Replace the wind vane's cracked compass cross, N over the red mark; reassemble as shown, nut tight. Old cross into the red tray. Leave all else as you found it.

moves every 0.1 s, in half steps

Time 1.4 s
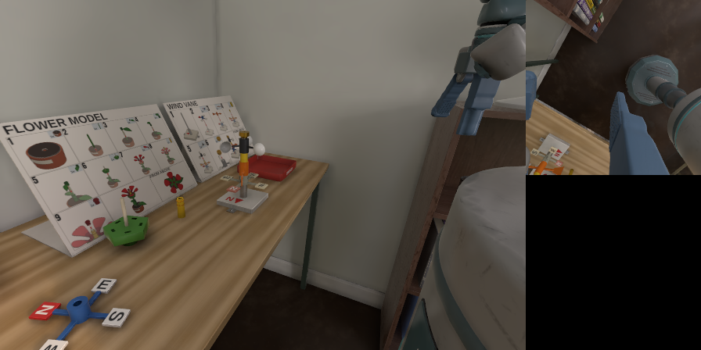C522 R599526375500600500491500400090e580389317

R499498497
B502495500
B506484500
B511469500
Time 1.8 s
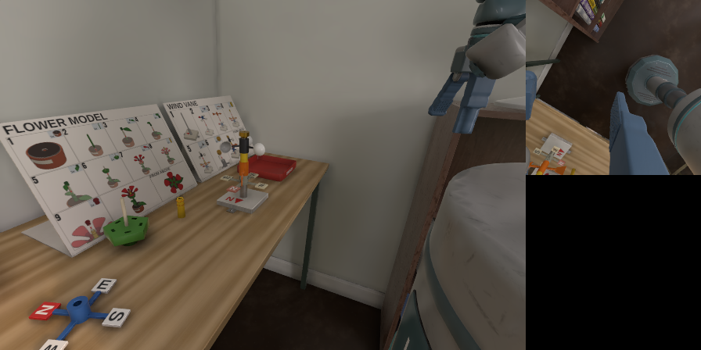C522 R598526379499600500491500400090e579389320

B515457500
B517451500
B517450500
B515455500
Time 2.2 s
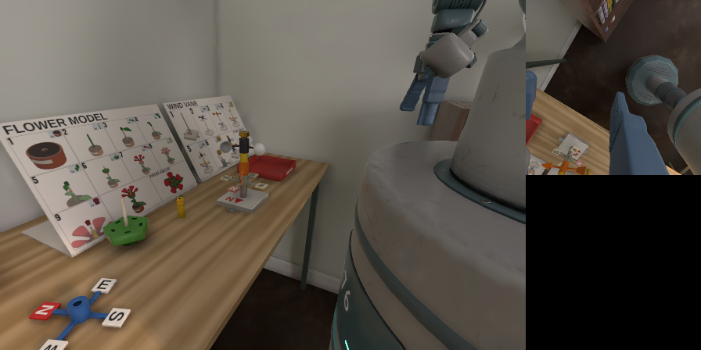C522 R592526402500600499491499400090e574389341

B512466500
B507481500
hold
hold
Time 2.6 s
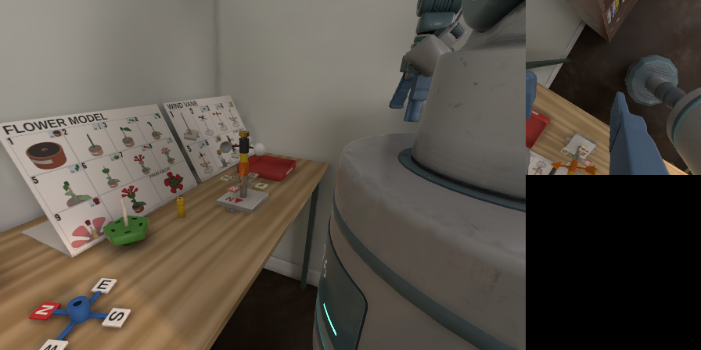C522 R590526408500600500491500400090e571388350

hold
hold
hold
hold
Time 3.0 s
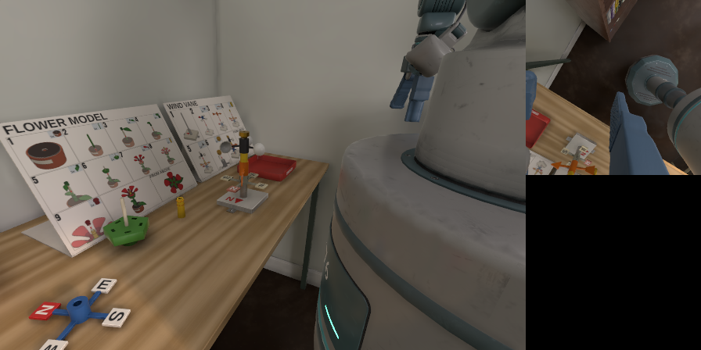C522 R590526409500600500491499400090e571389350

hold
R470498504500510500460
R436498510502522501460
R410496513503532499460
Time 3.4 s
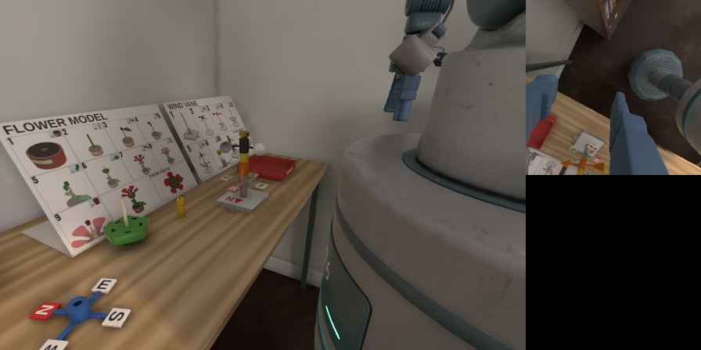C522 R581526410500600500480500402058e568388351

R397496512500536500470
R392496514500538500500
R392496514502538501500
R392496514501538503500
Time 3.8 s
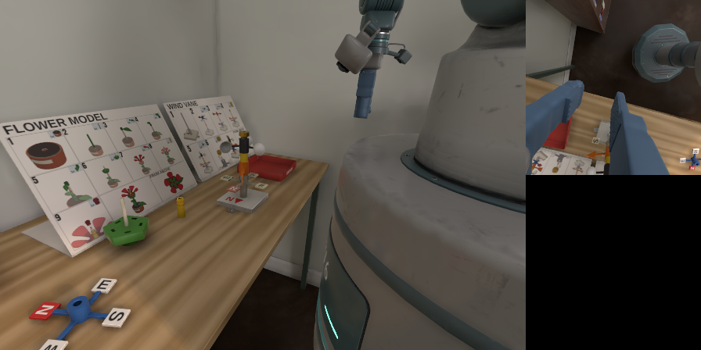C522 R558526413501600500453501412041e557388352

R394496515501538503500
R393496517501538503500
R393496517501540503500
R394498515501540503500
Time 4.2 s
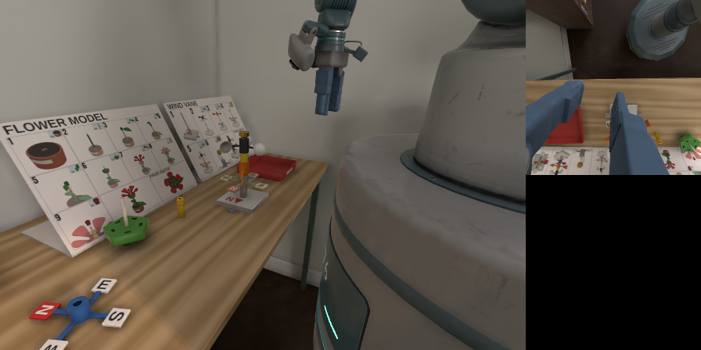C522 R535525417501600500429501429041e547389354

R394498515501538503500
R394496515501538503500
R394496515501538503500
R394496515501538503500
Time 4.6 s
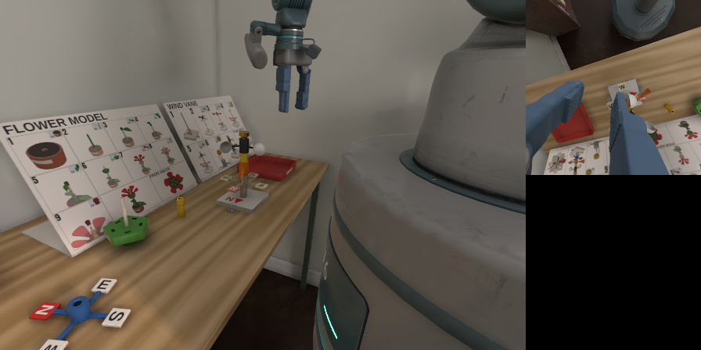C522 R511525420501600500412501453041e535393356

R396496516501538503500
R397496514499538502500
R399496513499536502500
R415498512501530503500
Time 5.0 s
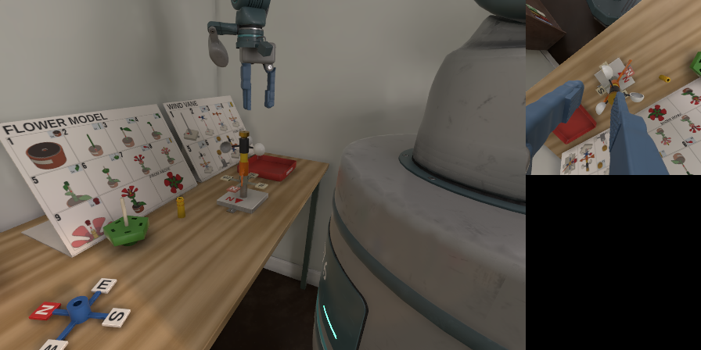C522 R489525423501600499402501479041e524398359

R439496509501524503500
R468496503501514503500
R491496500
hold
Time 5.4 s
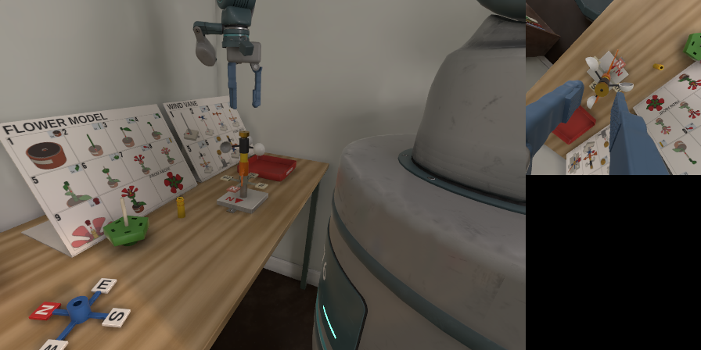C522 R482525424501600500401501488041e520401360

hold
hold
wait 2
R503496497
hold
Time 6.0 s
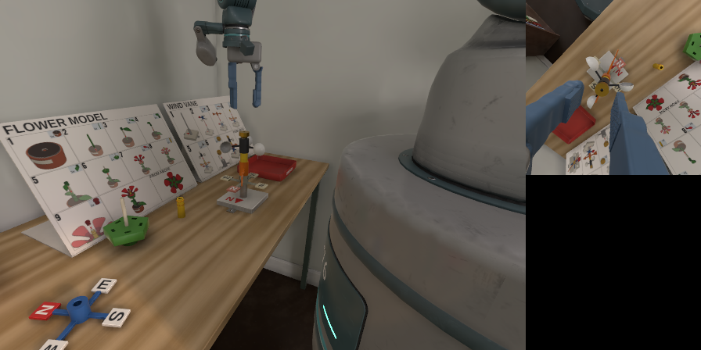C522 R482525424500600500401500487041e520401360

hold
R502496496
hold
R502510501
R503536508
R503562512
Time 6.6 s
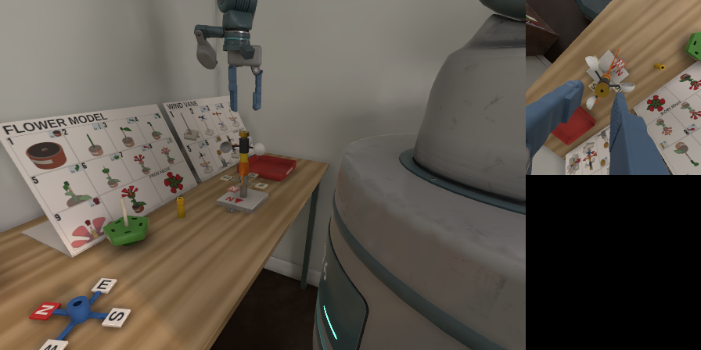C522 R483528425500600500401500487041e519403362

R504578515
R504572511502498501500
R503554503
R503530497
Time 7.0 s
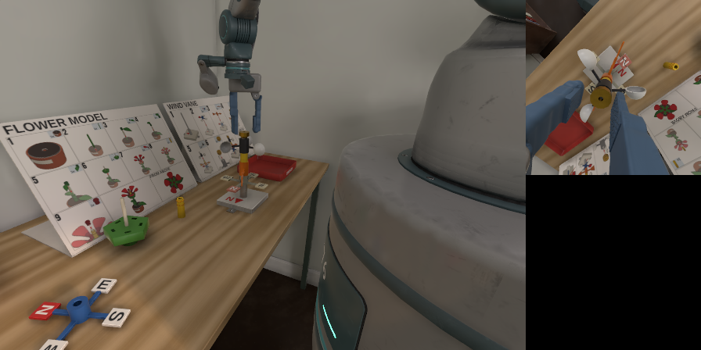C522 R483544428500600500401500486041e516411370

hold
hold
hold
R504498500500500500476
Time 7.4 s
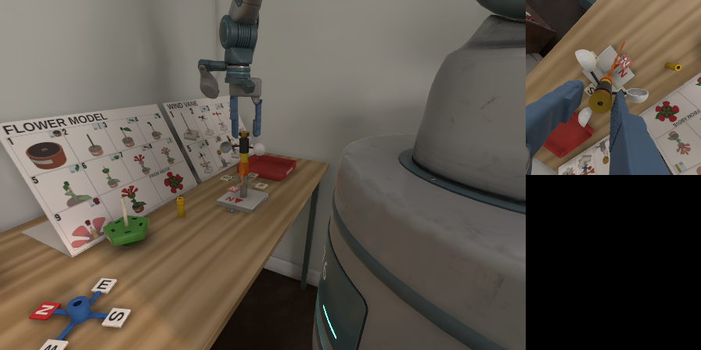C522 R483545428500600500401500486041e516412370

R506500501
hold
hold
hold
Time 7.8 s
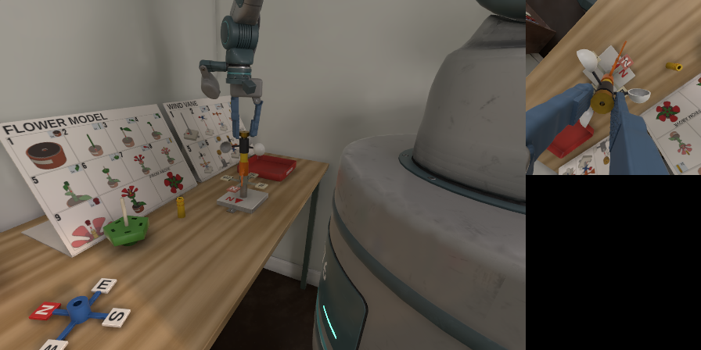C522 R483546428500600500401500486028e516412370

hold
R503498493500456500500
R506498487500410500500
R509498485500390500500
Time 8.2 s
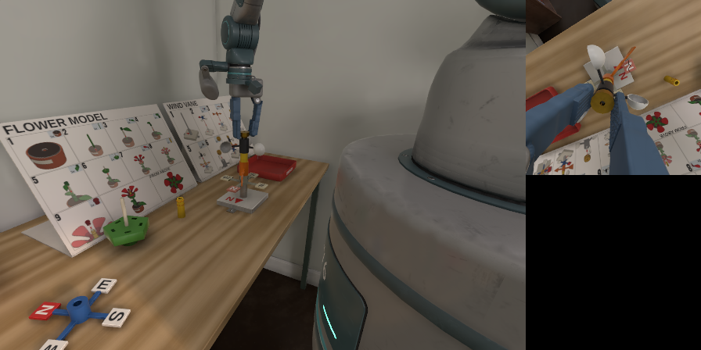C522 R484546427500600500411500455028e516412370

R510498487500390500500
R514498489498390499500
R515498491498390499500
R516498494501392498500
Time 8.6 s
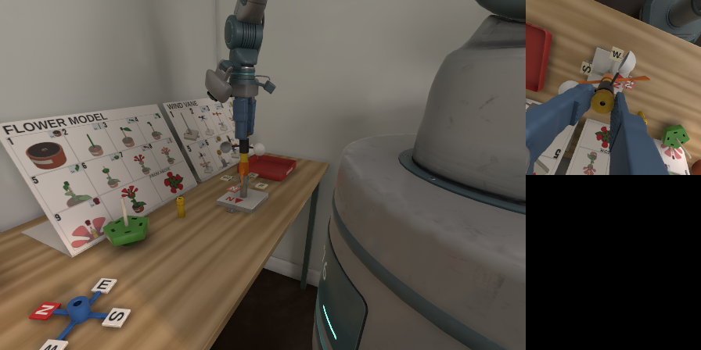C522 R486546425499600500473500404028e518410369

R516498499501392498500
R517498501499392497500
R516498503501392498500
R515498507501390498500
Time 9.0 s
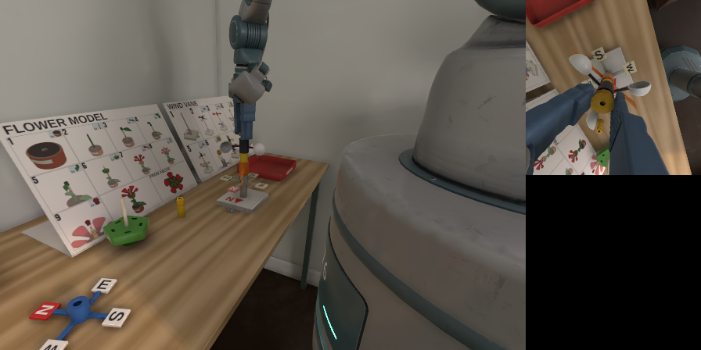C522 R489546425499600499552500415028e519410370

R511498510501390498500
R510498511501392498500
R508498512501392498500
R505498513503392499500
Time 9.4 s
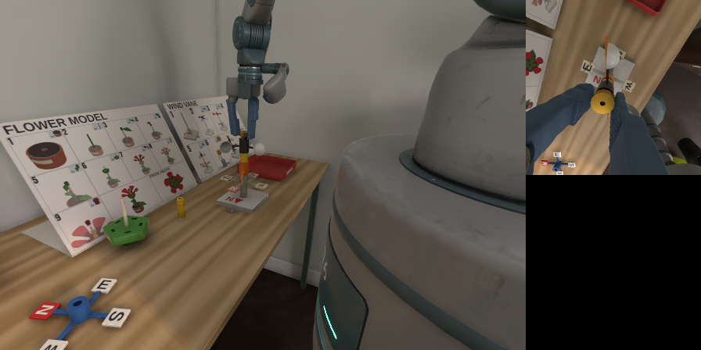C522 R490545428500600499598500481028e520411371

R501498512503398499500
R500498509503436499500
hold
hold
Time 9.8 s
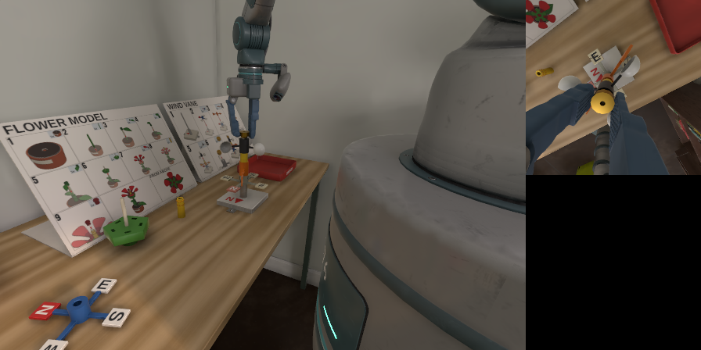C522 R491545429500600499596500530028e520411371

hold
R504498502501500498511
R506498501501508498500
R507498494503548499500
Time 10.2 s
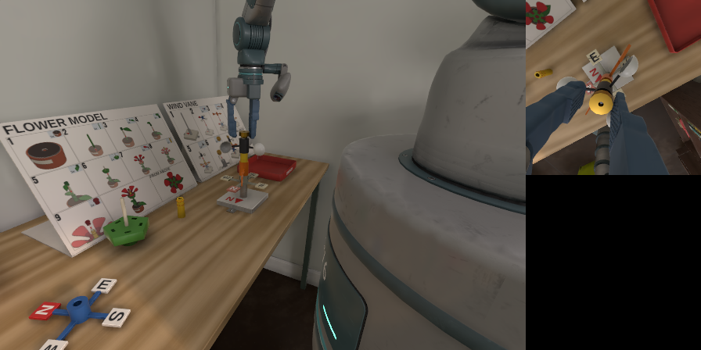C522 R491546430501600499597500523039e520412372

R504496486502590501500
R499494482502608501500
R495496482500610500500
R492498483500610500500
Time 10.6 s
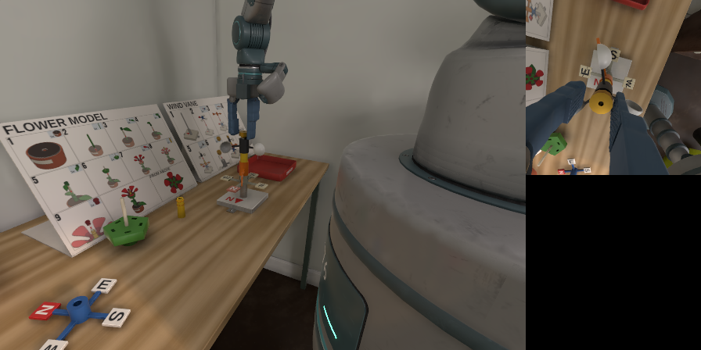C522 R490545426500600500584500446039e520410370

R491498485500610500500
R490496489499610502500
R489496490499610502500
R487498494500610500500
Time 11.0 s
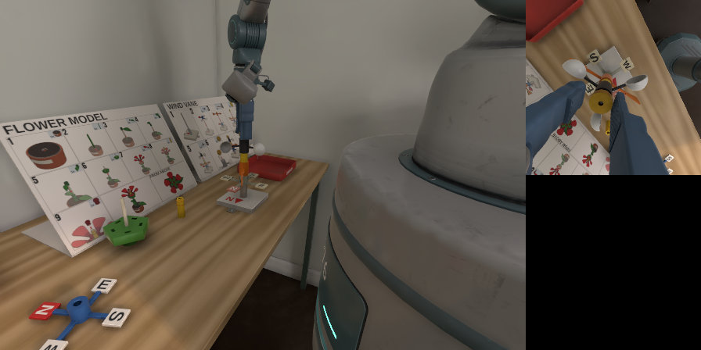C522 R488545424500600499517499401039e518410369

R486498498500612500500
R486498502502612501500
R488496503502610501500
R489496506501610503500
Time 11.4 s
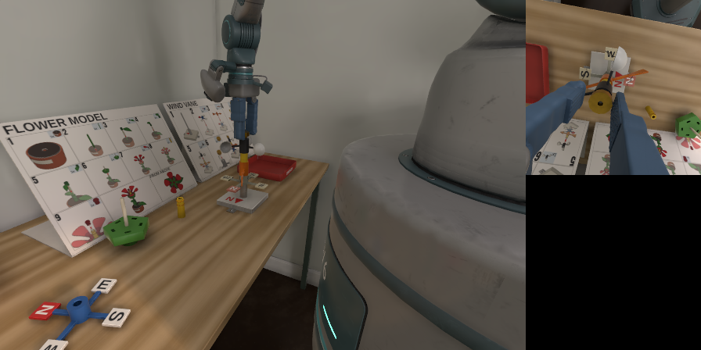C522 R484545425500600500438500422039e517411369

R490496511501610503500
R494498513500610500500
R497498512500610500500
R500498513502610501500
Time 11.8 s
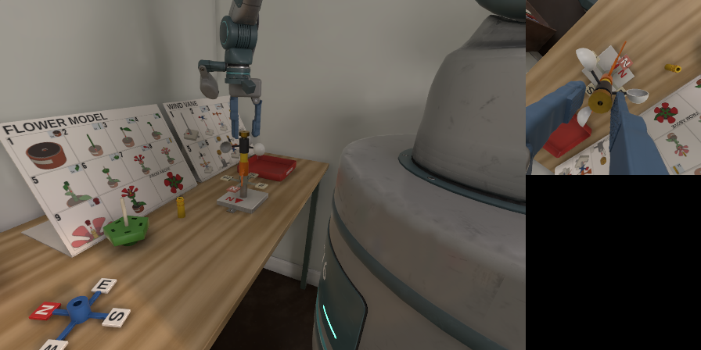C522 R483546428500600500400500494039e516412370

R505496513502610501500
R508496512502610501500
R508496512502610501500
R511498510502610501500
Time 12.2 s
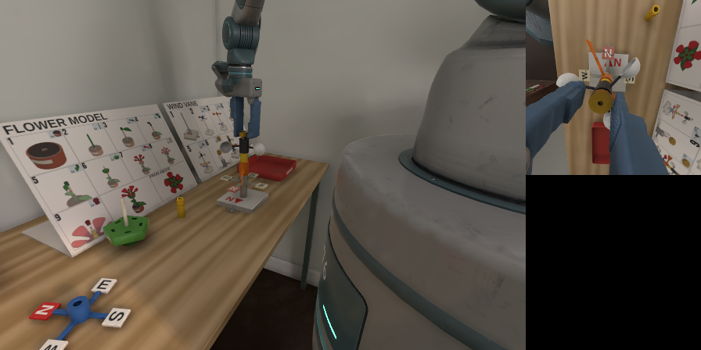C522 R484545431500600500429500570039e516413372

R515498507500610500500
R516496503500610500500
R517496501500610500500
R518496499502610501500
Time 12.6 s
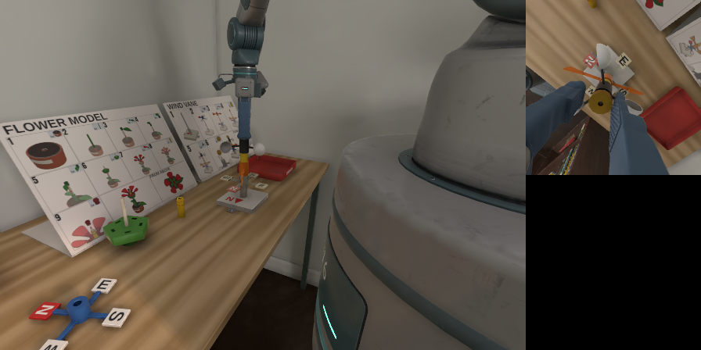C522 R487545433500600500505500600039e518414373

R518498495502610501500
R515498491500610500500
R513496491500602500500
R510496492500564500500
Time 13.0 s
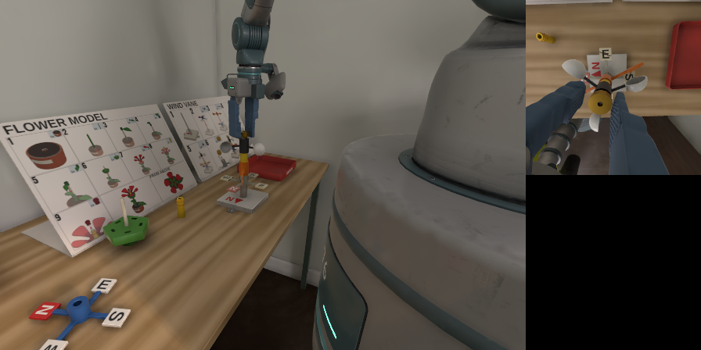C522 R490545432500600500573500568039e520412372

hold
hold
R501498498
R501498498500500500478
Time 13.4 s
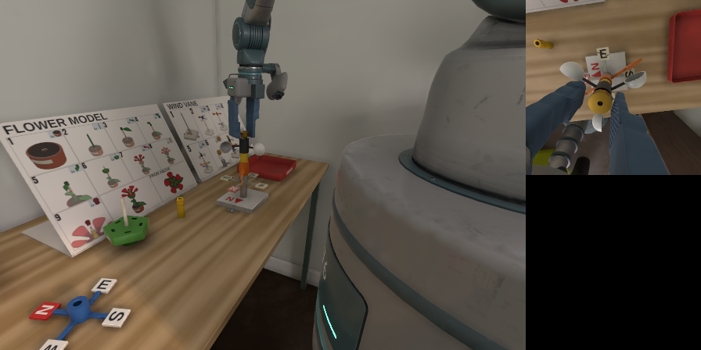C522 R490545431500600500575500566039e520412372

R498498495
R496498494500492500500
R494498499500454500500
R492496503498412499500
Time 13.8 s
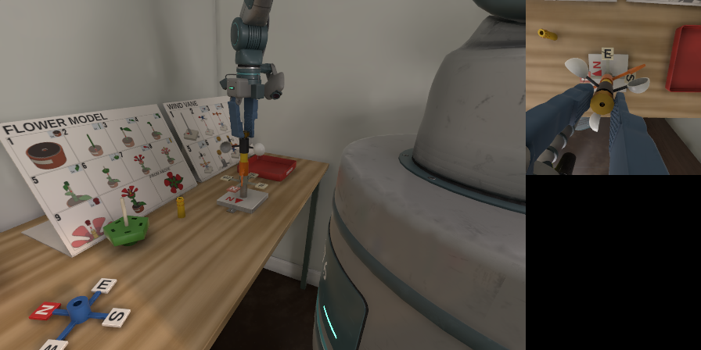C522 R489546431501600500558500581028e519412372

R488496503498392499500
R487496500499388502500
R487496499501390503500
R487496494499390502500
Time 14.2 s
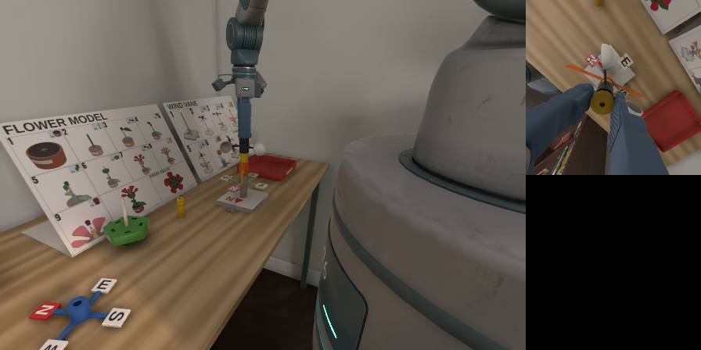C522 R486546432501600500478500598028e518413372

R488496492500390500500
R489496490499390502500
R492496488499390502500
R493496486499390502500
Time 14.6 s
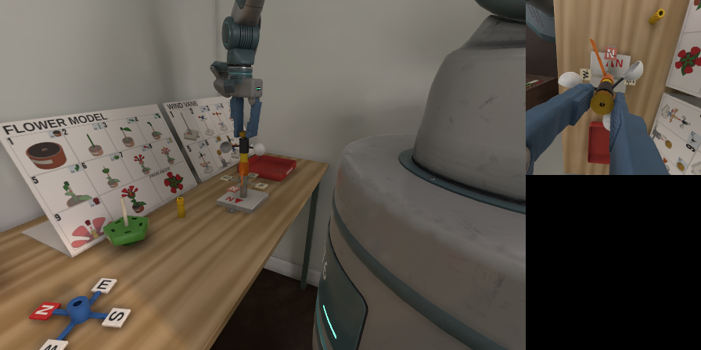C522 R484546430500600500413500549028e516413371

R496496485500390500500
R499496484500390500500
R500496485498390499500
R504496486498390499500
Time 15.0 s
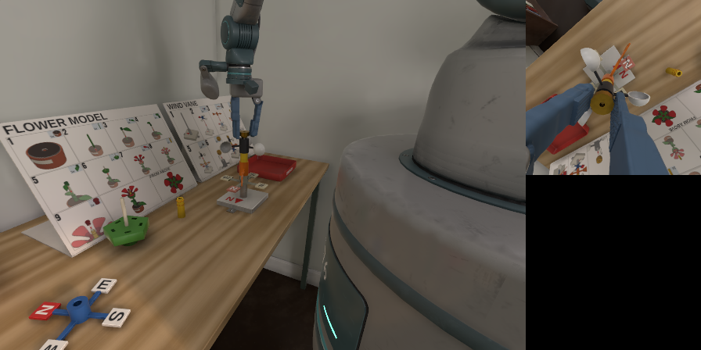C522 R484546427500600500405500468028e516412370

R506496487498390499500
R508496488500390500500
R511496490500390500500
R512496492500390500500
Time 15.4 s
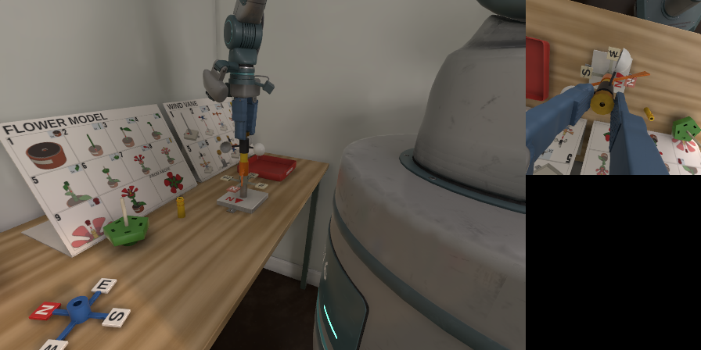C522 R486546425499600500460500408028e517410369

R513496495499390497500
R514496498501388498500
R513496500500388500500
R512496503500390500500
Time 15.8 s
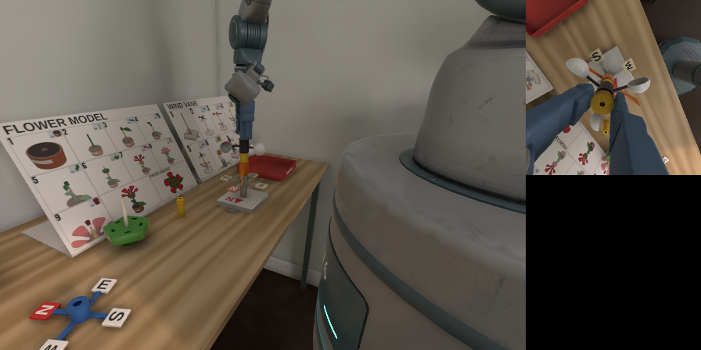C522 R489545425499600500542500409028e519410369

R511496505501390498500
R510496507501390498500
R507496510501390498500
R506496511501388498500
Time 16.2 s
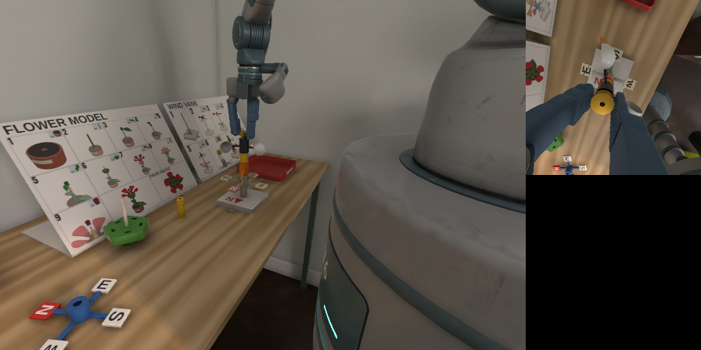C522 R490545427500600499596500470028e520410370

R501496512503388499500
R499496511503398499500
R499496506501436498500
hold
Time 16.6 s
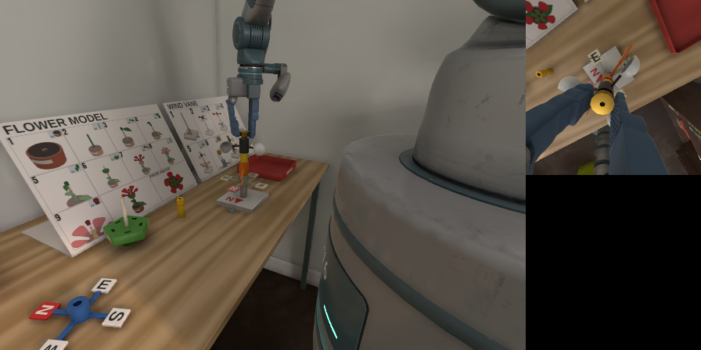C522 R490545429500600499595500530028e520411371

hold
hold
R503496499502500501511
R505496498502508501500
R506496492500548500500
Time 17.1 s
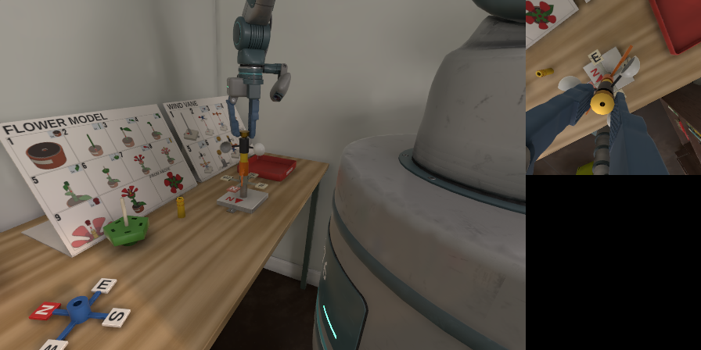C522 R490545429500600500596500528028e520411371

R504496486500590500500
R501496483500608500500
R497496483500610500500
R494498484500610500500
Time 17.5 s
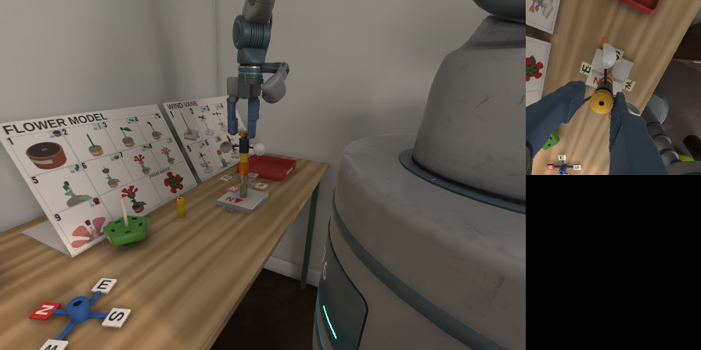C522 R491545427500600500590500456039e520410370

R491498485500610500500
R490498489500610500500
R489496490499610502500
R487496494499610502500
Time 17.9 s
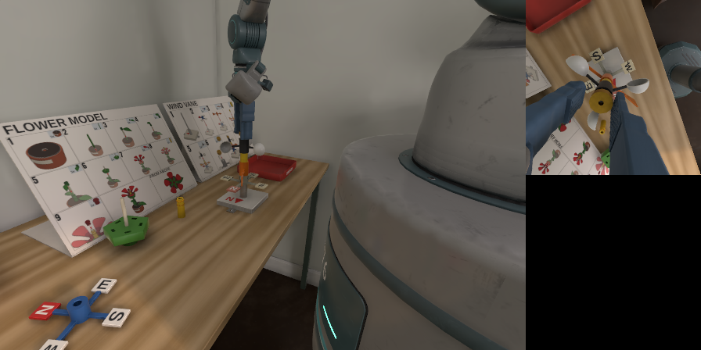C522 R488545424500600500527500404039e518409369

R486496498502610501500
R485498500502610501500
R486498502500610500500
R490498507499612502500
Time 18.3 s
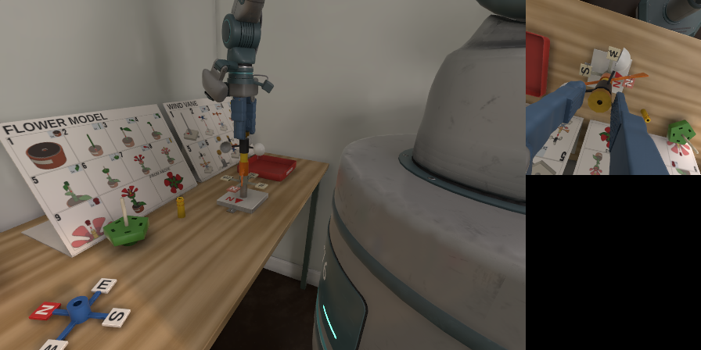C522 R485545425500600500447500415039e516410369

R492498512501612503500
R494496513502610501500
R497496512500610500500
R499496513500610500500
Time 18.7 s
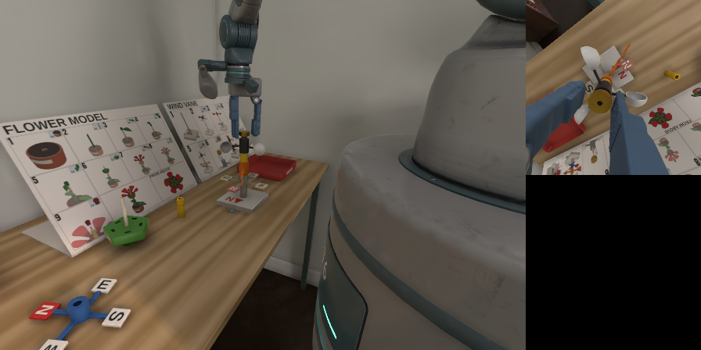C522 R483545428500600500401500483039e516412370

R505498513502610501500
R508498512502610501500
R509496513502610501500
R511496510502610501500
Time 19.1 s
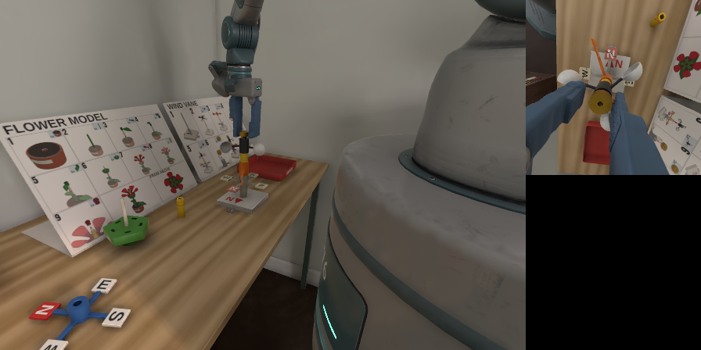C522 R484545431500600500422500562039e516413372

R515496507500610500500
R516496503500610500500
R517498501500610500500
R516498499500610500500
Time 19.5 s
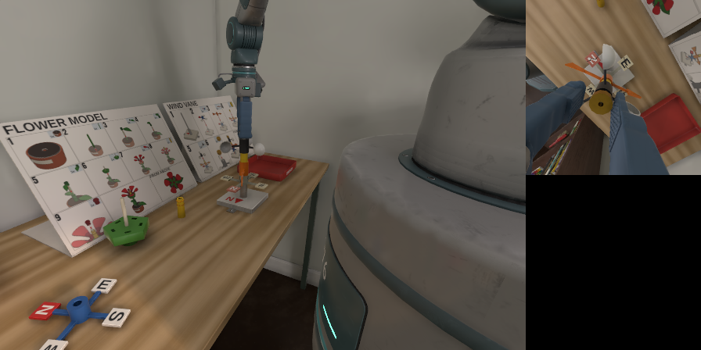C522 R487545432500600500494500600039e518414372

R518496495500610500500
R517496492500610500500
R514496489500602500500
R508498493501564498500
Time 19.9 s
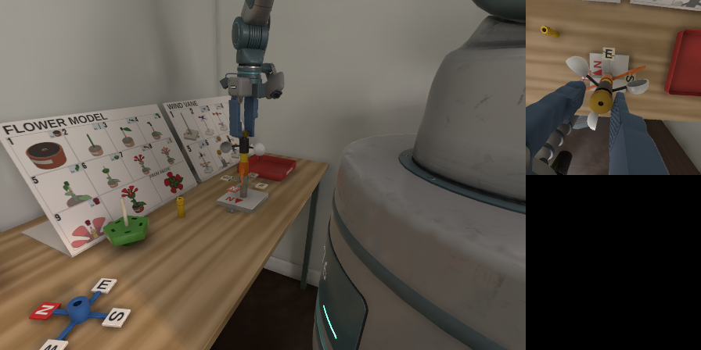C522 R490545431500600499568501573039e520412372

hold
R501498498500502500500
hold
hold
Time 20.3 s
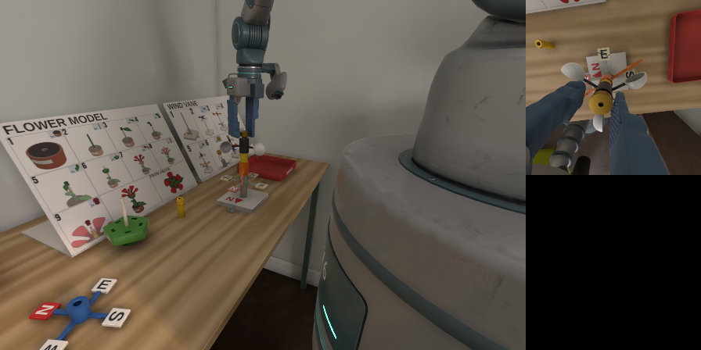C522 R490545431500600500575500566039e520412372

R503498495502500501478
R501498494502492501500
R496496498500452500500
R492496503500412500500
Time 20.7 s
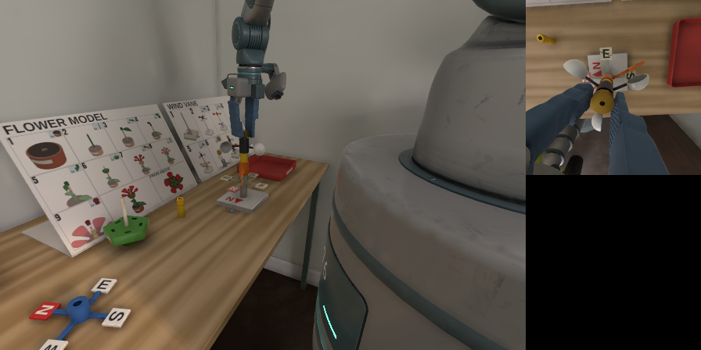C522 R490545431500600500564500576028e519412372

R490496502500394500500
R488496501500390500500
R488496497500388500500
R487496494499390502500
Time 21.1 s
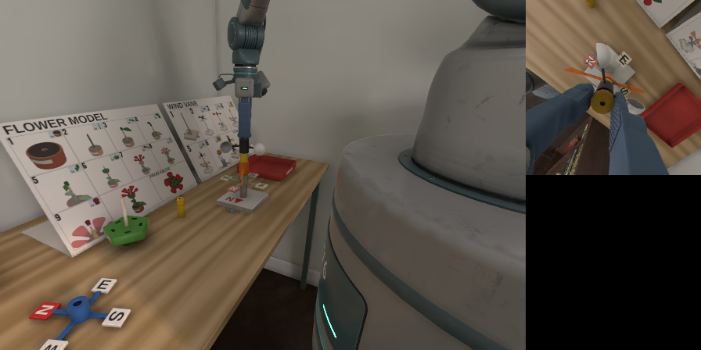C522 R487545432500600500488500599028e518413372

R489496490499390502500
R490496489500390500500
R491496485500390500500
R494494484497390501500
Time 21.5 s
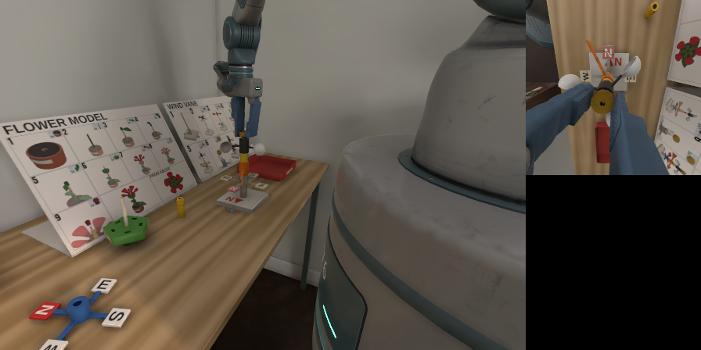C522 R484545431500600501418500557028e517413371

R498494481497390501500
R500494480500390500500
R504494482498390499500
R507494481498390499500
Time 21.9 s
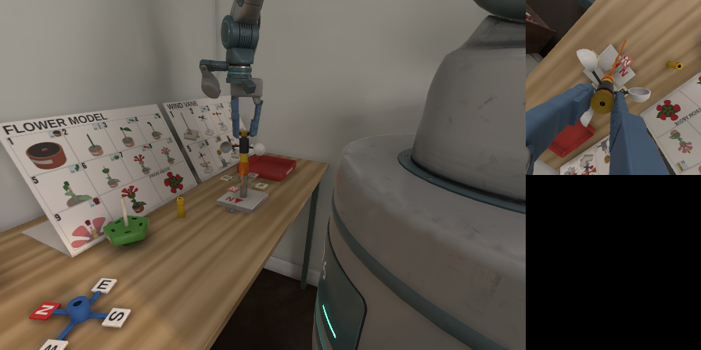C522 R484545428500600500403500477028e516412370

R510494483498390499500
R511494485499390497500
R515494487499390497500
R516494490500390500500
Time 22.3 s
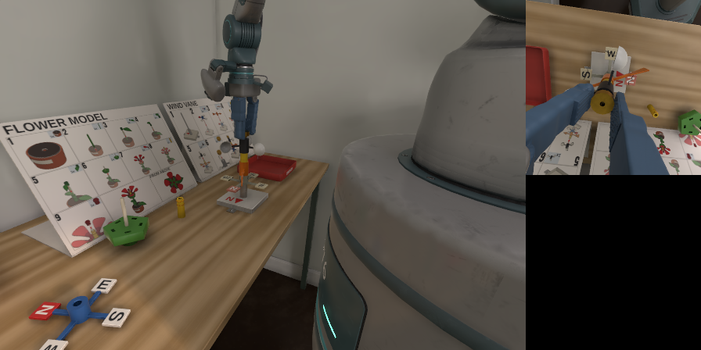C522 R485545425500600500452500412028e517410369

R517494492501392498500
R517494497499392497500
R516494499499390497500
R517494501501390498500
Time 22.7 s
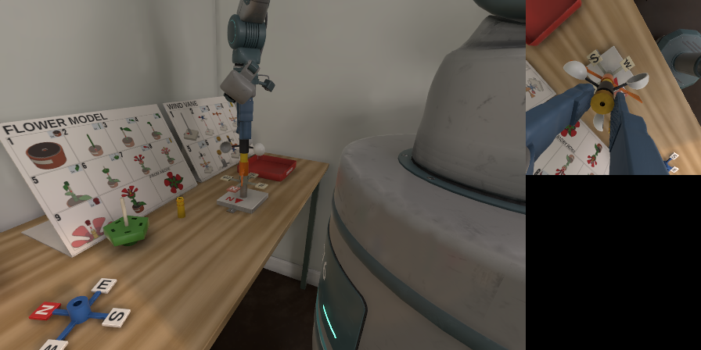C522 R488545425500600500533500406028e519409369

R514494504501390498500
R513494506501390498500
R511494510501390498500
R508494510501390498500
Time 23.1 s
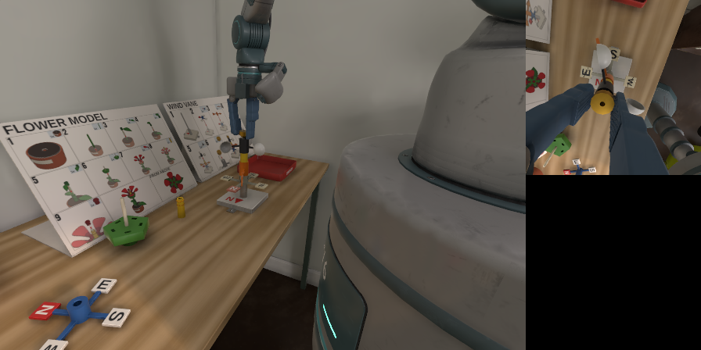C522 R490545427500600500592500461028e520410370

R506494511503390499500
R502494510503396499500
R502494505501436498500
R503494499500478500500
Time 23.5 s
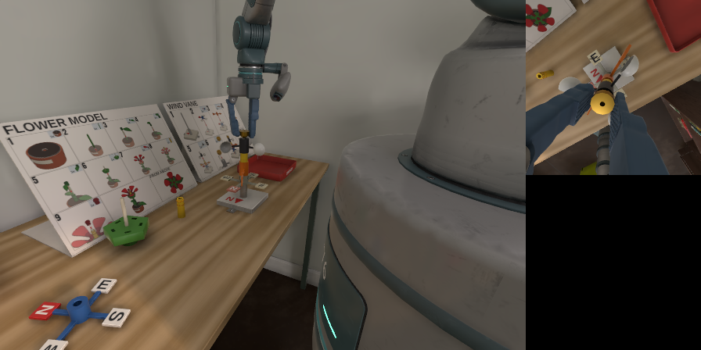C522 R490545429500600500596500529028e520411371

hold
hold
R505494498500500500511
R508494497500508500500
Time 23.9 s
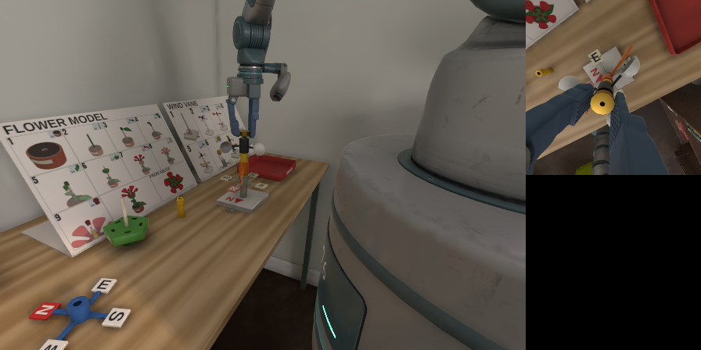C522 R491545429500600500596500530034e520411371

R508494493502546501500
R504498486502588501500
R499498482500608500500
R496498480498610499500
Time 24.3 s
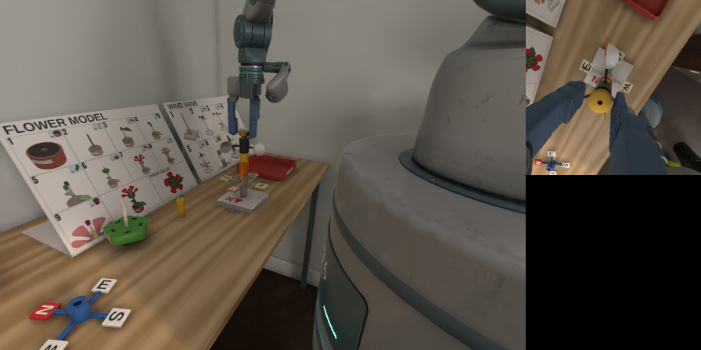C522 R491545427500600500594500465039e520409370

R494498484500610500500
R491498487500610500500
R490496489499610502500
R489496490499610502500
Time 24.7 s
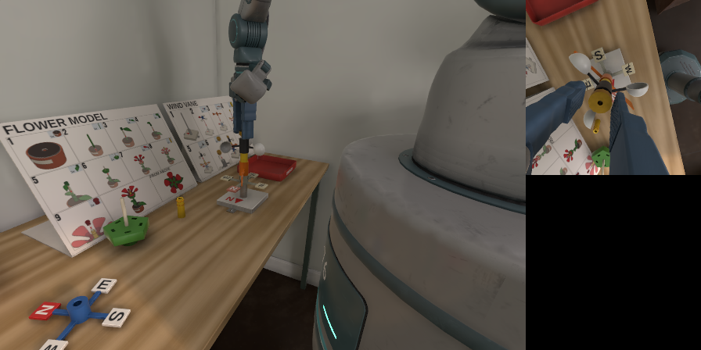C522 R489545424500600500537500407039e519409369

R487498494500610500500
R486498498500610500500
R484498501502612501500
R488496503502612501500
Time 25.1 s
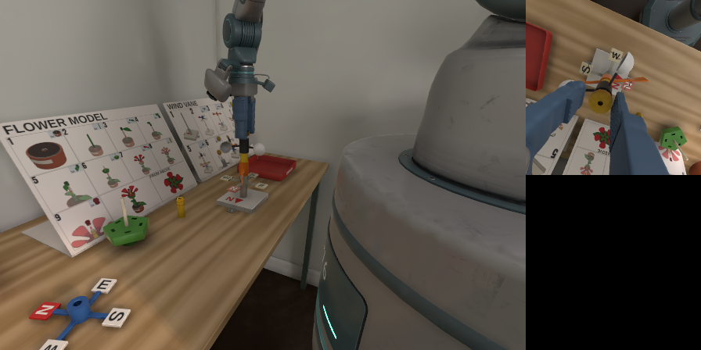C522 R485545425501600500456500410039e517410369

R490496507501610503500
R491496509501610503500
R494498513500610500500
R497498512500610500500
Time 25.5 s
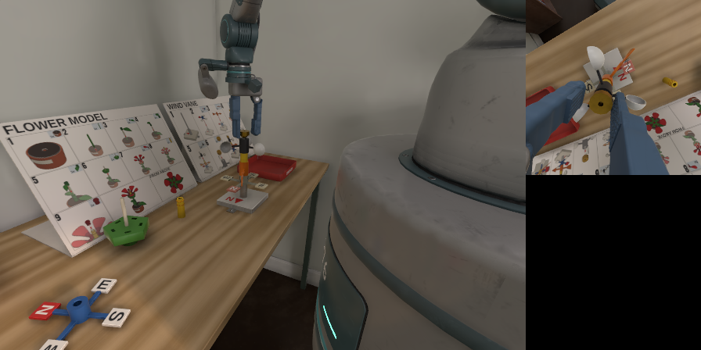C522 R483545427500600499404500473039e516412370

R500498513502610501500
R503496512502610501500
R506496511502610501500
R509496513502610501500
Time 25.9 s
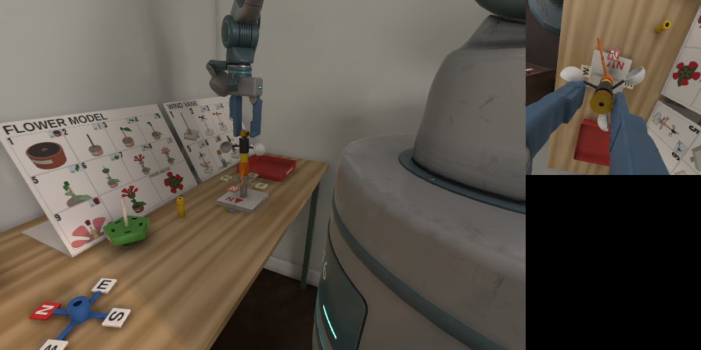C522 R484545430500600500415500553039e516413371

R513498510500610500500
R515498507500610500500
R515496505502610501500
R517496501502610501500
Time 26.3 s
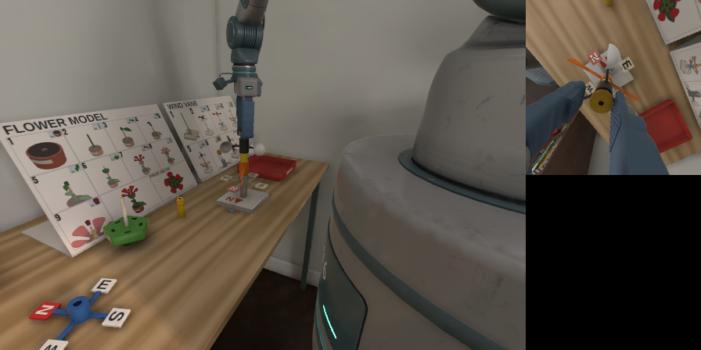C522 R487545432500600500483500599039e518413372

R517496497500610500500
R516498494500610500500
R515498491500610500500
R515496491500602500500
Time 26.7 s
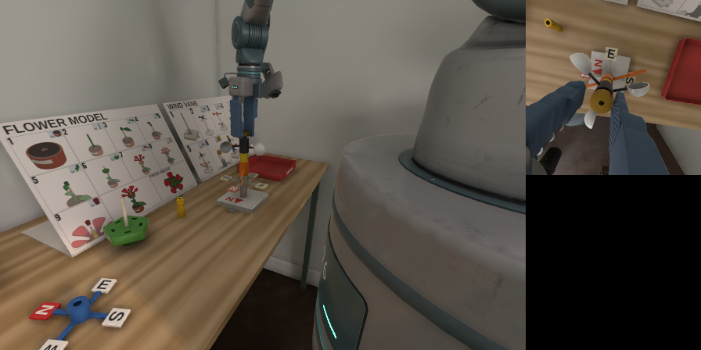C522 R490545431500600500561500579039e520412372

R510496493500564500500
R504498495
R502498496500502500500
hold
R501496498500500500478
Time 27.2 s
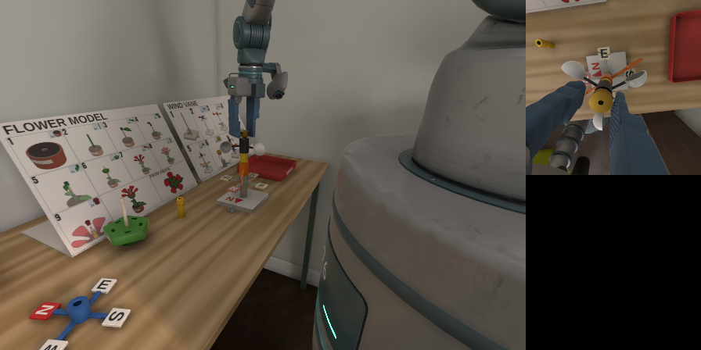C522 R490545431500600500575500566039e520412372

R499496497
R497498497500492500500
R496496500500452500500
R492496503500412500500
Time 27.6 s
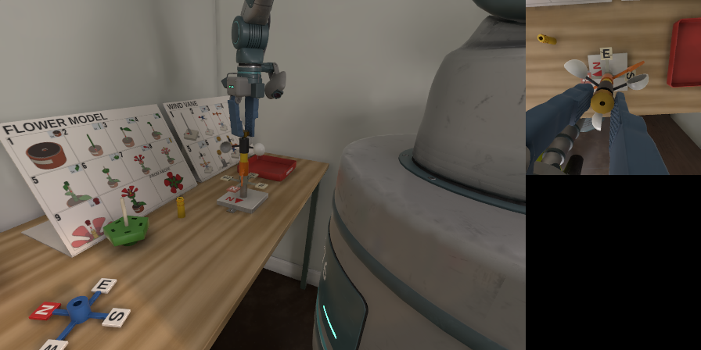C522 R490545431500600500564500577028e519412372

R488496503500394500500
R487496500500390500500
R487496499500388500500
R487496494499390502500
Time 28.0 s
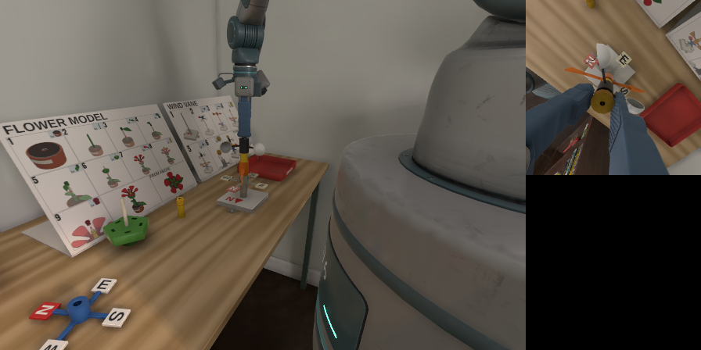C522 R487545432501600500487500599028e518413372

R488496492499390502500
R490496489499390502500
R491494487499390502500
R494494484500390500500
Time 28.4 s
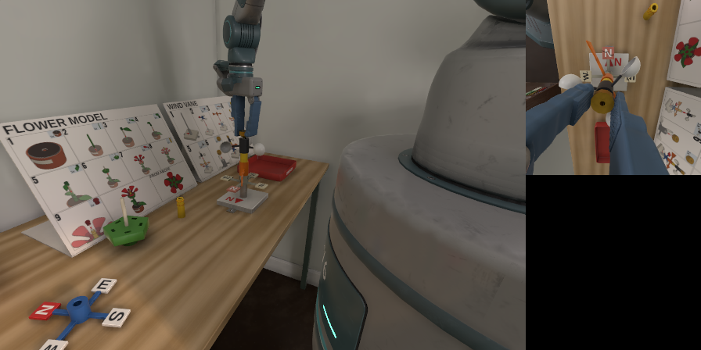C522 R484545431500600500418500557028e517413371

R497494483498390499500
R499494482498390499500
R504494482498390499500
R506494483498390499500
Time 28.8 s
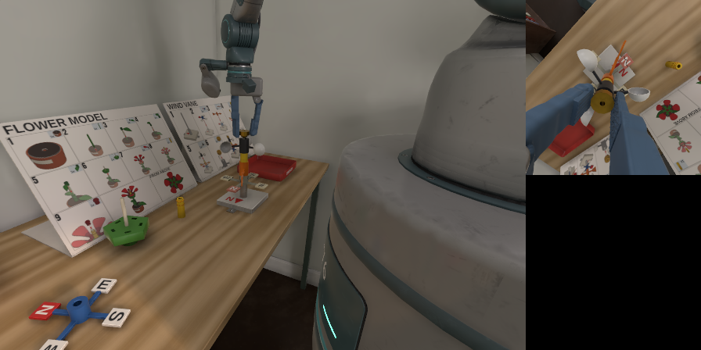C522 R484545428500600501403500477028e516411370

R509494485498390499500
R511494485499390497500
R512492488499390497500
R515492491499392497500
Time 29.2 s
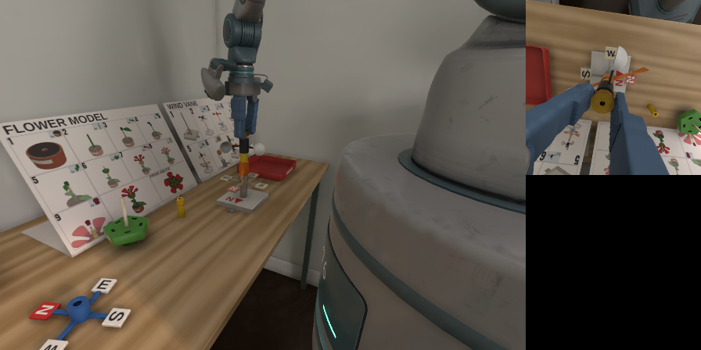C522 R485545425500600500452500412028e517410369

R516492494501392498500
R517492497501390498500
R515492500501390498500
R514492502501390498500
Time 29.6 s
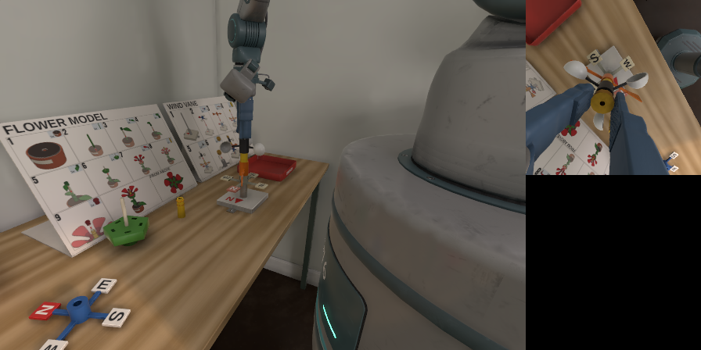C522 R488545425500600499532500405028e519409369

R513492506501390498500
R512492508501390498500
R509492509503390499500
R506490511503390499500
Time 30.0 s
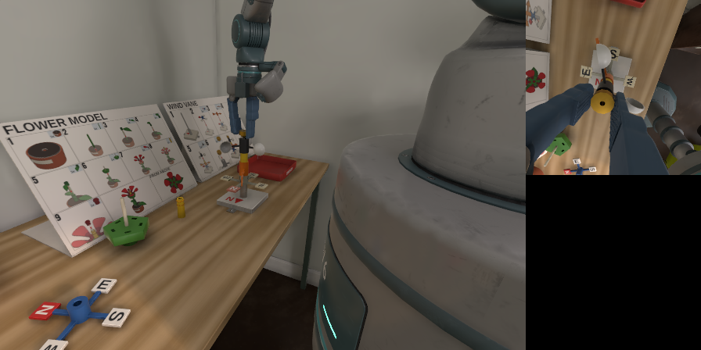C522 R490545427500600500592500461028e520409370

R503490512501388498500
R501490512500396500500
R499490506502436501500
hold
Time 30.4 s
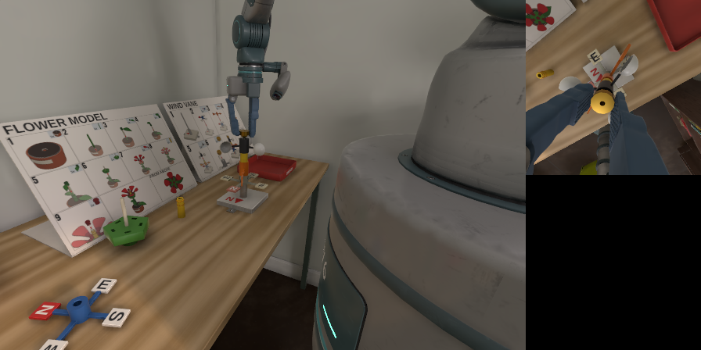C522 R491545429501600499596500529028e520411371

hold
hold
R503494499500500500510
R505496498500508500500
R506496492501548503500
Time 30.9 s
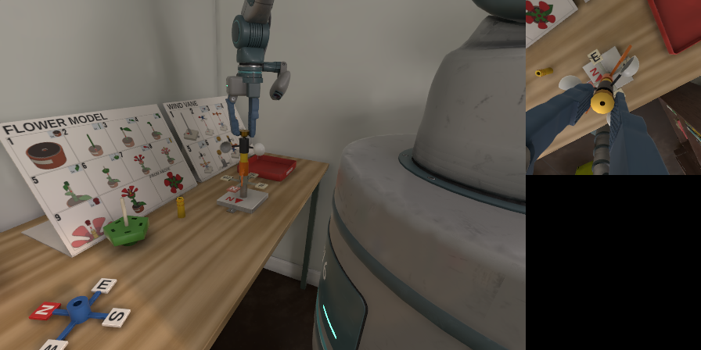C522 R491545429501600500596499528029e520411371

R507498485501590503500
R502500481500610500500
R498498481498612499500
R492498483500612500500
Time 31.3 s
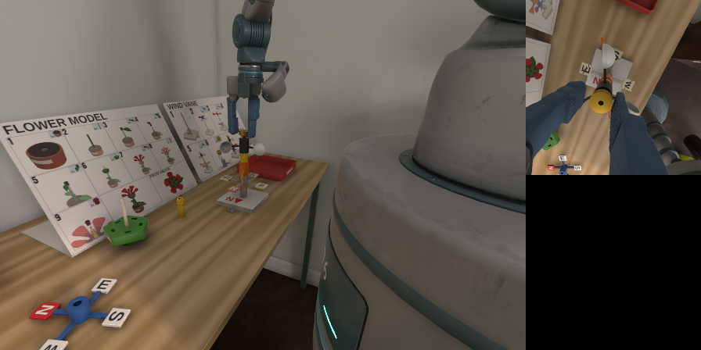C522 R491544426500600500589500455038e520409369

R491498485500612500500
R490498489499612502500
R488496492499612502500
R487496494500612500500
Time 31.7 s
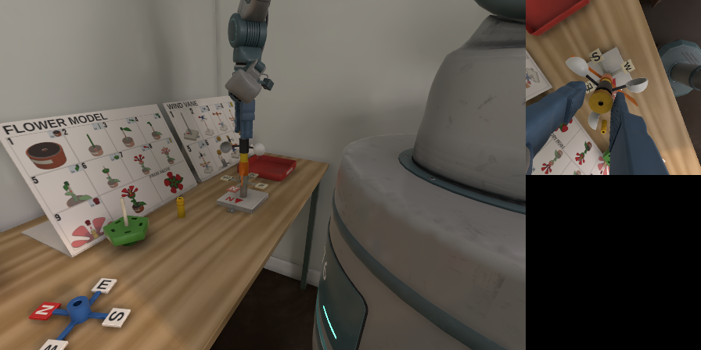C522 R488545424500600500525500403038e518409369

R486498498500612500500
R484498501502612501500
R487498505502612501500
R490496507501612503500
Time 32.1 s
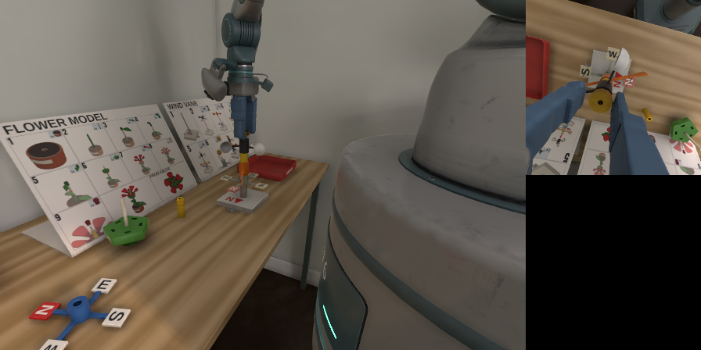C522 R485545425501600500444500417038e517410369

R491496509501612503500
R495496511500612500500
R497498512500612500500
R500498515502612501500
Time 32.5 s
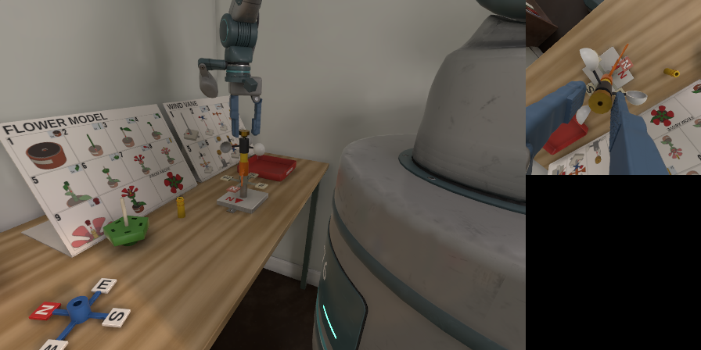C522 R483545428500600499401500488038e516412370

R505498513502612501500
R509496513502612501500
R510496511502612501500
R512496508500612500500
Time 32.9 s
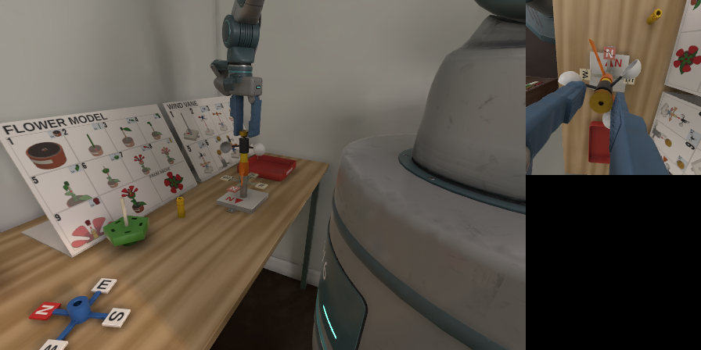C522 R484545431500600500426500567038e517413371

R515498507500612500500
R518498504502612501500
R517496501502604501500
R512496499500564500500
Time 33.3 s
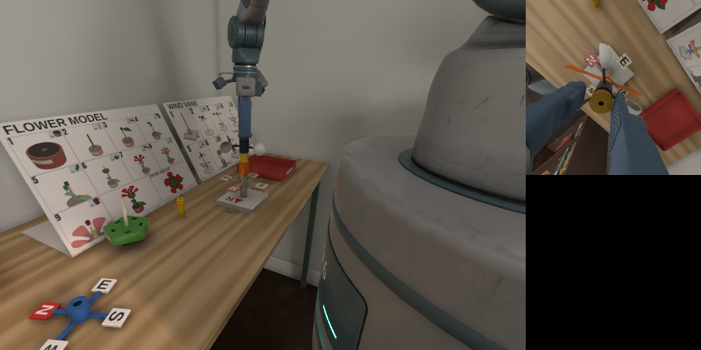C522 R487545432500600500499500600038e518413372

R503496497500522500500
R501498498
hold
R502498496500498500479
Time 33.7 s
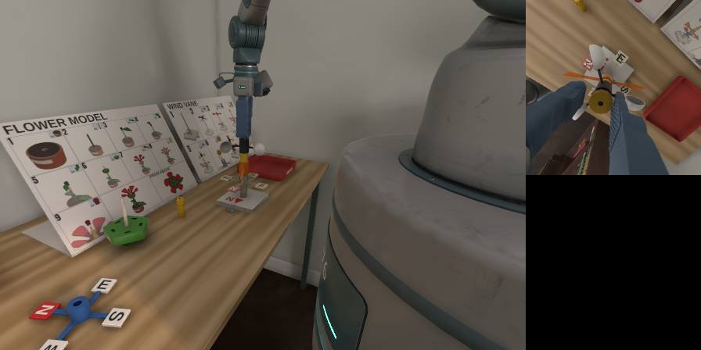C522 R487545433500600500509500600038e519413372

hold
R501498494500492500500
R496496494500454500500
R492496494500410500500
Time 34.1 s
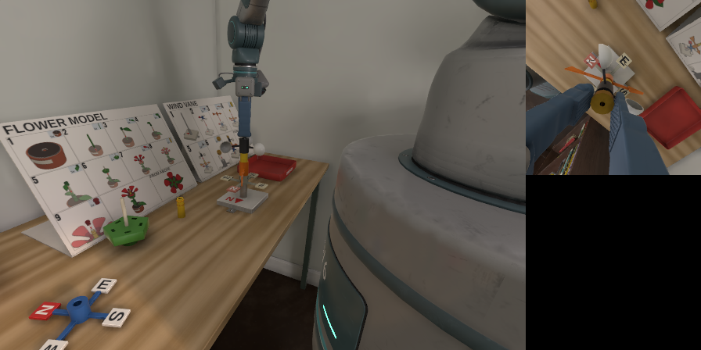C522 R487545432500600500485500599028e518413372

R490496493500390500500
R491496491500388500500
R492496488500388500500
R495496487500388500500
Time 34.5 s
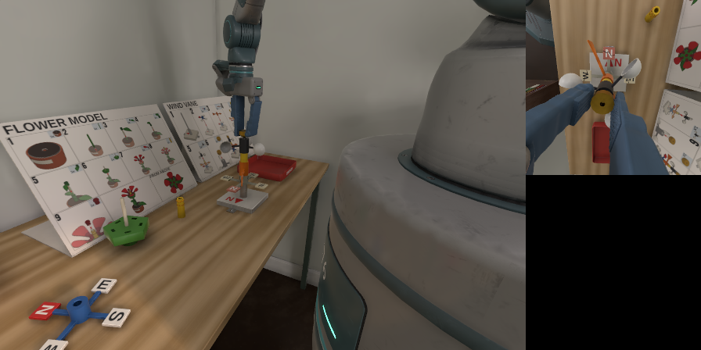C522 R484545430500600500416499554028e517413371

R496494485498388499500
R499494484499388497500
R503494484501388498500
R505494485500388500500
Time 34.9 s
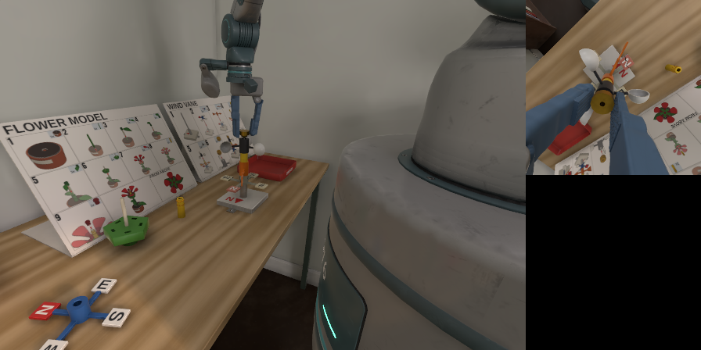C522 R484545427499600501404500472028e517411370

R509494485498388499500
R511494485499388497500
R512494488499388497500
R513494491499388497500
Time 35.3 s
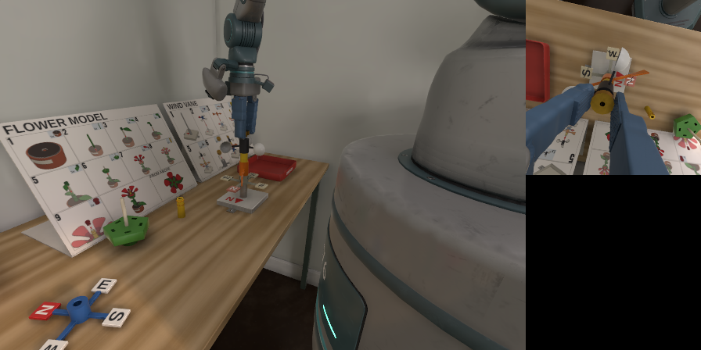C522 R486545425499600500458500409028e517410369

R516494494501388498500
R515492496501388498500
R516492499501388498500
R514492502501388498500
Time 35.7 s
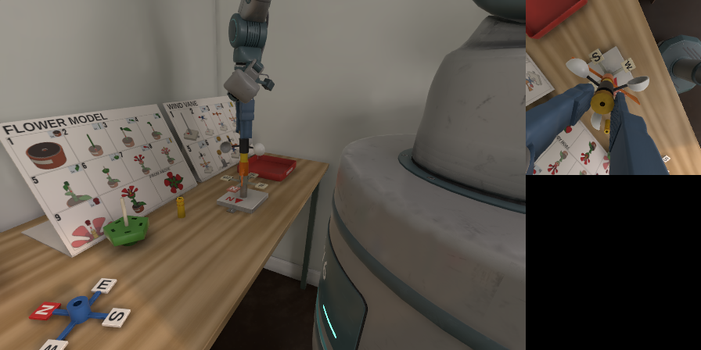C522 R488545425499600499540500409028e519409369

R514492504501388498500
R513492506501388498500
R509492509501388498500
R508492510503388499500
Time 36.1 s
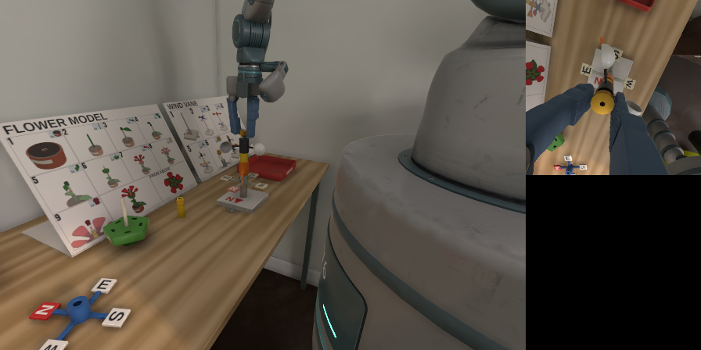C522 R490545427500600499595500470028e520410370

R504492511503388499500
R502492510501396498500
R502494505500436500500
R502498501500478500500
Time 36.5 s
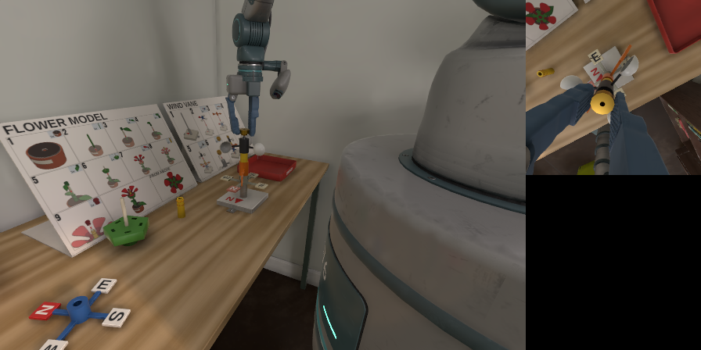C522 R491544429500600500595500530028e520410371

hold
hold
R502478496
R501460498500504500500
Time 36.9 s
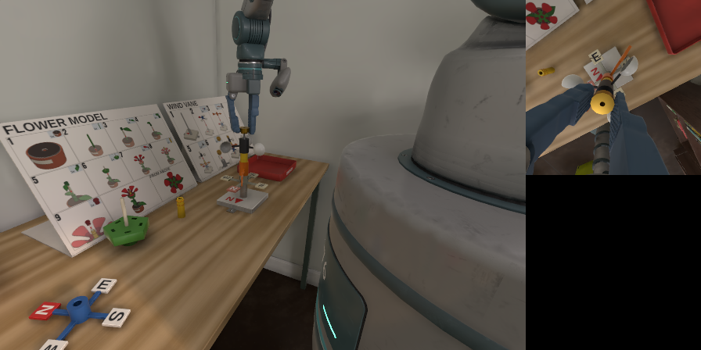C522 R490541429501600500596500529028e520409370

R491450505500526500500
R480456510500552500500
R468486516500576500500
R460516519501592503500
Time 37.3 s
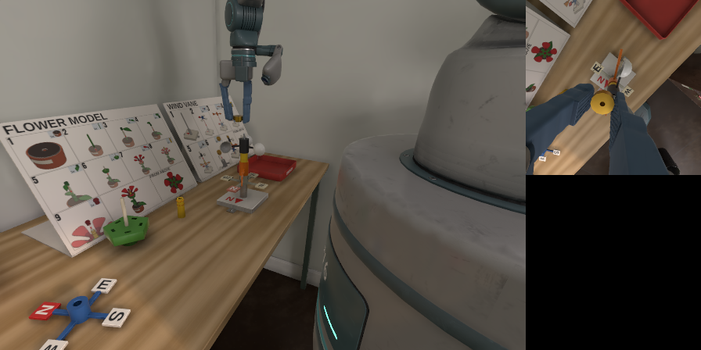C522 R485536432501600500599499485028e519408368

R459532523501598503500
R459532523502598501500
R459530521502600501500
R460530519501600503500
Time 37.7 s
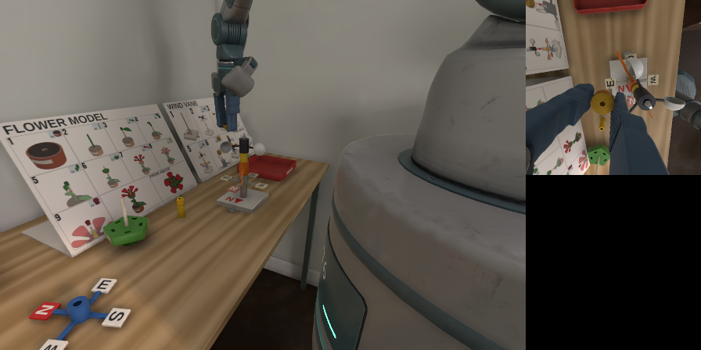C522 R475544438501600500562499421028e513418373

R460530519501600503500
R458530520502600501500
R457532522502598501500
R459534523501598503500
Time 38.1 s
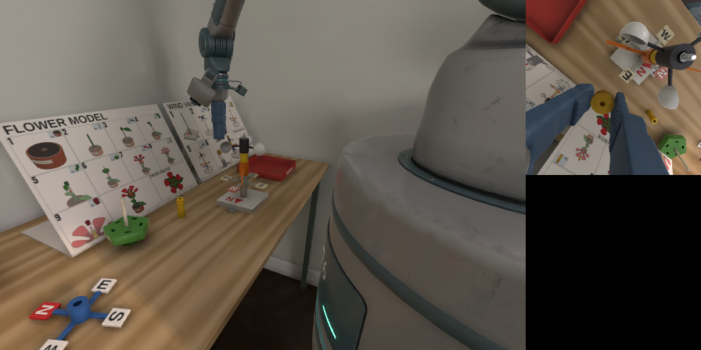C522 R466552442501600499491499400028e507429378

R459544521503600503500
R460556519502596501500
R469578514502572501500
R482596509502546501500
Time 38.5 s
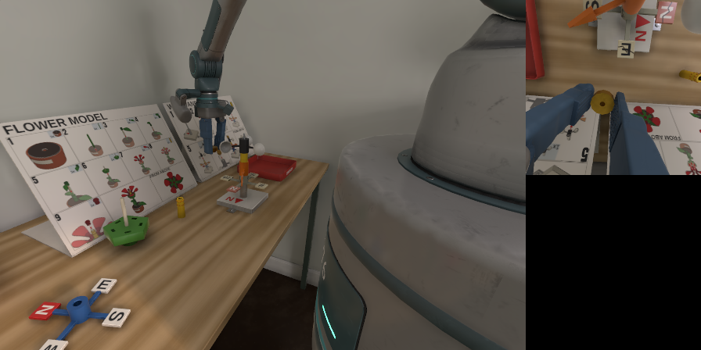C522 R458567447501600499435500424028e502444382

R495606502504524502500
R498606499
R502598496
R503588497
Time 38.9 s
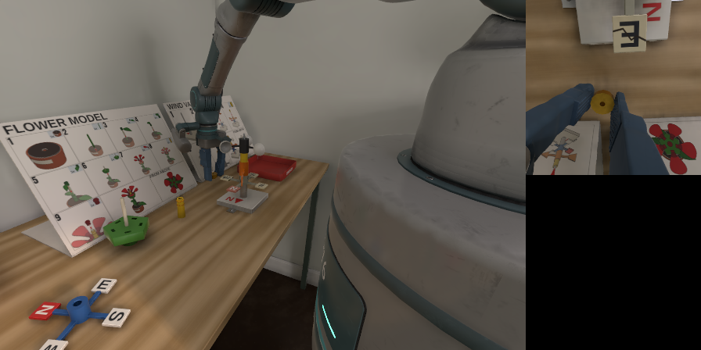C522 R457589447501600500430500429028e499463385

R503562499
R501536498
R502512496
hold
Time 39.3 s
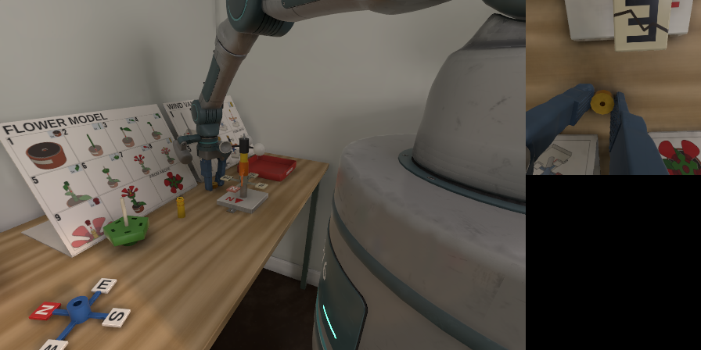C522 R457596447500600500430500428028e499471386

hold
R501504494500500500513
hold
R499504493
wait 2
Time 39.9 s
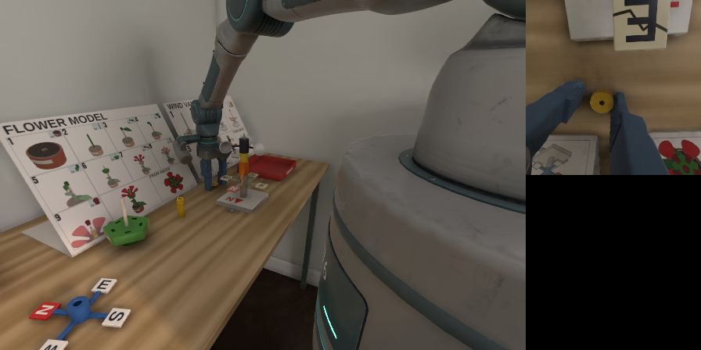C522 R457596447500600501430501428041e499471386

hold
hold
R501472494
R501438494499500502497
R501404498
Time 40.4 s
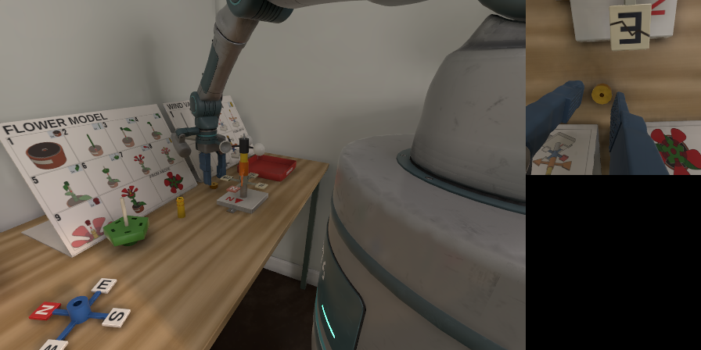C522 R457588447500600500430500428039e499465385

R503392497
R502386496
R502386496
R502386496
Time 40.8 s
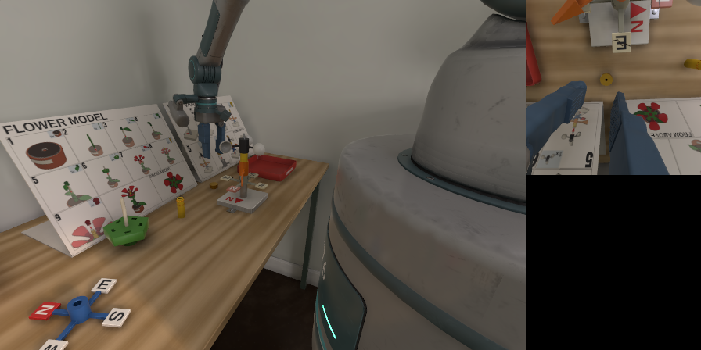C522 R457564446499600501430500428038e501446382

R503386497
R503388497
R507390494
R525402479498508499500
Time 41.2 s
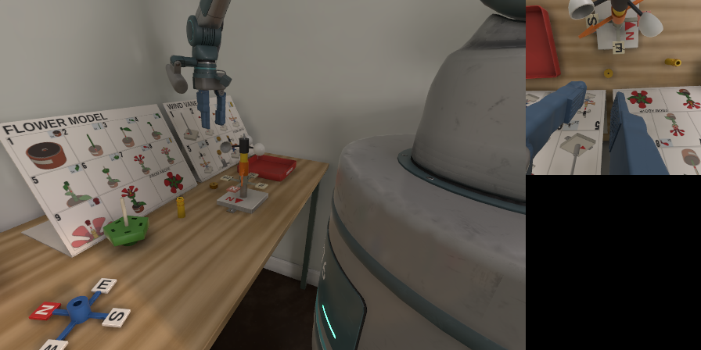C522 R458541446499600501430500429038e504431377

R549422461498518499500
R572454445498526499500
R585482436498532499500
R588504433498532499500
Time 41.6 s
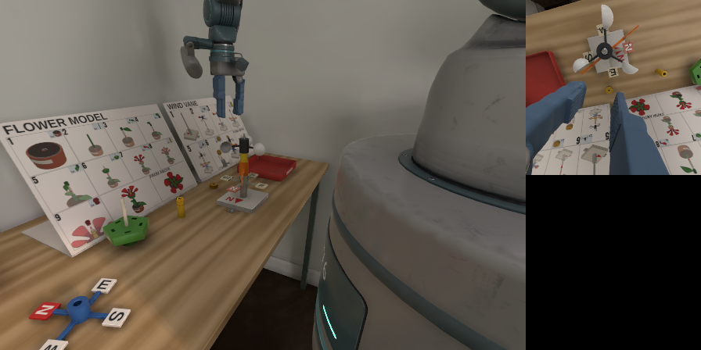C522 R474533434499600500417500445038e513413369

R580520438500530500500
R555550457500520500500
R528576478499510497500
R510574493
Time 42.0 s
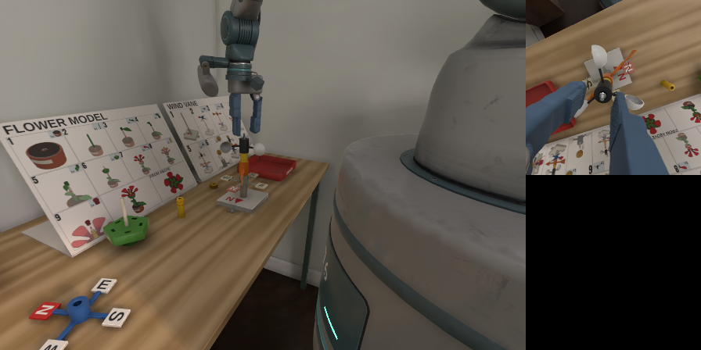C522 R484546426500600500410500456038e516411369

R505548498
R505520498
hold
hold
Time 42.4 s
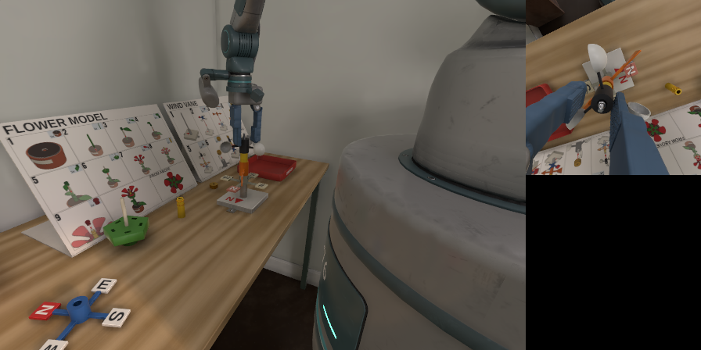C522 R484550427500600500410500456038e515414372

hold
R501498498499500502478
R503498499
hold
hold
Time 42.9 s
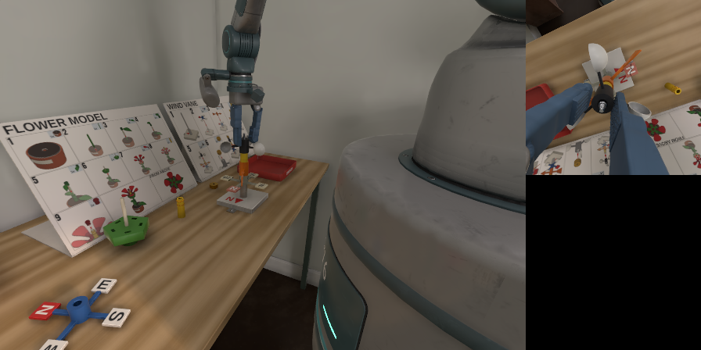C522 R484550427500600499410499456027e515414372

R502496496
hold
hold
hold
R502470496
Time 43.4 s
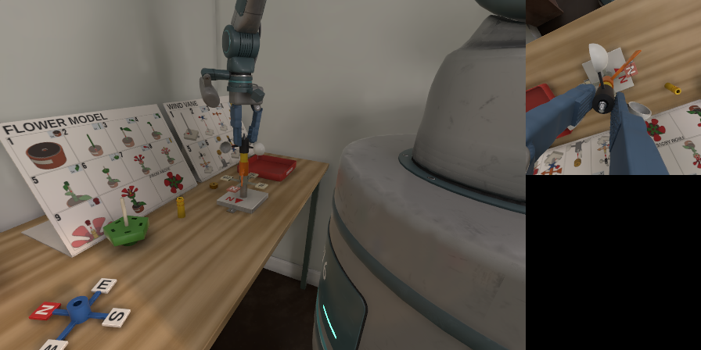C522 R484550427500600500410499456026e515414372

R502442496
R502416496
R500408496
R488412479
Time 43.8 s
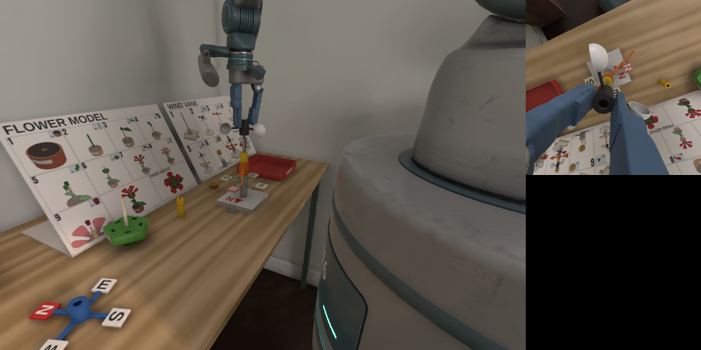C522 R484535426499600500410499456026e519406365

R473430459
R456466438
R446504426
R449542428500502500500
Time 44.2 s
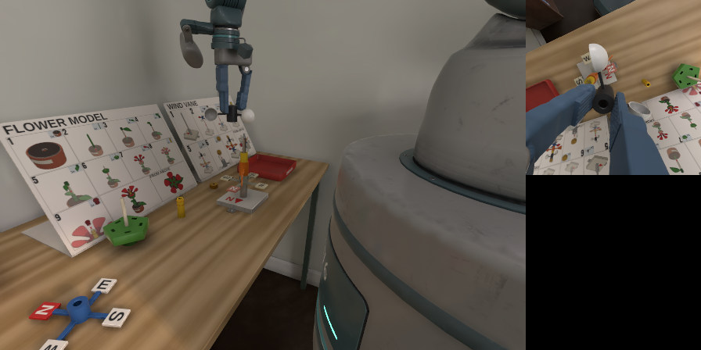C522 R475527414500600500410500456026e516399356

R457566436
R465580446
R470586455
R475592460
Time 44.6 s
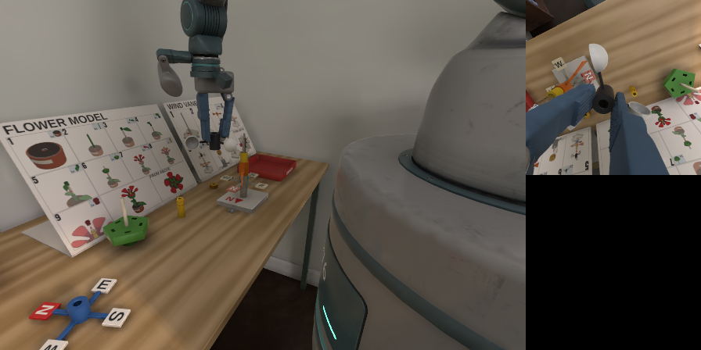C522 R467544403500600500410500457026e506406357

R476594462
R477594463
R477594465
R478594466
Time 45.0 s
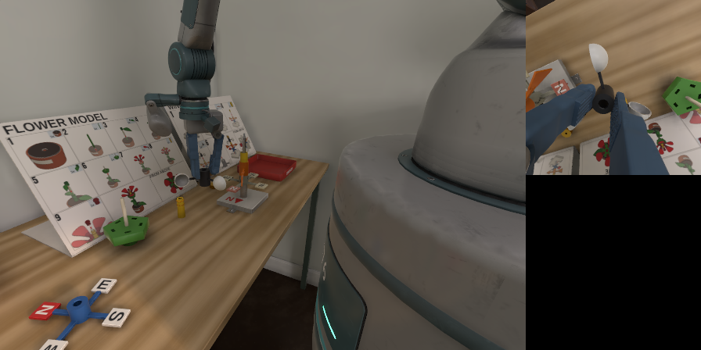C522 R461566395500600500410500457026e495419361

R481594469
R490590480
R496580489
R500556496
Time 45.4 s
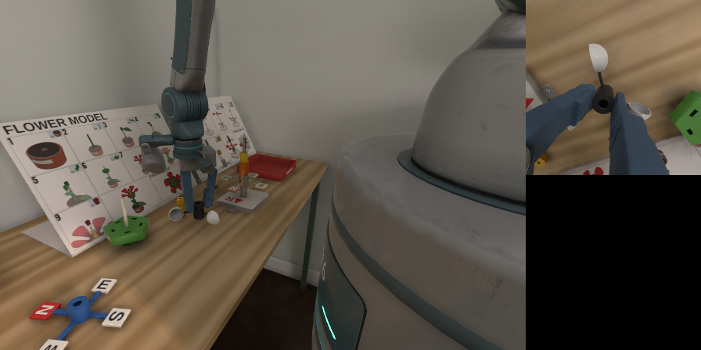C522 R458586391500600500410500457026e487434365

R501532498
R503512497
R503502499
hold
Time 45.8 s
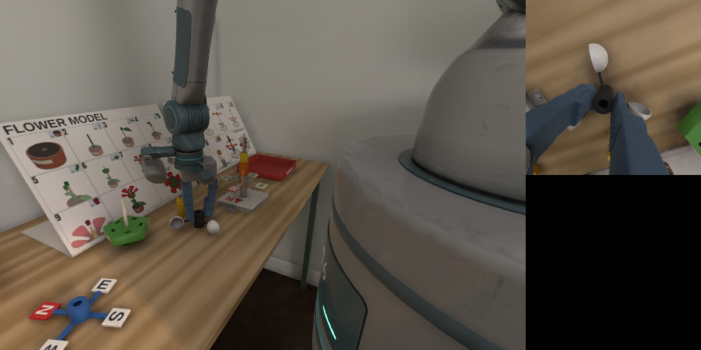C522 R458590391500600500410500457026e486438366

hold
R499502497500500500513
R497502497
R497500497
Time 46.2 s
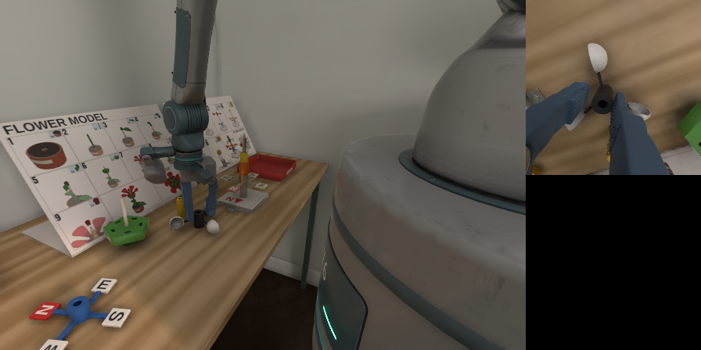C522 R458591390500600500410500457039e486438366

hold
hold
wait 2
R501470498502500501497
R503440499502498501500
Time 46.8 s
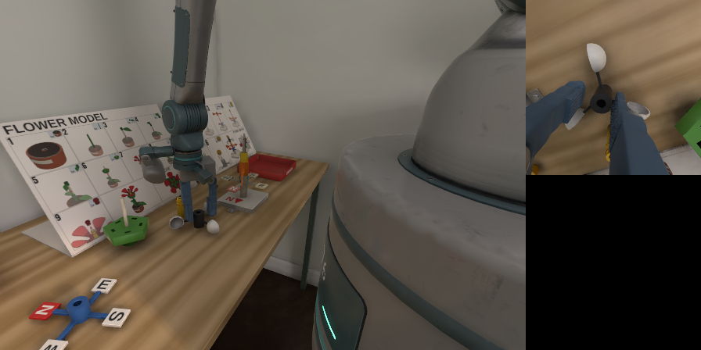C522 R458589390500600500410500457039e486437365

R511416510500482500500
R522408519498464499500
R533414533498440499500
R542426543500418500500
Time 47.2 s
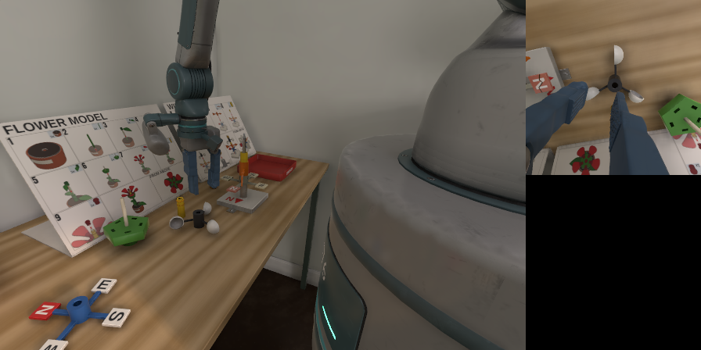C522 R461571395499600500424500435036e494422363

R548436549500410500500
R548438549501408498500
R548438549501408498500
R548438549499408497500
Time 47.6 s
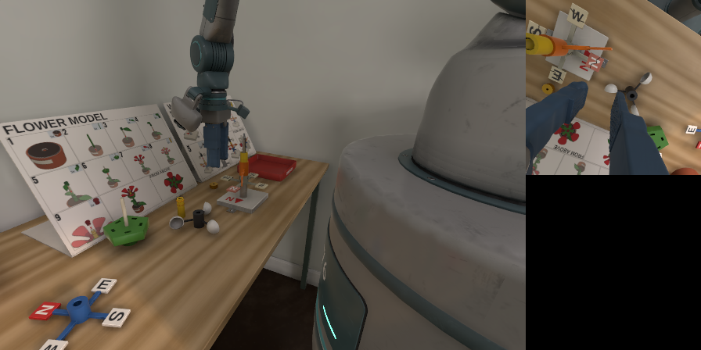C522 R471557406499600500484500401036e505413364

R548438549499408497500
R548438549501406498500
R548438549501406498500
R548442549501408498500
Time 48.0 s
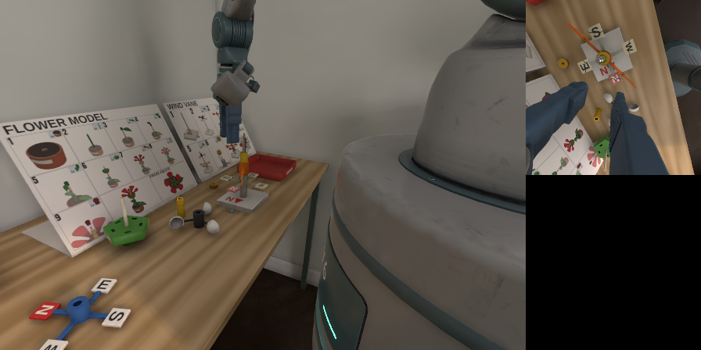C522 R481544417500600500552500414036e515407365

R548452549501408498500
R545472545501414498500
R531522528501442498500
R515574511500472500500
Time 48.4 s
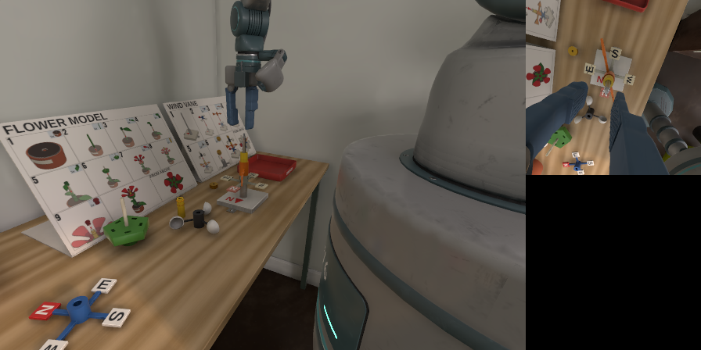C522 R490540426500600500591500458036e520407368

R504596502
R503588499
R501564498503500499500
R499540497
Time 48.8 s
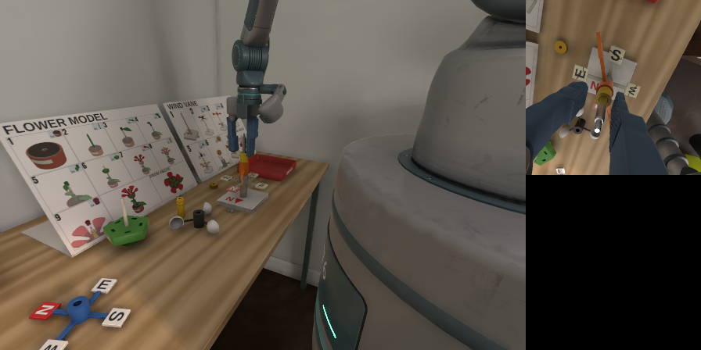C522 R490559427500600499592499461036e517419376

R499518497
hold
hold
hold
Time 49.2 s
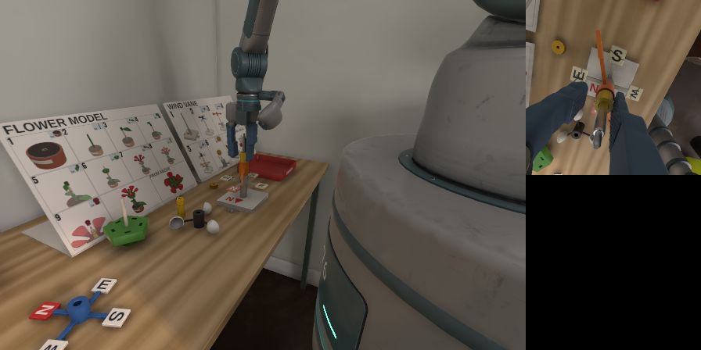C522 R490562427501600500592499461036e516421377

R501498498499500502474
R498498499
hold
R501496498502500501500
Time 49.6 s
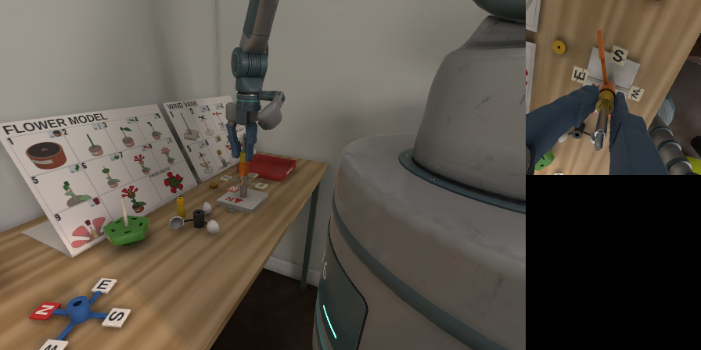C522 R490562427500600499592500462021e516421377

hold
hold
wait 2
R502476496
R502452496
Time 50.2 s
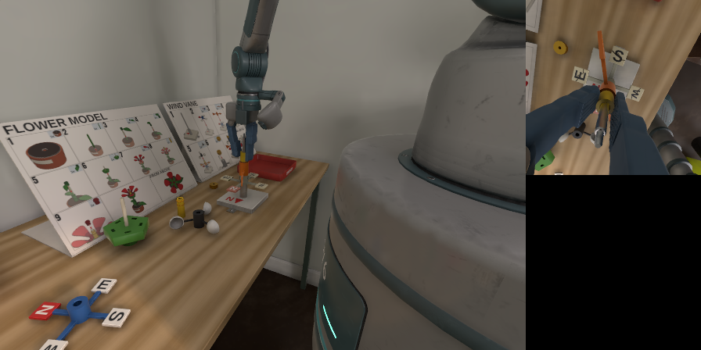C522 R490560427500600500592500462020e516419376

R502428496
R503416499
R503410499
R499414497498504499500
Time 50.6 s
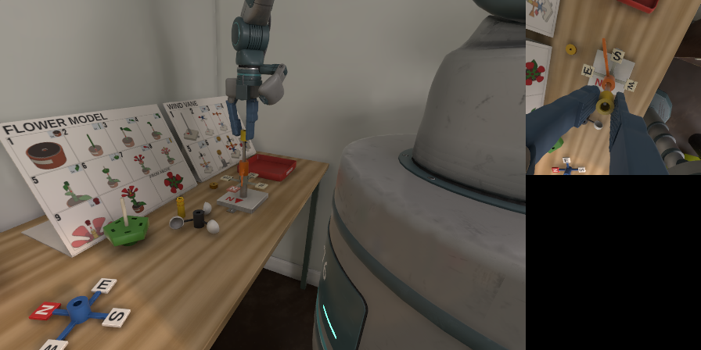C522 R490544427499600500592501462020e520409369

R478434494498522499500
R455460492500546500500
R434500489500568500500
R421536485500582500500
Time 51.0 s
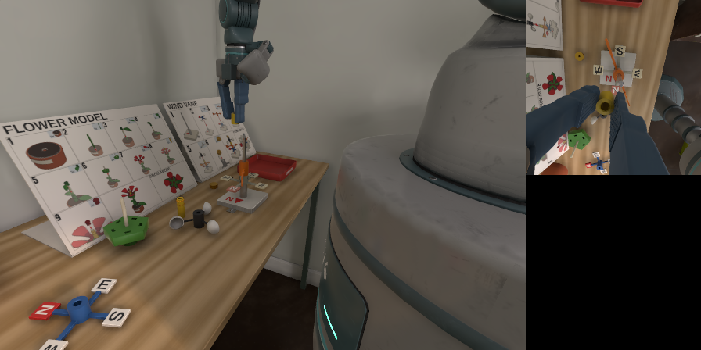C522 R481535426500600500575500434020e517407365

R414554487502590501500
R414552487501592503500
R416550486501590503500
R418554486503588503500
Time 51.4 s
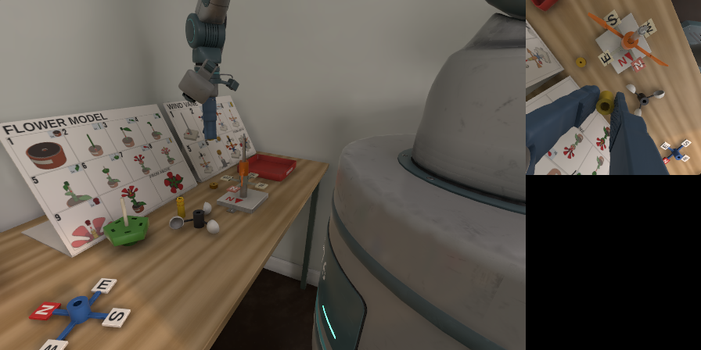C522 R462547423501600499517499401020e504418368

R424566487503578503500
R439576489501564503500
R464588492501542503500
R485596495501520503500
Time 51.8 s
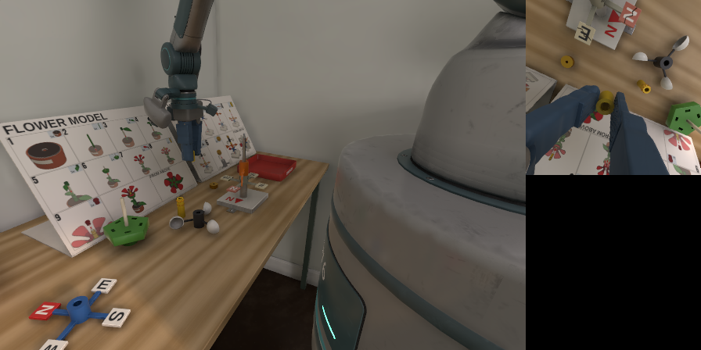C522 R448564421501600499470500405020e494433370

R496602498
R501600498502502501500
R503592499
R503580499
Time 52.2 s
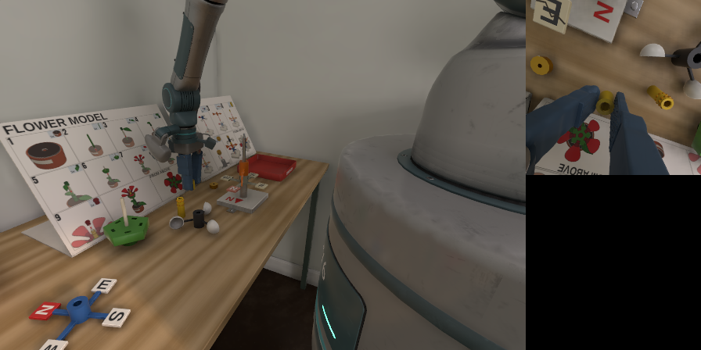C522 R448586421501600500466500406020e489450375

R503556499
R503532499
R503512499
hold
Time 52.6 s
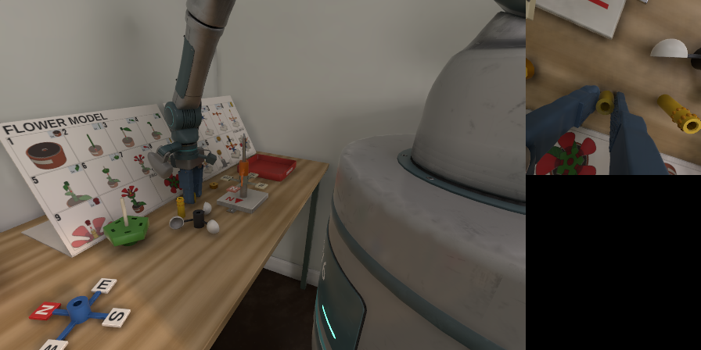C522 R448595421500600500467500406020e488457376

hold
R502500496500500500515
R501500494
hold
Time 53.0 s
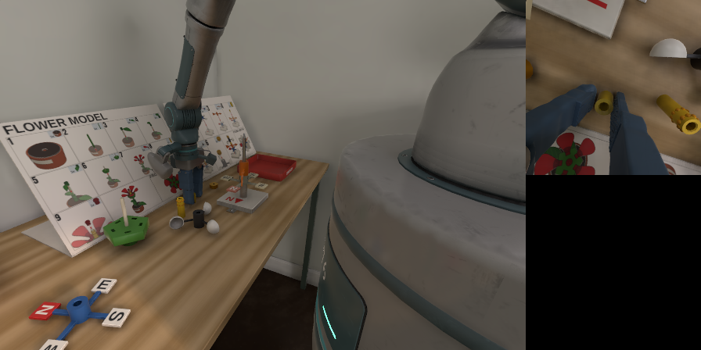C522 R448595420501600500467500406034e488457376

hold
hold
hold
hold
R501466498500500500505
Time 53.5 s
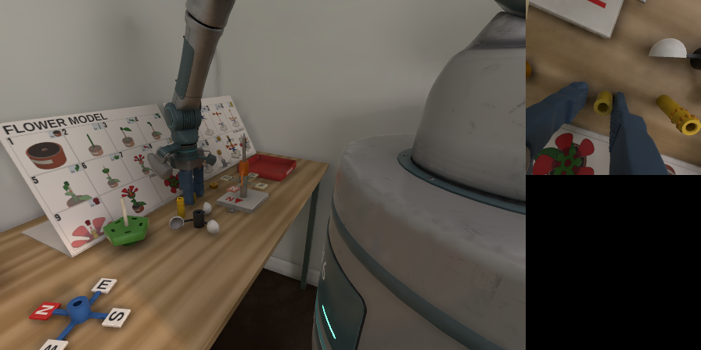C522 R448595420501600500467500406035e488457376

R501434498
R501410498
R503400497
R503392499500500500500
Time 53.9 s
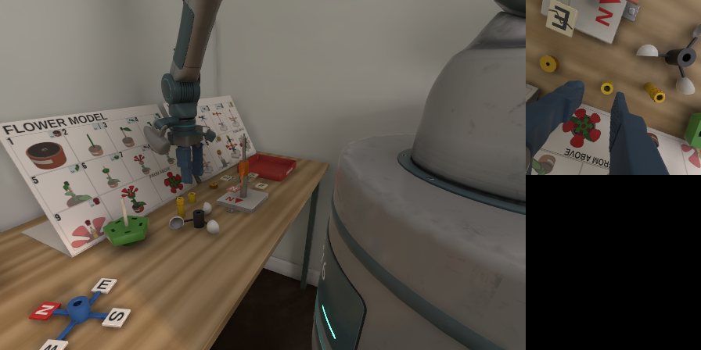C522 R448575420500600501467501406040e491443373

R505392498500502500500
R515396500500512500500
R530400503498524499500
R549408507498540499500
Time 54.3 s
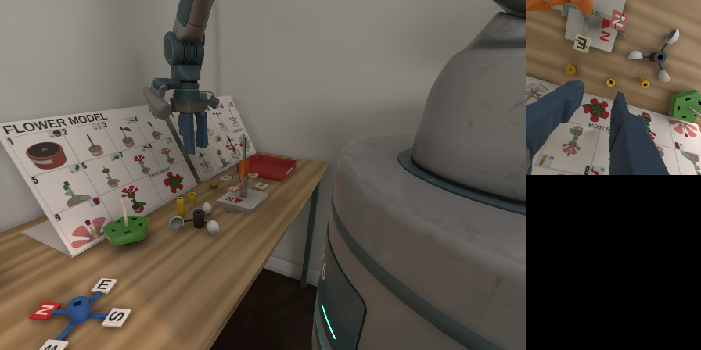C522 R452554421500600501455500411040e497426368

R564416510498552499500
R574422512500560500500
R576426513500562500500
R577428514498564499500
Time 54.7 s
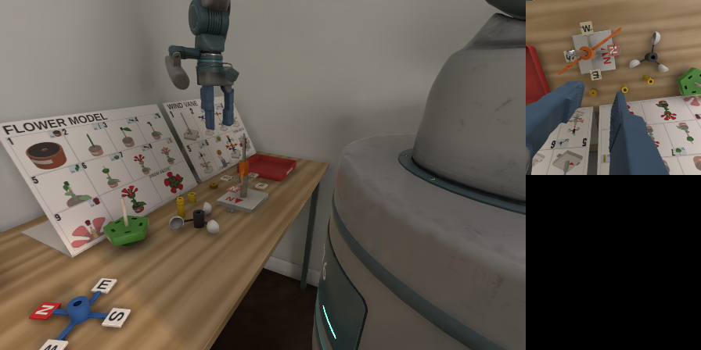C522 R467537425500600501420500440040e508412365

R577434514498564499500
R576462513501562498500
R568498510501556498500
R541546506498534499500
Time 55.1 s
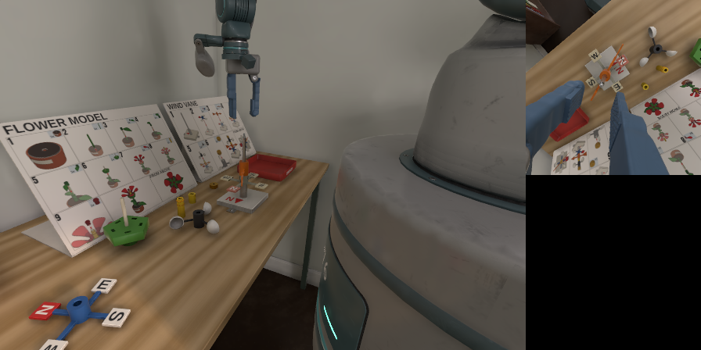C522 R482533428500600500402500480040e518405364

R514584502500512500500
R503604499
R502602496
R502596496
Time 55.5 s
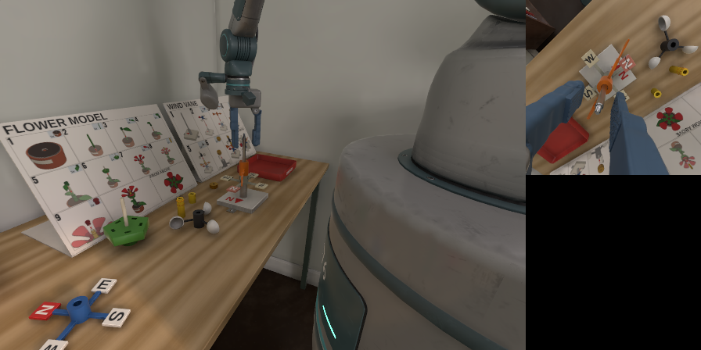C522 R483555428500600500402500482040e514416373

R503588497
R503566497
R505542498
R503518499
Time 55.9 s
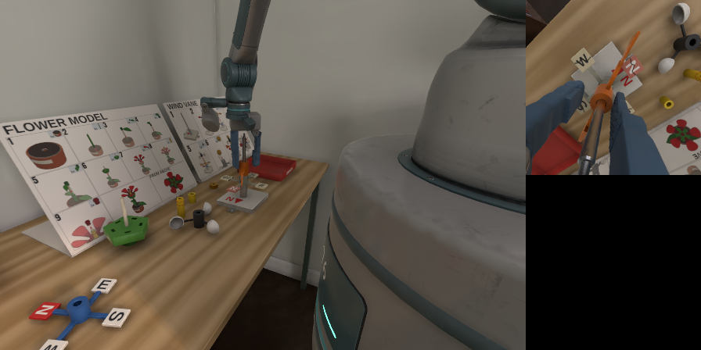C522 R483569428500600500402500482040e511426378

R503504497500500500500
hold
hold
R503498499500500500475
hold
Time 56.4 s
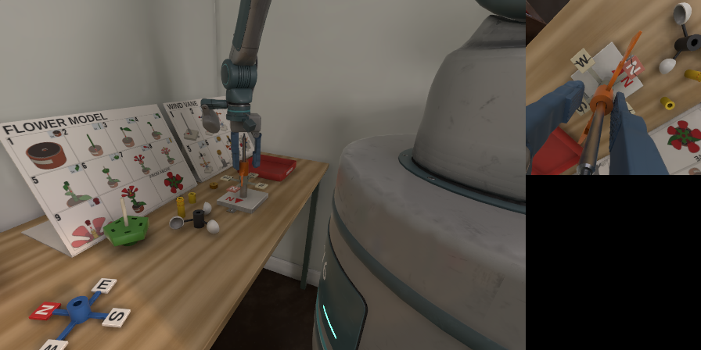C522 R484569428500600500402500482040e511427379

hold
hold
hold
hold
hold
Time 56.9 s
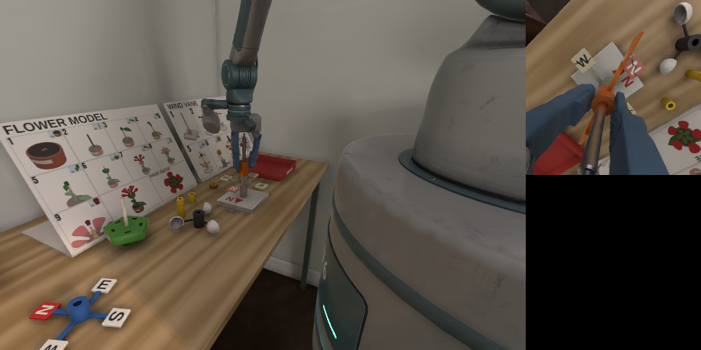C522 R484569428500600500402500482026e511427379

R501472498
R501448498
R502426496
R501414498
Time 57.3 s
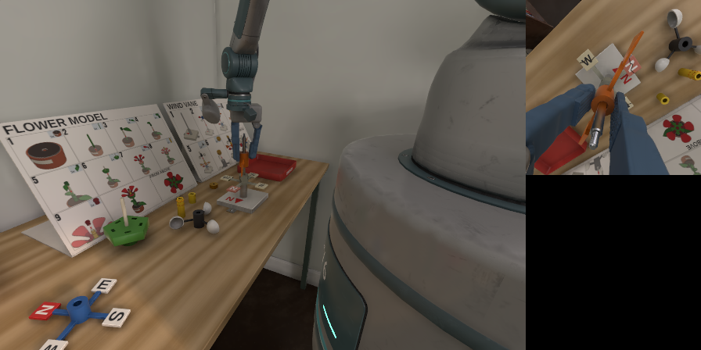C522 R484560428500600500402500482026e513421376

R501408498
R502408496
R502408496
R506412501500502500500
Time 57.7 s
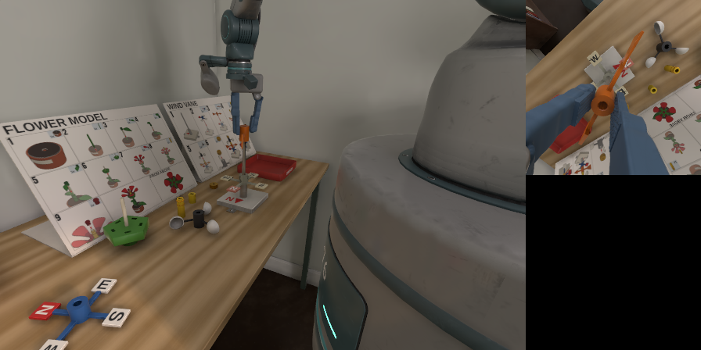C522 R484540428500600500402500482026e517409368

R526434505500508500500
R551466515500514500500
R571512522500518500500
R583546525500522500500
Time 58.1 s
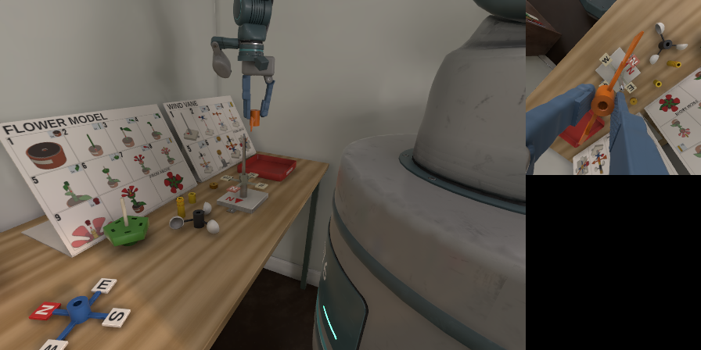C522 R493533431500600500400500491026e524405367

R588562525500526500500
R588564525500526500500
R583570521501522498500
R573576518503520499500
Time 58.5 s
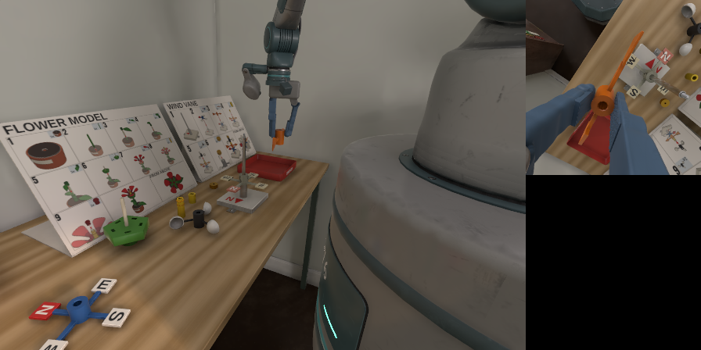C522 R511548437500600499400500509026e531413377

R549588514503514499500
R528600506503508499500
R513608501
R504606500
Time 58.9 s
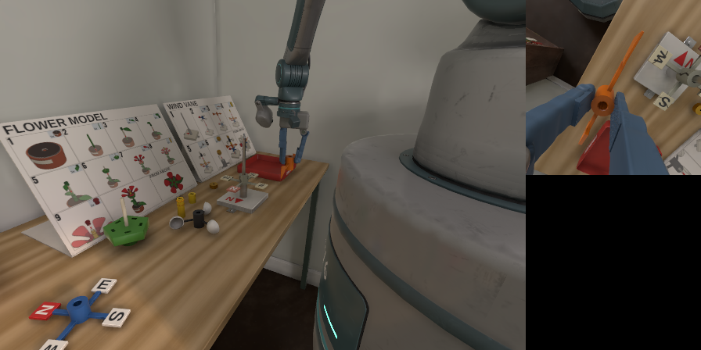C522 R519570439500600500401500517026e533427387

R501600498
R499590497
R499564497
R501536498
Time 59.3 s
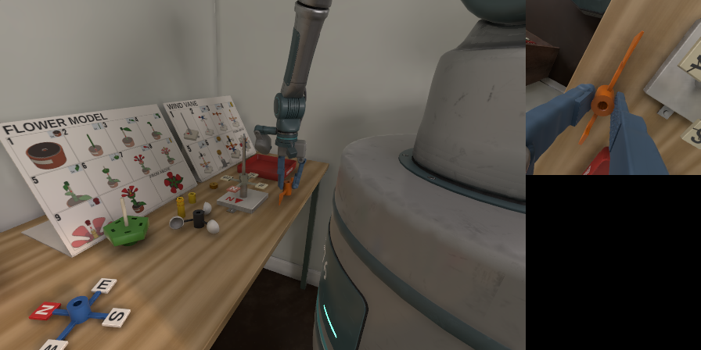C522 R519590439500600500401500517026e531442394

R503512499
R502502496
R502500496
hold
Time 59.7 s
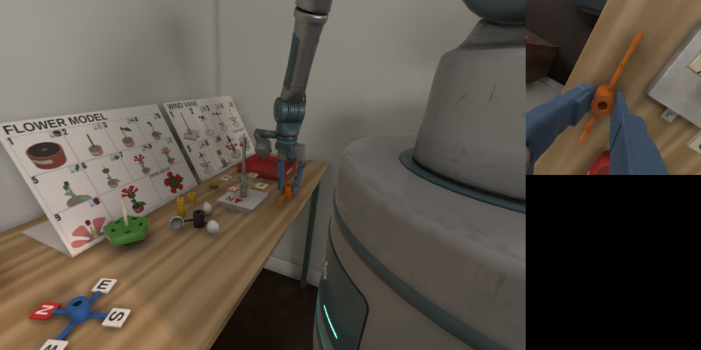C522 R519591440500600501401500517026e531444394

R502500496499500502515
R499500497
R496500498
hold
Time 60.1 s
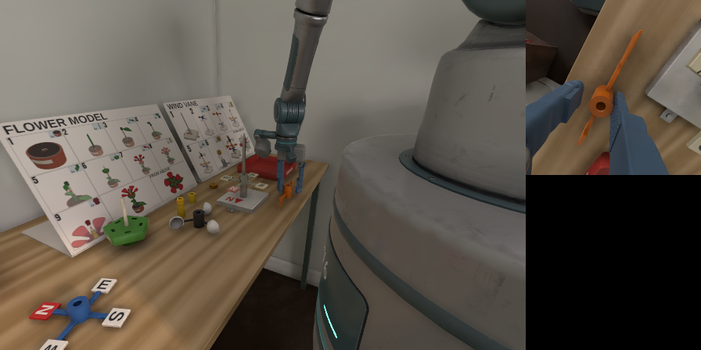C522 R518592440500600500401500517041e531444394

hold
hold
hold
hold
R501466498500500500503
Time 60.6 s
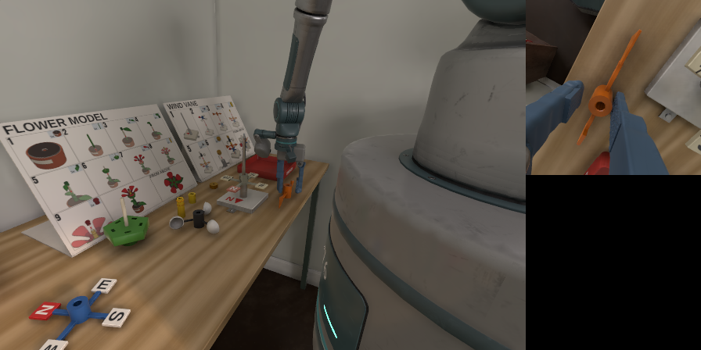C522 R518591439500600500401500517041e531444394

R501432498
R502404496
R502394496
R503388499
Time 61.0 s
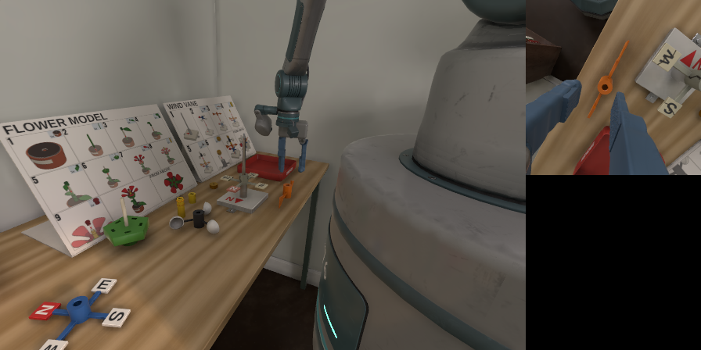C522 R518571439500600501401499517044e532429388

R500388500
R488390497505502498500
R470398493512506497500
R444418487522510495500
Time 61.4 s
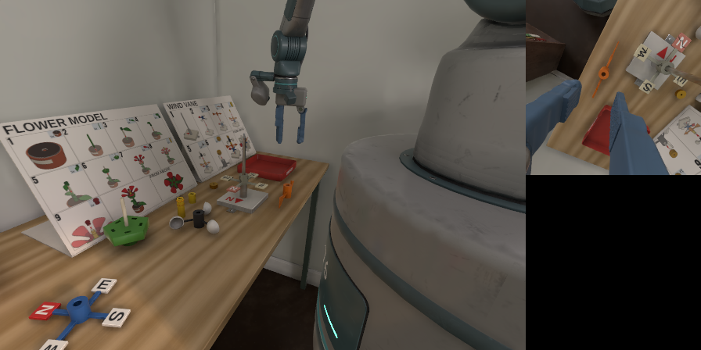C522 R513548439501600508402500520044e532412377

R425440485530514492500
R420458483534516489500
R420466483534516489500
R422474484533516491500
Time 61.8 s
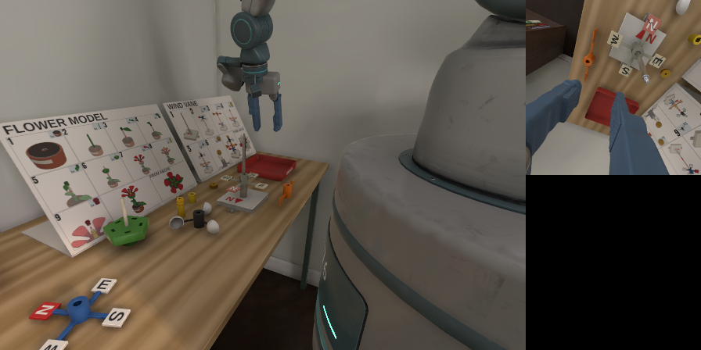C522 R496540435511594531405501531044e520404365

R423484484533516491500
R440520488528512491500
R462564491519508493500
R484596497510504498500
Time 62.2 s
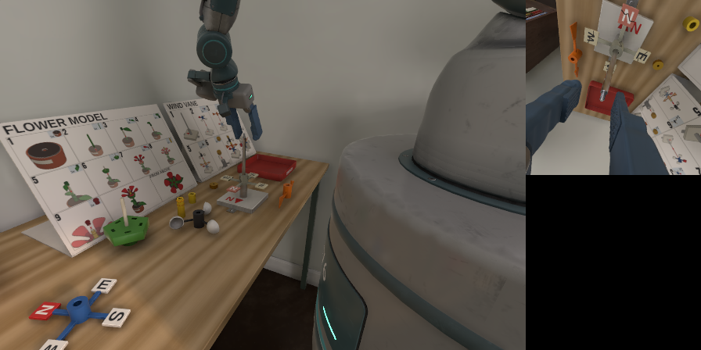C522 R484548433519587546408501538044e506410362

R496606498
R502606496
R502600496
R503582497
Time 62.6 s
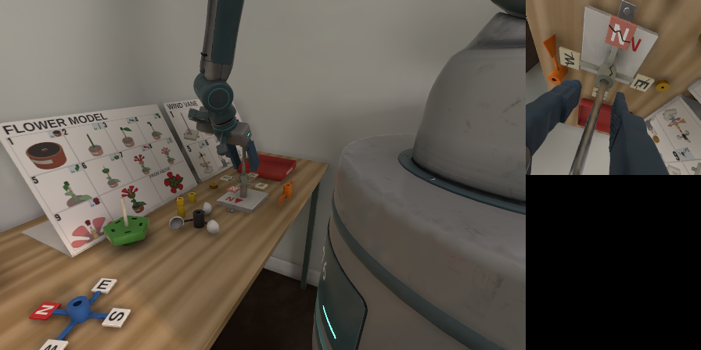C522 R484571433520587546408500538044e498427371

R506556496
R506528496
R503508497
hold
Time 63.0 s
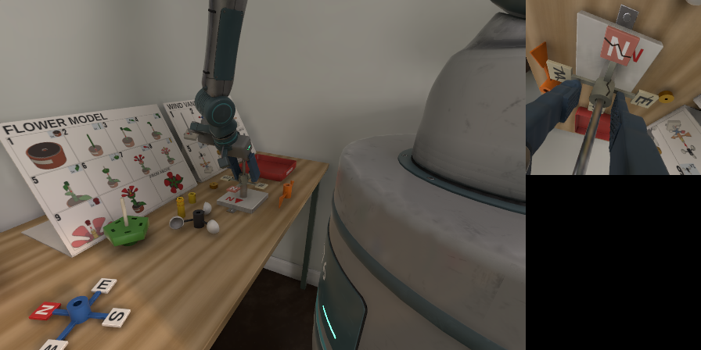C522 R484577433519586546408500538044e496434373

hold
R506498496500500500472
R509496495
R506496496
hold
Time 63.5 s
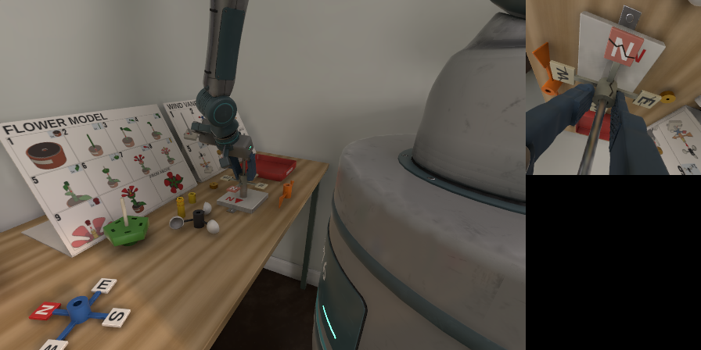C522 R485577432519587546408500538027e497434373

hold
hold
hold
R502468496
R502436496
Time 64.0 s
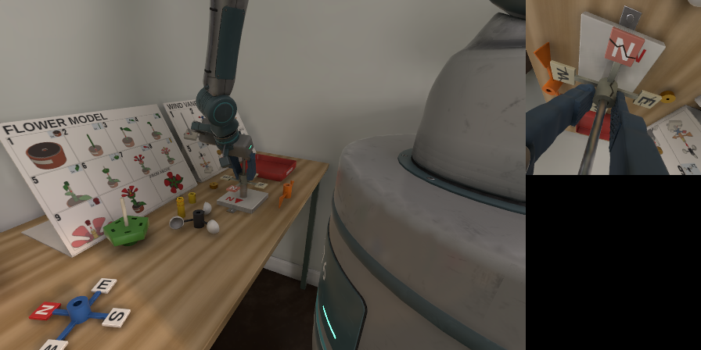C522 R485575432519586546408500538026e497432373

R503408497
R503396499
R501390498
R503390499
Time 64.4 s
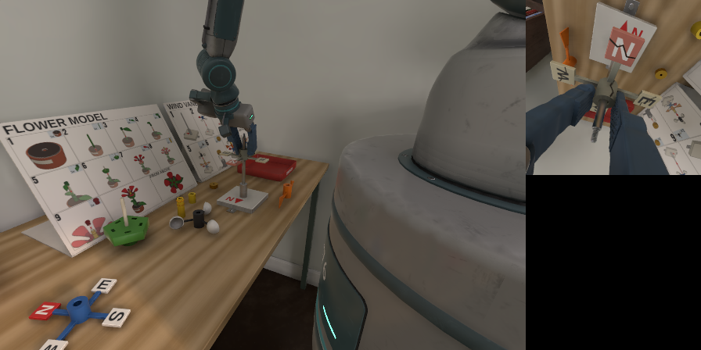C522 R485554432519587547407500538026e503416365

R503390499
R504394502
R509408519
R515426544
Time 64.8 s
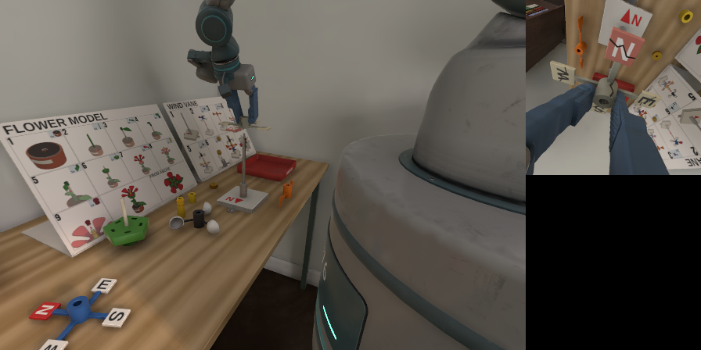C522 R486532434519587546407500538026e511403357

R524458573500498500500
R528486592500494500500
R532504598
R531512596503496499500
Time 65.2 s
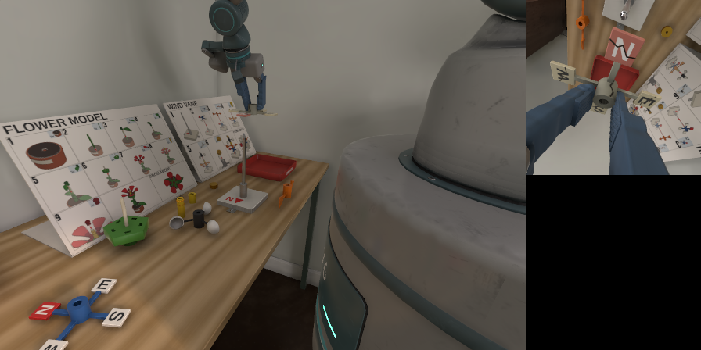C522 R491528453518587546407500536026e516406364

R529526590503494499500
R528540588
R528554583504496502500
R526562578504496502500
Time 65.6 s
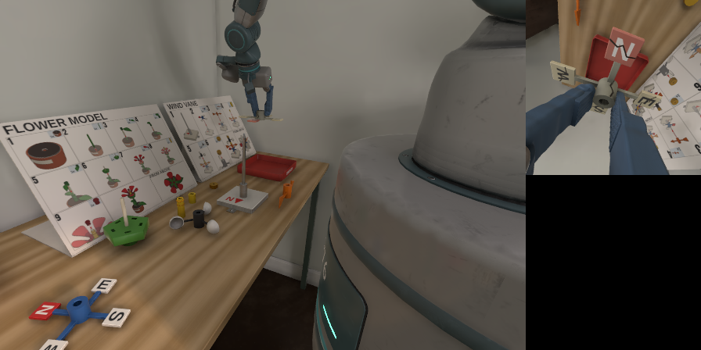C522 R496537473517587546406500533026e518419377

R523568570502496501500
R521574565502496501500
R520578562503496499500
R520580562503496499500
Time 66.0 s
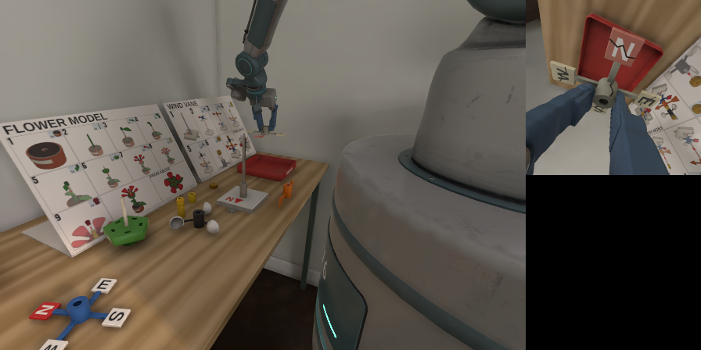C522 R501553488516587547405501531026e519438388

R521580560
R520582558504496502500
R513588543
R509594528
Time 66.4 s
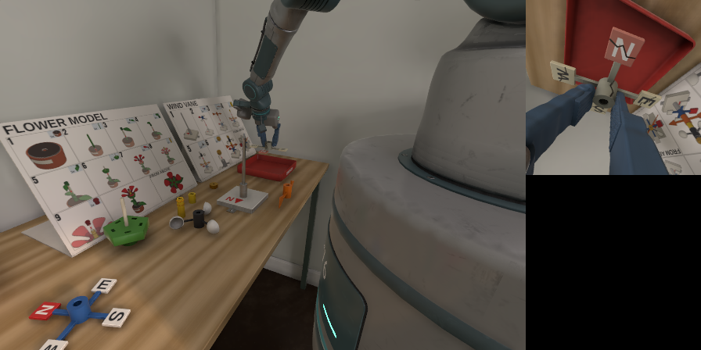C522 R504572501514587547404500529026e522461396

R504592511
R502582501
R502558496
R501534494
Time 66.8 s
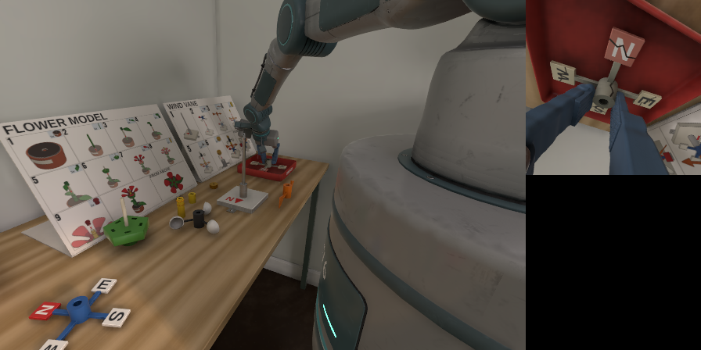C522 R505590503514587548404500529026e522480397

R500512496
R500502496
hold
hold
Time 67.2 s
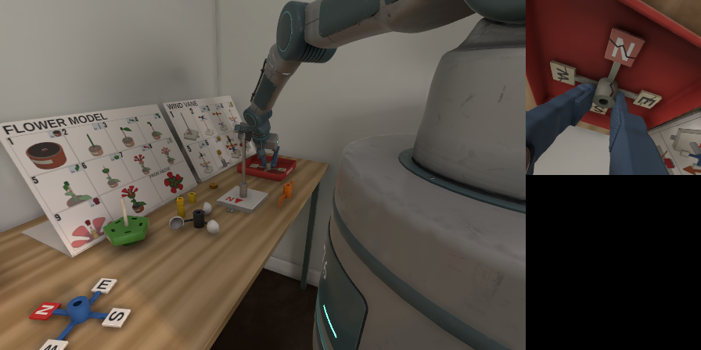C522 R505591503514586548404500529026e522482397

R499500497498500499514
R497500497
R499500497500500500500
hold
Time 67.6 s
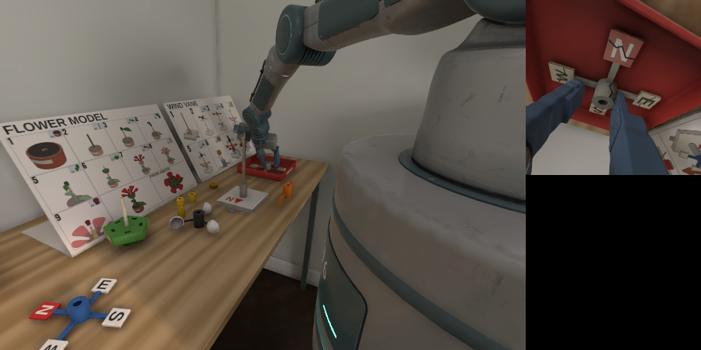C522 R504592503514587548404500529040e522483396

hold
hold
hold
hold
R502468496
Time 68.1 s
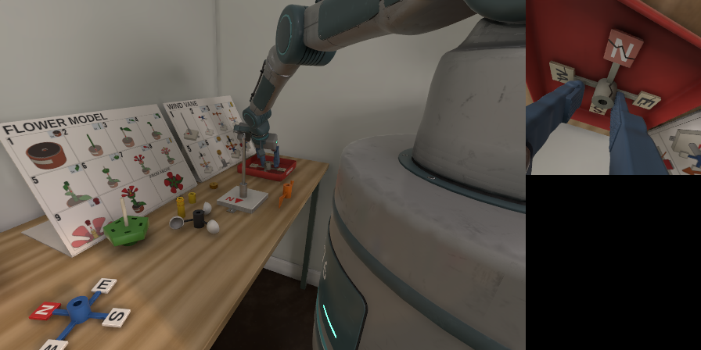C522 R504592503514587548404500529040e522483396

R502434496
R500402496
R499396488
R489396475
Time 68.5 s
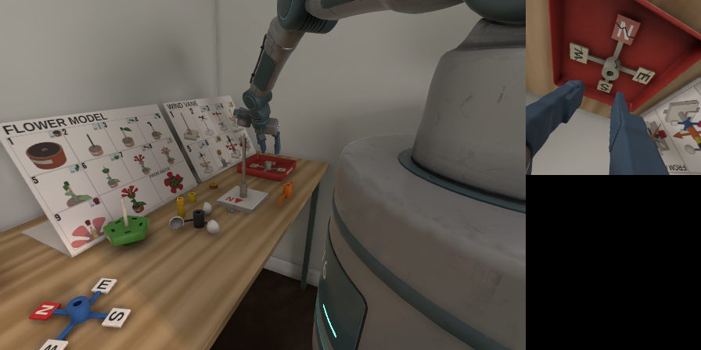C522 R504574502514586548404500528040e521465396

R481406456500498500500
R471422434
R465440418498498499500
R460450411498496499500
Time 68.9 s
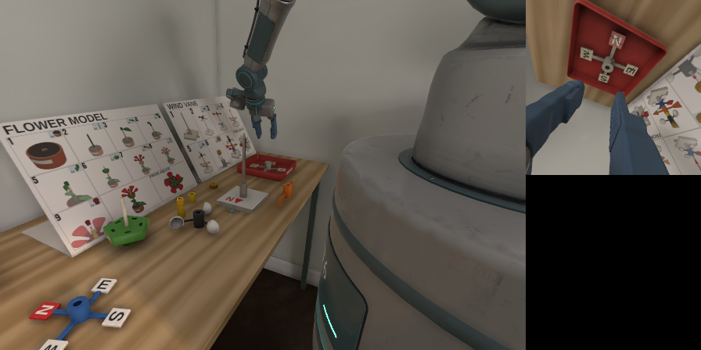C522 R498558489513586549404500527040e518442389

R461452409498496499500
R461452409
R461452409497498501500
R461452409497496501500
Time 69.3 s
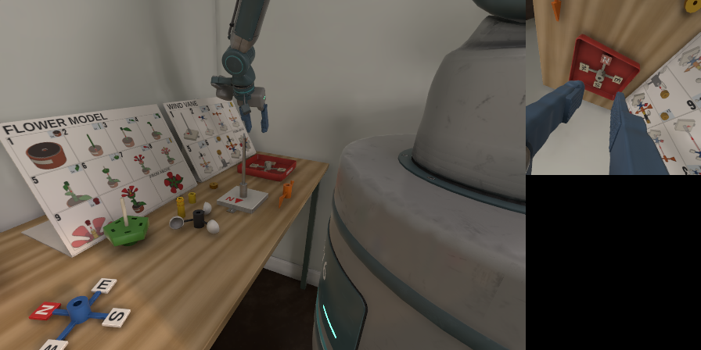C522 R489548470512586549403500524040e513425379

R461452409500496500500
R461454409500496500500
R459456408
R460460406498498499500
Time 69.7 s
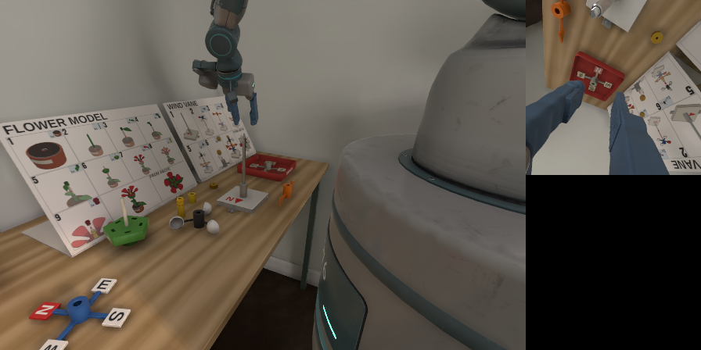C522 R480538450510586550402500521040e510411366

R458466406498496499500
R457472403
R455478402497496501500
R455486402498496499500
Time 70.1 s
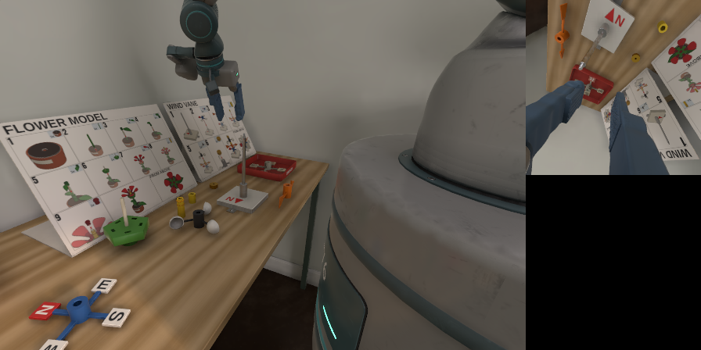C522 R471532430509586549402500518040e506403353

R456494400500496500500
R456502400500496500500
R456508400497496501500
R457518403497496501500
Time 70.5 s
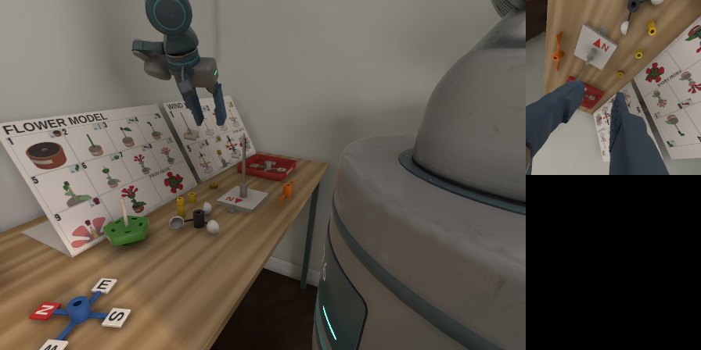C522 R461533408508586550401500515040e501400342

R456524405
R458532406500496500500
R460538406
R461544409497496501500
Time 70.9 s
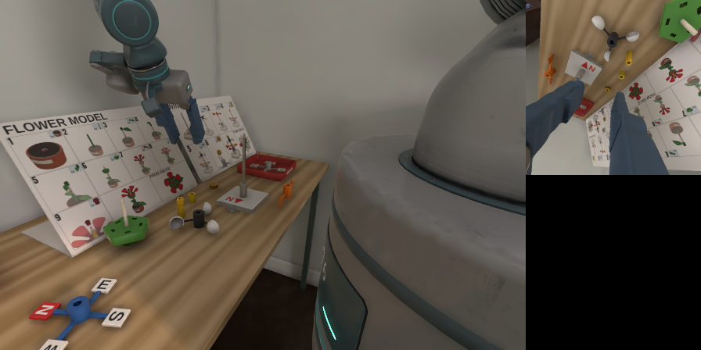C522 R452540388507586550401500513040e491402333

R461546414497496501500
R463552417499496502500
R463554417500496500500
R462554414500496500500
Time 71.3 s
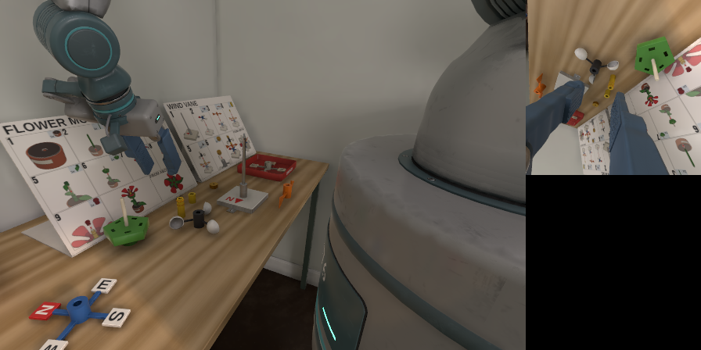C522 R443551370505586550401500510040e480410325

R462554414499496502500
R464556415497496501500
R465554418497496501500
R463554417499496502500
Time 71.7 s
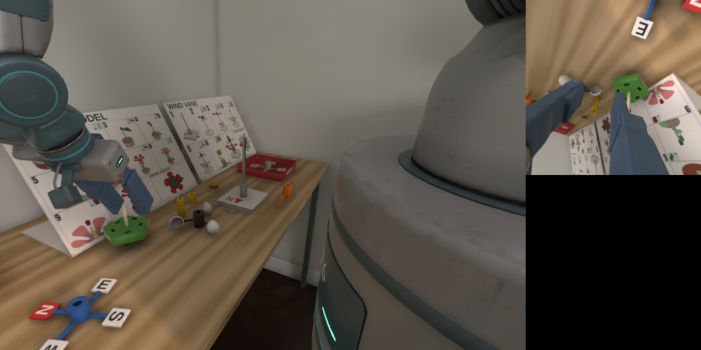C522 R435564352504586550400500508040e470420314

R463554417499496502500
R463556417497496501500
R466554420498496499500
R471544434500496500500
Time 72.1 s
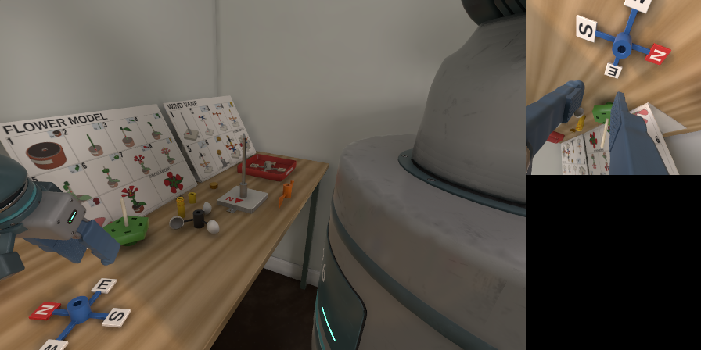C522 R427576334503586550400501505040e462432302

R479530451
R490516473
hold
hold
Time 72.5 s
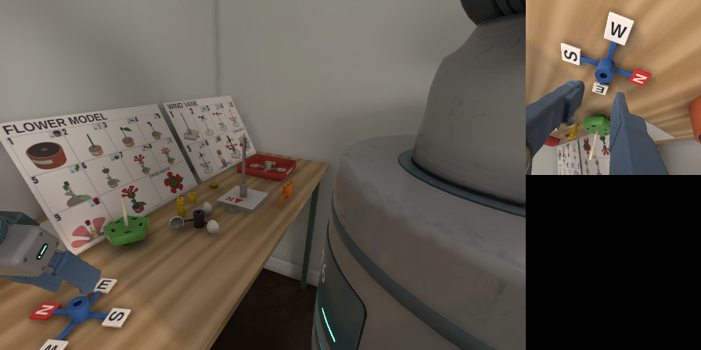C522 R424581327502586550400500504040e460437297

hold
hold
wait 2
R503498503
hold
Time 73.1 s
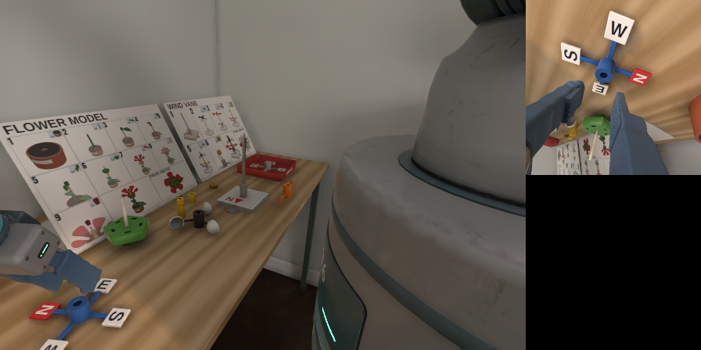C522 R424581327502586550400500504040e460437297

hold
hold
R507514499499498502500
R512530497
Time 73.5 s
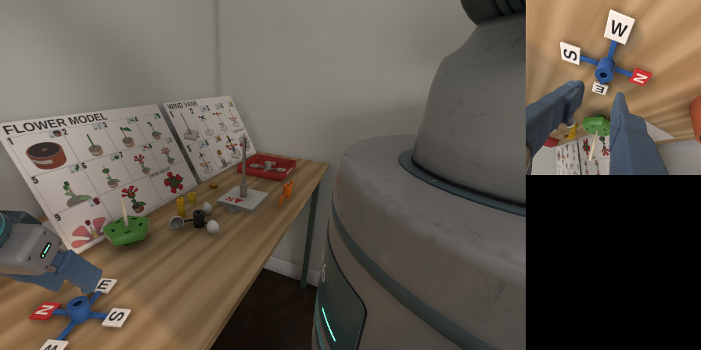C522 R425582327502587550400500503040e459438297

R510538498
R503538499
R504532500
R504520500
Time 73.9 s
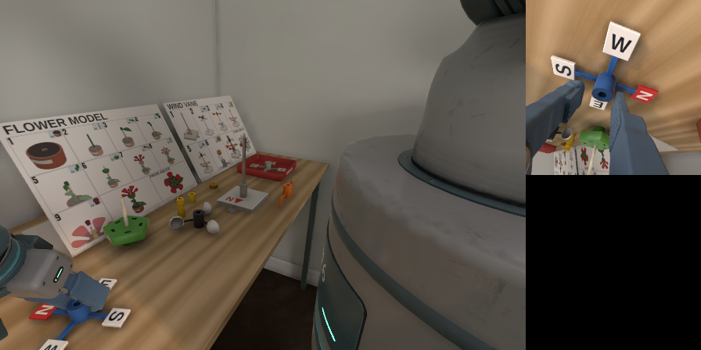C522 R426591327502587550400500503040e457445297

R504508500
hold
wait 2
R502498501500500500475
hold
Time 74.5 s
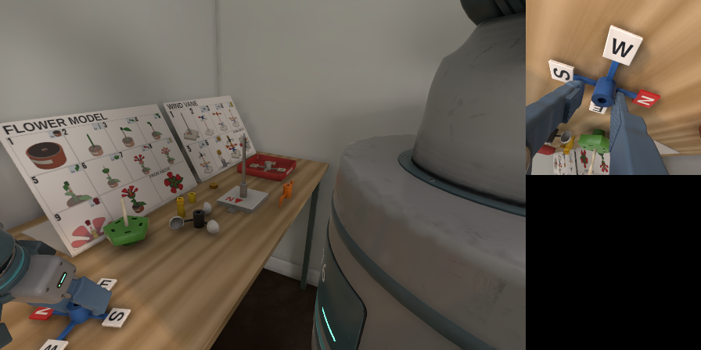C522 R426592327501587550400500503040e456446297

hold
hold
hold
hold
hold
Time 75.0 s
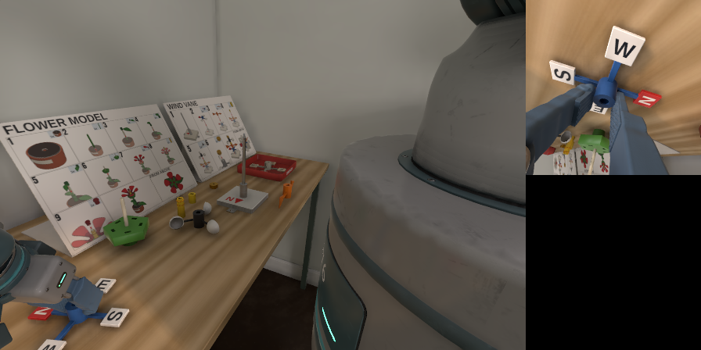C522 R426592327501587550400500503026e456446297

hold
R504466502
R506434505497498501500
R516416523489492499500
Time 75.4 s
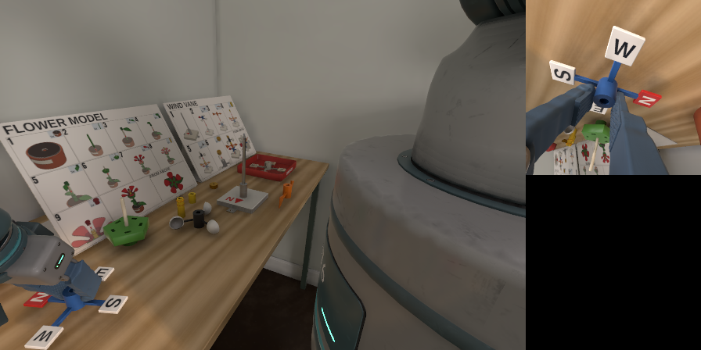C522 R427583328500588548400499501026e459439297

R527412541483486499500
R534412555478482499500
R538418557477480498500
R538422557476480495500
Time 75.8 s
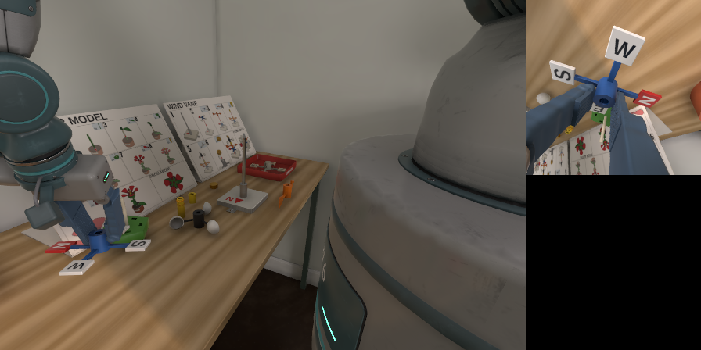C522 R434565339495594533401499487026e471418311

R537424554478480496500
R534428551478482496500
R534434546481484493500
R535434549481482493500
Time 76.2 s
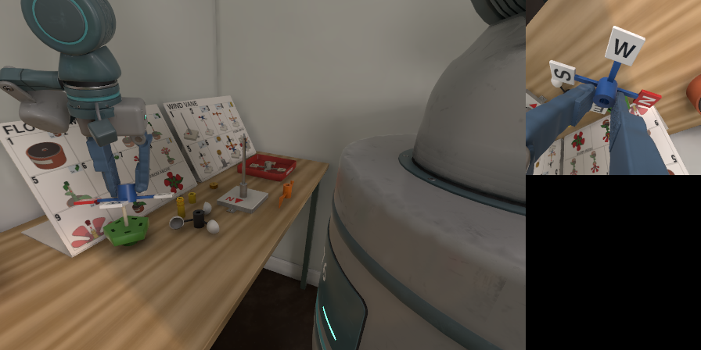C522 R441550350495598517403500474026e485404323

R539428553481478493500
R541424559481476493500
R544426562482476492500
R546432568486474491500
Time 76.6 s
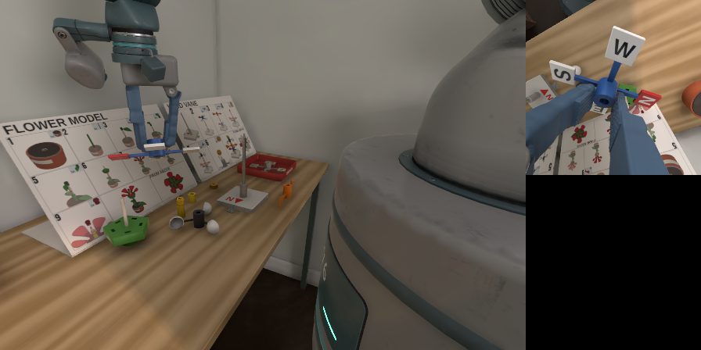C522 R449534364498600503409499458026e500395332

R550438574492472494500
R552446577497470497500
R554454582503470499500
R555466587507470503500
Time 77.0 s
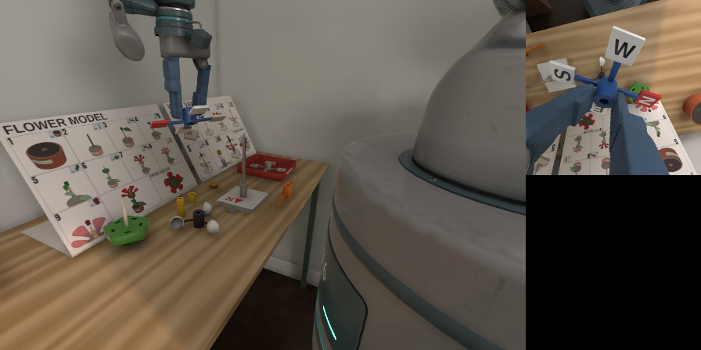C522 R460524382498600501421499439026e510391337

R555478591512468508500
R554492593518468513500
R552506592521468521500
R547512584522470523500
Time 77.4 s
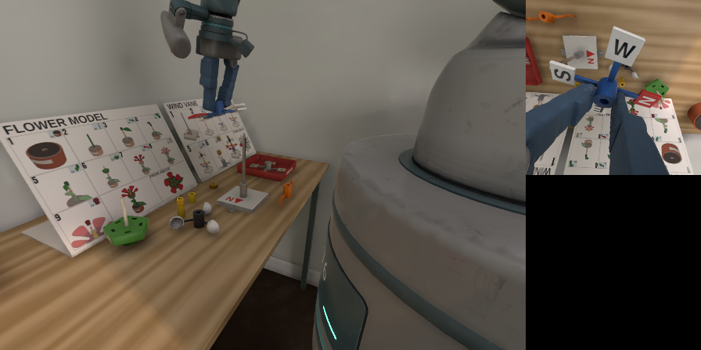C522 R471523403484598510438498422026e520390344

R542512572520476523500
R537512563517480521500
R535514558516480518500
R534518555513480519500
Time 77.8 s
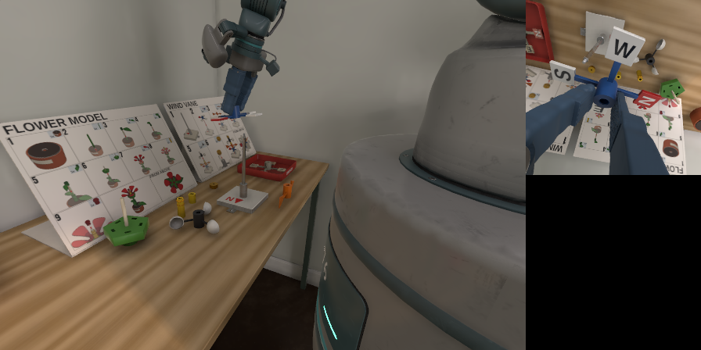C522 R478527417467593517451499413026e527392352

R534518555513480519500
R528524548511482518500
R518536533508488512500
R510538516504494506500
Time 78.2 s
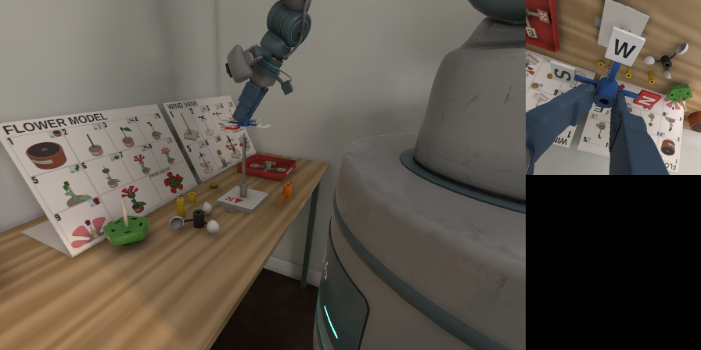C522 R483534426455587518461499408026e532398363

R505522504
R503504497502500501500
R503496495
hold
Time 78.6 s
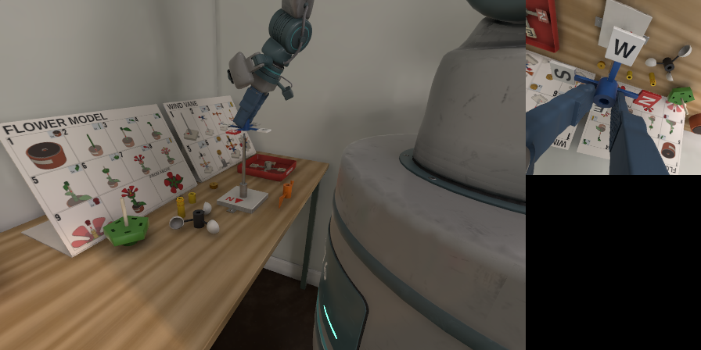C522 R483536427454587519462500408026e532400365

hold
R501498498
R500498496
hold
hold
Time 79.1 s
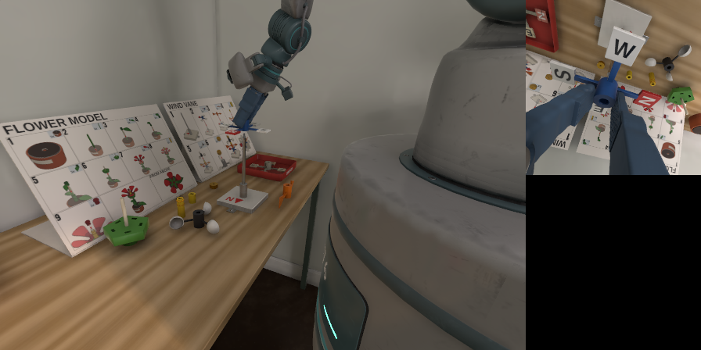C522 R483536426454587519462499408026e531400365

hold
R503508497
R505520498502500501500
R505526498
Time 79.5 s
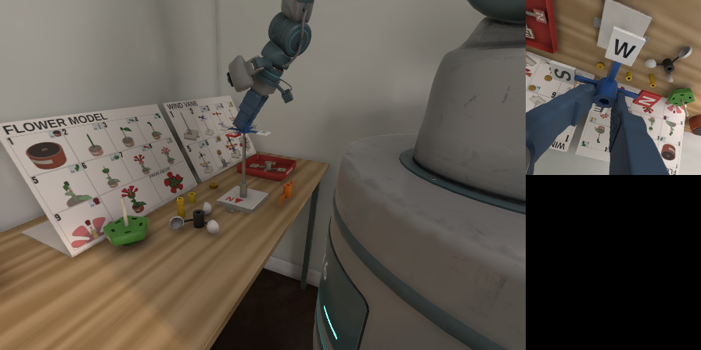C522 R483538426454587519462500408026e531402366

R503530499
R502542496
R503556497
R503570497
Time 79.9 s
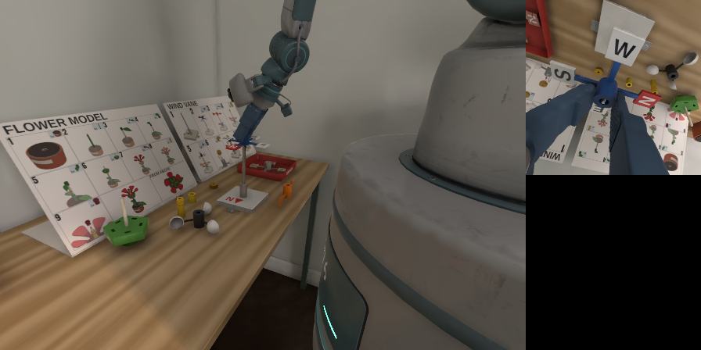C522 R483548427454587519462500408026e529408372

R503576497
R502580496
R502578496503498499500
R503574497
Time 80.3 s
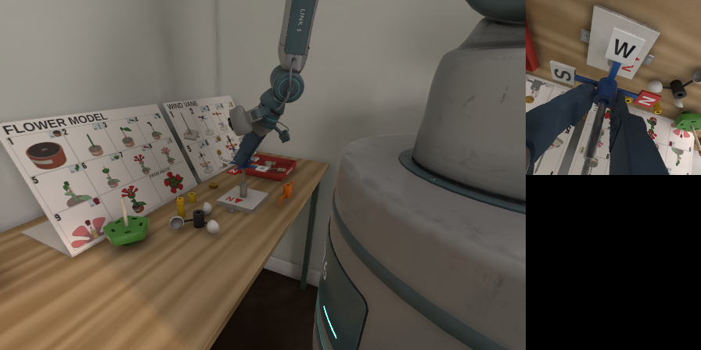C522 R483566426454587519463500407026e526421381

R503566497500500500500
R503548497
R503528497
R503516495
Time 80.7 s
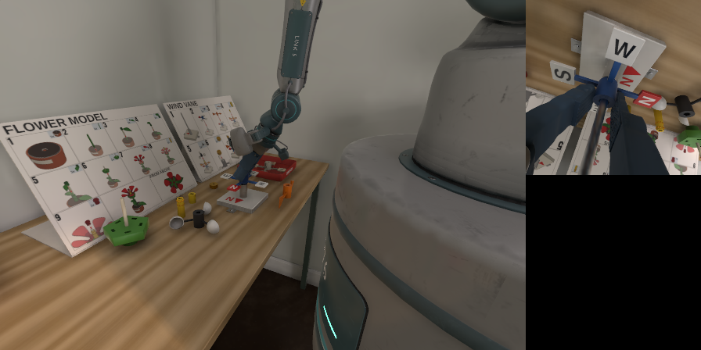C522 R483576427453586519463500407026e524430386

hold
hold
R503502495500500500515
R502502492
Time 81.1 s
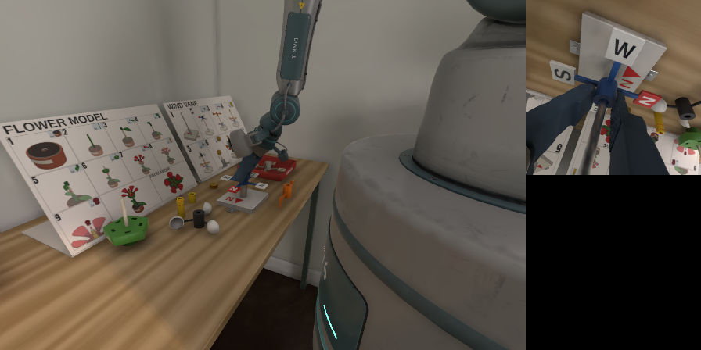C522 R483577426454587519463501407026e524431387

hold
hold
hold
R500498496
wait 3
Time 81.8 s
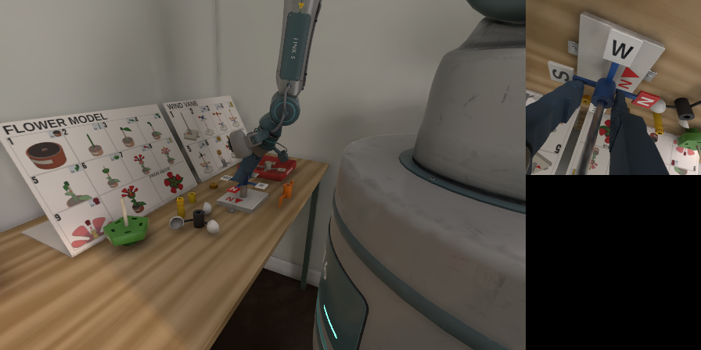C522 R483577426454587519463500407041e524431387

R502468496
R502434496
R501406498
R501396498
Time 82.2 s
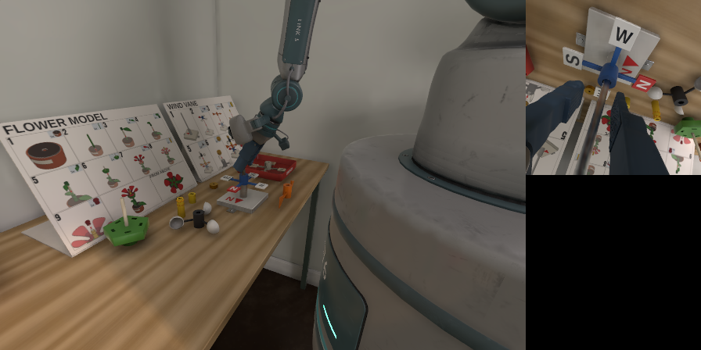C522 R483566426454587519463501407041e526421381

R503390499
R505394498497502497500
R513418501495512491500
R520444505491520485500
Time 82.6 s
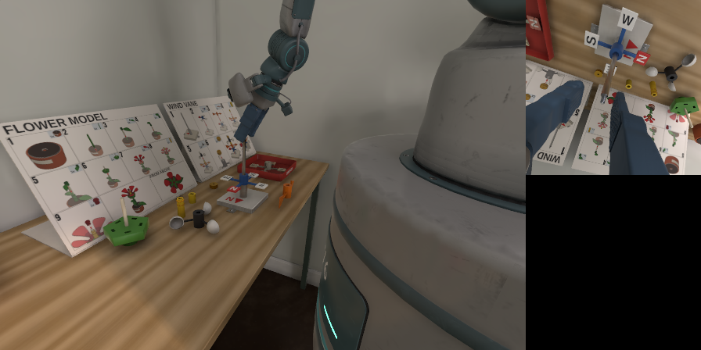C522 R484544426457588520459500409041e529405369

R524458509491524482500
R526472510489526482500
R527488508488528483500
R531496510487530481500
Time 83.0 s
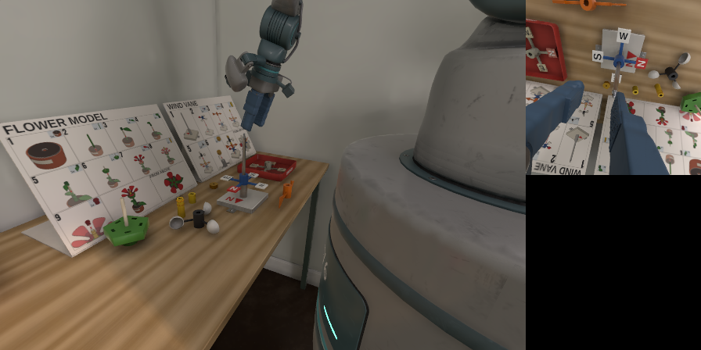C522 R489539428473594519442499418041e529401364

R539498511484538482500
R547500513482546481500
R558500518482560483500
R566498524480572486500
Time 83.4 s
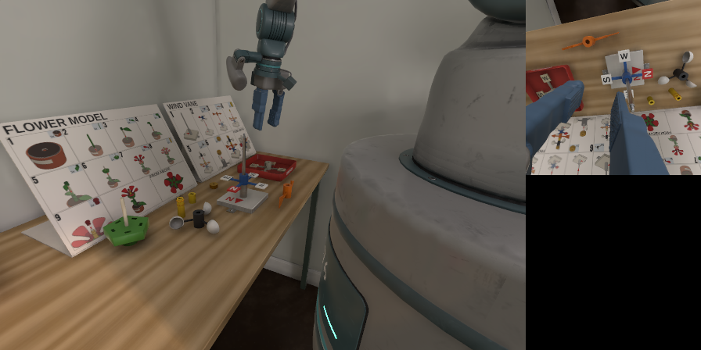C522 R499539432491599512418499443041e528403367

R574502525482582492500
R578508527485588495500
R569534523488578497500
R551566519492560498500
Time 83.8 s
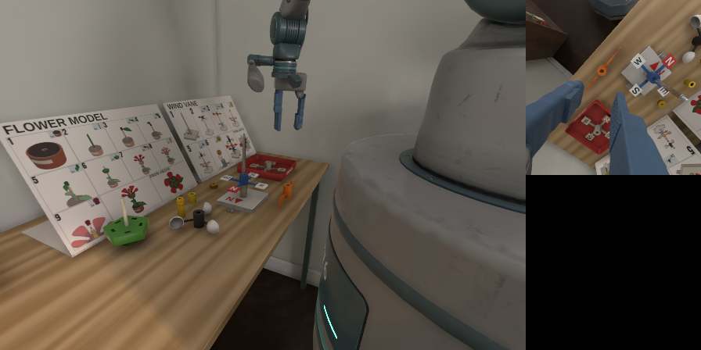C522 R514542438500600502400499500041e533409374

R529592509496534500500
R510602502500512500500
R502604496
R500604496
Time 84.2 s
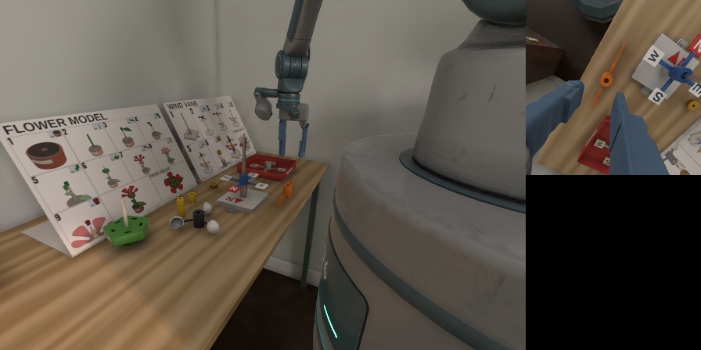C522 R518564440500600499401500516041e533423385

R501590498
R503570499
R501540498
R502514496
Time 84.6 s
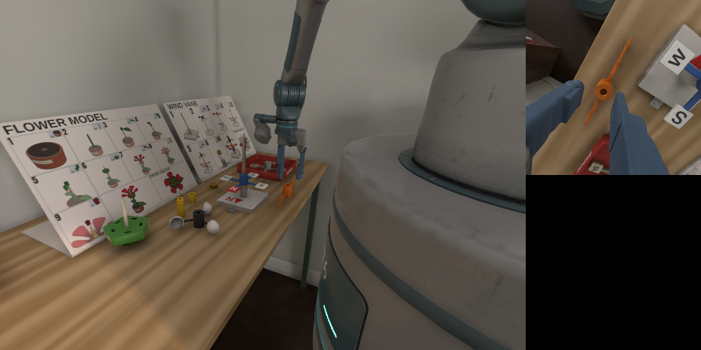C522 R518581440500600500401500516041e531435391

R501498498
hold
hold
hold
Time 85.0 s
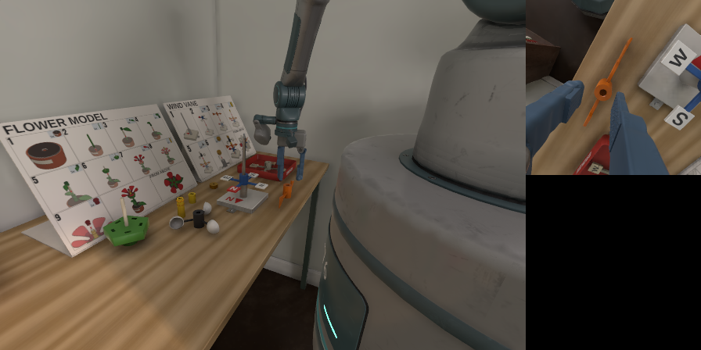C522 R518581440500600500401500516041e531435391

R502520501500502500500
R502544501
R503548499
R503536497
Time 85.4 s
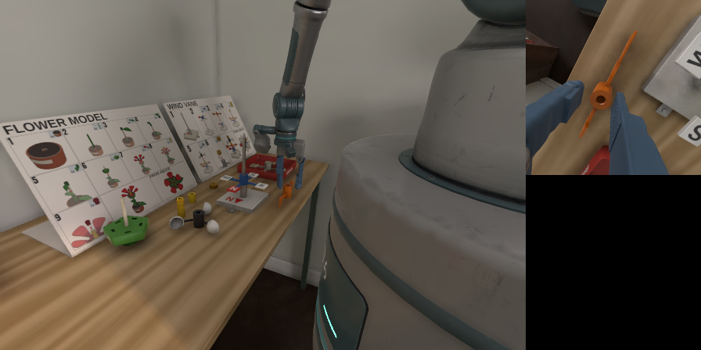C522 R518589440500600500401500517041e531442393

R503518497
hold
hold
hold
R503498497500500500475
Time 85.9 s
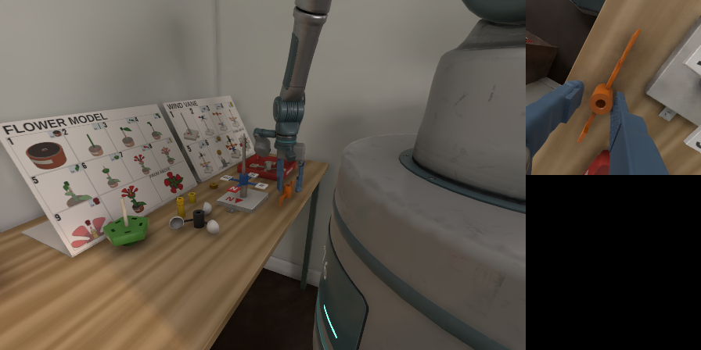C522 R518591440500600500401500517041e531444394

hold
hold
hold
hold
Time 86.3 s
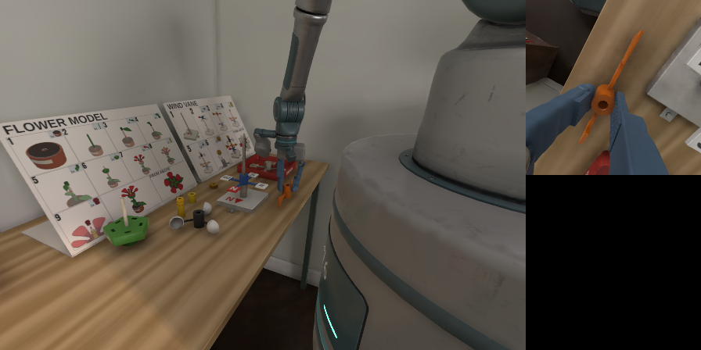C522 R518591440500600500401500517026e531444394

hold
hold
R501466498
R501434498
R502408496
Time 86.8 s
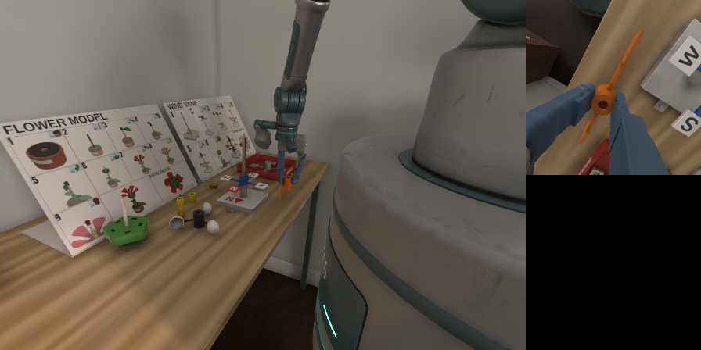C522 R518582440500600500401500517026e531438392

R502398496
R501392498
R495392497498498499500
R477398492498494499500
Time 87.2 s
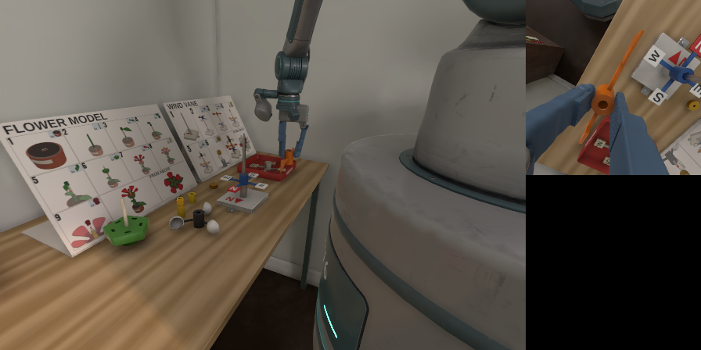C522 R517559439500600500401500516026e533421384

R459406483498488499500
R440418477500482500500
R429428474499478502500
R422434473497478501500
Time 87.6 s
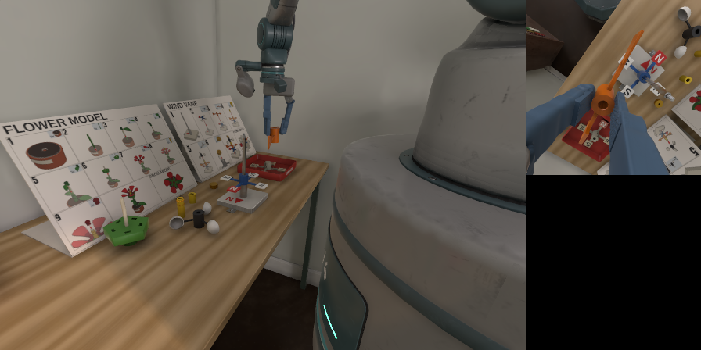C522 R503543435500600500400500502026e528410374

R420434474499476502500
R419436471500476500500
R423446471500478500500
R446484479499484502500
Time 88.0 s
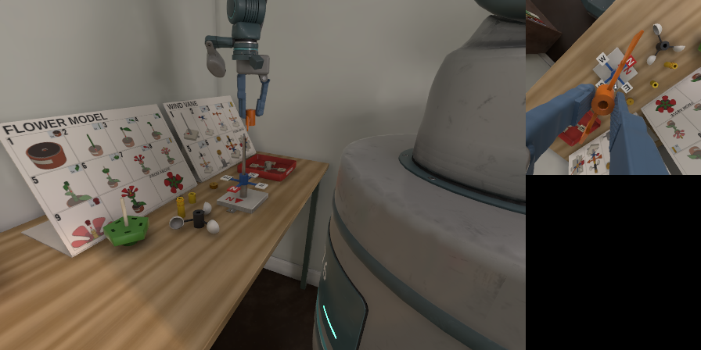C522 R486531429501600501401501485026e521404365

R472520489499492502500
R491524496499496502500
hold
hold
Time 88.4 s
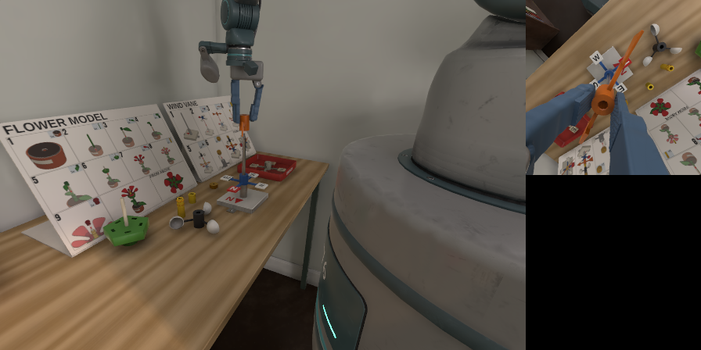C522 R484535428500600500402500482026e518407366

R502496496
R501500498
R502510496
R503520497
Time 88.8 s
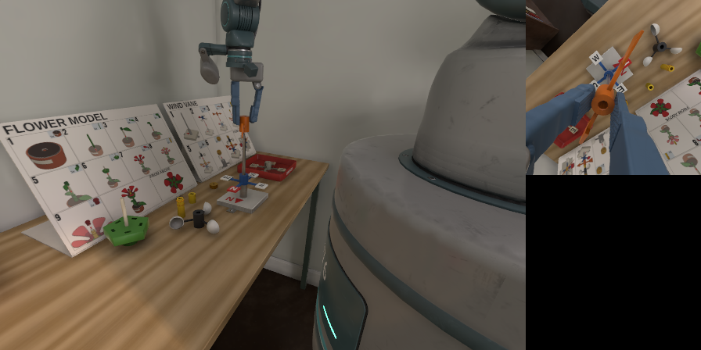C522 R484537428500600500402500482026e518407366

R503526497
R503530497
R502544496
R502562496
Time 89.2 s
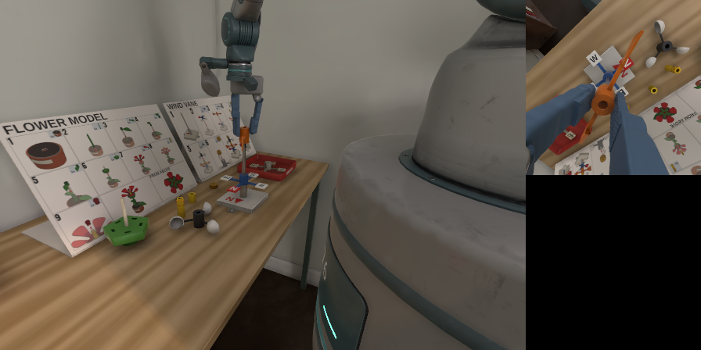C522 R484546428500600500402500482026e517411370

R503574497
R503578497
R502576496
R502568496
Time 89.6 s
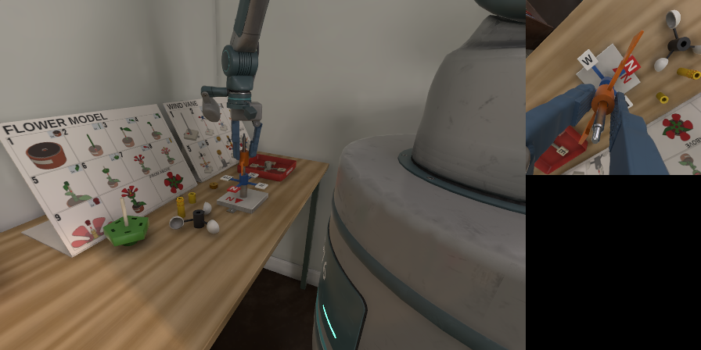C522 R484563428500600500402500482026e513422376

R502550496
R502530496
R502512496
hold
hold
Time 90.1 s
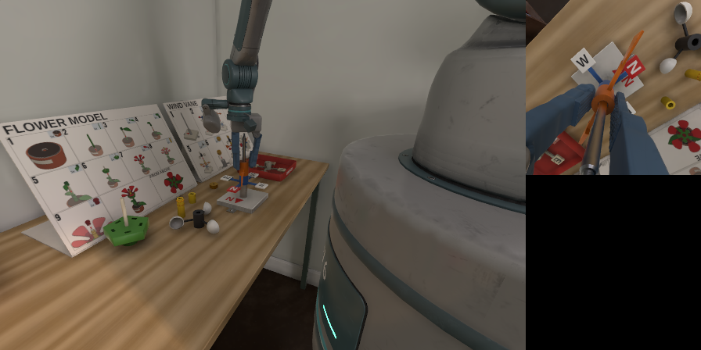C522 R484569428500600500402500482026e512427379

R500500496500500500515
R497500497
hold
hold
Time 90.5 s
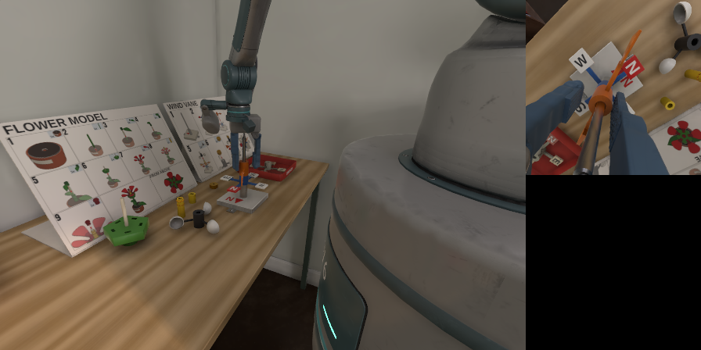C522 R483569428500600500402500482041e511428379

hold
hold
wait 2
R501468498500500500495
R501434498
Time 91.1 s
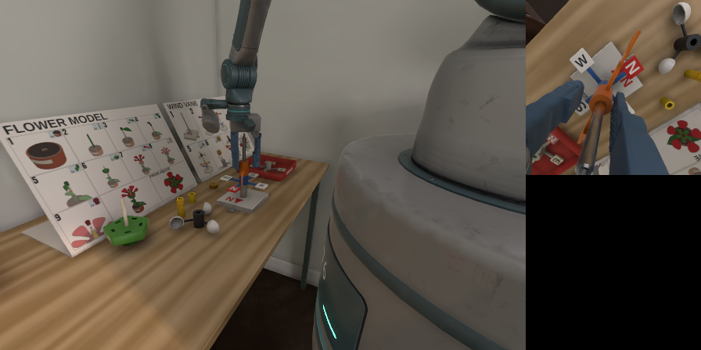C522 R483567428500600500402500482041e512426378

R503408497
R503398497
R501392498
R493398497498494499500
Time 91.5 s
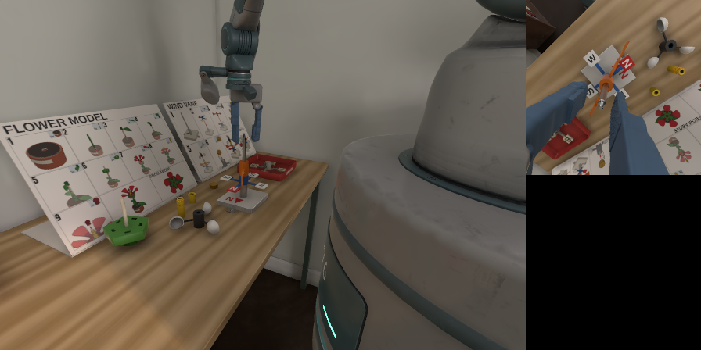C522 R483546428500600500402500482036e516412370

R460430490498468499500
R428468484500440500500
R408504480500424500500
R404524478500420500500
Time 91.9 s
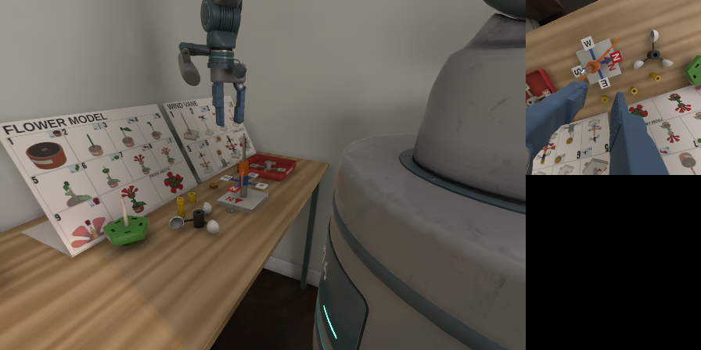C522 R470538425500600500416500446036e511411365

R405536476500420500500
R411542479500424500500
R429560482499438502500
R449580487499456502500
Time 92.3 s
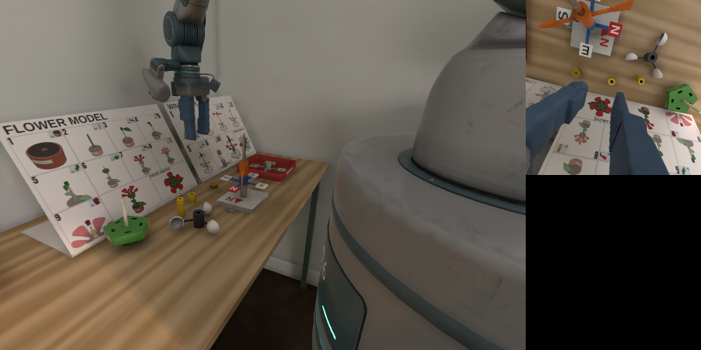C522 R451548421501600500457500410036e498422366

R475594493501478503500
R493600497501494503500
R503604499
R503600499
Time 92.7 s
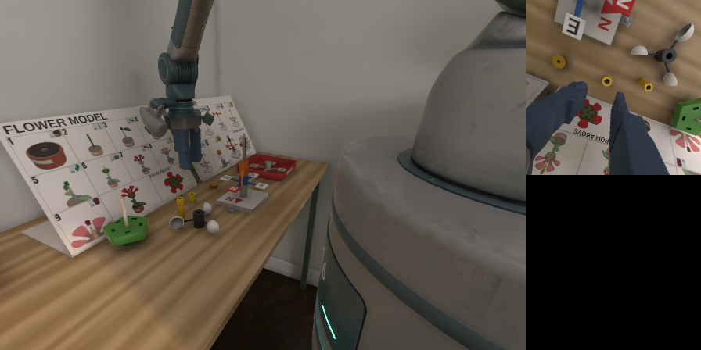C522 R447570420501600499466500406036e492437371

R503582497502500501500
R503560497
R503530497
R501508498
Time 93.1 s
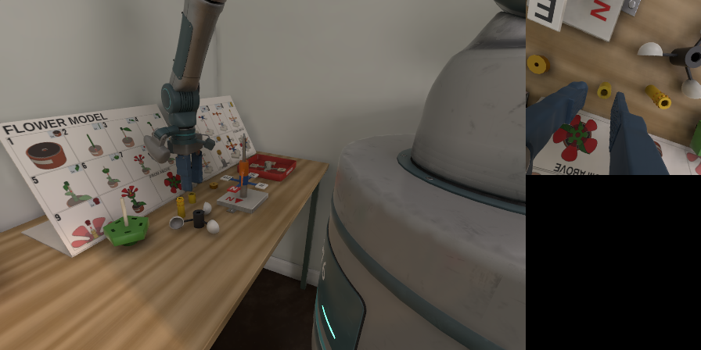C522 R447584420501600500467500406036e489448374

hold
hold
R503496499
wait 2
R503494499
hold
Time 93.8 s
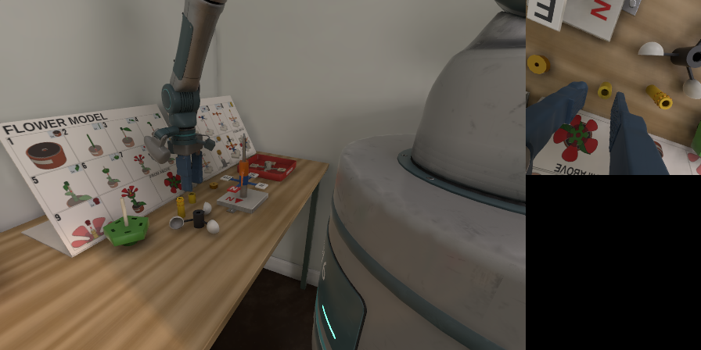C522 R447584420500600500466500406036e489447374

R503496499
hold
hold
R502522496
R502546496
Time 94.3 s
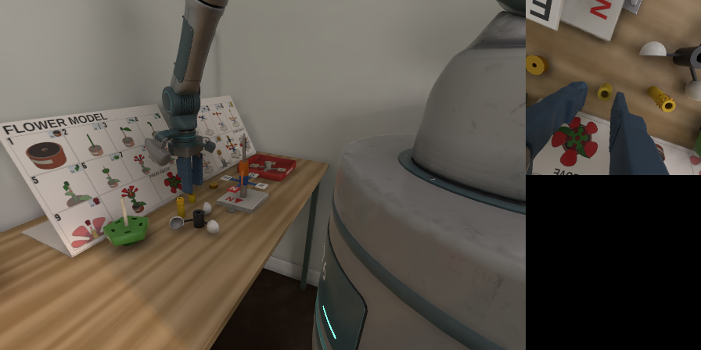C522 R447588420500600500466500406036e489449374

R503552499
R502538501
R503518499
R503504499
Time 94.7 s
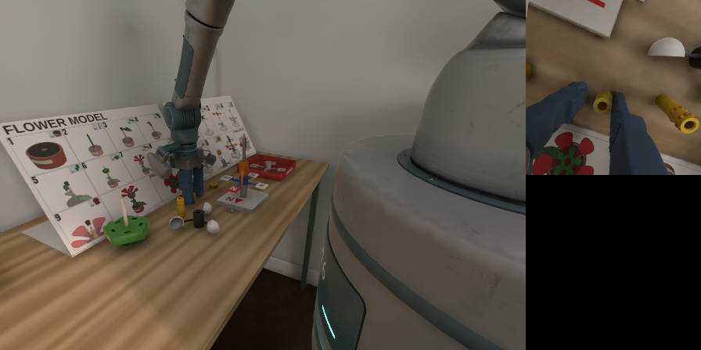C522 R447595420500600500466500406036e488457376

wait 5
R499496497
hold
hold
hold
R503496499500500500474
hold
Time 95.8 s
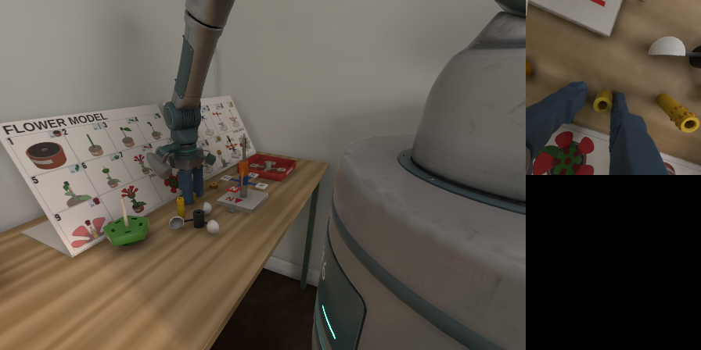C522 R447595420500600500466500406036e488457376

hold
R503498499
hold
hold
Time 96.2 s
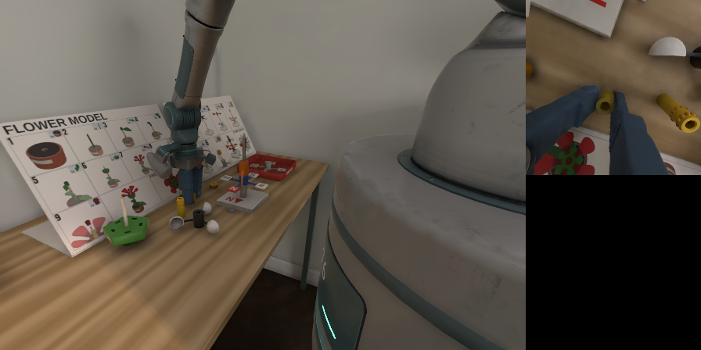C522 R447595421500600500466500406020e488457376

hold
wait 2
R502466496
R501434498
R501406498
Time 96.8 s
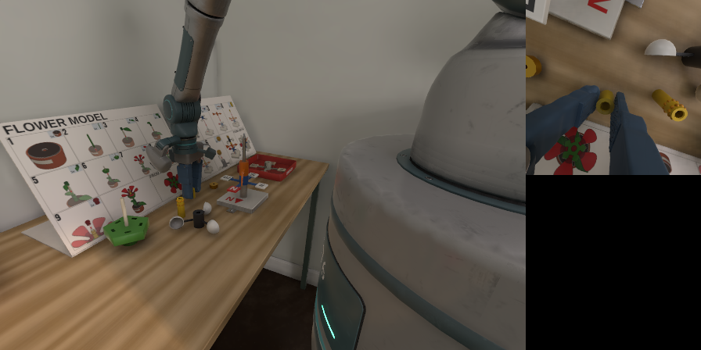C522 R447588421500600500466500406020e489451375

R503396497
R504390500
R511390501498504499500
R528396502498512499500
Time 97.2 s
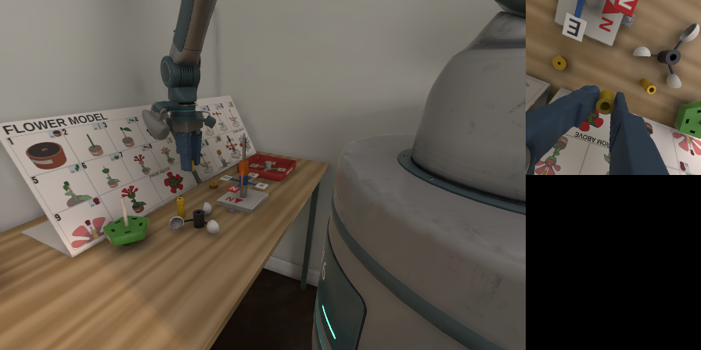C522 R448566421500600500465500406020e493433370

R548406505500518500500
R569420508500526500500
R581428511498532499500
R587434512498534499500
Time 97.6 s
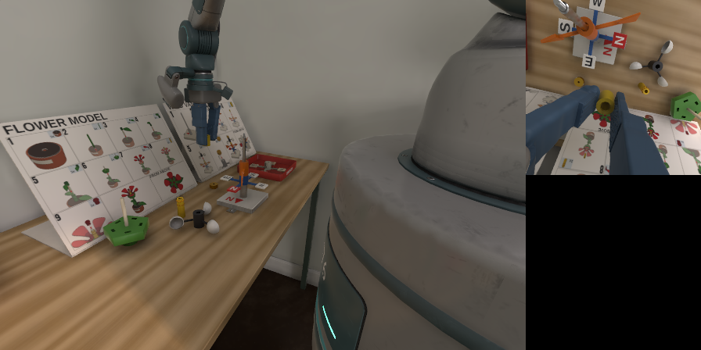C522 R462548423499600500448500414020e504418368

R589436513498534499500
R590438511501534498500
R585446511501534498500
R563484507498524499500
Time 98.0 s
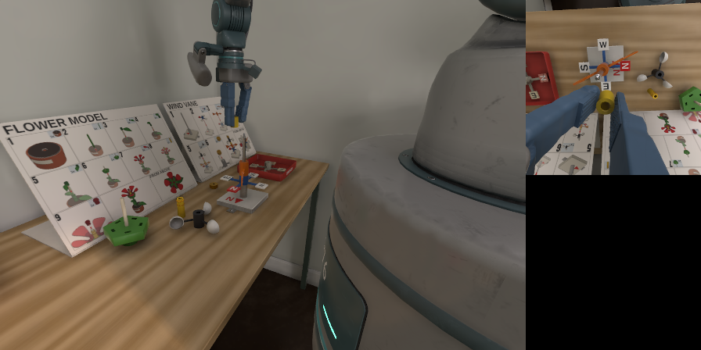C522 R480535426499600500428500430020e517406365

R536520503498514499500
R515524500
R505508498
hold
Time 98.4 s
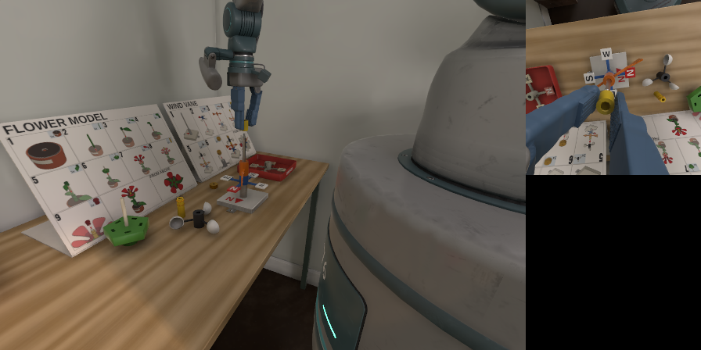C522 R485539427500600499424500435020e518408367

hold
R501508498
R503520499
R503528499503500499500
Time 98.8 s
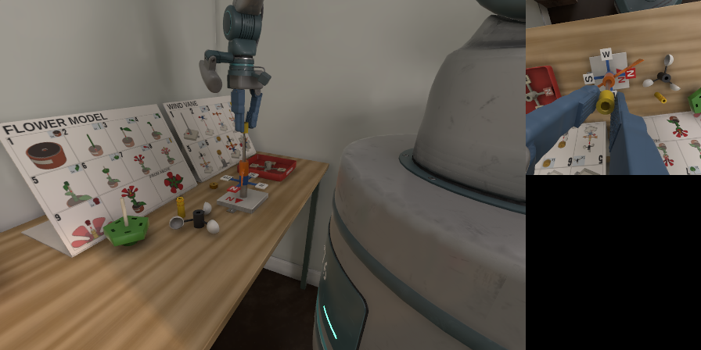C522 R485541427500600499424500435020e518409368

R503530499
R501542498
R501556498
R502564496
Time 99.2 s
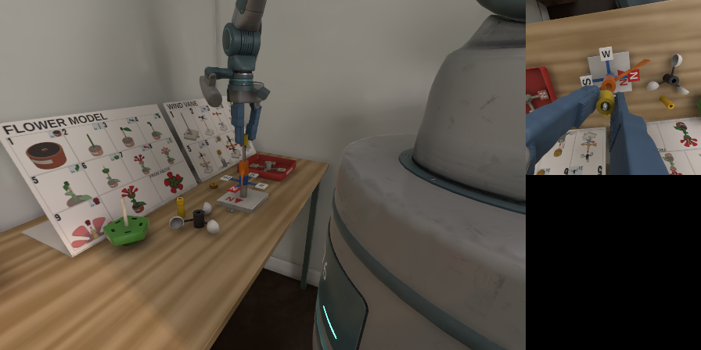C522 R485551427501600500424501435020e515415372

R502560496
R503544497
R503526497
R501512498
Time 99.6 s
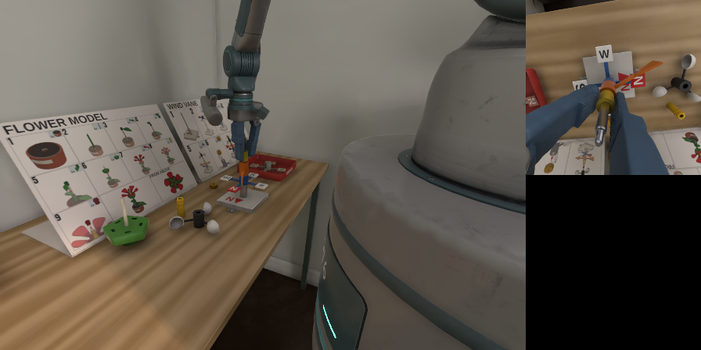C522 R485562427500600501424501435020e513421376

hold
hold
R500500496500500500515
R498500495
hold
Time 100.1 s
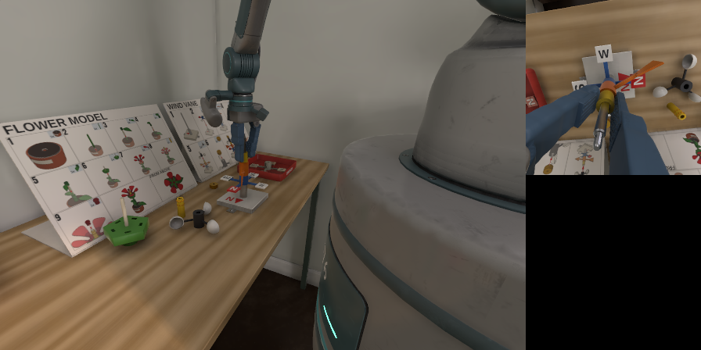C522 R485562427501600501424501435022e513422376

hold
hold
hold
hold
hold
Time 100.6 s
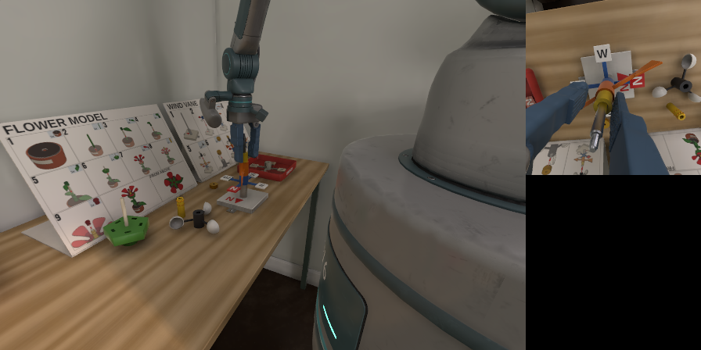C522 R485563426500600501424501435035e513422376

R501464498499500502503
R501430498
R503406499500500500500
R501400494
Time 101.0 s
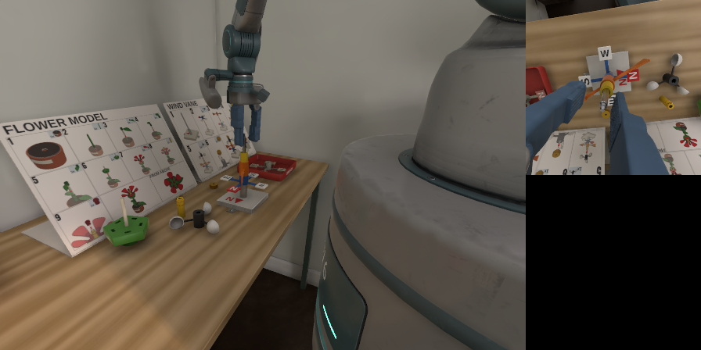C522 R485548426500600501424500435038e516414371

R487412476500504500500
R469438457500510500500
R455486440498514499500
R445530428498514499500
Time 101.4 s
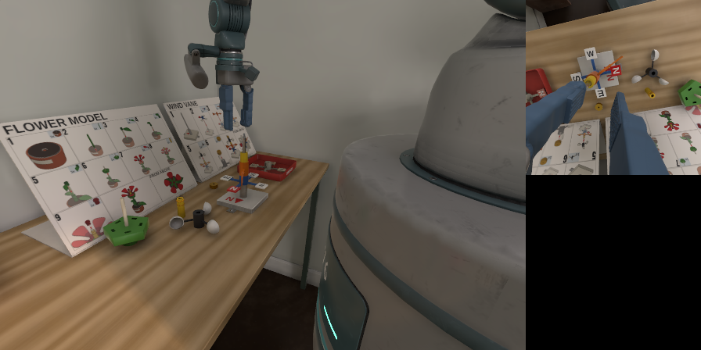C522 R477539416500600500419500441038e515405362

R443550423500514500500
R443550423500516500500
R444548421499516502500
R445552424499516502500
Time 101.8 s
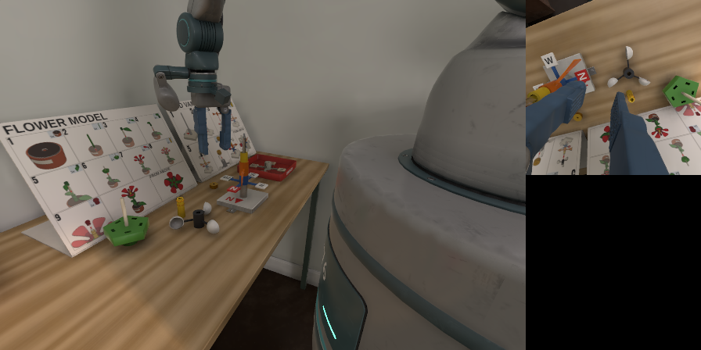C522 R464551400501600500413501451038e504409359

R453562434499514502500
R463578447499510502500
R478592468
R491598485501502503500
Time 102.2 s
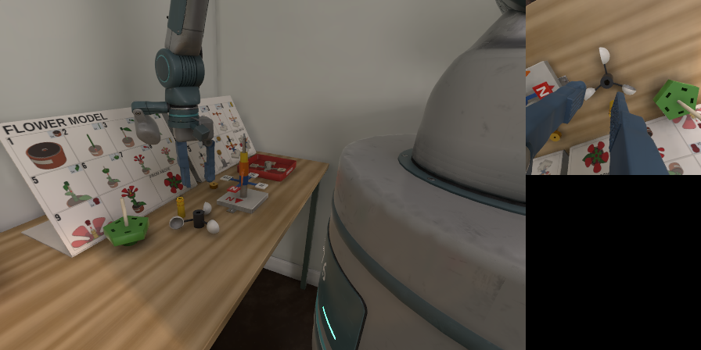C522 R457569390501600500410501457038e492419359

R500584496
R503562499
R503530499
R503508497
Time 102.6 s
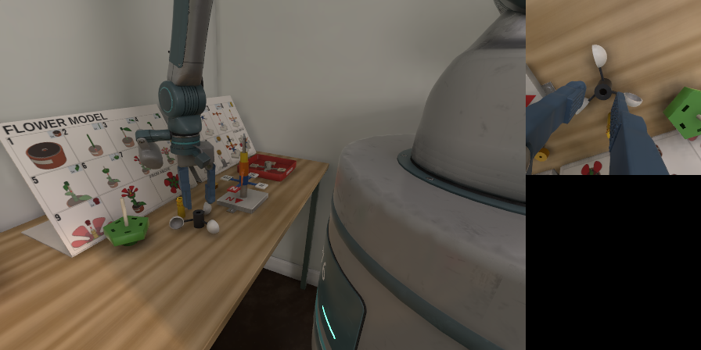C522 R457581390500600500410500457038e488430363

hold
R501496498500500500500
hold
hold
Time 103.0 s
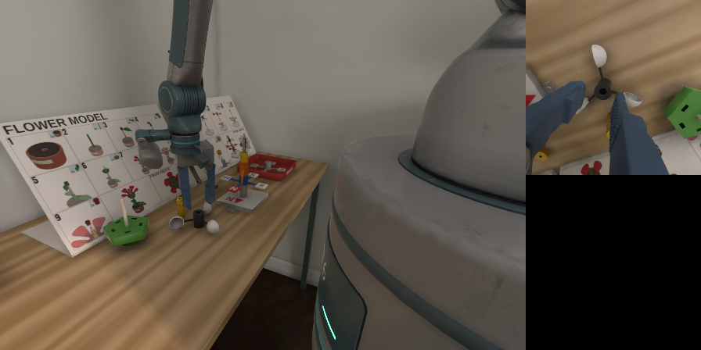C522 R457581390500600500410500457038e488430363

R503520499
R503540499
R502542501
R502530501
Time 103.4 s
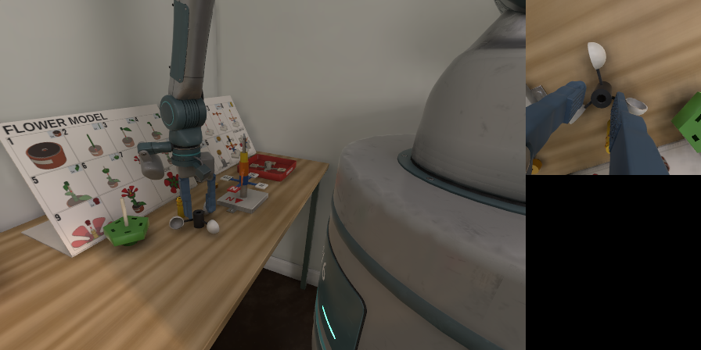C522 R457589391500600500410500457038e486436365

R505516498
hold
hold
R500496500
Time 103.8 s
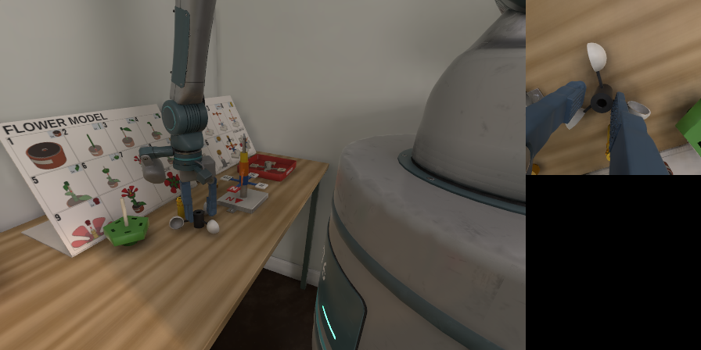C522 R458590391500600500410500457038e485438366

R500496500500500500477
hold
hold
R503498499
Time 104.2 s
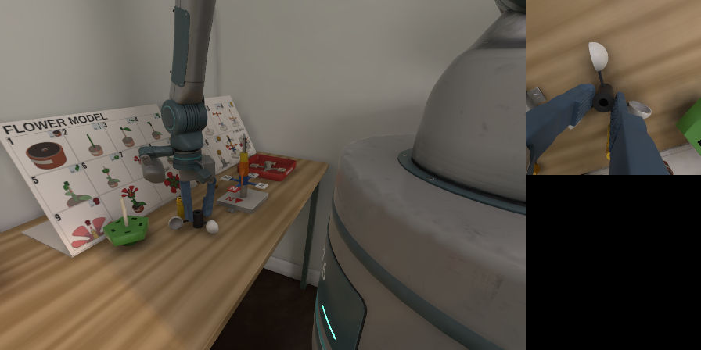C522 R458590391500600500410500457026e485438366

hold
hold
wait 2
R503470499
R504438500
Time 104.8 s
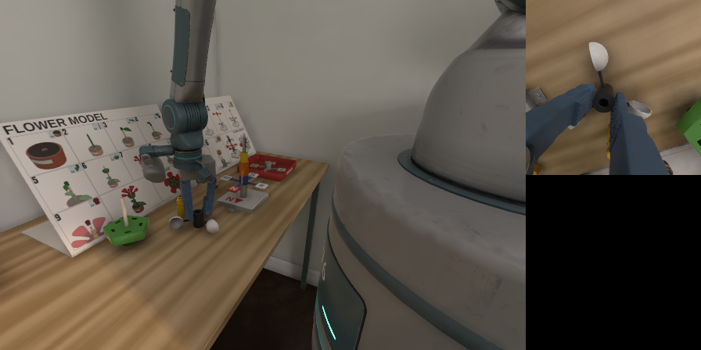C522 R458588391500600500410500457026e486436365

R510414507
R517406516
R521402525
R523402531
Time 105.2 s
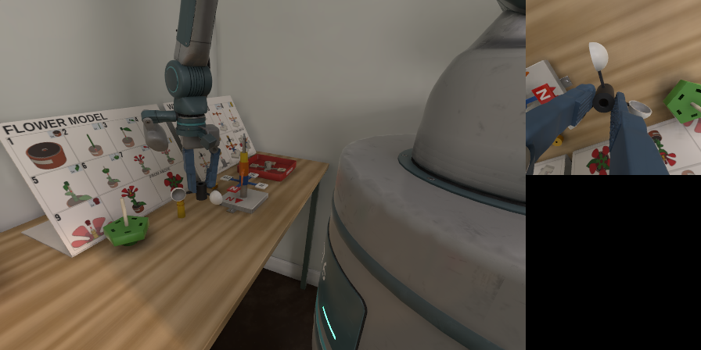C522 R460569395500600500410500457026e494421362

R526404530
R526404530
R527404532
R528406535
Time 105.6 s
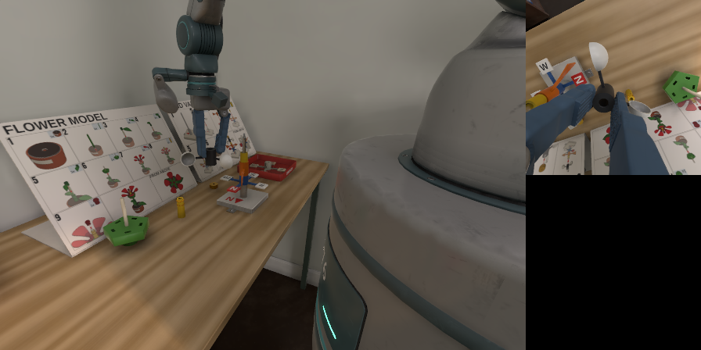C522 R466548402500600500410500457026e505408358

R533410539
R536416545
R544428553
R550444563
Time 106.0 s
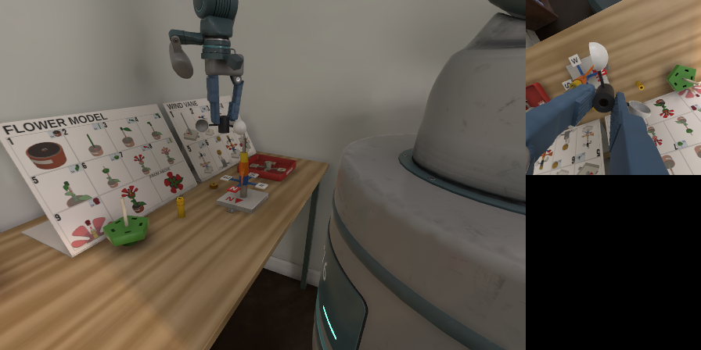C522 R473531412500600500410500457026e514400356

R555474572
R555504572
R540530547
R519538520
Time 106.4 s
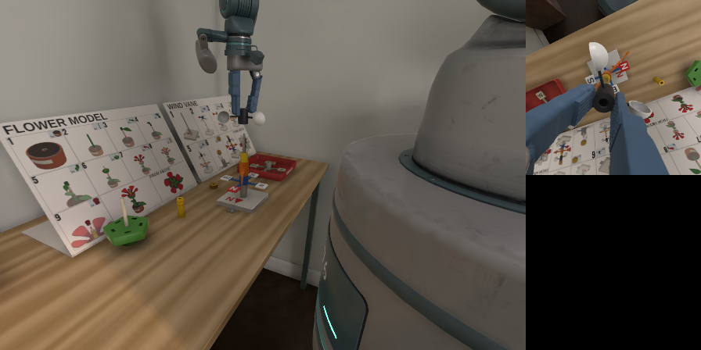C522 R484531426500600499410499457026e519404364

R505524503
R502506496
hold
hold
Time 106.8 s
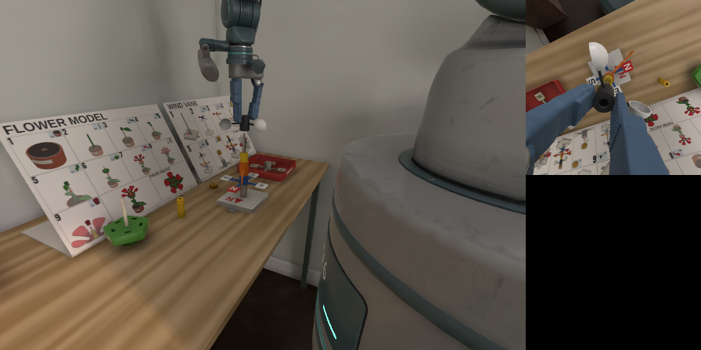C522 R484534427500600500410500457026e519406365

R502510501
R502522501
R503528499
R502532496
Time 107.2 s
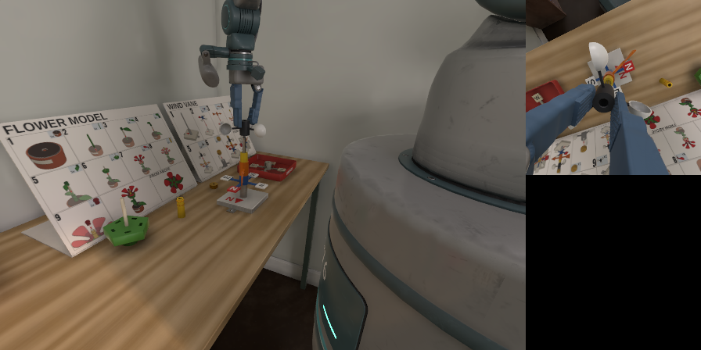C522 R484538427500600500410500457026e518408367

R502544496
R503554499
R503546499
R503528497
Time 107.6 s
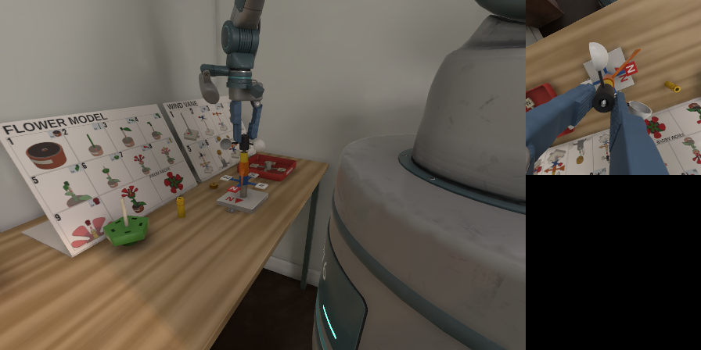C522 R484549427500600499410500457026e516414372

R503510497
hold
hold
R499500497500500500513
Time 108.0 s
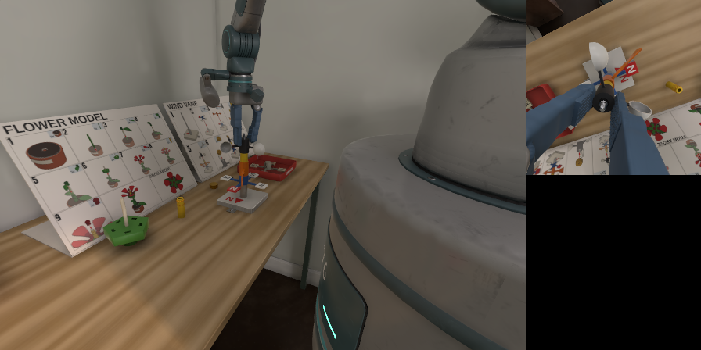C522 R484550427500600500410500457026e515415372

hold
R500500496
hold
hold
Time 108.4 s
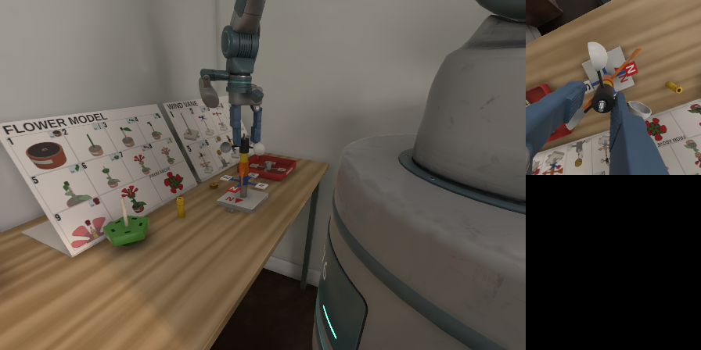C522 R484551427500600500410500457039e515415372

R501498498
hold
hold
R501466498500500500503
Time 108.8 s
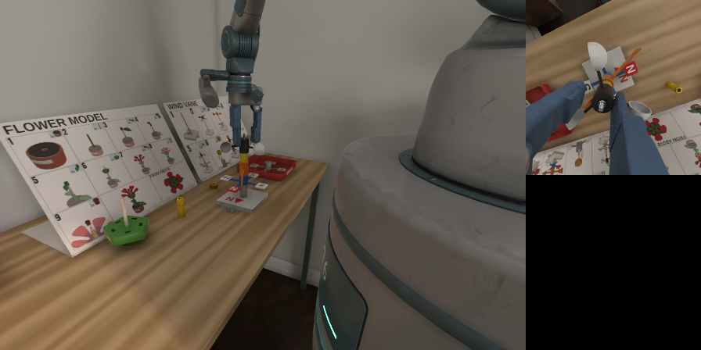C522 R484551427500600500410500457039e515415372

R498436499500498500503
R482424511502492501503
R461438528500484500500
R439478547498476499500
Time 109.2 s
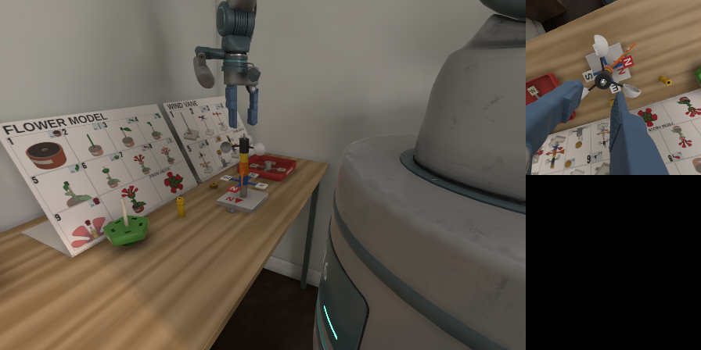C522 R479537430500600500412500452042e516410368

R424522555500472500500
R421544556500470500500
R427550552500472500500
R441566541502478501500
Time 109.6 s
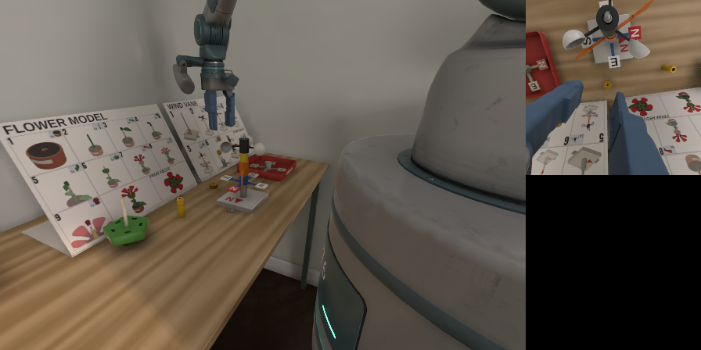C522 R462545442501600499425500434042e506428376

R460586530502484501500
R481602513
R495608502503496503500
R501608498
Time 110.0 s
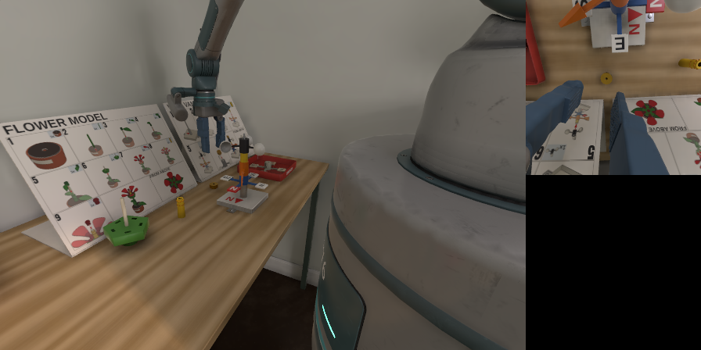C522 R456566447501600499430500429042e500447382

R503604499
R503590497
R502566496
R502532496
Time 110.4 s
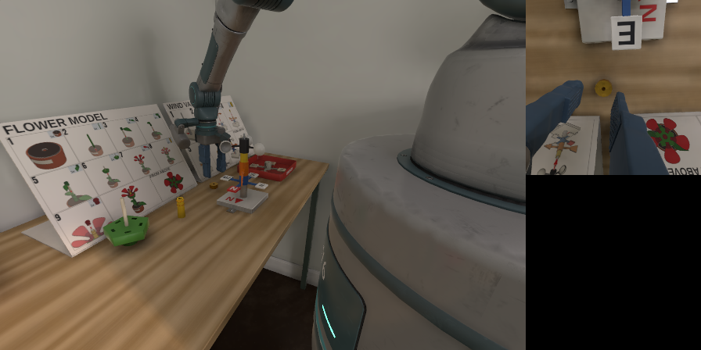C522 R456585447500600500430500428042e499462385

R502508496
hold
hold
R503518499500502500500
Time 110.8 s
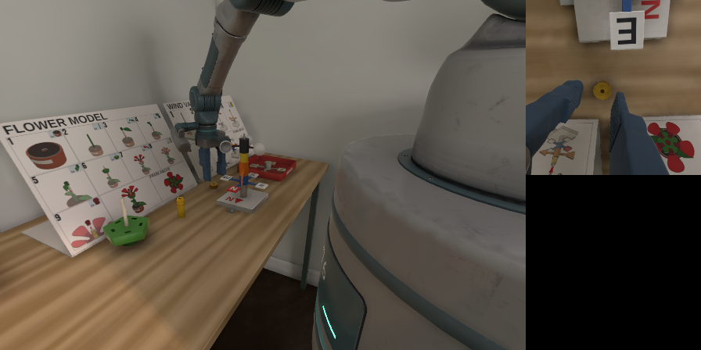C522 R456587447500600500430500428042e499462385

R503540497
R505544498
R504530500
R505516498
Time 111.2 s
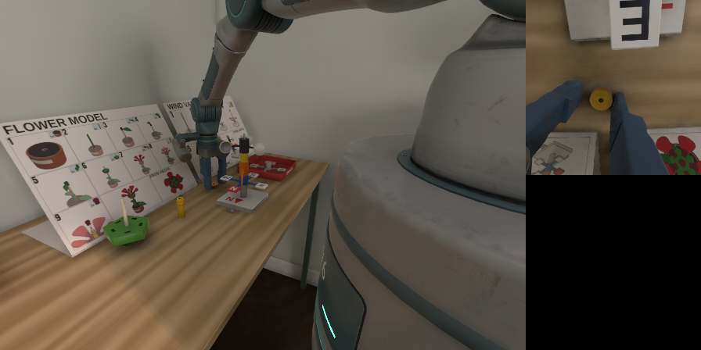C522 R457596447500600500430500429042e499470386

hold
hold
R501496498500500500475
hold
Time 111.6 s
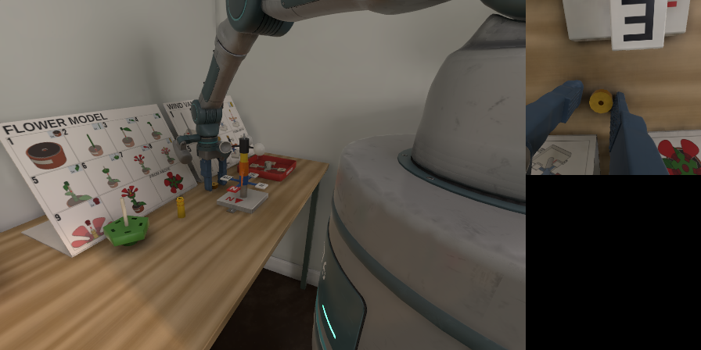C522 R457596447500600500430500429040e499471386

R503498499
hold
hold
hold
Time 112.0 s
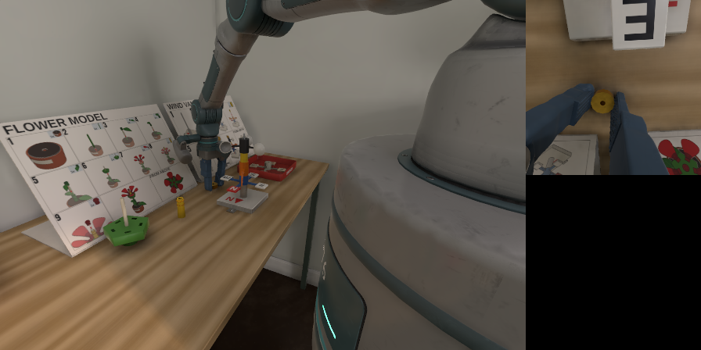C522 R457596447500600500430500429028e499471386

R503468497500498500500
R506436496500494500500
R511408494500476500500
R522400486501456498500
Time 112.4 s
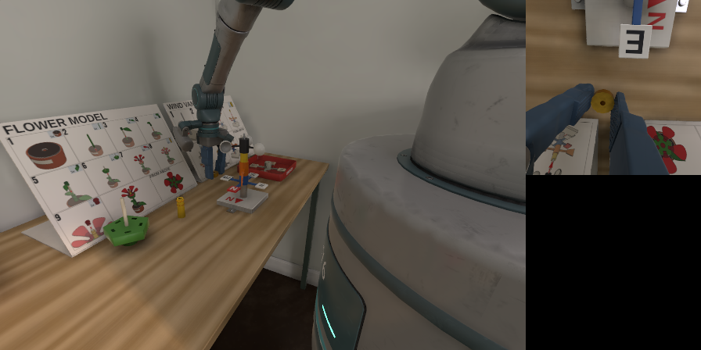C522 R459583446500600500439500420028e500460385

R527396484501442498500
R531396481498434499500
R533398482498432499500
R535398481498430499500
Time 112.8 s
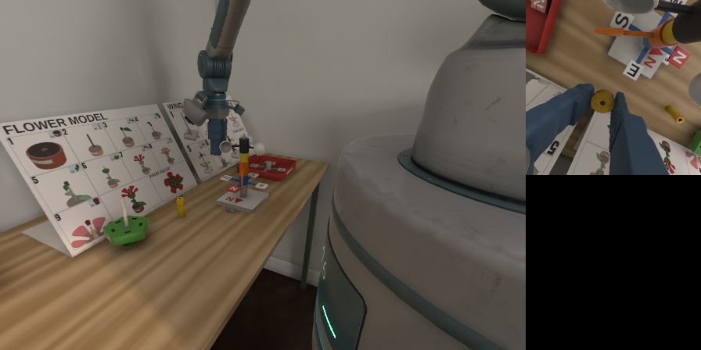C522 R465561443499600501484501401028e505438381

R536398479499424497500
R539402478499418497500
R541410477499412497500
R544422476499408497500
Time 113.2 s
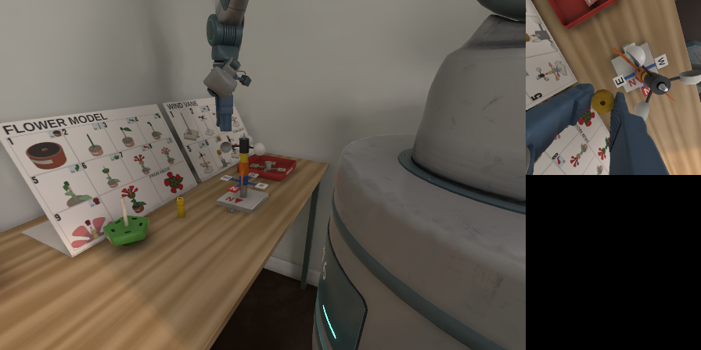C522 R474541438499600501546501411028e511420374

R544438476498406499500
R544456476498406499500
R544474476499406497500
R545488474501406498500
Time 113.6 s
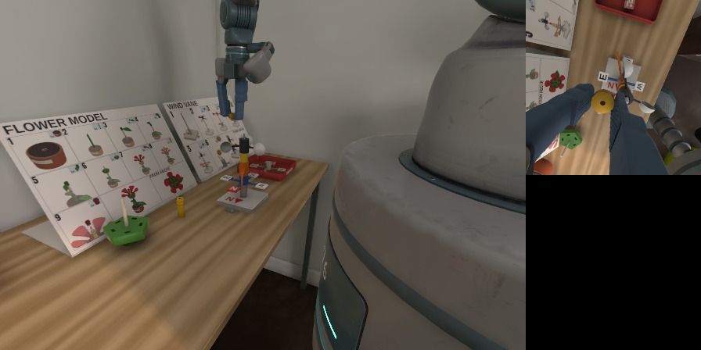C522 R483534433500600500593500463028e518409369

R543502474501406498500
R540512475500410500500
R531528481498434499500
R518536489501464498500
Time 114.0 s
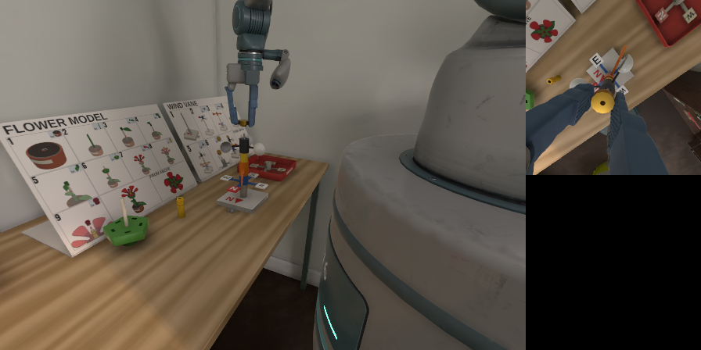C522 R490538429500600500598500519028e521407368

R509526495501484498500
hold
hold
hold
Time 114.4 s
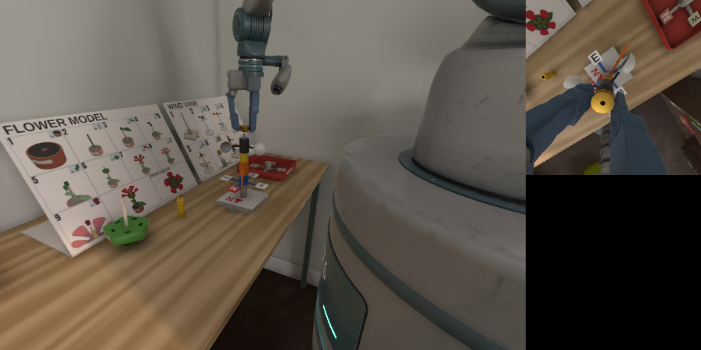C522 R491541429500600500597500523028e521408369

R501504498
R499512497
R501516498
R501512498
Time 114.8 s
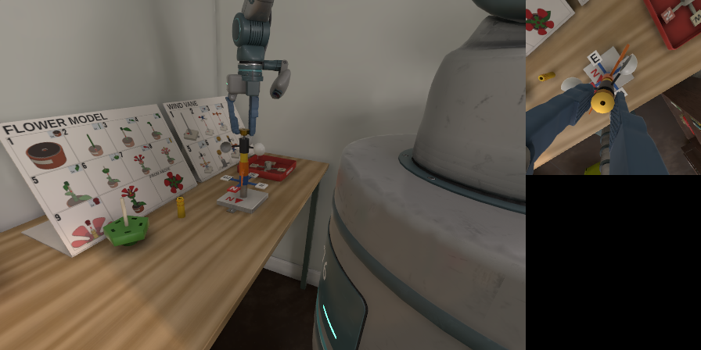C522 R491544429500600500597500523028e520410370

R502506496
R501502498501498503500
hold
hold
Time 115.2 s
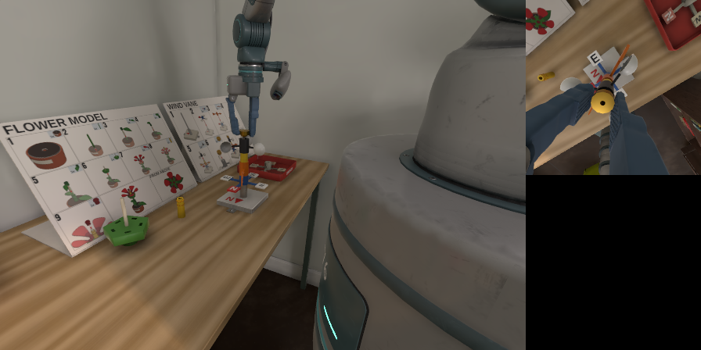C522 R491544429500600500597500524028e520410371

R502502492500548500500
R500502485499594502500
R499502484499610502500
R496502485499610502500
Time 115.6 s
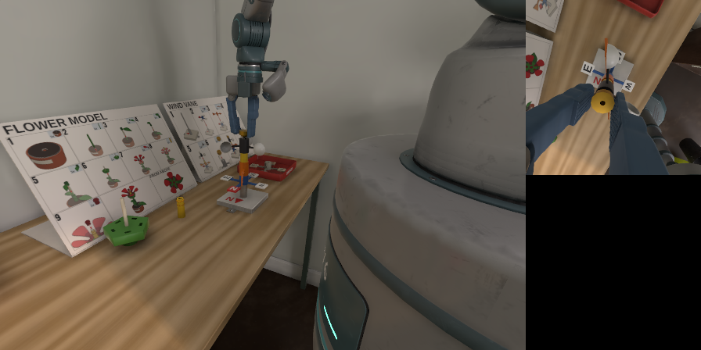C522 R490544427500600501591500460028e520409370

R493502486499610502500
R490502489499612502500
R489502490501612503500
R487502494501610503500
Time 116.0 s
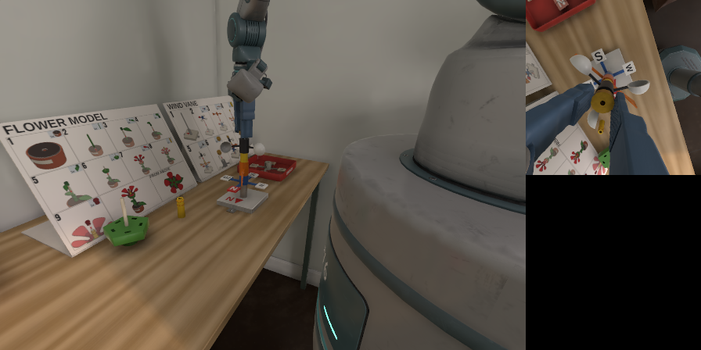C522 R488544425501600500531500405028e518409369

R486502496501610503500
R487502499501612503500
R488502503501612503500
R489502504501610503500
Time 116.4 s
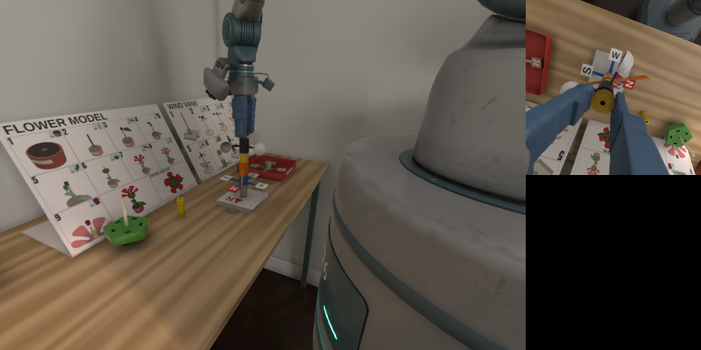C522 R485544425501600500450500413028e517410369

R490502507502610501500
R491502509502612501500
R495502511502612501500
R497502512502610501500
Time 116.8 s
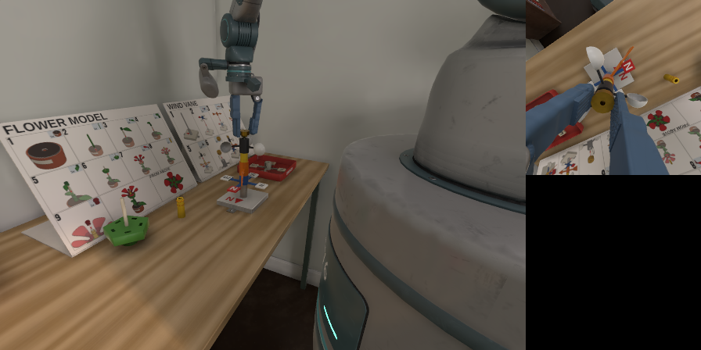C522 R484544428501600499402500478028e516412370

R501502512504610502500
R504502511502612501500
R507502510502612501500
R509502509502612501500
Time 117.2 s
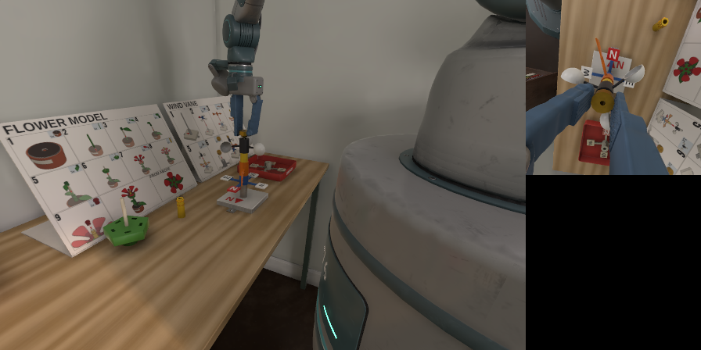C522 R484544431500600499418500558028e517413371

R512502508503612499500
R514502504501612498500
R514502502500612500500
R515502500502612501500
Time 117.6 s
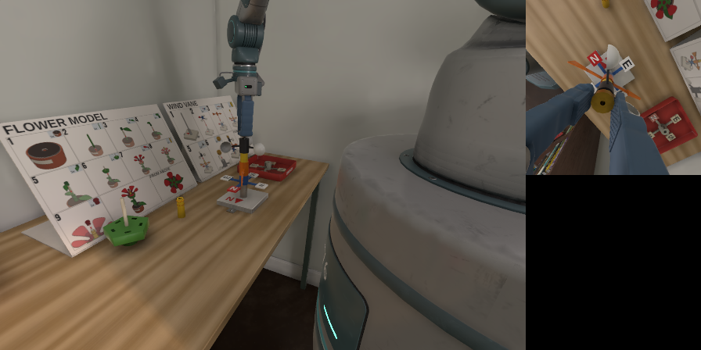C522 R487544432499600499488501599028e518413372

R515502496500612500500
R514502493500612500500
R513502491500610500500
R511502490500602500500
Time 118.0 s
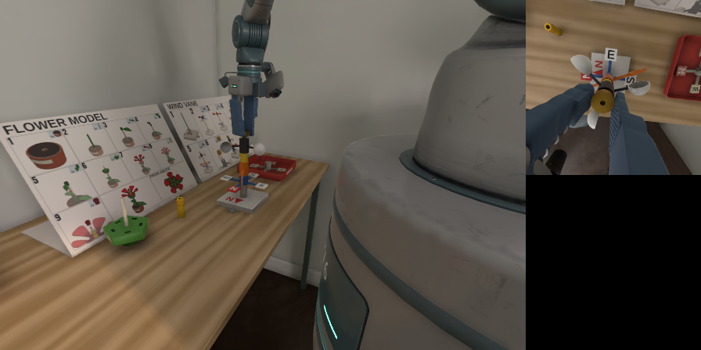C522 R489544431499600500565501576028e520412372

R508502493500566500500
hold
R502502496
hold
R502502496500502500511
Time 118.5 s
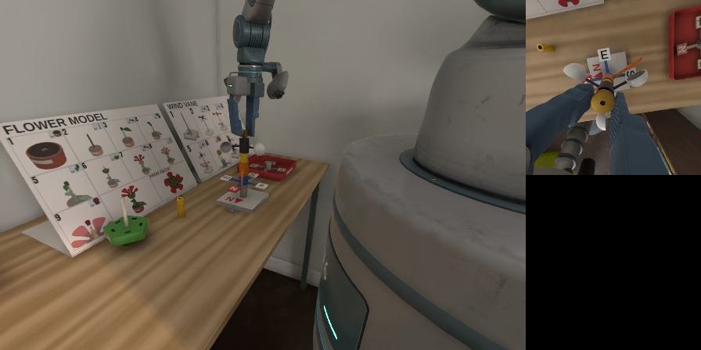C522 R490544431499600500578501562028e520411371

R503500499
R504500502500492500500
R499500506500454500500
R495496506500412500500
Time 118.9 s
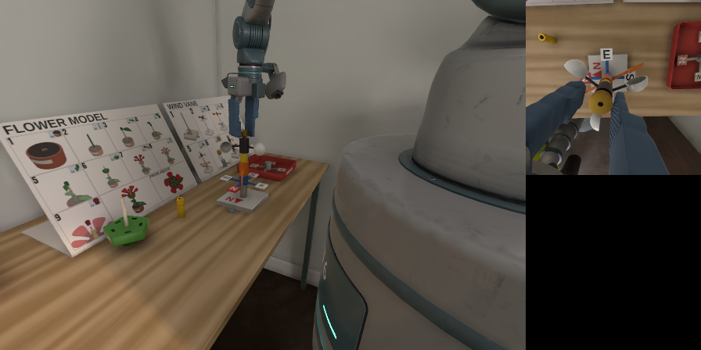C522 R489545432499600500562501579039e520412372

R489496504501394498500
R486498502501390498500
R485498500500390500500
R486496496500390500500
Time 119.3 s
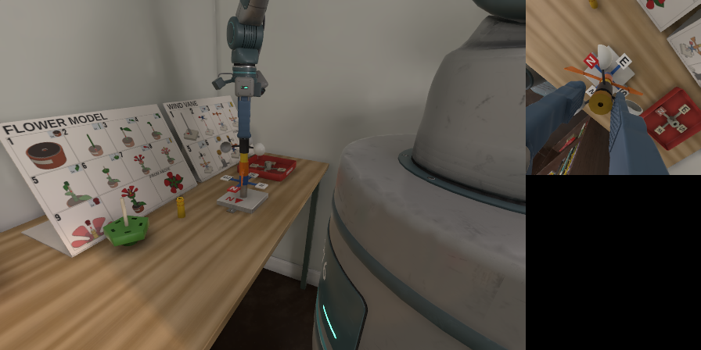C522 R486545432500600499483501599039e518414372

R488496492500390500500
R489496490499390502500
R490496489499390502500
R492496488500390500500
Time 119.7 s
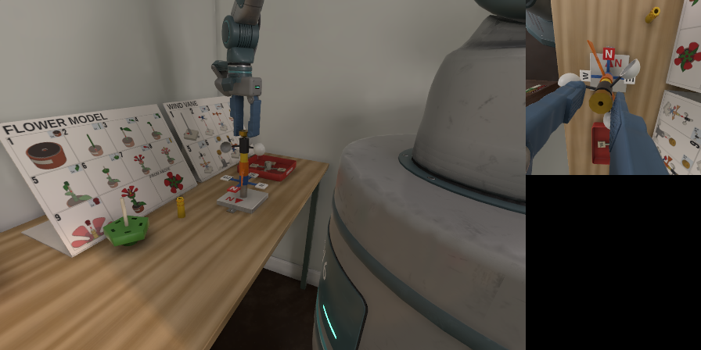C522 R484545431501600499415501553039e516413372

R494498484500390500500
R498498481500392500500
R502496481500392500500
R506496483500390500500
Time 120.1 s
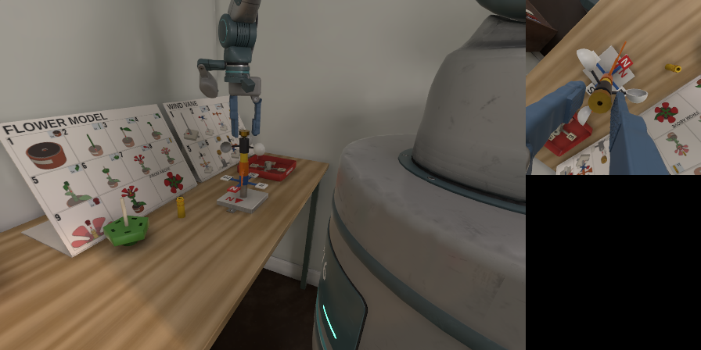C522 R483545427501600500404501474039e516412370

R509498485499390502500
R511498485500390500500
R515496487500390500500
R514496489498390499500
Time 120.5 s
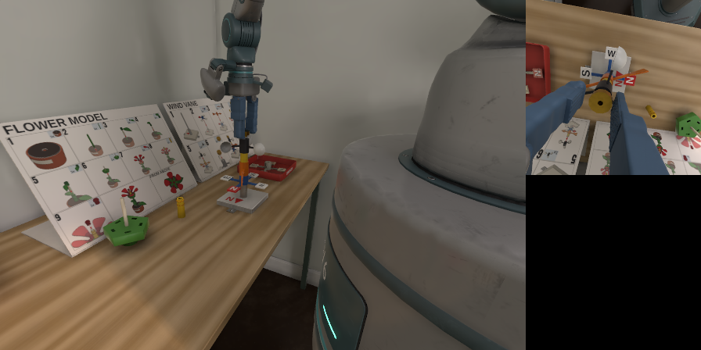C522 R485545425500600501455501411039e517410368

R517498492498390499500
R518498495500390500500
R518498499500390500500
R516496503501390498500
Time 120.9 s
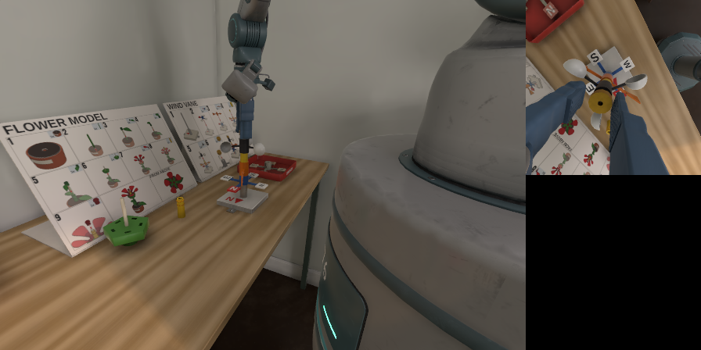C522 R489545425500600500536501407039e519409368

R515498507501390498500
R514498509500392500500
R513498510500392500500
R510496511501390498500
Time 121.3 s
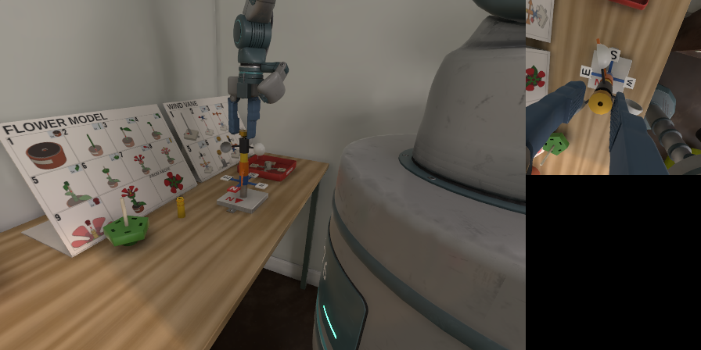C522 R491545427499600500593501464039e520409370

R506496511501390498500
R501498512500398500500
R501498507500436500500
hold
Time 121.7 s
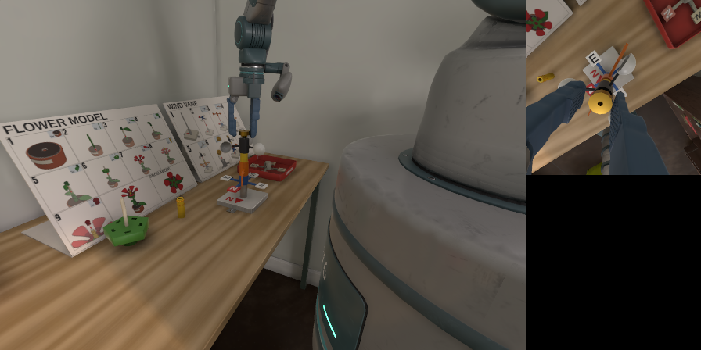C522 R491545429499600500597501522039e521411371

hold
R502496496500500500500
hold
hold
R499498497500500500478
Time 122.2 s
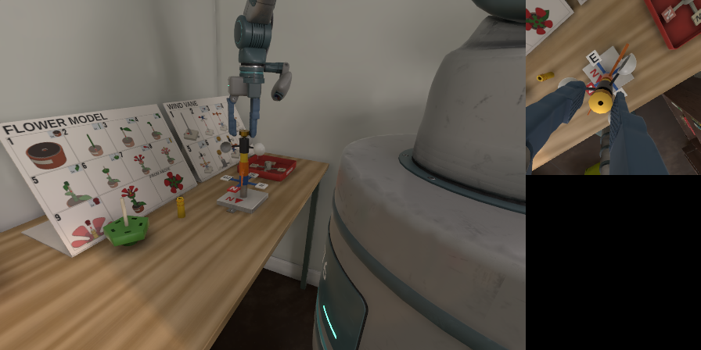C522 R491545429500600500597500523039e520410371

R497498497503508499500
R499498493503548499500
R500498487500588500500
R498498486499606502500
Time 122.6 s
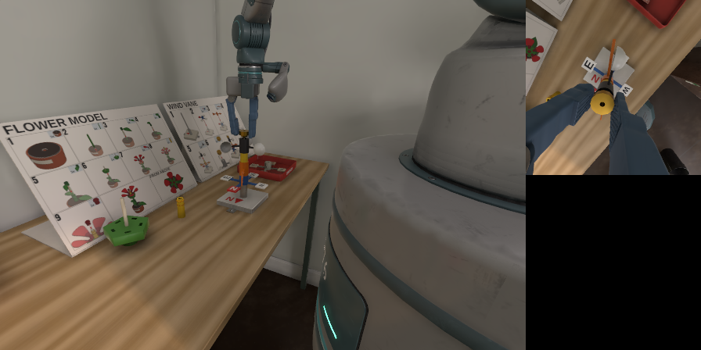C522 R491545428501600501598500478028e520410370

R496498485499610502500
R493498486499612502500
R492498490499610502500
R489498490499610502500
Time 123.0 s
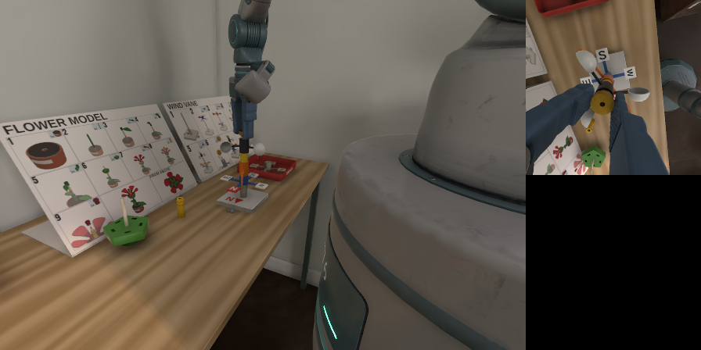C522 R489545425501600500549499413028e519410369

R488498492501610503500
R486498496501610503500
R487498499501610503500
R488498501502610501500
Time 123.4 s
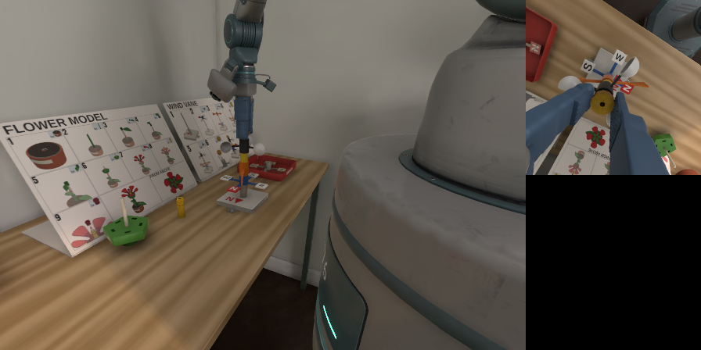C522 R486545425501600499468500405028e517410369

R489498504502610501500
R490498507501610503500
R491498509502610501500
R495498511502610501500
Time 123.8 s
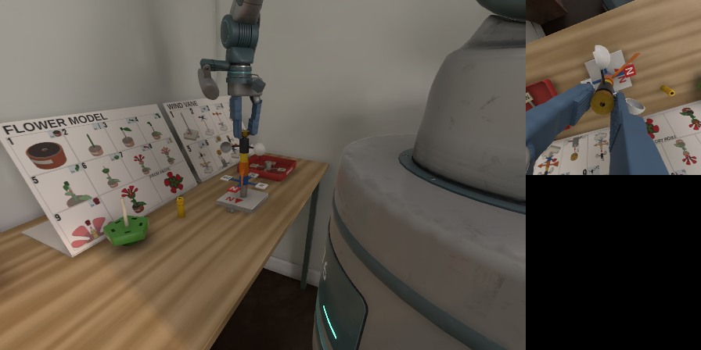C522 R484545427501600498408500460028e516412370

R497498512504610502500
R501498512504610502500
R503498512502610501500
R507498510502610501500
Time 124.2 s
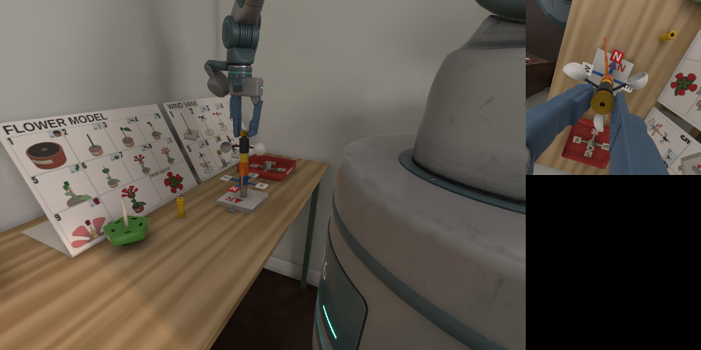C522 R484545430500600499409500542028e516413371

R509498509502610501500
R512498508500610500500
R513498506500610500500
R514498502503610499500
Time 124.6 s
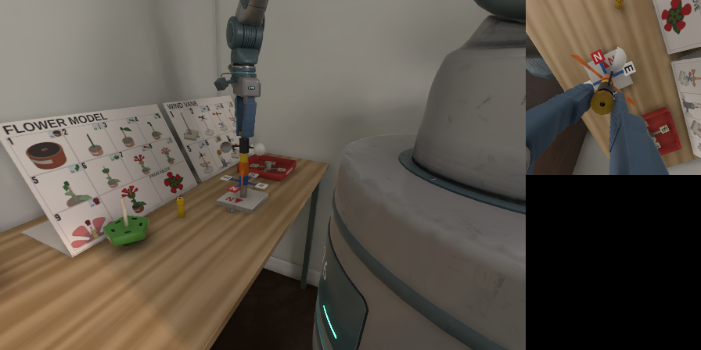C522 R486545432499600499470500595028e518413372

R515498500501612498500
R515498496500612500500
R514498493500610500500
R513498491500610500500
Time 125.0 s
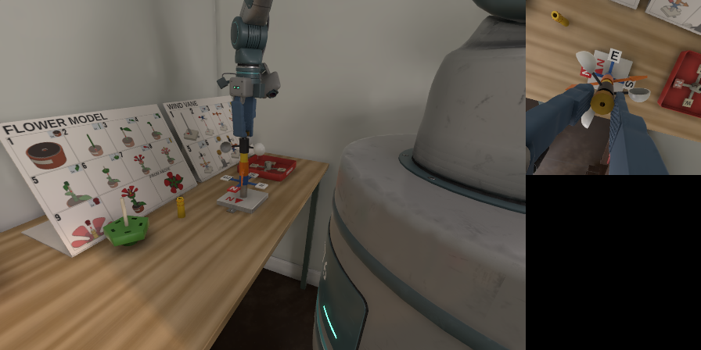C522 R489545432499600500551500586028e519412372

R511498490500602500500
R508498493500564500500
hold
hold
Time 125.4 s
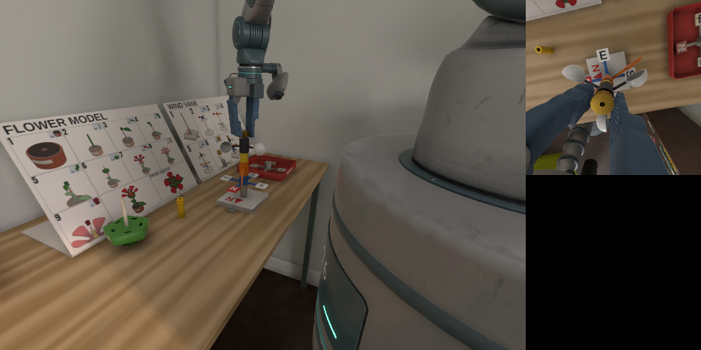C522 R490545431499600500580500560028e520411372

hold
R504498500500500500511
R504498500500492500500
R500498504501454498500
R494498508501412498500
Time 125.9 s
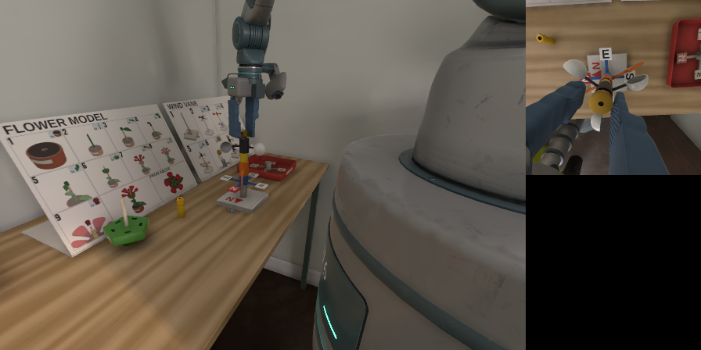C522 R490545432500600501563500577039e520412372

R489496506500392500500
R488496503500390500500
R487496500500390500500
R486498496500390500500
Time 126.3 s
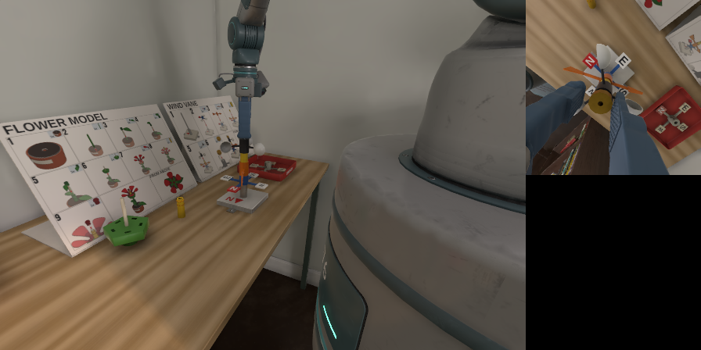C522 R486545433500600500485500599039e518413372

R485498493500390500500
R487496490500390500500
R491496487500390500500
R493496486499390502500
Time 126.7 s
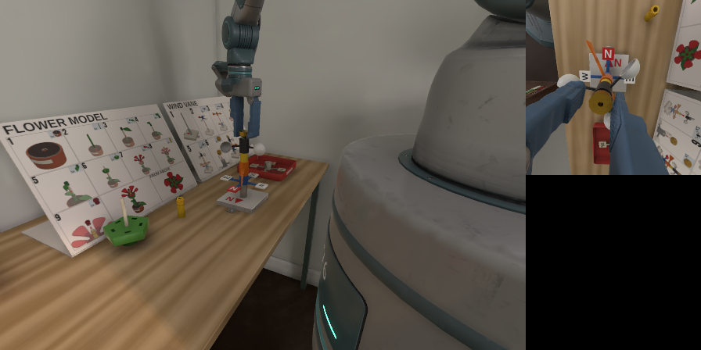C522 R484545431500600500416500555039e516413372

R494496484499390502500
R497498483500390500500
R501498483500390500500
R506496483500390500500
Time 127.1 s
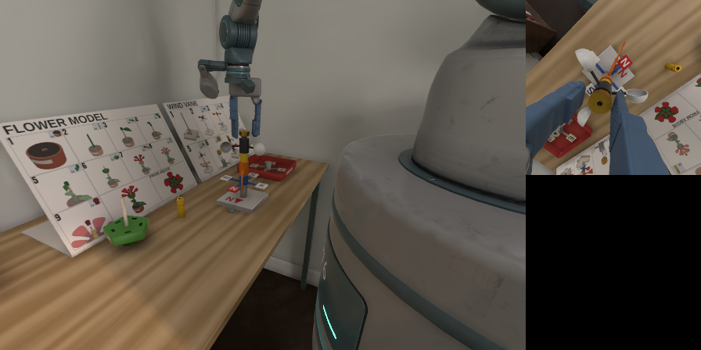C522 R483545427500600500403500475039e516412370

R510496483500390500500
R511498485500390500500
R512498488500390500500
R516496490498390499500
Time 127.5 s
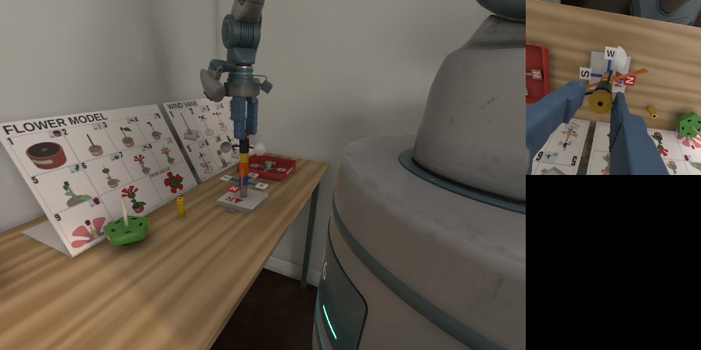C522 R485545425500600500454500411039e517410369

R517496492498390499500
R518498495500390500500
R518498499500390500500
R517496501500390500500
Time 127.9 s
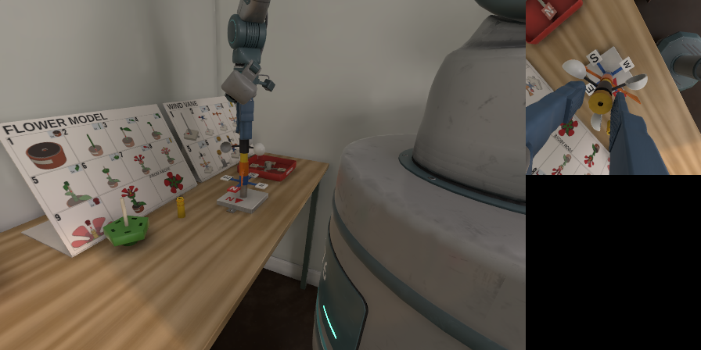C522 R489545425500600500535500406039e518409369

R515498505501390498500
R514498509501390498500
R510498511500390500500
R509496513500390500500
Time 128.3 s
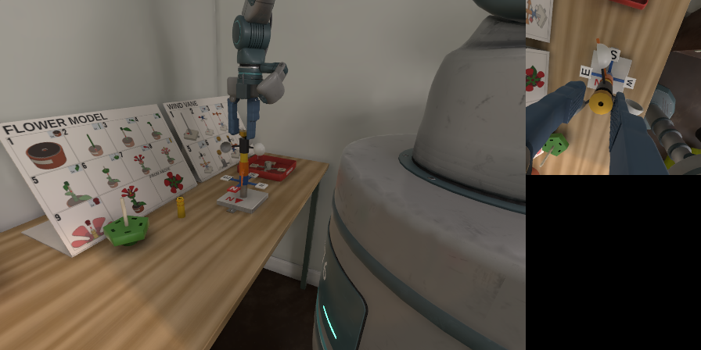C522 R491545427500600500593500463039e520410370

R505496513501390498500
R501498512501396498500
R502498505500436500500
R504496502500478500500
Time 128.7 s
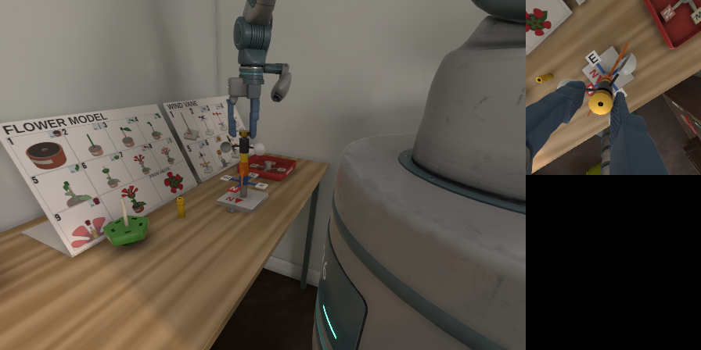C522 R491545429500600500597500522039e520411371

hold
hold
R497496497502500501478
R495496496502508501500
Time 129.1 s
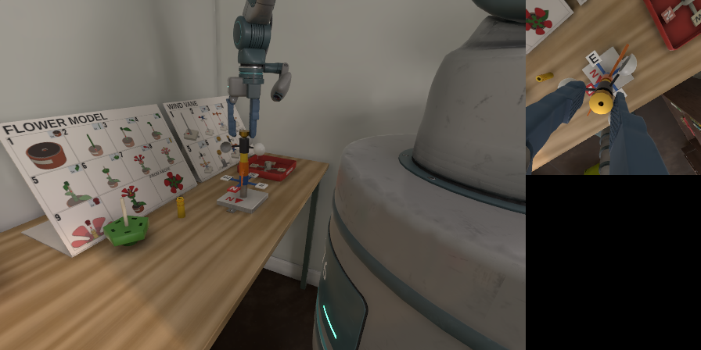C522 R491545429500600501598500522039e520411371

R497496492500548500500
R498498486500588500500
R497498483500606500500
R494498484499612502500
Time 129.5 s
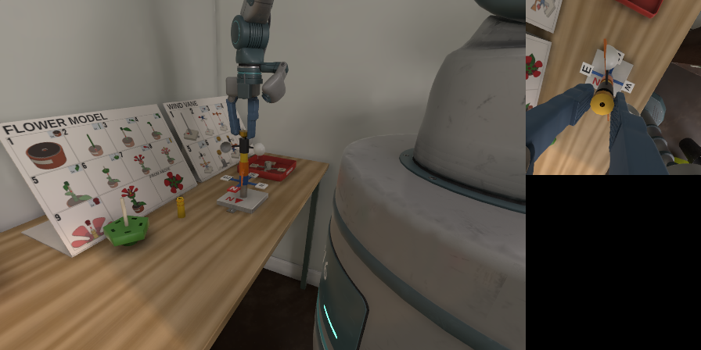C522 R490545427501600501591499459028e519410370

R491498485501612503500
R491498487501612503500
R487498490501612503500
R486498491500610504500
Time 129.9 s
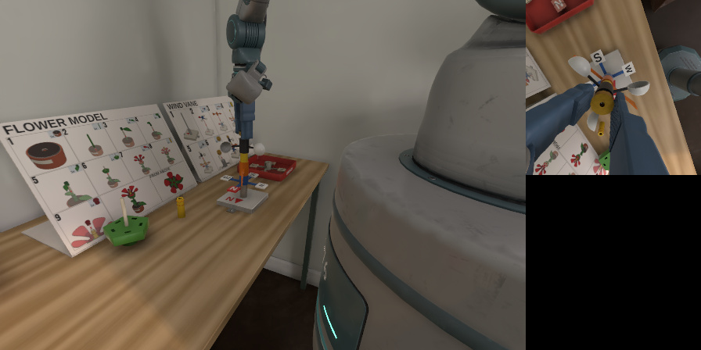C522 R488545425502600500530500405028e518410369

R485498495500610504500
R486498498501612503500
R487498500501612503500
R488498503501610503500
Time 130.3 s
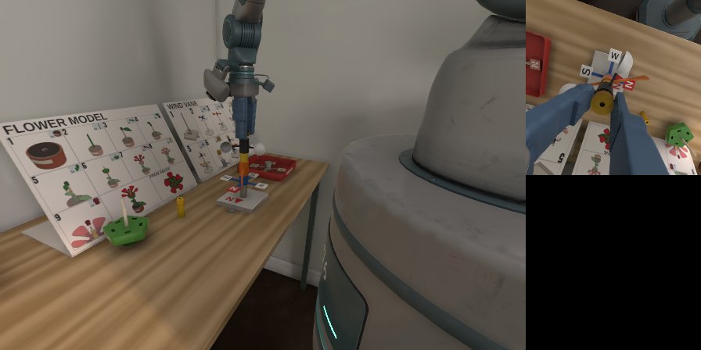C522 R485545425501600499449500414028e517411369

R489498506502610501500
R490498508502612501500
R493498510502612501500
R497498512504612502500
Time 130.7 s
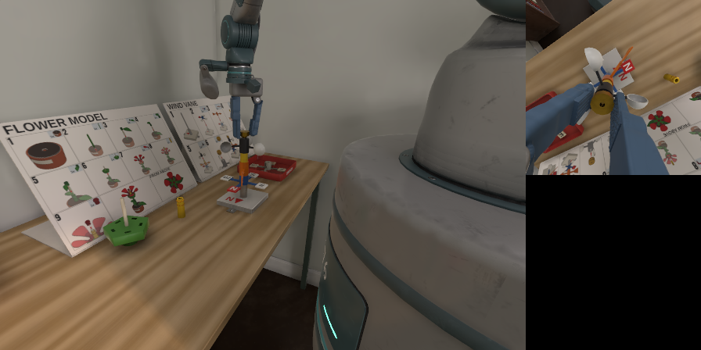C522 R484545428500600498402500480028e516412370

R499498513502612501500
R501498512502610501500
R506498511503610499500
R508498510503610499500
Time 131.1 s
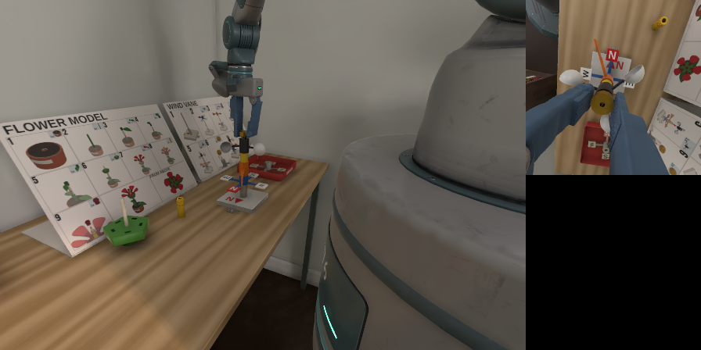C522 R484545430500600499420500560028e517413372

R510498507502610501500
R513498506502610501500
R514498502500612500500
R515498500500612500500
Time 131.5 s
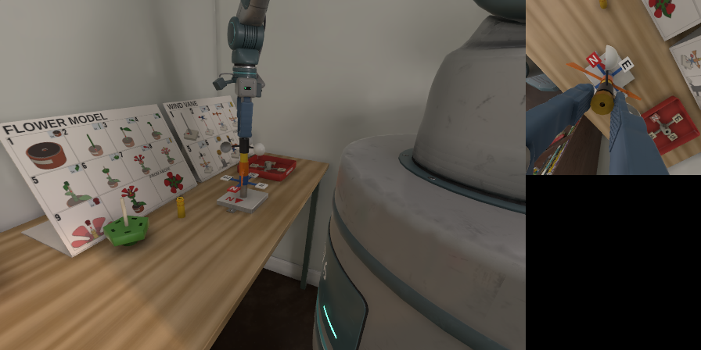C522 R487545432499600499491501600028e518413372

R515498496501610498500
R514498493501610498500
R513498491500610500500
R512498488500602500500
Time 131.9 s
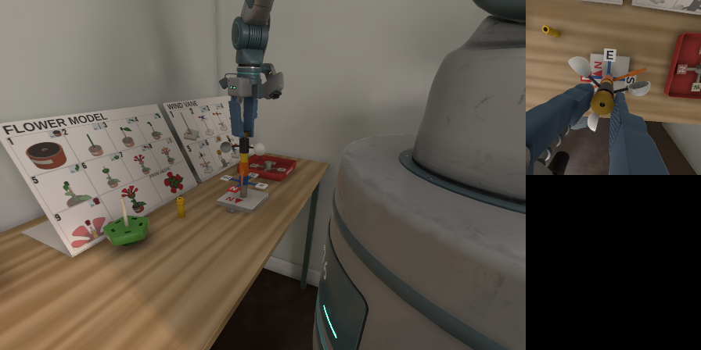C522 R489545431499600500567500574028e519412372

R507498490500564500500
hold
R502498496500504500500
hold
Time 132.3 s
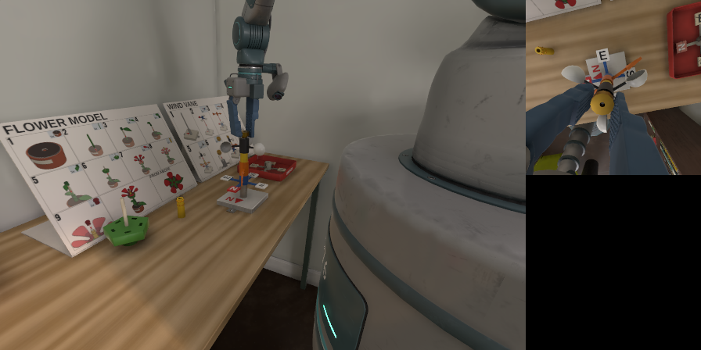C522 R490545431499600500580500559028e520411372

hold
R503498497500498500511
R504498500500490500500
R501498503500452500500
R495498506501412498500
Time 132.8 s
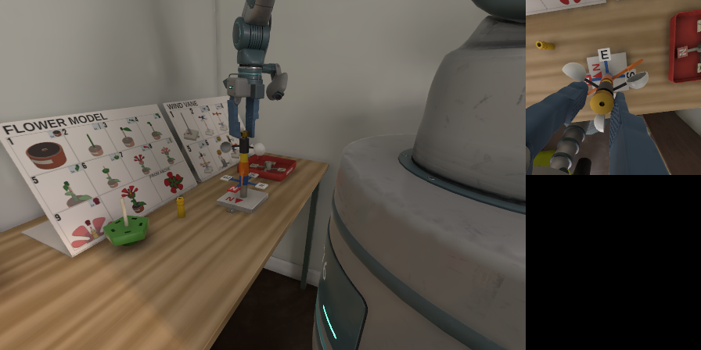C522 R490545431499600500570501571039e520412372

R488498508501392498500
R485498504500390500500
R487496500500390500500
R486496496500390500500
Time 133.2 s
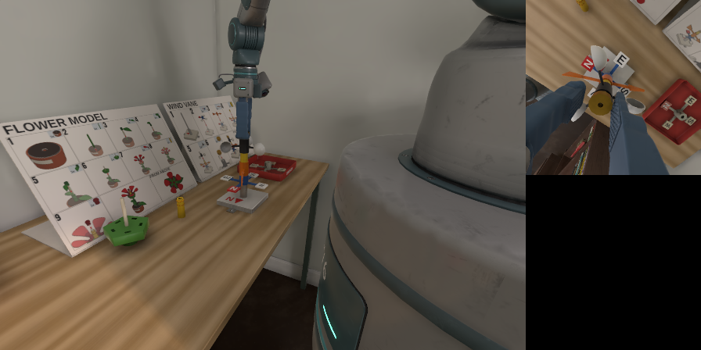C522 R487546432500600500496500600039e518414373

R486496491500390500500
R489496490500390500500
R490496489499390502500
R491498485499390502500
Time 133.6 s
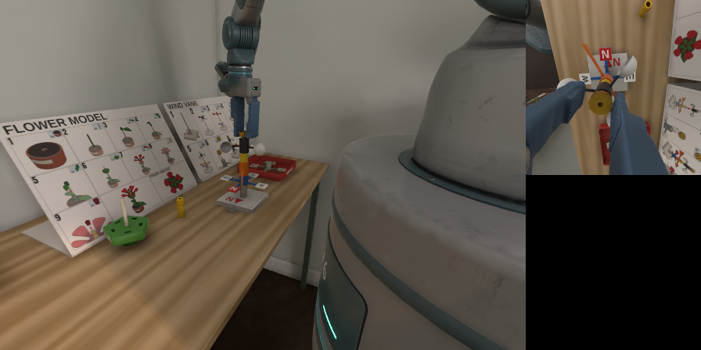C522 R484545431500600499423501564039e516414372

R494498484500390500500
R499496484500390500500
R501496483500390500500
R506496483500390500500
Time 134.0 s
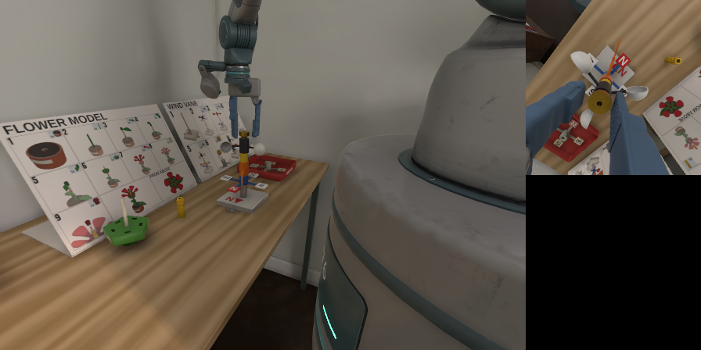C522 R483545428501600500401501485039e516412370

R508498482500390500500
R511498485500390500500
R514498489498390499500
R516496490498390499500
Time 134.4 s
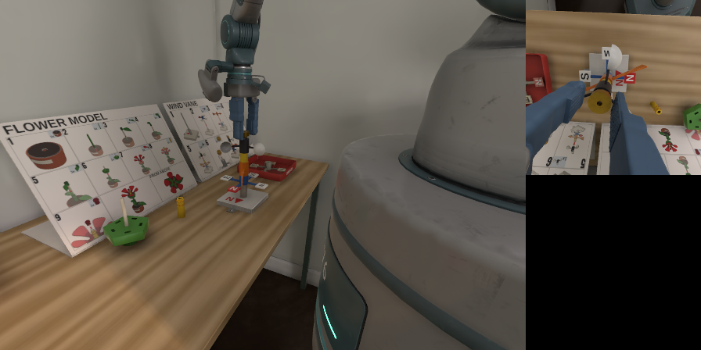C522 R485546425501600500445500417039e516411369

R517496492500390500500
R518496495500390500500
R518498499498390499500
R516498503498390499500
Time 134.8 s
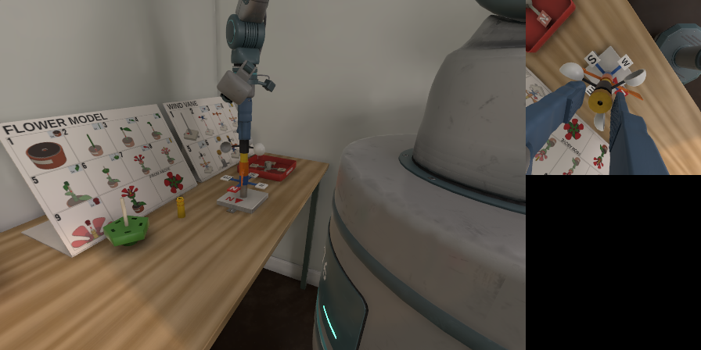C522 R488545424500600500525500403039e518409369

R515498505500390500500
R515498507500390500500
R511496510500390500500
R508496512501388498500
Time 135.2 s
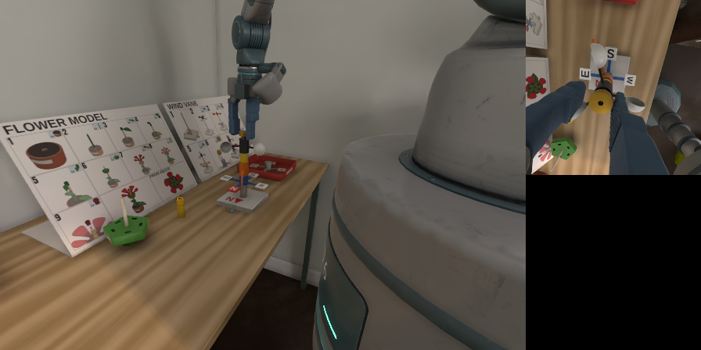C522 R491545426500600500589500453039e520410370

R505498513501388498500
R503498512500398500500
R503498508500438500500
R502496501502478501500
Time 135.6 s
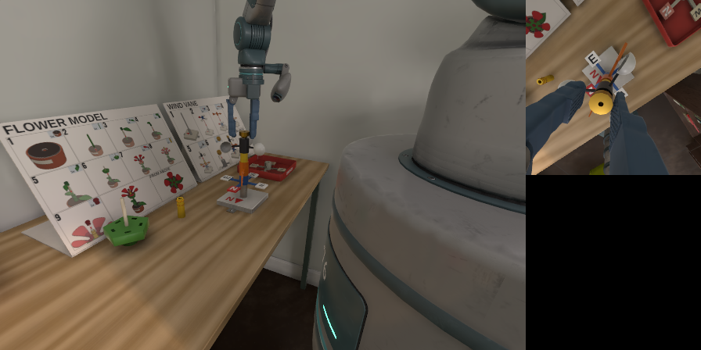C522 R491546429500600500598500521039e520411371

hold
hold
R500496500500500500478
R498496499500508500500
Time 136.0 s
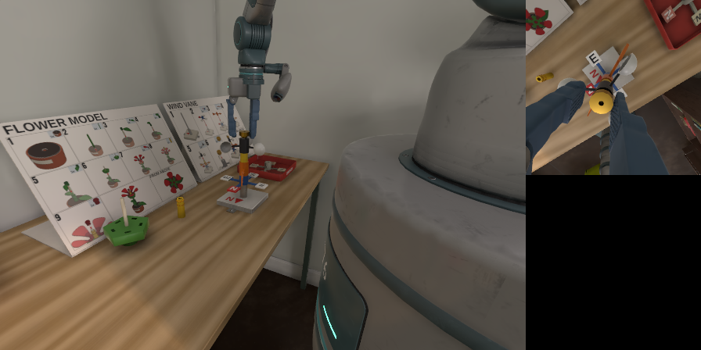C522 R491545429500600500597500523036e520411371

R499496493500548500500
R500496487500588500500
R498496486500606500500
R496496485499610502500
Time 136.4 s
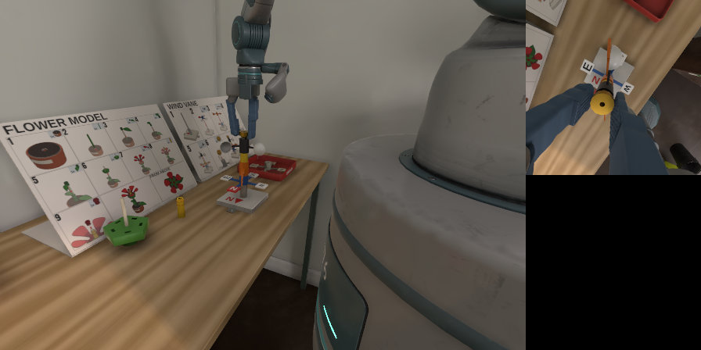C522 R491545427501600500595499468028e519410370

R492496488501612503500
R492496490499612502500
R489496490499610502500
R487496494501610503500
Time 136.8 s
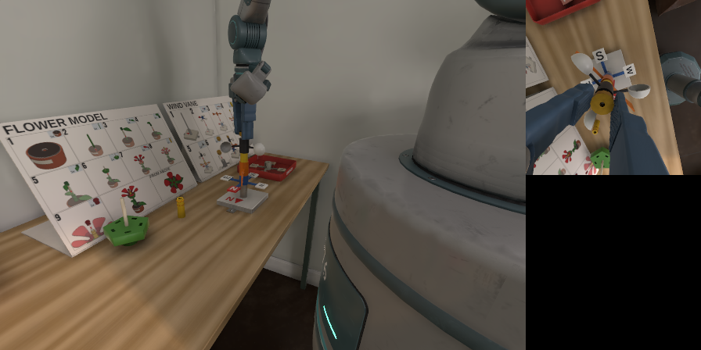C522 R489545425501600500539499408028e518410369

R486496496501610503500
R487496500501610503500
R488496503501610503500
R489496506502610501500
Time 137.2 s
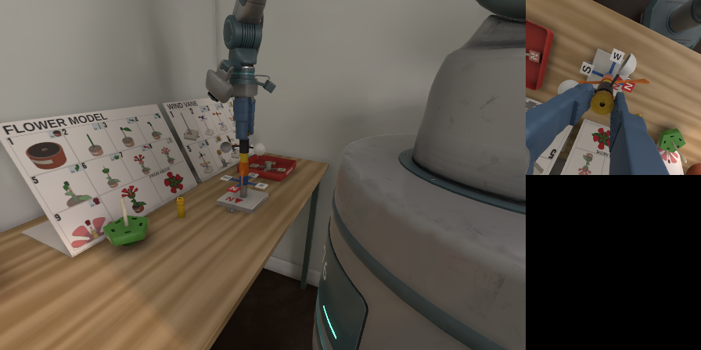C522 R486545425501600499458500409028e517411369

R490496508502610501500
R491496509502610501500
R495496511504610502500
R497496512504610502500
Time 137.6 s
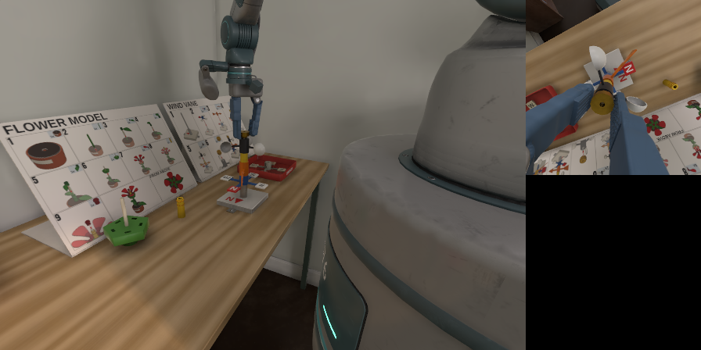C522 R484545427500600499405500470028e516412370

R500496513502610501500
R503496512502610501500
R508496512502610501500
R508496510502610501500
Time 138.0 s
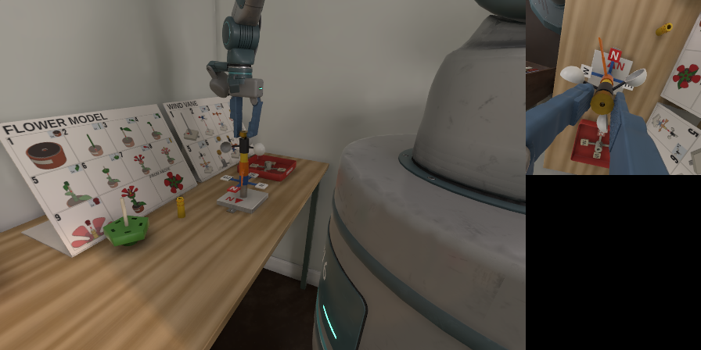C522 R484546430500600499414500551028e517413372

R512496508503610499500
R513496506503610499500
R514496502500610500500
R515496500500610500500
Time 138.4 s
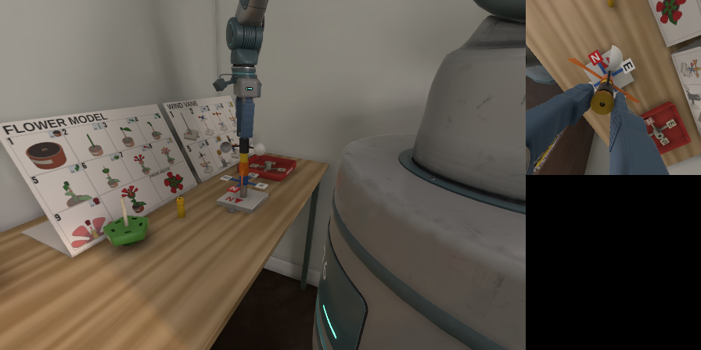C522 R486546432500600500480500598028e518413372

R516496499500612500500
R516496494500612500500
R515496491501610498500
R511496490501602498500
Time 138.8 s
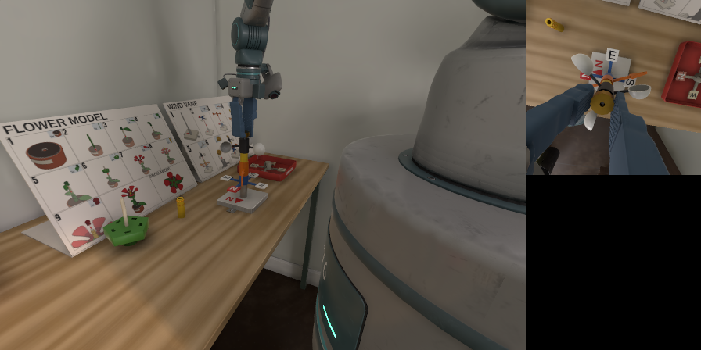C522 R489546431499600500560500580028e519412372

R508496493500564500500
R504496495500522500500
hold
hold
R504496500500500500511
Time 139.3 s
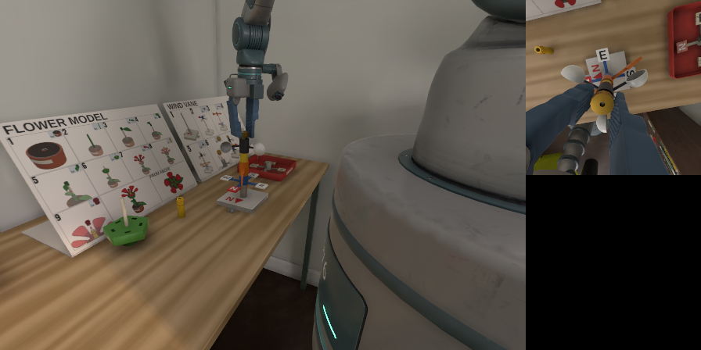C522 R490546431500600500580500560028e520412372

R504496502500492500500
R502496505500454500500
R495498506500416500500
R489498506501398498500
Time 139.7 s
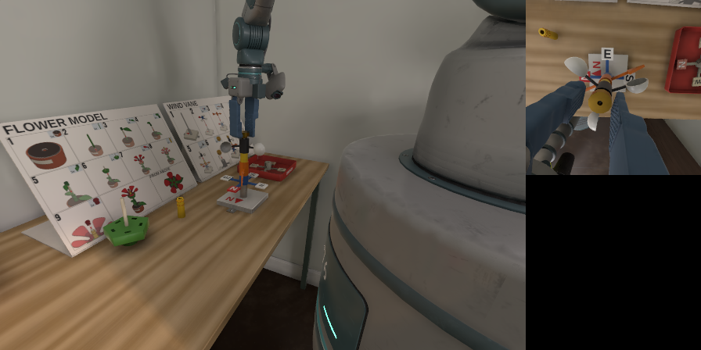C522 R490545432500600500556500583039e520413372

R486498502501394498500
R487496500500392500500
R488496497500394500500
R487498494500394500500
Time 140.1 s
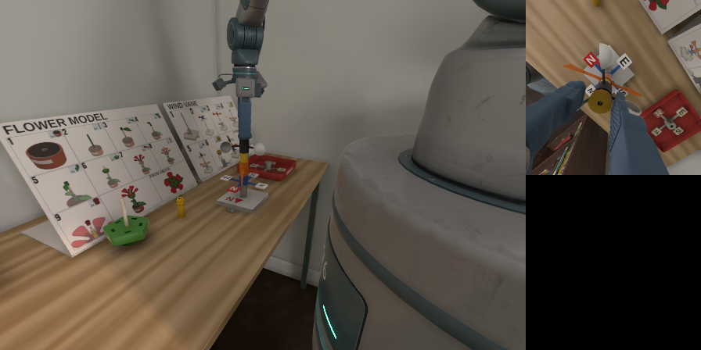C522 R486545433500600500479500598039e518414373

R486498491499394502500
R490496489499394502500
R493496486500394500500
R494496484500394500500
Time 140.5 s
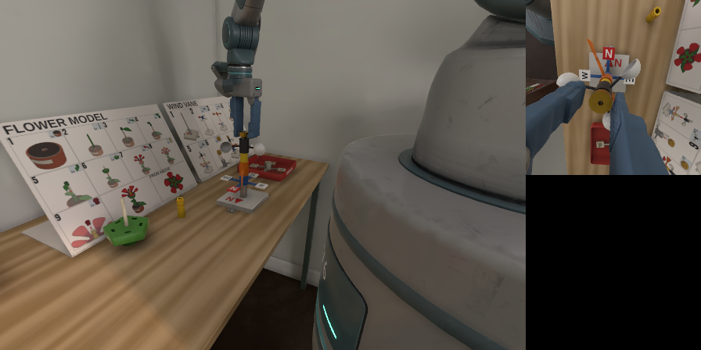C522 R484545431500600500415500553039e516414372

R497498483500394500500
R501498483500394500500
R503496484499402502500
R502496490499438502500
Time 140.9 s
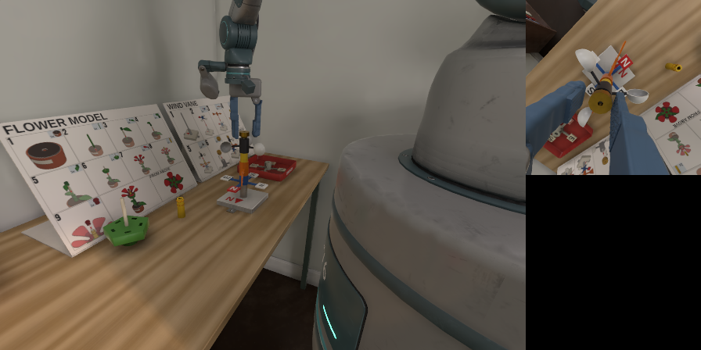C522 R483545427500600500403500477039e516412370

hold
R501498498500498500500
hold
R503496497500500500478
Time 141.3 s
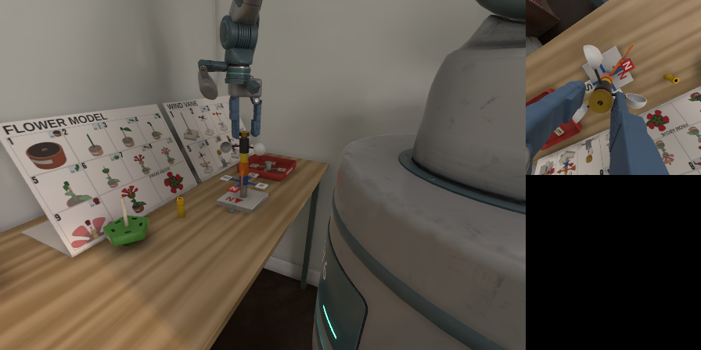C522 R483546427500600500405500468039e516412370

R506496496
R507498499500508500500
R503498503500544500500
R503498508500582500500
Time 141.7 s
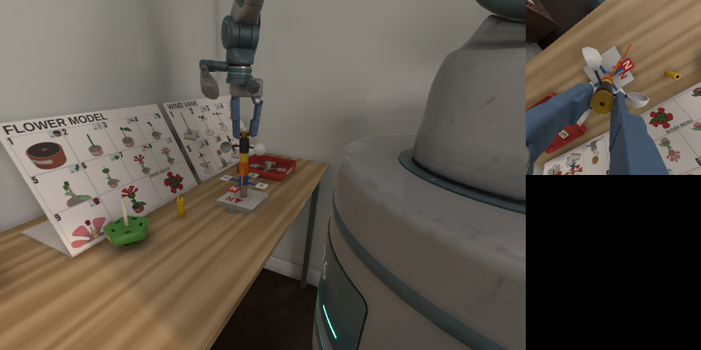C522 R484545428500600499402500481029e516412370

R505498509501600498500
R507498510501604498500
R507498508501604498500
R510498507501602498500
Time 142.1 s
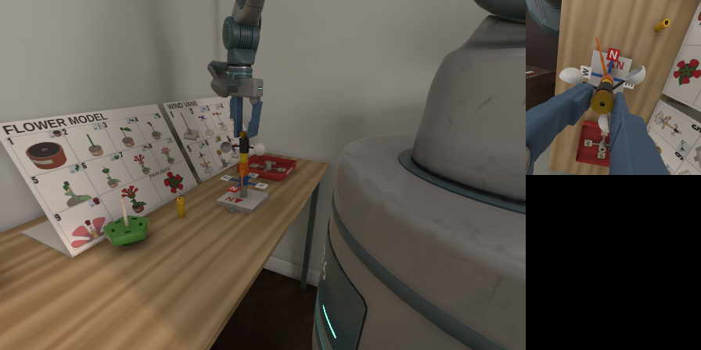C522 R484546430500600499417500555028e517413372

R512498503501602498500
R514498502501602498500
R515498500500602500500
R514498498500596500500
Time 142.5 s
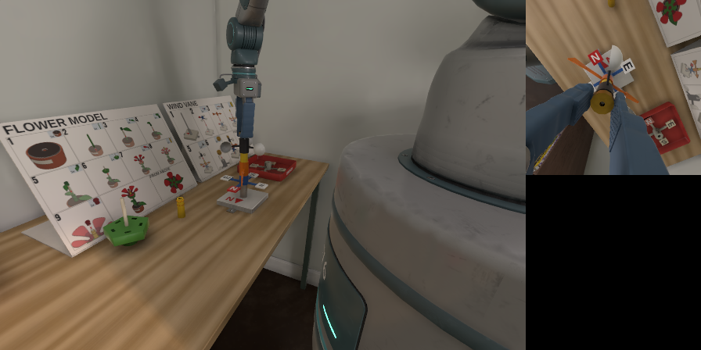C522 R486546432499600500479500598028e518413372

R511498496501560498500
R506498496501522498500
hold
hold
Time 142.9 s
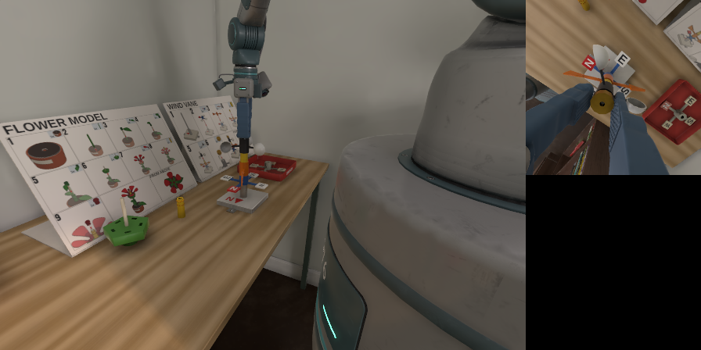C522 R487546432500600500505500600028e518413372

R504498495500516500500
R506498496500532500500
R507498494500538500500
R505498494500534500500
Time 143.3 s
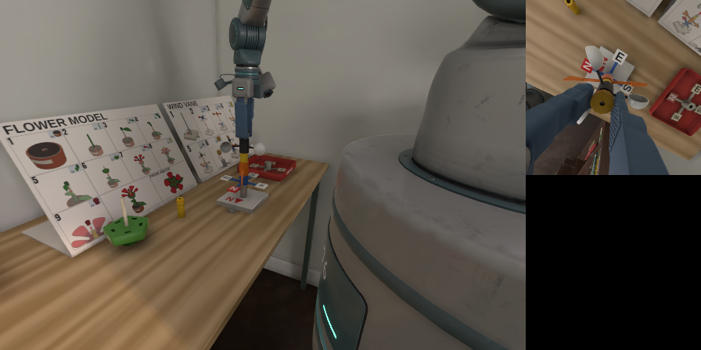C522 R488546432500600500524500597028e519413372

R504498495500522500500
hold
hold
R503498499500500500517
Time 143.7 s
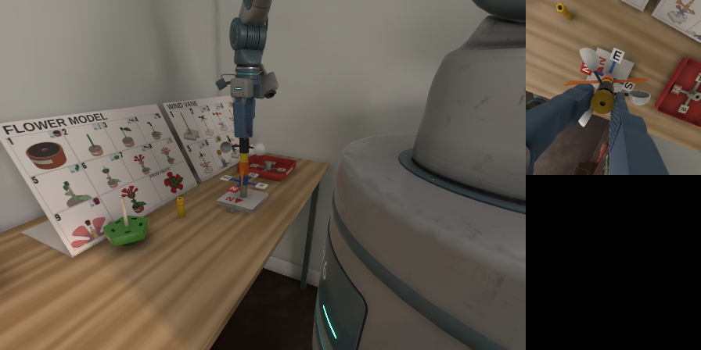C522 R488546432500600500533500595028e519413372

R502498501
hold
R502496501
hold
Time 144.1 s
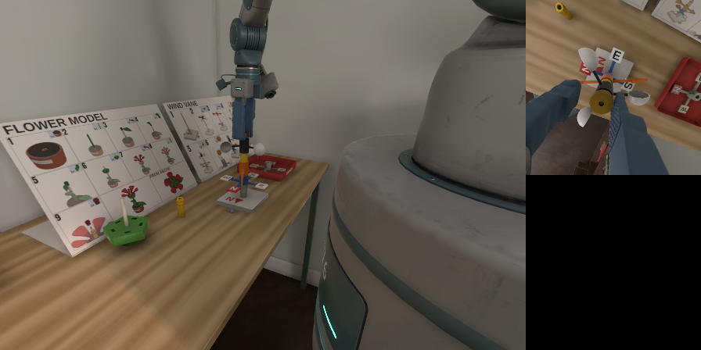C522 R489546432500600500533500595045e519413373

hold
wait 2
R501474498
R502452496
R508432488
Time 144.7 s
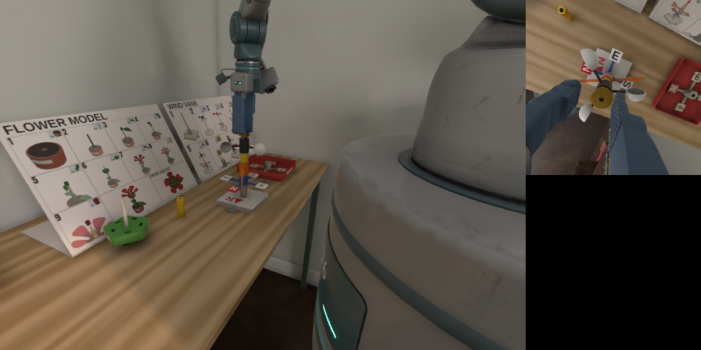C522 R488541432500600500533500595045e520410371

R513424477
R519426463
R524438452
R523454455
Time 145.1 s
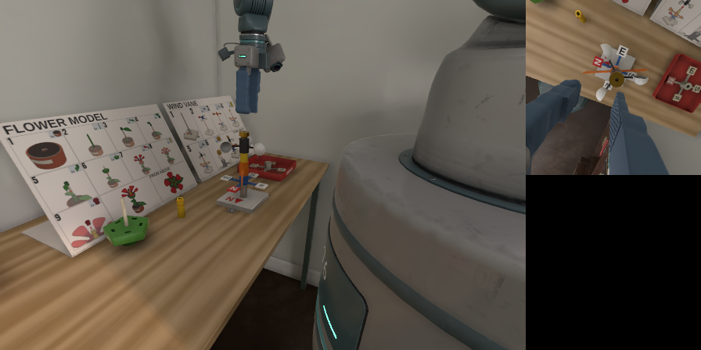C522 R492526425500600500533500595045e525399361

R517466468
R510482483
hold
hold
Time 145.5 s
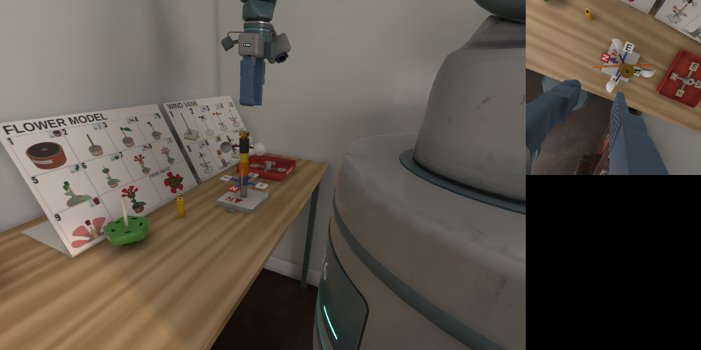C522 R494522421500600500533500595045e527395357

hold
hold
hold
hold
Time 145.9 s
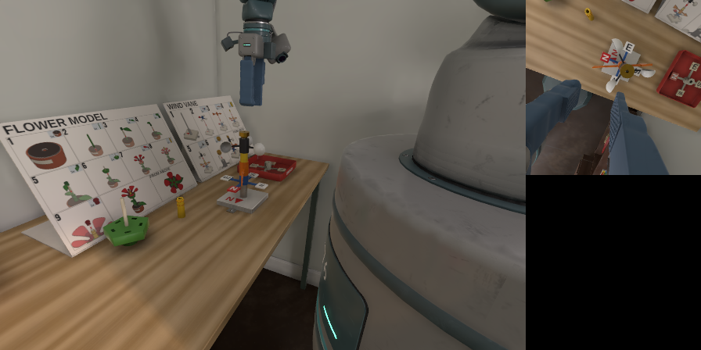C522 R494522421500600500533500595045e527395357

hold
hold
hold
hold
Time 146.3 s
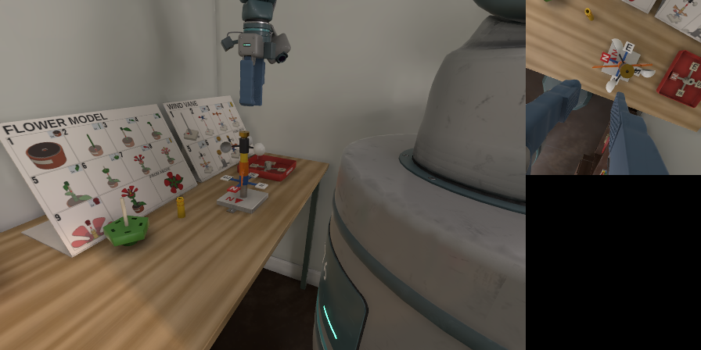C522 R494522421500600500533500595045e527395357

done
